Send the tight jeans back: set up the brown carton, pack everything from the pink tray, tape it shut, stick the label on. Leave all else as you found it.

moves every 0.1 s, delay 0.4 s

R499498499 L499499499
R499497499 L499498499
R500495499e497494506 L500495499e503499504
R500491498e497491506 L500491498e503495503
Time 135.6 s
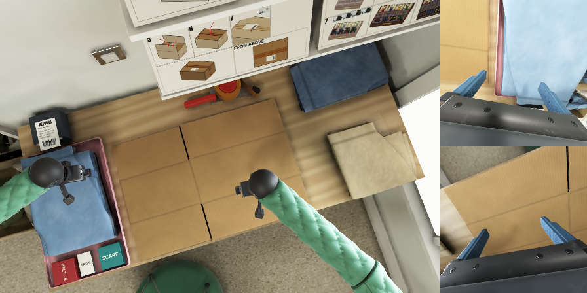C580 R534789264500600500402500481110e617715169 L380790273500600500402500481110e283751194

R499487498e497486506 L500488498e502491503
R499485498e496483507 L499486498e502489503
R499481499e496479507 L499481499e503485504
R500479499e496478506 L499479499e503482504
R500475499e496476506 L499475499e503480504
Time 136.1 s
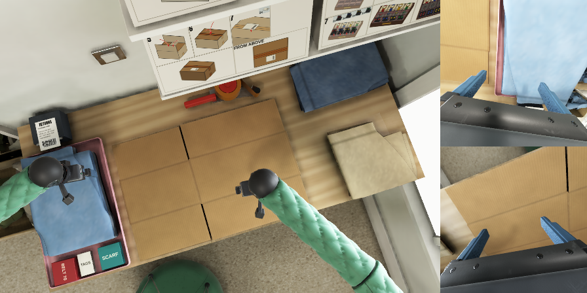C580 R534787264500600500402500481110e617712169 L380787273500600500402500481110e283748194

R500472498e496475505 L499472499e503479504
R499473498e496475506 L500474499e503480504
R499475499e496475507 L500476499e503480504
R499476499e496475507 L499477499e503481503
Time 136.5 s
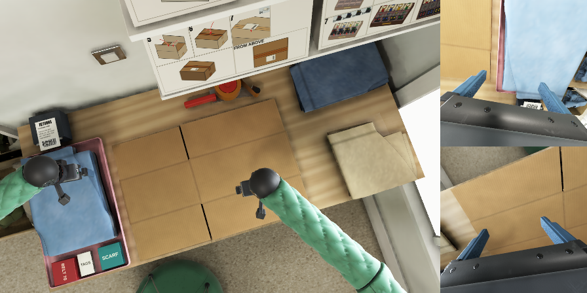C580 R534779264500600500402500481110e617704169 L380780273500600500402500481110e283740194

R499477499e496476506 L499477499e502481503
R500479498e496477506 L499479498e502482503
R500479498e496477506 L499479498e502483504
R499478498e496477507 L499479499e503482504
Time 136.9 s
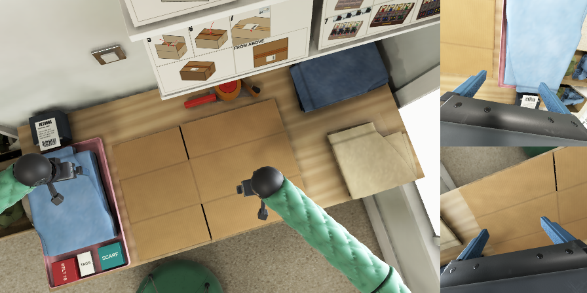C580 R534769264500600500402500481110e617694169 L380769273500600500402500481110e283730194

R499478499e496477507 L499479499e503482504
R500480499e496478507 L499480498e503483504
R500479499e496478507 L499480499e503483504
R499478498e496477507 L500479499e503483504
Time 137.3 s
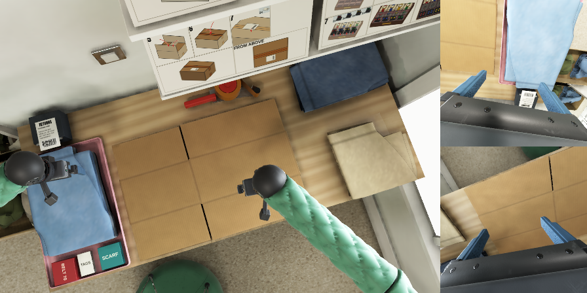C580 R534760264500600500402500481110e617685169 L380760273500600500402500481110e283721194

R499479498e496477507 L500479498e503483504
R499479498e496477507 L499479498e503482504
R499479498e496478507 L499479499e503483504
R499478499e496477507 L499478499e503483504
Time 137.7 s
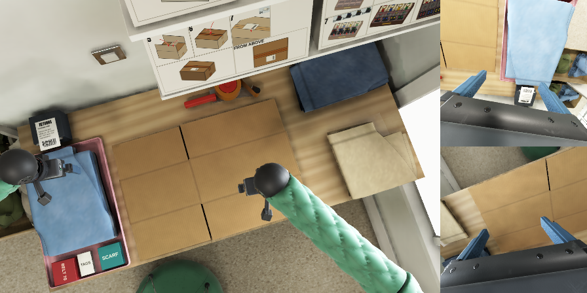C580 R534751264500600500402500481110e617677169 L380752274500600500402500481110e283713194

R500478499e496477507 L499479498e503483504
R500478498e496477507 L499479498e503482504
R499477498e496476507 L499477499e503481504
R499477498e496476507 L499478499e503481504
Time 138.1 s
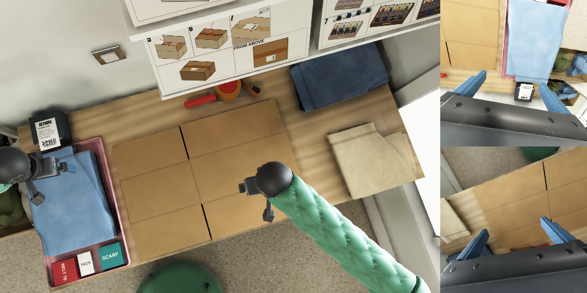C580 R534743264500600500402500481110e617669169 L380743274500600500402500481110e283705194

R499478498e496476507 L499478499e503481504
R499477498e496476507 L499478498e503482504
R499478499e496476507 L499478498e503482504
R500479499e496477508 L499480498e503483504
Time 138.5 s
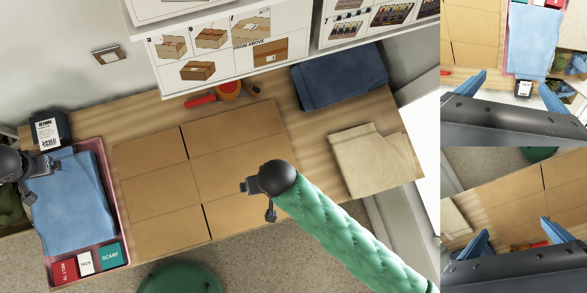C580 R534734264500600500402500481110e617660169 L380734273500600500402500481110e283696194

R500477498e496475507 L499477499e503481504
R499475498e496474507 L500476499e503480505
R499475498e495474507 L500476498e504480504
R499478498e495476508 L499479498e503482504
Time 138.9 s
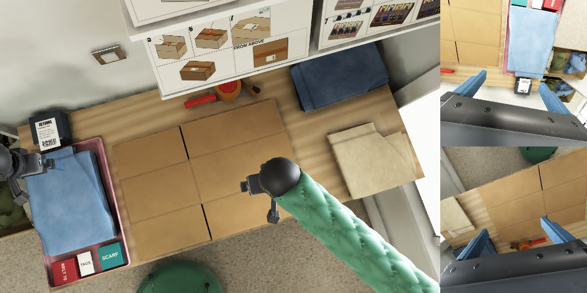C580 R534726264500600500402500481110e617651169 L380726273500600500402500481110e283687194

R499479498e496477508 L499479499e503483504
R499478499e496476508 L499478499e503482504
R500477499e495475507 L499478498e503481504
R500478498e495476507 L499479498e503482504
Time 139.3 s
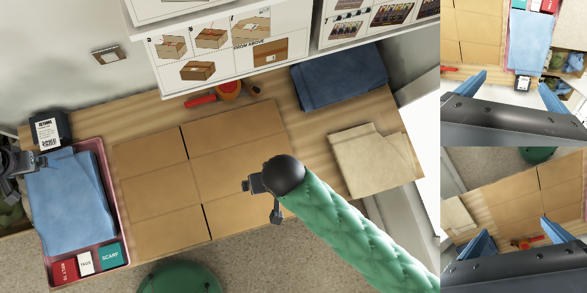C580 R534716264500600500402500481110e617642169 L381716273500600500402500481110e283678194

R499478497e496477508 L499479498e503483505
R499478498e496476508 L499478499e503482505
R499480498e495475509 L499479499e503482504
R499482498e495476509 L499482499e503483504
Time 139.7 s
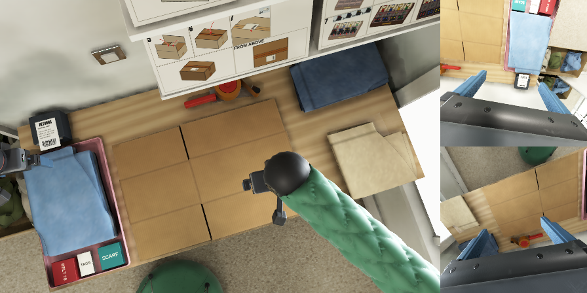C580 R534707264500600500402500481110e617633169 L380708273500600500402500481110e283669194

R499485498e496480509 L499487498e503487504
R499490498e496487508 L499491498e503492504
R499493498e495491508 L499493498
hold
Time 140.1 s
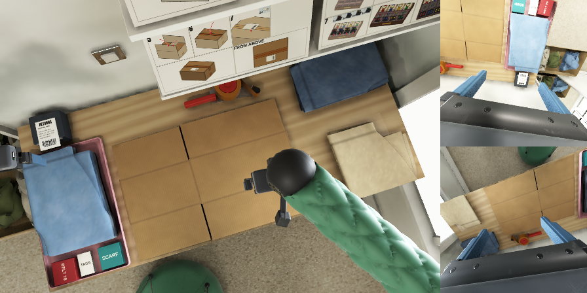C580 R534699264500600500402500481110e617624169 L380699274500600500402500481110e283660194

hold
hold
B499499500
B497493502
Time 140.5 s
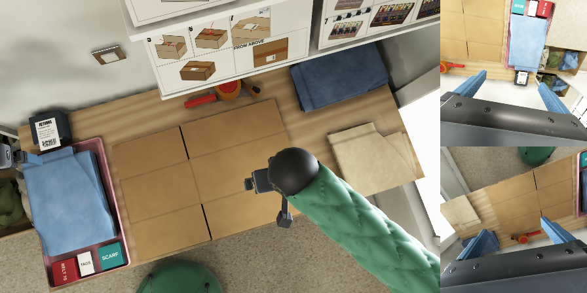C580 R534696264500600500402500481110e617621169 L380696273500600500402500481110e283657194

R500498498 B492483506
L502498498 B487472510
B483464512
B480457514
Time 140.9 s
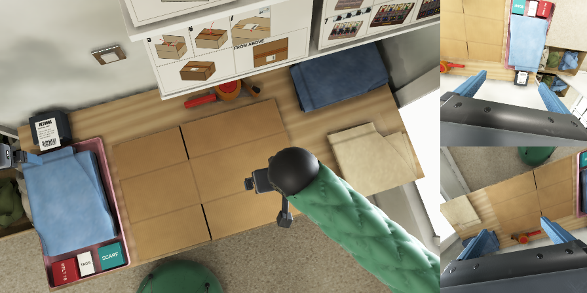C580 R534696264500600500402500481110e618622169 L381696273500600500402500481110e284657193

B478453516
B477452516
B478454515
B481460513
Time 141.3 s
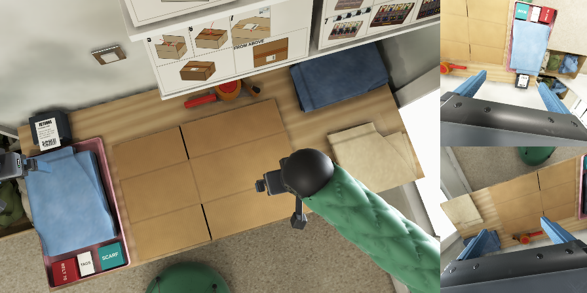C580 R544696262500600500402500478110e632623170 L391696266500600500402500478110e297657184

B485469510
B490478507
B495488504
hold
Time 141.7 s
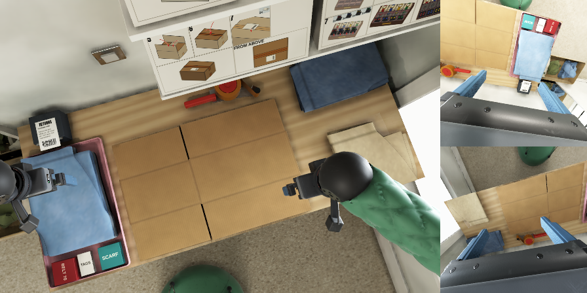C580 R559696262500600500404500474110e648621174 L405696259499600500404499474110e313657172

hold
hold
hold
hold
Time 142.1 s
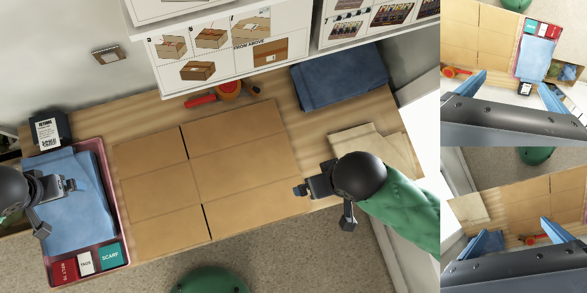C580 R562696262500600500404500472110e652620176 L408696257500600500404500472110e318658168

hold
hold
L497499499
hold
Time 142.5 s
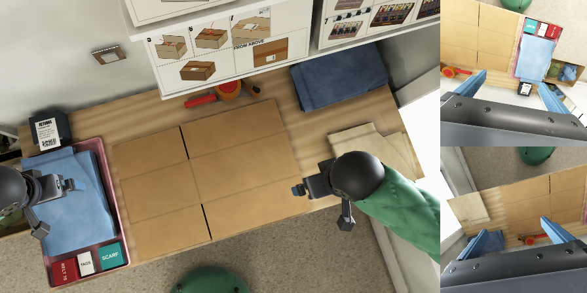C580 R562696262500600500404500472110e654622175 L408696257500600500404500472110e319657168

hold
R512509504504499496460 L500511513507501503460
R525521510509499492460 L501524528515502507460
R533528515512498489460 L503532539520503509460
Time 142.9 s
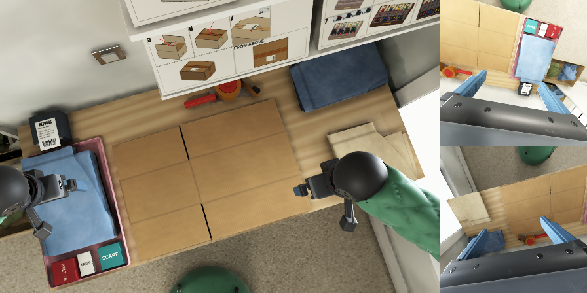C580 R562696262500600500404500472110e653621175 L408696257500600500404500472110e319657168

R537529519514497487460 L503533545524505509460e508513514
R535527520515496487460 L503531546525507509460
R532524519516495488460 L504526543525509508460
R528520519516494489460 L507520539525511507476
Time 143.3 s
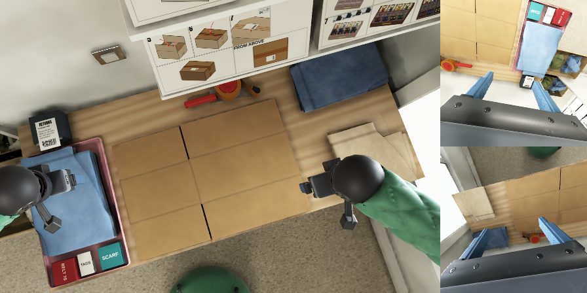C580 R570704266509599510405512471081e655624174 L408705267492598517403497474065e321660172

R526518519516493489478 L510516536525513507500
R523514519516491490500 L514511533524514506500e507519511
R521511519516490491500 L517510531523516506500e505520509
R517507519515489492500 L519506525522517506500e504521507
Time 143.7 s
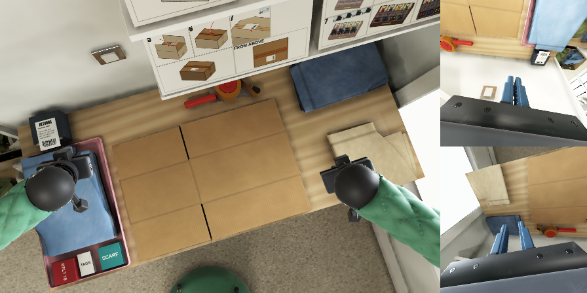C580 R584716276524591533411534470001e658628172 L411717287485585551402492485000e323667176

R514505518515488493500 L521505521521519506500e504523506
R511502517514487493500e506515498 L521504516519520506500e502524503
R509499517513486493500 L522503513519521506500e500525502
R507497516512485494500 L521503508517521506500
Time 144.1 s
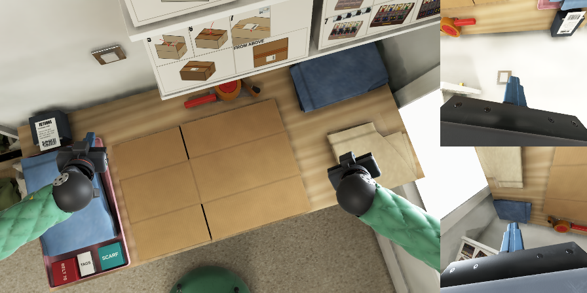C580 R593721285528578555421552467000e662634170 L418722300493562578401485503000e324674178

R506499514511484495500 L520506503516522507500
R506497513510483495500 L520506499515523508500
R505495512509483494500 L518507496514523508500e497518496
R505494510509483494500 L514509492512523508500
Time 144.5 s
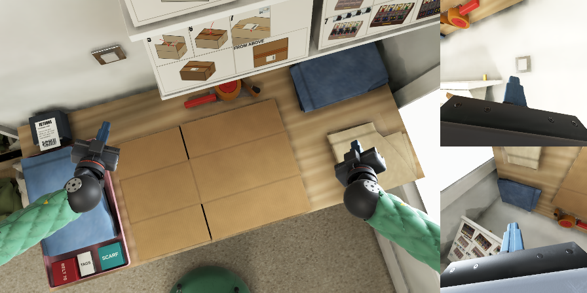C580 R597723293522564574433565464000e665638166 L427724307513541590408472526000e323682177

R506495508508482495500 L510512488510524509500
R507495507507481495500 L507514485509525510500
R507497504506482495500 L503517482508524511500
R507499502505482495500 L497520479506524511500
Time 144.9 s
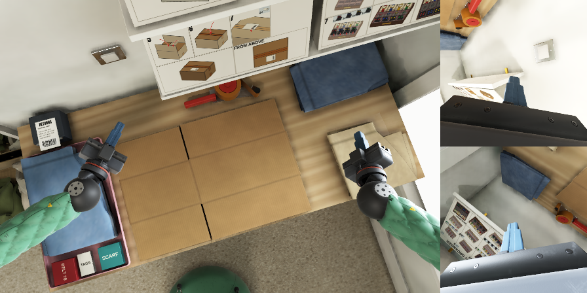C580 R600722299506552585448575458000e666638160 L435728306539527588424455547000e320689174

R508500500504481495500 L494521476505524512500
R509502498503481495500 L490524474503524513500
R509505496503482494500 L486526472501524513500
R508509494503482494500 L483527469500524514500
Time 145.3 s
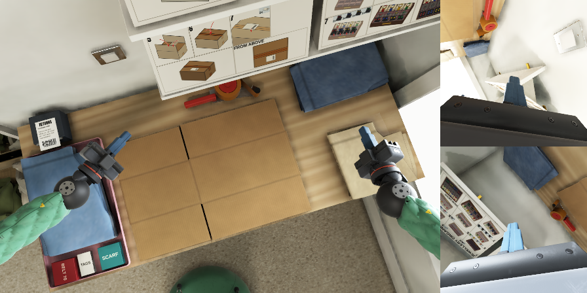C580 R603721302486545588467582453000e669640154 L437736299564526573453438563000e317689170

R507512492502481494500 L481529466499524515500
R506516490501481494500 L480531465497523516500e508473509
R504520488500481494500 L479532465496521517500
R501525488499481494500 L479533464495521519500
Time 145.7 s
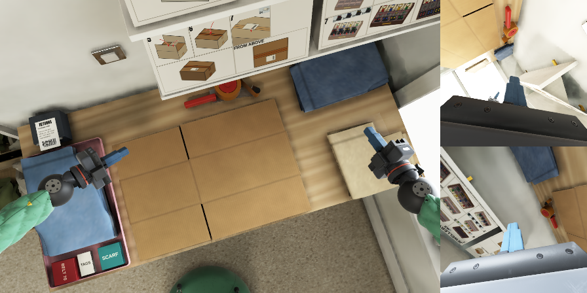C580 R607724301466543584487586451000e672646149 L432747288579538549489431571000e316679168

R499529487498481494500 L480534465495520519500
R497530487498482493500 L481533468495519520500e518481519
R495534487498482493500 L480534468495518521500e516488517
R492535487497482492500 L481533470496517522500e516493518
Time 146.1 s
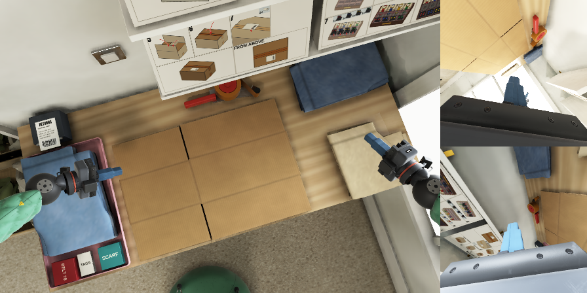C580 R609734297447546571509586450000e674654148 L424761273578559521529437572000e318667170

R490535488497483492500 L481532472497516522500e517494519
R488538488497483491500 L482531475498516524500e520495522
R487539489496483491500 L483529479499515524500e521499523
R486539490496483490500 L485526484501514525500e522500524
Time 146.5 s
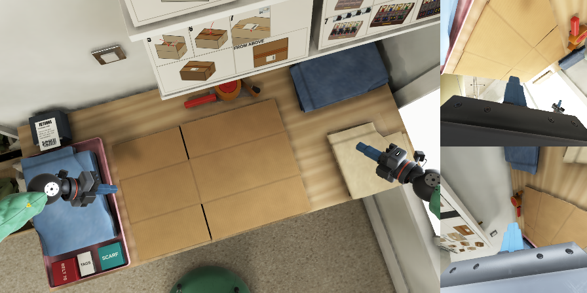C580 R607748292436555554531583453000e674659154 L416776260561580498562454564000e323660175

R486537492497483489500 L486523489503513525500e522503524
R485536493497483489500 L489520492505513524500e524504525
R486534495497485489500 L492517496507512522500e524507524
R485533496497485488500 L495512499507511520500e519511520
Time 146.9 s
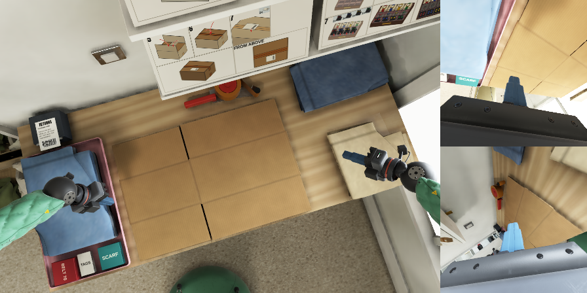C580 R602765288433566534552575459000e673668163 L409789251529595486586481548000e329658182

R485531498498485487500 L498507500507508515500e513514515
R485529500498485486500 L499503500504504508500e510510511
R485527501499485486500e485552524 L499500499502502503500
R487525503499486486500e483544526
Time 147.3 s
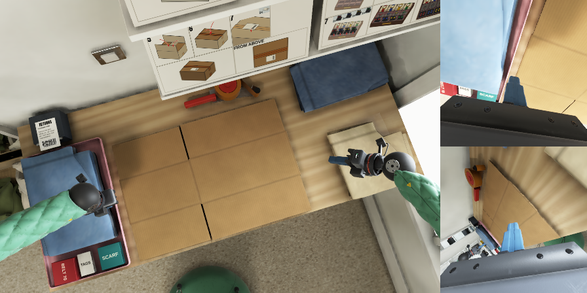C580 R596781287439577515572563471000e671685170 L406797250495600492595508531000e337659189

R487523505500486485500e481543526
R487520507501487486500
R488519509501487485500
R489515511502487485500
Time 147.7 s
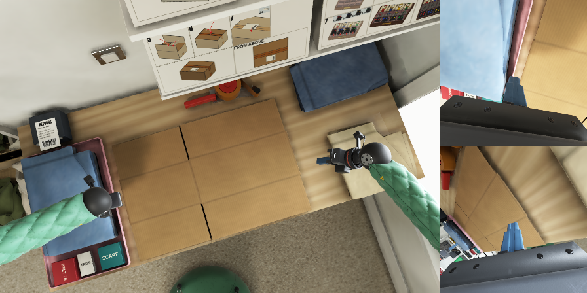C580 R590794288453588502588546488000e667703177 L406798250487599496595514527000e338660191

R489512513503487485500
R489509515504488484500
R489507516504489485500
R490505515504490487500
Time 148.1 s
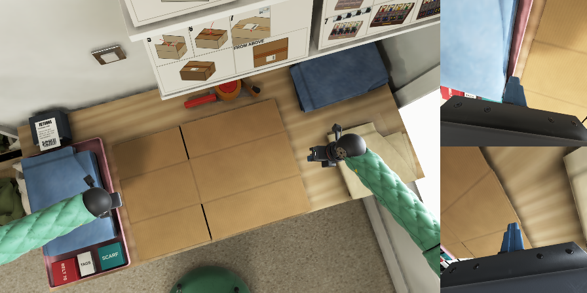C580 R586803292474596496596527507000e660716186 L406798250487599496595513527000e338660191

R493503512503492490500
R497501506502496494500
hold
R500498498
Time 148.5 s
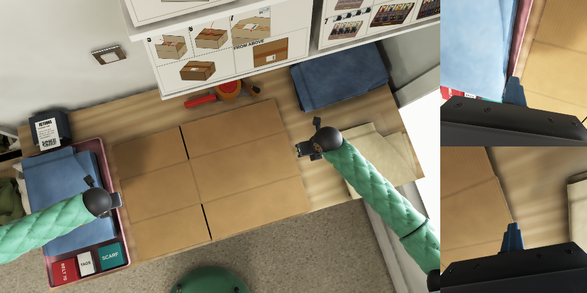C580 R581807299495600499597506524000e652724195 L406798250487599496595513527000e338660191

hold
hold
hold
hold
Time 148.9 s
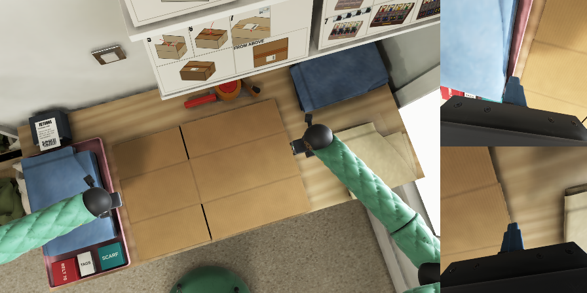C580 R580808301500600500596500527000e650725197 L406798250487599496595513527000e338660191

hold
R500497497 L500498497
hold
R500497498
L499499499
hold
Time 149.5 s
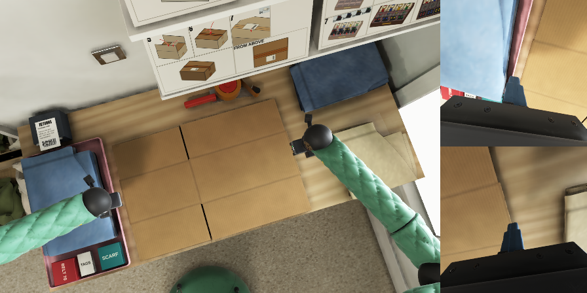C580 R580808301500600500596500527000e650725197 L406798250487599496595513527000e338660191

R499499499 L499500499
R500505499 L501509499e500522504
R502512499500499499500 L502521500e497539504
R502516499 L503532500e494554502
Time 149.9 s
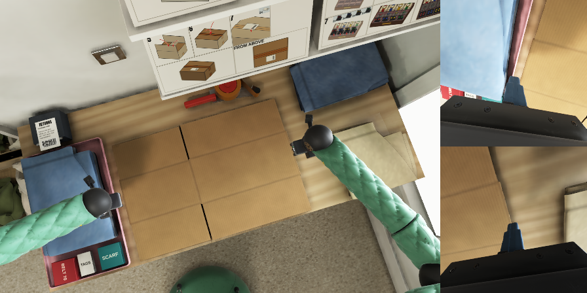C580 R580807300500600500596500527000e650725197 L406798250487599496595513527000e338660191

R502516500500500500500 L503537502500500501500e496561502
R501516500 L503537501e499556501
R501516500 L503534500e505542504
R501517498 L502529499e508529506
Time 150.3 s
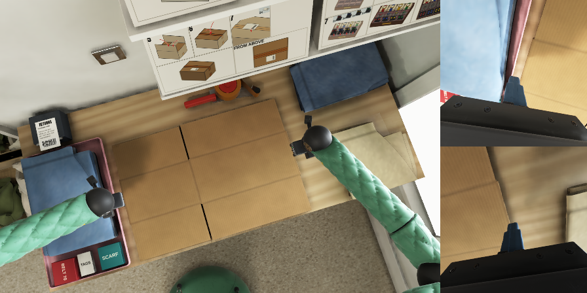C580 R581812301501600500596499528000e649727197 L407806250487599496595514527000e335672190

R502515499 L501522500e510521507
R501517499 L500518499e507521504
R498515499 L500514499e504522501
R492510497 L502508499e503522500
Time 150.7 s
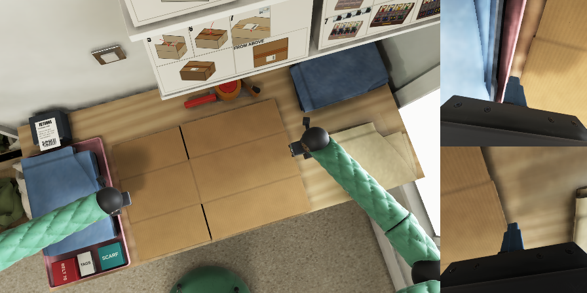C580 R582820301500600500596500528000e648730197 L408821251486599496595515527000e336690191

R488502496 L504502500e504517501
R491498496 L504500500e505511503
L502500500
R498496499
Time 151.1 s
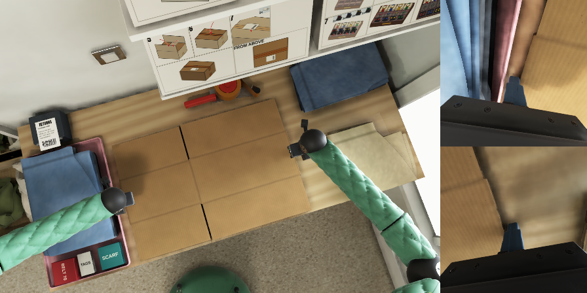C580 R581827301500600500596500528000e646733198 L409827251486599496595515527000e336697190

R498492499 L503500500
R498484499
R497478499 L504500500
R498473499 L506500501
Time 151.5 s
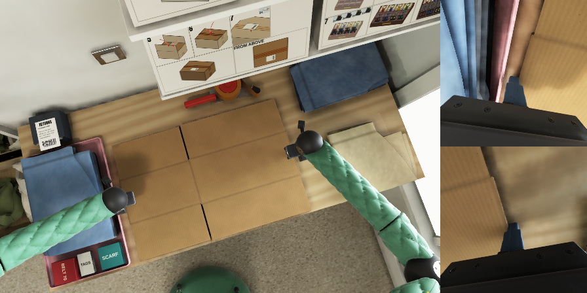C580 R579827300501600500596499528000e645734198 L409827251485599496595515527000e336698190

R498471498 L508500501
R497468498 L510500501501500497500
R497465498 L513500502501500496500
R495464498 L514500503501500495500
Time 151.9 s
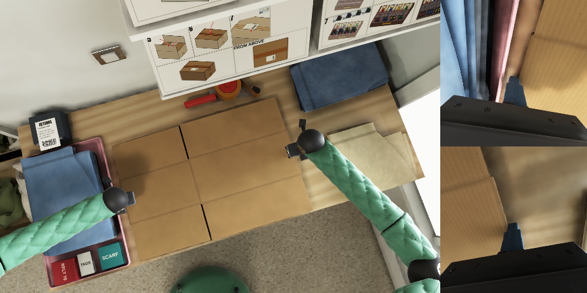C580 R580820300501600500596499528000e647731198 L409827252485599496595516527000e336698190

R493462498 L516501503502500493500
R490464497 L518501503502501492500
R487464496 L520501504502501492500
R485466496 L521501504502500492500
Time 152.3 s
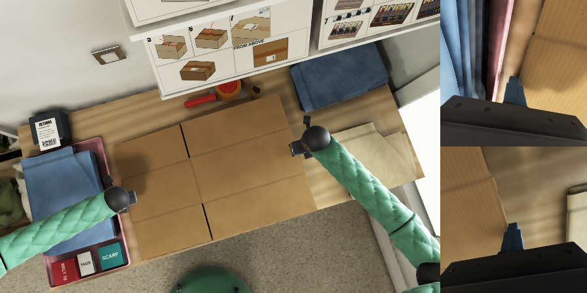C580 R580806300501600500596499528000e650725197 L412827252487599496595513528000e337699191

R486467495499500503500 L519501503502500492500
R485468495498500507500 L516500503502500492500
R483469494497500511500 L515500502502501493500
R482471493496500513500 L515500502502501493500
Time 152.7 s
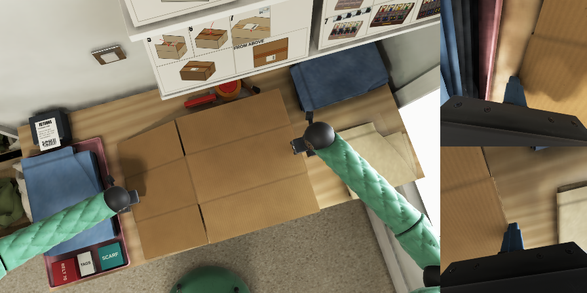C580 R577792300501600500596499528000e651721198 L416827254494600498596506528000e336701190

R480473493496500514500 L515500503502500493500
R479476493496500515500 L515500503502500494500
R478477492496500515500 L516500503502500494500e506506504
R478479492496500515500 L516500503502500493500e506509503
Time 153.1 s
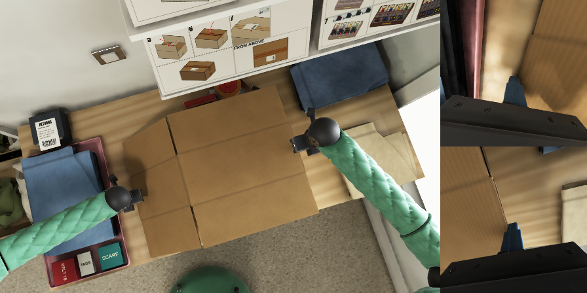C580 R571779298488599496595512527000e653718197 L421827255502600500596498528000e336704189

R478480493496500514500 L516500503502500493500
R477482493496500514500 L515500502
R478484493496500514500 L515500502
R479487493496500514500 L514500502
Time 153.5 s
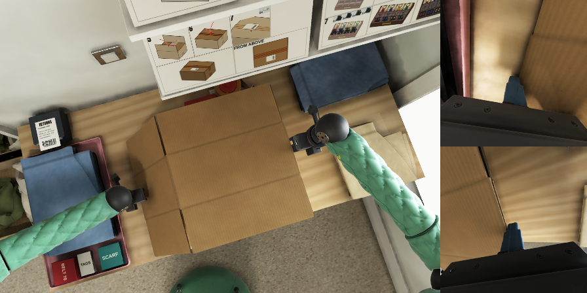C580 R563770295468594491591533526000e653717196 L425827257509600503596491528000e336705189

R478489492497500514500 L511500501
R478493492497500512500 L507501500
R478495492497500512500 L506502499
R478497493497499511500 L507503500
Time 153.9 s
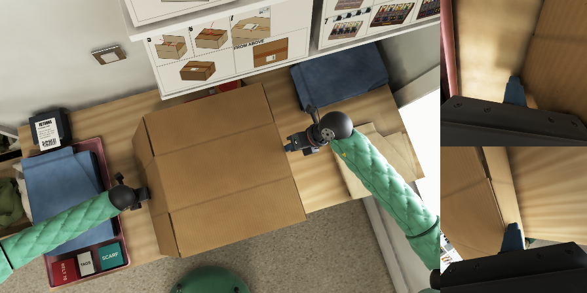C580 R555764293450585485582552523000e653719196 L430827258513599504595487528000e337707189

R480498494497500510500 L507503500
R484500494497500508500 L506502500
R488500495498500506500
R493499496 L503500499
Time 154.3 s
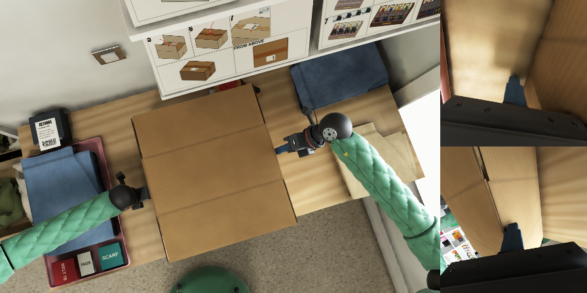C580 R546761291436575482572566521000e652722195 L432827258516599505595484528000e337708189

R497499497500500501500
hold
hold
R498500498499500503500 L497490497502500493500
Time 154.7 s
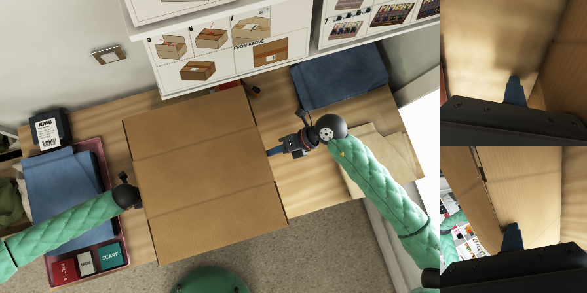C580 R541761289430568479565573519000e651725195 L433827259514599504595486528000e339708190

R498500498499500506500 L492479496504500485500
R497500497498500507500 L486473495505500482500e467502467
R498500498498500507510e494510503 L486472495506500481510
R500503499498500509506 L489470496506500481506
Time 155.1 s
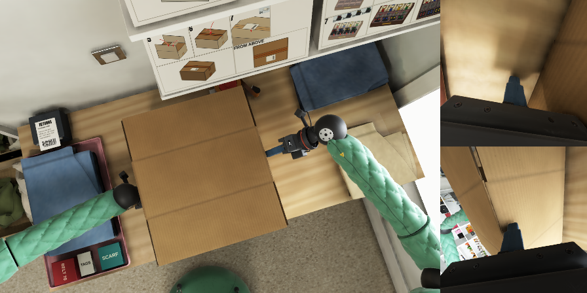C580 R541761289428566479564575518000e651725195 L434826259517598505594482528000e337708189

R502505499497500511513 L492468496505500481513
R502508499497500512500 L493468497505500481500
R501508499497500512521 L494469497505500481512
R499508499496500512500 L494468498505500480500
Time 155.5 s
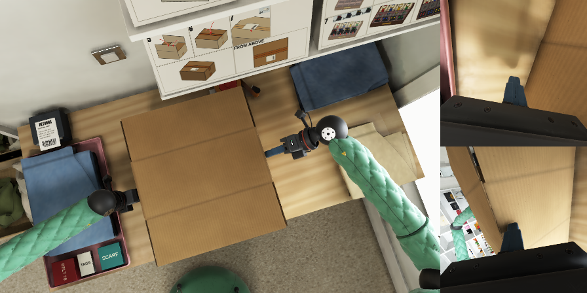C580 R541762289421557477555582516010e651728193 L429814257543590513586456525010e322708173

R499507499496500512511 L495468498506500480511
R499510498497500512500 L498471498506500481500
R499511499497500512517 L501474499505500481517
R499513498497500511500 L504476500505500480500
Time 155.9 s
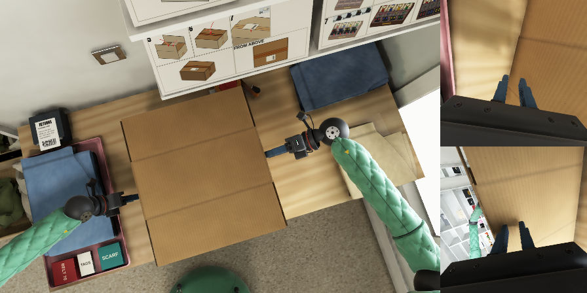C580 R542766289412541474539591511023e650734191 L426801256565574519571432521023e313714156

R498512498497500511517 L505477501506500480516
R497512498497500511500 L507477501506500481500
R496511497497500510513 L509478501505500481514
R496509498498500508500 L513482502505500481500
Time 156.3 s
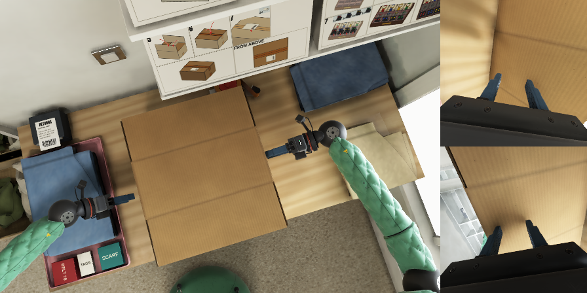C580 R541771289407523473523597506051e646743190 L426790256582551524549414515051e310726144

R496505498498500507509 L517487503505500480508
R496503498498500506500 L519489504506500480500
R497503498499500505500 L518490504505500481500
L511493502503500488500
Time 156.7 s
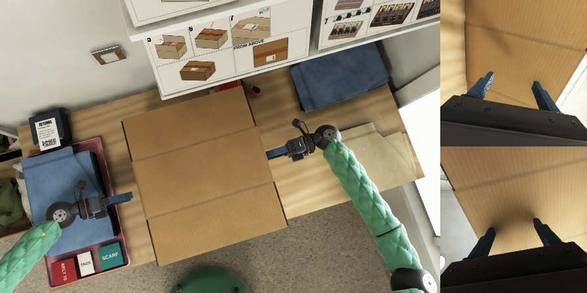C580 R540776289404508472508600502081e641751188 L430782258593526527525403507081e314741137

R498500498500500501500
hold
hold
hold
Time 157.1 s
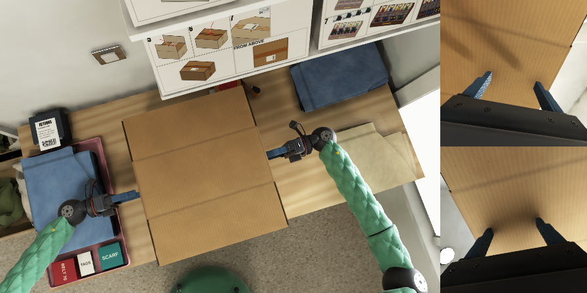C580 R540778289404500472500600500090e639756188 L437778260596502528502400501090e323758134

hold
L500499499
L501499499
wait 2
L499498498
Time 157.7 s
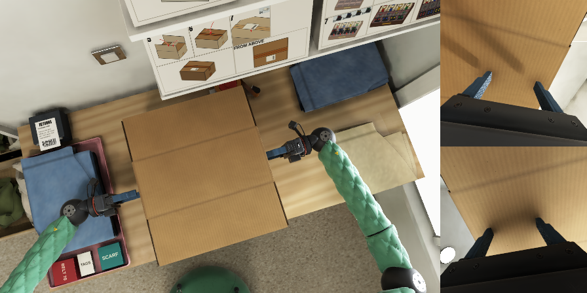C580 R539778289404500472500600500090e639756188 L437778260596501528501400501090e324758134

hold
L503498499
R498498498 L509499501
R496498498 L511499502
R494498497 L511499502
R493498496 L509499501
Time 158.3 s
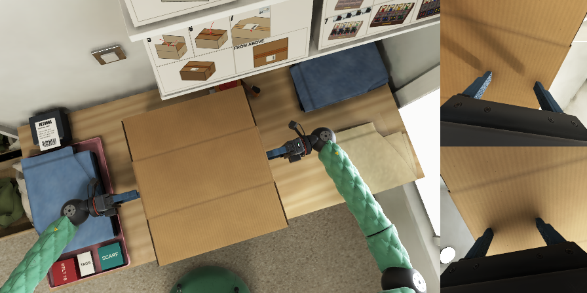C580 R540778289404500472500600500090e639756188 L437778260596501528501400501090e324759135

L507498500
R493499496
hold
R492494497499500498500 L506493500500500499500
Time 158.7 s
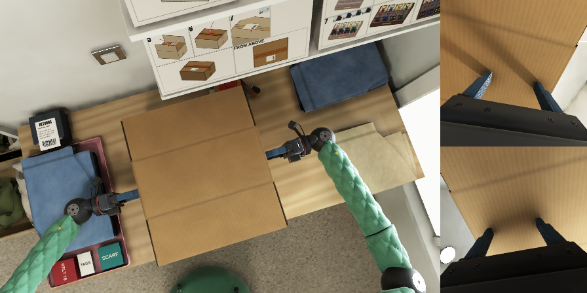C580 R539778289404499472499600500090e639756188 L440778261596501528501400501089e325759136

R491485497498500498500 L505485500498500499500
R489478497496499497500 L503477501496500498500
R487476497493499497500 L501475501494500498500
R485476497490500496500 L498475501490500497500
R482475497487500495500 L496472502487500496500e492480513
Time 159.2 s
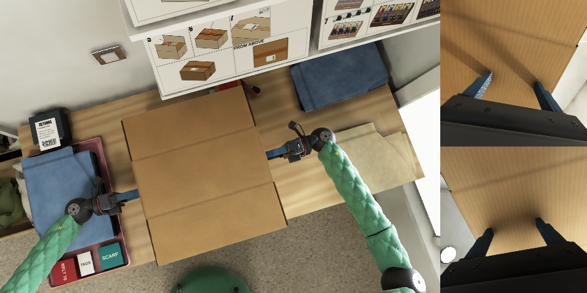C580 R539777289404499473500600499090e639755188 L440777261596501528500400502089e324758136

R480472499485500495500 L494471502485500495500e491477513
R480472499484499494500 L494471502484500495500e492478512
R480474498484499494500 L494473503484500495500
R480477498485499495500 L494475503485500495500
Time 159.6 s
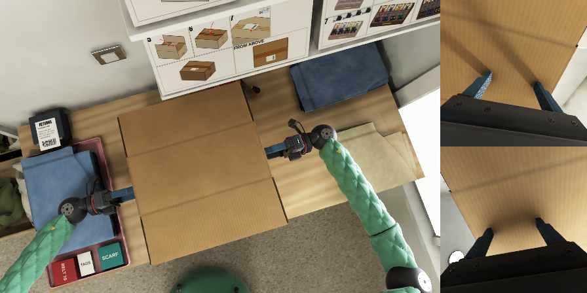C580 R537767289404499473503599486090e642750190 L437768262596501528497401514089e320751138

R480480498485499495500 L494478502485500496500
R480482498485499495500 L494480502485500496500
R480484498484499495500 L494483502484500495500
R480487499484499495500 L494486503484500495500
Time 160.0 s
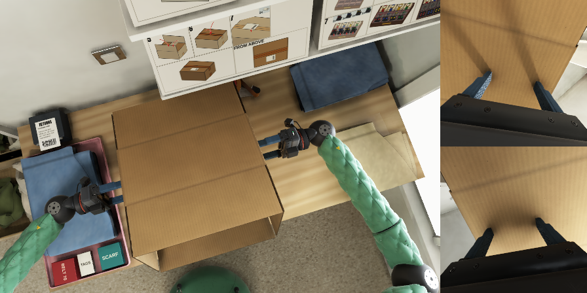C580 R531757291404500473510592463090e642745194 L432757263596500528490408537089e314741139

R480490499484499495500 L494489503485500495500
R480492498484499495500 L494491503485500495500
R480496498485500495500 L495495502485500496500
R480497498484500495500 L494497502484500496500
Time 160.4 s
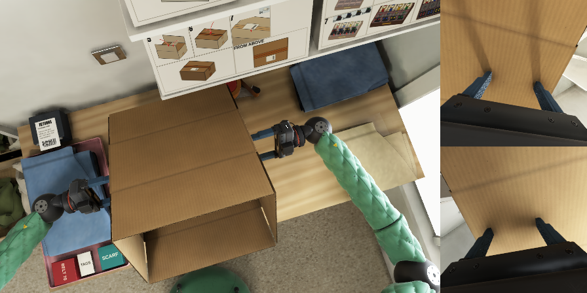C580 R526750292404500473516580442090e642741197 L427750264596501528484420558089e311733139

R480501498484499495500 L494500502484500495500
R480504498484499495500 L494503503484499495500
R480507498484499495500 L494506503484499495500
R479509498484499495500 L493509503484500495500
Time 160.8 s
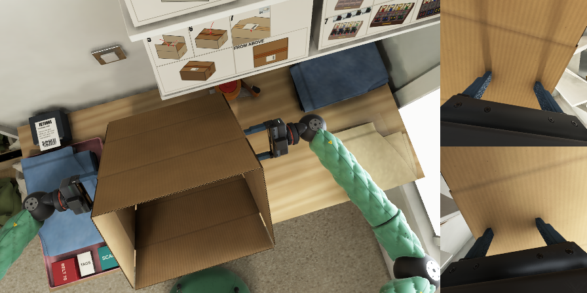C580 R520748293404500473521563425090e641739200 L421748265596501527479437575089e309728139

R480512499484499495500 L494512503485500495500
R480515498484499495500 L494514503484500495500
R480517498484499495500 L494517503484500496500
R480518498484499495500 L494518502484500496500
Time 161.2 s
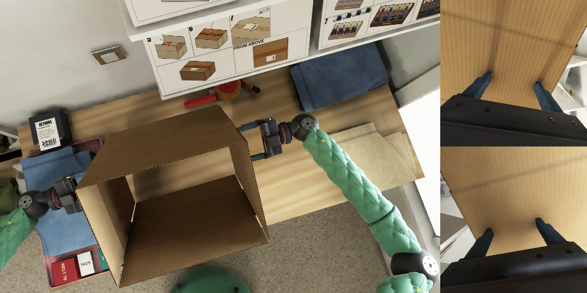C580 R515751294404500473525542413090e638739204 L416751266596501527475458587089e308726139

R481519498485499496500 L495518502485499496500
R483516498488499497500 L497515502488499496500
R486515497492499497500 L500514502491500497500
R489515497495500498500 L503515501494500498500
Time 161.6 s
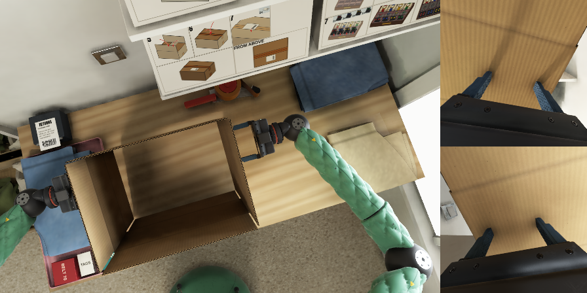C580 R510758295404500473527518405090e634741207 L411758267596501527473481595089e308726140

R491514496497500499500 L504513500
R492509496 L505508500
R494505496 L505503500
R496504497 L502503499
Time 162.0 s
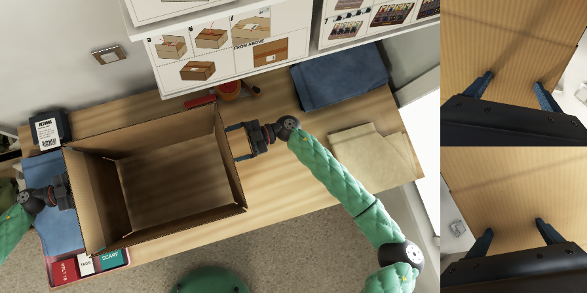C580 R506766296404500473527502404090e631744208 L407766268596500527473498596089e309727141

R497504498500499499500 L501503500
hold
R498501498
hold
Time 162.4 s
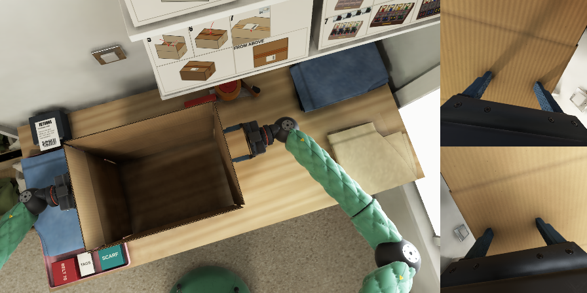C580 R506768296404500473527500404090e630745208 L407769268596500527473500596090e310728141

L502499498
R504497498 L497497497
R513494501 L489494495e498494500
R520483496498500498519 L484484491503500502520
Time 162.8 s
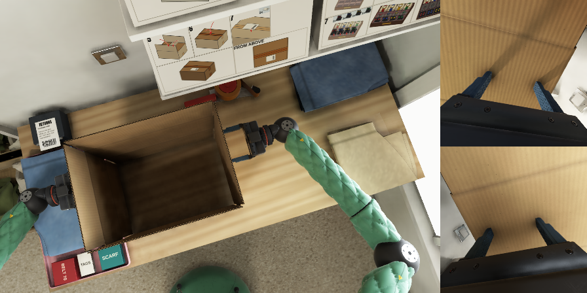C580 R506769296404500473527500404090e630745208 L406770268596500527473500596090e310729141

R521469482495500495500 L485471486507500505500
R518458467492501492500 L493459481512501508500
R514452459490501491500 L500451479516502510500
R512451456490501491500 L505448479518502511500
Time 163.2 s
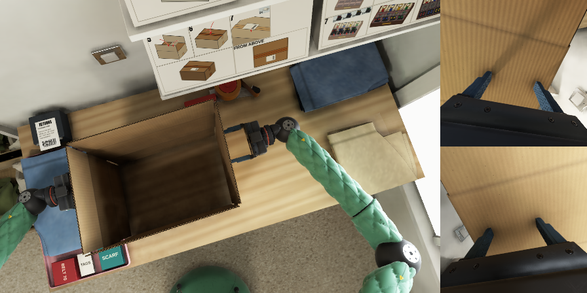C580 R509768297404500473527499404090e633742207 L404768267596500527473500596090e308725138

R511451457490501491500 L506448480518503512500
R510452457489501491500 L506448481518503512500
R510453457489501491500 L506448482518502511500
R509457461491500492500 L505453482516502510500
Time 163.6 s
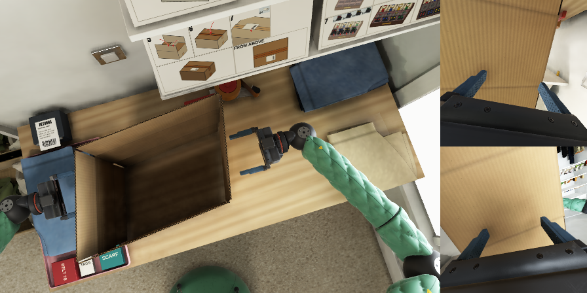C580 R516751283404508474525485404109e650724198 L402751260596507526476478595110e301715130

R508463466492500493500 L504460485513502509500
R505476477495500495500 L502474490508501506500
R502488489 L501488495504501502500
R499497498
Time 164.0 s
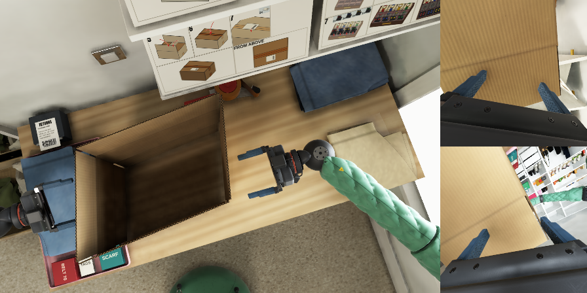C580 R521731265405517474519467408109e662704187 L405729252595517527485451586110e297703123

L499500500
hold
hold
hold
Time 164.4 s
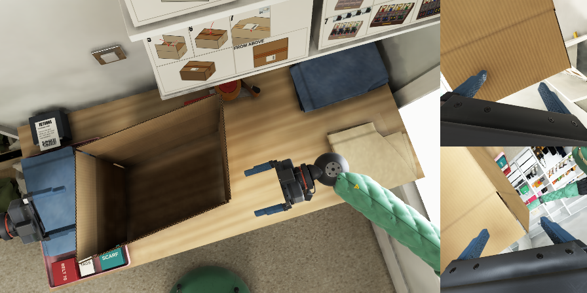C580 R523723257406522473517461410109e664699184 L406720248594521527490441580110e296700122

R500497496 L499497496
hold
L498499498
hold
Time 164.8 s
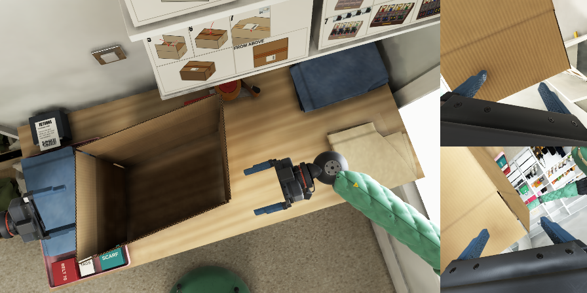C580 R523723258406521473517461410109e665699184 L406720249594521527490441580110e296700121

hold
R491499503500497500500 L501499489500495500500
R481500506500494500500 L503500482500491500500e495496481
R473501504500493500500 L512504489501493500500e499499496
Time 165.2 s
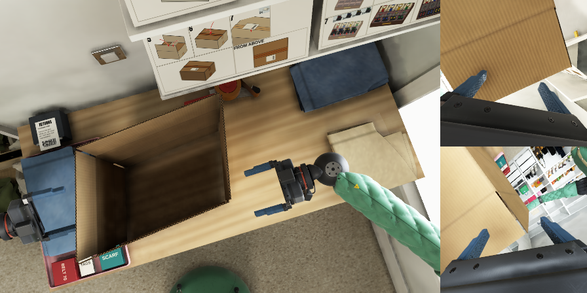C580 R523723257406521473517461410109e665699184 L406720248594521527490441580110e296700121

R469504499500494500500 L523508501501496500500e504505516
R469509495 L528512508e507508527
R473513492 L524515508
R475518489498500500500 L521519507
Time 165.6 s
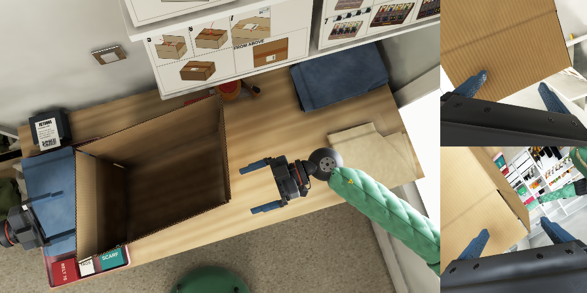C580 R518724259408521467522460411109e659706191 L407721244591521534484441579110e295698116

R478522488496499499500 L517523506501499500500
R482527490493499497500 L512527506
R484531493489500495500 L509531505
R485532496488500495500 L508534504
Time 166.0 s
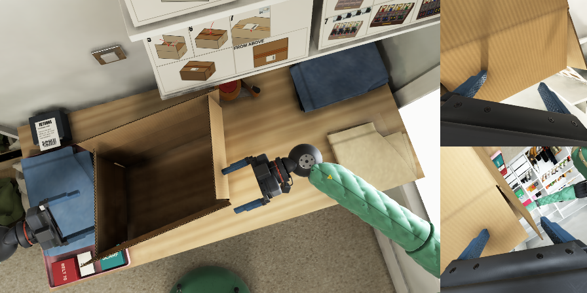C580 R506727258409521465525462411109e654712197 L417725247591521535483442580108e297701124

R485535499487500493500 L509535504
R498501505500500499500 L498502505500500500500
hold
R498498507500502497500 L498498503501500501500
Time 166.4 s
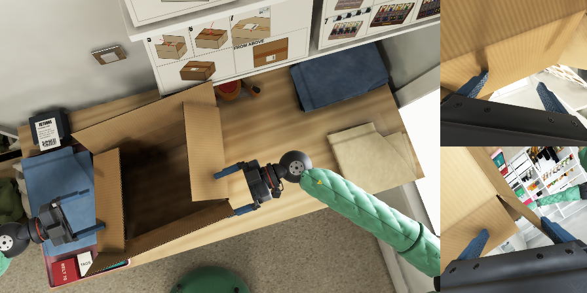C580 R503731256408519466525461411110e652716199 L420730248592520534482443581100e298705127

hold
R498497504497501495503
R500498496496500496500
R501498493
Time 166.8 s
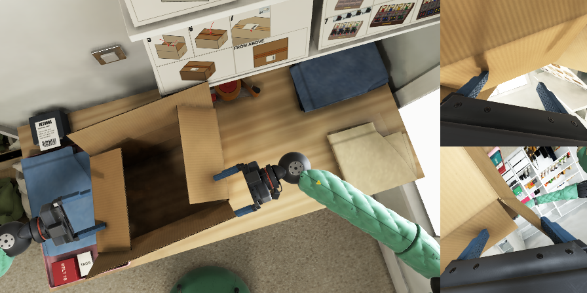C580 R503732255408516465527463411108e652718198 L419731248592519533482446582103e299706127

R503497495500499498500
R508495499505497499500
R511495504509496500500
R511496508511496501500
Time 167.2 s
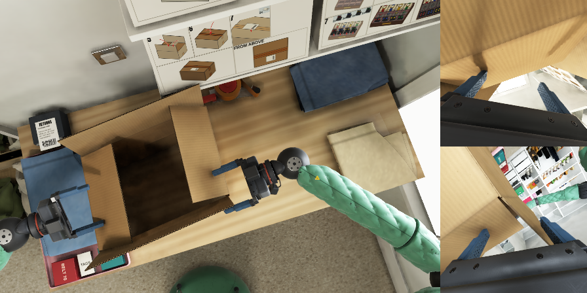C580 R502732258408518466526462411109e653716198 L418730250592519533481446582108e298705126

R508498512511496502500
R504501514510497502500
R501502511508498502500
R501500506
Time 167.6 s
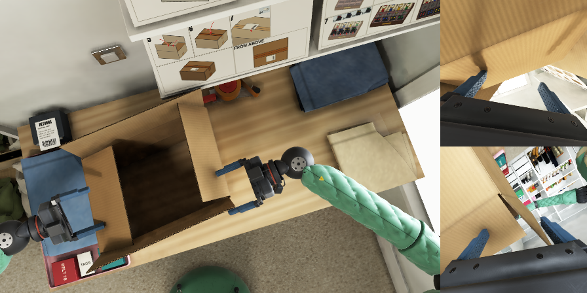C580 R506730259409521464529470409110e653714198 L419730249592520534482445581109e298704126

hold
R500499499501500500500
hold
hold
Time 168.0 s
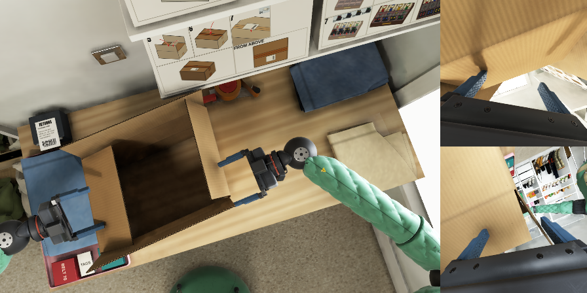C580 R507731264410523463533483407110e651716200 L419730249592519534482445581108e298704126

R496499495501500502500
R491499493503500504500
R488501493503500504500
R488503494
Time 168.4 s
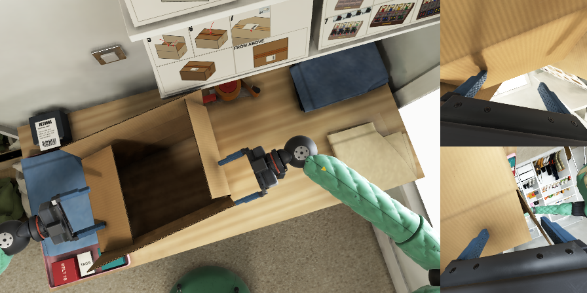C580 R508731264410524463534484407110e651716200 L419730249592519534482445581108e298704126

R490505494500500500500 L500501499
R492506493 L501501500501501501500
R494506491498501499500 L502501502
R497506490497502499500 L503501504502501501500
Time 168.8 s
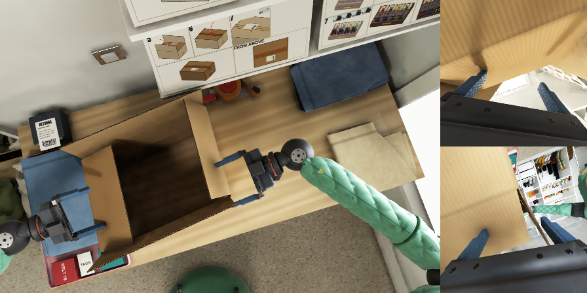C580 R504731263409521464534488407110e650718200 L419730249592519534482445581109e298704126

R500506488497502499500 L505502504502502500500
R502507487497502499500 L507503505501503500500
R503507487496502498500 L508504506501502500500
R504506487496503498500 L509504506502502500500
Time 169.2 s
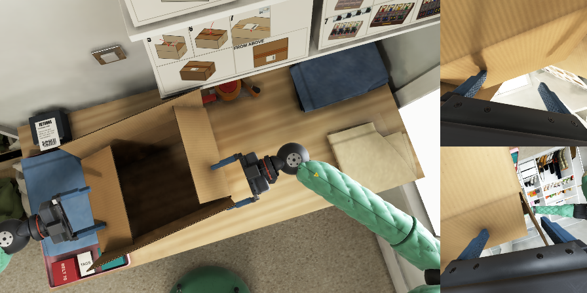C580 R502733261408521466532488406110e651718199 L419730249593520532483445582109e298704127

R505506487495503498500 L510504505502502500500
R505506487495503498500 L510504506502502500500
R504506489496502498500 L508504506502502500500
R503506489496502498500 L507504504501501500500
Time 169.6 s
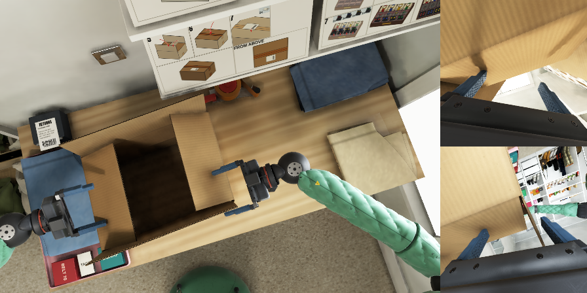C580 R502735256407520470527486405110e655716195 L421731251594520528487445583109e300706132

R501506491 L505504503501500500500
R500506493 L504504502502500500500
hold
R500503496
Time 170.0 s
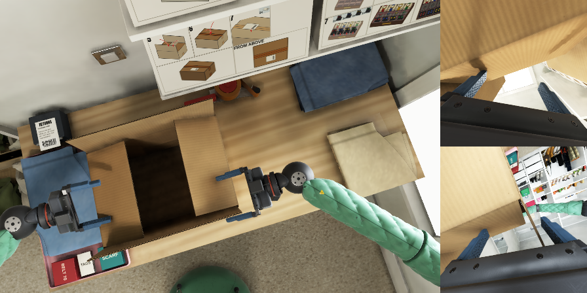C580 R504736253405520475522483404110e658713191 L424733253595520523491445583109e302707136

hold
hold
R498503496493501497500 L503504501502499500500
R496504495488503496500 L503507501502500500500
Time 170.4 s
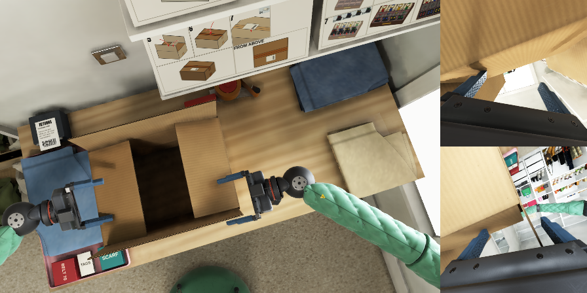C580 R505737251405520476521482404110e658713190 L425734254595520522493445583109e302707138

R496506495484503496500 L503510501
R497506495482503495500 L502512502502500500500
R498506496483503495500 L502512502
R498506497485503496500 L501510501
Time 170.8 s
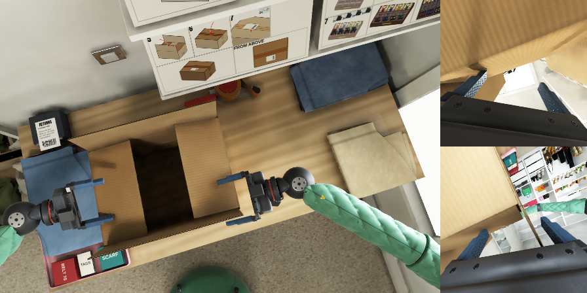C580 R504738251405521477518476405110e658712190 L425735254596520521493445584109e303708138

R498504498489502497500 L501508500
hold
hold
L500505502
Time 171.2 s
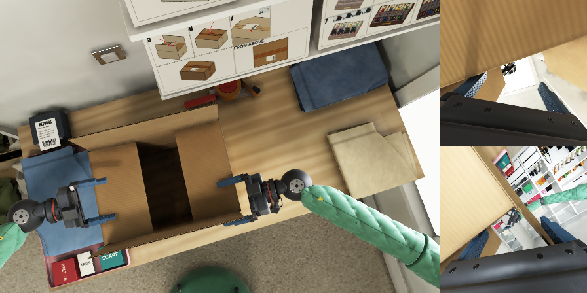C580 R503740250405520478511456411110e658712191 L426738255596520520494446584109e303710139

R500503498494499499500
R503496502482499496500
R506490506469500492500
R505488510460501488500
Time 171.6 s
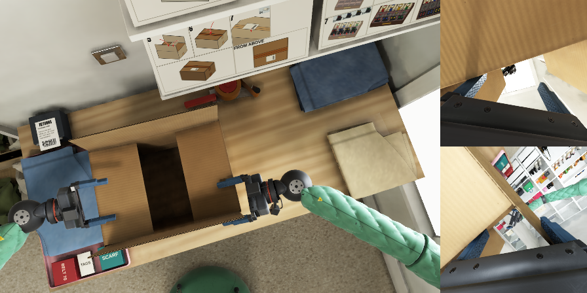C580 R503739250405521478510454412109e658712191 L426738254596521520494447585108e304710140

R503490512460502487500 L499502500
R503495508472502491497 L494492499
R504500503 L486483497502499500500
R504502499495501497490 L468485496495497500500
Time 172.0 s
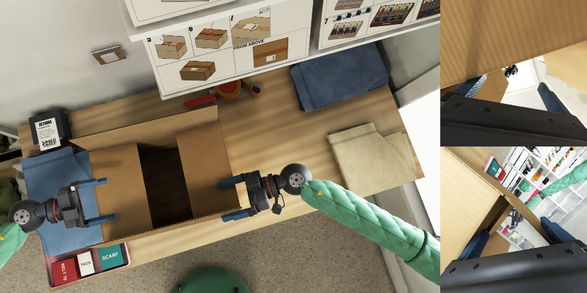C580 R503735253407521470506428431109e656711195 L426739255596521520493447585108e304710140

R503502497496500498503 L455493499488495499500
R502502497497500498500 L452497509490496499500
R501502498 L458498521e502496507
L469498536e509501524
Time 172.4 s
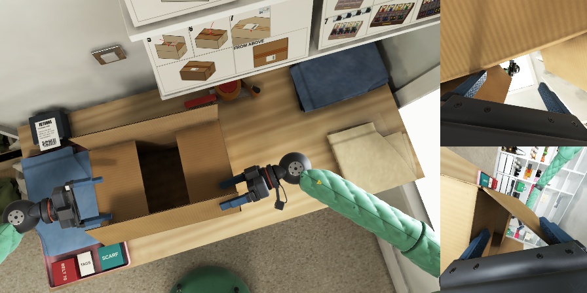C580 R504734256408520467500414449098e655710197 L420735255595521522491449586110e301707135

L480498545500500500500e514503535
L488498547
L492497541
L497497531
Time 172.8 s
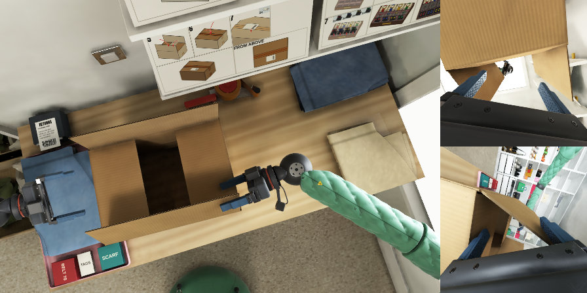C580 R503733255408521467499414449107e655710197 L402734263595522523488457590110e301704135

L501497521
L502498510
hold
L500498499
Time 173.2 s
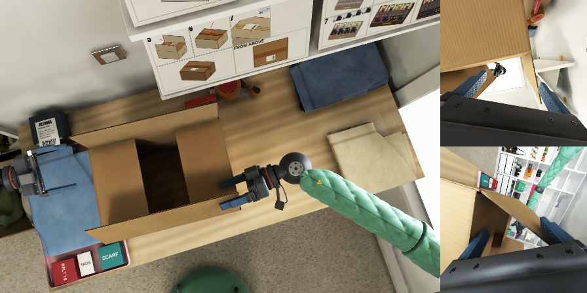C580 R503733256408521467499414449107e655709197 L397733281595522523488458590110e306705148

hold
hold
hold
L501499500
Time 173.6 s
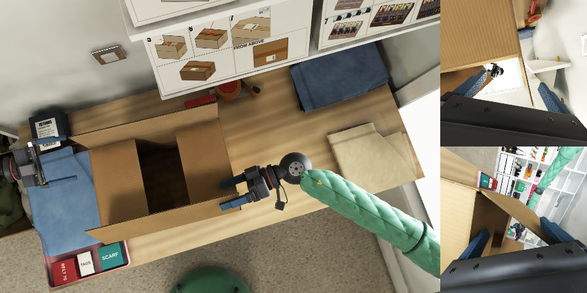C580 R504733255408521467499414449107e655709197 L398733284595522523488457590110e308705150

L501500501
L501500501
hold
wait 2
L503498503
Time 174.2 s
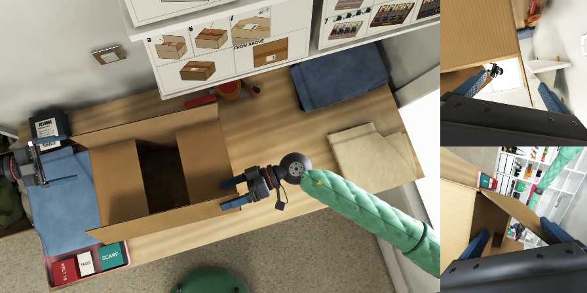C580 R504733255408521467499414449107e655709197 L398733284595522523488457590110e308705151

L508499508
L521500510
L534501509
L544503506
L542507503501500500500
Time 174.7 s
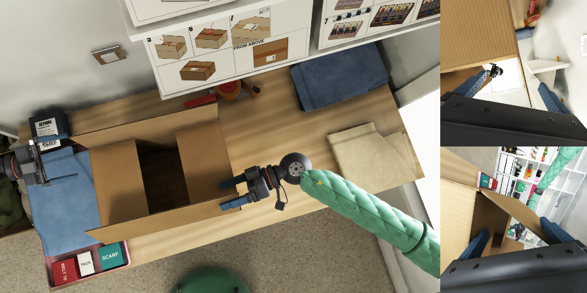C580 R503733255408521467499414449107e655709197 L400733286595522523488457590110e309706153

L528513498505501501500
L513516494512503503500
R500503499497503499500 L501504489524505506500
R498503500497506499500 L498492485534507508500e498512492
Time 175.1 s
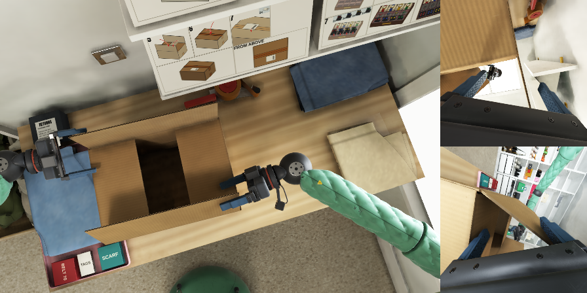C580 R504733256408520467499414449107e655709197 L415735290595522523488457589110e314708160

R498504501497507498500 L497491482538509509500
R498504503495508497495 L497494482538509510494
R501507510486509495500 L497502483534508508500
R505509516477509493490 L497508484529508507490
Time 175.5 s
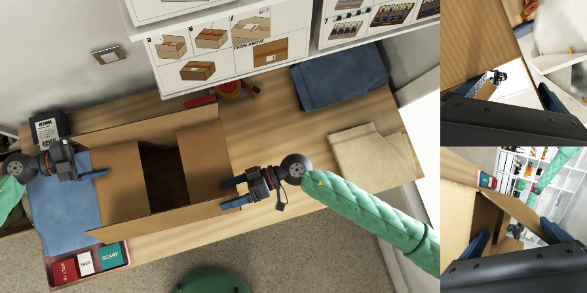C580 R504733256407520470498414449107e656709196 L420736286595521524497432573108e314712159

R506509514478507493490 L498510487521506506490
R505508509484505494490 L497509491515505505490
R503508506488503495500e497493508 L497509493512504504500
R503508504490503496500e496484511 L498509494511503504503
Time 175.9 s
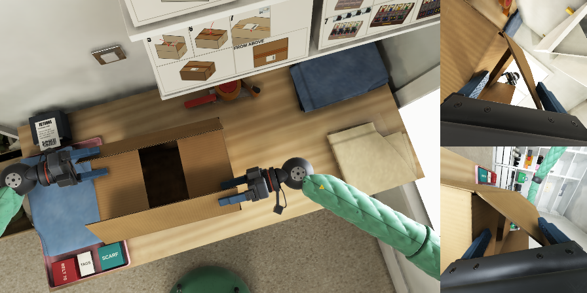C580 R503734259405519476490407464092e656708196 L420734280595521524512407535091e312718153

R502507504490503496486e496480512 L498509494511503503484
R502508503490503496500e496478512 L498510494512504504500
R501507503490503496500e496477512 L498512494513504504500
R501507503490503496500e495477512 L498512495514504504500
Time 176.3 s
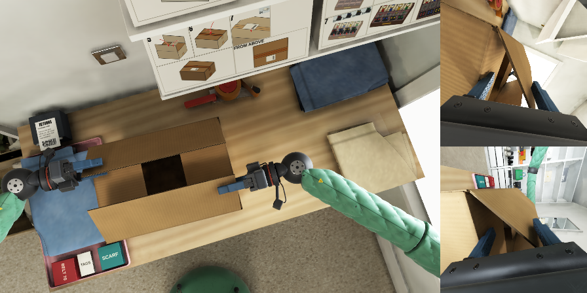C580 R503736262405519477485403481079e655705199 L421736277595521524517403517078e312721151

R501507502490502496500e494480512 L499510495514504503500
R502507502492502496490e493481512 L499510495513504503490
R503507506502500499490e494489510 L499509496509503503490
R504504510516497502490
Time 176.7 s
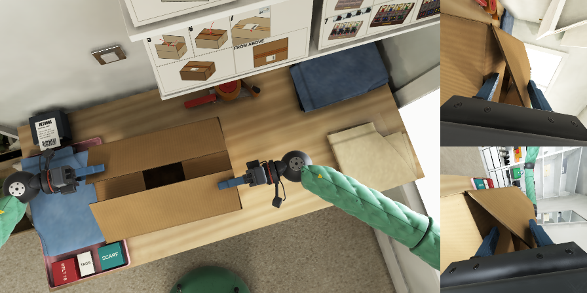C580 R503737264405519477482402494062e654695202 L421738275595522524522403500059e312725149

R504503511534494506490
R502500511548491510500
R500500511555489512500
R498500512554489511516
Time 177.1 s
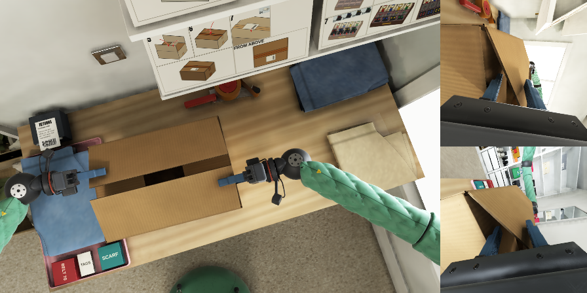C580 R504739266405520477483402489041e652691205 L421740275595521524525404487046e313727148

R498501513544491509500 L499505497
R498504514536493508525e490511511
R498507511532494507500e490509511
R498509509530495506500e491512509 L499504497497500500497
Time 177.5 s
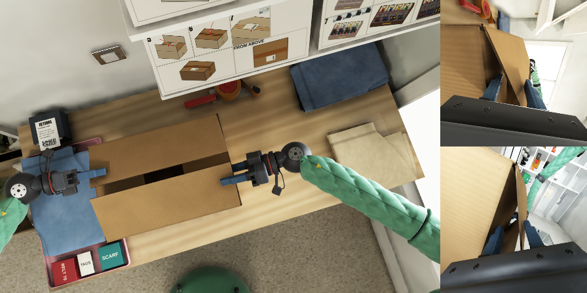C580 R503739271405520477505434425043e651696206 L421740275595522524525404487047e313727148

R499511506531494506500e493515506 L497503493485497497500
R500512503531494506491e494516504 L495501490471494493493
R502508496524496505500e498510500 L496499488458491490500
R503502488516497503468e501505497 L499498488449489489505
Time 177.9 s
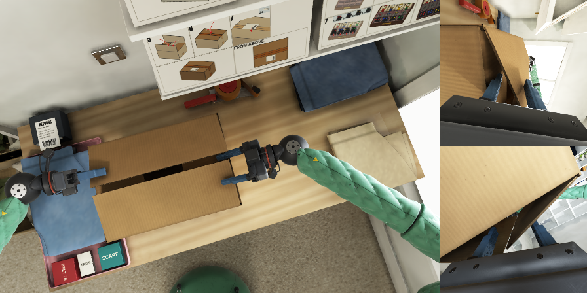C580 R502741275405520477518477404069e649699208 L421740275595522524525404488044e313727148

R503504484512498501500e503501496 L500498487445488488500
R503505486510498501473e502503497 L501499486445488488515
R502505490507499500500e499504500 L501502486453490489500
L501504485462492492509
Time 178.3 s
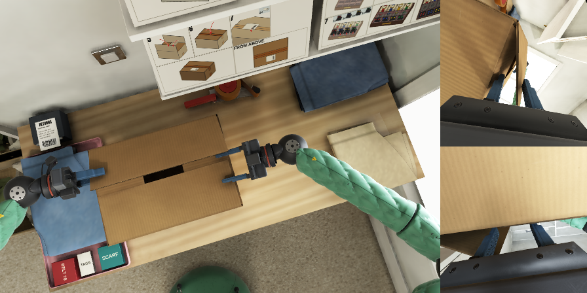C580 R503743274405519477526512404044e650703207 L420739272595521524509411544041e309718146

L500508486468494493500
L499510489469494493500
L499514490470494494500
L498513492474494495507
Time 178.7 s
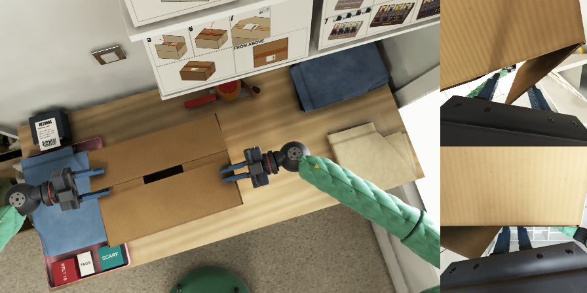C580 R504743271405519477527521406016e651703204 L422739266595521524487458590068e306709145

L499511493486497497500
L499507495499500500500
L499507497502501502500
L498507498501501502500
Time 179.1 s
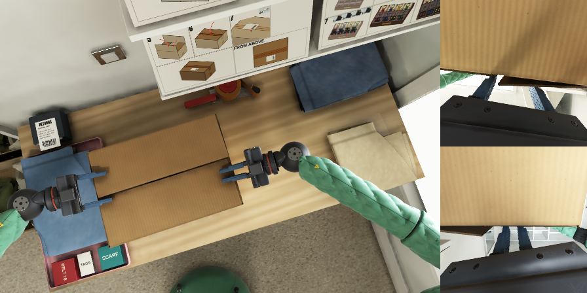C580 R504743271405519477527521406016e651703204 L422743263595521524476499597075e305705144

L499507499
hold
R499503499501500498540
R499498499501500498540
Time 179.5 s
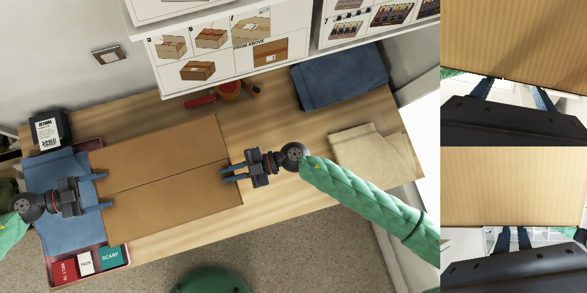C580 R504743271405519478526521406016e651703204 L422744262595520523477498597075e305706144

R502492500501500499540
R513483503501499499540
R526479506502498500523
R536484509508492504500
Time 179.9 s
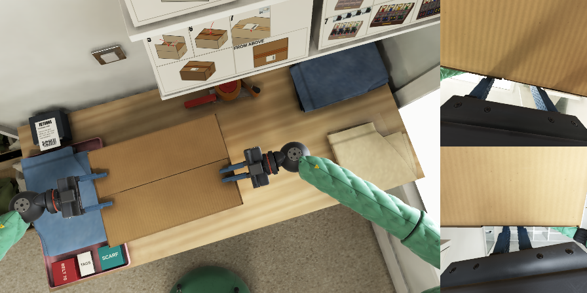C580 R504743271405520478527521406017e651702204 L422744262595520523477499597075e305706144

R540495512515486507500
R536503515519484508500
R530510517521484508500
R523514518523485508500e483510521
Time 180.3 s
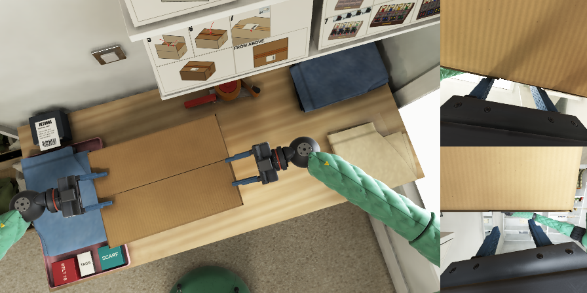C580 R514737274406520474531527409060e654700201 L422744262595520523477499597075e305706144

R518517518524486507500e481512522 L498507498e502497506
R512519518524486506500e480516521
R509522518525487506500e478516523
R505523520525487506500
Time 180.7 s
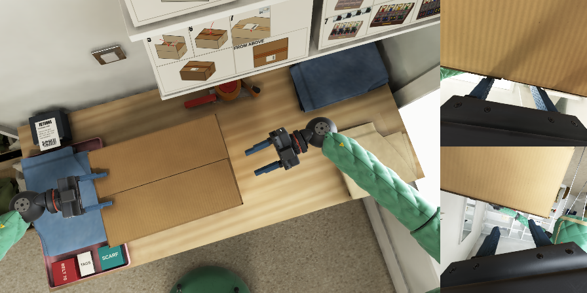C580 R528741281411519458545556430060e651703205 L422744262595520523477499597075e305706144

R501524520525488505500
R498526521525488505500
R496527522525489505500
R493528523525489504500
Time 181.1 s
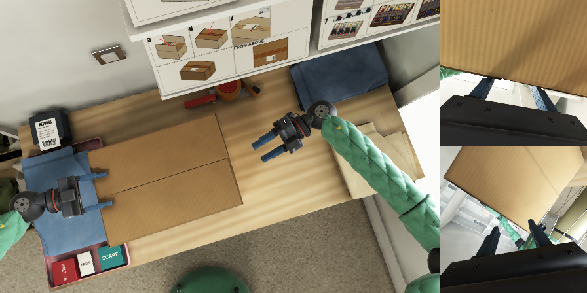C580 R533750290418527450548580464060e644708212 L422744262595520523477499597075e305705144

R491528524526488504500
R488528524525487503500
R486529525525487503500
R484528526525488503500e467510523
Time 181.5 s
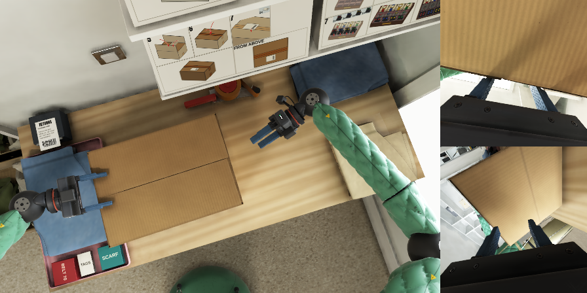C580 R531762300424540449544590504060e635714220 L422744262595520523477499597075e305705144

R483529526525487502500
R481528527525486501500
R478530528525486500500
R476528529524485500500
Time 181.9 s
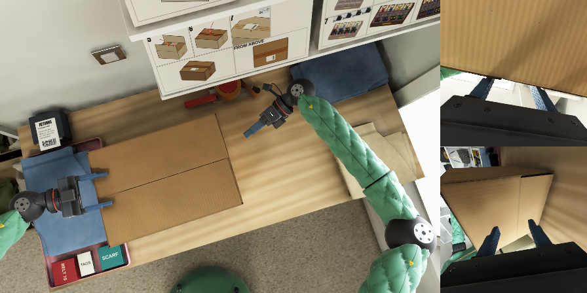C580 R526775311431554452534583544060e624719228 L422744262595520523477499597075e305705144

R476527530523485499500
R474525530523484498500
R473524531523484497500
R472522532523483496500
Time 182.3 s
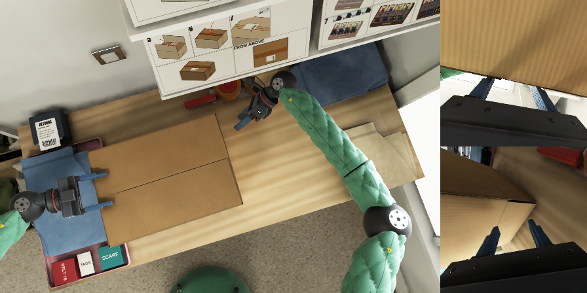C580 R517788324439568460519562576060e610723236 L422744262595520523477499597075e305705144

R472521532522483495500
R471518532522483493500
R471516532521483492500
R476510528517486493500
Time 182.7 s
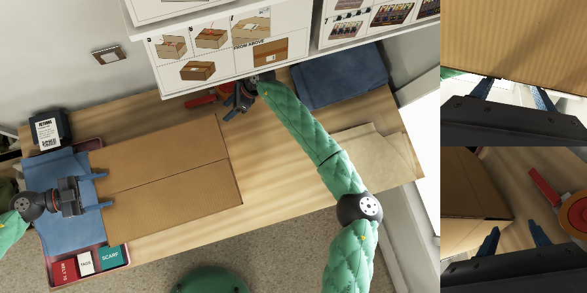C580 R506799337450582471499533595060e592725244 L422744262595519523477499597075e305705144

R481506521513489494500
R490502511508494496500
R497500503
hold
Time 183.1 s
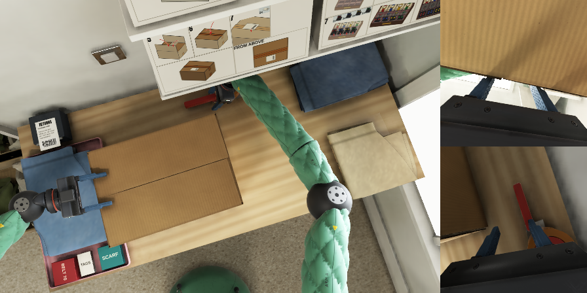C580 R495806351463592485477507597060e574724250 L422744262595519523477499597075e305705144

hold
hold
hold
hold
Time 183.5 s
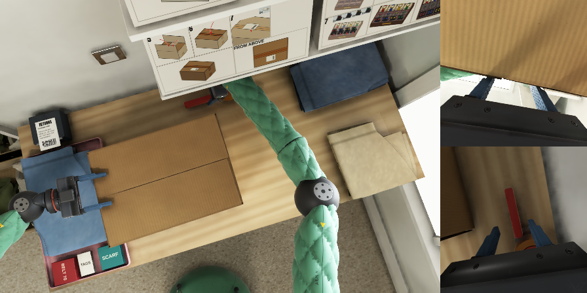C580 R492807354467594490471501596060e569723251 L422744262595519523477499597075e304705144

hold
R501499500
hold
R501499500
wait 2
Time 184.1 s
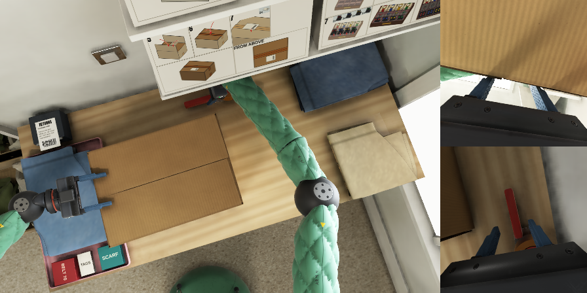C580 R492807354467594490472501596060e569723251 L422744262595519523477499597075e304705144

R501507499501500500500
R500517500
R500524499
R500525499
R501523499
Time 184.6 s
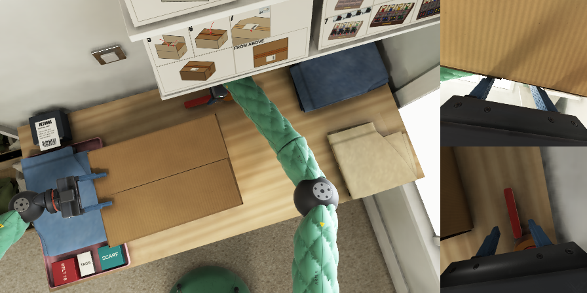C580 R492808355467594490472501596060e568724251 L422744262595519523477499597075e304705144

R500518499
R500513498
R501510498
R502505499
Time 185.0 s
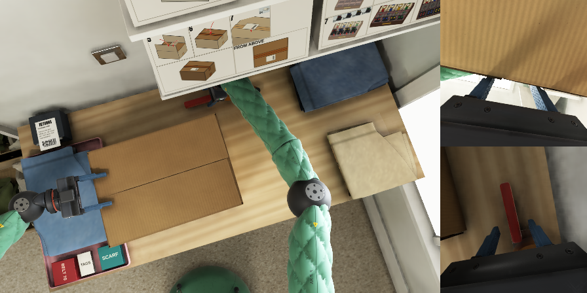C580 R492818355467594490472500596060e563729250 L422744262595519523477499597075e304705144

hold
hold
R500498498501500500460
R500498498501500500460
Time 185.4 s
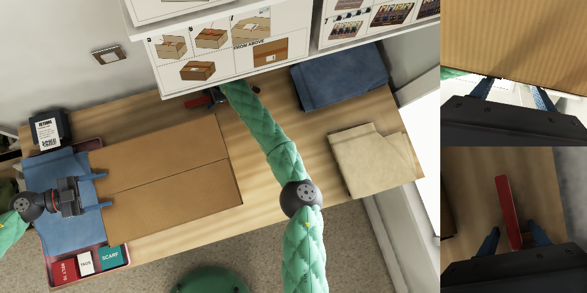C580 R492824355467594490472500596060e560731250 L422744262595519523477499597075e304705144

R501498499500500500460
R501498499500500500460
R501498499500500500464
hold
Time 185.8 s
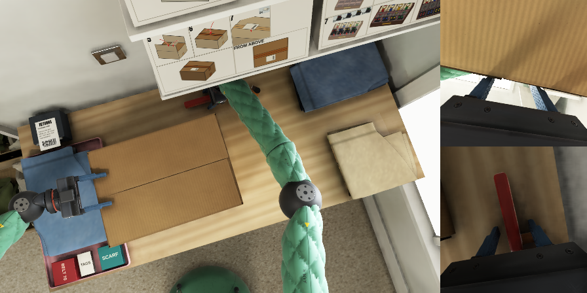C580 R491824355467594491472499596057e560731250 L422744262595519523477499597075e304705144

hold
hold
R501489498
R504479495498501501500
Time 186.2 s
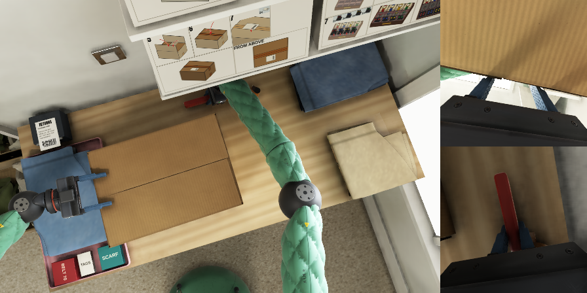C580 R491824355467594490472500596022e560731250 L422744262595519523477499597075e304705144

R516468486492501501500
R529462473484501501500
R538458466479503503500
R540457463476505506500
R538457466477509508500
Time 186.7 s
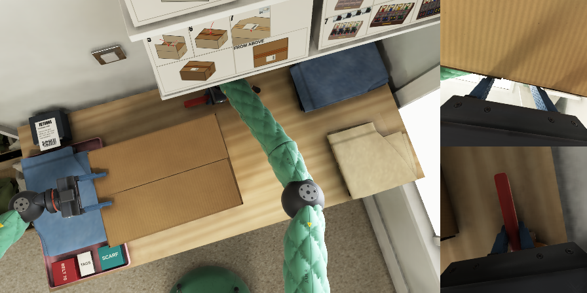C580 R493819354466593488472502596022e566729250 L422744262595519523477499597075e304705144

R533458471479513509500e530497492
R526461479482516510500
R520463486484520510500
R515468492486522510500
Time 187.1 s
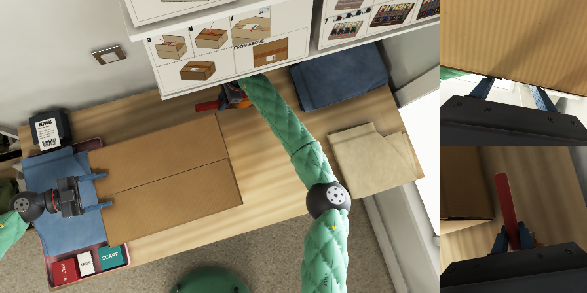C580 R508803340458583463478530593022e585725246 L422744262595519523477499597075e304705144

R512472497488523509500
R509473503490524508500
R507475506490524508500
R506476509490525508500
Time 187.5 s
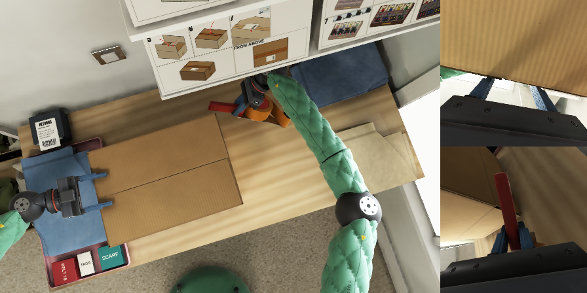C580 R518787332437565458496551586022e603725239 L422744262595520523477499597075e304705144

R506478511490525507500
R507480513491525507500
R508481514491525507500
R510482515490526507500
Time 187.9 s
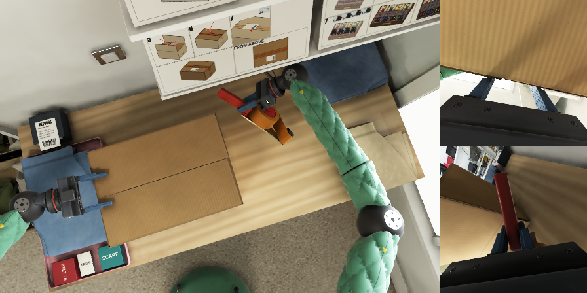C580 R522777334417550475517564575022e616727230 L422744262595520523477499597075e304705144

R512483515490526507500e515497489
R513484515491525507500
R515485515492525506500
R518487515492526507500
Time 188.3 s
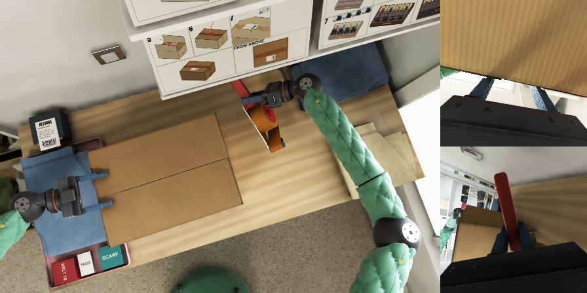C580 R525770340408539502534576556022e626727222 L422744262595520523477499597075e305705144

R520487514492527507500
R522489511493527507500
R524490509494527507500
R525492505495526506500
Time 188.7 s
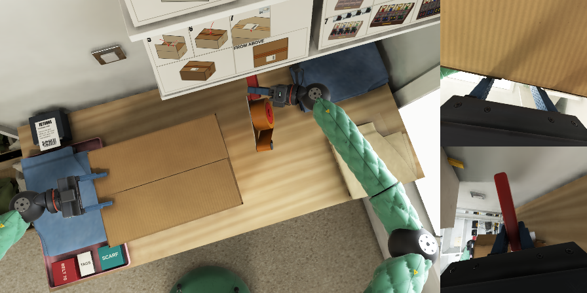C580 R531764348411532532542585531022e635724216 L422744262595520523477499597075e305705144

R527491503496527505500
R525491498498523504500
R522492494500519503500
R521494492501518502500e506474500
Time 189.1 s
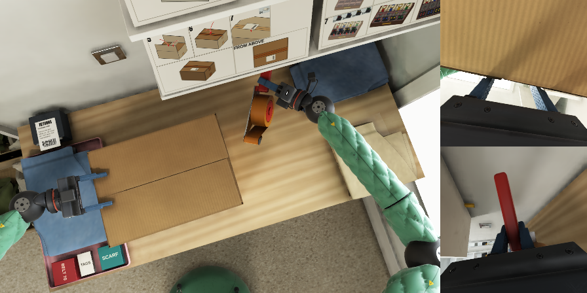C580 R540761353426528561540591507022e643718210 L422744262595520523477499597075e305705144

R524491486503520501500
R527490477505523499500
R526483465509524496500
R521477455513522493500
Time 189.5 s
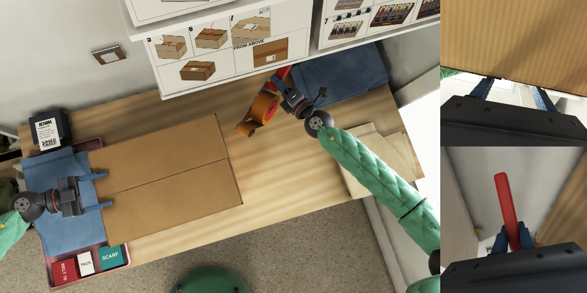C580 R550758352448524582535593494022e649703208 L422744262595520523477499597075e305705144

R512472447516518491500
R504468443519514489500
R495467443519508488500e506499490
R489466442518505488500e505498491
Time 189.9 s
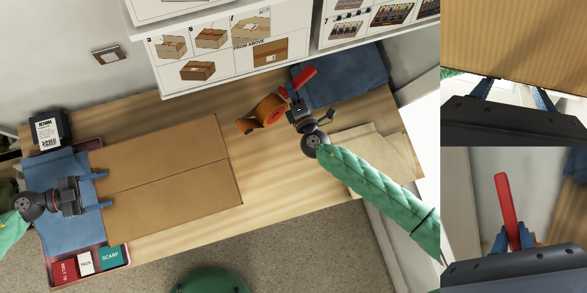C580 R562754341479516596537593493022e655698200 L422744262595520523477499597075e305705144

R486470451515503490500e504499494
R486475459513501491500
R490484476509500494500
R495492491
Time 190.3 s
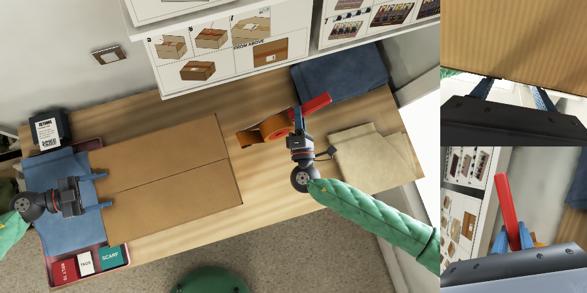C580 R564741318497492600552585508022e660697193 L422744262595520523477499597075e305705144

hold
hold
hold
hold
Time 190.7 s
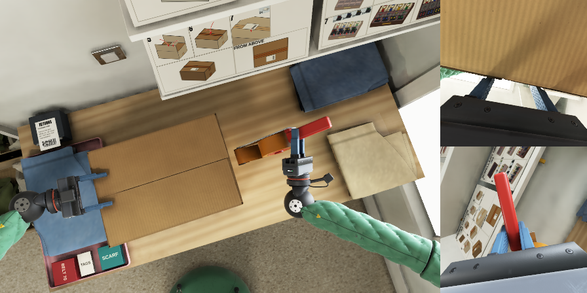C580 R560733303497478597562576519022e661697190 L422744262595520523477499597075e305705144

R498497498500500501500
R497497498
hold
hold
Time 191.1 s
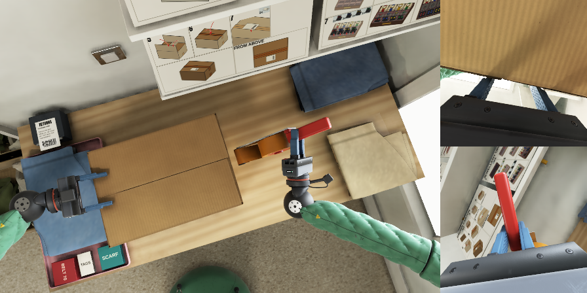C580 R560733304497478597562576519022e661697190 L422744262595520523477499597075e305705144

R497497499
R489497497
R482497495500499501500
R484497495
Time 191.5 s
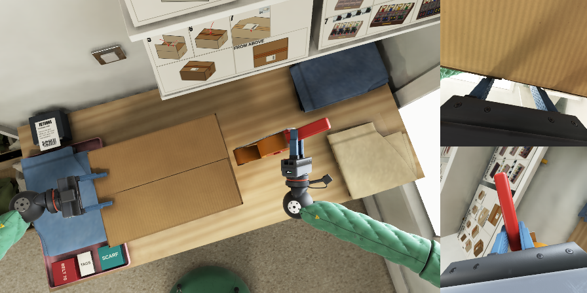C580 R559733304497478597561576519022e661697191 L422744262595520523477499597075e305705144

R490494496
R494486497
R495477498
R497472498
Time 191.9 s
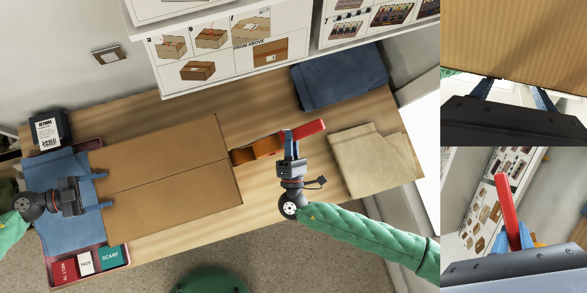C580 R554733303497478597562576520022e659698193 L422744262595520523477499597075e305705144

R498470498500500501500
R494462497502500496500
R488456495504500489500
R483457494505499485500
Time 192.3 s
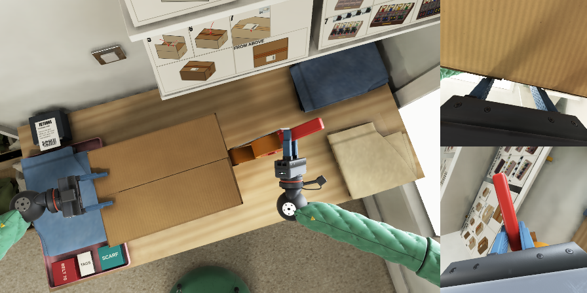C580 R553726302497478597562576520022e660697193 L422744262595520523477499597075e305705144

R479461493506499484500e496493508
R473470491506500484500
R468476489506500484500
R467486489505500484500
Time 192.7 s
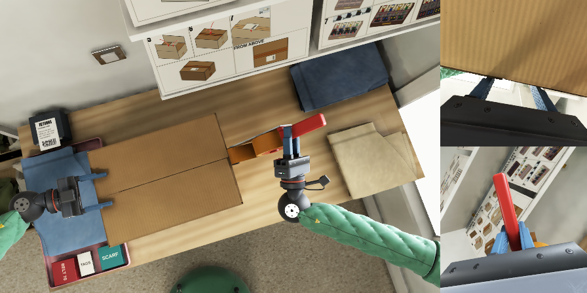C580 R549710301493474596573565523022e661693191 L422744262595520523477499597075e305705144

R468491489505500484500
R467491489505500486500
R466491489504500487500e485503523
R460491487504500487500e481503528
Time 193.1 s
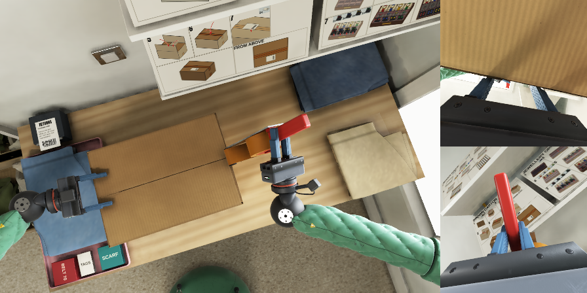C580 R537701297486469594586543527022e658693196 L422744262595520523477499597075e305705144

R454492485504500487500e476503533
R450493484504499488500e470505536
R450494484504499488500e468504536 L498506498
R451495484504500489500e467506536 L499500498
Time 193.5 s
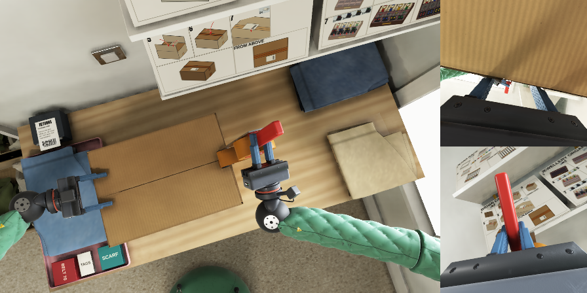C580 R522697292480467592592525529022e652694205 L422744262595520523477499597075e305705144

R449495483504500488500e463506537 L499493498501500502460
R450496483504500488500e461503536 L497491502501503497460
R450497482504500488500e458500536 L494492505501507490460
R450499481504500489500 L493496507501508487460
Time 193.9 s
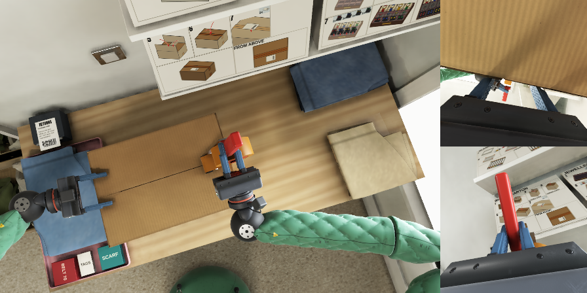C580 R502694286475466590595509530022e639695220 L422744262595520523477499597075e305705144

R450500482503500489500 L493496508501508486464
R449501482503500489500e452501532 L493495508501508485500
R450502483503499489500e451498529 L493496508501508485500
R451502483503499490500e450498527 L493496508501508486500
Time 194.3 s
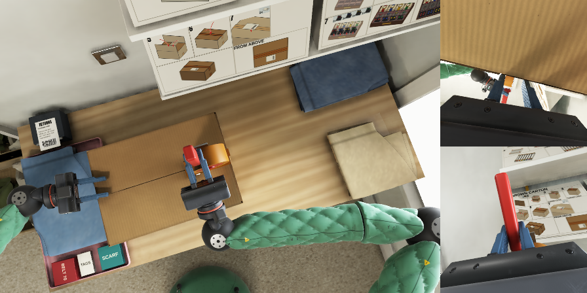C580 R481692280469465588595491530022e623696234 L420741265598509516484501599016e307711146

R451503483503500490500 L494495508501508486500
R452504483503500490500 L493496508500508486500
R451505483503500490500e446500520 L493495509501508485500
R453506484503500491500e447498517 L493496508501508486500
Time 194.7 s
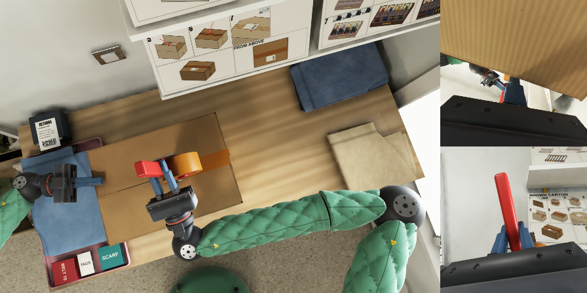C580 R459692273463466587592474529022e602695246 L417740269599488503497501600000e313721152

R452507483503500491500e447497516 L494497508501508487500
R453507484502499490500 L497505504500505492500
R452508483502499491500 L500510501
R453508484502500491500 L501510499
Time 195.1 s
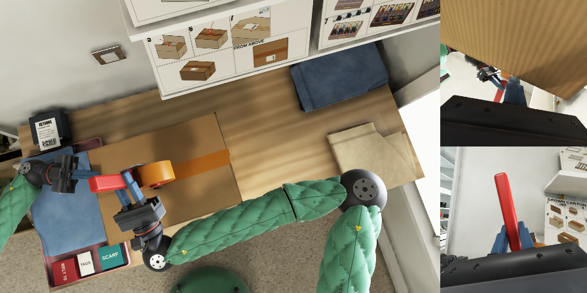C580 R438694266458468585587458527022e580693255 L413739273594468492509499600000e320729160

R454509484503500492500e450498506 L502507499
R455509484503500492500 L503506499
R456510485502500491500
R457511486502500491500
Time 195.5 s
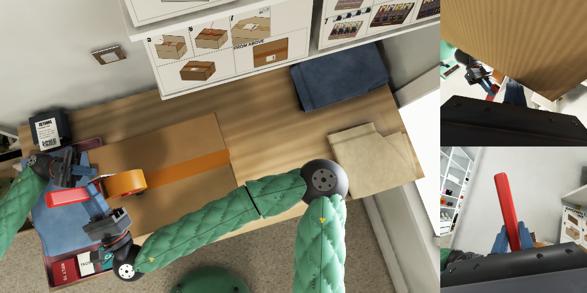C580 R417697259453472584578442524022e558691259 L411742274591461487513498599000e324734163

R456511487502500492500 L503505500
R457511486502500492500e452497496
R457512485502500491500e452498494
R462513487503500491500e458500493
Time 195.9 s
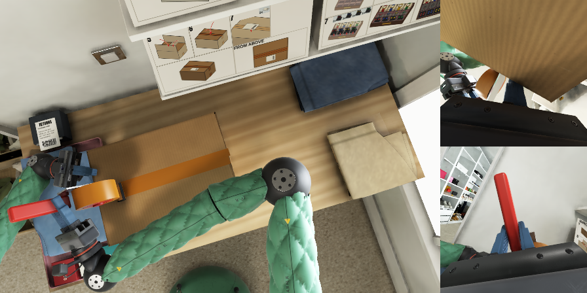C580 R397702253449475582568430521022e536689260 L411742274591460487513498599000e325734163

R466514488503500491500
R469515489503500490500
R474516490503500490500
R481522493504499487500
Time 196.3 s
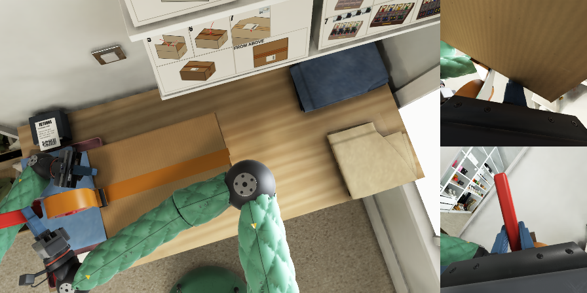C580 R378707247445480581556419517022e517686257 L411742274591460487513498599000e325734163

R490527496504500487500
R499527498504500486500
R505522500504500487500
R507515501
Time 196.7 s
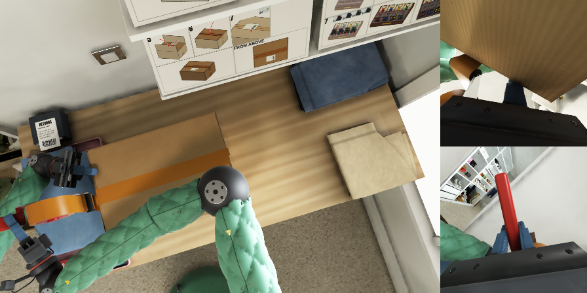C580 R366716243443484580542410513022e505686254 L411742274591460487513498599000e325734163

R506511501501500497500
R505512500
R504515500
R503516500
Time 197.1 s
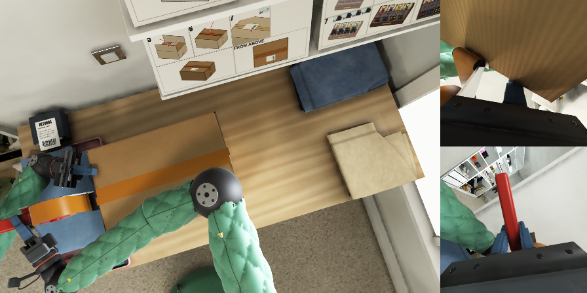C580 R366726243440489580529405509022e503686254 L412742274591460487513498599000e325734163

R503514500
R503508500 L501505499499500501500
hold
hold
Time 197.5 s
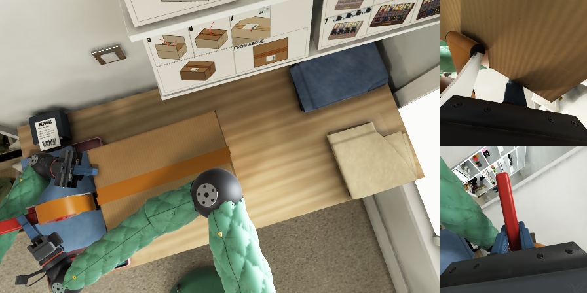C580 R367733243440489580529405509022e503690253 L412742274591460487513498599000e325734163

hold
R501490500500500502500
R499481500498500506500
R497470500497500510500
R497464499497499511500
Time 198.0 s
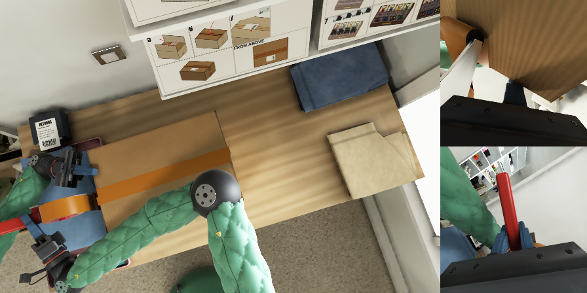C580 R367736243440489580529405509022e502691253 L412742274591460487513498599000e325734163

R499459496498498512500
R501455493498496513500e505493502
R508452483501489514500e515486505
R517451475505483515500e528485508
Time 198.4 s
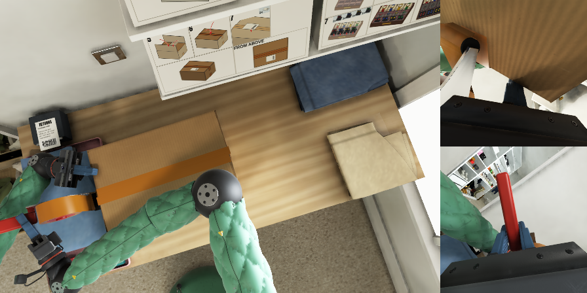C580 R366727244442486580540409513022e503691254 L412742274591460487513498599000e325734163

R532452479508482516500e541485510
R544455490509485515500e549484510
R551460502509490514500e555487509
R554464511508494513500e555489506
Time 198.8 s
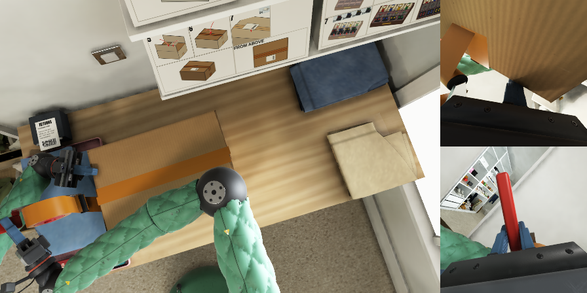C580 R367709239437475573555419520022e510686256 L412742274591460487513498599000e325734163

R557471518507497512500e559495504
R558475523506498510500e558496500
R557480526505500509500e558499498
R558481528505501509500e559497496
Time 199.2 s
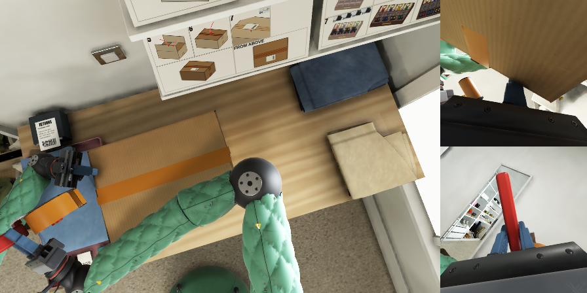C580 R385691236433453557568430523022e533680260 L412742274591460487513498599000e325734163

R558484528504502508500e557500493
R557485528504502508500e554501490 L500504498
R558488529503502508500e555503488 L494500496e500501502
R555489528503502507500e553503487 L488495495
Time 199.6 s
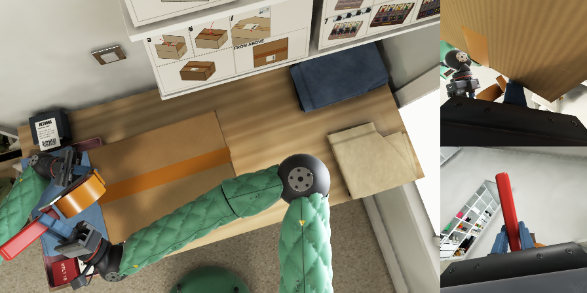C580 R409682247440440552577440520022e559678259 L412742274591460487513498599000e325734163

R534491515e533513491 L489494496e501494502
R513498503e516529495 Le503503505
Re506536497 L500499497
Re505532497
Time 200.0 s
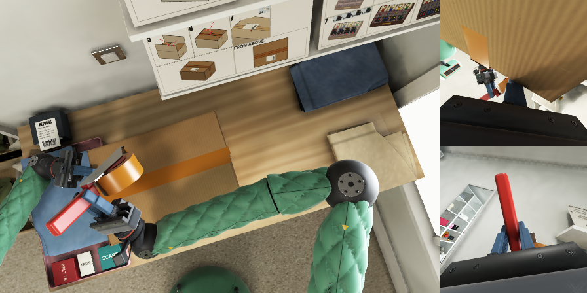C580 R433676260448431551584449516022e583678254 L410742274591460487513498599000e323732162

Re504534496
R502499499501500500500e504535495
R502498499e503536494
Re502534494
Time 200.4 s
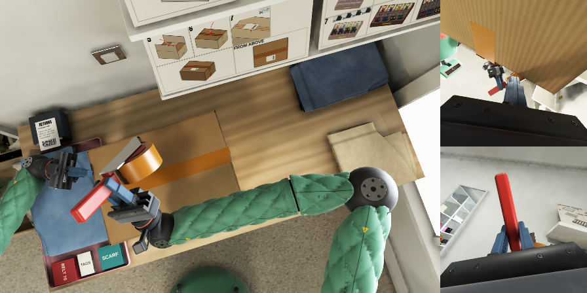C580 R439676262450430551586450515022e589690252 L408741273591461488513499599000e322732161

Re501532494
Re500533493
Re499533492
R501498498e499534491
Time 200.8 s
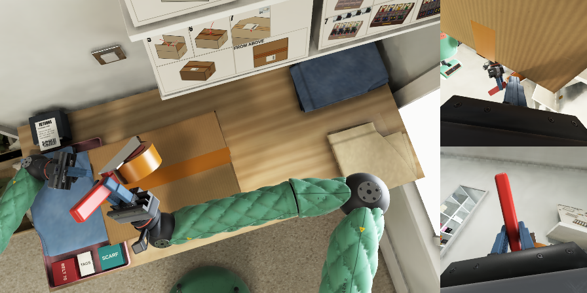C580 R439676262450430551586450515022e591704250 L408741273591461488513499599000e322732161

Re498535490
Re497533490
Re496531490
Re495533489
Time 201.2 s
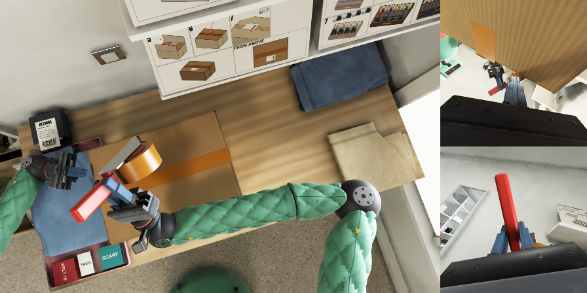C580 R439676263450430551586450515022e591718246 L408741273591461488513499599000e322732161

Re494532489
Re494531488
Re492531487
Re491531487
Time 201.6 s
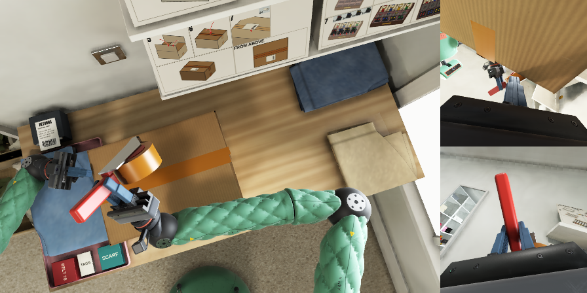C580 R439676262450430551586450515022e591732242 L408741273591461488513499599000e322732161

Re490532486
Re489531485
Re488531484
Re487531484
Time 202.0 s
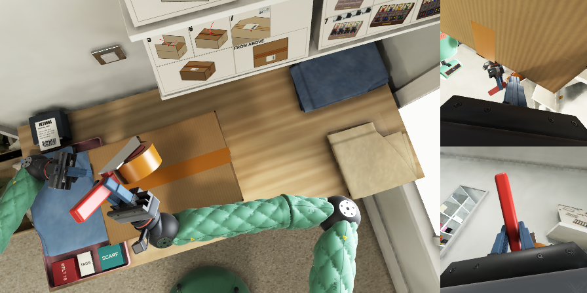C580 R439676262450430551586450515022e588745236 L408741273591461488513499599000e322732161

Re486530484
Re484530482
Re483530481
Re482530481
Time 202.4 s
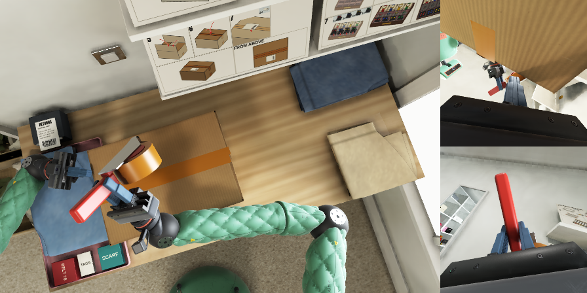C580 R439676262450430551585450515022e584758229 L408741273591461488513499599000e322732161

Re481528481
Re480527480
Re479526479
Re477526479
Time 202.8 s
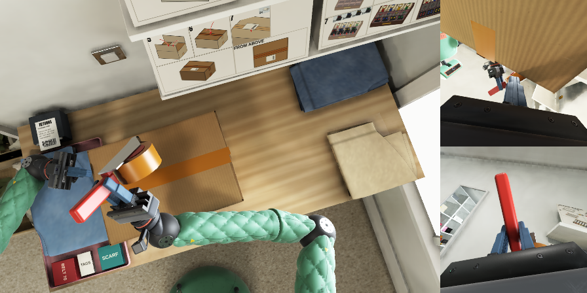C580 R439676262450430551585450515022e578771221 L408741273591461488513499599000e322732161

Re476525479
Re475524479
Re474522478
Re474521478
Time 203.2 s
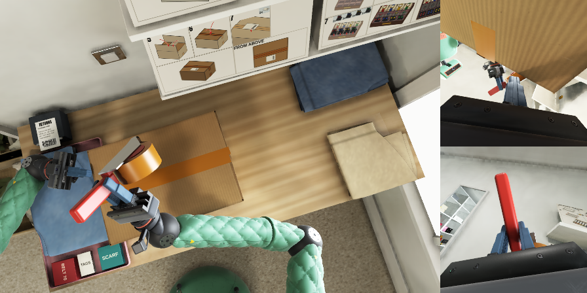C580 R439676262450430551585450515022e570782212 L408741273591461488513499599000e322732161

Re474519479
R503497499e475517480 L501498499501500500540
R521495508501501502500e484516478 L495496495506501501540
R544493520502501504500 L488494491513502502540
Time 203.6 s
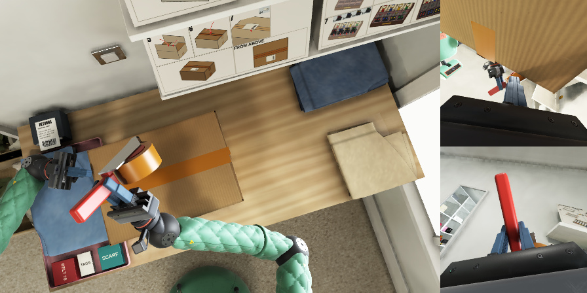C580 R439676262450430551586450515022e561791203 L408741273591461488513499599000e322732161

R558494526502500505500 L488496489520502504540
R561496528501500505500 L492501488525502504540
R560498527501500505500 L493505488527502504540
R558500526500499505500 L491507489527503503530
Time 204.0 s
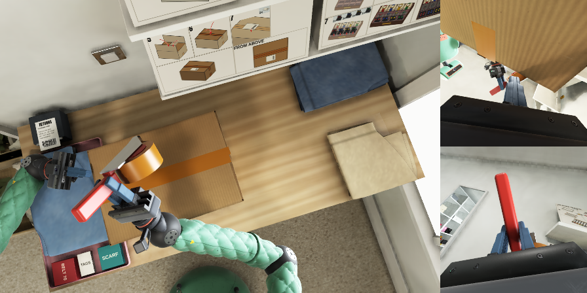C580 R444675265452429551587452514022e557798194 L406740272591462484514493599010e322731161

R557504526498497503500 L488508488527503502500
R558508526497496502500e503505489 L488509488527502502500
R557512526496495501500e518501494 L487509488527502501500
R555517526494493500500e533496497 L486509487528503500500
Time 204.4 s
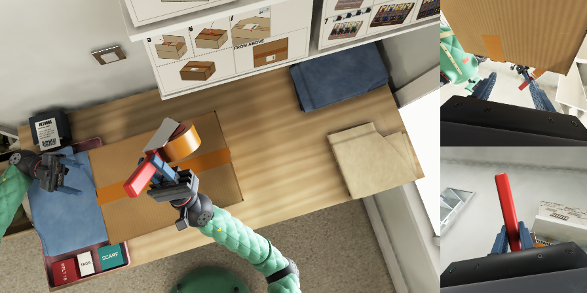C580 R469675277457425550590458515022e555804183 L401742267593476471518459590089e322730162

R552524527492491497500e553489499 L484510486528502499500
R548531526489490495500e567483499 L482512486527502499500
R542539526485490493500e572478497 L480513485527502498500
R536545525482490492500e570473495 L479514486527502496500
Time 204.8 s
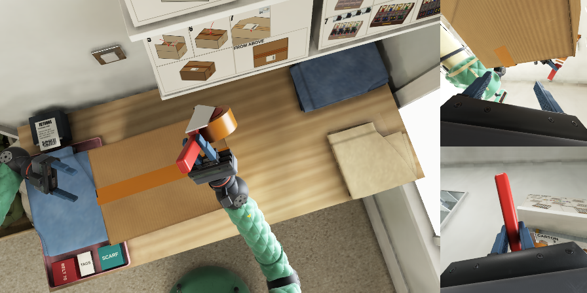C580 R492680289455427551589462524022e568804179 L395746262592492461522428566090e321730160

R532551523479490491500e566469494 L478515485528502495500
R527554520478491491500e559469495 L478517485527502494500
R524556517477493490500e548471496 L478516486526501493500
R523558515476495489500e540472497 L478518486526501492500
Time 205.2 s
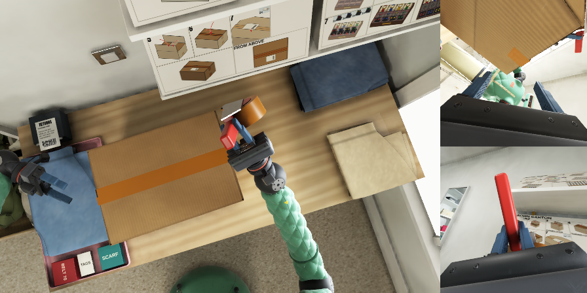C580 R511696301442442557581463545022e599795176 L387752257591506458521407531090e318732154

R522559512475497489500e541467499 L480519486526500492500
R522560509475498490500e547456504 L483521487527499491500
R524560507475500490500e549447507 L489521489526498491500
R525559504475501489500e540449510 L494520492525497492500
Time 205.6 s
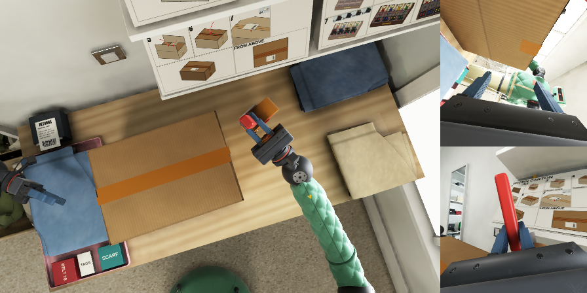C580 R523720309428471563570472566022e622782172 L378760251591514460512401492090e315735146

R527559502475503489500 L501520494526495492500
R528559500475505489500 L507520497526494492500
R530557497476506488500 L513518500525492493500
R532555495476507487500 L519517502525491494500e507520486
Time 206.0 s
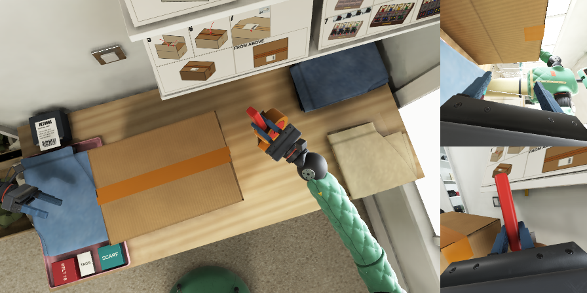C580 R533747314425506566565489575022e643762171 L372769246593517468501411455090e314741137

R534552493477509487500 L525515504525489495500
R535549491478511487500 L529514507524488495500
R536549489479512487500 L533513509524488495500
R537546488479512486500 L537511510524487496500
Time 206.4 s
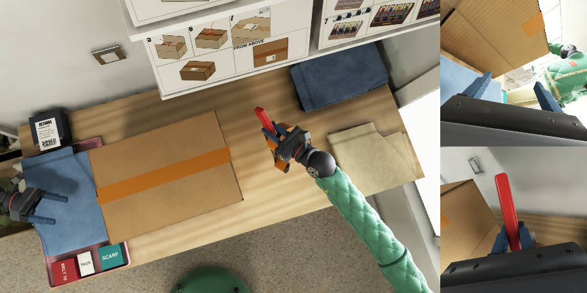C580 R545773314434541563570505571022e651749173 L376777246597516484499435424090e315749128

R539542486480513485500 L539509511524486497500
R540536484482514484500 L540508512524486497500
R540535483483515484500 L537507510521488498500
R537533484484515485500 L530504508516490498500
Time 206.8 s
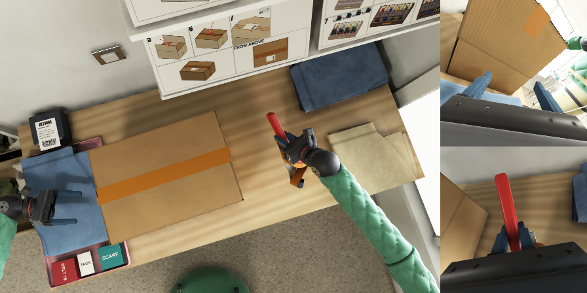C580 R561796310454570554582512555022e653745173 L389784250599512506510466407090e321761121

R526528488489511489500 L518502505510494499500
R511521493494505495500
R502516496497501498500 L500498499501499500500
R499511497 L499499498
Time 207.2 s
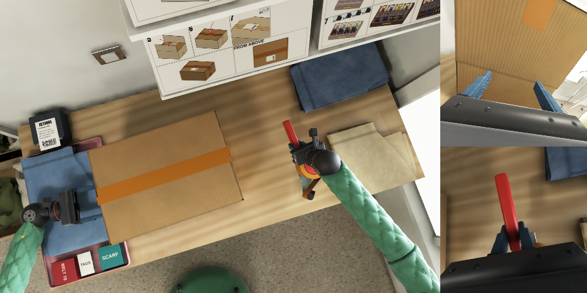C580 R579813304481590540594504534022e653744175 L405787255596503527527496404090e331774116

R499505498
R499500498
hold
hold
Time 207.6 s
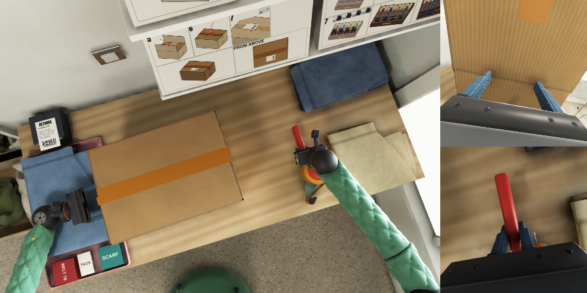C580 R584823303490593534596500527022e651747175 L408788256595501531531502405090e332776115

hold
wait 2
R501497500
hold
R500497499
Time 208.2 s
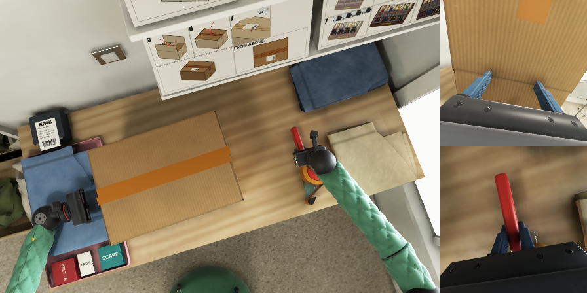C580 R584824302490594534596500528022e651747176 L408788256595501531531502405090e332776115

hold
hold
R500498499499500500538
hold
L499499499
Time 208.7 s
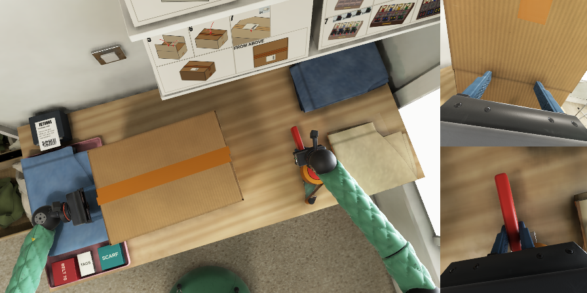C580 R584824303490594534596500528022e651747176 L408788256595501531531502405090e332776115

hold
hold
hold
R500494497
R501483493
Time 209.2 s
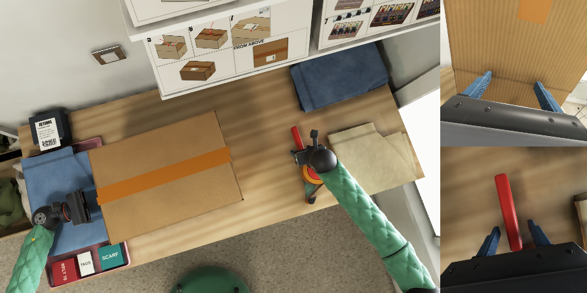C580 R584824303490594533596500528060e651747176 L408788256595501531531502405090e332776115

R499473491501498501530
R491469493503494503500 L499498498
R480474498505488506500
R469482505507483509500
R463490508508480511500
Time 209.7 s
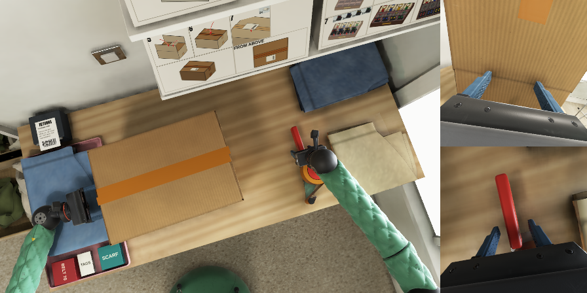C580 R585820301490594533596500528060e654743175 L408788256595501531531502405090e332776115

R462491507508479513500
R462488504507478514500
R463487500506479514500
R463486497506479514500
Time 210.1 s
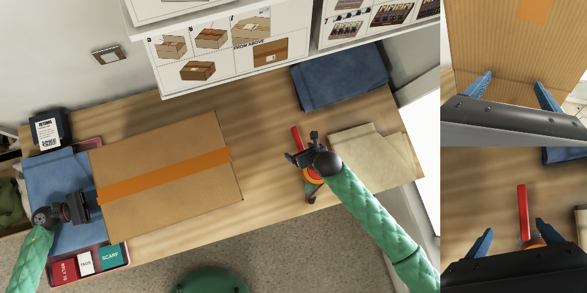C580 R575811302474589537588507546090e654742175 L408788256595501531531502405090e332776115

R464484495506479515500
R465483494506479515500
R466483493506480515500
R466483490505480516500
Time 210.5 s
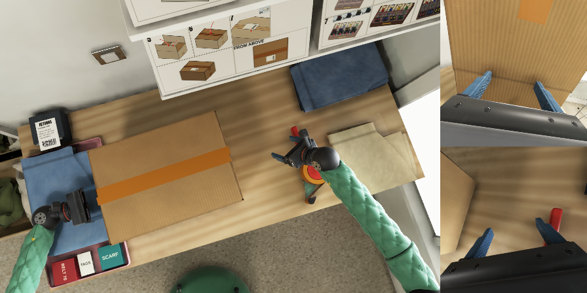C580 R559807303446578532567517572090e650748177 L408788256595501531531502405090e332776115

R467482488505479516500e468533510
R469482488505480516500
R469482487505481517500
R469483486505482518500
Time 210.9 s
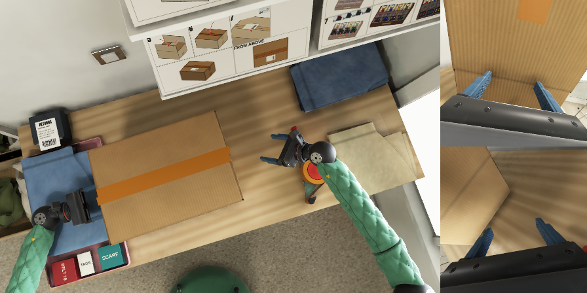C580 R544801301423561518537522590090e642758178 L408788256595501531531502405090e332776115

R470483485506482518500
R472483485506483519500
R474487486506485520500
R476490488506487520500
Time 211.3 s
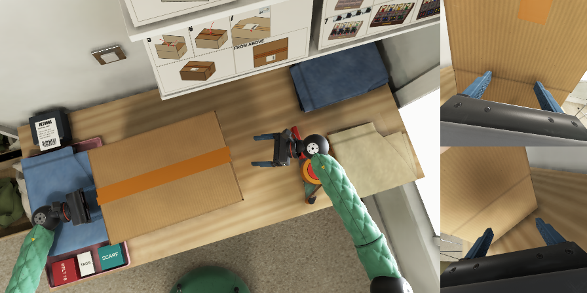C580 R531794296408540496505520598090e630770182 L408788256595501531531502405090e332776115

R480493491505490517500
R487496494504494512500
R494498496502498507500
R499498498
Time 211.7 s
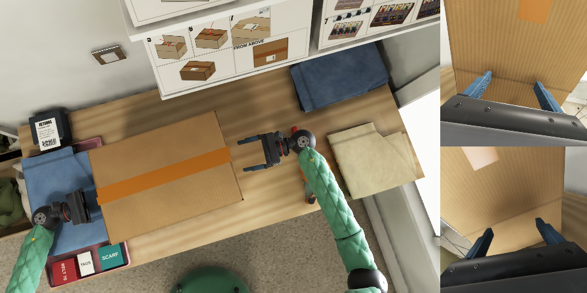C580 R519788290404513476477508597090e615780185 L408788256595501531531502405090e332776115

R501499499500500500500
hold
R498499499 L503499499500500499500
R493500497 L512497500499501498500e505502510
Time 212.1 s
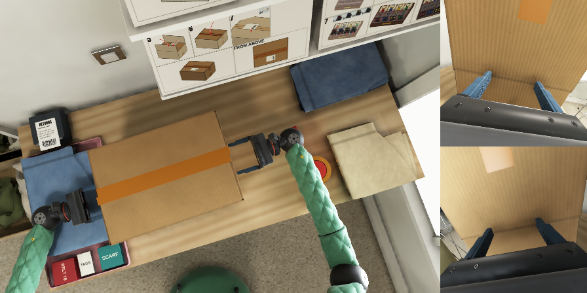C580 R515787288405500470470500595090e609784185 L408788256595501531531502405090e332776115

R489500496 L517497500
R489499495 L515497501
R491498496 L510498501
hold
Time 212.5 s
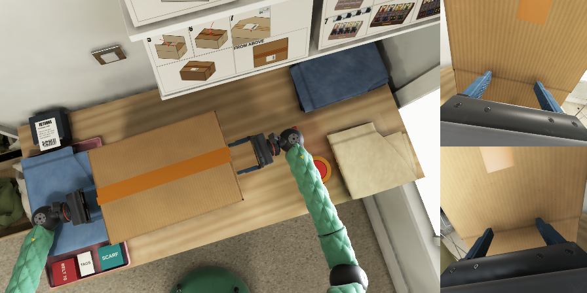C580 R514787288405500469469500595090e608784185 L409788256595500531531501405090e333776116

hold
hold
R494495495499499500500 L506495500499500499500
R495487495498499499500 L507487500497500499500
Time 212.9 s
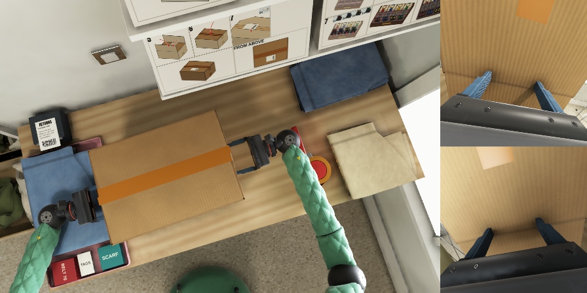C580 R512788288404500471471500596090e608785185 L413788256596500530530500404091e333776117

R496480496495499498500 L508480501495500498500
R497479496492499498500 L509478501492500497500
R499481496488499497500 L511480501488500496500
R501481496484499495500 L513481501484500495500
R502480496482499494500 L514480501482500494500
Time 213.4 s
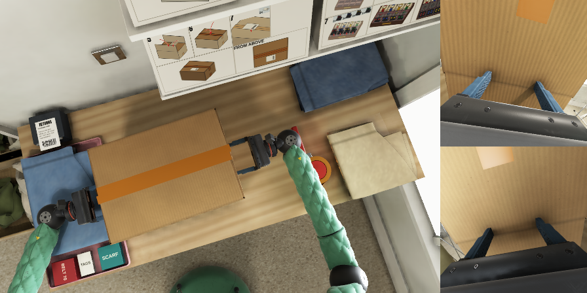C580 R512784288404501471471504596090e610783185 L414784257596500529529496404091e332774117

R502481496481499494500 L514480501481500494500
R502484496481499495500 L514483500481500494500
R502487496481499495500 L514486501481500494500
R501490496481499495500 L513490501481500494500
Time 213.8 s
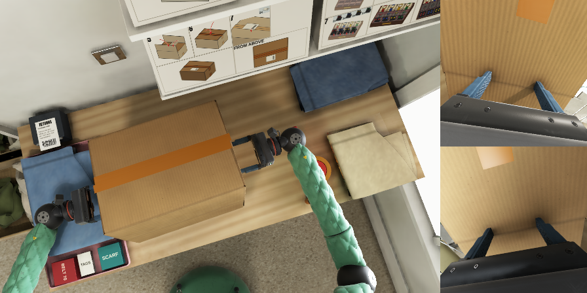C580 R515776288404501471472527592090e616779186 L417776257596500529528473408091e328770119

R501492496481499494500 L513492501481500494500
R502494495481499494500 L514494500481500494500
R502496495481499495500 L514496500480500494500
R502497496481499495500 L514497500481500495500
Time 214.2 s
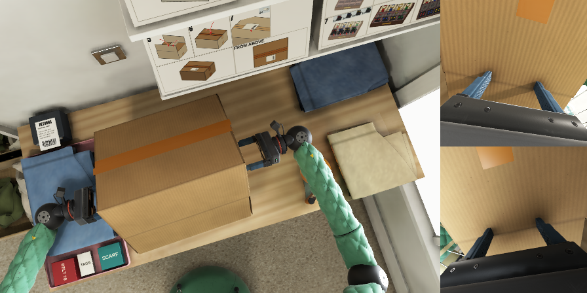C580 R518771288404500471476555580090e622773188 L420771257596500529524445420091e325765122

R502497496481500495500 L514498501481500495500e499492516
R502497496481500494500 L513498501481500494500e499492516
R501498496481499494500 L513498501481500494500e501494515
R501497496481499495500 L513497500481500495500
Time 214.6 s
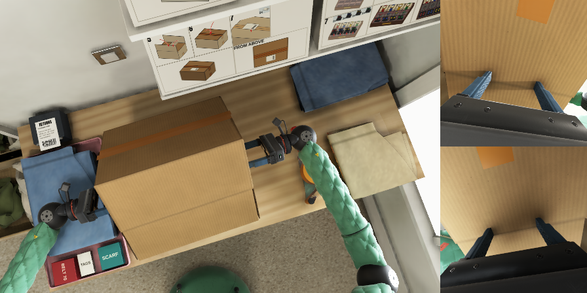C580 R522771288404501471482577561090e627768188 L423770258596500529518423439091e323762124

R502497496481500495500 L513498500481501495500
R501497496481500495500 L513498500481501495500
R502497496480500494500 L514498501480500495500
R502498496481500495500 L514498501481500495500
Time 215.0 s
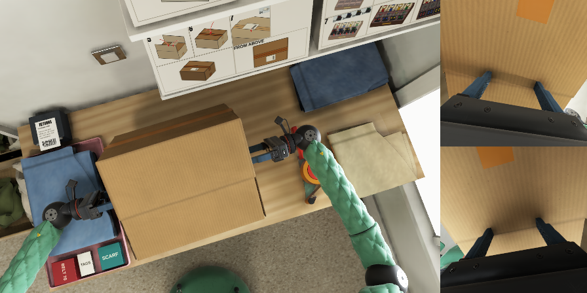C580 R525771288404501471490593536090e631763189 L427770258596499529510407464090e321757128

R502498496481500495500 L514499500481500495500
R501497497481500495500 L513498500481501495500
R501497497481500495500 L513498500481501495500
R502497497481500495500 L514498500481501495500
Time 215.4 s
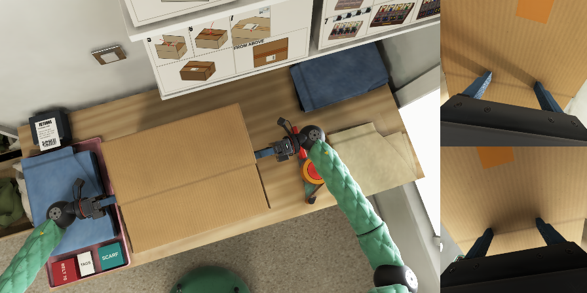C580 R529771288404501471499600507090e636757189 L430770259596499529501400493090e320754131

R502497496481500495500 L514498500481501495500
R501497496481500495500 L514497500481501495500
R501497496481500495500 L514497499481501495500
R501497497481500495500 L514497499481501495500
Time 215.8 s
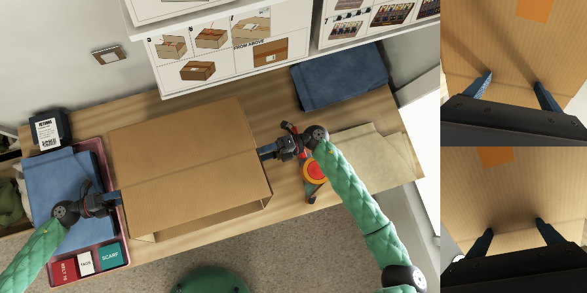C580 R532771288404501471507597479090e639752190 L433770259596499529493403521090e319751134

R501496497481500495500 L514497500481501495500
R502496497481500495500 L514497500481501495500
R501497496482501495500 L514497500481501495500
R501497496481501495500 L514497500481501495500
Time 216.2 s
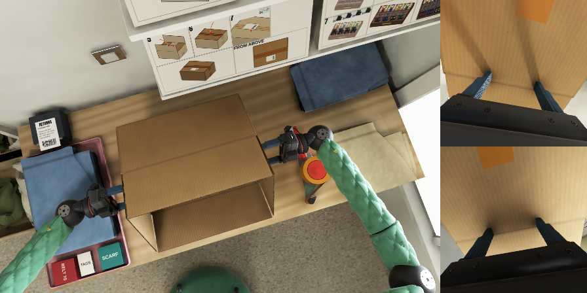C580 R536771289404500471515586452090e642748191 L437770259596499529485414548090e318748137

R501497497481500495500 L514498499481501495500
R501500497481500495500 L514500499481502495500
R501503497481501495500 L514503500481502494500
R502507497481501494500 L514507500481502495500
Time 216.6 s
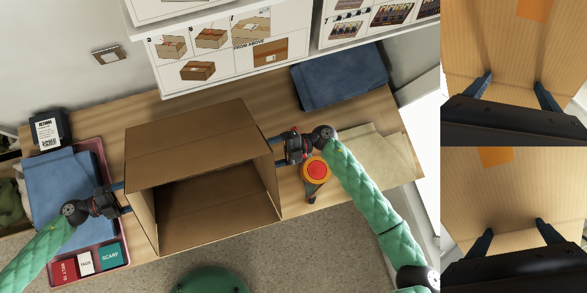C580 R539770289404501472521567429090e645743191 L440770260596500529479433571090e318744141

R502509497481500494500 L514509500481501495500
R501511497480500495500 L514511499481501495500
R501514497480501495500 L514513500481502494500e510499520
R501515497482501495500 L513514500483502495500
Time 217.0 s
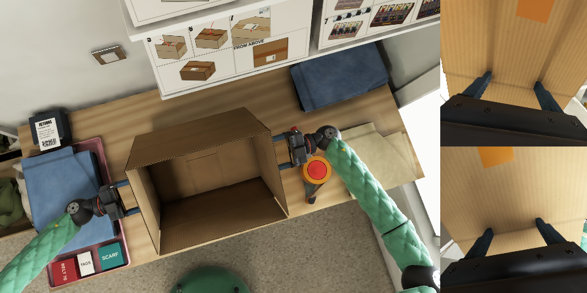C580 R543772289404501472526543413090e646739192 L443772260596500528474458587090e318742145

R500514497485501496500 L512514500485502496500
R498513497488501496500 L511512499489501497500
R496513497492500497500 L509512499493501497500
R495512497495500499500 L507512499496501498500
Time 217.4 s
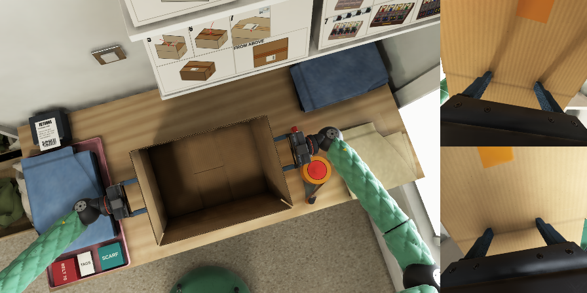C580 R546779289404500472528514405090e646739193 L447779261596500528472486595090e320741149

R494509497 L506509499
R495505497 L505504499
R497504498 L503503498
R498504498 L501503498
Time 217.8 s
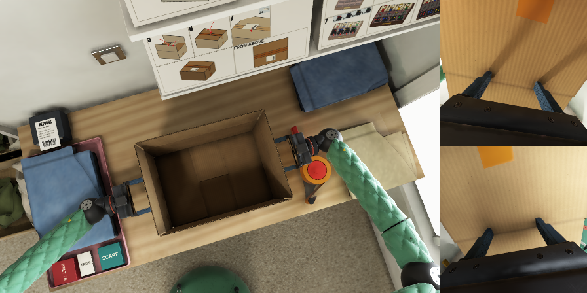C580 R547785289404500472528501404090e645740193 L448785261596500528472500596090e322743151

R498502499
hold
R498498498
hold
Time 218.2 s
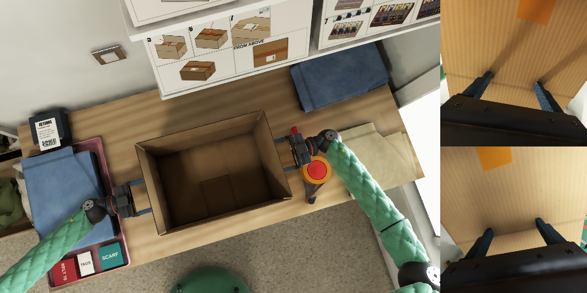C580 R548787289404499472528500404090e644741194 L449786261596499528472499596090e323744151

R502497499 L498497498
R509494501 L491491496
R517492503 L482484496501501502475
R520491503 L475478498503499508500
R516492502 L471477504507497513500
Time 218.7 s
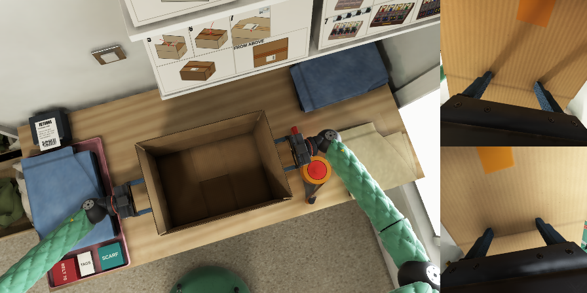C580 R548787289404500472528500404090e644741194 L449787261596499528472499596090e322744151

R509495501 L467484512510496519500
L464494517512497523500
L460500519512498524500
L456505517512500524500
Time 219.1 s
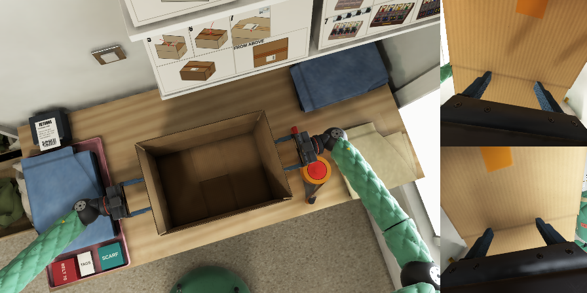C580 R555785291404500472528500404090e646739193 L441780260596506529471494596078e315733148

L451507514512503525500
L448509509511505524500
L446509504510508524500
L443511500509511524500
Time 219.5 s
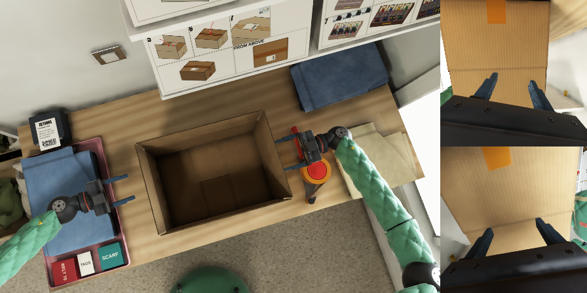C580 R556785291404500472528500404090e646739193 L425779268588531536474469591065e309714150

L442511496507513523500
L440511492506514523500
L441510489505515522500e499477502
L440510486504517522500
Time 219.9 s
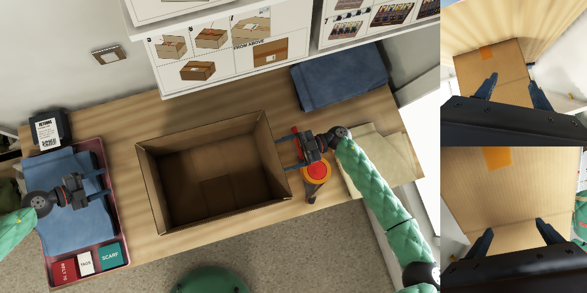C580 R556784291404500472528500404090e646739193 L403783271576554535497449586065e306698150

L441510483502518521500
L441509480501519521500
L441508478501519520500
L440508477501520520500e500489499
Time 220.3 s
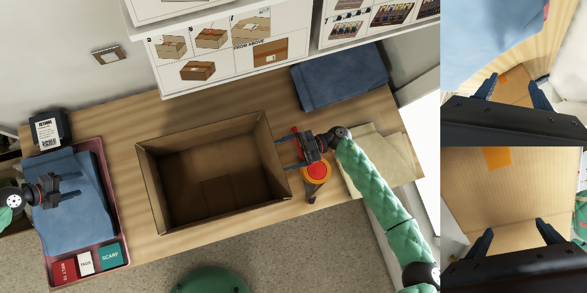C580 R556784291404500472528500404090e646739193 L377788268562574526532446578065e304687147

Re493504506 L442508476500520519500e500489500
L442506475499520519500e498496495
L443507473499520519500e496504490
L446505474499519519500e496503490
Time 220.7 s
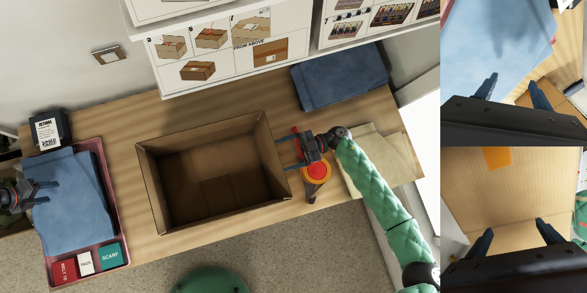C580 R556784291404500472528500404090e646739193 L352792260542590514566459563065e302681142

L455504478499515515500e498500494
L469502484499511511500e499504498
L485502491499506506500
hold
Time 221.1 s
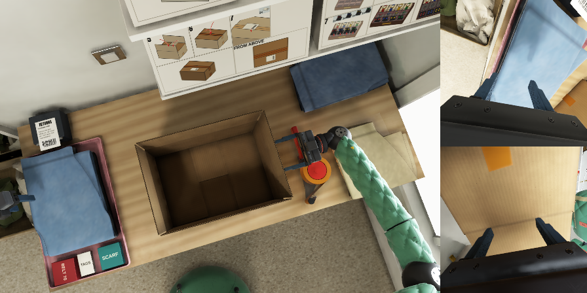C580 R556784291404500472528500404090e646738193 L327795249518598504590482540065e299680135

L501499500
hold
hold
hold
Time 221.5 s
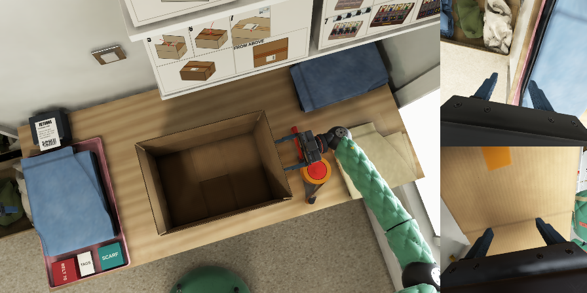C580 R556784291404500472528500404090e646738193 L316797244505600501596494527065e298680132

hold
hold
hold
hold
R500498498
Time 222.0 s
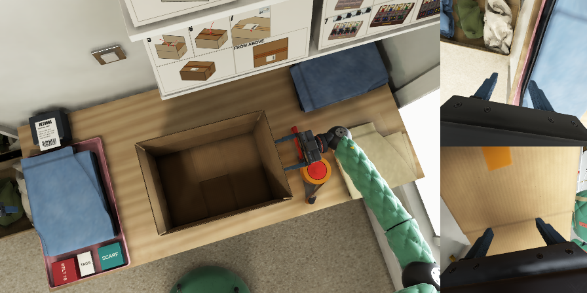C580 R556784291404500472528500404090e646738193 L316796244505600501596495528065e298680132

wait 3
L500511497
L500524496501499500500
L500530496
L500529496
L500524497
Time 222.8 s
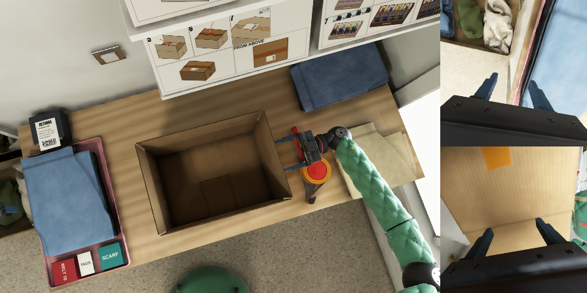C580 R556784291404500472528500404090e646738193 L316797244505600501596495528065e298681133

L500517498
L501510499
L502506499e505503513
L507502501
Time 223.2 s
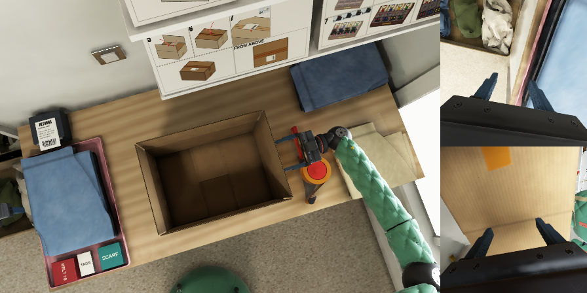C580 R556784291404500472528500404090e646738193 L316810243505600502596494528065e299686135

L512500503
L511498502500499500500
R500499499 L507497501
L506491501
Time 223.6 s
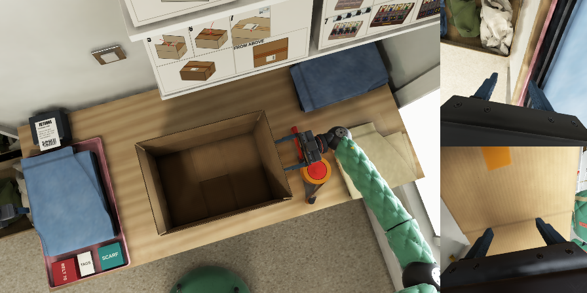C580 R556784291404500472528500404090e646739193 L317814243505600502596494528065e300687138

L506484501
L507479501
L509475501
L510475502
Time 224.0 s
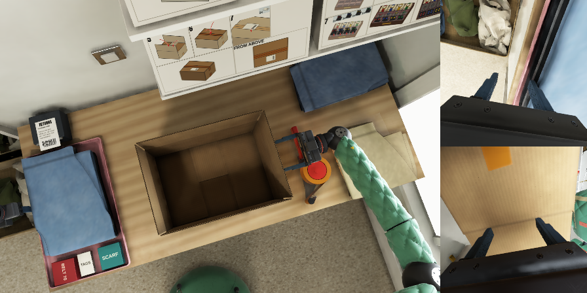C580 R556784291404500472528500404090e646739193 L321814244505600502596495529064e300687139

L512476502500500499500
L515478503501500496500
L518480504502500493500
L520485504503500489500e500502502
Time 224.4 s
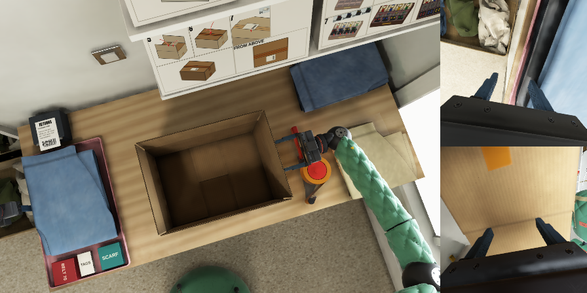C580 R556784291404500472528500404090e646739193 L323806245505600502596495529064e300683137

L520490504504500485500
L518495504505500482500
L515500503505500481500
L515502503506500482500
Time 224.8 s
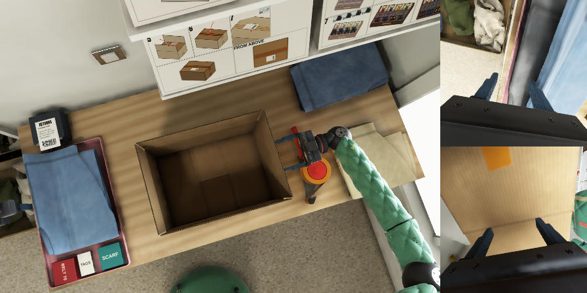C580 R556784291404500472528500404090e646739193 L330797247511599504595488529064e299681135

L515503503506500482500
L515504503505500482500
L515504503505500482500
L516503503505500483500
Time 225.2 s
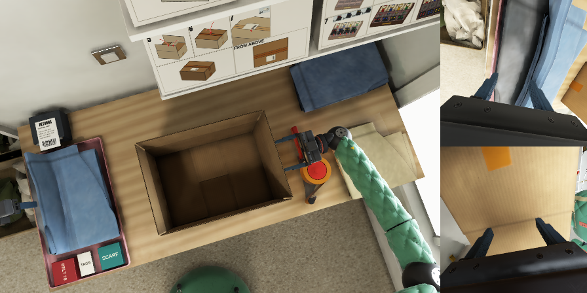C580 R556784291404500472528500404090e646739193 L337795249536593511589462527065e297688130

L516501503505500484500
L515494503503500489500
L515487503501500497500
L518487504499500506500e503488516
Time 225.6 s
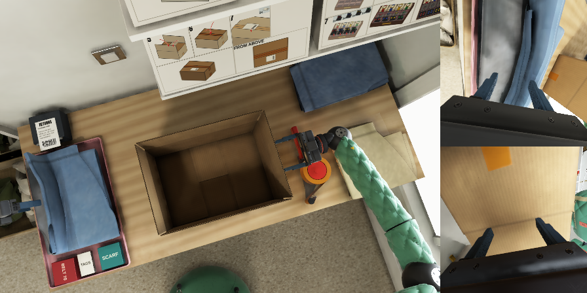C580 R556784291404500472528500404090e646739193 L343796251559578518575438522065e297697127

L519493504496500513500e505480524
L513503503495500517500
L506510501495500519500
L500514499495500518500
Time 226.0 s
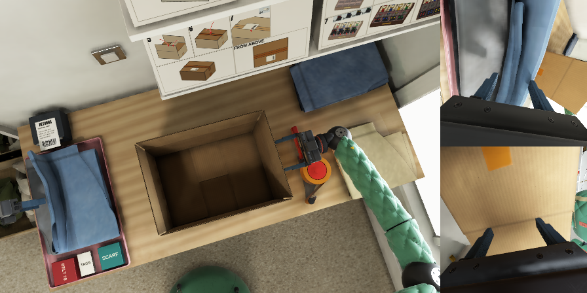C580 R556784291404500472528500404090e646739193 L349793253568570521568429520065e298698128

L498515498495500518500
L496513498495500515500
L497509498496500512500
L498504498498500507500
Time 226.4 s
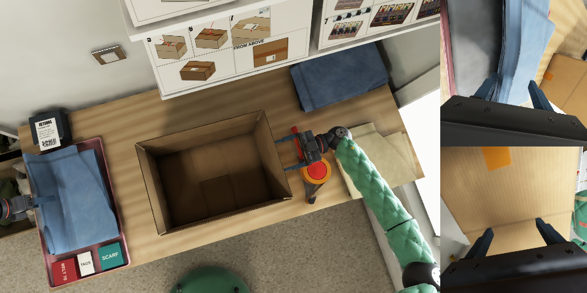C580 R556785291404500472528500404090e646739193 L354795254548586515583449524065e300689136

hold
hold
L499499499501500500460
L500499499501500500460
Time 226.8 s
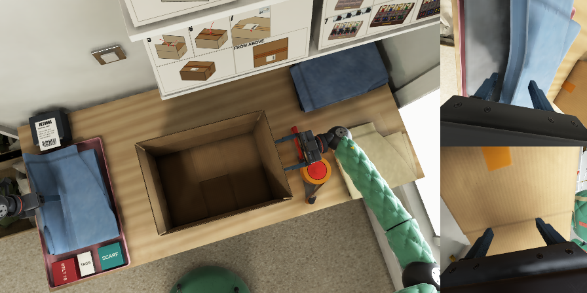C580 R556785291404500472528500404090e646739193 L353801254530595509591468527065e302685143

L500499499500500500460
L500499499500500500460
L499498499500500500466
L500498499
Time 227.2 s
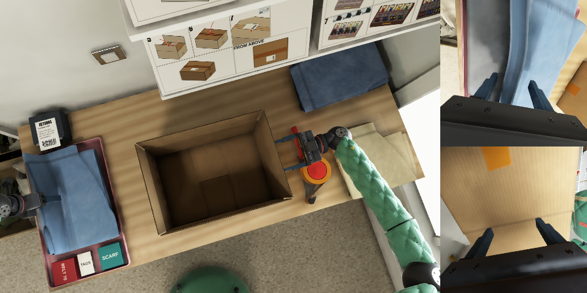C580 R556784291404500472528500404090e646739193 L353801254529595510591469527065e302685143

hold
hold
L502487499e503494507
L505474500499500501500
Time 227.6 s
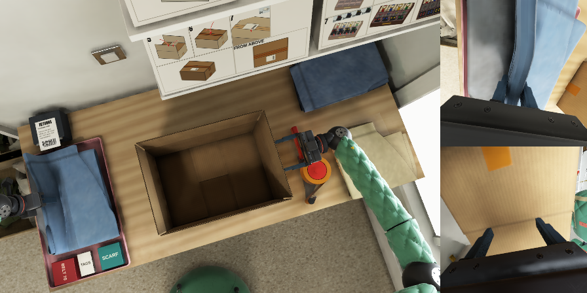C580 R556784291404500472528500404090e646739193 L353801254529595509591469527025e302685143

L508463501499500502500
L510460501
L514454503500500502500
L517454504
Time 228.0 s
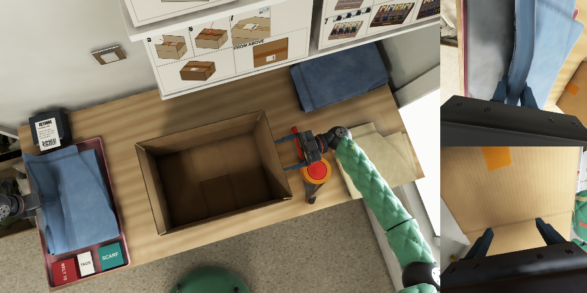C580 R556784291404500472528500404090e646738193 L354796254529595509591470527025e302681143

L521453505499500502500e508477514
L522453506499500502500
L523448507500501502500
L521446505501502502500
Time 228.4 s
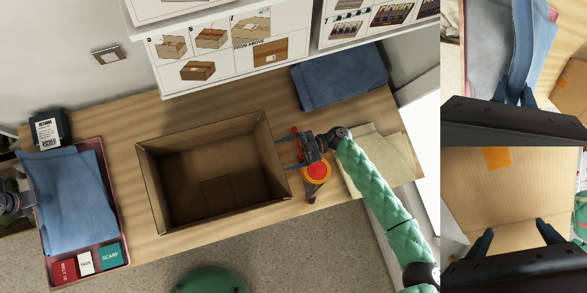C580 R556784291404500472528500404090e646738193 L360779256526596508592473528025e302674143

L519444503501503502500e509478512
L519440504500504501500e510476513
L520440504500506501500e511477514
L521441504501507501500e513478516
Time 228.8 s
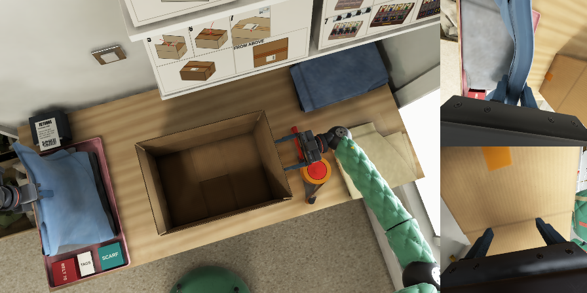C580 R556785291404500472528500404090e646738193 L369759259523597506593476527025e305664146

L527442503501510501500e514478517
L532445502501513501500e517479521
L538448502501516500500e519482525
L541451502501518500500e521483527
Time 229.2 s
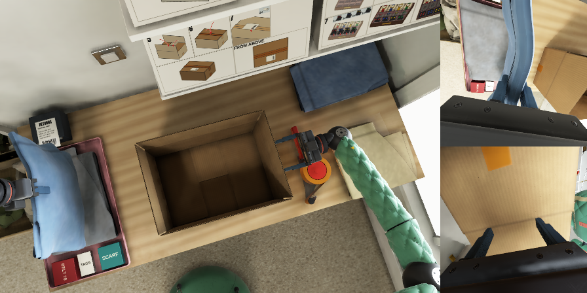C580 R556785291404500472528500404090e646738193 L378735261521598504596479520025e308653148

L543452501501519499500e523483529
L542454501501518499500e524483528
L542453501501519499500e527483530
L542454500501519500500e528483529
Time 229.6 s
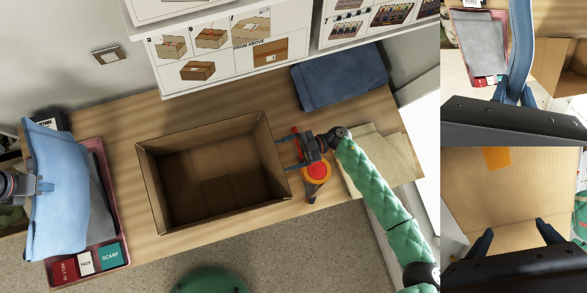C580 R556784291404500472528500404090e646738193 L394714262520598499598480497025e315643156

L544455500501519500500e530484530
L545459500501518499500e532486531
L547466500501518499500e534489533
L550471499500518500500e537491535
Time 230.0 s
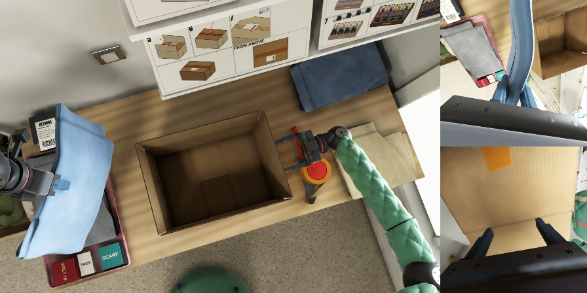C580 R556785291404500472528500404090e646738193 L412695263519598493593480469025e324635165

L551479498500517500500e538494535
L553485498500517499500e540496535
L554492497501517499500e541499535
L553495497500516500500e543501535
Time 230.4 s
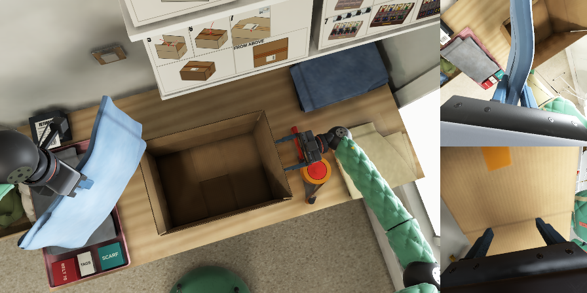C580 R556784291404500472528500404090e646738193 L433681264517598488581480445025e337628176

L554496497500516500500e546502535
L554497497500516500500e547503533
L553497497500515500500e548504531
L554497496500516500500e552505531
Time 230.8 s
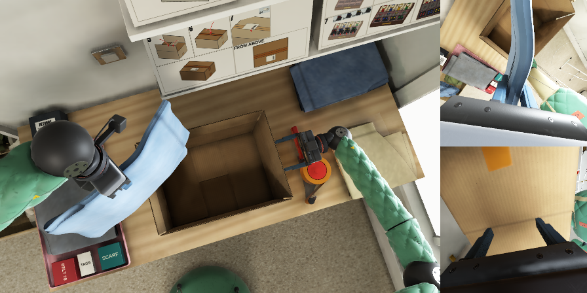C580 R556784291404500472528500404090e646738193 L456678264513598485564480426025e352626189

L554497496500516500500e553506529
L551497497500515500500e552507526
L545497498500513499500e548507522
L533496498500509499500
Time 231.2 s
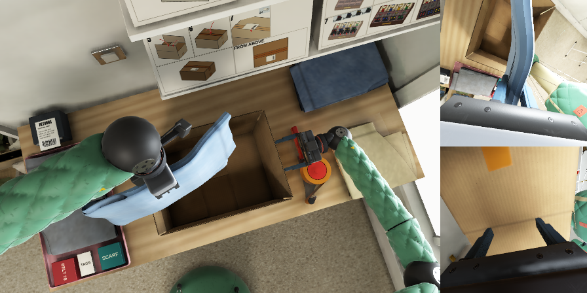C580 R556785291404500472528500404090e646738193 L480678263509598482544480413025e371625200

L516496497500505500500
hold
hold
hold
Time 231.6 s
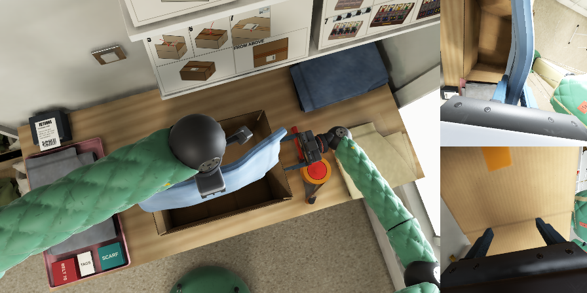C580 R556785291404500472528500404090e646738193 L500678263506598480526479406025e387626208

hold
L501497499
L502497499
hold
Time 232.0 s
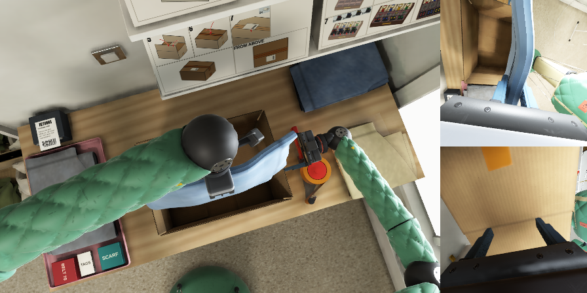C580 R556784291404500472528500404090e647738193 L501678263505598480525480405025e388626208

hold
L498496497
hold
L499496498
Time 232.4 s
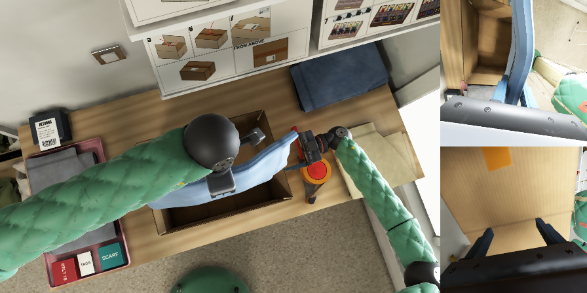C580 R556785291404500472528500404090e646738193 L502678263505598480525480405025e389626208

L500504498
L500518496499500500500
L500532495498500500500
L500541495
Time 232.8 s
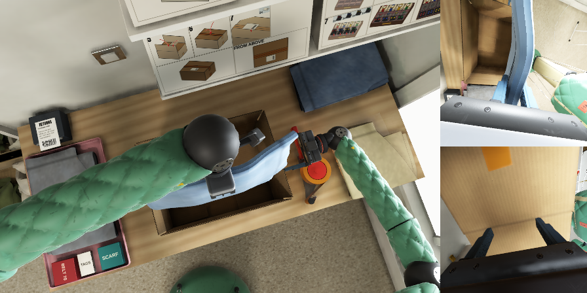C580 R556784291404500472528500404090e646738193 L501678263505598480525480405025e389626208

L500545494498500500500e504527512
L499546493498500500500e505528512
L500546492497500500500e506529512
L500547493497500500500e508532513
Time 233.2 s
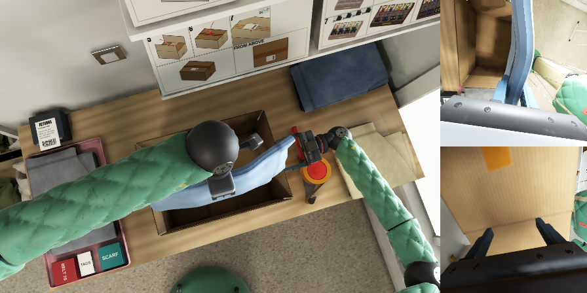C580 R556785291404500472528500404090e646738193 L502691262506598479525478406025e387633211

L501549493497500499500e507535513
L501550492497500499500e507536512
L500551492497500500500e508536511
L500550493497500500500e511535511
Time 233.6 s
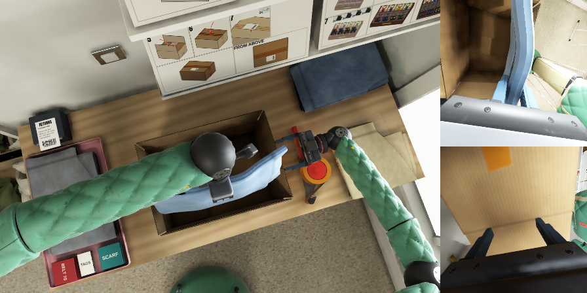C580 R556784291404500472528500404090e646738193 L503713260507597476525475407025e386644214

L501550492497500500500e510537510
L501549492498500500500e510538509
L500549494497500500500e511537508
L499548499497500499500e511538507
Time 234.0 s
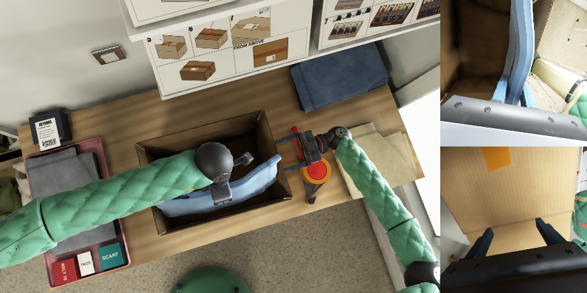C580 R556785291404500472528500404090e646738193 L503736257508596472525470408025e387657218

L497543506497500499500e514536507
L494535513497500500500e515532506
L493526520e515527505
L493525523e515527504
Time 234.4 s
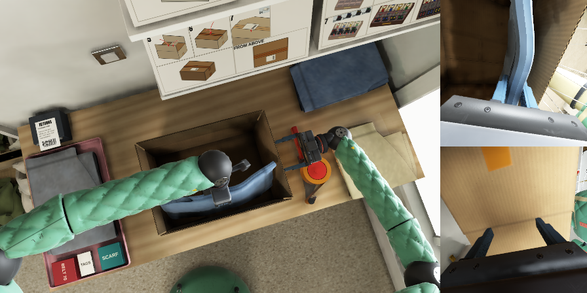C580 R556784291404500472528500404090e646738193 L504759256509594468524467409025e388671220

L493526524e517525504
Re492510505 L493530523502500498500
L493527523504500498500
L493530522505500498500
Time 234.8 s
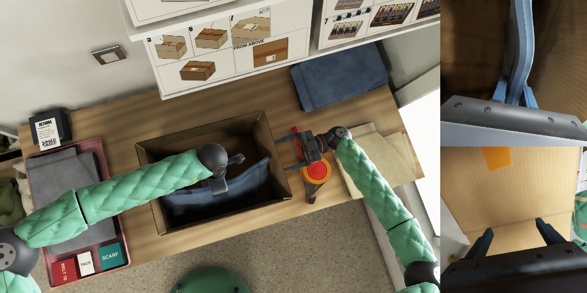C580 R556784291404500472528500404090e646738193 L502772264508593465525464410025e393680222

L494529521506500498500
L496530517506500499500
L497528514507500499500
L497527512508500499500e511518500
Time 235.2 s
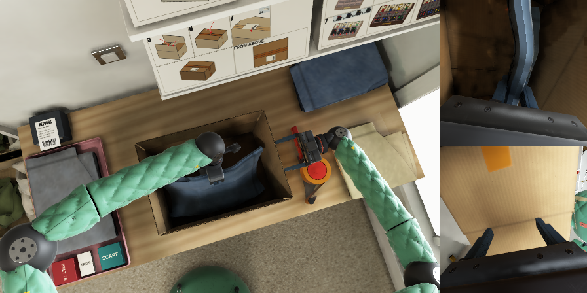C580 R556784291404500472528500404090e646738193 L498786274506594467525467409025e397689223

L496528510508500499500e511517500
L497526509508500499500
L498523507508499499500
L499519505507499499500
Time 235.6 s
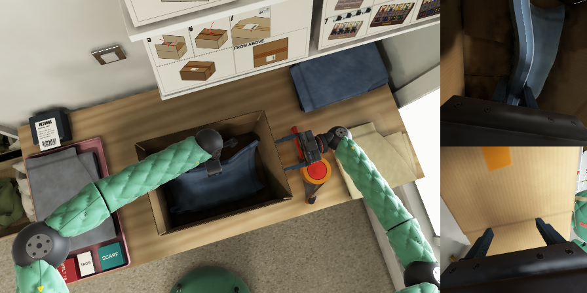C580 R556785291404500472528500404090e646738193 L497799281504597475525475407024e401695223

L497513503504499500540
L498505500502500501540
L500498499501500501540
L500497499501500501537
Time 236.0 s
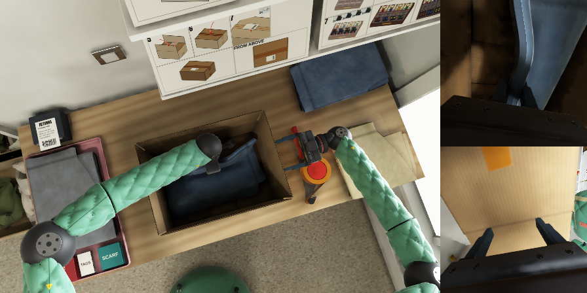C580 R556785291404500472528500404090e646738193 L496810285504599485526485405025e402699223

hold
hold
L498494500504500501500
L498486503511500502500
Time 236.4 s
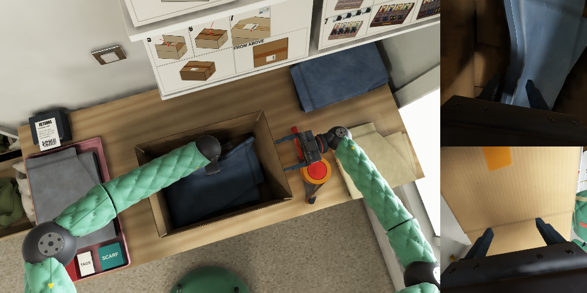C580 R556784291404500472528500404090e646738193 L496811286503599487525487404070e403699223

L497479507516500504496
L496476510518500505500
L496478513519500505482
L496485516519500505500
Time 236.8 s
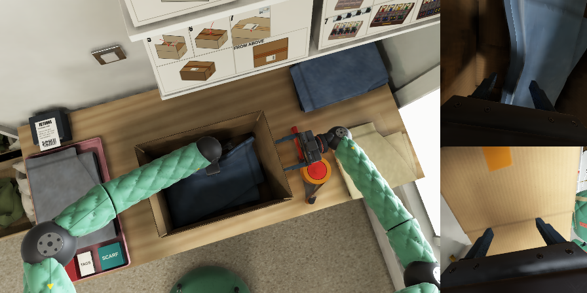C580 R556785291404500472528500404090e646738193 L495809287502600494526494404070e402695224

L495495518518500505487e519488503
L493505519517500504500
L494512518515500504494e517513503
L495516516513500503500e510529501
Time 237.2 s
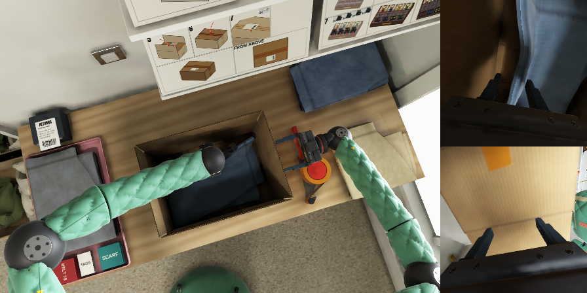C580 R556784291404500472528500404090e646738193 L494801293494598521525522406052e403681224

L495514511510500502500e504531500
L496505505e503522500
hold
hold
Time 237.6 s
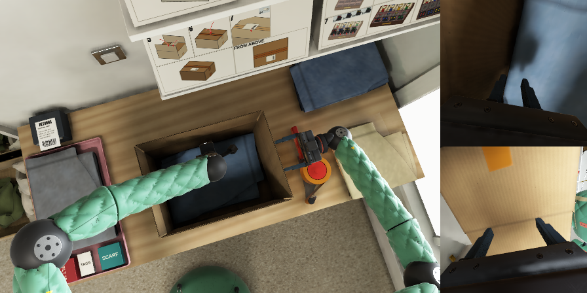C580 R556785291404500472528500404090e646739193 L492806301489590542523543413032e408683225

hold
hold
hold
L498499499
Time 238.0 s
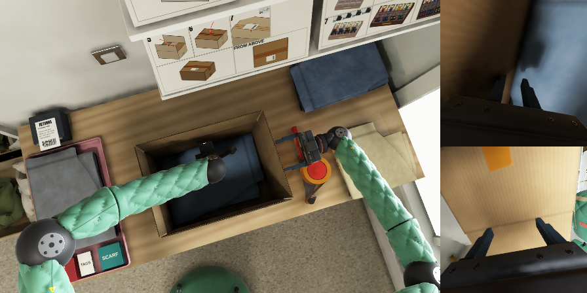C580 R556784291404500472528500404090e646738193 L491808303488588546523547415032e407686225

L497499499
hold
hold
hold
L502486491498500500500
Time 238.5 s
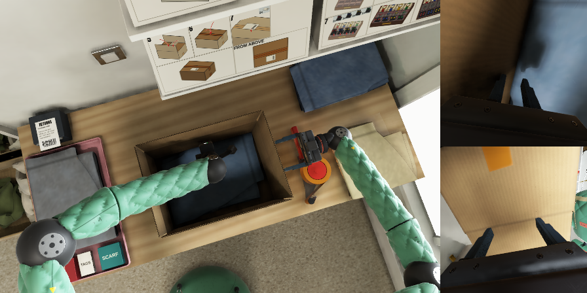C580 R556785291404500472528500404090e646738193 L491808303488588546523547415032e406686225

L503473484495500499500
L503462479493499498500
L502456476492499499533
L494451477491498500500e490474497
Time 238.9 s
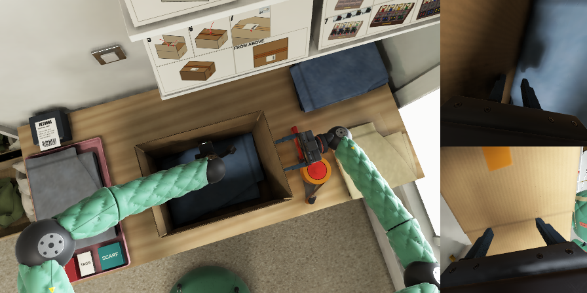C580 R556785291404500472528500404090e646738193 L491807301488589545523546414032e406685225

L486447479489496501500e489471496
L479445481489493502500
L474445482489492503500
L470444482489492503500
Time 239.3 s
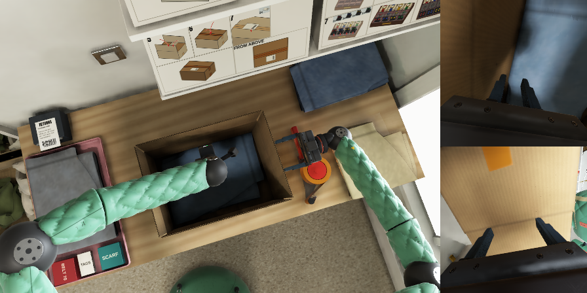C580 R556784291404500472528500404090e646738193 L491789293489593534525536410040e399673223

L467445482489491502500
L464448483489490501500
L460449484490488501500
L455455484491487500500e473482485
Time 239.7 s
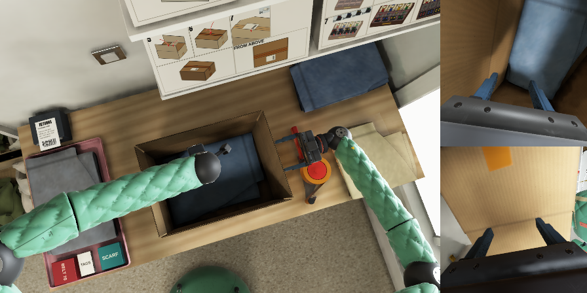C580 R556785291404500472528500404090e646738193 L481766285483597518534523409065e389658219

L452462485492486499500
L446469487493485498500
L443478489495484497500
L439489491497483496500
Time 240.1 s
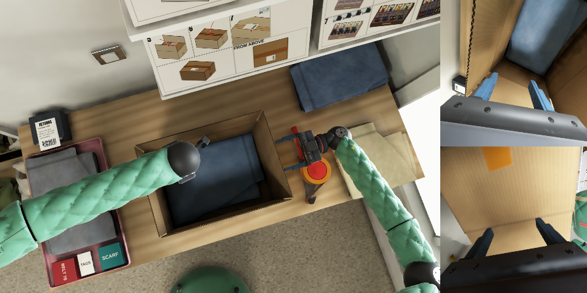C580 R556784291404500472528500404090e646738193 L465746279481598502548511413065e375647211

L439498493499483495500e459509477
L441508494500483495500e462512477
L443515495502483495500e463518477
L444521496503484495500e465521477
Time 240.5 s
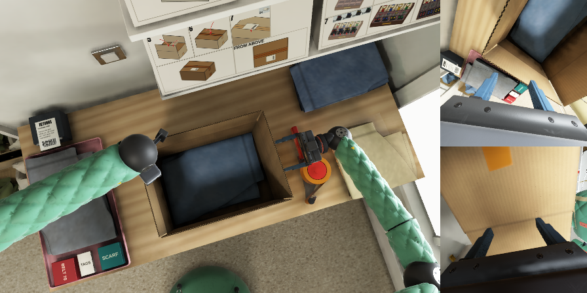C580 R556784291404500472528500404090e646739193 L441737274487599491567503426065e355644200

L444524497503485495500
L447527496504486496500
L448530496505485496500
L448533495505485496500e475523478
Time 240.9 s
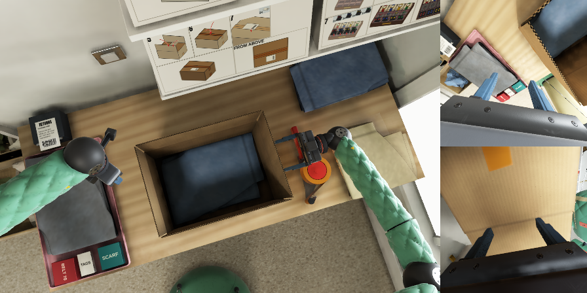C580 R556784291404500472528500404090e646739193 L416743272497600491584498445065e337649186

L449533495504486497500
L450534494504487497500
L451535493504487497500
L451534492504487498500
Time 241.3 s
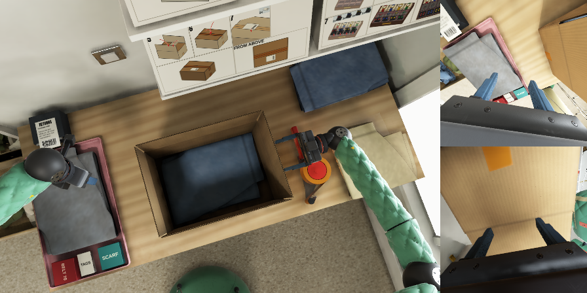C580 R556784291404500472528500404090e646739193 L394756271505600498593495465065e323658174

L450535490503487498500e486520482
L450534488503487499500
L450533486502488499500
L448532483501488499500
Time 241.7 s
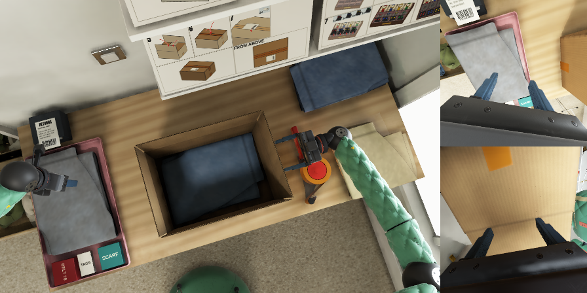C580 R556784291404500472528500404090e646739193 L373772269508600504598493483065e313667162

L449531480500488500500
L448529477500488501500e491515483
L450526475499489501500e493512486
L449521472497489501500e493509484
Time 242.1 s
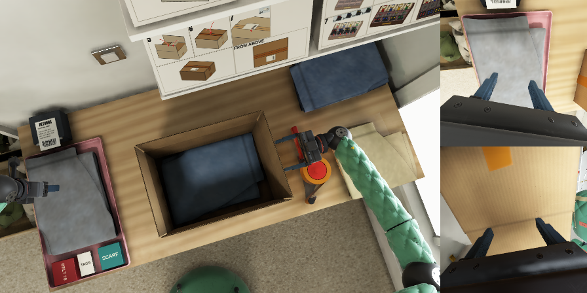C580 R556784291404500472528500404090e646739193 L352786263509599508600491501065e306675151

L451518469495489501500e492516482
Re493506505 L458513470495491501500e492520480
L468508475496494501500
L482503485498496501500
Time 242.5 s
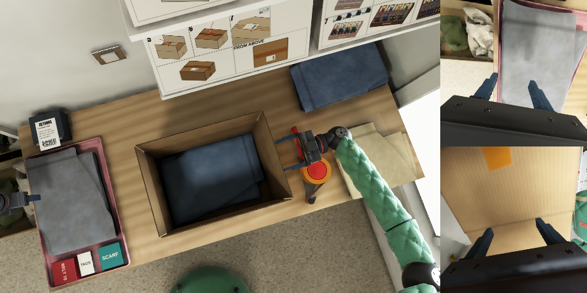C580 R556784291404500472528500404090e646739193 L330798253507599507598492518065e301679141

L494500494
L500499499
hold
hold
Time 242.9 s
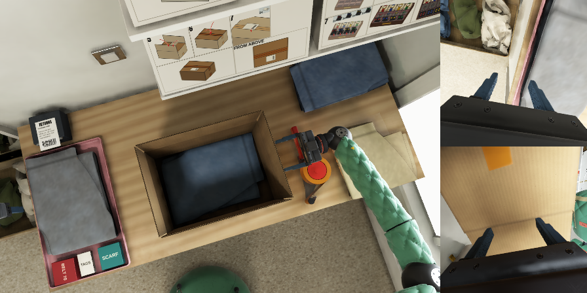C580 R556784291404500472528500404090e646739193 L316803243505600502596494529065e298684132

hold
L500511499500501500500
L501524499
L502530499499501500500
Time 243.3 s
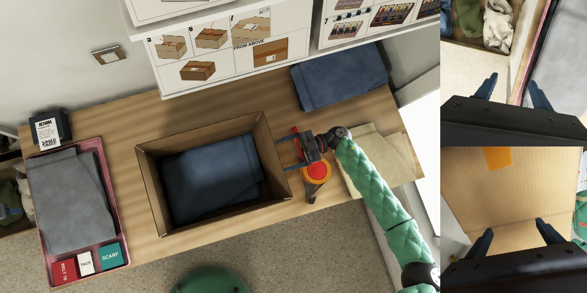C580 R556785291404500472528500404090e646739193 L316803243505600502596495529065e298684132

L502529500
L501524499
L501517499
L500510499
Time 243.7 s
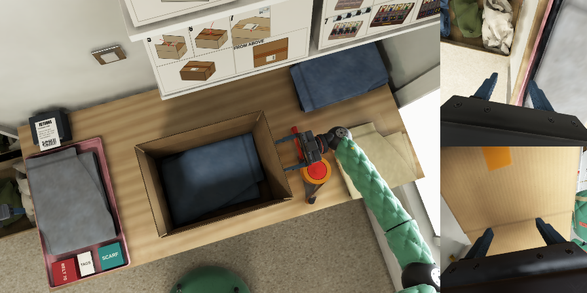C580 R556784291404500472528500404090e646739193 L317811243505600501596495528065e299688135

L501506499
L506503500
L511500502e506502515
L511499503
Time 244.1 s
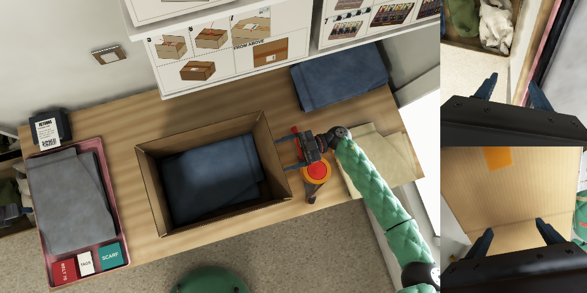C580 R556784291404500472528500404090e646739193 L317819243505600501596495528065e300692138

L508497502
L507491501
L506484500
L507478501
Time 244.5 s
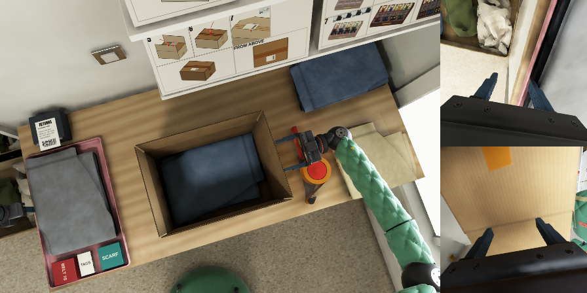C580 R556784291404500472528500404090e646739193 L320821244505600501596495528064e301692140

L508475501
L510475502500500499500
L513476503500500498500
L515478504501500496500
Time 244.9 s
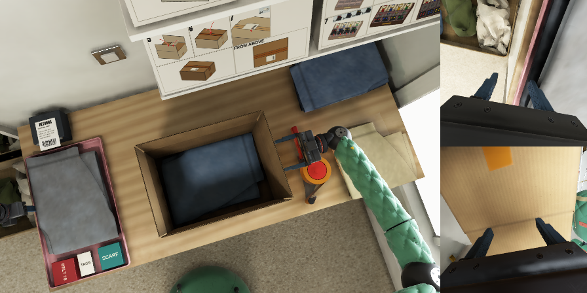C580 R556784291404500472528500404090e646739193 L322816245505600501596495528064e301689139

L518481504502500494500e501498503
Re494504505 L520485504503500489500e501502501
L521489505504500484500
L518494504505500482500
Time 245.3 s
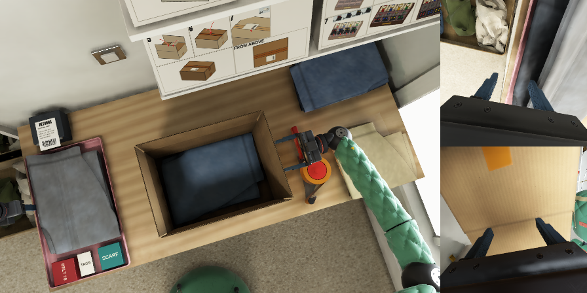C580 R556784291404500472528500404090e646739193 L327806246507600502596493528064e300686138

L514500503505500482500
L514502503506499482500
L515502503506499482500
L515503503505500482500
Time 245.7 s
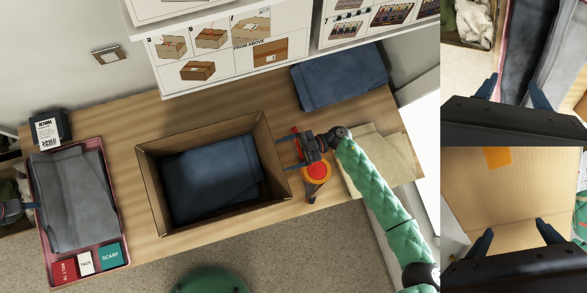C580 R556784291404500472528500404090e646739193 L335801248526596507592473527065e299688134

L515504503505500482500
L515503503505500482500
L516501503504499484500
L515494503503499490500
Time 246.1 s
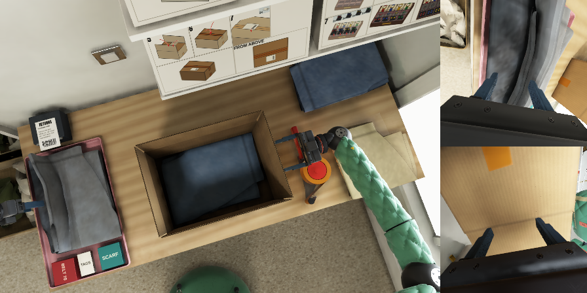C580 R556784291404500472528500404090e646739193 L341801250551585514581447523065e298697130

L515487503501500497500e503500509
L517487503498500506500e503487516
L519494504496500514500
L514503503496500517500
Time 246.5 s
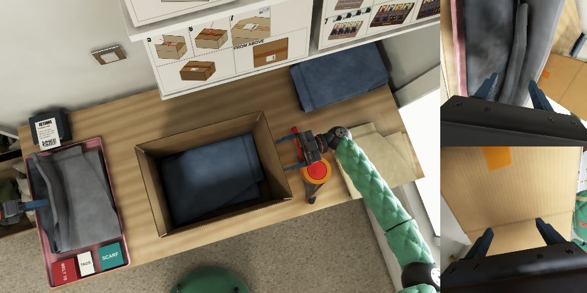C580 R556784291404500472528500404090e646739193 L347801252569570520567429520065e299705128

L506509501495500518500
L500514499495500518500
L497515498495501518500
L496513498496500515500
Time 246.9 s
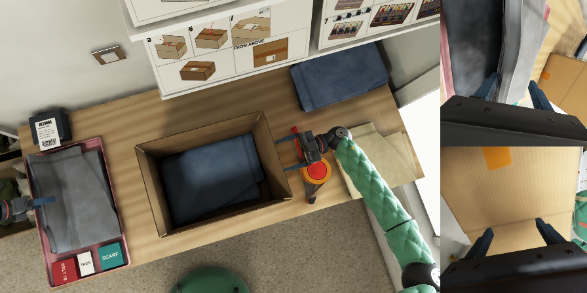C580 R556784291404500472528500404090e646739193 L354799254557581517577441523065e299697133

L497509498497500512500
L498504498498500507500
hold
hold
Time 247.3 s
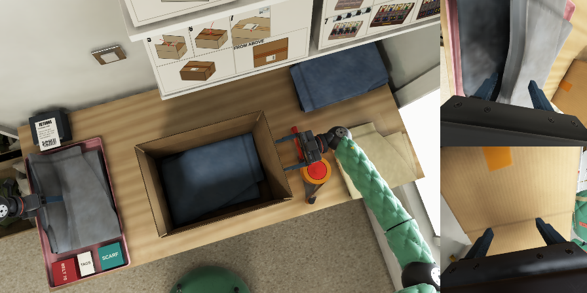C580 R556785291404500472528500404090e646739193 L354806254535593510589463526065e302691142

L500499499500500500460
L500499499500500500460
L500499499500500500460
L500499499500500500461
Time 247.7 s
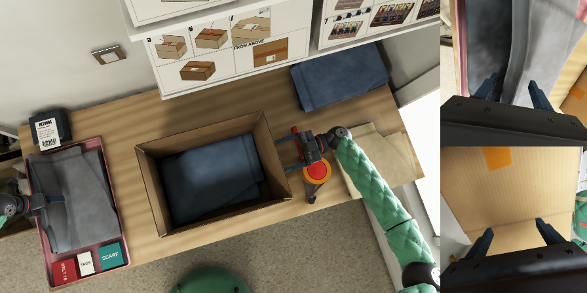C580 R556784291404500472528500404090e646739193 L353807254530595508591469527065e303690144

hold
hold
hold
hold
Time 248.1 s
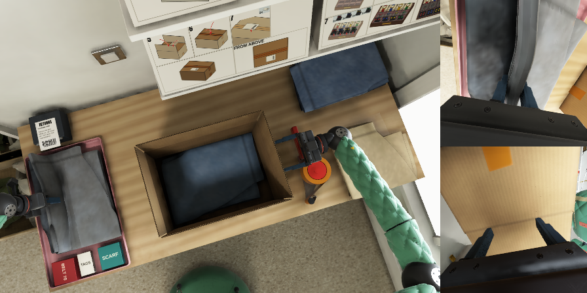C580 R556784291404500472528500404090e646739193 L353807254529595508591469527025e303690144

L502487499e503495508
L505475500500500501500
L507464501500500502500
L509459502500500502500
L512456503500500502500
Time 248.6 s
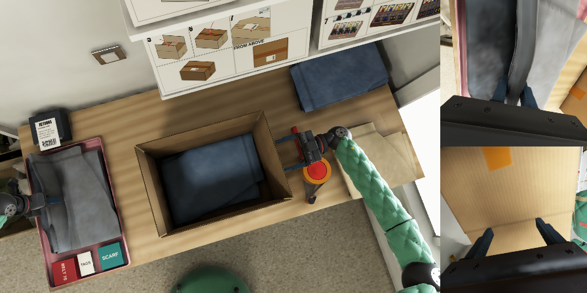C580 R556784291404500472528500404090e646739193 L353807254529595508591470527025e303688145

L516454504500500502500
L520454505500500502500e506479512
L522454506500500502500e508477515
L522453505500501502500
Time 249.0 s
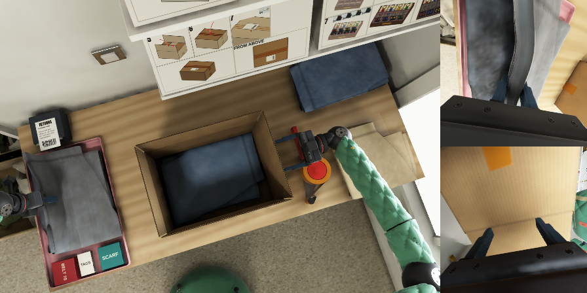C580 R556784291404500472528500404090e646739193 L357793255527596507592472527025e302681144

L520450505500502502500
L517445504500503501500
L516442504501503501500e508478511
L515441503501503501500e508477510
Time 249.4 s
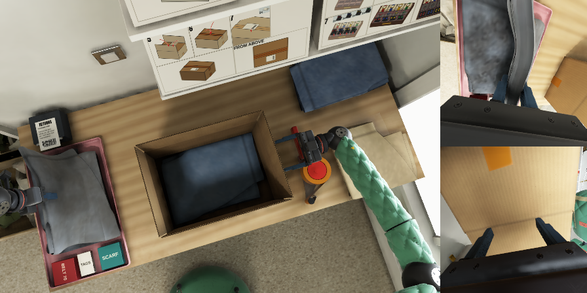C580 R556785291404500472528500404090e646739193 L366774257524597506593475528025e304671146

L515441503501504501500e509476510
L517443502500506501500
L522442503501508501500
L529445503501512500500
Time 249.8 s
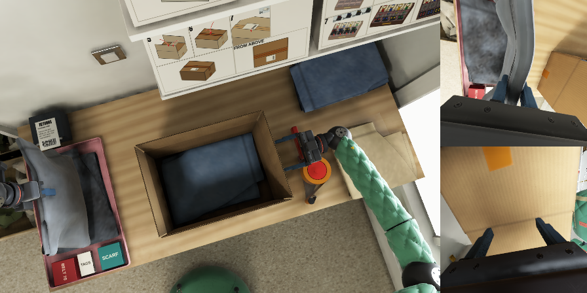C580 R556784291404500472528500404090e646739193 L374752260522597505595478524025e306661148

L534448502501514500500e517480522
L538450502501517500500e521480527
L541452502501518500500e522482528
L542455501501518499500e524483529
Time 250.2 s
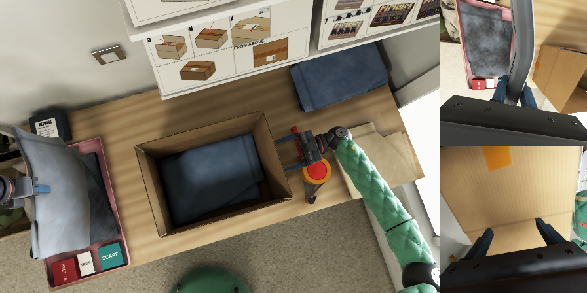C580 R556784291404500472528500404090e646739193 L382728261520598502597479514025e310652151

L541455501501518499500
L541454500501519499500
L540455501501518500500
L541458501501517500500
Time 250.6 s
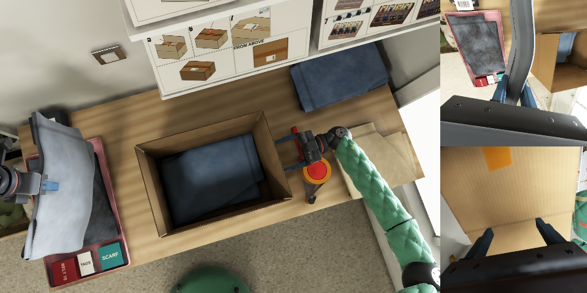C580 R556785291404500472528500404090e646739193 L399709262520598496597480489025e317642160

L544462500501518499500e533486531
L547468499501518499500e535488532
L548474499500517499500e536491533
L550482499500516499500e538494534
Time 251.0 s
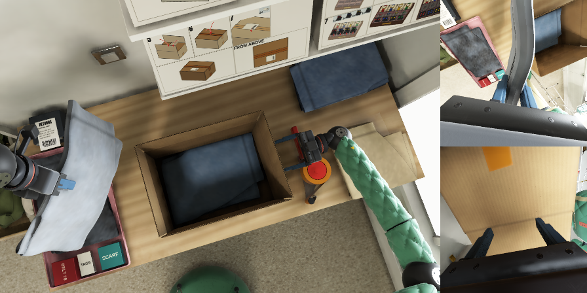C580 R556784291404500472528500404090e646739193 L417691264518598491590480462025e328635170

L551488498500516499500e539497534
L552493497501516500500e541500534
L551496497500515500500e542502533
L552497497500515500500e545503533
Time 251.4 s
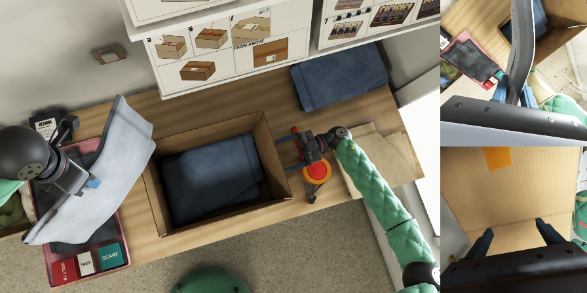C580 R556784291404500472528500404090e646739193 L438679264516598486577479440025e341629182

L553497497500515500500e548503533
L553497497500515499500e548504531
L551497497500515499500e549505529
L551496497500515500500e551506527
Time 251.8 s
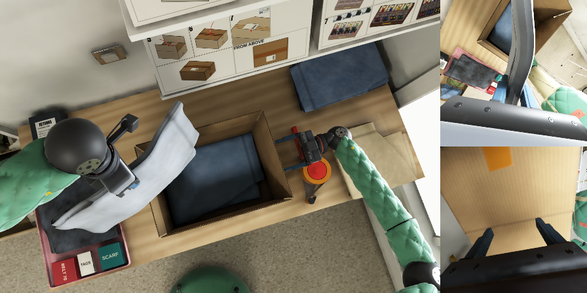C580 R556785291404500472528500404090e646739193 L461678264513598483561479423025e357628193

L550496497500514500500e553506526
L543497497500512500500e546507521
L532497497500509500500e538507516
L516497498500505499500e525507511
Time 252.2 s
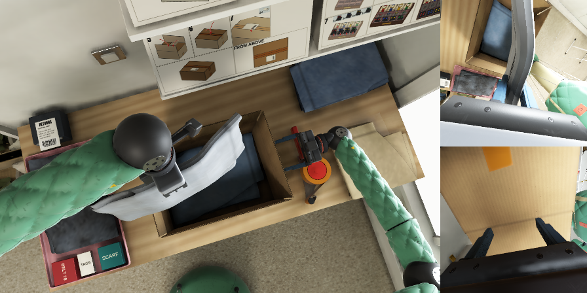C580 R556785291404500472528500404090e646739193 L484678264509598481541479411025e376628204

L503496498
hold
hold
hold
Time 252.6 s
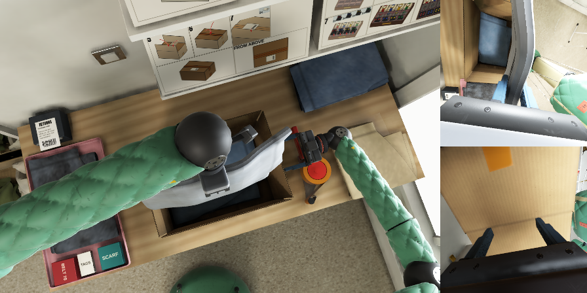C580 R556785291404500472528500404090e646739193 L501678264505598479526479406025e388628209

hold
L502497498
hold
hold
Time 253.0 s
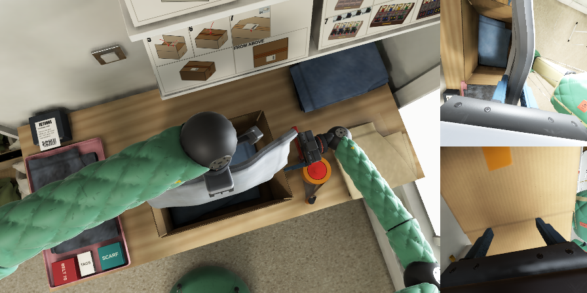C580 R556784291404500472528500404090e646739193 L501678264506598480525479406025e388628209

L498496498
hold
hold
L500510496499500500500
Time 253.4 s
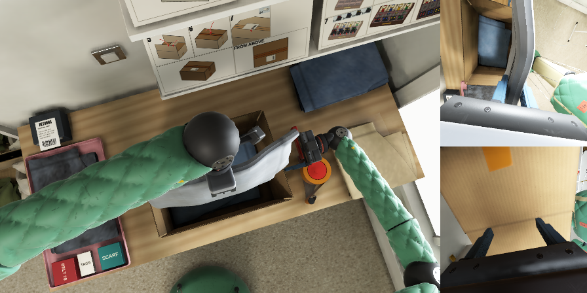C580 R556785291404500472528500404090e646739193 L502678264506598480525479406025e389628209

L501525493
L501537491498500500500
L500540491498499500500
L500546491497499500500e504528512
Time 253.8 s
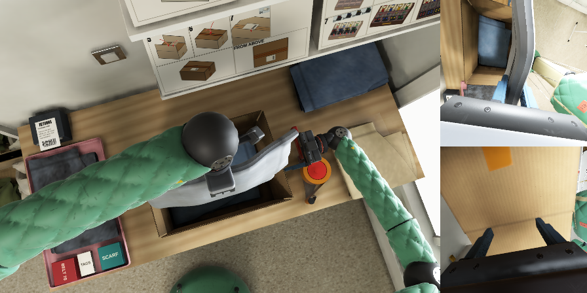C580 R556784291404500472528500404090e646739193 L502678264506598480525479406025e388629210

L500545491497500500500e505528511
L500546491497500500500e505530511
L500547492497500499500e506534512
L500547492497500499500e506533511
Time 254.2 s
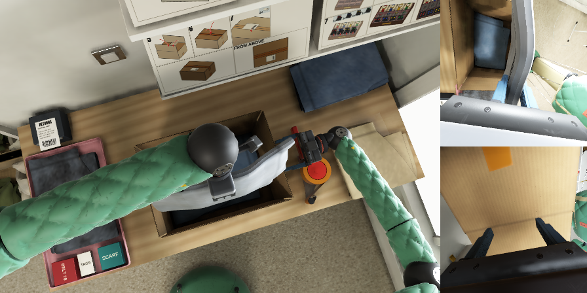C580 R556785291404500472528500404090e646739193 L503696261506597477526477406025e386639213

L500549492497500500500e508534511
L501548493497500500500e511534511
L501548492e510535510
L501549492498500499500e510535509
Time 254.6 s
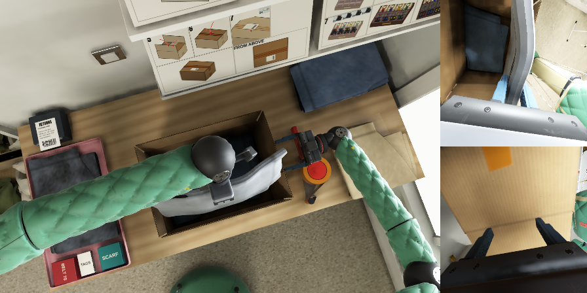C580 R556784291404500472528500404090e646739193 L503717258508596473526472407025e385650216

L500547493497500500500
L498544499497500500500
L497539506497500499500
L495533514497500499500
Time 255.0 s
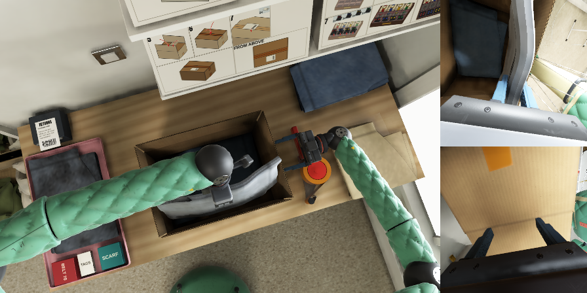C580 R556785291404500472528500404090e646738193 L504740255509595470526469408025e386663219

L493528519
L493523522
L492525522
L492527522502500499500
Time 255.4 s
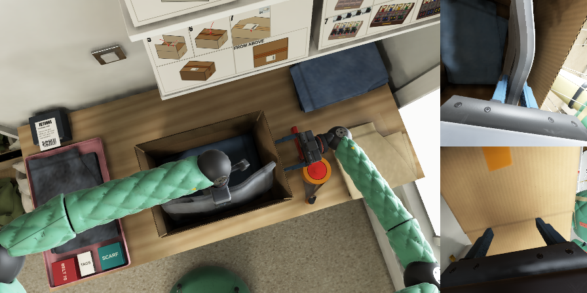C580 R556784291404500472528500404090e646739193 L503759256510594466525465410025e388676221

L492528522503500499500
L493529522504501499500e516520503
L494529520505501499500
L495527518507501500500
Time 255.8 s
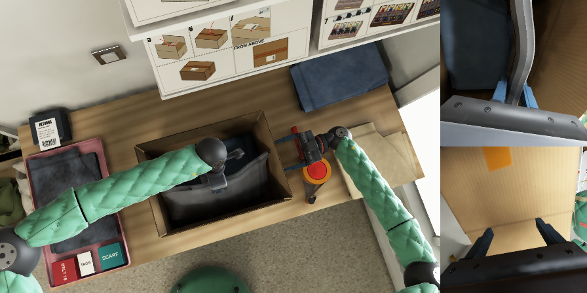C580 R556785291404500472528500404090e646739193 L501771266508593464526463411025e392683222

L495527514507500500500
L496526512507500499500
L496527509507501499500
L497526509508500500500
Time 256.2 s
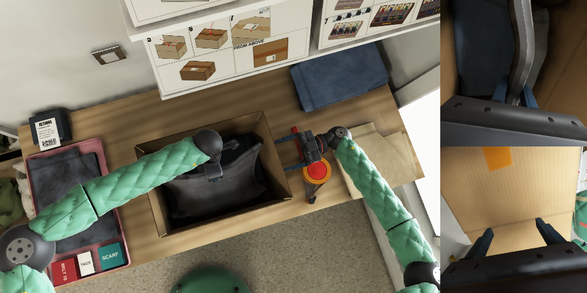C580 R556785291404500472528500404090e646739193 L498784276507595468526468409025e396689223

L497525507508500500500
L498521505507500500500
L498516504506500499540
L498508501503499500540
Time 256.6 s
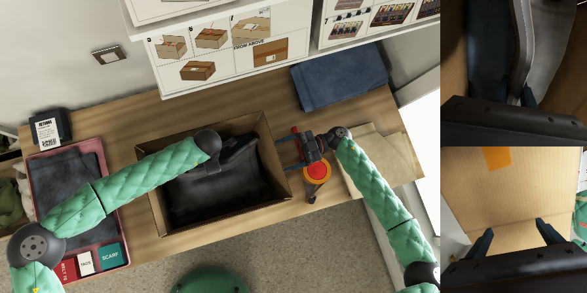C580 R556785291404500472528500404090e646739193 L496796282504597477526477406025e399694223

L499501499501500500540
L500497499501500500540
hold
hold
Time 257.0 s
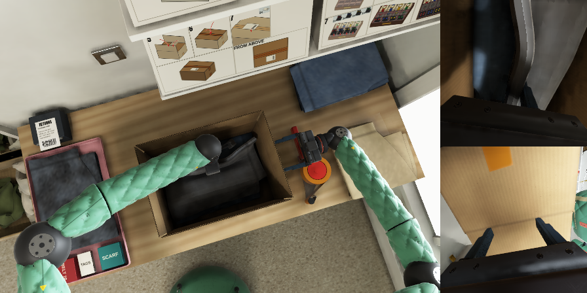C580 R556785291404500472528500404090e646739193 L495805284504599486526485405025e400697223

L499497499501500500500
L498490502507500502500
L497482505514500504496
L497476509518500505500
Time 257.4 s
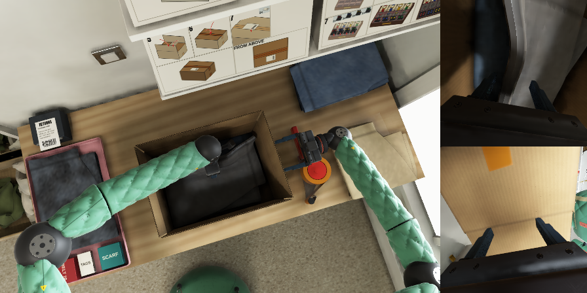C580 R556784291404500472528500404090e646739193 L496805284503599487527486405070e400697223

L496477511519500505482e509472503
L495482515519500505500e513476503
L494490517518500505486e516484503
L494500519517500505500
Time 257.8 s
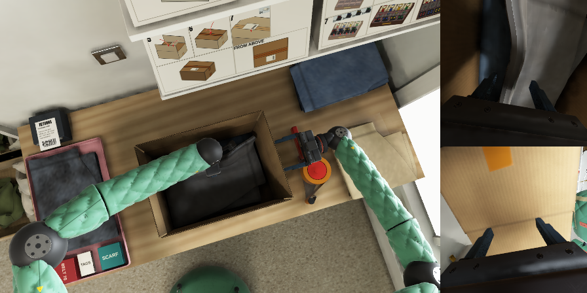C580 R556785291404500472528500404090e646739193 L495801286500600500527500404070e399687223

L494509519516500504494
L494515517514500503500
L495516514512500503500
L497510507507500502500
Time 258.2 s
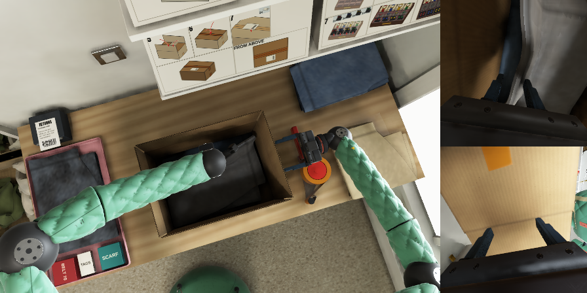C580 R556784291404500472528500404090e646738193 L493795294492596527526528407038e403676224

L499502501
L498498499501500500500
L499498498
hold
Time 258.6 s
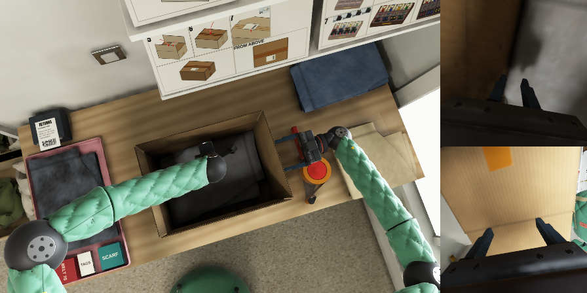C580 R556785291404500472528500404090e646738193 L491802301488589544524546414032e407679225

hold
hold
L498499499
hold
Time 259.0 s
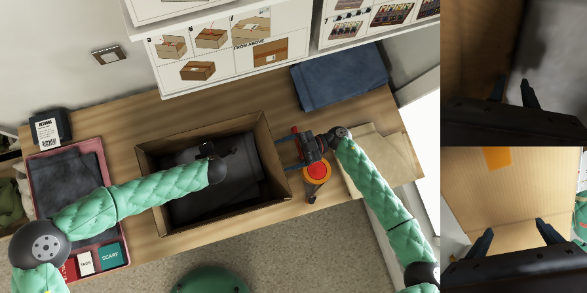C580 R556784291404500472528500404090e646738193 L491802301487588545524547415032e407679225

L498498499
hold
hold
hold
L501486491498500499500
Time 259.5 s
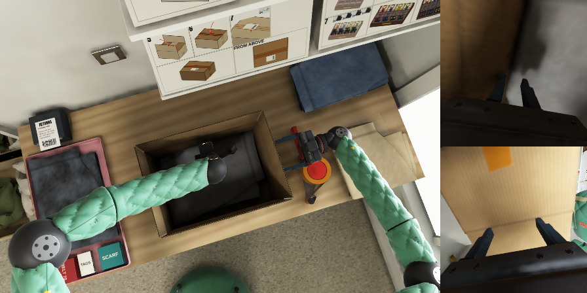C580 R556784291404500472528500404090e646738193 L491802301487588545524547415032e407679225

L503472484495500499500
L503461479493500499500e494481498
L502456475491499498533e493476497
L492449476490497500500e488474495
L483444478489495502500e484473493
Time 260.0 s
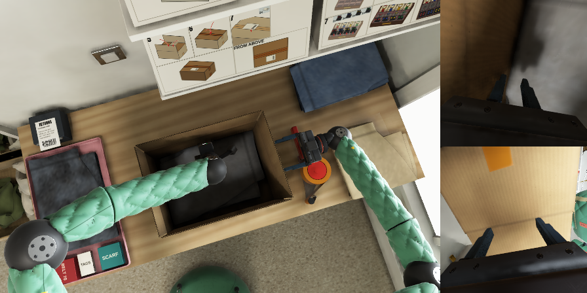C580 R556785291404500472528500404090e646738193 L491797298488590542524544413032e404675224

L475442480488493502500e482473492
L470442480488492502500
L465446481488491503500
L461448481488490503500
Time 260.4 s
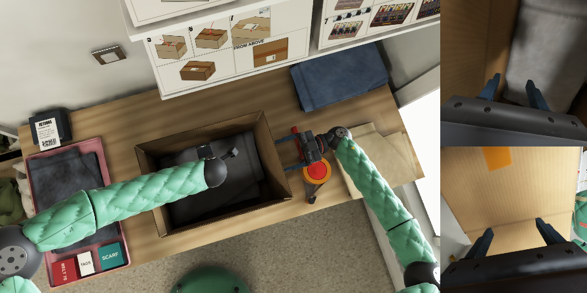C580 R556784291404500472528500404090e646739193 L489776289487595529528532409065e397661221

L458452481488488501500
L452456481488486500500
L446465482488485499500e466492483
L442472483489484498500e464496482
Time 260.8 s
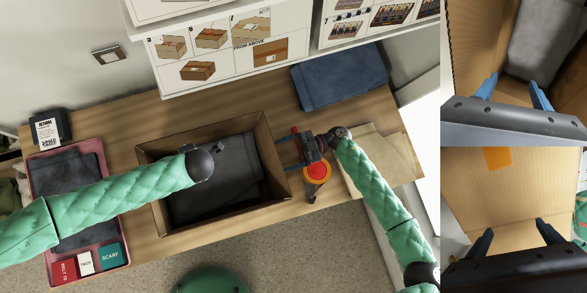C580 R556784291404500472528500404090e646739193 L475754281482598511538517409065e385648215

L440484485491483498500e461504481
L436494488492482497500e459510480
L437506490494482496500e460516480
L438514491496482496500e461520480
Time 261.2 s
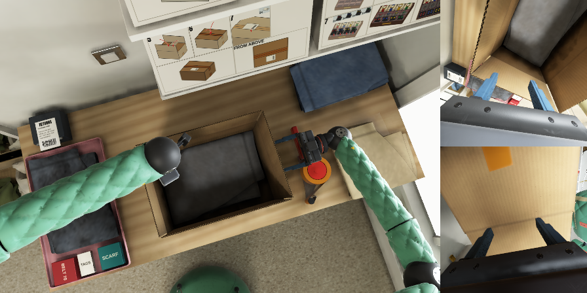C580 R556784291404500472528500404090e646739193 L454739274483598491557502418065e367641205

L440521492498483496500e463523480
L443525493499484496500e467524481
L445530494500484496500e471524482
L446532494501485497500e473526482
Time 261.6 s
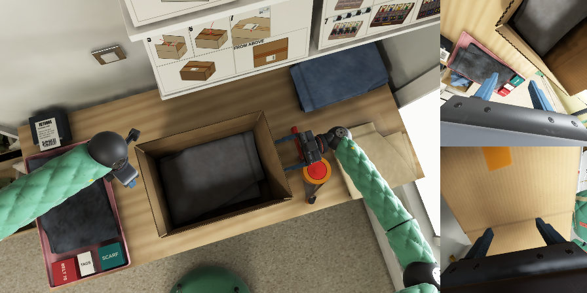C580 R556784291404500472528500404090e646739193 L427740270493598479576492436065e347645194

L448534494501485497500e475526482
L449536494502486497500e477528483
L448536494503486498500e478527482
L448538492503486499500e480527482
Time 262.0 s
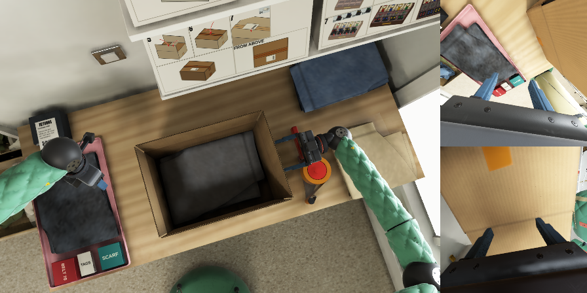C580 R556784291404500472528500404090e646739193 L403753267503598479589487456065e331653182

L449537492503486499500e483524483
L450538491503486499500
L450537490504487500500
L448538488504487501500
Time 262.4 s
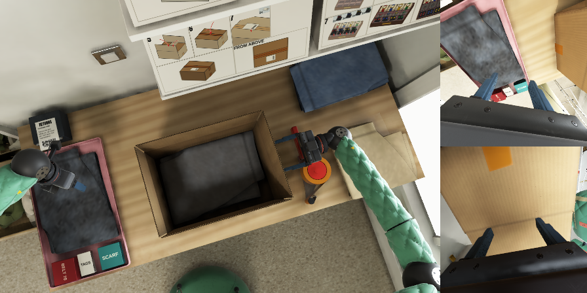C580 R556784291404500472528500404090e646739193 L382769265511598483596485475065e320663171

L448534487504487501500
L447534484503487501500e486528479
L446533482503487502500e486530477
L446531479503487503500
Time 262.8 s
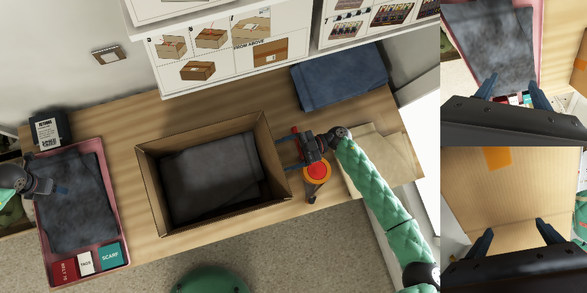C580 R556784291404500472528500404090e646739193 L360786261514599490599485493065e311672161

L446526477503488505500
L447522474503488505500
L455516475502490505500
L464511478501492504500e494513484
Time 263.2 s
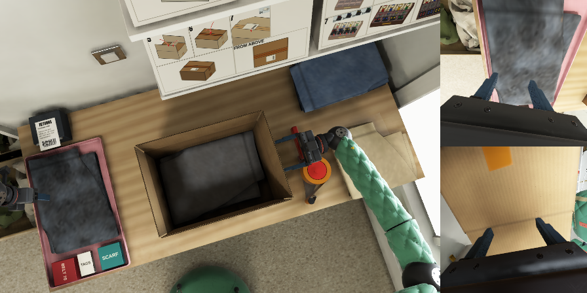C580 R556785291404500472528500404090e646739193 L338800254513599497598488512065e304682148

L481504488501496503500e497513491
hold
hold
hold
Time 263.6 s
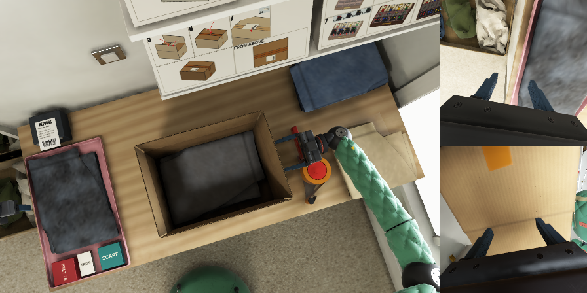C580 R556784291404500472528500404090e646739193 L318808244506600501596494526065e299685136

L500499499
hold
hold
L502512499
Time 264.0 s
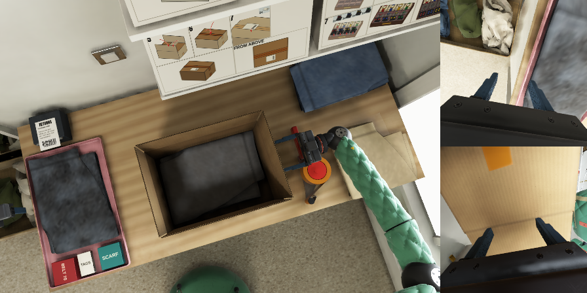C580 R556784291404500472528500404090e646739193 L317808243505600502596495528065e299687134

L504525500
L505531501499499499500
L506528502
L511517502
L515505502
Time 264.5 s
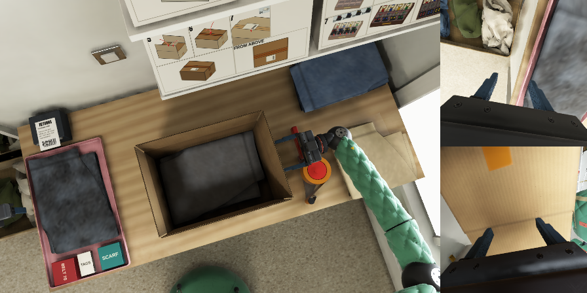C580 R556784291404500472528500404090e646739193 L317812243505600501596495528065e300689137

L512499502
L508499501
hold
L501499500
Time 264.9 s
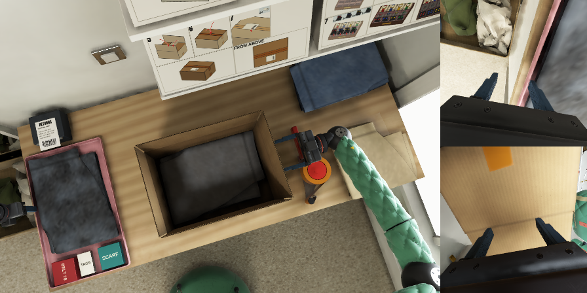C580 R556785291404500472528500404090e646739193 L321822244506600500596494529064e302693141

L495499498
L491499497e502502504
L492501496e503502506
L496502498
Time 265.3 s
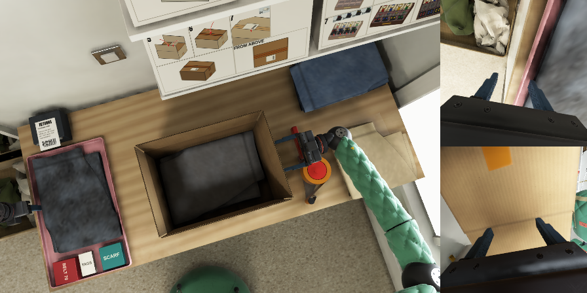C580 R556784291404500472528500404090e646739193 L323822245506600501596494529064e302694142

L499508498
L500513498
L500509498
hold
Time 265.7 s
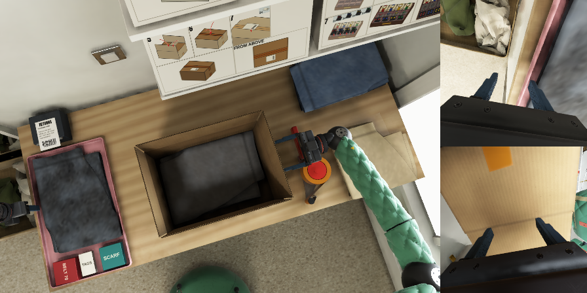C580 R556784291404500472528500404090e646739193 L321823244506600501596494528065e302693142

L499499499
hold
L499499499
L501499500
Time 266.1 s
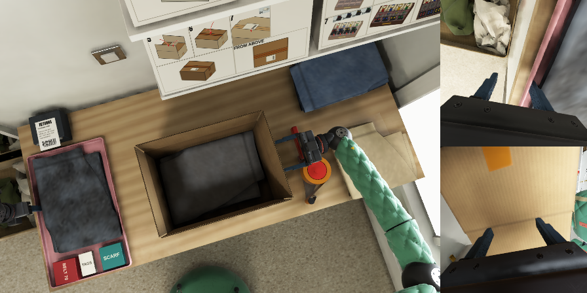C580 R556785291404500472528500404090e646739193 L321827244506600501596494528065e303695143

L504500501
L506499501
L506497501
L505492501
L506485500
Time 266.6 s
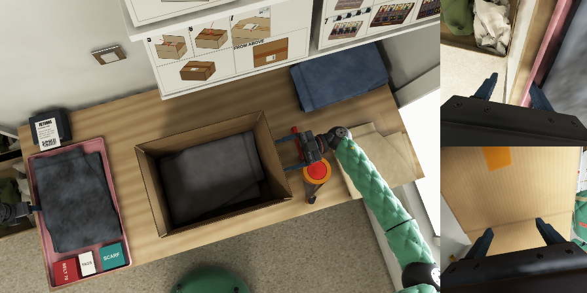C580 R556784291404500472528500404090e646739193 L322827245506600501596494529065e303696143

L507478500
L509475501
L510475502e501492504
L512477502501500499500e502493507
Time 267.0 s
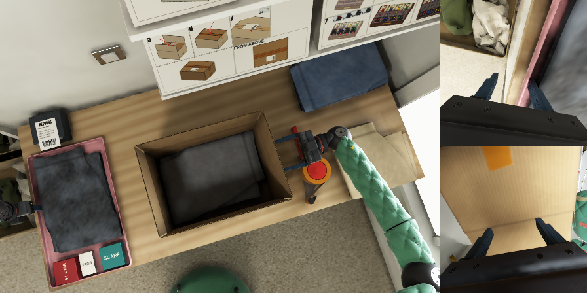C580 R556784291404500472528500404090e646739193 L324825245505600501596495529064e303694143

L514479503501500496500e502494505
L517480504502500493500e501498502
L519485504503500489500
L520490504504500485500
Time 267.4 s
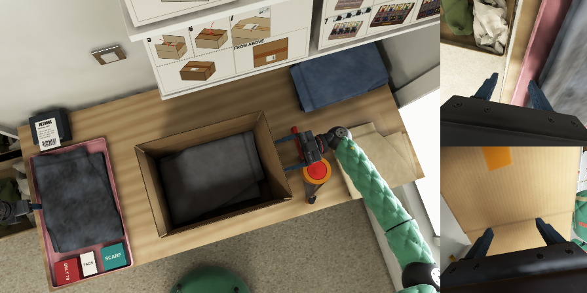C580 R556784291404500472528500404090e646739193 L327816246505600501596495529064e302689142

L518495503505500482500
L514498502505500482500
L513500502505500482500
L514501503506500482500
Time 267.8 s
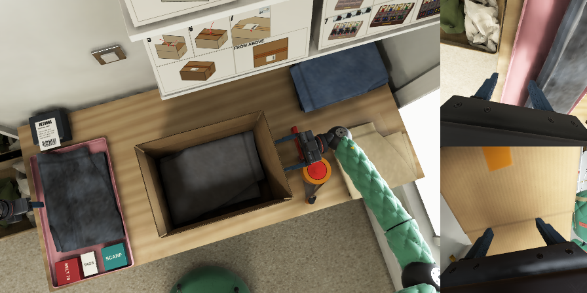C580 R556785291404500472528500404090e646739193 L334809249517598505594482528064e300690138

L514502503506500482500
L515503503506500482500
L515502503505500482500
L515500503505499483500
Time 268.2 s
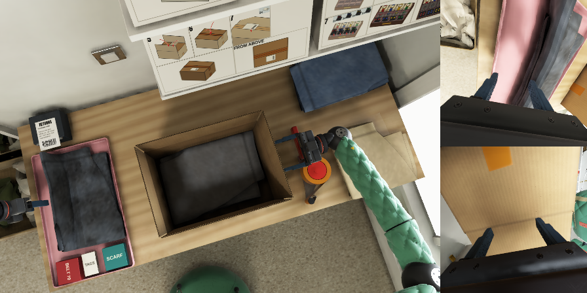C580 R556784291404500472528500404090e646739193 L341808250542590511586457526064e299698133

L515494504503499489500
L516487504501500497500
L519487504499501506500e503487518
L518494503496500514500e504480524
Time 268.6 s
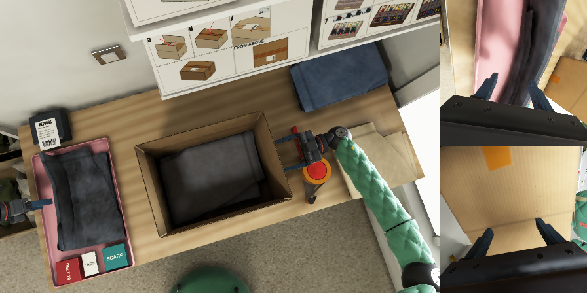C580 R556784291404500472528500404090e646739193 L347808252565574518571433521065e300708130

L512502503495500517500e506480526
L505510500495500518500
L500514499495500519500
L497515498495500518500
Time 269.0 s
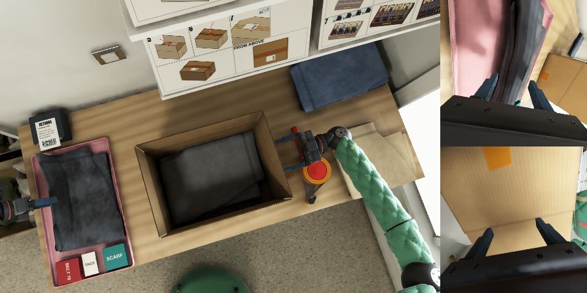C580 R556784291404500472528500404090e646739193 L354805254565574519571433521065e300703134

L497513498496500515500
L497510498497500512500
L498504499498500507500
hold
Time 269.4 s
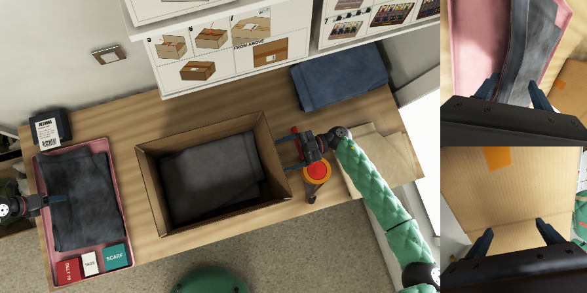C580 R556785291404500472528500404090e646739193 L356810255543589513586455526065e303695143

hold
L500499498500500500460
L500499498500500500460
L500499499500500500460
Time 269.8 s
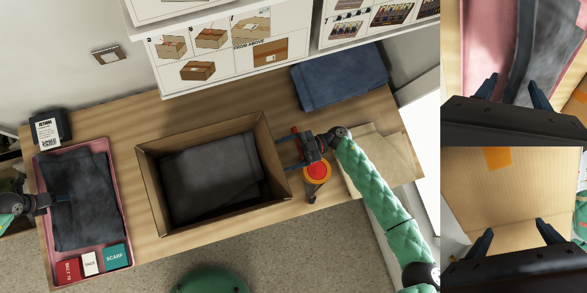C580 R556785291404500472528500404090e646739193 L355813255530595509591469527065e304693147

L499499499500500500460
L500498499500500500470
L499498499
hold
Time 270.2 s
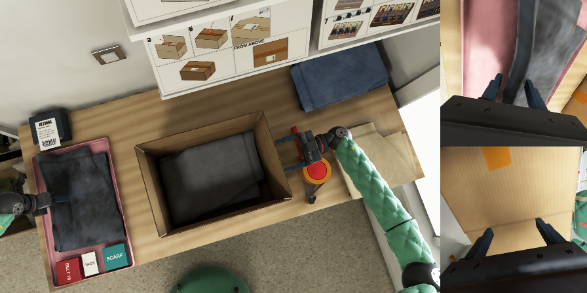C580 R556784291404500472528500404090e646739193 L355813255530595508591469527030e304693148

hold
hold
hold
L501486499500500501500
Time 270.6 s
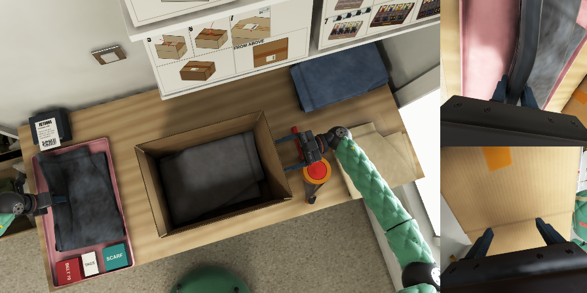C580 R556784291404500472528500404090e646739193 L355813255530595508591469527026e304693148

L504474500
L507464501500500502500
Re493505506 L509460501500500502500e502481507
L513454503499500502500
L517453505499500502500
L521453506500500502500
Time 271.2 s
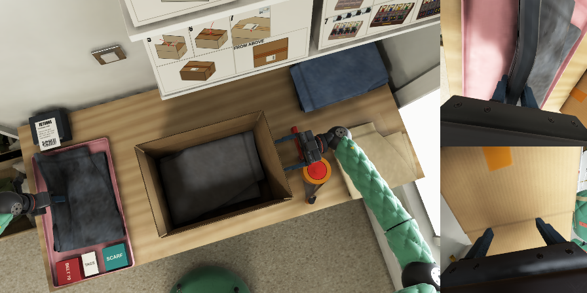C580 R556784291404500472528500404090e646739193 L357807255529595508591470527026e304689146

L523453506500500502500
L523451505e508478514
L521447505500501501500
L516444504500502501500
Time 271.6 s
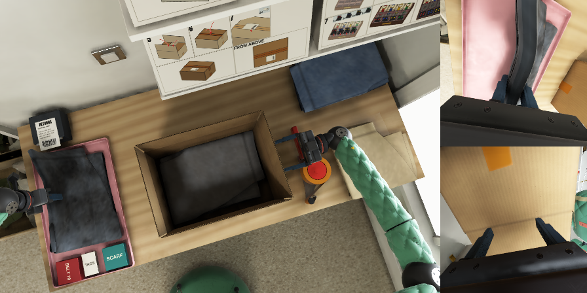C580 R556784291404500472528500404090e646739193 L363789257526596507593474527026e304679148

L514441503500503501500
L513437503501503501500e507477508
L512439503501503501500e508475508
L514437503501505501500e510476511
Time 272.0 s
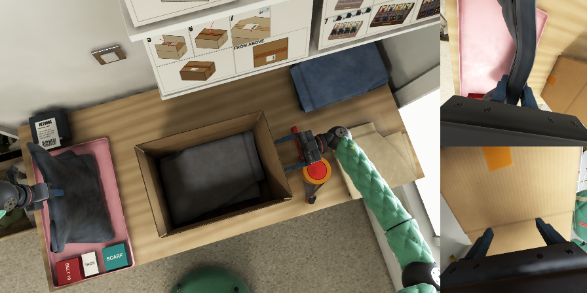C580 R556785291404500472528500404090e646739193 L372769260523597506593476527026e306669150

L517440502500507501500e510479511
L523442502500510500500e513480516
L530445502501512500500e516480520
L536448502501516500500e519482525
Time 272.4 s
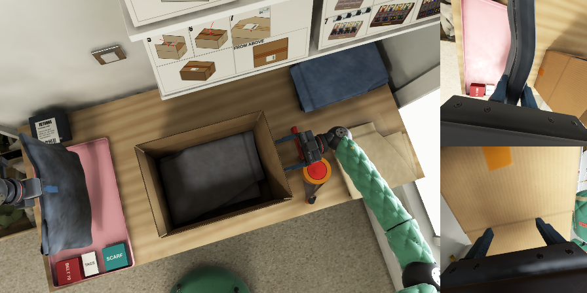C580 R556784291404500472528500404090e646739193 L378744261521598504595478522025e308658150

L540450502501518500500e522482528
L541453501501518499500e523483528
L540454500501518499500e524484528
L541452500501519499500e526483529
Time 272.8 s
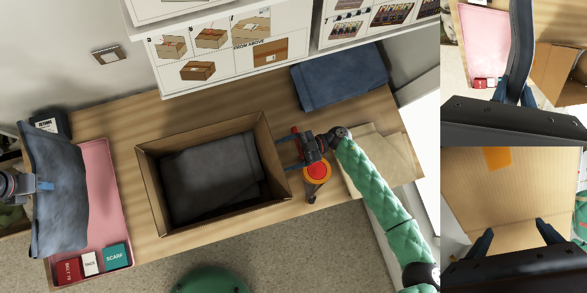C580 R556784291404500472528500404090e646739193 L389721263521598501598479507025e313648155

L541454501501519499500e528484530
L542456500501519499500e530485530
L543458500501518500500e532486531
L545464500501518500500e534488532
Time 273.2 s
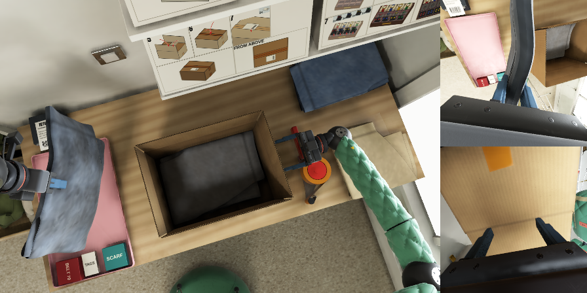C580 R556784291404500472528500404090e646739193 L407702264520598494596479480025e322640165

L548471499501518499500e537489533
L551479498500517499500
L553484497500517500500
L553491497500516500500
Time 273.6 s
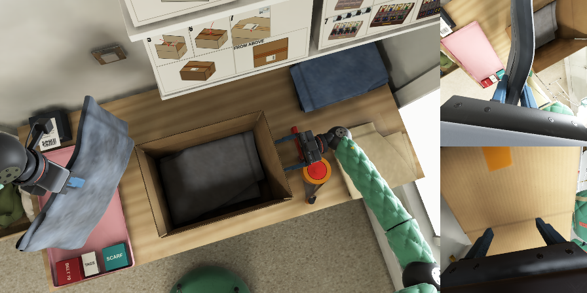C580 R556784291404500472528500404090e646739193 L425685265518598490586479453025e333632175

L553495497500515499500e542501533
L553497497500515499500e545501533
L553496497500516500500e547502532
L554496496500516500500e549504532
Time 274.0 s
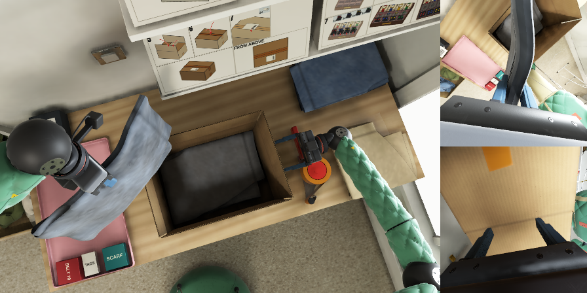C580 R556785291404500472528500404090e646739193 L448677265515598485571479432025e348629187

L554497496500515500500e550505530
L552497497501515499500e550505527
L552497497500515500500e554506526
L544497497500513500500e548507522
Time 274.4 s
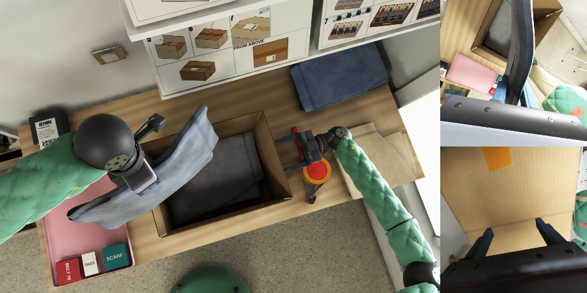C580 R556784291404500472528500404090e646739193 L471677264511598482553479418025e366628199

L533497497500509500500e538506516
L517496497500505499500e525506511
Le514506507
L497496498
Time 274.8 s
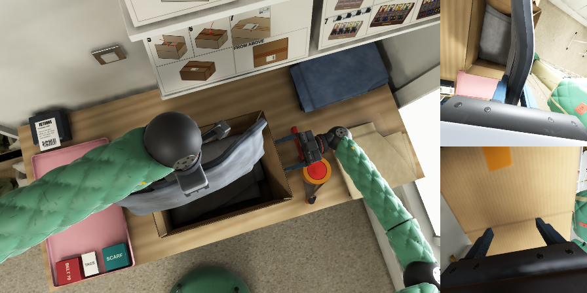C580 R556785291404500472528500404090e646739193 L494677264507598480533479408025e384628208

hold
hold
hold
hold
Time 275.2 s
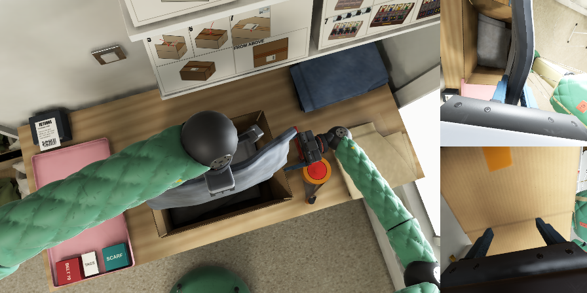C580 R556785291404500472528500404090e646738193 L501677264506598480527479406025e387629209

L500496498
hold
hold
hold
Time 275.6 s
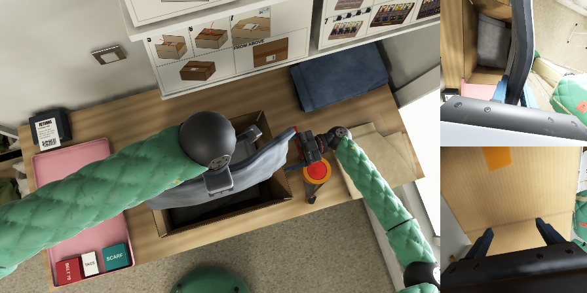C580 R556784291404500472528500404090e646739193 L501677264506598480527479406025e388629209

L499497498
L500505496
L501518493499500500500
L501531491498501500500
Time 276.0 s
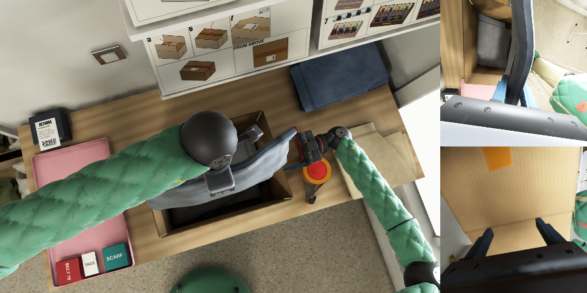C580 R556784291404500472528500404090e646738193 L501677264506598480527479406025e388629209

L500539490497501500500
L500546490497500500500e504528512
L500548491497500499500e505529512
L501549491497500499500e505532512
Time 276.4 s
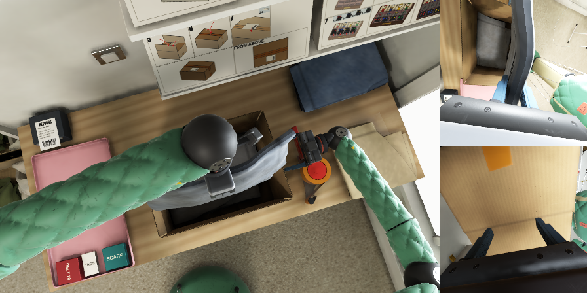C580 R556784291404500472528500404090e646739193 L502683262506598479527478406025e387633211

L500550491497500500500e506534512
L501549492497500500500e508534512
L501550492497500500500e508534511
L500548493497500500500e508534510
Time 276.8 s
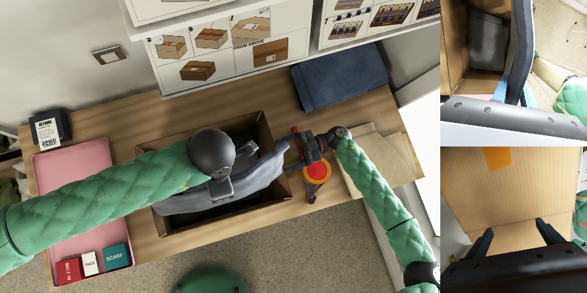C580 R556785291404500472528500404090e646739193 L502704259508597475526474407025e385644214

L500550492497500500500e509537510
L500548495497500499500e510535509
L499547498497500499500
L497540505497500500500
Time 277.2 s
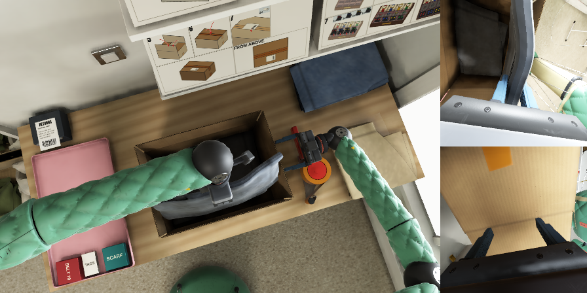C580 R556785291404500472528500404090e646738193 L503727256508595471526470408025e385657217

L495534513497501500500
L494527521
L492525523
L491526523
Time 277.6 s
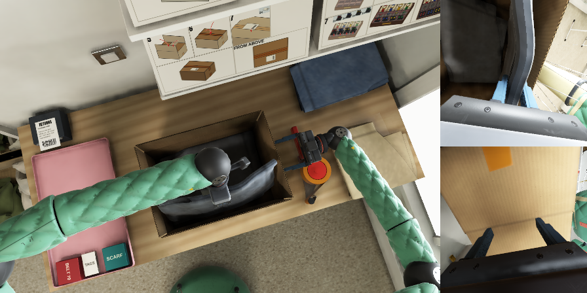C580 R556784291404500472528500404090e646738193 L503749255510594467526466410025e386670220

L492528523502500499500
L493528523504500499500
L493530522505500499500
L494530520506500499500
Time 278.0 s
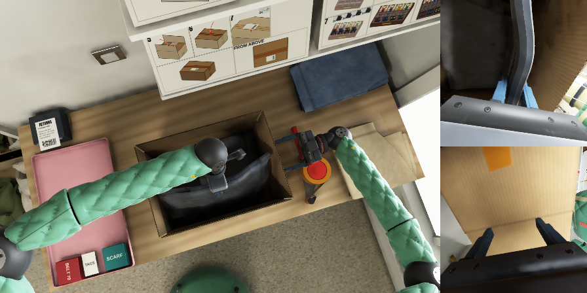C580 R556785291404500472528500404090e646738193 L501762265508593464526463411025e390678221

L495529516506500499500e514519503
L496529514507500499500
L496526512508500499500
L496527510508500499500
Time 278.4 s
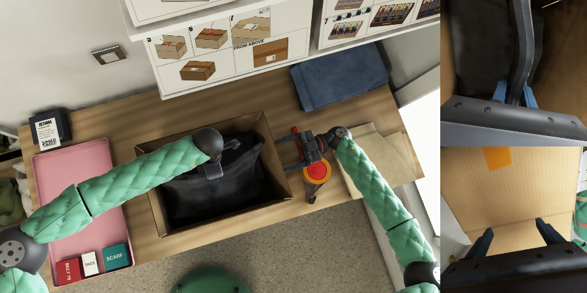C580 R556785291404500472528500404090e646738193 L497775275507594468526467409025e394685222

L497526508508500499500
L498524506508500499500
L498520505507499499500
L498512503505499499540
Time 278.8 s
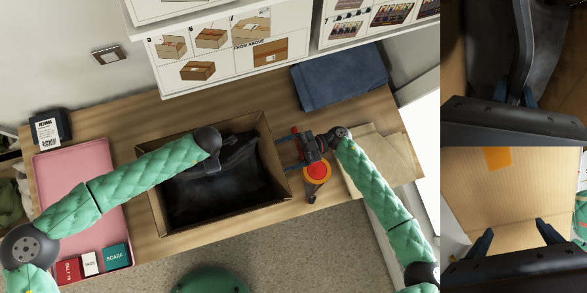C580 R556785291404500472528500404090e647739193 L496788281504597476527476407025e397690223

L499504501503499499540
L500500499501499500540
L500498498500500500527
hold
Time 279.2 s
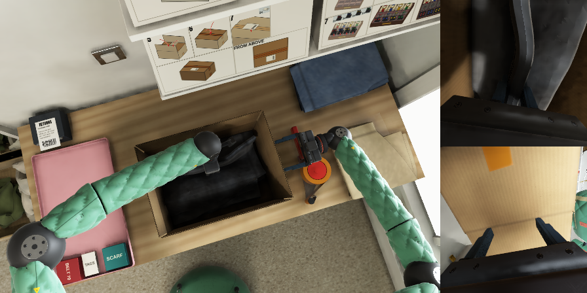C580 R556784291404500472528500404090e647739193 L495798285504599485526485405025e398693223

hold
L499494500504500501500
L498486503511500503500
L497478507517500505496
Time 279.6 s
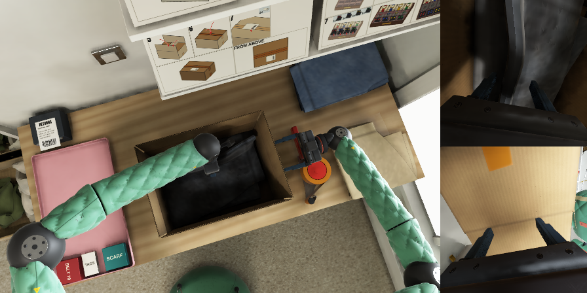C580 R556784291404500472528500404090e647739193 L495799285504599487526486405070e398693223

L496475511518500505500
L496478513518500505483
L495485516518500505500e513480502
L494495518518500505486e517487503
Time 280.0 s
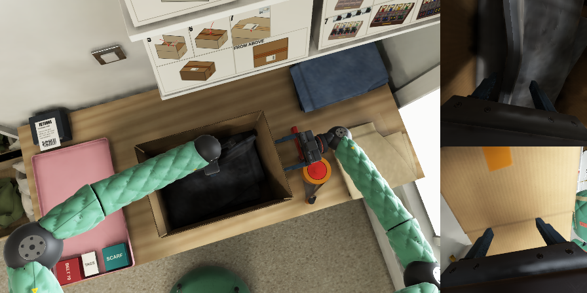C580 R556785291404500472528500404090e647739193 L494796286501600497527497404070e397685223

L493505519517500504500e519498504
L494513518516500504494
L495517516514500503500
L496513511509500502500
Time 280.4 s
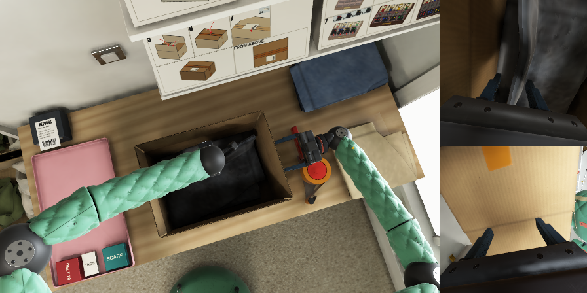C580 R556784291404500472528500404090e646738193 L493789293493597523526524407043e400674223

L497506504
L499499500502500501500
hold
hold
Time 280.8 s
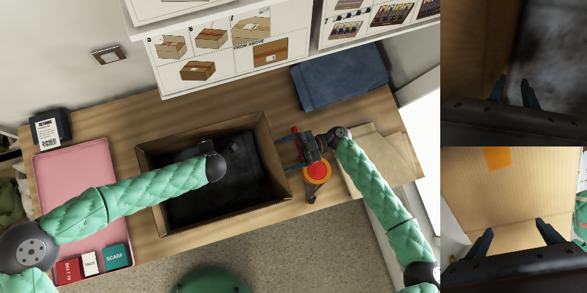C580 R556785291404500472528500404090e646738193 L491795301488589543524545414032e404675224

L501487492497500499500
L503474484495500498500
L503463479493499498500
L501458474492498498540
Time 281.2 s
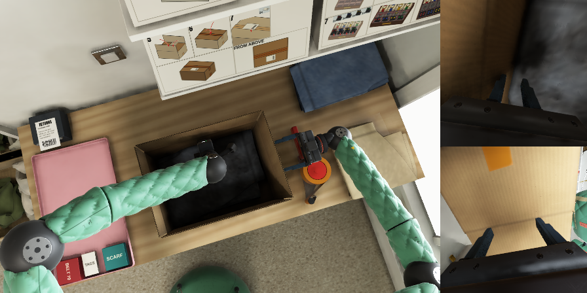C580 R556784291404500472528500404090e646738193 L490796302487588546523547415032e405675225

L495453471492496498540e488476495
L487452468492494499540e482473492
L479452466491491499540e478474490
L473452465491489499539
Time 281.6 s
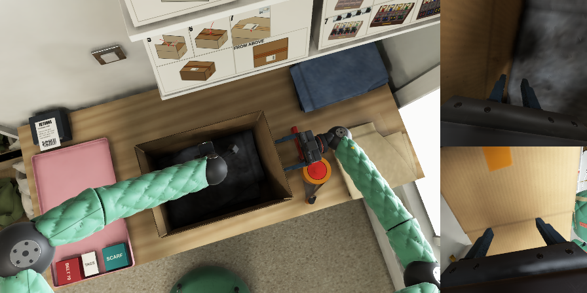C580 R556785291404500472528500404090e646738193 L492785295489592539525540412032e400667223

L469455467491488499500
L467456467491487498500
L464459467490486497500
L460460467490486497500
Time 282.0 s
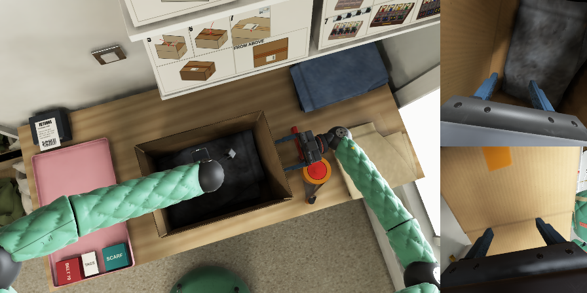C580 R556785291404500472528500404090e646739193 L486765282488596527535529411072e388652217

L455465467490485496500e459490477
L453471467490483496500e458493475
L450480467491482495500e455499472
L448490467492481495500e453505470
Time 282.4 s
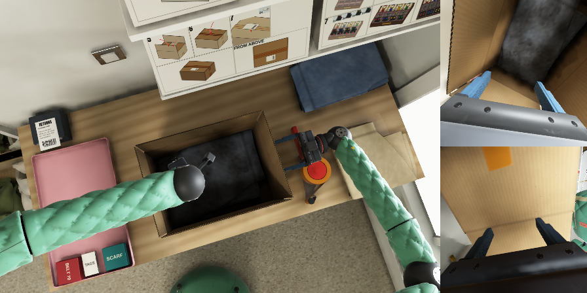C580 R556784291404500472528500404090e646739193 L472747269488599512553517417094e370643208

L448502467493481495500e454512470
L449512467494480495500e455516469
L453523468496480496500e460519471
L458530468497480498500e464522473
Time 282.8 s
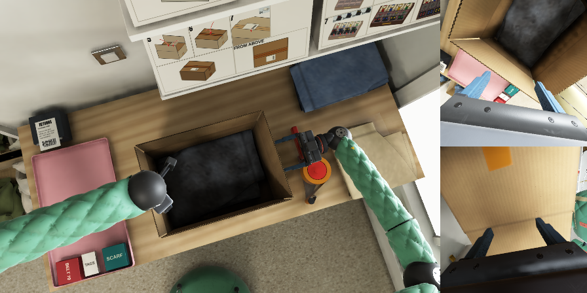C580 R556784291404500472528500404090e646739193 L452737255494600497572503431094e349640193

L464537468499481499500e471522477
L468541469500482499500e475521479
L471544469501483500500
L474547469501483501500
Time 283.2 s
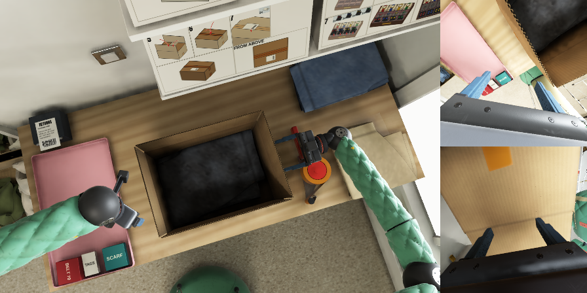C580 R556784291404500472528500404090e646739193 L431744242503599490589493455094e330646178

L478548469502484501500
L480549469502484502500e489526492
L483549470502485502500e493525496
L484550469503485503500
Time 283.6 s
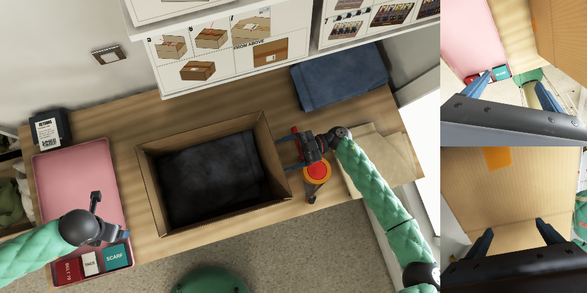C580 R556784291404500472528500404090e646739193 L419762229506599491598492480094e319655168

L486551468503486503500
L488550468503486503500
L490541474503488503500e492542491
Re494505505 L492531479502491502500e490546485
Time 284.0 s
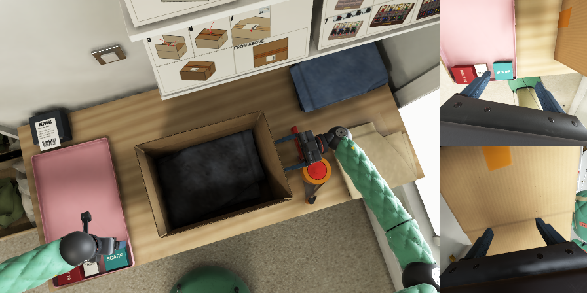C580 R556784291404500472528500404090e646739193 L411784216505600495600495503094e314666163

L496517487501495501500e494532489
L498506495
hold
hold
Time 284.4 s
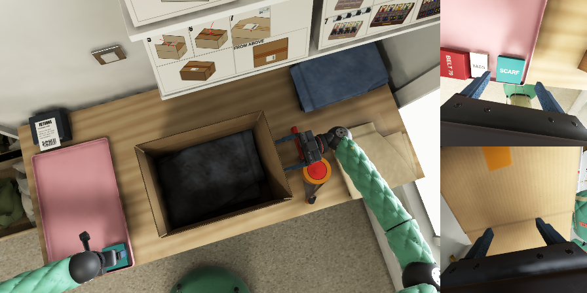C580 R556785291404500472528500404090e646739193 L406803204501600500598499522094e309683157

hold
hold
L499499498
hold
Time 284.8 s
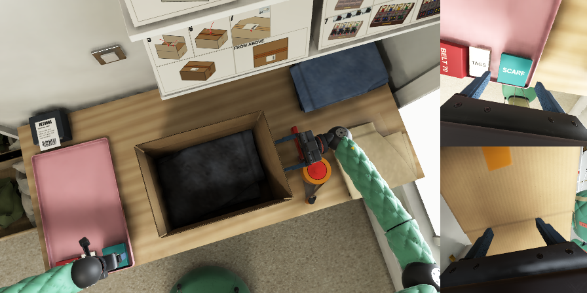C580 R556785291404500472528500404090e646739193 L406807203500600500597500524094e308686156

hold
hold
hold
L499499500
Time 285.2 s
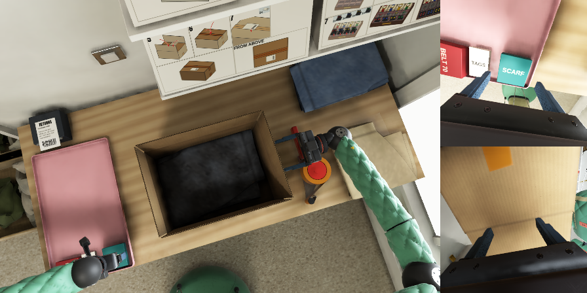C580 R556784291404500472528500404090e646739193 L406807202500600500597500524094e308686155

hold
hold
hold
L499508498e501515500
L499518497e500529496
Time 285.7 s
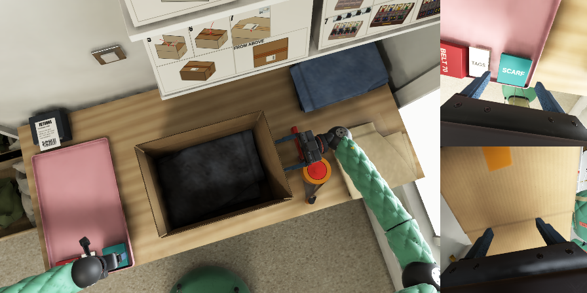C580 R556784291404500472528500404090e646739193 L406807203500600500597500524094e308686156

L499525497
L498525498
L499525498
L500521498
L500516499e507510509
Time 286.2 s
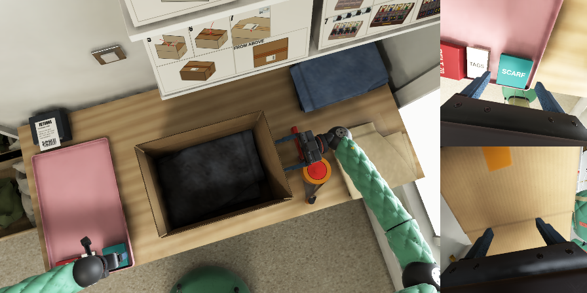C580 R556785291404500472528500404090e646739193 L405812202500600500597500524094e308694154

L500512499500499500483e506506509
L500506499
L501501499
hold
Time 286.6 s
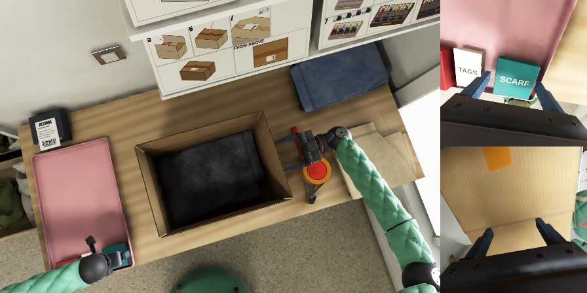C580 R556785291404500472528500404090e646739193 L405822202500600500597500524094e309700156

L500499499
hold
hold
hold
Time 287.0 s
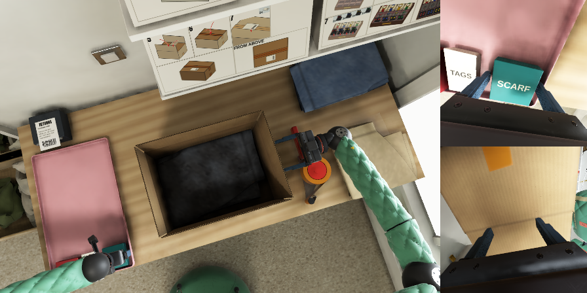C580 R556784291404500472528500404090e646739193 L406825202500600500597500525093e310701157

L500499499500500500495
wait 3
L499487498
L499474499500501500500
L499462504499503501500e499478503
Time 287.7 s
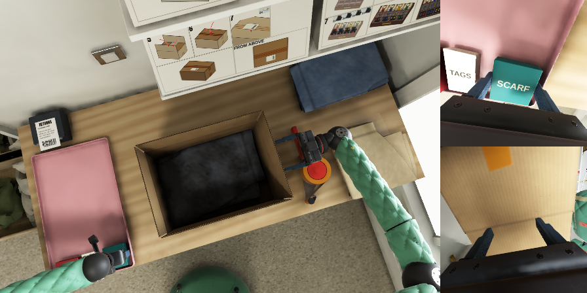C580 R556784291404500472528500404090e646739193 L406825202500600500597500525081e310701157

L499455509496505503500e503469512
L500448518492509505500e513465525
L502444526489513507500e519460535
L507443526486514506500e524461538
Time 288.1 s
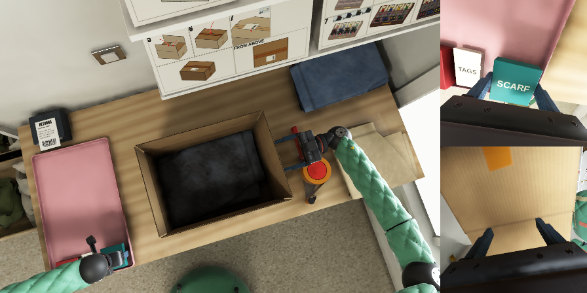C580 R556784291404500472528500404090e646739193 L406815203499600499597501523081e309696155

L511441523485513505500e527465537
L515440521486511504500e527468534
L518441518485510503500e528471533
L521441516485508502500e531474533
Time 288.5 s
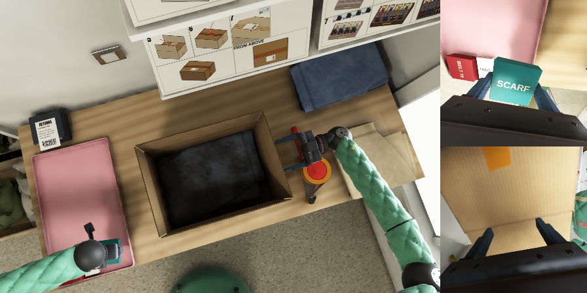C580 R556785291404500472528500404090e646739193 L407793212490598485599511506081e315679166

L525442516485507501500e532475532
L528443516486507500500
L531446515486505500500
L535447516487504500500
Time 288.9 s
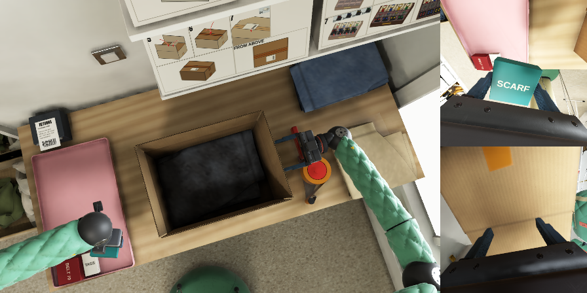C580 R556784291404500472528500404090e646739193 L414768221483593467598514489081e325666178

L539451516488503499500
L542457517490501499500e544490532
L546462519492499499500e546493532
L551475521495497498500e548499532
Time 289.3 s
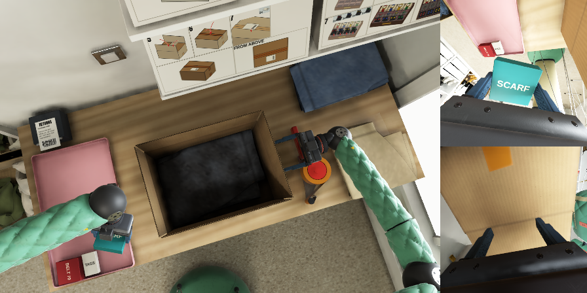C580 R556784291404500472528500404090e646739193 L428745229479584451597511478081e339657190

L555489524499494497500
L554509527505491497500
L548527528510489498500
L541542527514488498500
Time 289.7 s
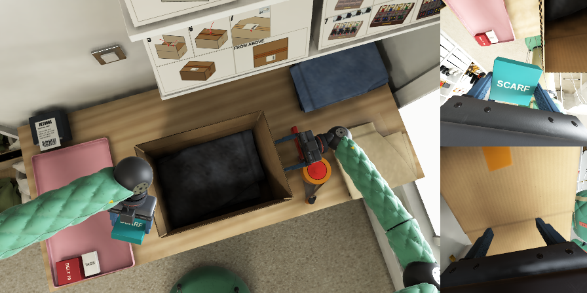C580 R556784291404500472528500404090e646738193 L448730238481578441597506478081e356652202

L532550525517488499500
L526556525519488499500e524520514
L521559523520488499500e521520512
L518560523521488500500e519524511
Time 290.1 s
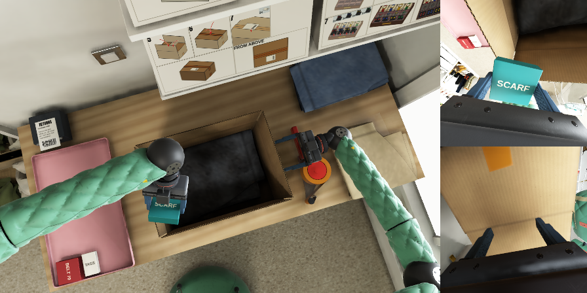C580 R556785291404500472528500404090e646739193 L469739250492585448600505492081e370658212

L514560522520489500500e518525510
L511562521521490501500e522525511
L509561520520490501500e522525510
L506554514515493500500e521526509
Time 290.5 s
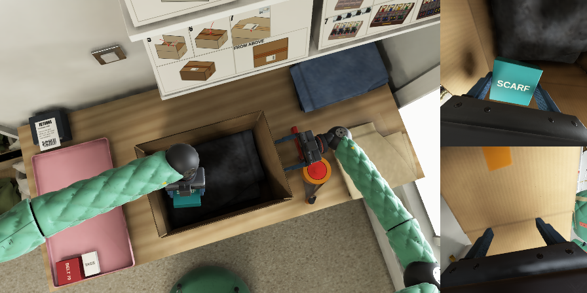C580 R556784291404500472528500404090e646738193 L479764261499596471599505511081e377665216

L502544508510496500500e517525507
L499535503505498500500e512527505
L499530499
L498524498
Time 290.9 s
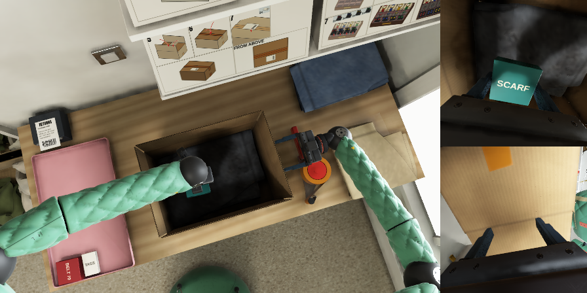C580 R556785291404500472528500404090e646739193 L484789269500600495597501525081e385673219

L498517499
L499509499
hold
hold
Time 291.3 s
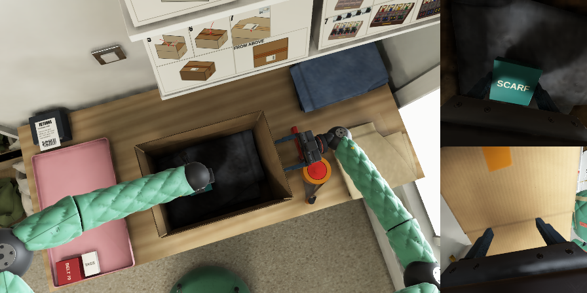C580 R556784291404500472528500404090e647739193 L484803270500600499596500527081e387681221

hold
hold
hold
hold
L499498498
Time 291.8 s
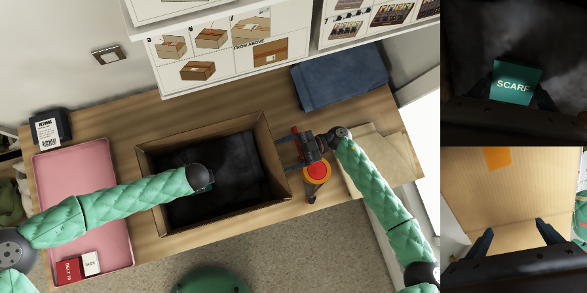C580 R556784291404500472528500404090e646739193 L484805270500600500596500527081e388683221

hold
hold
L499499499501500500515
hold
L499499499500500500500
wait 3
L499496498
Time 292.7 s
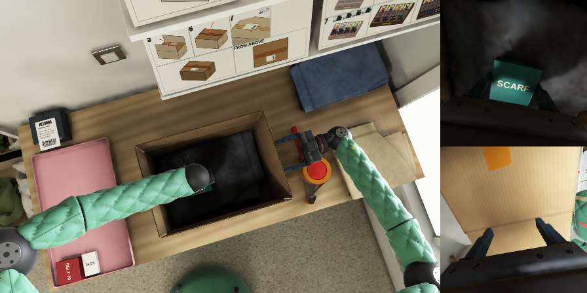C580 R556784291404500472528500404090e646739193 L484805270500600500596500527096e388683221

L499485498
L499471498
L499460499
L498453498500501500503e497476498
L496446495498506501500
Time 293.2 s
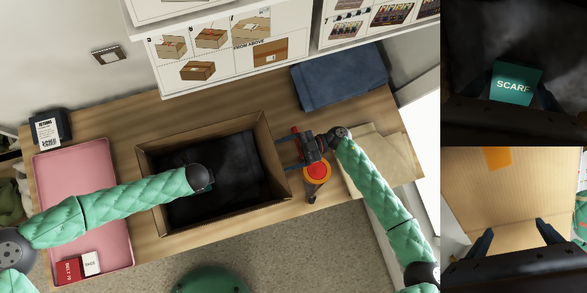C580 R556785291404500472528500404090e646739193 L484804270500600500596500527096e387681220

L493439492497510501500
L489438490496513500500
L486437488495515500500
L482438486495516500500
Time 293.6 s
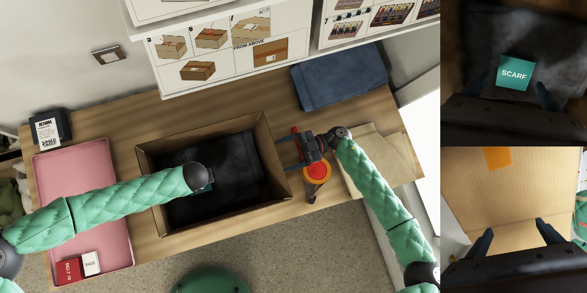C580 R556784291404500472528500404090e646738193 L484787269500600500597500525096e383669219

L478439484495517500500e482476487
L471444481495519499500e474479483
L464451478495521497500e467488480
L455463473495523496500e457496475
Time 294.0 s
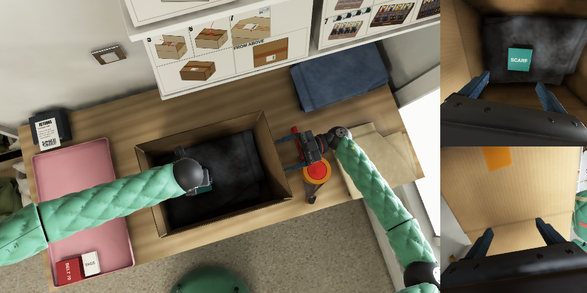C580 R556784291404500472528500404090e646738193 L479761265499600494600502505099e374655213

L448478470496522495500e452504471
L444495468496521494500e450513469
L444508469497519494500e453519469
L447520470498517495500
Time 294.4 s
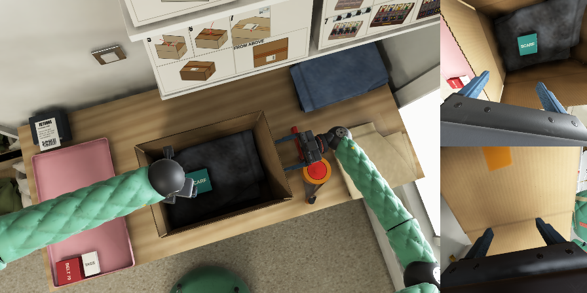C580 R556784291404500472528500404090e646738193 L466739257499599489597498476099e358647202

L449527471499515495500
L451533471500513495500
L453535472500512496500e467527469
L453538472500512496500e470525468
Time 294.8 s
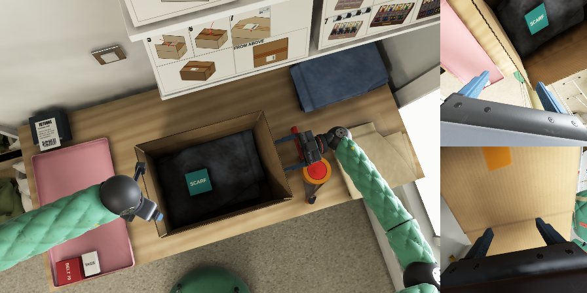C580 R556784291404500472528500404090e646739193 L443738245503599484585489449099e335652186

L456538473501511496500
L456540473502511497500
L456540472502511498500
L458540473502510498500e479522467
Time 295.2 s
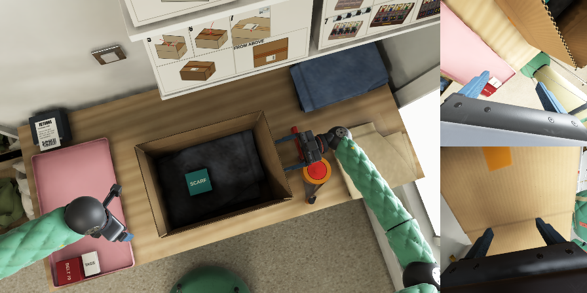C580 R556784291404500472528500404090e646739193 L423753233506598483573484433099e319663170

L459540472502510498500e481521466
L459540472503511499500e482519465
L459539471504511500500e485519466
L458538469505511501500e485516463
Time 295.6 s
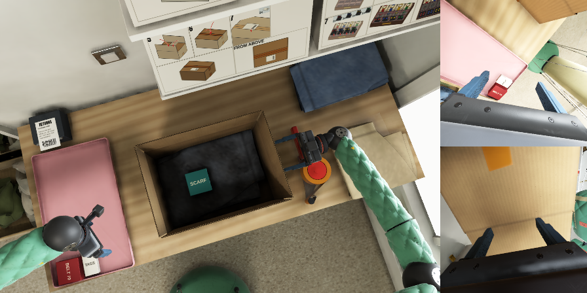C580 R556784291404500472528500404090e646739193 L405770221508598484560482422099e307673152

L459538468505512501500e487514463
L458537466506513502500e488513460
L459533466507514503500e489513457
L465524469507513503500e492517457
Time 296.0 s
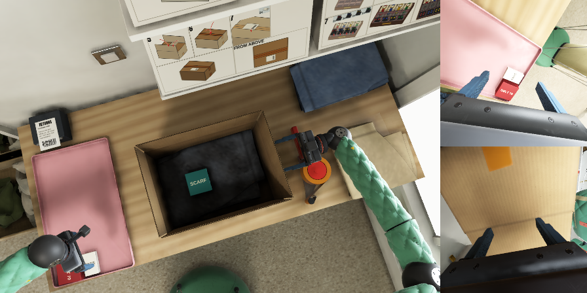C580 R556784291404500472528500404090e646738193 L387788209507599488546486412099e299681134

L473517473506511503500e494515462
L485507485503506503500e497510480
L495502495e500505499
Le501500506
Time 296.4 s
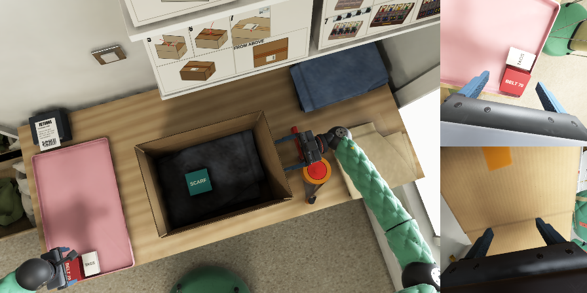C580 R556784291404500472528500404090e646739193 L370803195503600496528495404099e294687113

L500499500500500500500
hold
hold
hold
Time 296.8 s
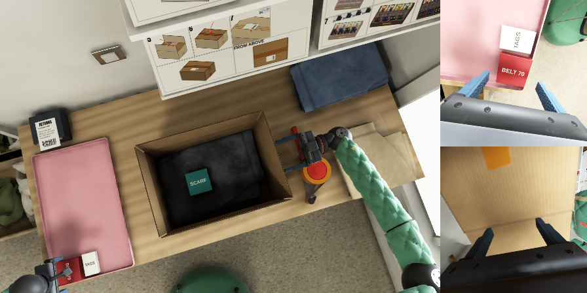C580 R556784291404500472528500404090e645739193 L365807190500600500520500402099e293689107

hold
hold
hold
L500500500
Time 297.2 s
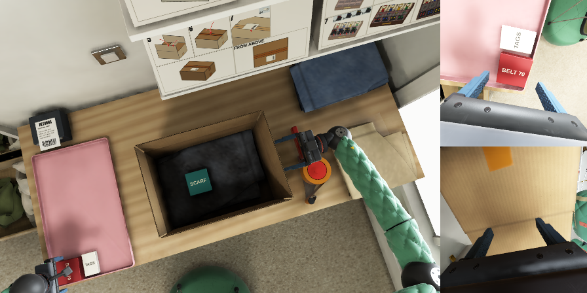C580 R556784291404500472528500404090e646739193 L365806190500600500520500402099e293689107

hold
hold
hold
L499506499
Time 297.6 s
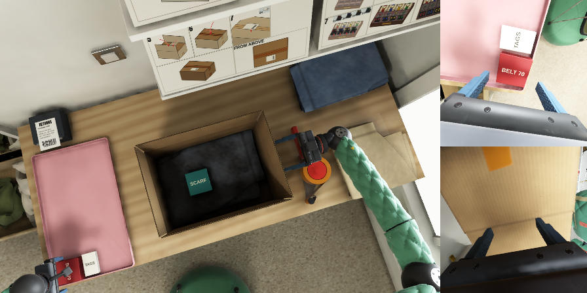C580 R556784291404500472528500404090e646739193 L365807190500600500520500402099e293689107

L500514500
L500520500
L499522499501500500500
L499521498e503517507
L500517499e502516505
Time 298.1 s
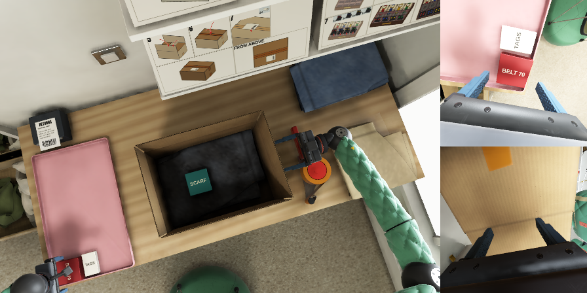C580 R556784291404500472528500404090e646739193 L365809190500600500520500402099e293690109

L500513499e502510508
L500509499
L499504499
L499501499
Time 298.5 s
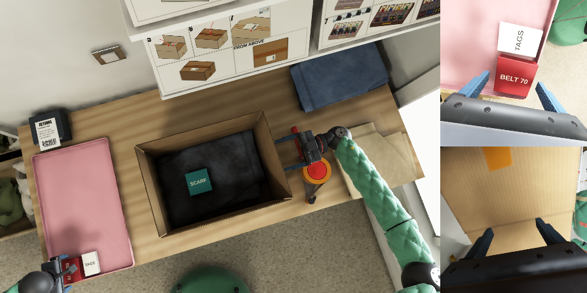C580 R556785291404500472528500404090e646739193 L365818190500600500520500402099e294696111

hold
L500499499500499499478
hold
L499499499500500500500
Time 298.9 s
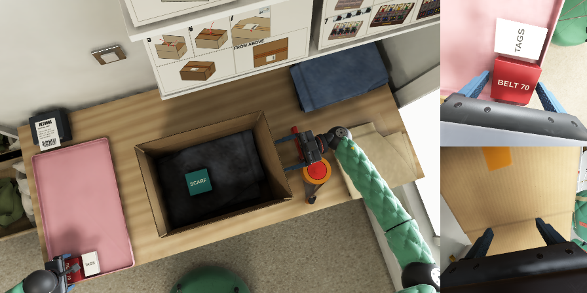C580 R556784291404500472528500404090e646739193 L365821190500600500520500402099e294697112

hold
hold
hold
L500499499500500500494
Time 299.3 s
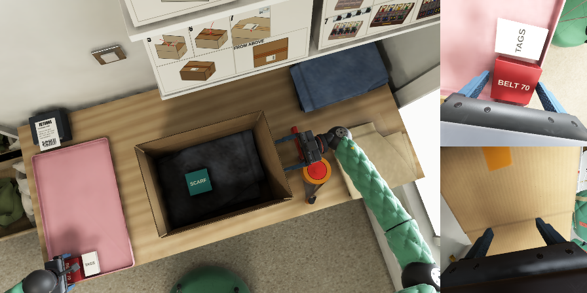C580 R556784291404500472528500404090e646739193 L365821191500600500521500402089e294697111

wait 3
L500487498
L500474499
L503463503500499500500
L508456507498496501500e499485506
L516451515496493501500
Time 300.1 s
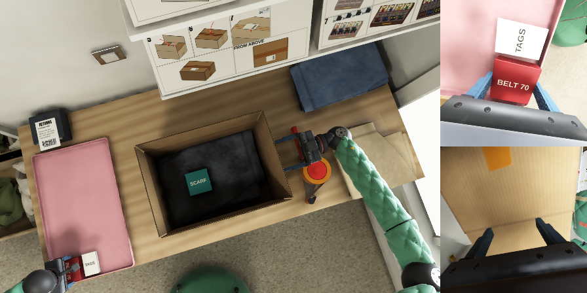C580 R556784291404500472528500404090e646739193 L365821190500600500521500402082e294696111

L524448523494490502500
L528450527494489502500
L530449528495489501500e511483548
L532449527495489501500
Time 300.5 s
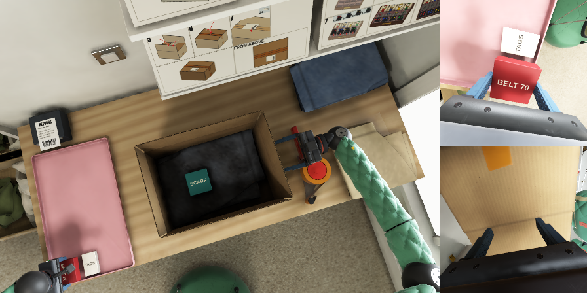C580 R556784291404500472528500404090e646739193 L367805193499600499525499403082e293691111

L532451525495489501500
L534451526496488501500
L535453527497488501500
L536456527497488500500e521480548
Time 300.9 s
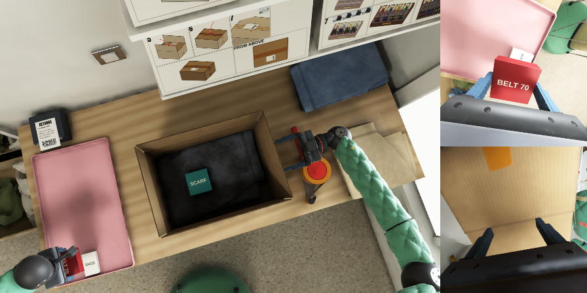C580 R556785291404500472528500404090e646740193 L379784205498600490540492409082e297684128

L537458527497488500500
L540458528498488500500
L542461527499488500500
L543463527500488500500e530484545
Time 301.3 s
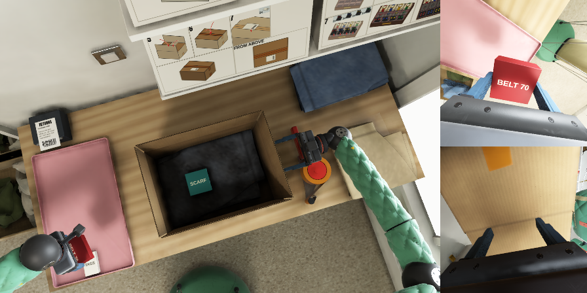C580 R556784291404500472528500404090e646739193 L394764217499599484556487418082e304676146

L544466527500488500500e533483545
L547468528500487500500e537485546
L549472528501487500500e539488545
L550477528501487500500e540489543
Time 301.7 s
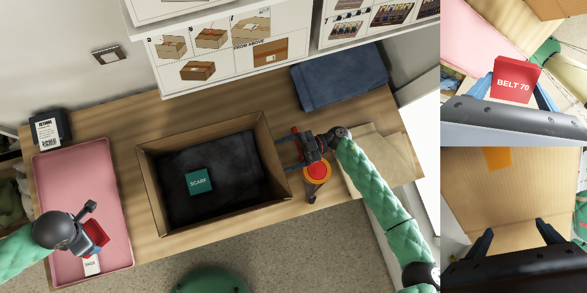C580 R556785291404500472528500404090e646739193 L412747229502598481570485430082e314668164

L553481528502486500500
L555487527503486501500
L556492527503486501500
L557498526503486501500e552497540
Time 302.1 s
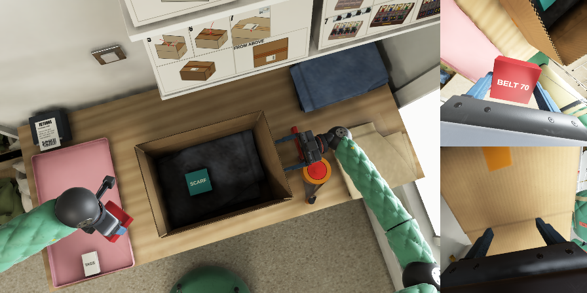C580 R556784291404500472528500404090e646739193 L432735242505598482582486444082e329661182

L557504526504485501500
L556511524504486501500
L555518523504486501500
L553525521504486501500
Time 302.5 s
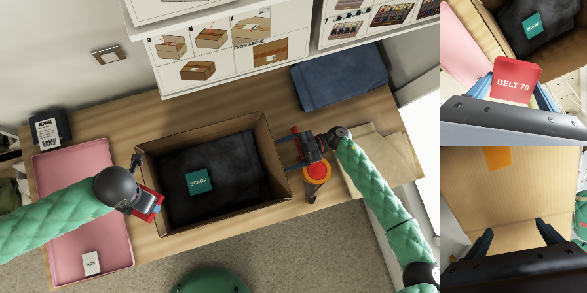C580 R556785291404500472528500404090e646739193 L456730255507599486592488463082e348658198

L550529519504487502500
L549535517503487502500e557520526
L546538516503487502500e557522523
L543542514503488502500e556525520
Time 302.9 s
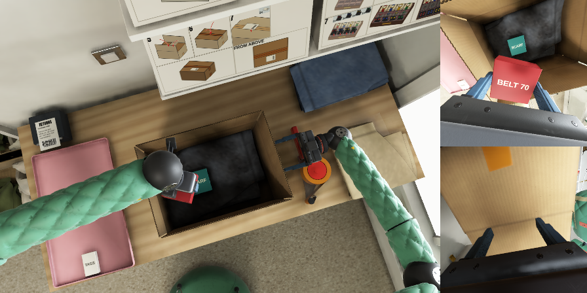C580 R556785291404500472528500404090e646739193 L481736266507599492598492482082e369660211

L541544513503489502500
L538545512503489502500
L536548511502489502500
L535550509502489502500
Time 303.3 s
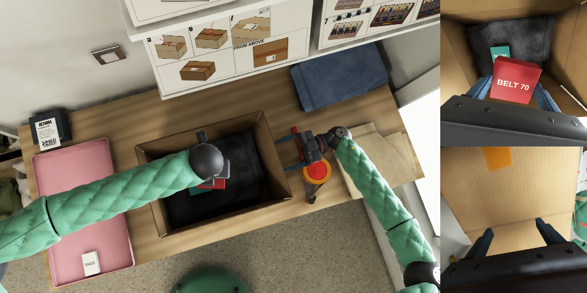C580 R556785291404500472528500404090e646738193 L502752274504600496600496502082e392666221

L532551508502490501500
L523546506502493501500
L511540503501496501500
L503533500
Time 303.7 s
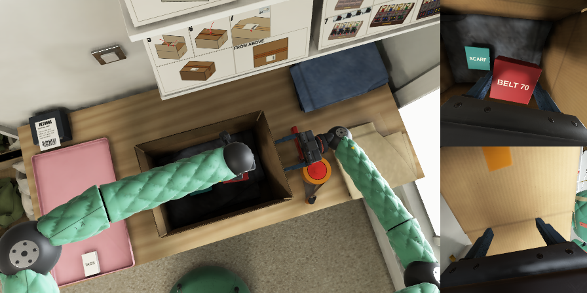C580 R556784291404500472528500404090e646738193 L519772280501600499598499518082e412679226

L498530499
L498523499
L499517499
L500509498
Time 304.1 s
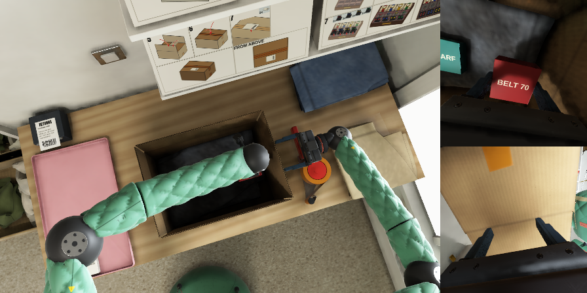C580 R556785291404500472528500404090e646738193 L528791282500600500596500527082e423690226

hold
hold
hold
hold
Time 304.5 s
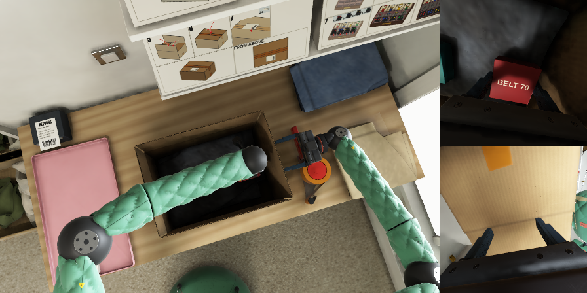C580 R556784291404500472528500404090e646738193 L528801282500600500596500527082e425696226

hold
hold
L498497498
hold
hold
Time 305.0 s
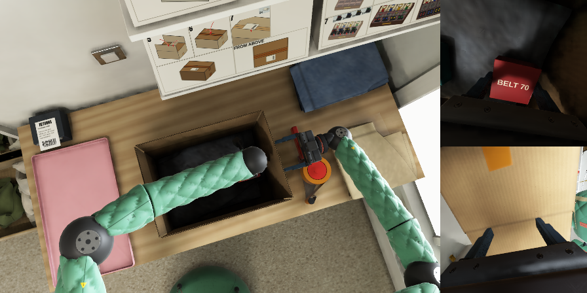C580 R556784291404500472528500404090e646738193 L528802282500600500596500527082e424696226

hold
L500498498500500500514
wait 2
L499498499
hold
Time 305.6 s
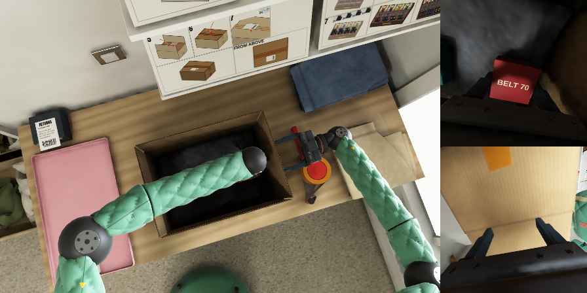C580 R556784291404500472528500404090e646738193 L527801282500600500596500527082e424696226

hold
L499491499
L499478499
L498465498
L498458497
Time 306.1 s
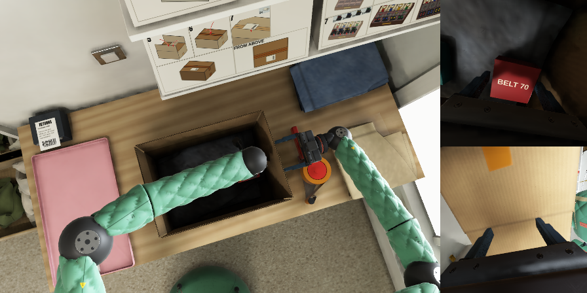C580 R556784291404500472528500404090e646738193 L528801282500600500596500527096e424696226

L489454493498499501470
L474453485494497503500
Re492507507 L462453481491496504500e474475498
L456454478490496503500
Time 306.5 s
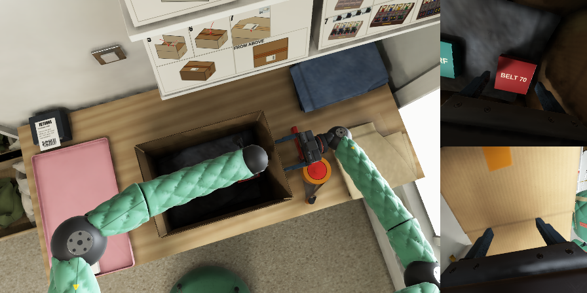C580 R556785291404500472528500404090e646738193 L527789282500600500596500527096e421688226

L454456477491497502500
L454458477491498501500
L452458477492499501500
L453460477492500499500
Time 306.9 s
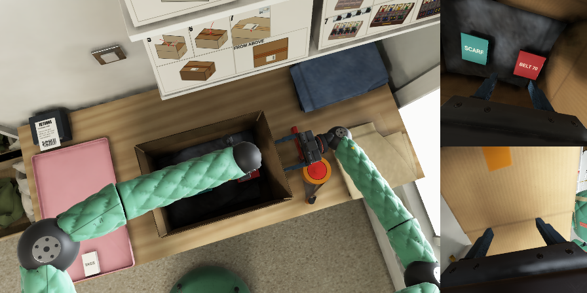C580 R556785291404500472528500404090e646738193 L513769275496599490595507531066e407674225

L451461477493501497500
L448464476494502496500
L447468476495503495500
L446472475496504493500
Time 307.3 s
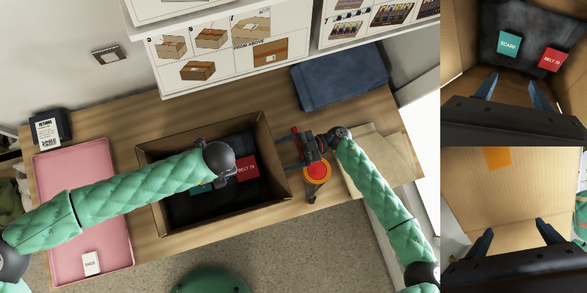C580 R556784291404500472528500404090e646738193 L494752266496598479594511532066e387665219

L446479474498504491500
L443485473500505489500e441507464
L443493472501506489500
L445501472502507489500
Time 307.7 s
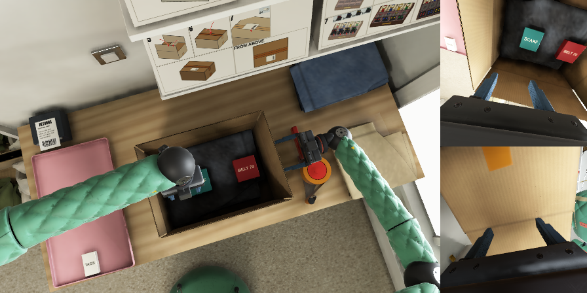C580 R556784291404500472528500404090e646738193 L473739256503596473596505527066e362661208

L446511471503506490500
L448519471504505491500
L451526471505504493500e457523453
L454532471506503495500
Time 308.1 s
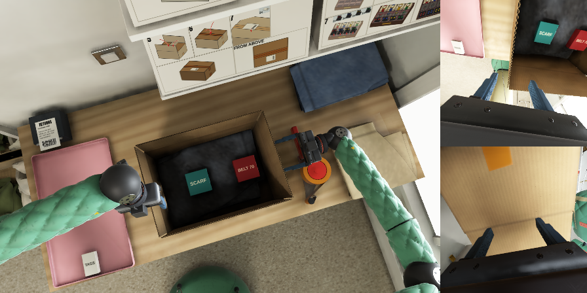C580 R556784291404500472528500404090e646738193 L449736244516595475598489519066e335665189

L457535471506502498500
L458539471505500499500
L461540472505499501500
L462543471505498503500e481515465
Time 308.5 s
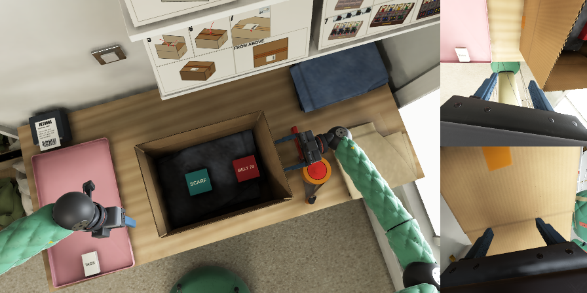C580 R556784291404500472528500404090e646738193 L428747233525595481597477511066e315674167

L464543472505498504500
L464545472504497505500
L466545472504496506500
L466548471504495508500
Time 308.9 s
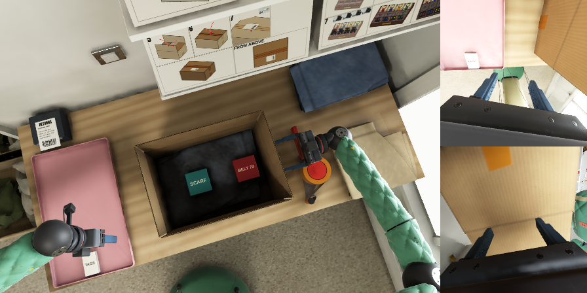C580 R556784291404500472528500404090e646739193 L411764220524596488597477510066e304682147

L466548471504494509500e494514478
L467547472503493510500e496513483
L470543474503494510500e497515485
L475537477502495509500e499514491
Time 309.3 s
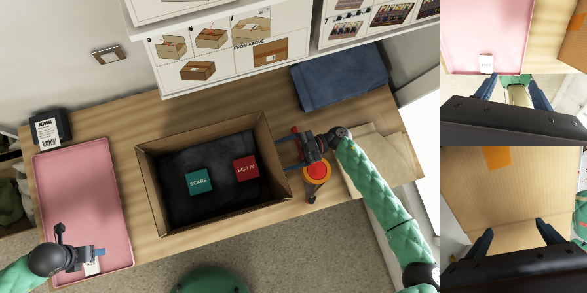C580 R556784291404500472528500404090e646739193 L396785209516599495598485515066e298689132

L483524484502496506500
L493510493
hold
hold
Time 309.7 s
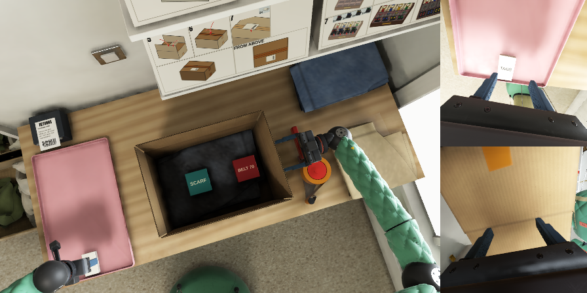C580 R556785291404500472528500404090e646739193 L384803198502600500597498523066e296695123

hold
hold
hold
hold
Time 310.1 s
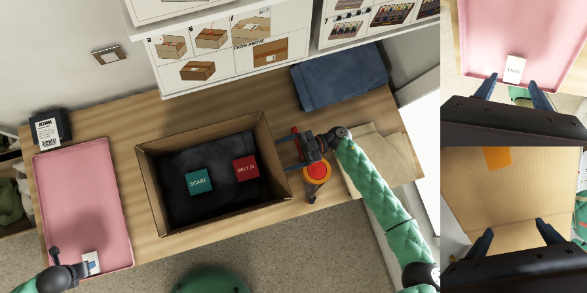C580 R556785291404500472528500404090e646739193 L382806196500600501597500525066e296696122

L500500499
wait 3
L500509498
L500519498499500500500
L500526498
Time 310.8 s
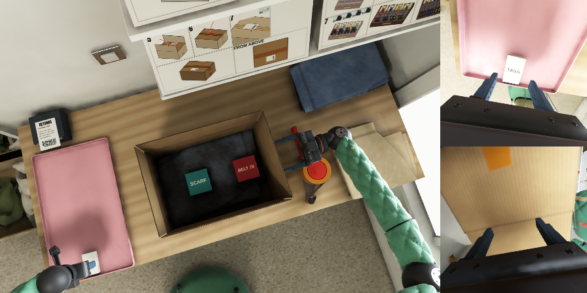C580 R556784291404500472528500404090e646739193 L383806196500600501597500525066e296696122

L500527499e506511516
L500526498
L500521499
L500518498
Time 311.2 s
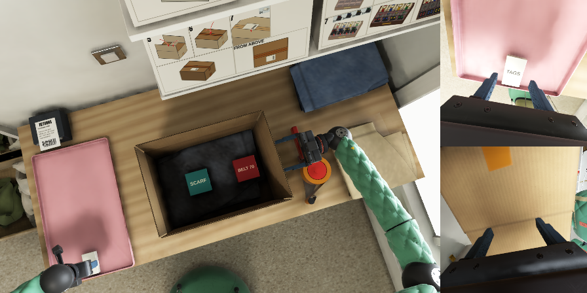C580 R556784291404500472528500404090e646739193 L383813196500600500597500525066e297699125

L499513498
L499506499
L499502499
hold
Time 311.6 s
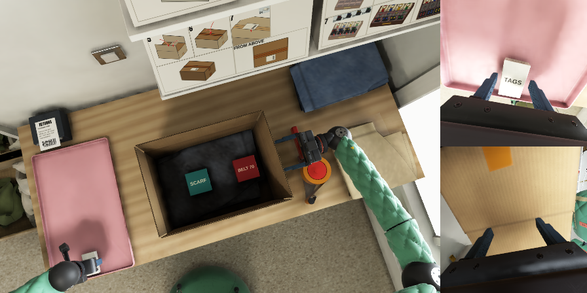C580 R556785291404500472528500404090e646739193 L383824196500600499597500525066e299704128

L500499499500500500480
L500499499
hold
hold
hold
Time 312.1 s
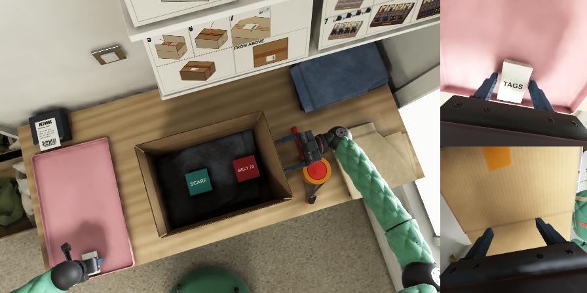C580 R556784291404500472528500404090e646739193 L383826196500600500597500525066e299705129

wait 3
L499487499
L500475500e498488500
L504464504499500500500e499484505
L509459511496500500500e502484515
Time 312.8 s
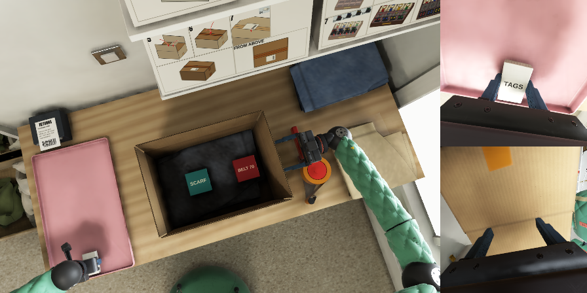C580 R556784291404500472528500404090e646739193 L383826196500600500597500525049e299705129

L517457520492500500500e509485533
L524456529489501501500e515484549
L528454530488501501500e520485554
L530451528487501500500e521482552
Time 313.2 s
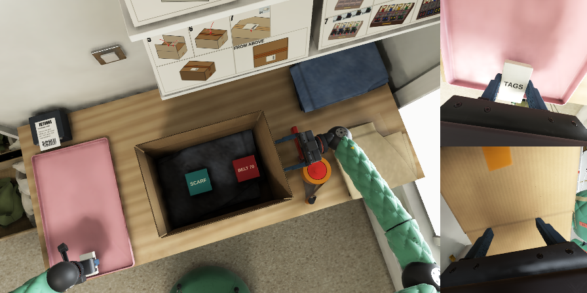C580 R556784291404500472528500404090e646739193 L384814198500600499597501525049e298698129

L529449523488502499500e522481547
L528447521488502499500e523480545
L528448518488502499500
L529448518488502499500
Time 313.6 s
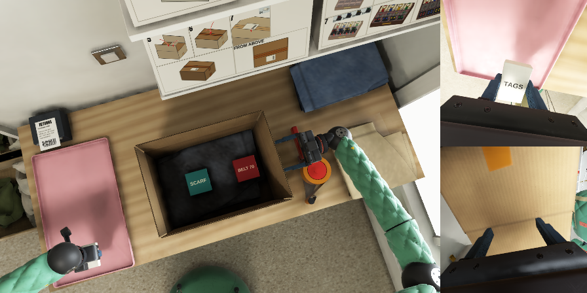C580 R556785291404500472528500404090e646739193 L394796209499599483597505524049e305691148

L531447518489503499500
L532448517489503499500
L534449516489502499500e533482541
L535451516490502499500
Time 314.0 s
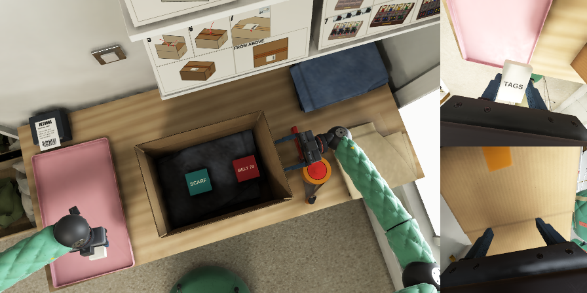C580 R556784291404500472528500404090e646739193 L407774219500594466598507519049e313682165

L537453516491502499500
L540456517493502498500
L545461519494502498500
L547470520496501499500e546491539
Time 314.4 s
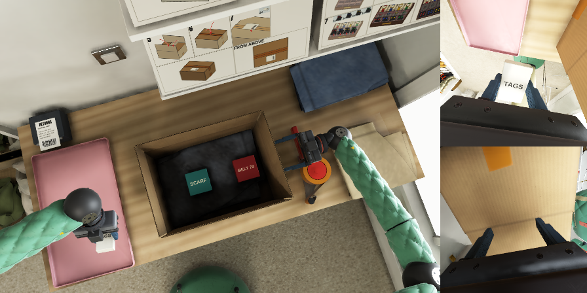C580 R556784291404500472528500404090e646739193 L421752227499587451599509515049e325674180

L552480522499501499500
L554491524502500499500
L555506525506499499500
L552518526509498499500
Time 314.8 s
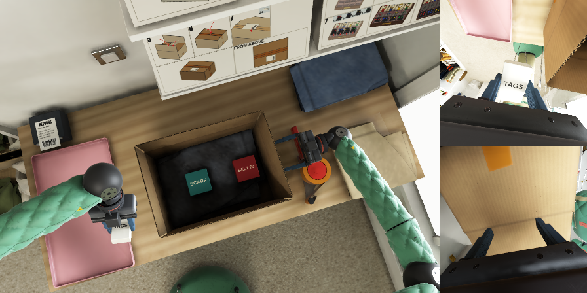C580 R556784291404500472528500404090e646739193 L440734236499582443599508510049e341668195

L547529525511498500500
L543536524512497500500
L540542523514497500500e540517520
L537545523515497500500e539518518
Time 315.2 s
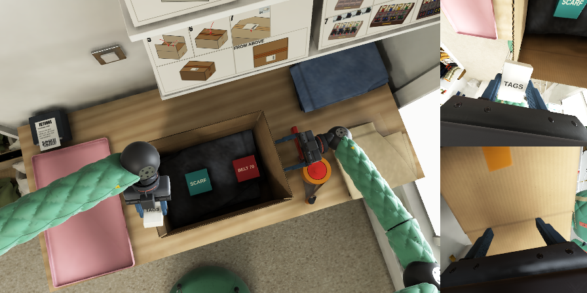C580 R556785291404500472528500404090e646738193 L463733247500584446599507511049e360669208

L534548523515496501500e538520516
L532550522515496501500e537522514
L530552522516496501500e537523513
L529553522516496501500e538525511
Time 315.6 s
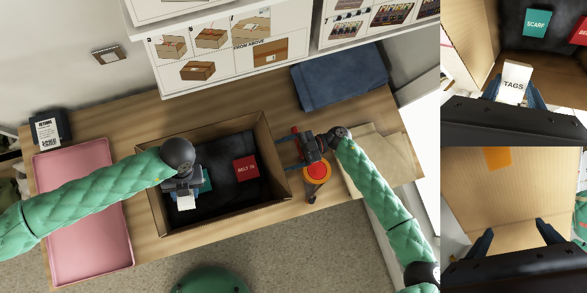C580 R556784291404500472528500404090e646738193 L482749258501592461599505516049e376674216

L527554521516496501500e538527510
L524553520515497501500e537527508
L516546514511498500500
L508538507507498500500
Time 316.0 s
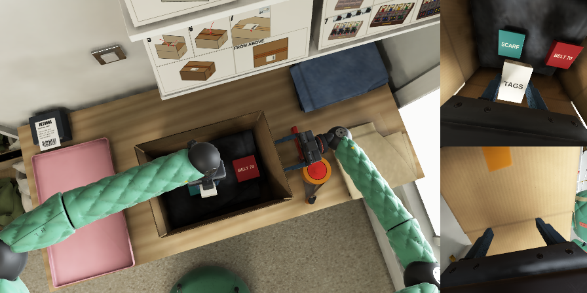C580 R556785291404500472528500404090e646738193 L496771268501598481597504522049e390682221

L502534502504499500500
L498529500
L498524499
L499517499
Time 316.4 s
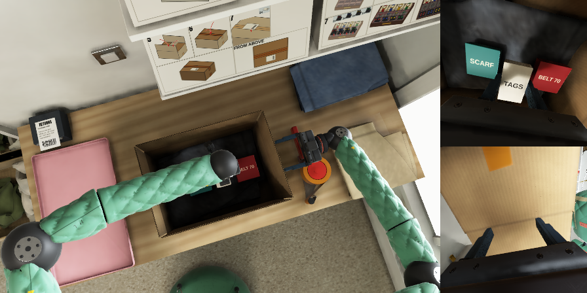C580 R556785291404500472528500404090e646738193 L506792276500600497596501527049e400691223

L499509498
hold
hold
hold
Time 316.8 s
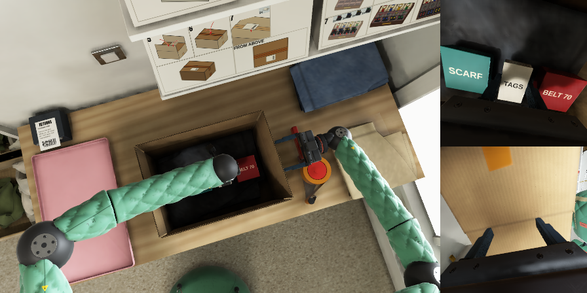C580 R556784291404500472528500404090e646738193 L506804276500600500596500527049e402698223

hold
hold
L500498499500500500515
hold
hold
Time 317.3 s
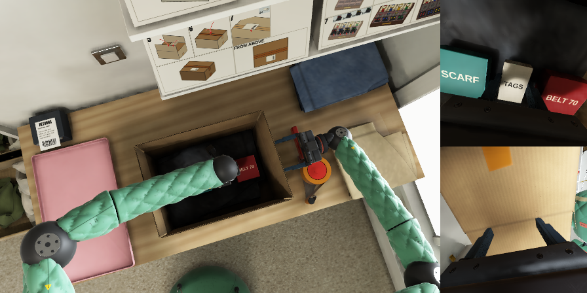C580 R556784291404500472528500404090e646738193 L506806276500600500596500527049e402698223

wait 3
L499492499
L499479499
L499465499501500500500
L499457500
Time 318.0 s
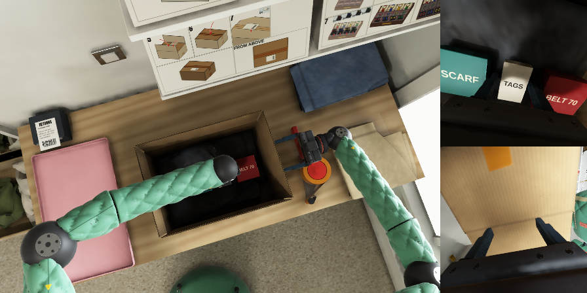C580 R556784291404500472528500404090e646738193 L506806276500600500596500527064e402698223

L496454507505500501500
L491453517511500503500
L489455523515500504500e504465501
L488456527517500505500e506463500
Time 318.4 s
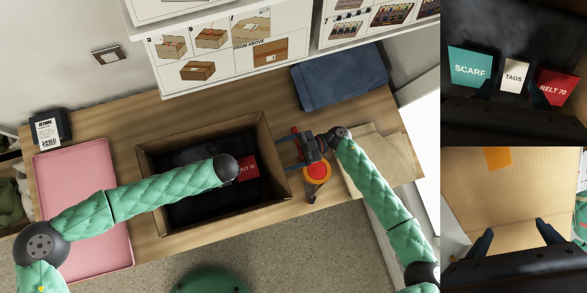C580 R556784291404500472528500404090e646738193 L506794277500600501596500527064e400691223

L488456528518500505500
L487456528519500505500
L487459529518500505500
L487463531515500504500
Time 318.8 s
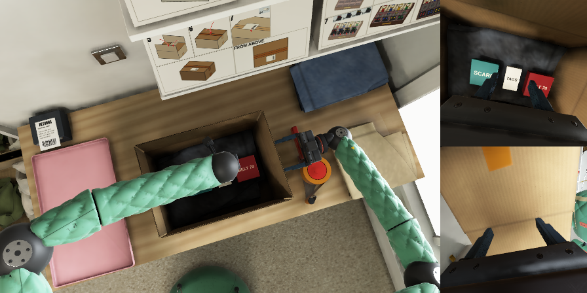C580 R556785291404500472528500404090e646739193 L502775286494598521596500527064e398674223

L488473531510500503500
L489485530505500502500
L491494527e512509504
L493497522e512510504
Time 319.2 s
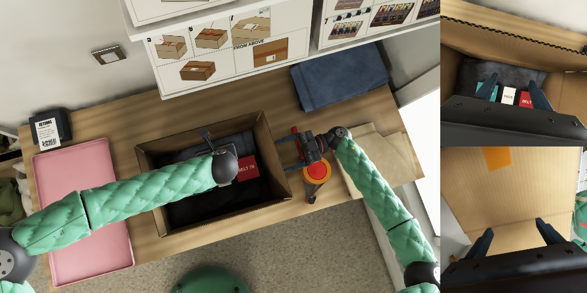C580 R556784291404500472528500404090e646738193 L497758299488589544596500527064e398660221

L496493509e507506502
L501487490e505499501
L499478477497499497540e493493497
L491470471491497491540
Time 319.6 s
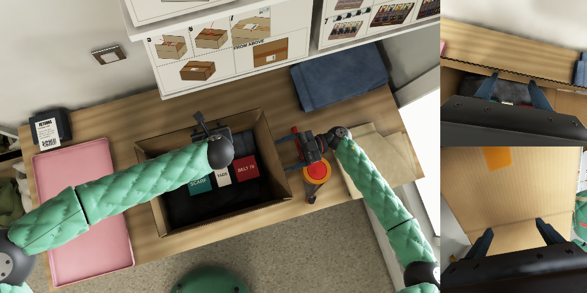C580 R556785291404500472528500404090e646738193 L493754311486587547596501527064e399659222

L480465473486495486540
L471465476483494483535
L465470481483493481500
L462475485484493479500
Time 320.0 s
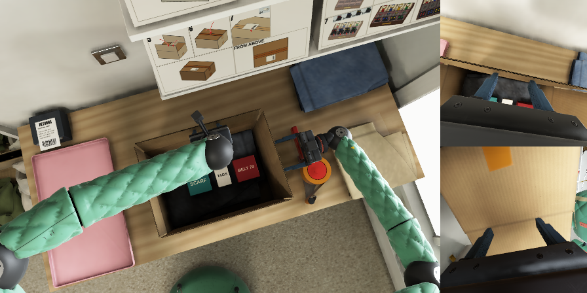C580 R556785291404500472528500404090e646738193 L492747305490590543596497529074e393655219

R501496496499501499519 L457479487484493478500
R502491490498501497500 L454484489485492478500
R503486485496501496500 L452488491487492477500
R503483482494501495500 L452493493488491477500
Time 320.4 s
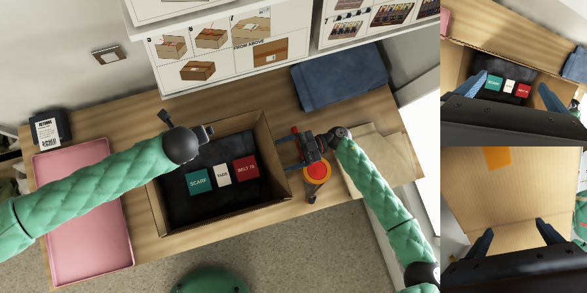C580 R556784291404500472528500404090e646738193 L479734297513597521589480540109e369659211

R503483480494500495500 L453499495489491477500
R504482480494500494500 L454503497490490477500
R503483481494501494500 L457508498490489477500e471545474
R504482481494501494500 L460512498491489477500e475544474
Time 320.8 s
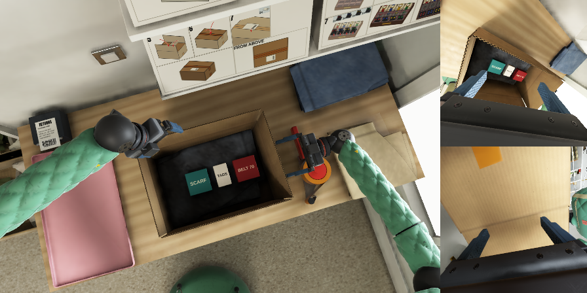C580 R557780286404504473526493404109e652731189 L459729293542590506574462556109e346673199

R504483480494501495500 L464516498492489478500e480547475
R504483480494501495500 L470520497492488478500e485552476
R504481480494501494500 L477523496492487478500e489550477
R503482480494500494500 L484528494491487478500
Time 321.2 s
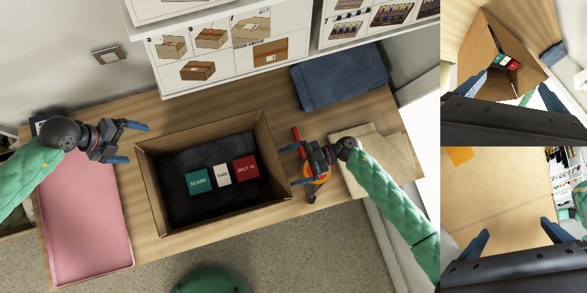C580 R558773278404510474524482405109e659720184 L441732293569572504548450572109e330690185

R503482480494500495500 L493531491491486478500
R503482480494501495500 L502533489492486479500
R503483482494501495500 L508533488492487481500
R503485484495500496500 L513528489493489484500
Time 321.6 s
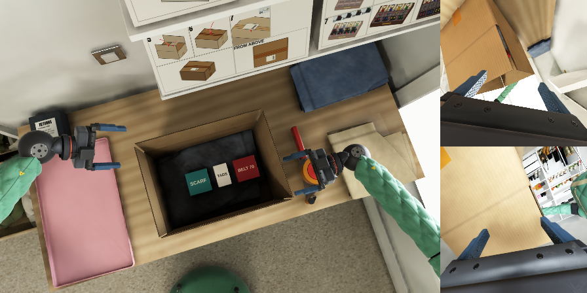C580 R560766270405516474521471407109e665708179 L430743291587548511517449584109e323710173

R502490489497500497500 L511519491496493489500
L506508495498497495500
hold
hold
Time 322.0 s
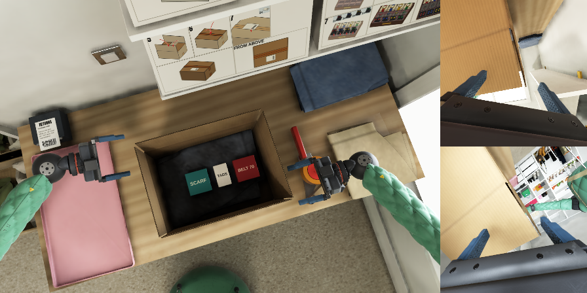C580 R561760263406520473517462409109e669697174 L433756287594525524488459590109e322730162

L499499499
R494498497 L504499500
R486499494500500500500 L512500502501499500500
R478502492 L521502504
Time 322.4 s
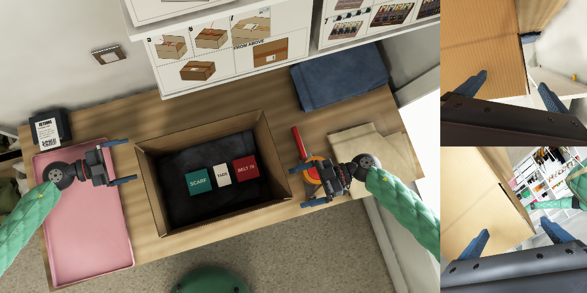C580 R562759262406521473517461410109e669696174 L435759286594521526484461591109e323733161

R473505491 L526506505
R473508491 L525509506
R475511492 L524512505
R478515492498500500500 L521516504501500500500
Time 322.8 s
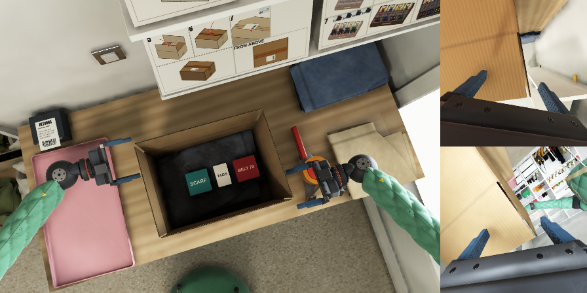C580 R557759260406521473517461410109e669697175 L440760288594521527483460590109e325734163

R480520494496500499500 L519520503503500501500
R484523496494500498500 L514523501505500502500
R490524498492501497500 L509525499507501503500
R495523500492501497500 L505524498508501503500
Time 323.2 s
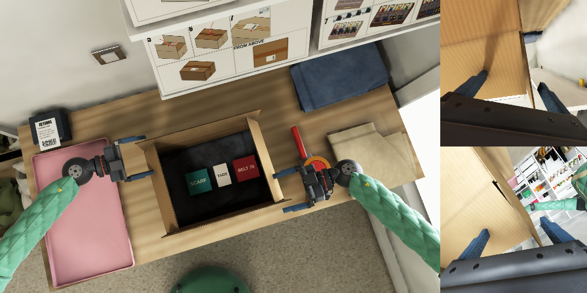C580 R547763258406521474516461409108e667703177 L449763290594520526483461590107e331737169

R498519500493501497500 L502520497507501503500
R500509504486504494503 L499509493514503505500
R502495509473507490500 L497495487527506508500
R503489514463509488500 L496490483537508511500
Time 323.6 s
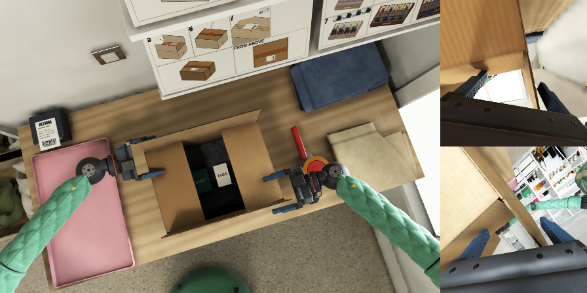C580 R542772257406519473516455412107e664711179 L455772291594520527485454588108e336744170

R502491517460510488500 L496492481540509512500
R501497517463509489494 L497498482537509512495
R501505516468509490500 L498506482531508510500
R501512515470509490490 L498512483529508509477
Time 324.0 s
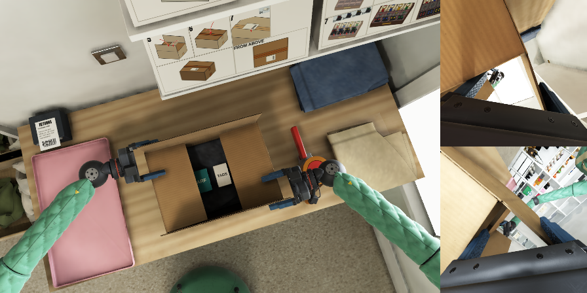C580 R541770260406520472505429430107e663712182 L456771288594520528495428569107e336748166

R500514514471508490490 L498516485528508509500
R500517511470508490490 L499515487529507509490
R500518509470508491490 L500517488530507510490
R502515507483505495490 L500514491524506508490
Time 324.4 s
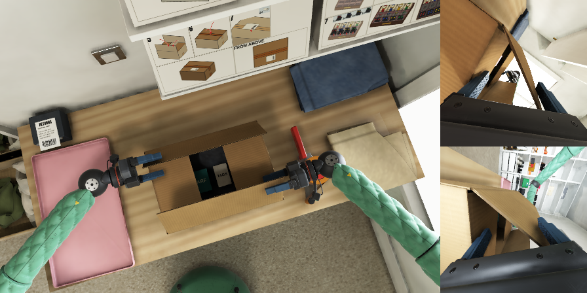C580 R539770267406520472490406468091e660714186 L457770281594519528510406531082e335754160

R504509506507500502490 L499512495513504505490
R504504508530495508490 L499507498504502502493
R502501511546491512490 L499506499
R500501512552489514500
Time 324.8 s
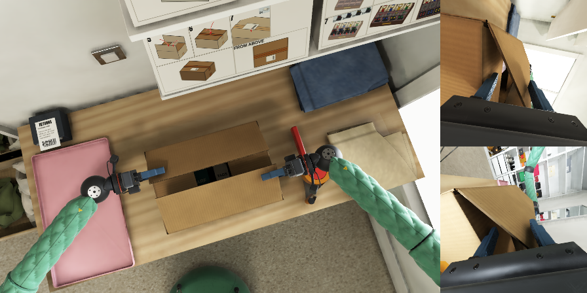C580 R539773271406520472478402501062e658716189 L457774277594520528523403493054e337760156

R498498511553489514500
R497498511549490513513
R497501513539493510500
R497505513532494509523
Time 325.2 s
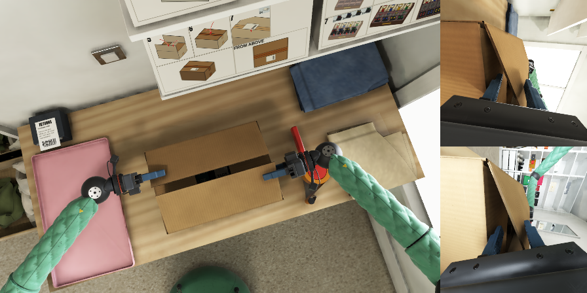C580 R539774275406520473498416446045e656721190 L457775277594520527524403490046e337761155

R498508510530494508500
R498510507531494508500 L498503497494499498490
R499511505532494508500 L496501493480496495490
R501509499527495507491 L496500489465493491490
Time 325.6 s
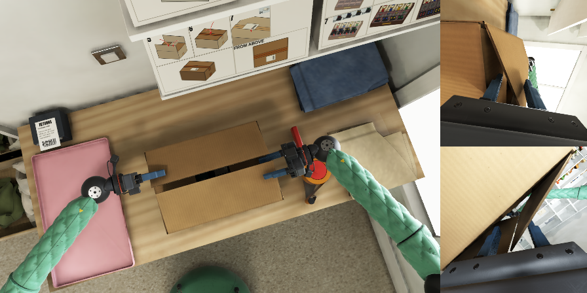C580 R538775280406520473518462409069e653728191 L457775277594520527524403490046e337761155

R503503491519497504500 L498499487454490488500
R504503484513498502468 L500497486446488486505
R504504482511498502500 L501496486445488485500
R503505488509499501478 L502499485449490487513
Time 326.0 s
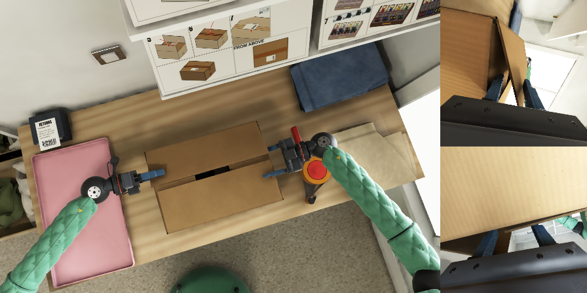C580 R537778283406520473528504404068e650735190 L457775276594520527516403518037e335758155

R502505492 L502503485460493490500
L502506486467494491509
L502510487469494492500
L501511490471494492500
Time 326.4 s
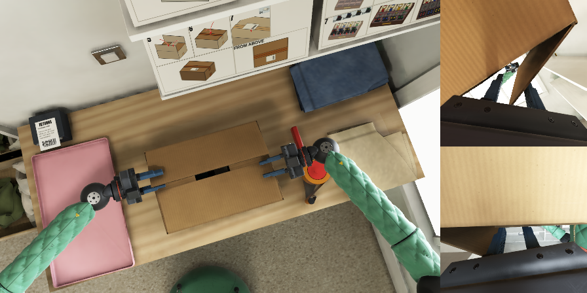C580 R539778277406519473530520407017e653733186 L457774271594520527489443581058e327746157

L500513490471495493500
L500511492480496495506
L500507495495499499500
L500506495502501501500
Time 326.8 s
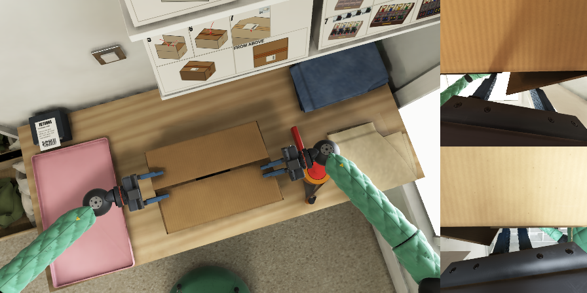C580 R539778277406519473531521407017e653733186 L459777267594520527475486596068e325741158

hold
hold
L499506499500500502500
hold
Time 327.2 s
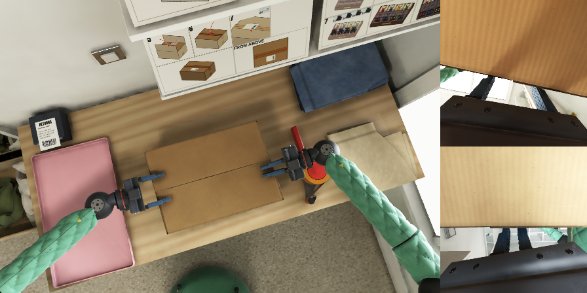C580 R539778276406520473530521407016e653733186 L459779264594519527472500596074e325741157

hold
R500497499501500499540
R502491500501500499540
R512483502502499498540
R522479504503498498533
R524480504507494494500
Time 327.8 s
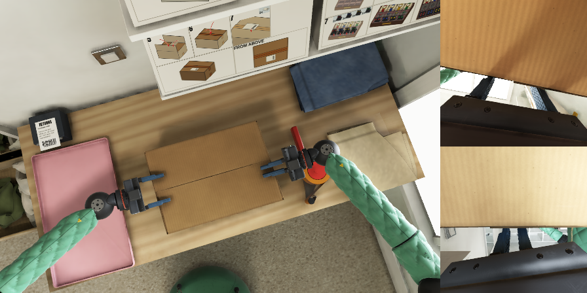C580 R539778276406519473530521407016e653733186 L459779265594519527472500596074e325741157

R522485503513489490500
R518492503516486488500
R516500504517486487500
R516506506518486486500
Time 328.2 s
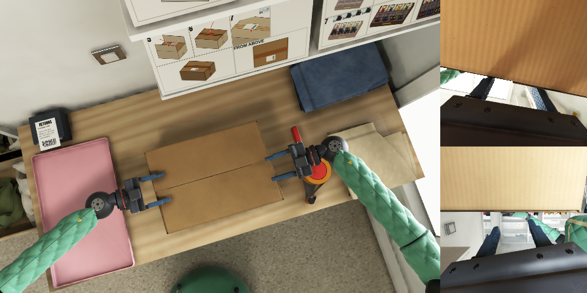C580 R547771279408525471535524410059e656727186 L459779265594519527472500596074e325742157

R516510508518487486500
R516514509518488486500
R517517510518488486500
R517521510519488486500
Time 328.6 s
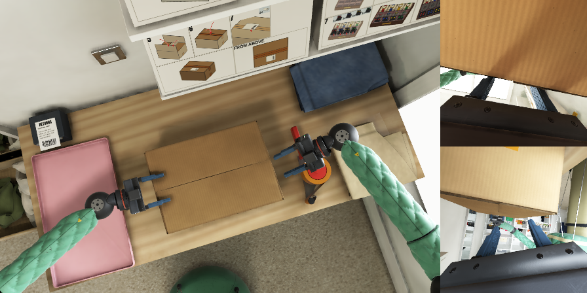C580 R554771281422550463558536427059e655722190 L459779265594519527472500596074e325741157

R517524511519488486500
R517524512519488486500
R517524513519489487500
R517525513520488487500
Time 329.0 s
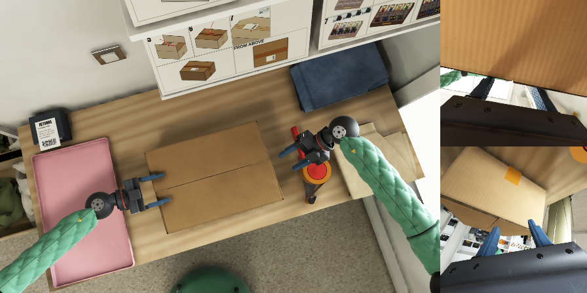C580 R562779286440573467577540450059e654721193 L459779265594519527472500596074e325741157

R517524512520488487500
R517523512520488488500
R517522511520488489500
R516519511520488489500
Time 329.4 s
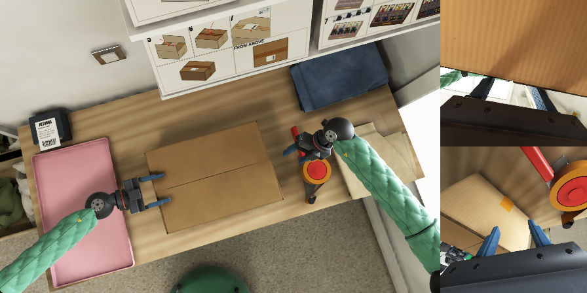C580 R569790292461590481591534475059e654720193 L459779265594519527472500596074e325741157

R516517511520488489500
R515515510520487489500
R514512509520487490500
R512508508517489491500
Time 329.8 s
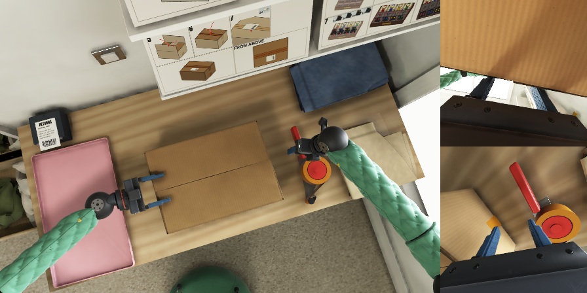C580 R577800297478597503598522501059e656719191 L459779265594519527472500596074e325741157

R509505505513491494500
R504501502507495497500
hold
hold
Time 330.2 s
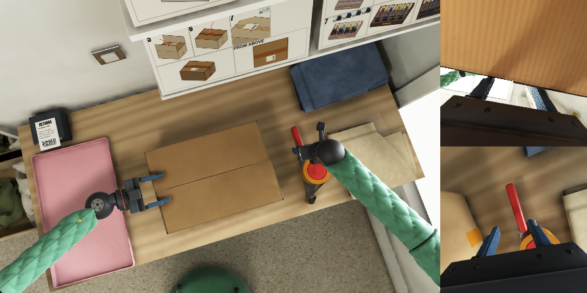C580 R583806302489596527597505523059e659717187 L459779265594519527472500596074e325741157

hold
hold
R500507499
R500517500501499499500
R499524500
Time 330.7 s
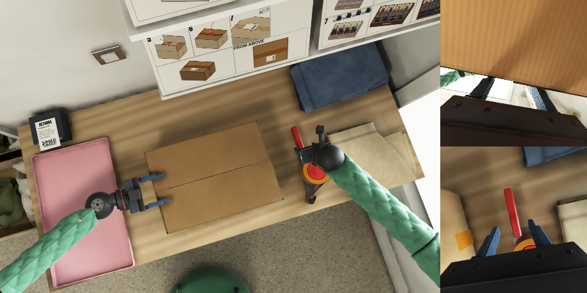C580 R584807302490594532596501527059e660716186 L459779265594519527472500596074e325741157

R499525500
R500524499
R500520498
R499515498
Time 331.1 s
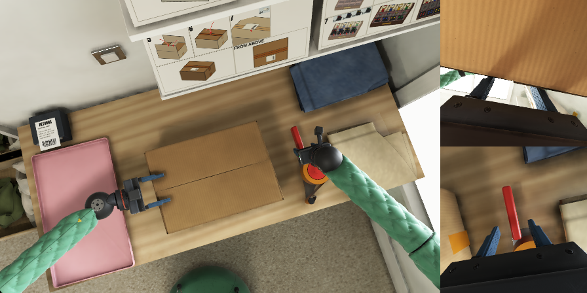C580 R584813303491594533596500528059e658719187 L459779265594519527472500596074e325741157

R499510499
hold
R500500499
R500498499500500500460
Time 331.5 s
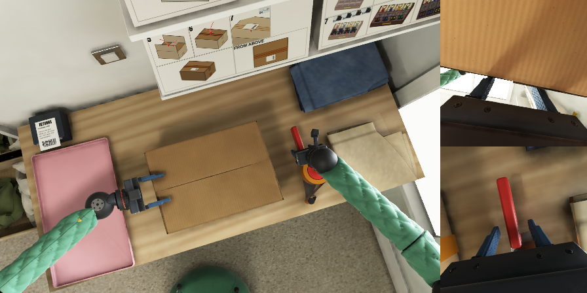C580 R584823302491594533596500528059e656724187 L459779265594519527472500596074e325741157

R499498499500500500460
R499498499500500500460
R499498499500500500460
hold
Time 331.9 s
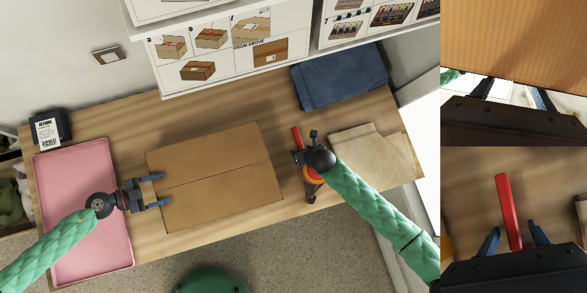C580 R584824302491594533596500528059e656725187 L459779265594519527472500596074e325741157

hold
hold
hold
hold
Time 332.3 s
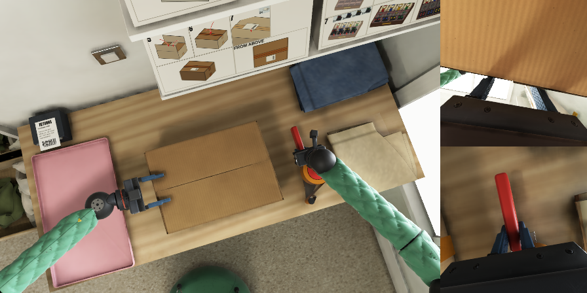C580 R584824303491594533596500528022e656725187 L459779265594519527472500596074e325741157

hold
R500489499
R502478498500501501500
R512463494497503504500
R523453489495504508500
R532448483495506511500
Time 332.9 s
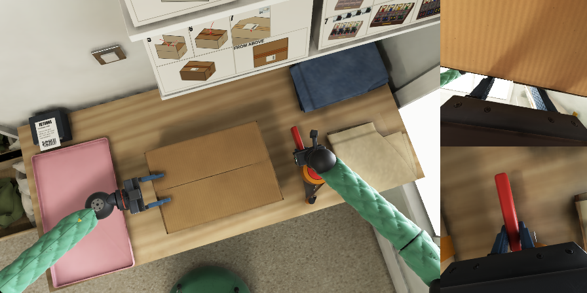C580 R584823303490594533596500528022e656724187 L459779265594519527472500596074e325741157

R536448477495508514500
R535449473495510515500
R533450470495511516500
R532449468497512517500
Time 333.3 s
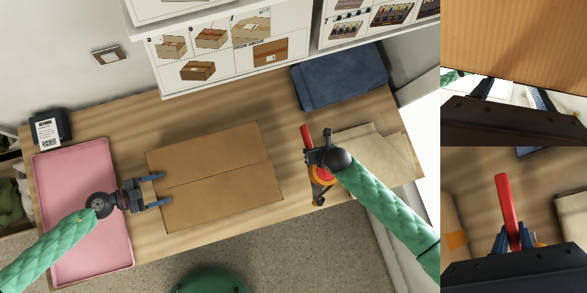C580 R593806299482594530597512521022e664709180 L459779265594519527472500596074e325741157

R530448466498513518500e509431467
R527448466500515519500e505438464
R525447467502516519500
R519455472504515517500
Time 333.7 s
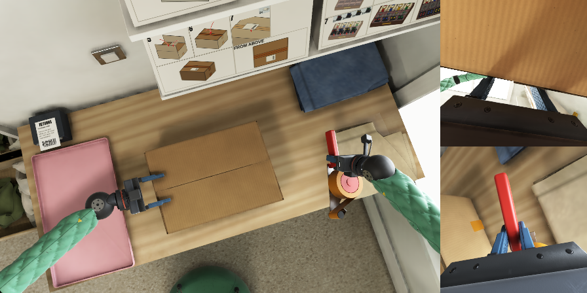C580 R607786287465589530593535504022e672679167 L459779265594519527472500596074e325741157

R515462478505514515500
R514467483506515513500
R515471488507517511500
R514476493509518509500
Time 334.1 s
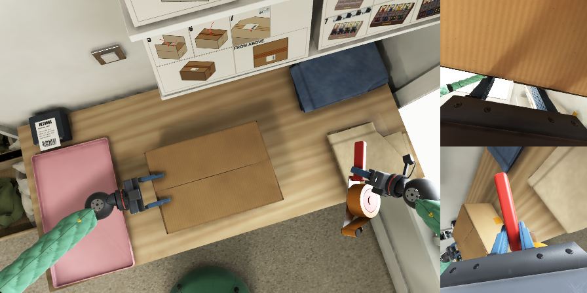C580 R617766274451576543580559486022e674654149 L459779264594519527472500596074e325742157

R514487501511521506500
R514499510512523502500
R511513521513523497500
R508523531515522494500
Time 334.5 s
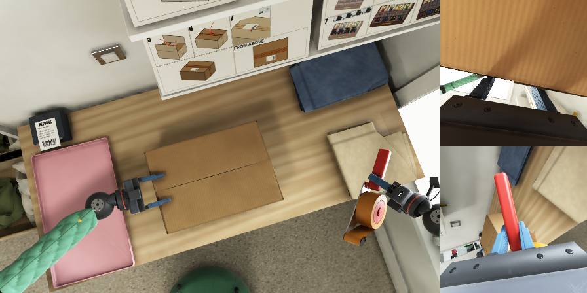C580 R624754270453562563564573476022e676652131 L459779265594519527472500596074e325742157

R498528538518520492500e502546547
R487527541521517491500e497540565
R472522540523512492500
R460514537525508494500
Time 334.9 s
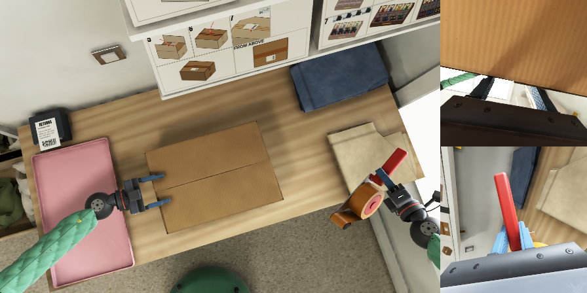C580 R629759278479547586556578472022e678666131 L459779264594519527472500596074e325742157

R449504531526504497500
R443498525527500498500
R446495518524498499500
R456495511519497501500
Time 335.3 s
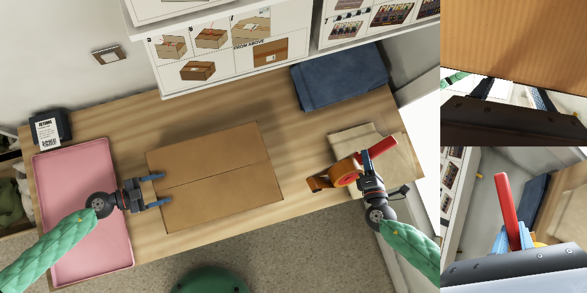C580 R620769296501516599561578487022e675683158 L459779265594519527473500596074e325742157

R473496505511498501500
hold
R499497498501500500500
hold
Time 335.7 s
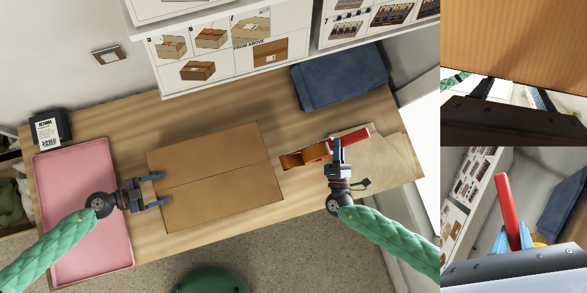C580 R598768305500482598562577514022e666696181 L459779265594519527472500596074e325741157

hold
hold
hold
R499497500
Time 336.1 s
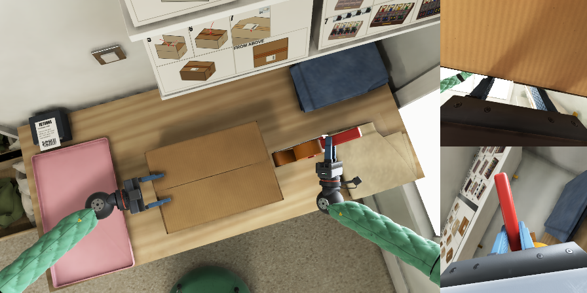C580 R596768305500478598562576517022e665698184 L459779264594519527472500596074e325741157

R499497500
hold
hold
R491498497500500501500
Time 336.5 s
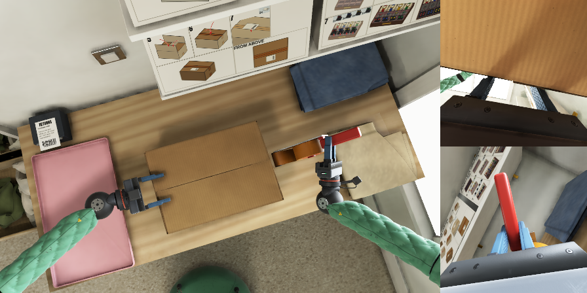C580 R596768305500478598562576517022e665698184 L459779265594519527472500596074e325741157

R483498494
R483497495
R490494497500499501500
R494486497500499502500
R497477497
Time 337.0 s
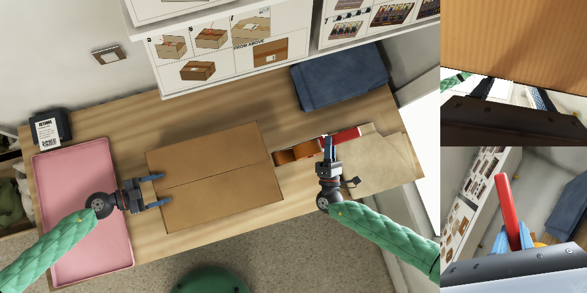C580 R593768305500478598562576517022e664699185 L459779265594519527472500596074e325741157

R498472498
R498470498500500501500
R493464498502500495500
R488457496504500489500
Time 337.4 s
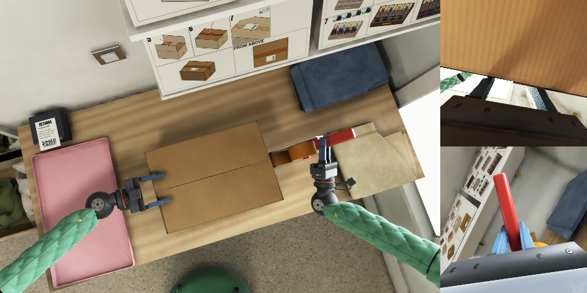C580 R591765304499478598563576518022e665698183 L459779265594519527473500596074e325741157

R483456494505500485500
R479461493505499484500
R473469492505499483500
R468477491505500484500
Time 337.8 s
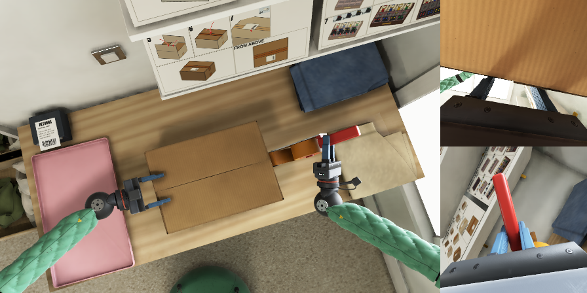C580 R589752303498476597567571519022e667693179 L459779265594519527472500596074e325741157

R467485490506500484500e494503515
R471492491505500485500
R481495494503500490500
R493499497
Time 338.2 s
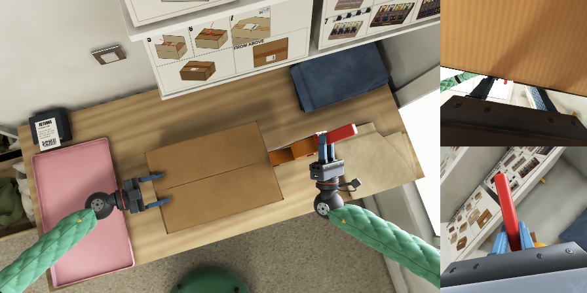C580 R579738300491471595583551523022e668692178 L459779264594519527472500596074e325741157

hold
R500501499501499498500
hold
hold
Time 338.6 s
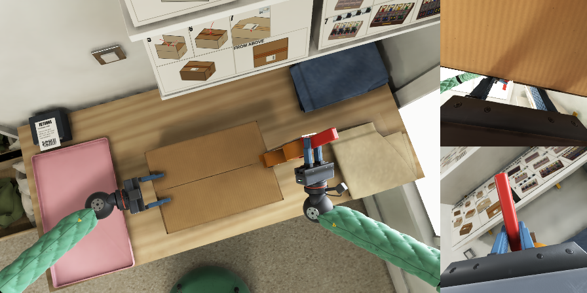C580 R569735298487468594590537525022e667692181 L459779265594519527472500596074e325741157

R486496495502500493500
R472492491503500489500
R459491488503500487500
R454492486504500488500
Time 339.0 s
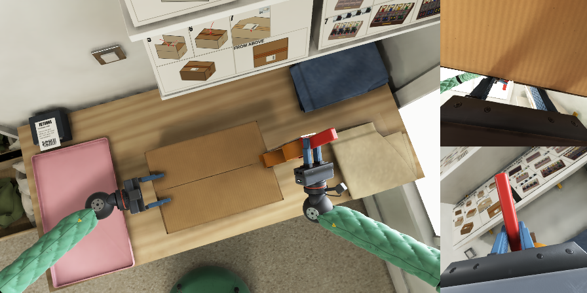C580 R569735298486468594589537526022e667692181 L459779265594519527472500596074e325741157

R449493484504500488500
R449494484504500488500e482510531
R450495485503500488500
R450495485503499488500 L499504498
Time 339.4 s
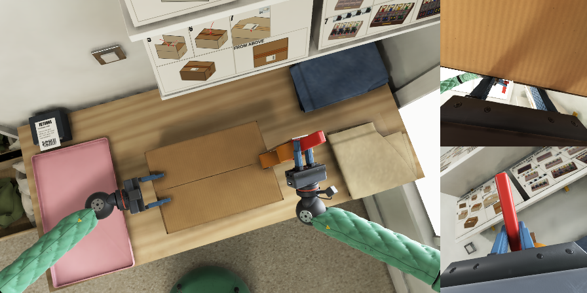C580 R557731294482467593594523527022e663695187 L459779265594519527472500596074e325741157

R449496484504499488500 L499499498
R448497484504500488500e474513535 L498493497
R449498484503500489500e470513536 L489489495
R448499483503500489500e469513536 L479485493501501501466
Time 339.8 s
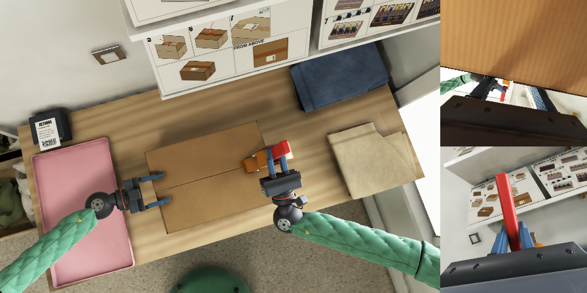C580 R536729288477466591596506527022e656699198 L459779265594519527472500596074e325741157

R448500482503499489500e466514535 L472478494503502500500
R449501483503499489500e463513535 L473469499505503500500
R448502483503500489500e461514536 L476460506507504500500
R448502484503500489500e458515535 L481456511510505500500
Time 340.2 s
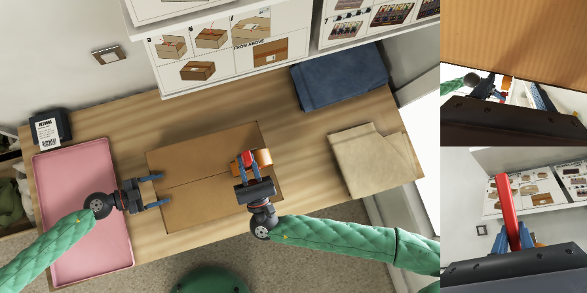C580 R515727283471466589596489527022e645704212 L456776264594521527472500596074e321737155

R449503485503499490500e458513533 L483455514511504499500
R450504486503499490500e456511532 L483456514511504499500
R450505484503500490500e453511531 L480455515512503500500
R450506483503500490500e452511529 L478456515512502501500
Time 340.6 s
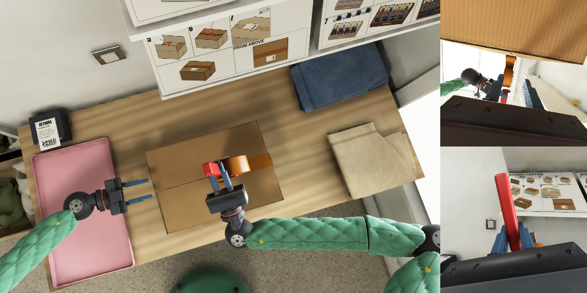C580 R493728276465467588592472526022e631709225 L445763265595519524477491597040e317731153

R450506484503500490500e451511527 L475459515512500501500
R450507485502500491500e450511525 L472461516513498501500
R451507485502500491500e449511522 L468466518514496501500
R452508484503499491500e449508520 L466471518514493502500
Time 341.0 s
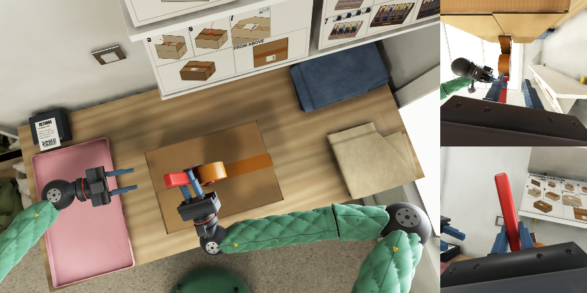C580 R472729270460469586586456524022e612713237 L437744272596515522482475595040e315726153

R452509485503499490500 L465481516513491503500
R454509486502500491500 L466489514511489503500
R454510485502500491500e448508513 L465497514510486503500
R454510485503500491500e448507511 L467503512509485503500
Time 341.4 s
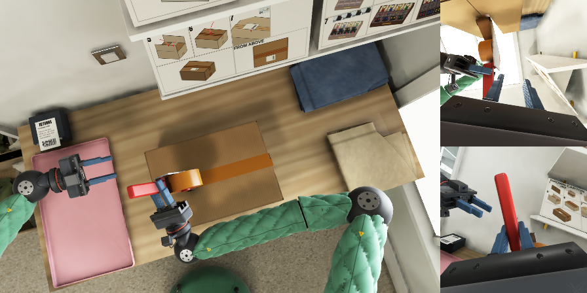C580 R451733264455472585578441522022e591716247 L424729279595512528479457588040e312723151

R456511486503500491500e450507508 L469510509508485503500
R458512486502500491500e452506506 L472515508507485503500
R460513487502500490500e455504505 L472519507506484504500
R465514489503500490500e460503503 L473521506505484504500
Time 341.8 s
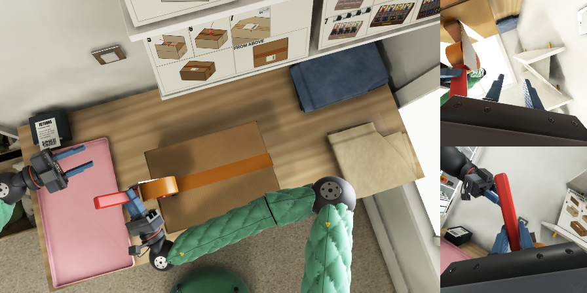C580 R431737258451476584567429519022e570718253 L409726286588511546467442575040e309723143

R469515490503499489500e465501502 L474525505504484504500
R473517491503500488500e467500501 L474526504504483505500
R481522493504500487500 L476527503504484505500
R488528495504500486500 L475530502504484505500
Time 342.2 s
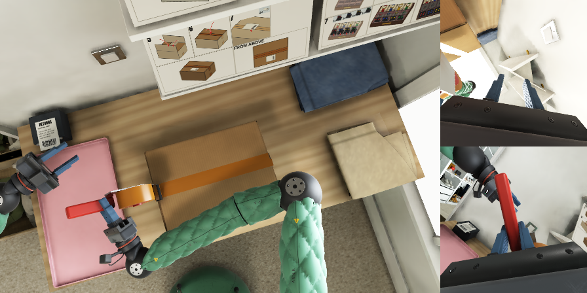C580 R412743253447480583555418515022e551720255 L396734289575509566456434560040e307727135

R499527499504500487500 L476532501503484506500
R505522500503500488500 L476533501502483506500
R507515501502500492500 L476533501502483506500
R505511500501500496500 L478534501501484507500
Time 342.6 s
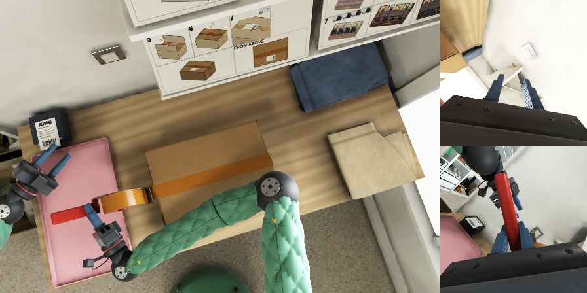C580 R401753250444485582540409511022e540721254 L384746291557509582448427545040e306730128

R504513500 L478535500501485508500
R503515500 L478535500501485508500e505507508
R503516500 L479537499500485509500e506507510
R503514500 L479536500499485510500
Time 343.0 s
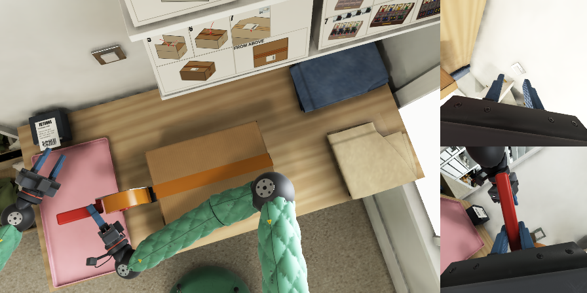C580 R402762250443489581529405508022e540722254 L373761292535511593446421529040e306731126

R503508500 L480535499498486511500
L481534499497487511500
L482532499496488512500
L484529500495490513500e508504518
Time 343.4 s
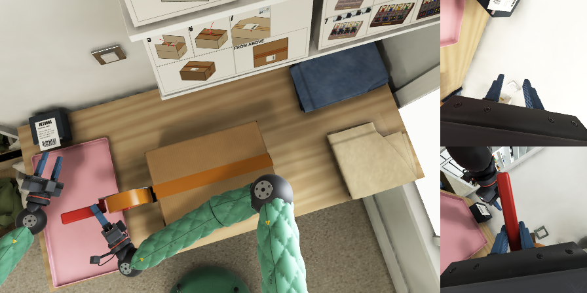C580 R402769250443489581529405508022e539726253 L363777292512513598451414517040e307733127

L485525500494491514500e507500520
L488520501493493514500
L491516501492495514500
L491512502491496514500
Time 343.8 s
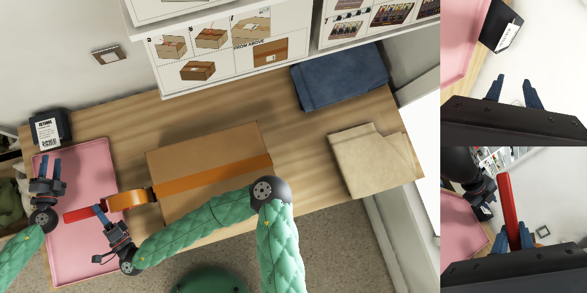C580 R402771250442490581529405508022e539726253 L354792292492518598463408514040e309735132

L494507502492498512500
L497504501494499510500
L499501500497499506500
hold
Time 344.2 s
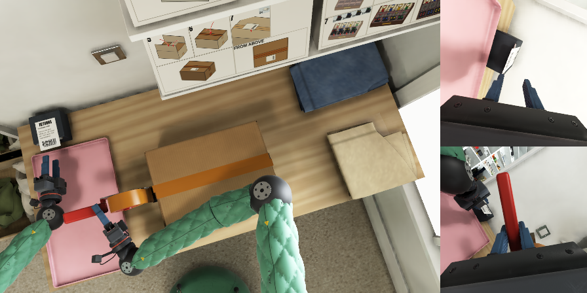C580 R402771250443490581529405508022e539726253 L349801293479525595481404521040e310733138

hold
hold
hold
L502497500
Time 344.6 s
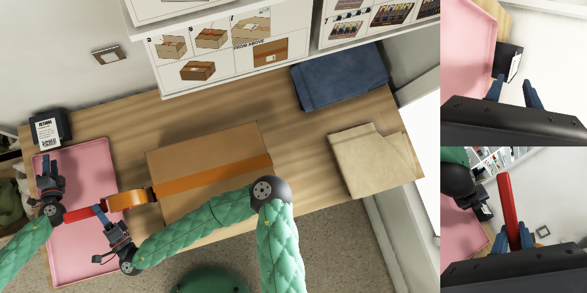C580 R402771250442490581529405508022e539726253 L347803293474529592492404528040e311731140

L503497500
L503497500
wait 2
R503497500 L501498500
R501490500500501502500e496496501 L499501507
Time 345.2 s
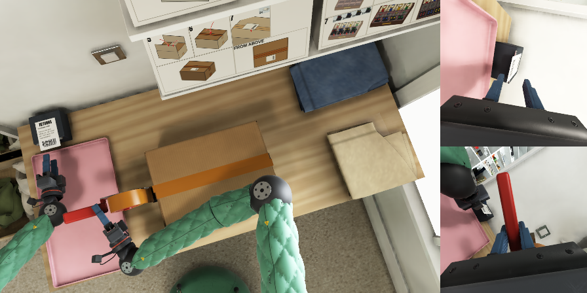C580 R402771250443490581529405508022e539726253 L347803294474529592492404528040e311731140

R499481500499501507500 L497503515
R497470499497501511500 L495505522
R496464500497500511500 L494506524499500500500e514506524
R493461505496499511500 L495505521e514504524
R489466514494497510500 L496503516500500500460
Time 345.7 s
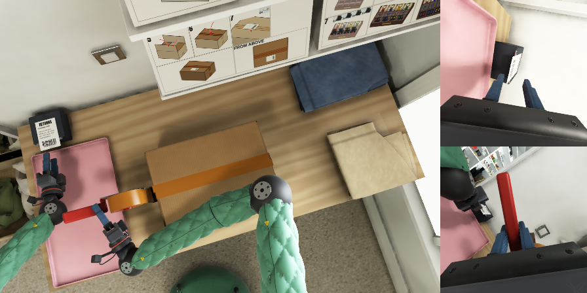C580 R402767250444488582534406509022e539725253 L347804297474529592492404527040e313732143

R481483531491493507500 L498501508
R475501547488490502500 L500499502
R477511557486489499500e507482506
R483513559484489497500e507480506
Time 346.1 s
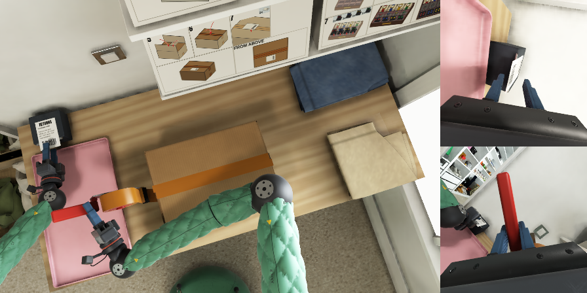C580 R398753253445485582549415517022e539724253 L344807306474529592492404528040e316733149

R492515560484488497500e512481505
R501514560484488496500e514479505
R512515559484487495500e517478505
R520515556485487494500 L502498499
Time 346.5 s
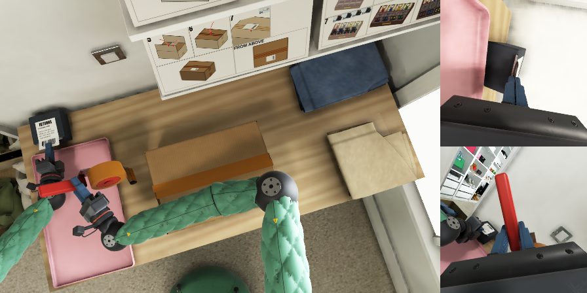C580 R387757275433500574547422542022e543718255 L343807307474529592492404528000e317734150

R529516552486487493500 L503494495
R536517549487487493500 L504489491
R544518543488487492500 L506484486
R549518535490488490500 L506481486
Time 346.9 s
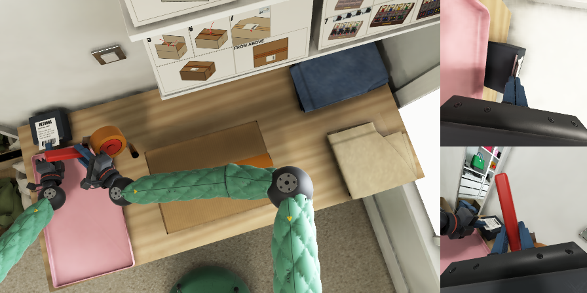C580 R390764301421519558533433567022e552710257 L343807307474529592492404528000e316734150

R554519532491488489500 L509477486e496490499
R555522528492488488500 L510473485
R558524525492489488500 L513469485
R559523522493490487500 L513470485
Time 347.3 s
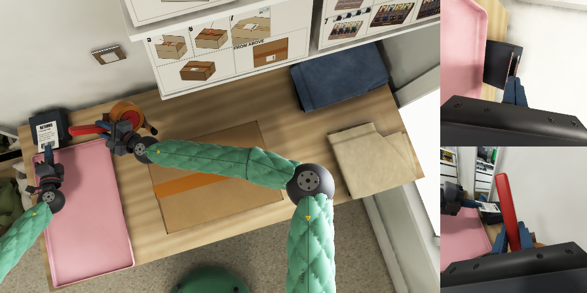C580 R406773319415536538513445582022e563702257 L345802303474529592492404528000e313731146

R562524520494491486500 L512471487
R561523517494491486500e493490502 L513476490500501500500
R561524515494492485500e489495503 L524484498499506501500e502493511
R562524516495493484500e486498503 L538490506498512501500e506492520
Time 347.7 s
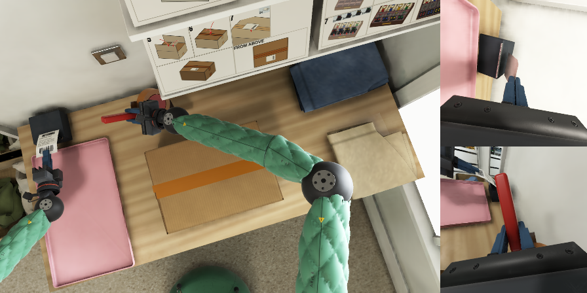C580 R429783330417553518491456589022e569694257 L350790297474529592492404528000e309725142

R562525516495494483500 L552491511497516501500
R562524518494495483500e484512502 L560489511497519500500
R561525519494498481500e484524502 L564486509498521500500
R560528521494500479500e477532502 L564485507499521500500
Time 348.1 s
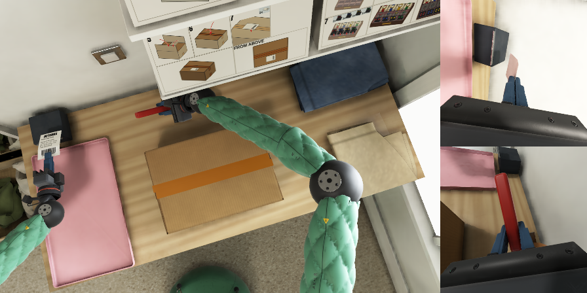C580 R455794338428570503473468591022e571689257 L360783296482531593495405530000e308720143

R551531524494505478500e462539504 L564485505500521499500
R539534524494509479500e448545503 L563485504500521498500
R522531516496507485500e448544501 L562484502500522498500
R508525506499504492500e458537499 L563484500500522498500
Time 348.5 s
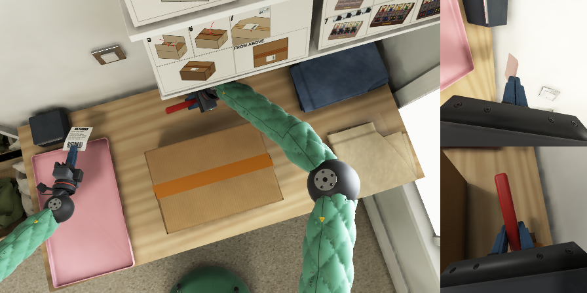C580 R481806347449586492463487592022e569693257 L386779300509534594505406533000e311717151

R501517500 L562483499500521498500
R500512498501500499538 L564482497501522498500
R502506497 L563484495501522498500
R501501497 L562484494501521498500
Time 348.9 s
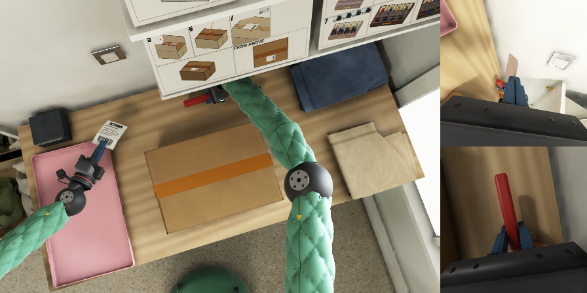C580 R492820354466593489471501596022e557705257 L413773302538533586512406531000e315713161

L563484493501521498500
L561487492501521499500
L562488491501522499500
L562489489501521500500
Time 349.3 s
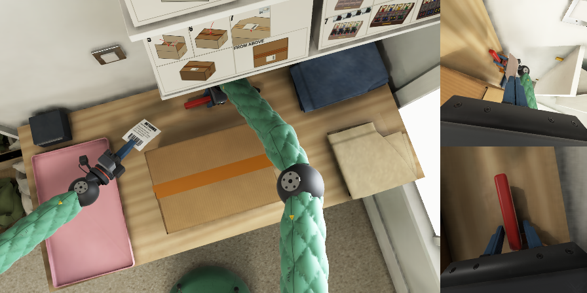C580 R492823354467594489471500596060e555707257 L440766301564530571518405524000e323709173

L561491487501520501500
L558493485501520502500
L550496485501517502500
L537497489501512502500
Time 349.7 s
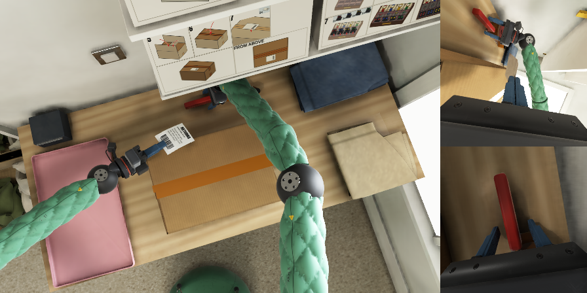C580 R492824354467594490471500596060e555708257 L466762298583529548523404516000e334706187

L519499493500507501500
hold
hold
hold
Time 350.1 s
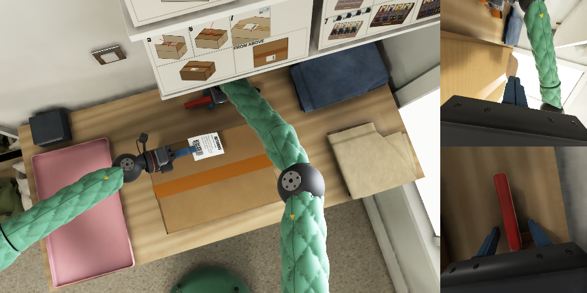C580 R492824354467594490471500596060e555707257 L488761293591531527529405509000e347702198

hold
hold
hold
L499498498
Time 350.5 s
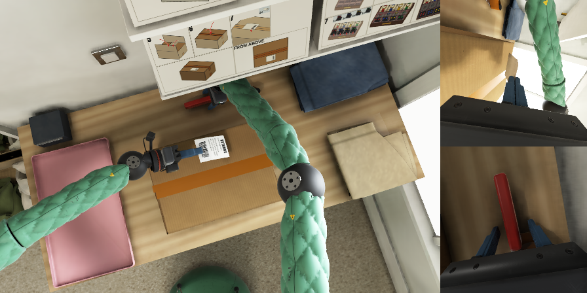C580 R492824354467594490471500596060e555707257 L489761293592531525530405508000e348702199

hold
hold
hold
hold
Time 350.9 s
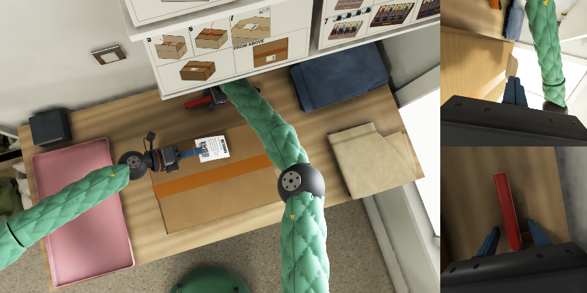C580 R492824354467594490471500596060e555707257 L489761293592531525530405508000e348702199

R504486499 L495508498499500503500
R507474500501501500470 L491516498498500507500
R505466499503502502500 L490519497497499512500
R498467494505504505500 L491519496496499516500
R488467489510507510500e528479497 L491517496496500518500
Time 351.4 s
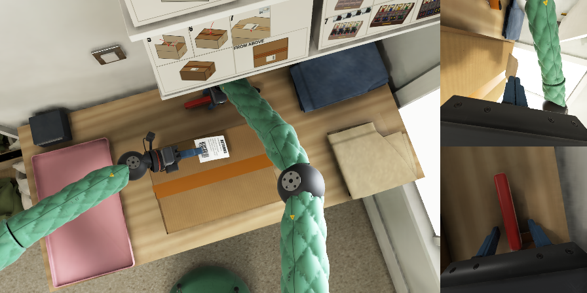C580 R492824354467594490471500596060e556706257 L489761292592531525530405508000e348701199

R480466483514509514500 L493516497496500517500
R481456478516509515500 L494513498496500514500
R487448475514507514500 L496510498497500510500
R493444470511505511500 L497505498
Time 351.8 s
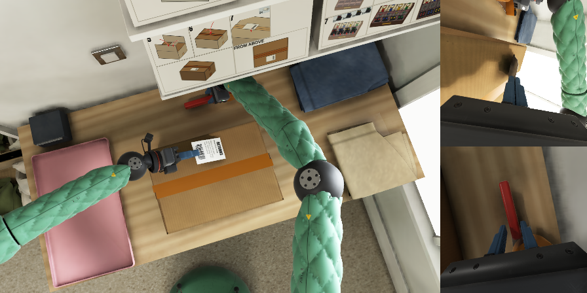C580 R493811354462592497475493597030e570693257 L485770292584549524547413513000e354682205

R498447465508502508500e529468488
R503452460503500503500e528471486
R508460454498498498500e531488485
R512469448493495494500e535502483 L500499499500500501500
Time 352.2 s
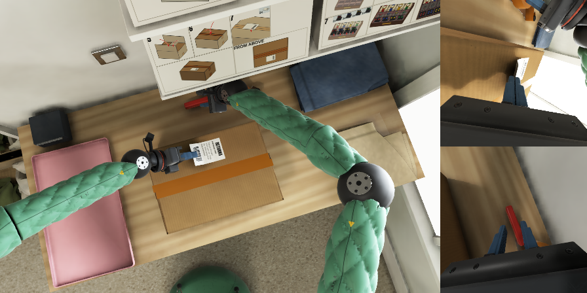C580 R486793344444581521491469595030e591676252 L483776291574564521561423517000e363668210

R516478444489494491500e533512484
R519487440485493487500e525515488
R518495441483492485500e514516494
R514505450485493486500e502515501
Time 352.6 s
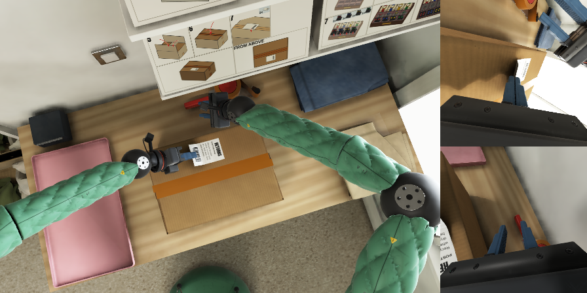C580 R489774327442579523491467594030e606663243 L483776291574564521562423518000e364668210

R510514462488494489500e493511506
R506519478492496493500 L498498499
R502519491
R501516497
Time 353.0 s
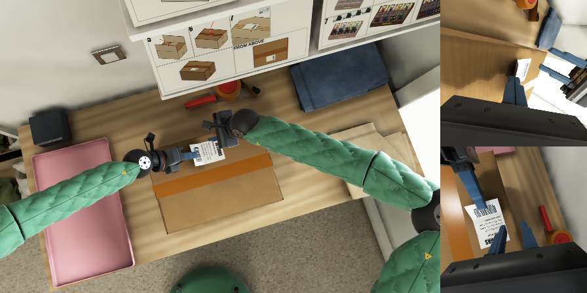C580 R497770303456590501478489597030e616666238 L483776291573565521562424518000e364667210

R500512498
R500506498
R499503498
hold
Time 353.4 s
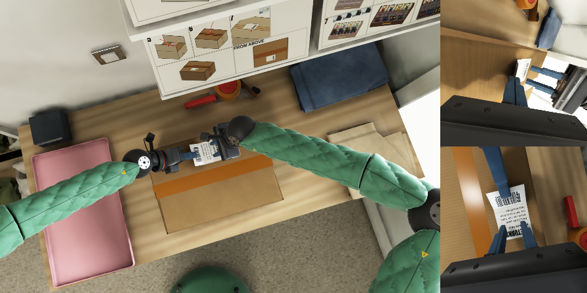C580 R499779296464593491473499596030e614669240 L483776291574565520562424518000e364668210

hold
L499499499500500500515
hold
L499498499
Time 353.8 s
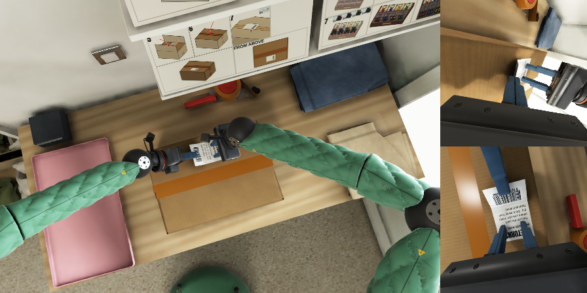C580 R499780296464593491473499596030e614669240 L483776291573565521562424517000e364668210

hold
L498497499
L493493497
L487487496
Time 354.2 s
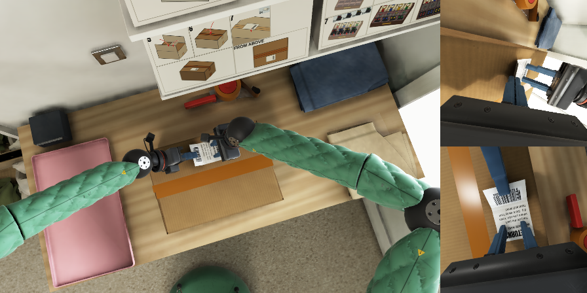C580 R499780296464593490473500596030e614669240 L483776291574565521562424518015e364668210

L484484495
L486486494
L492491496
hold
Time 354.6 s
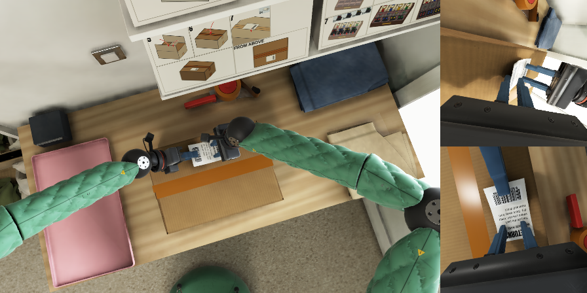C580 R499780296464593490473500596030e614669240 L481775291573565521562424518015e362666208

hold
hold
L499498499
L498498498
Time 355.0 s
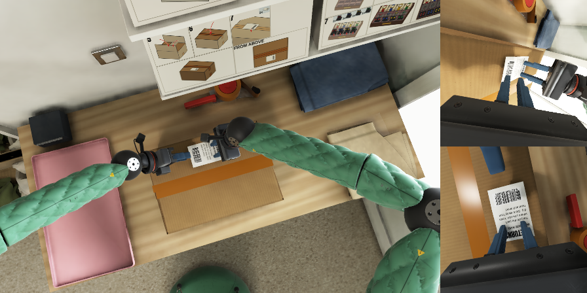C580 R499780296464593490473500596030e614669240 L477770289573565521562424518015e359663206

L497498499
hold
hold
hold
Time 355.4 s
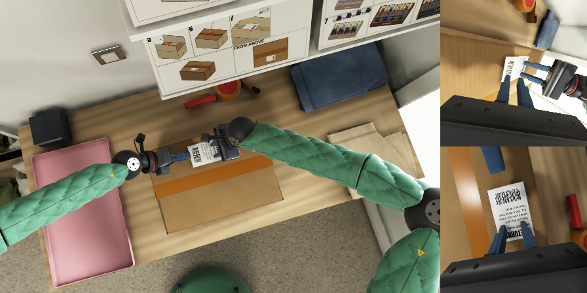C580 R499780296464593490473500596030e614669240 L477770290573565521562424518015e359663206

L511501501
L522505504501500499500
L524509504
L517511503
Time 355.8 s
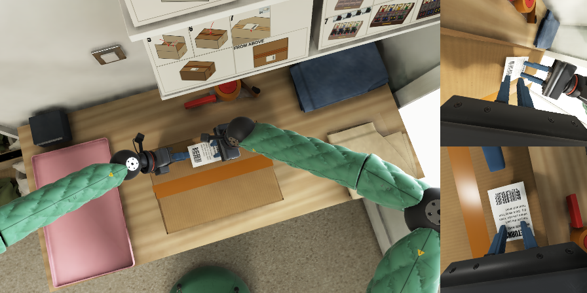C580 R499780296464593490473500596030e614669240 L476770290573565521562424518015e358663206

L508512501500500500500
R499502498 L502512500
R499495498 L500507499
R497489498 L500502498
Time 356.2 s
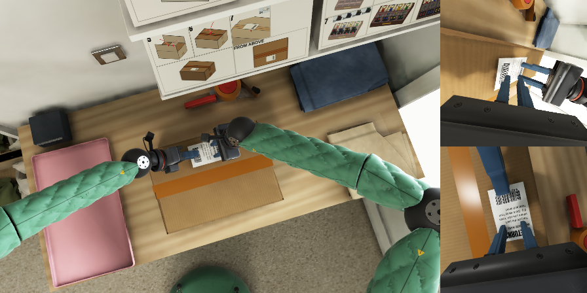C580 R499780296464593490473500596030e614669240 L485774292574564521562423517015e365667210

R492486497
R486489495
R482496493e481499511
R482503494
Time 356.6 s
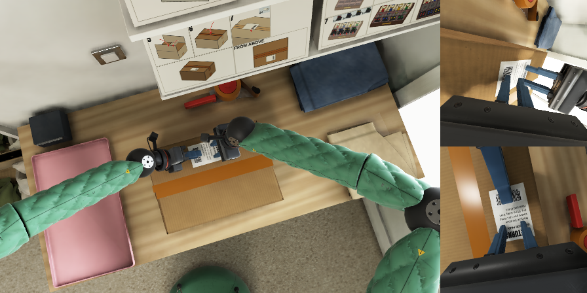C580 R499779296464593490473500596030e614669240 L485778292574564521562423517015e365670211

R489509496
R497514498
R501509498
R500503498
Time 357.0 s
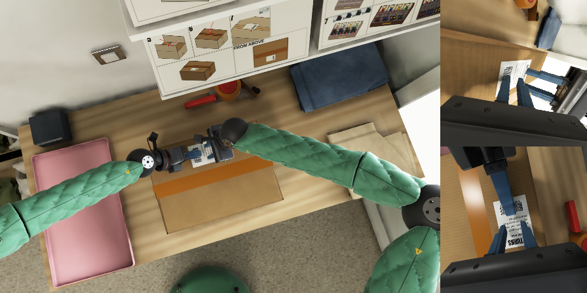C580 R492777294464593491473499596030e610666242 L485778292574564521562423517015e366670211

hold
hold
L501501499
L501502499
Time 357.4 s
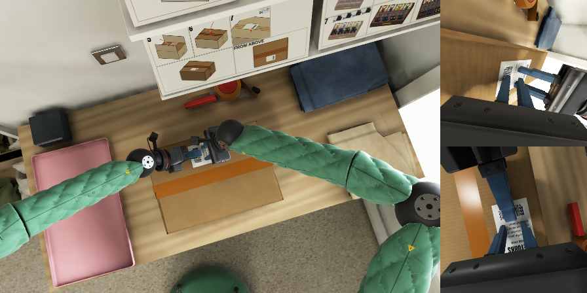C580 R491780294464593490473499596030e608668243 L486778292574564521562423517015e366670211

L501502499
hold
L501502499
hold
hold
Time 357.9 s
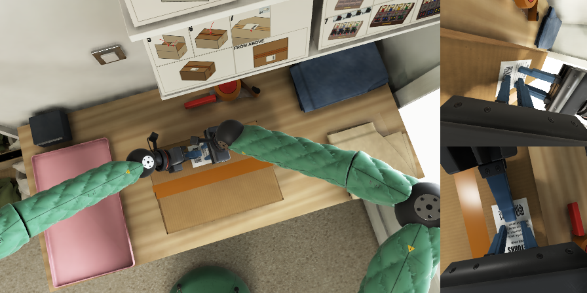C580 R491780294464593490473500596030e608668243 L486778292574564521562423517014e366670211

L499493498
R500501498 L495484496500500500540
R501493498 L483477490500500500540
R504483498500500500540 L471474483500500500540
R514474498501500500540 L462475476500500500538
R528473497501500500540e519495488 L459477473
R541477497500500500540e526497483 L457479472
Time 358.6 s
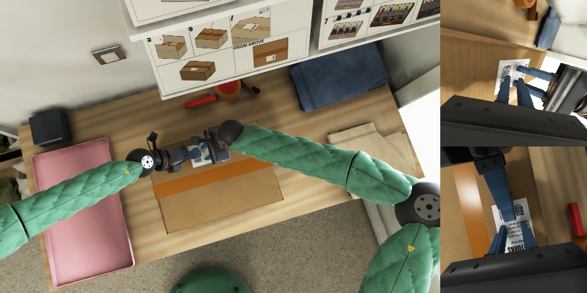C580 R491780294464593490473500596030e609668243 L484774291574564521562423517031e363666209

R546482497500500500525e530505480 L458480474
R550486499e535518476 L458481475
R550487499e531518477 L458481475
R550490499 L457481475
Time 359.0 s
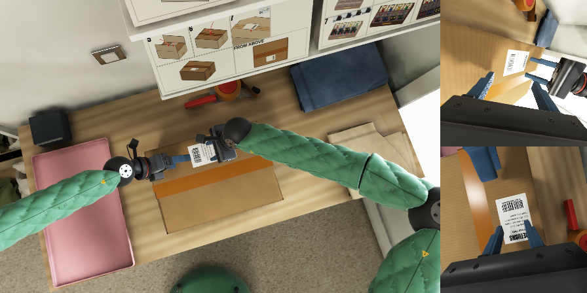C580 R500771293464593491473499596065e620664235 L468765282574564521562423517080e347656198

R550492499 L457480475
R550496498 L463484478
R551499499e519506480 L471486483
R552503500 L484492490
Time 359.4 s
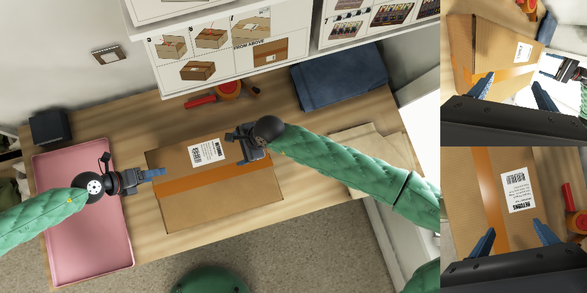C580 R521765293463593491473499596080e637669222 L451757271574564521562423517080e332650182

R551506500 L495497497500501500500
R551509500
R550509500
R550508500e510506486 L499499498
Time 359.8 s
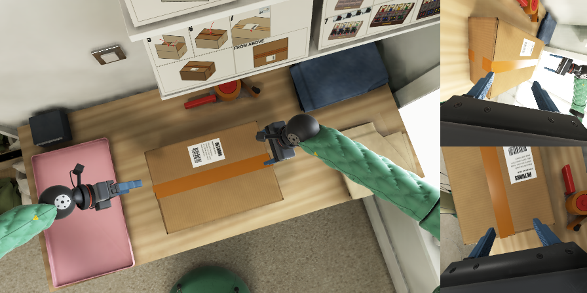C580 R543764293463593491473499596080e649672210 L437750263574564521562423517080e324646171

R549507499e508503488 L498499497
R541505499500500499500
R532504499
R517502499
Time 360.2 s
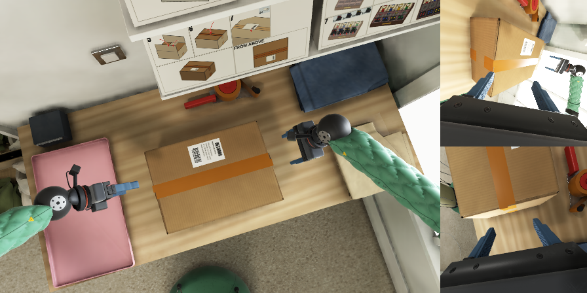C580 R565769294463593491473499596080e657677199 L437751263574564521562423517080e324647171

R506500499
hold
hold
hold
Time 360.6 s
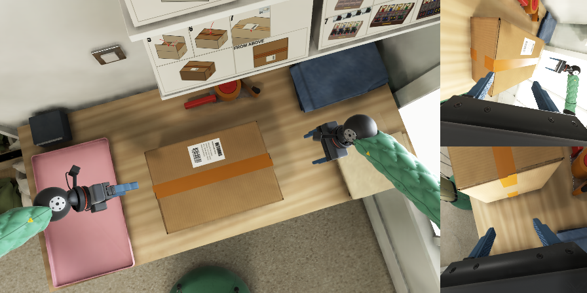C580 R582771295464593491473499596080e660678194 L436750262574564521562423517080e323647171

hold
hold
R499497497 L500499498
hold
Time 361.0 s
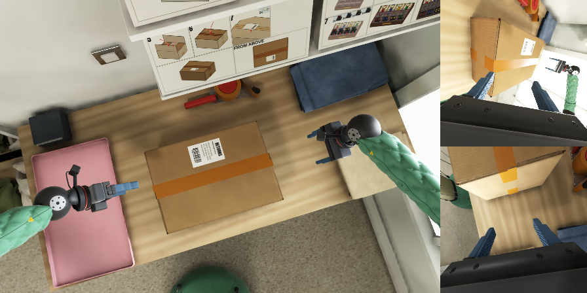C580 R582772295464593491473499596080e660678194 L436751263574564520562423517080e323647171

L499499498
hold
hold
hold
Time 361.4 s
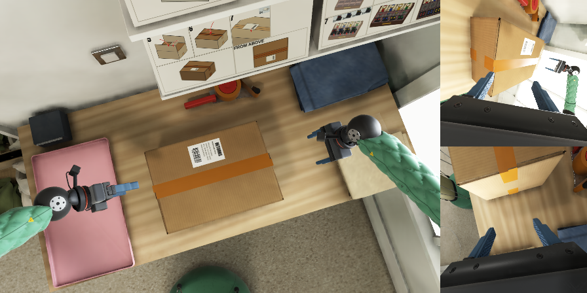C580 R582771294464593491473499596080e660678193 L436751263574564521562423517080e324647171

hold
hold
hold
hold
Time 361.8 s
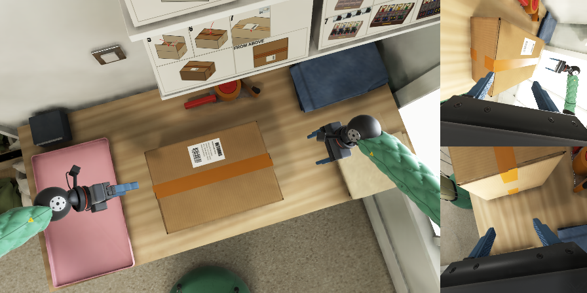C580 R582771294464593491473499596080e660678193 L436751262574564521562423517080e323647171

hold
hold
hold
hold
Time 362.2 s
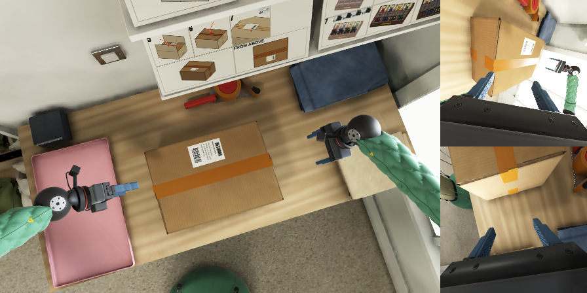C580 R582771294464593491473499596080e660678193 L436751262574564521562423517080e323647171

done
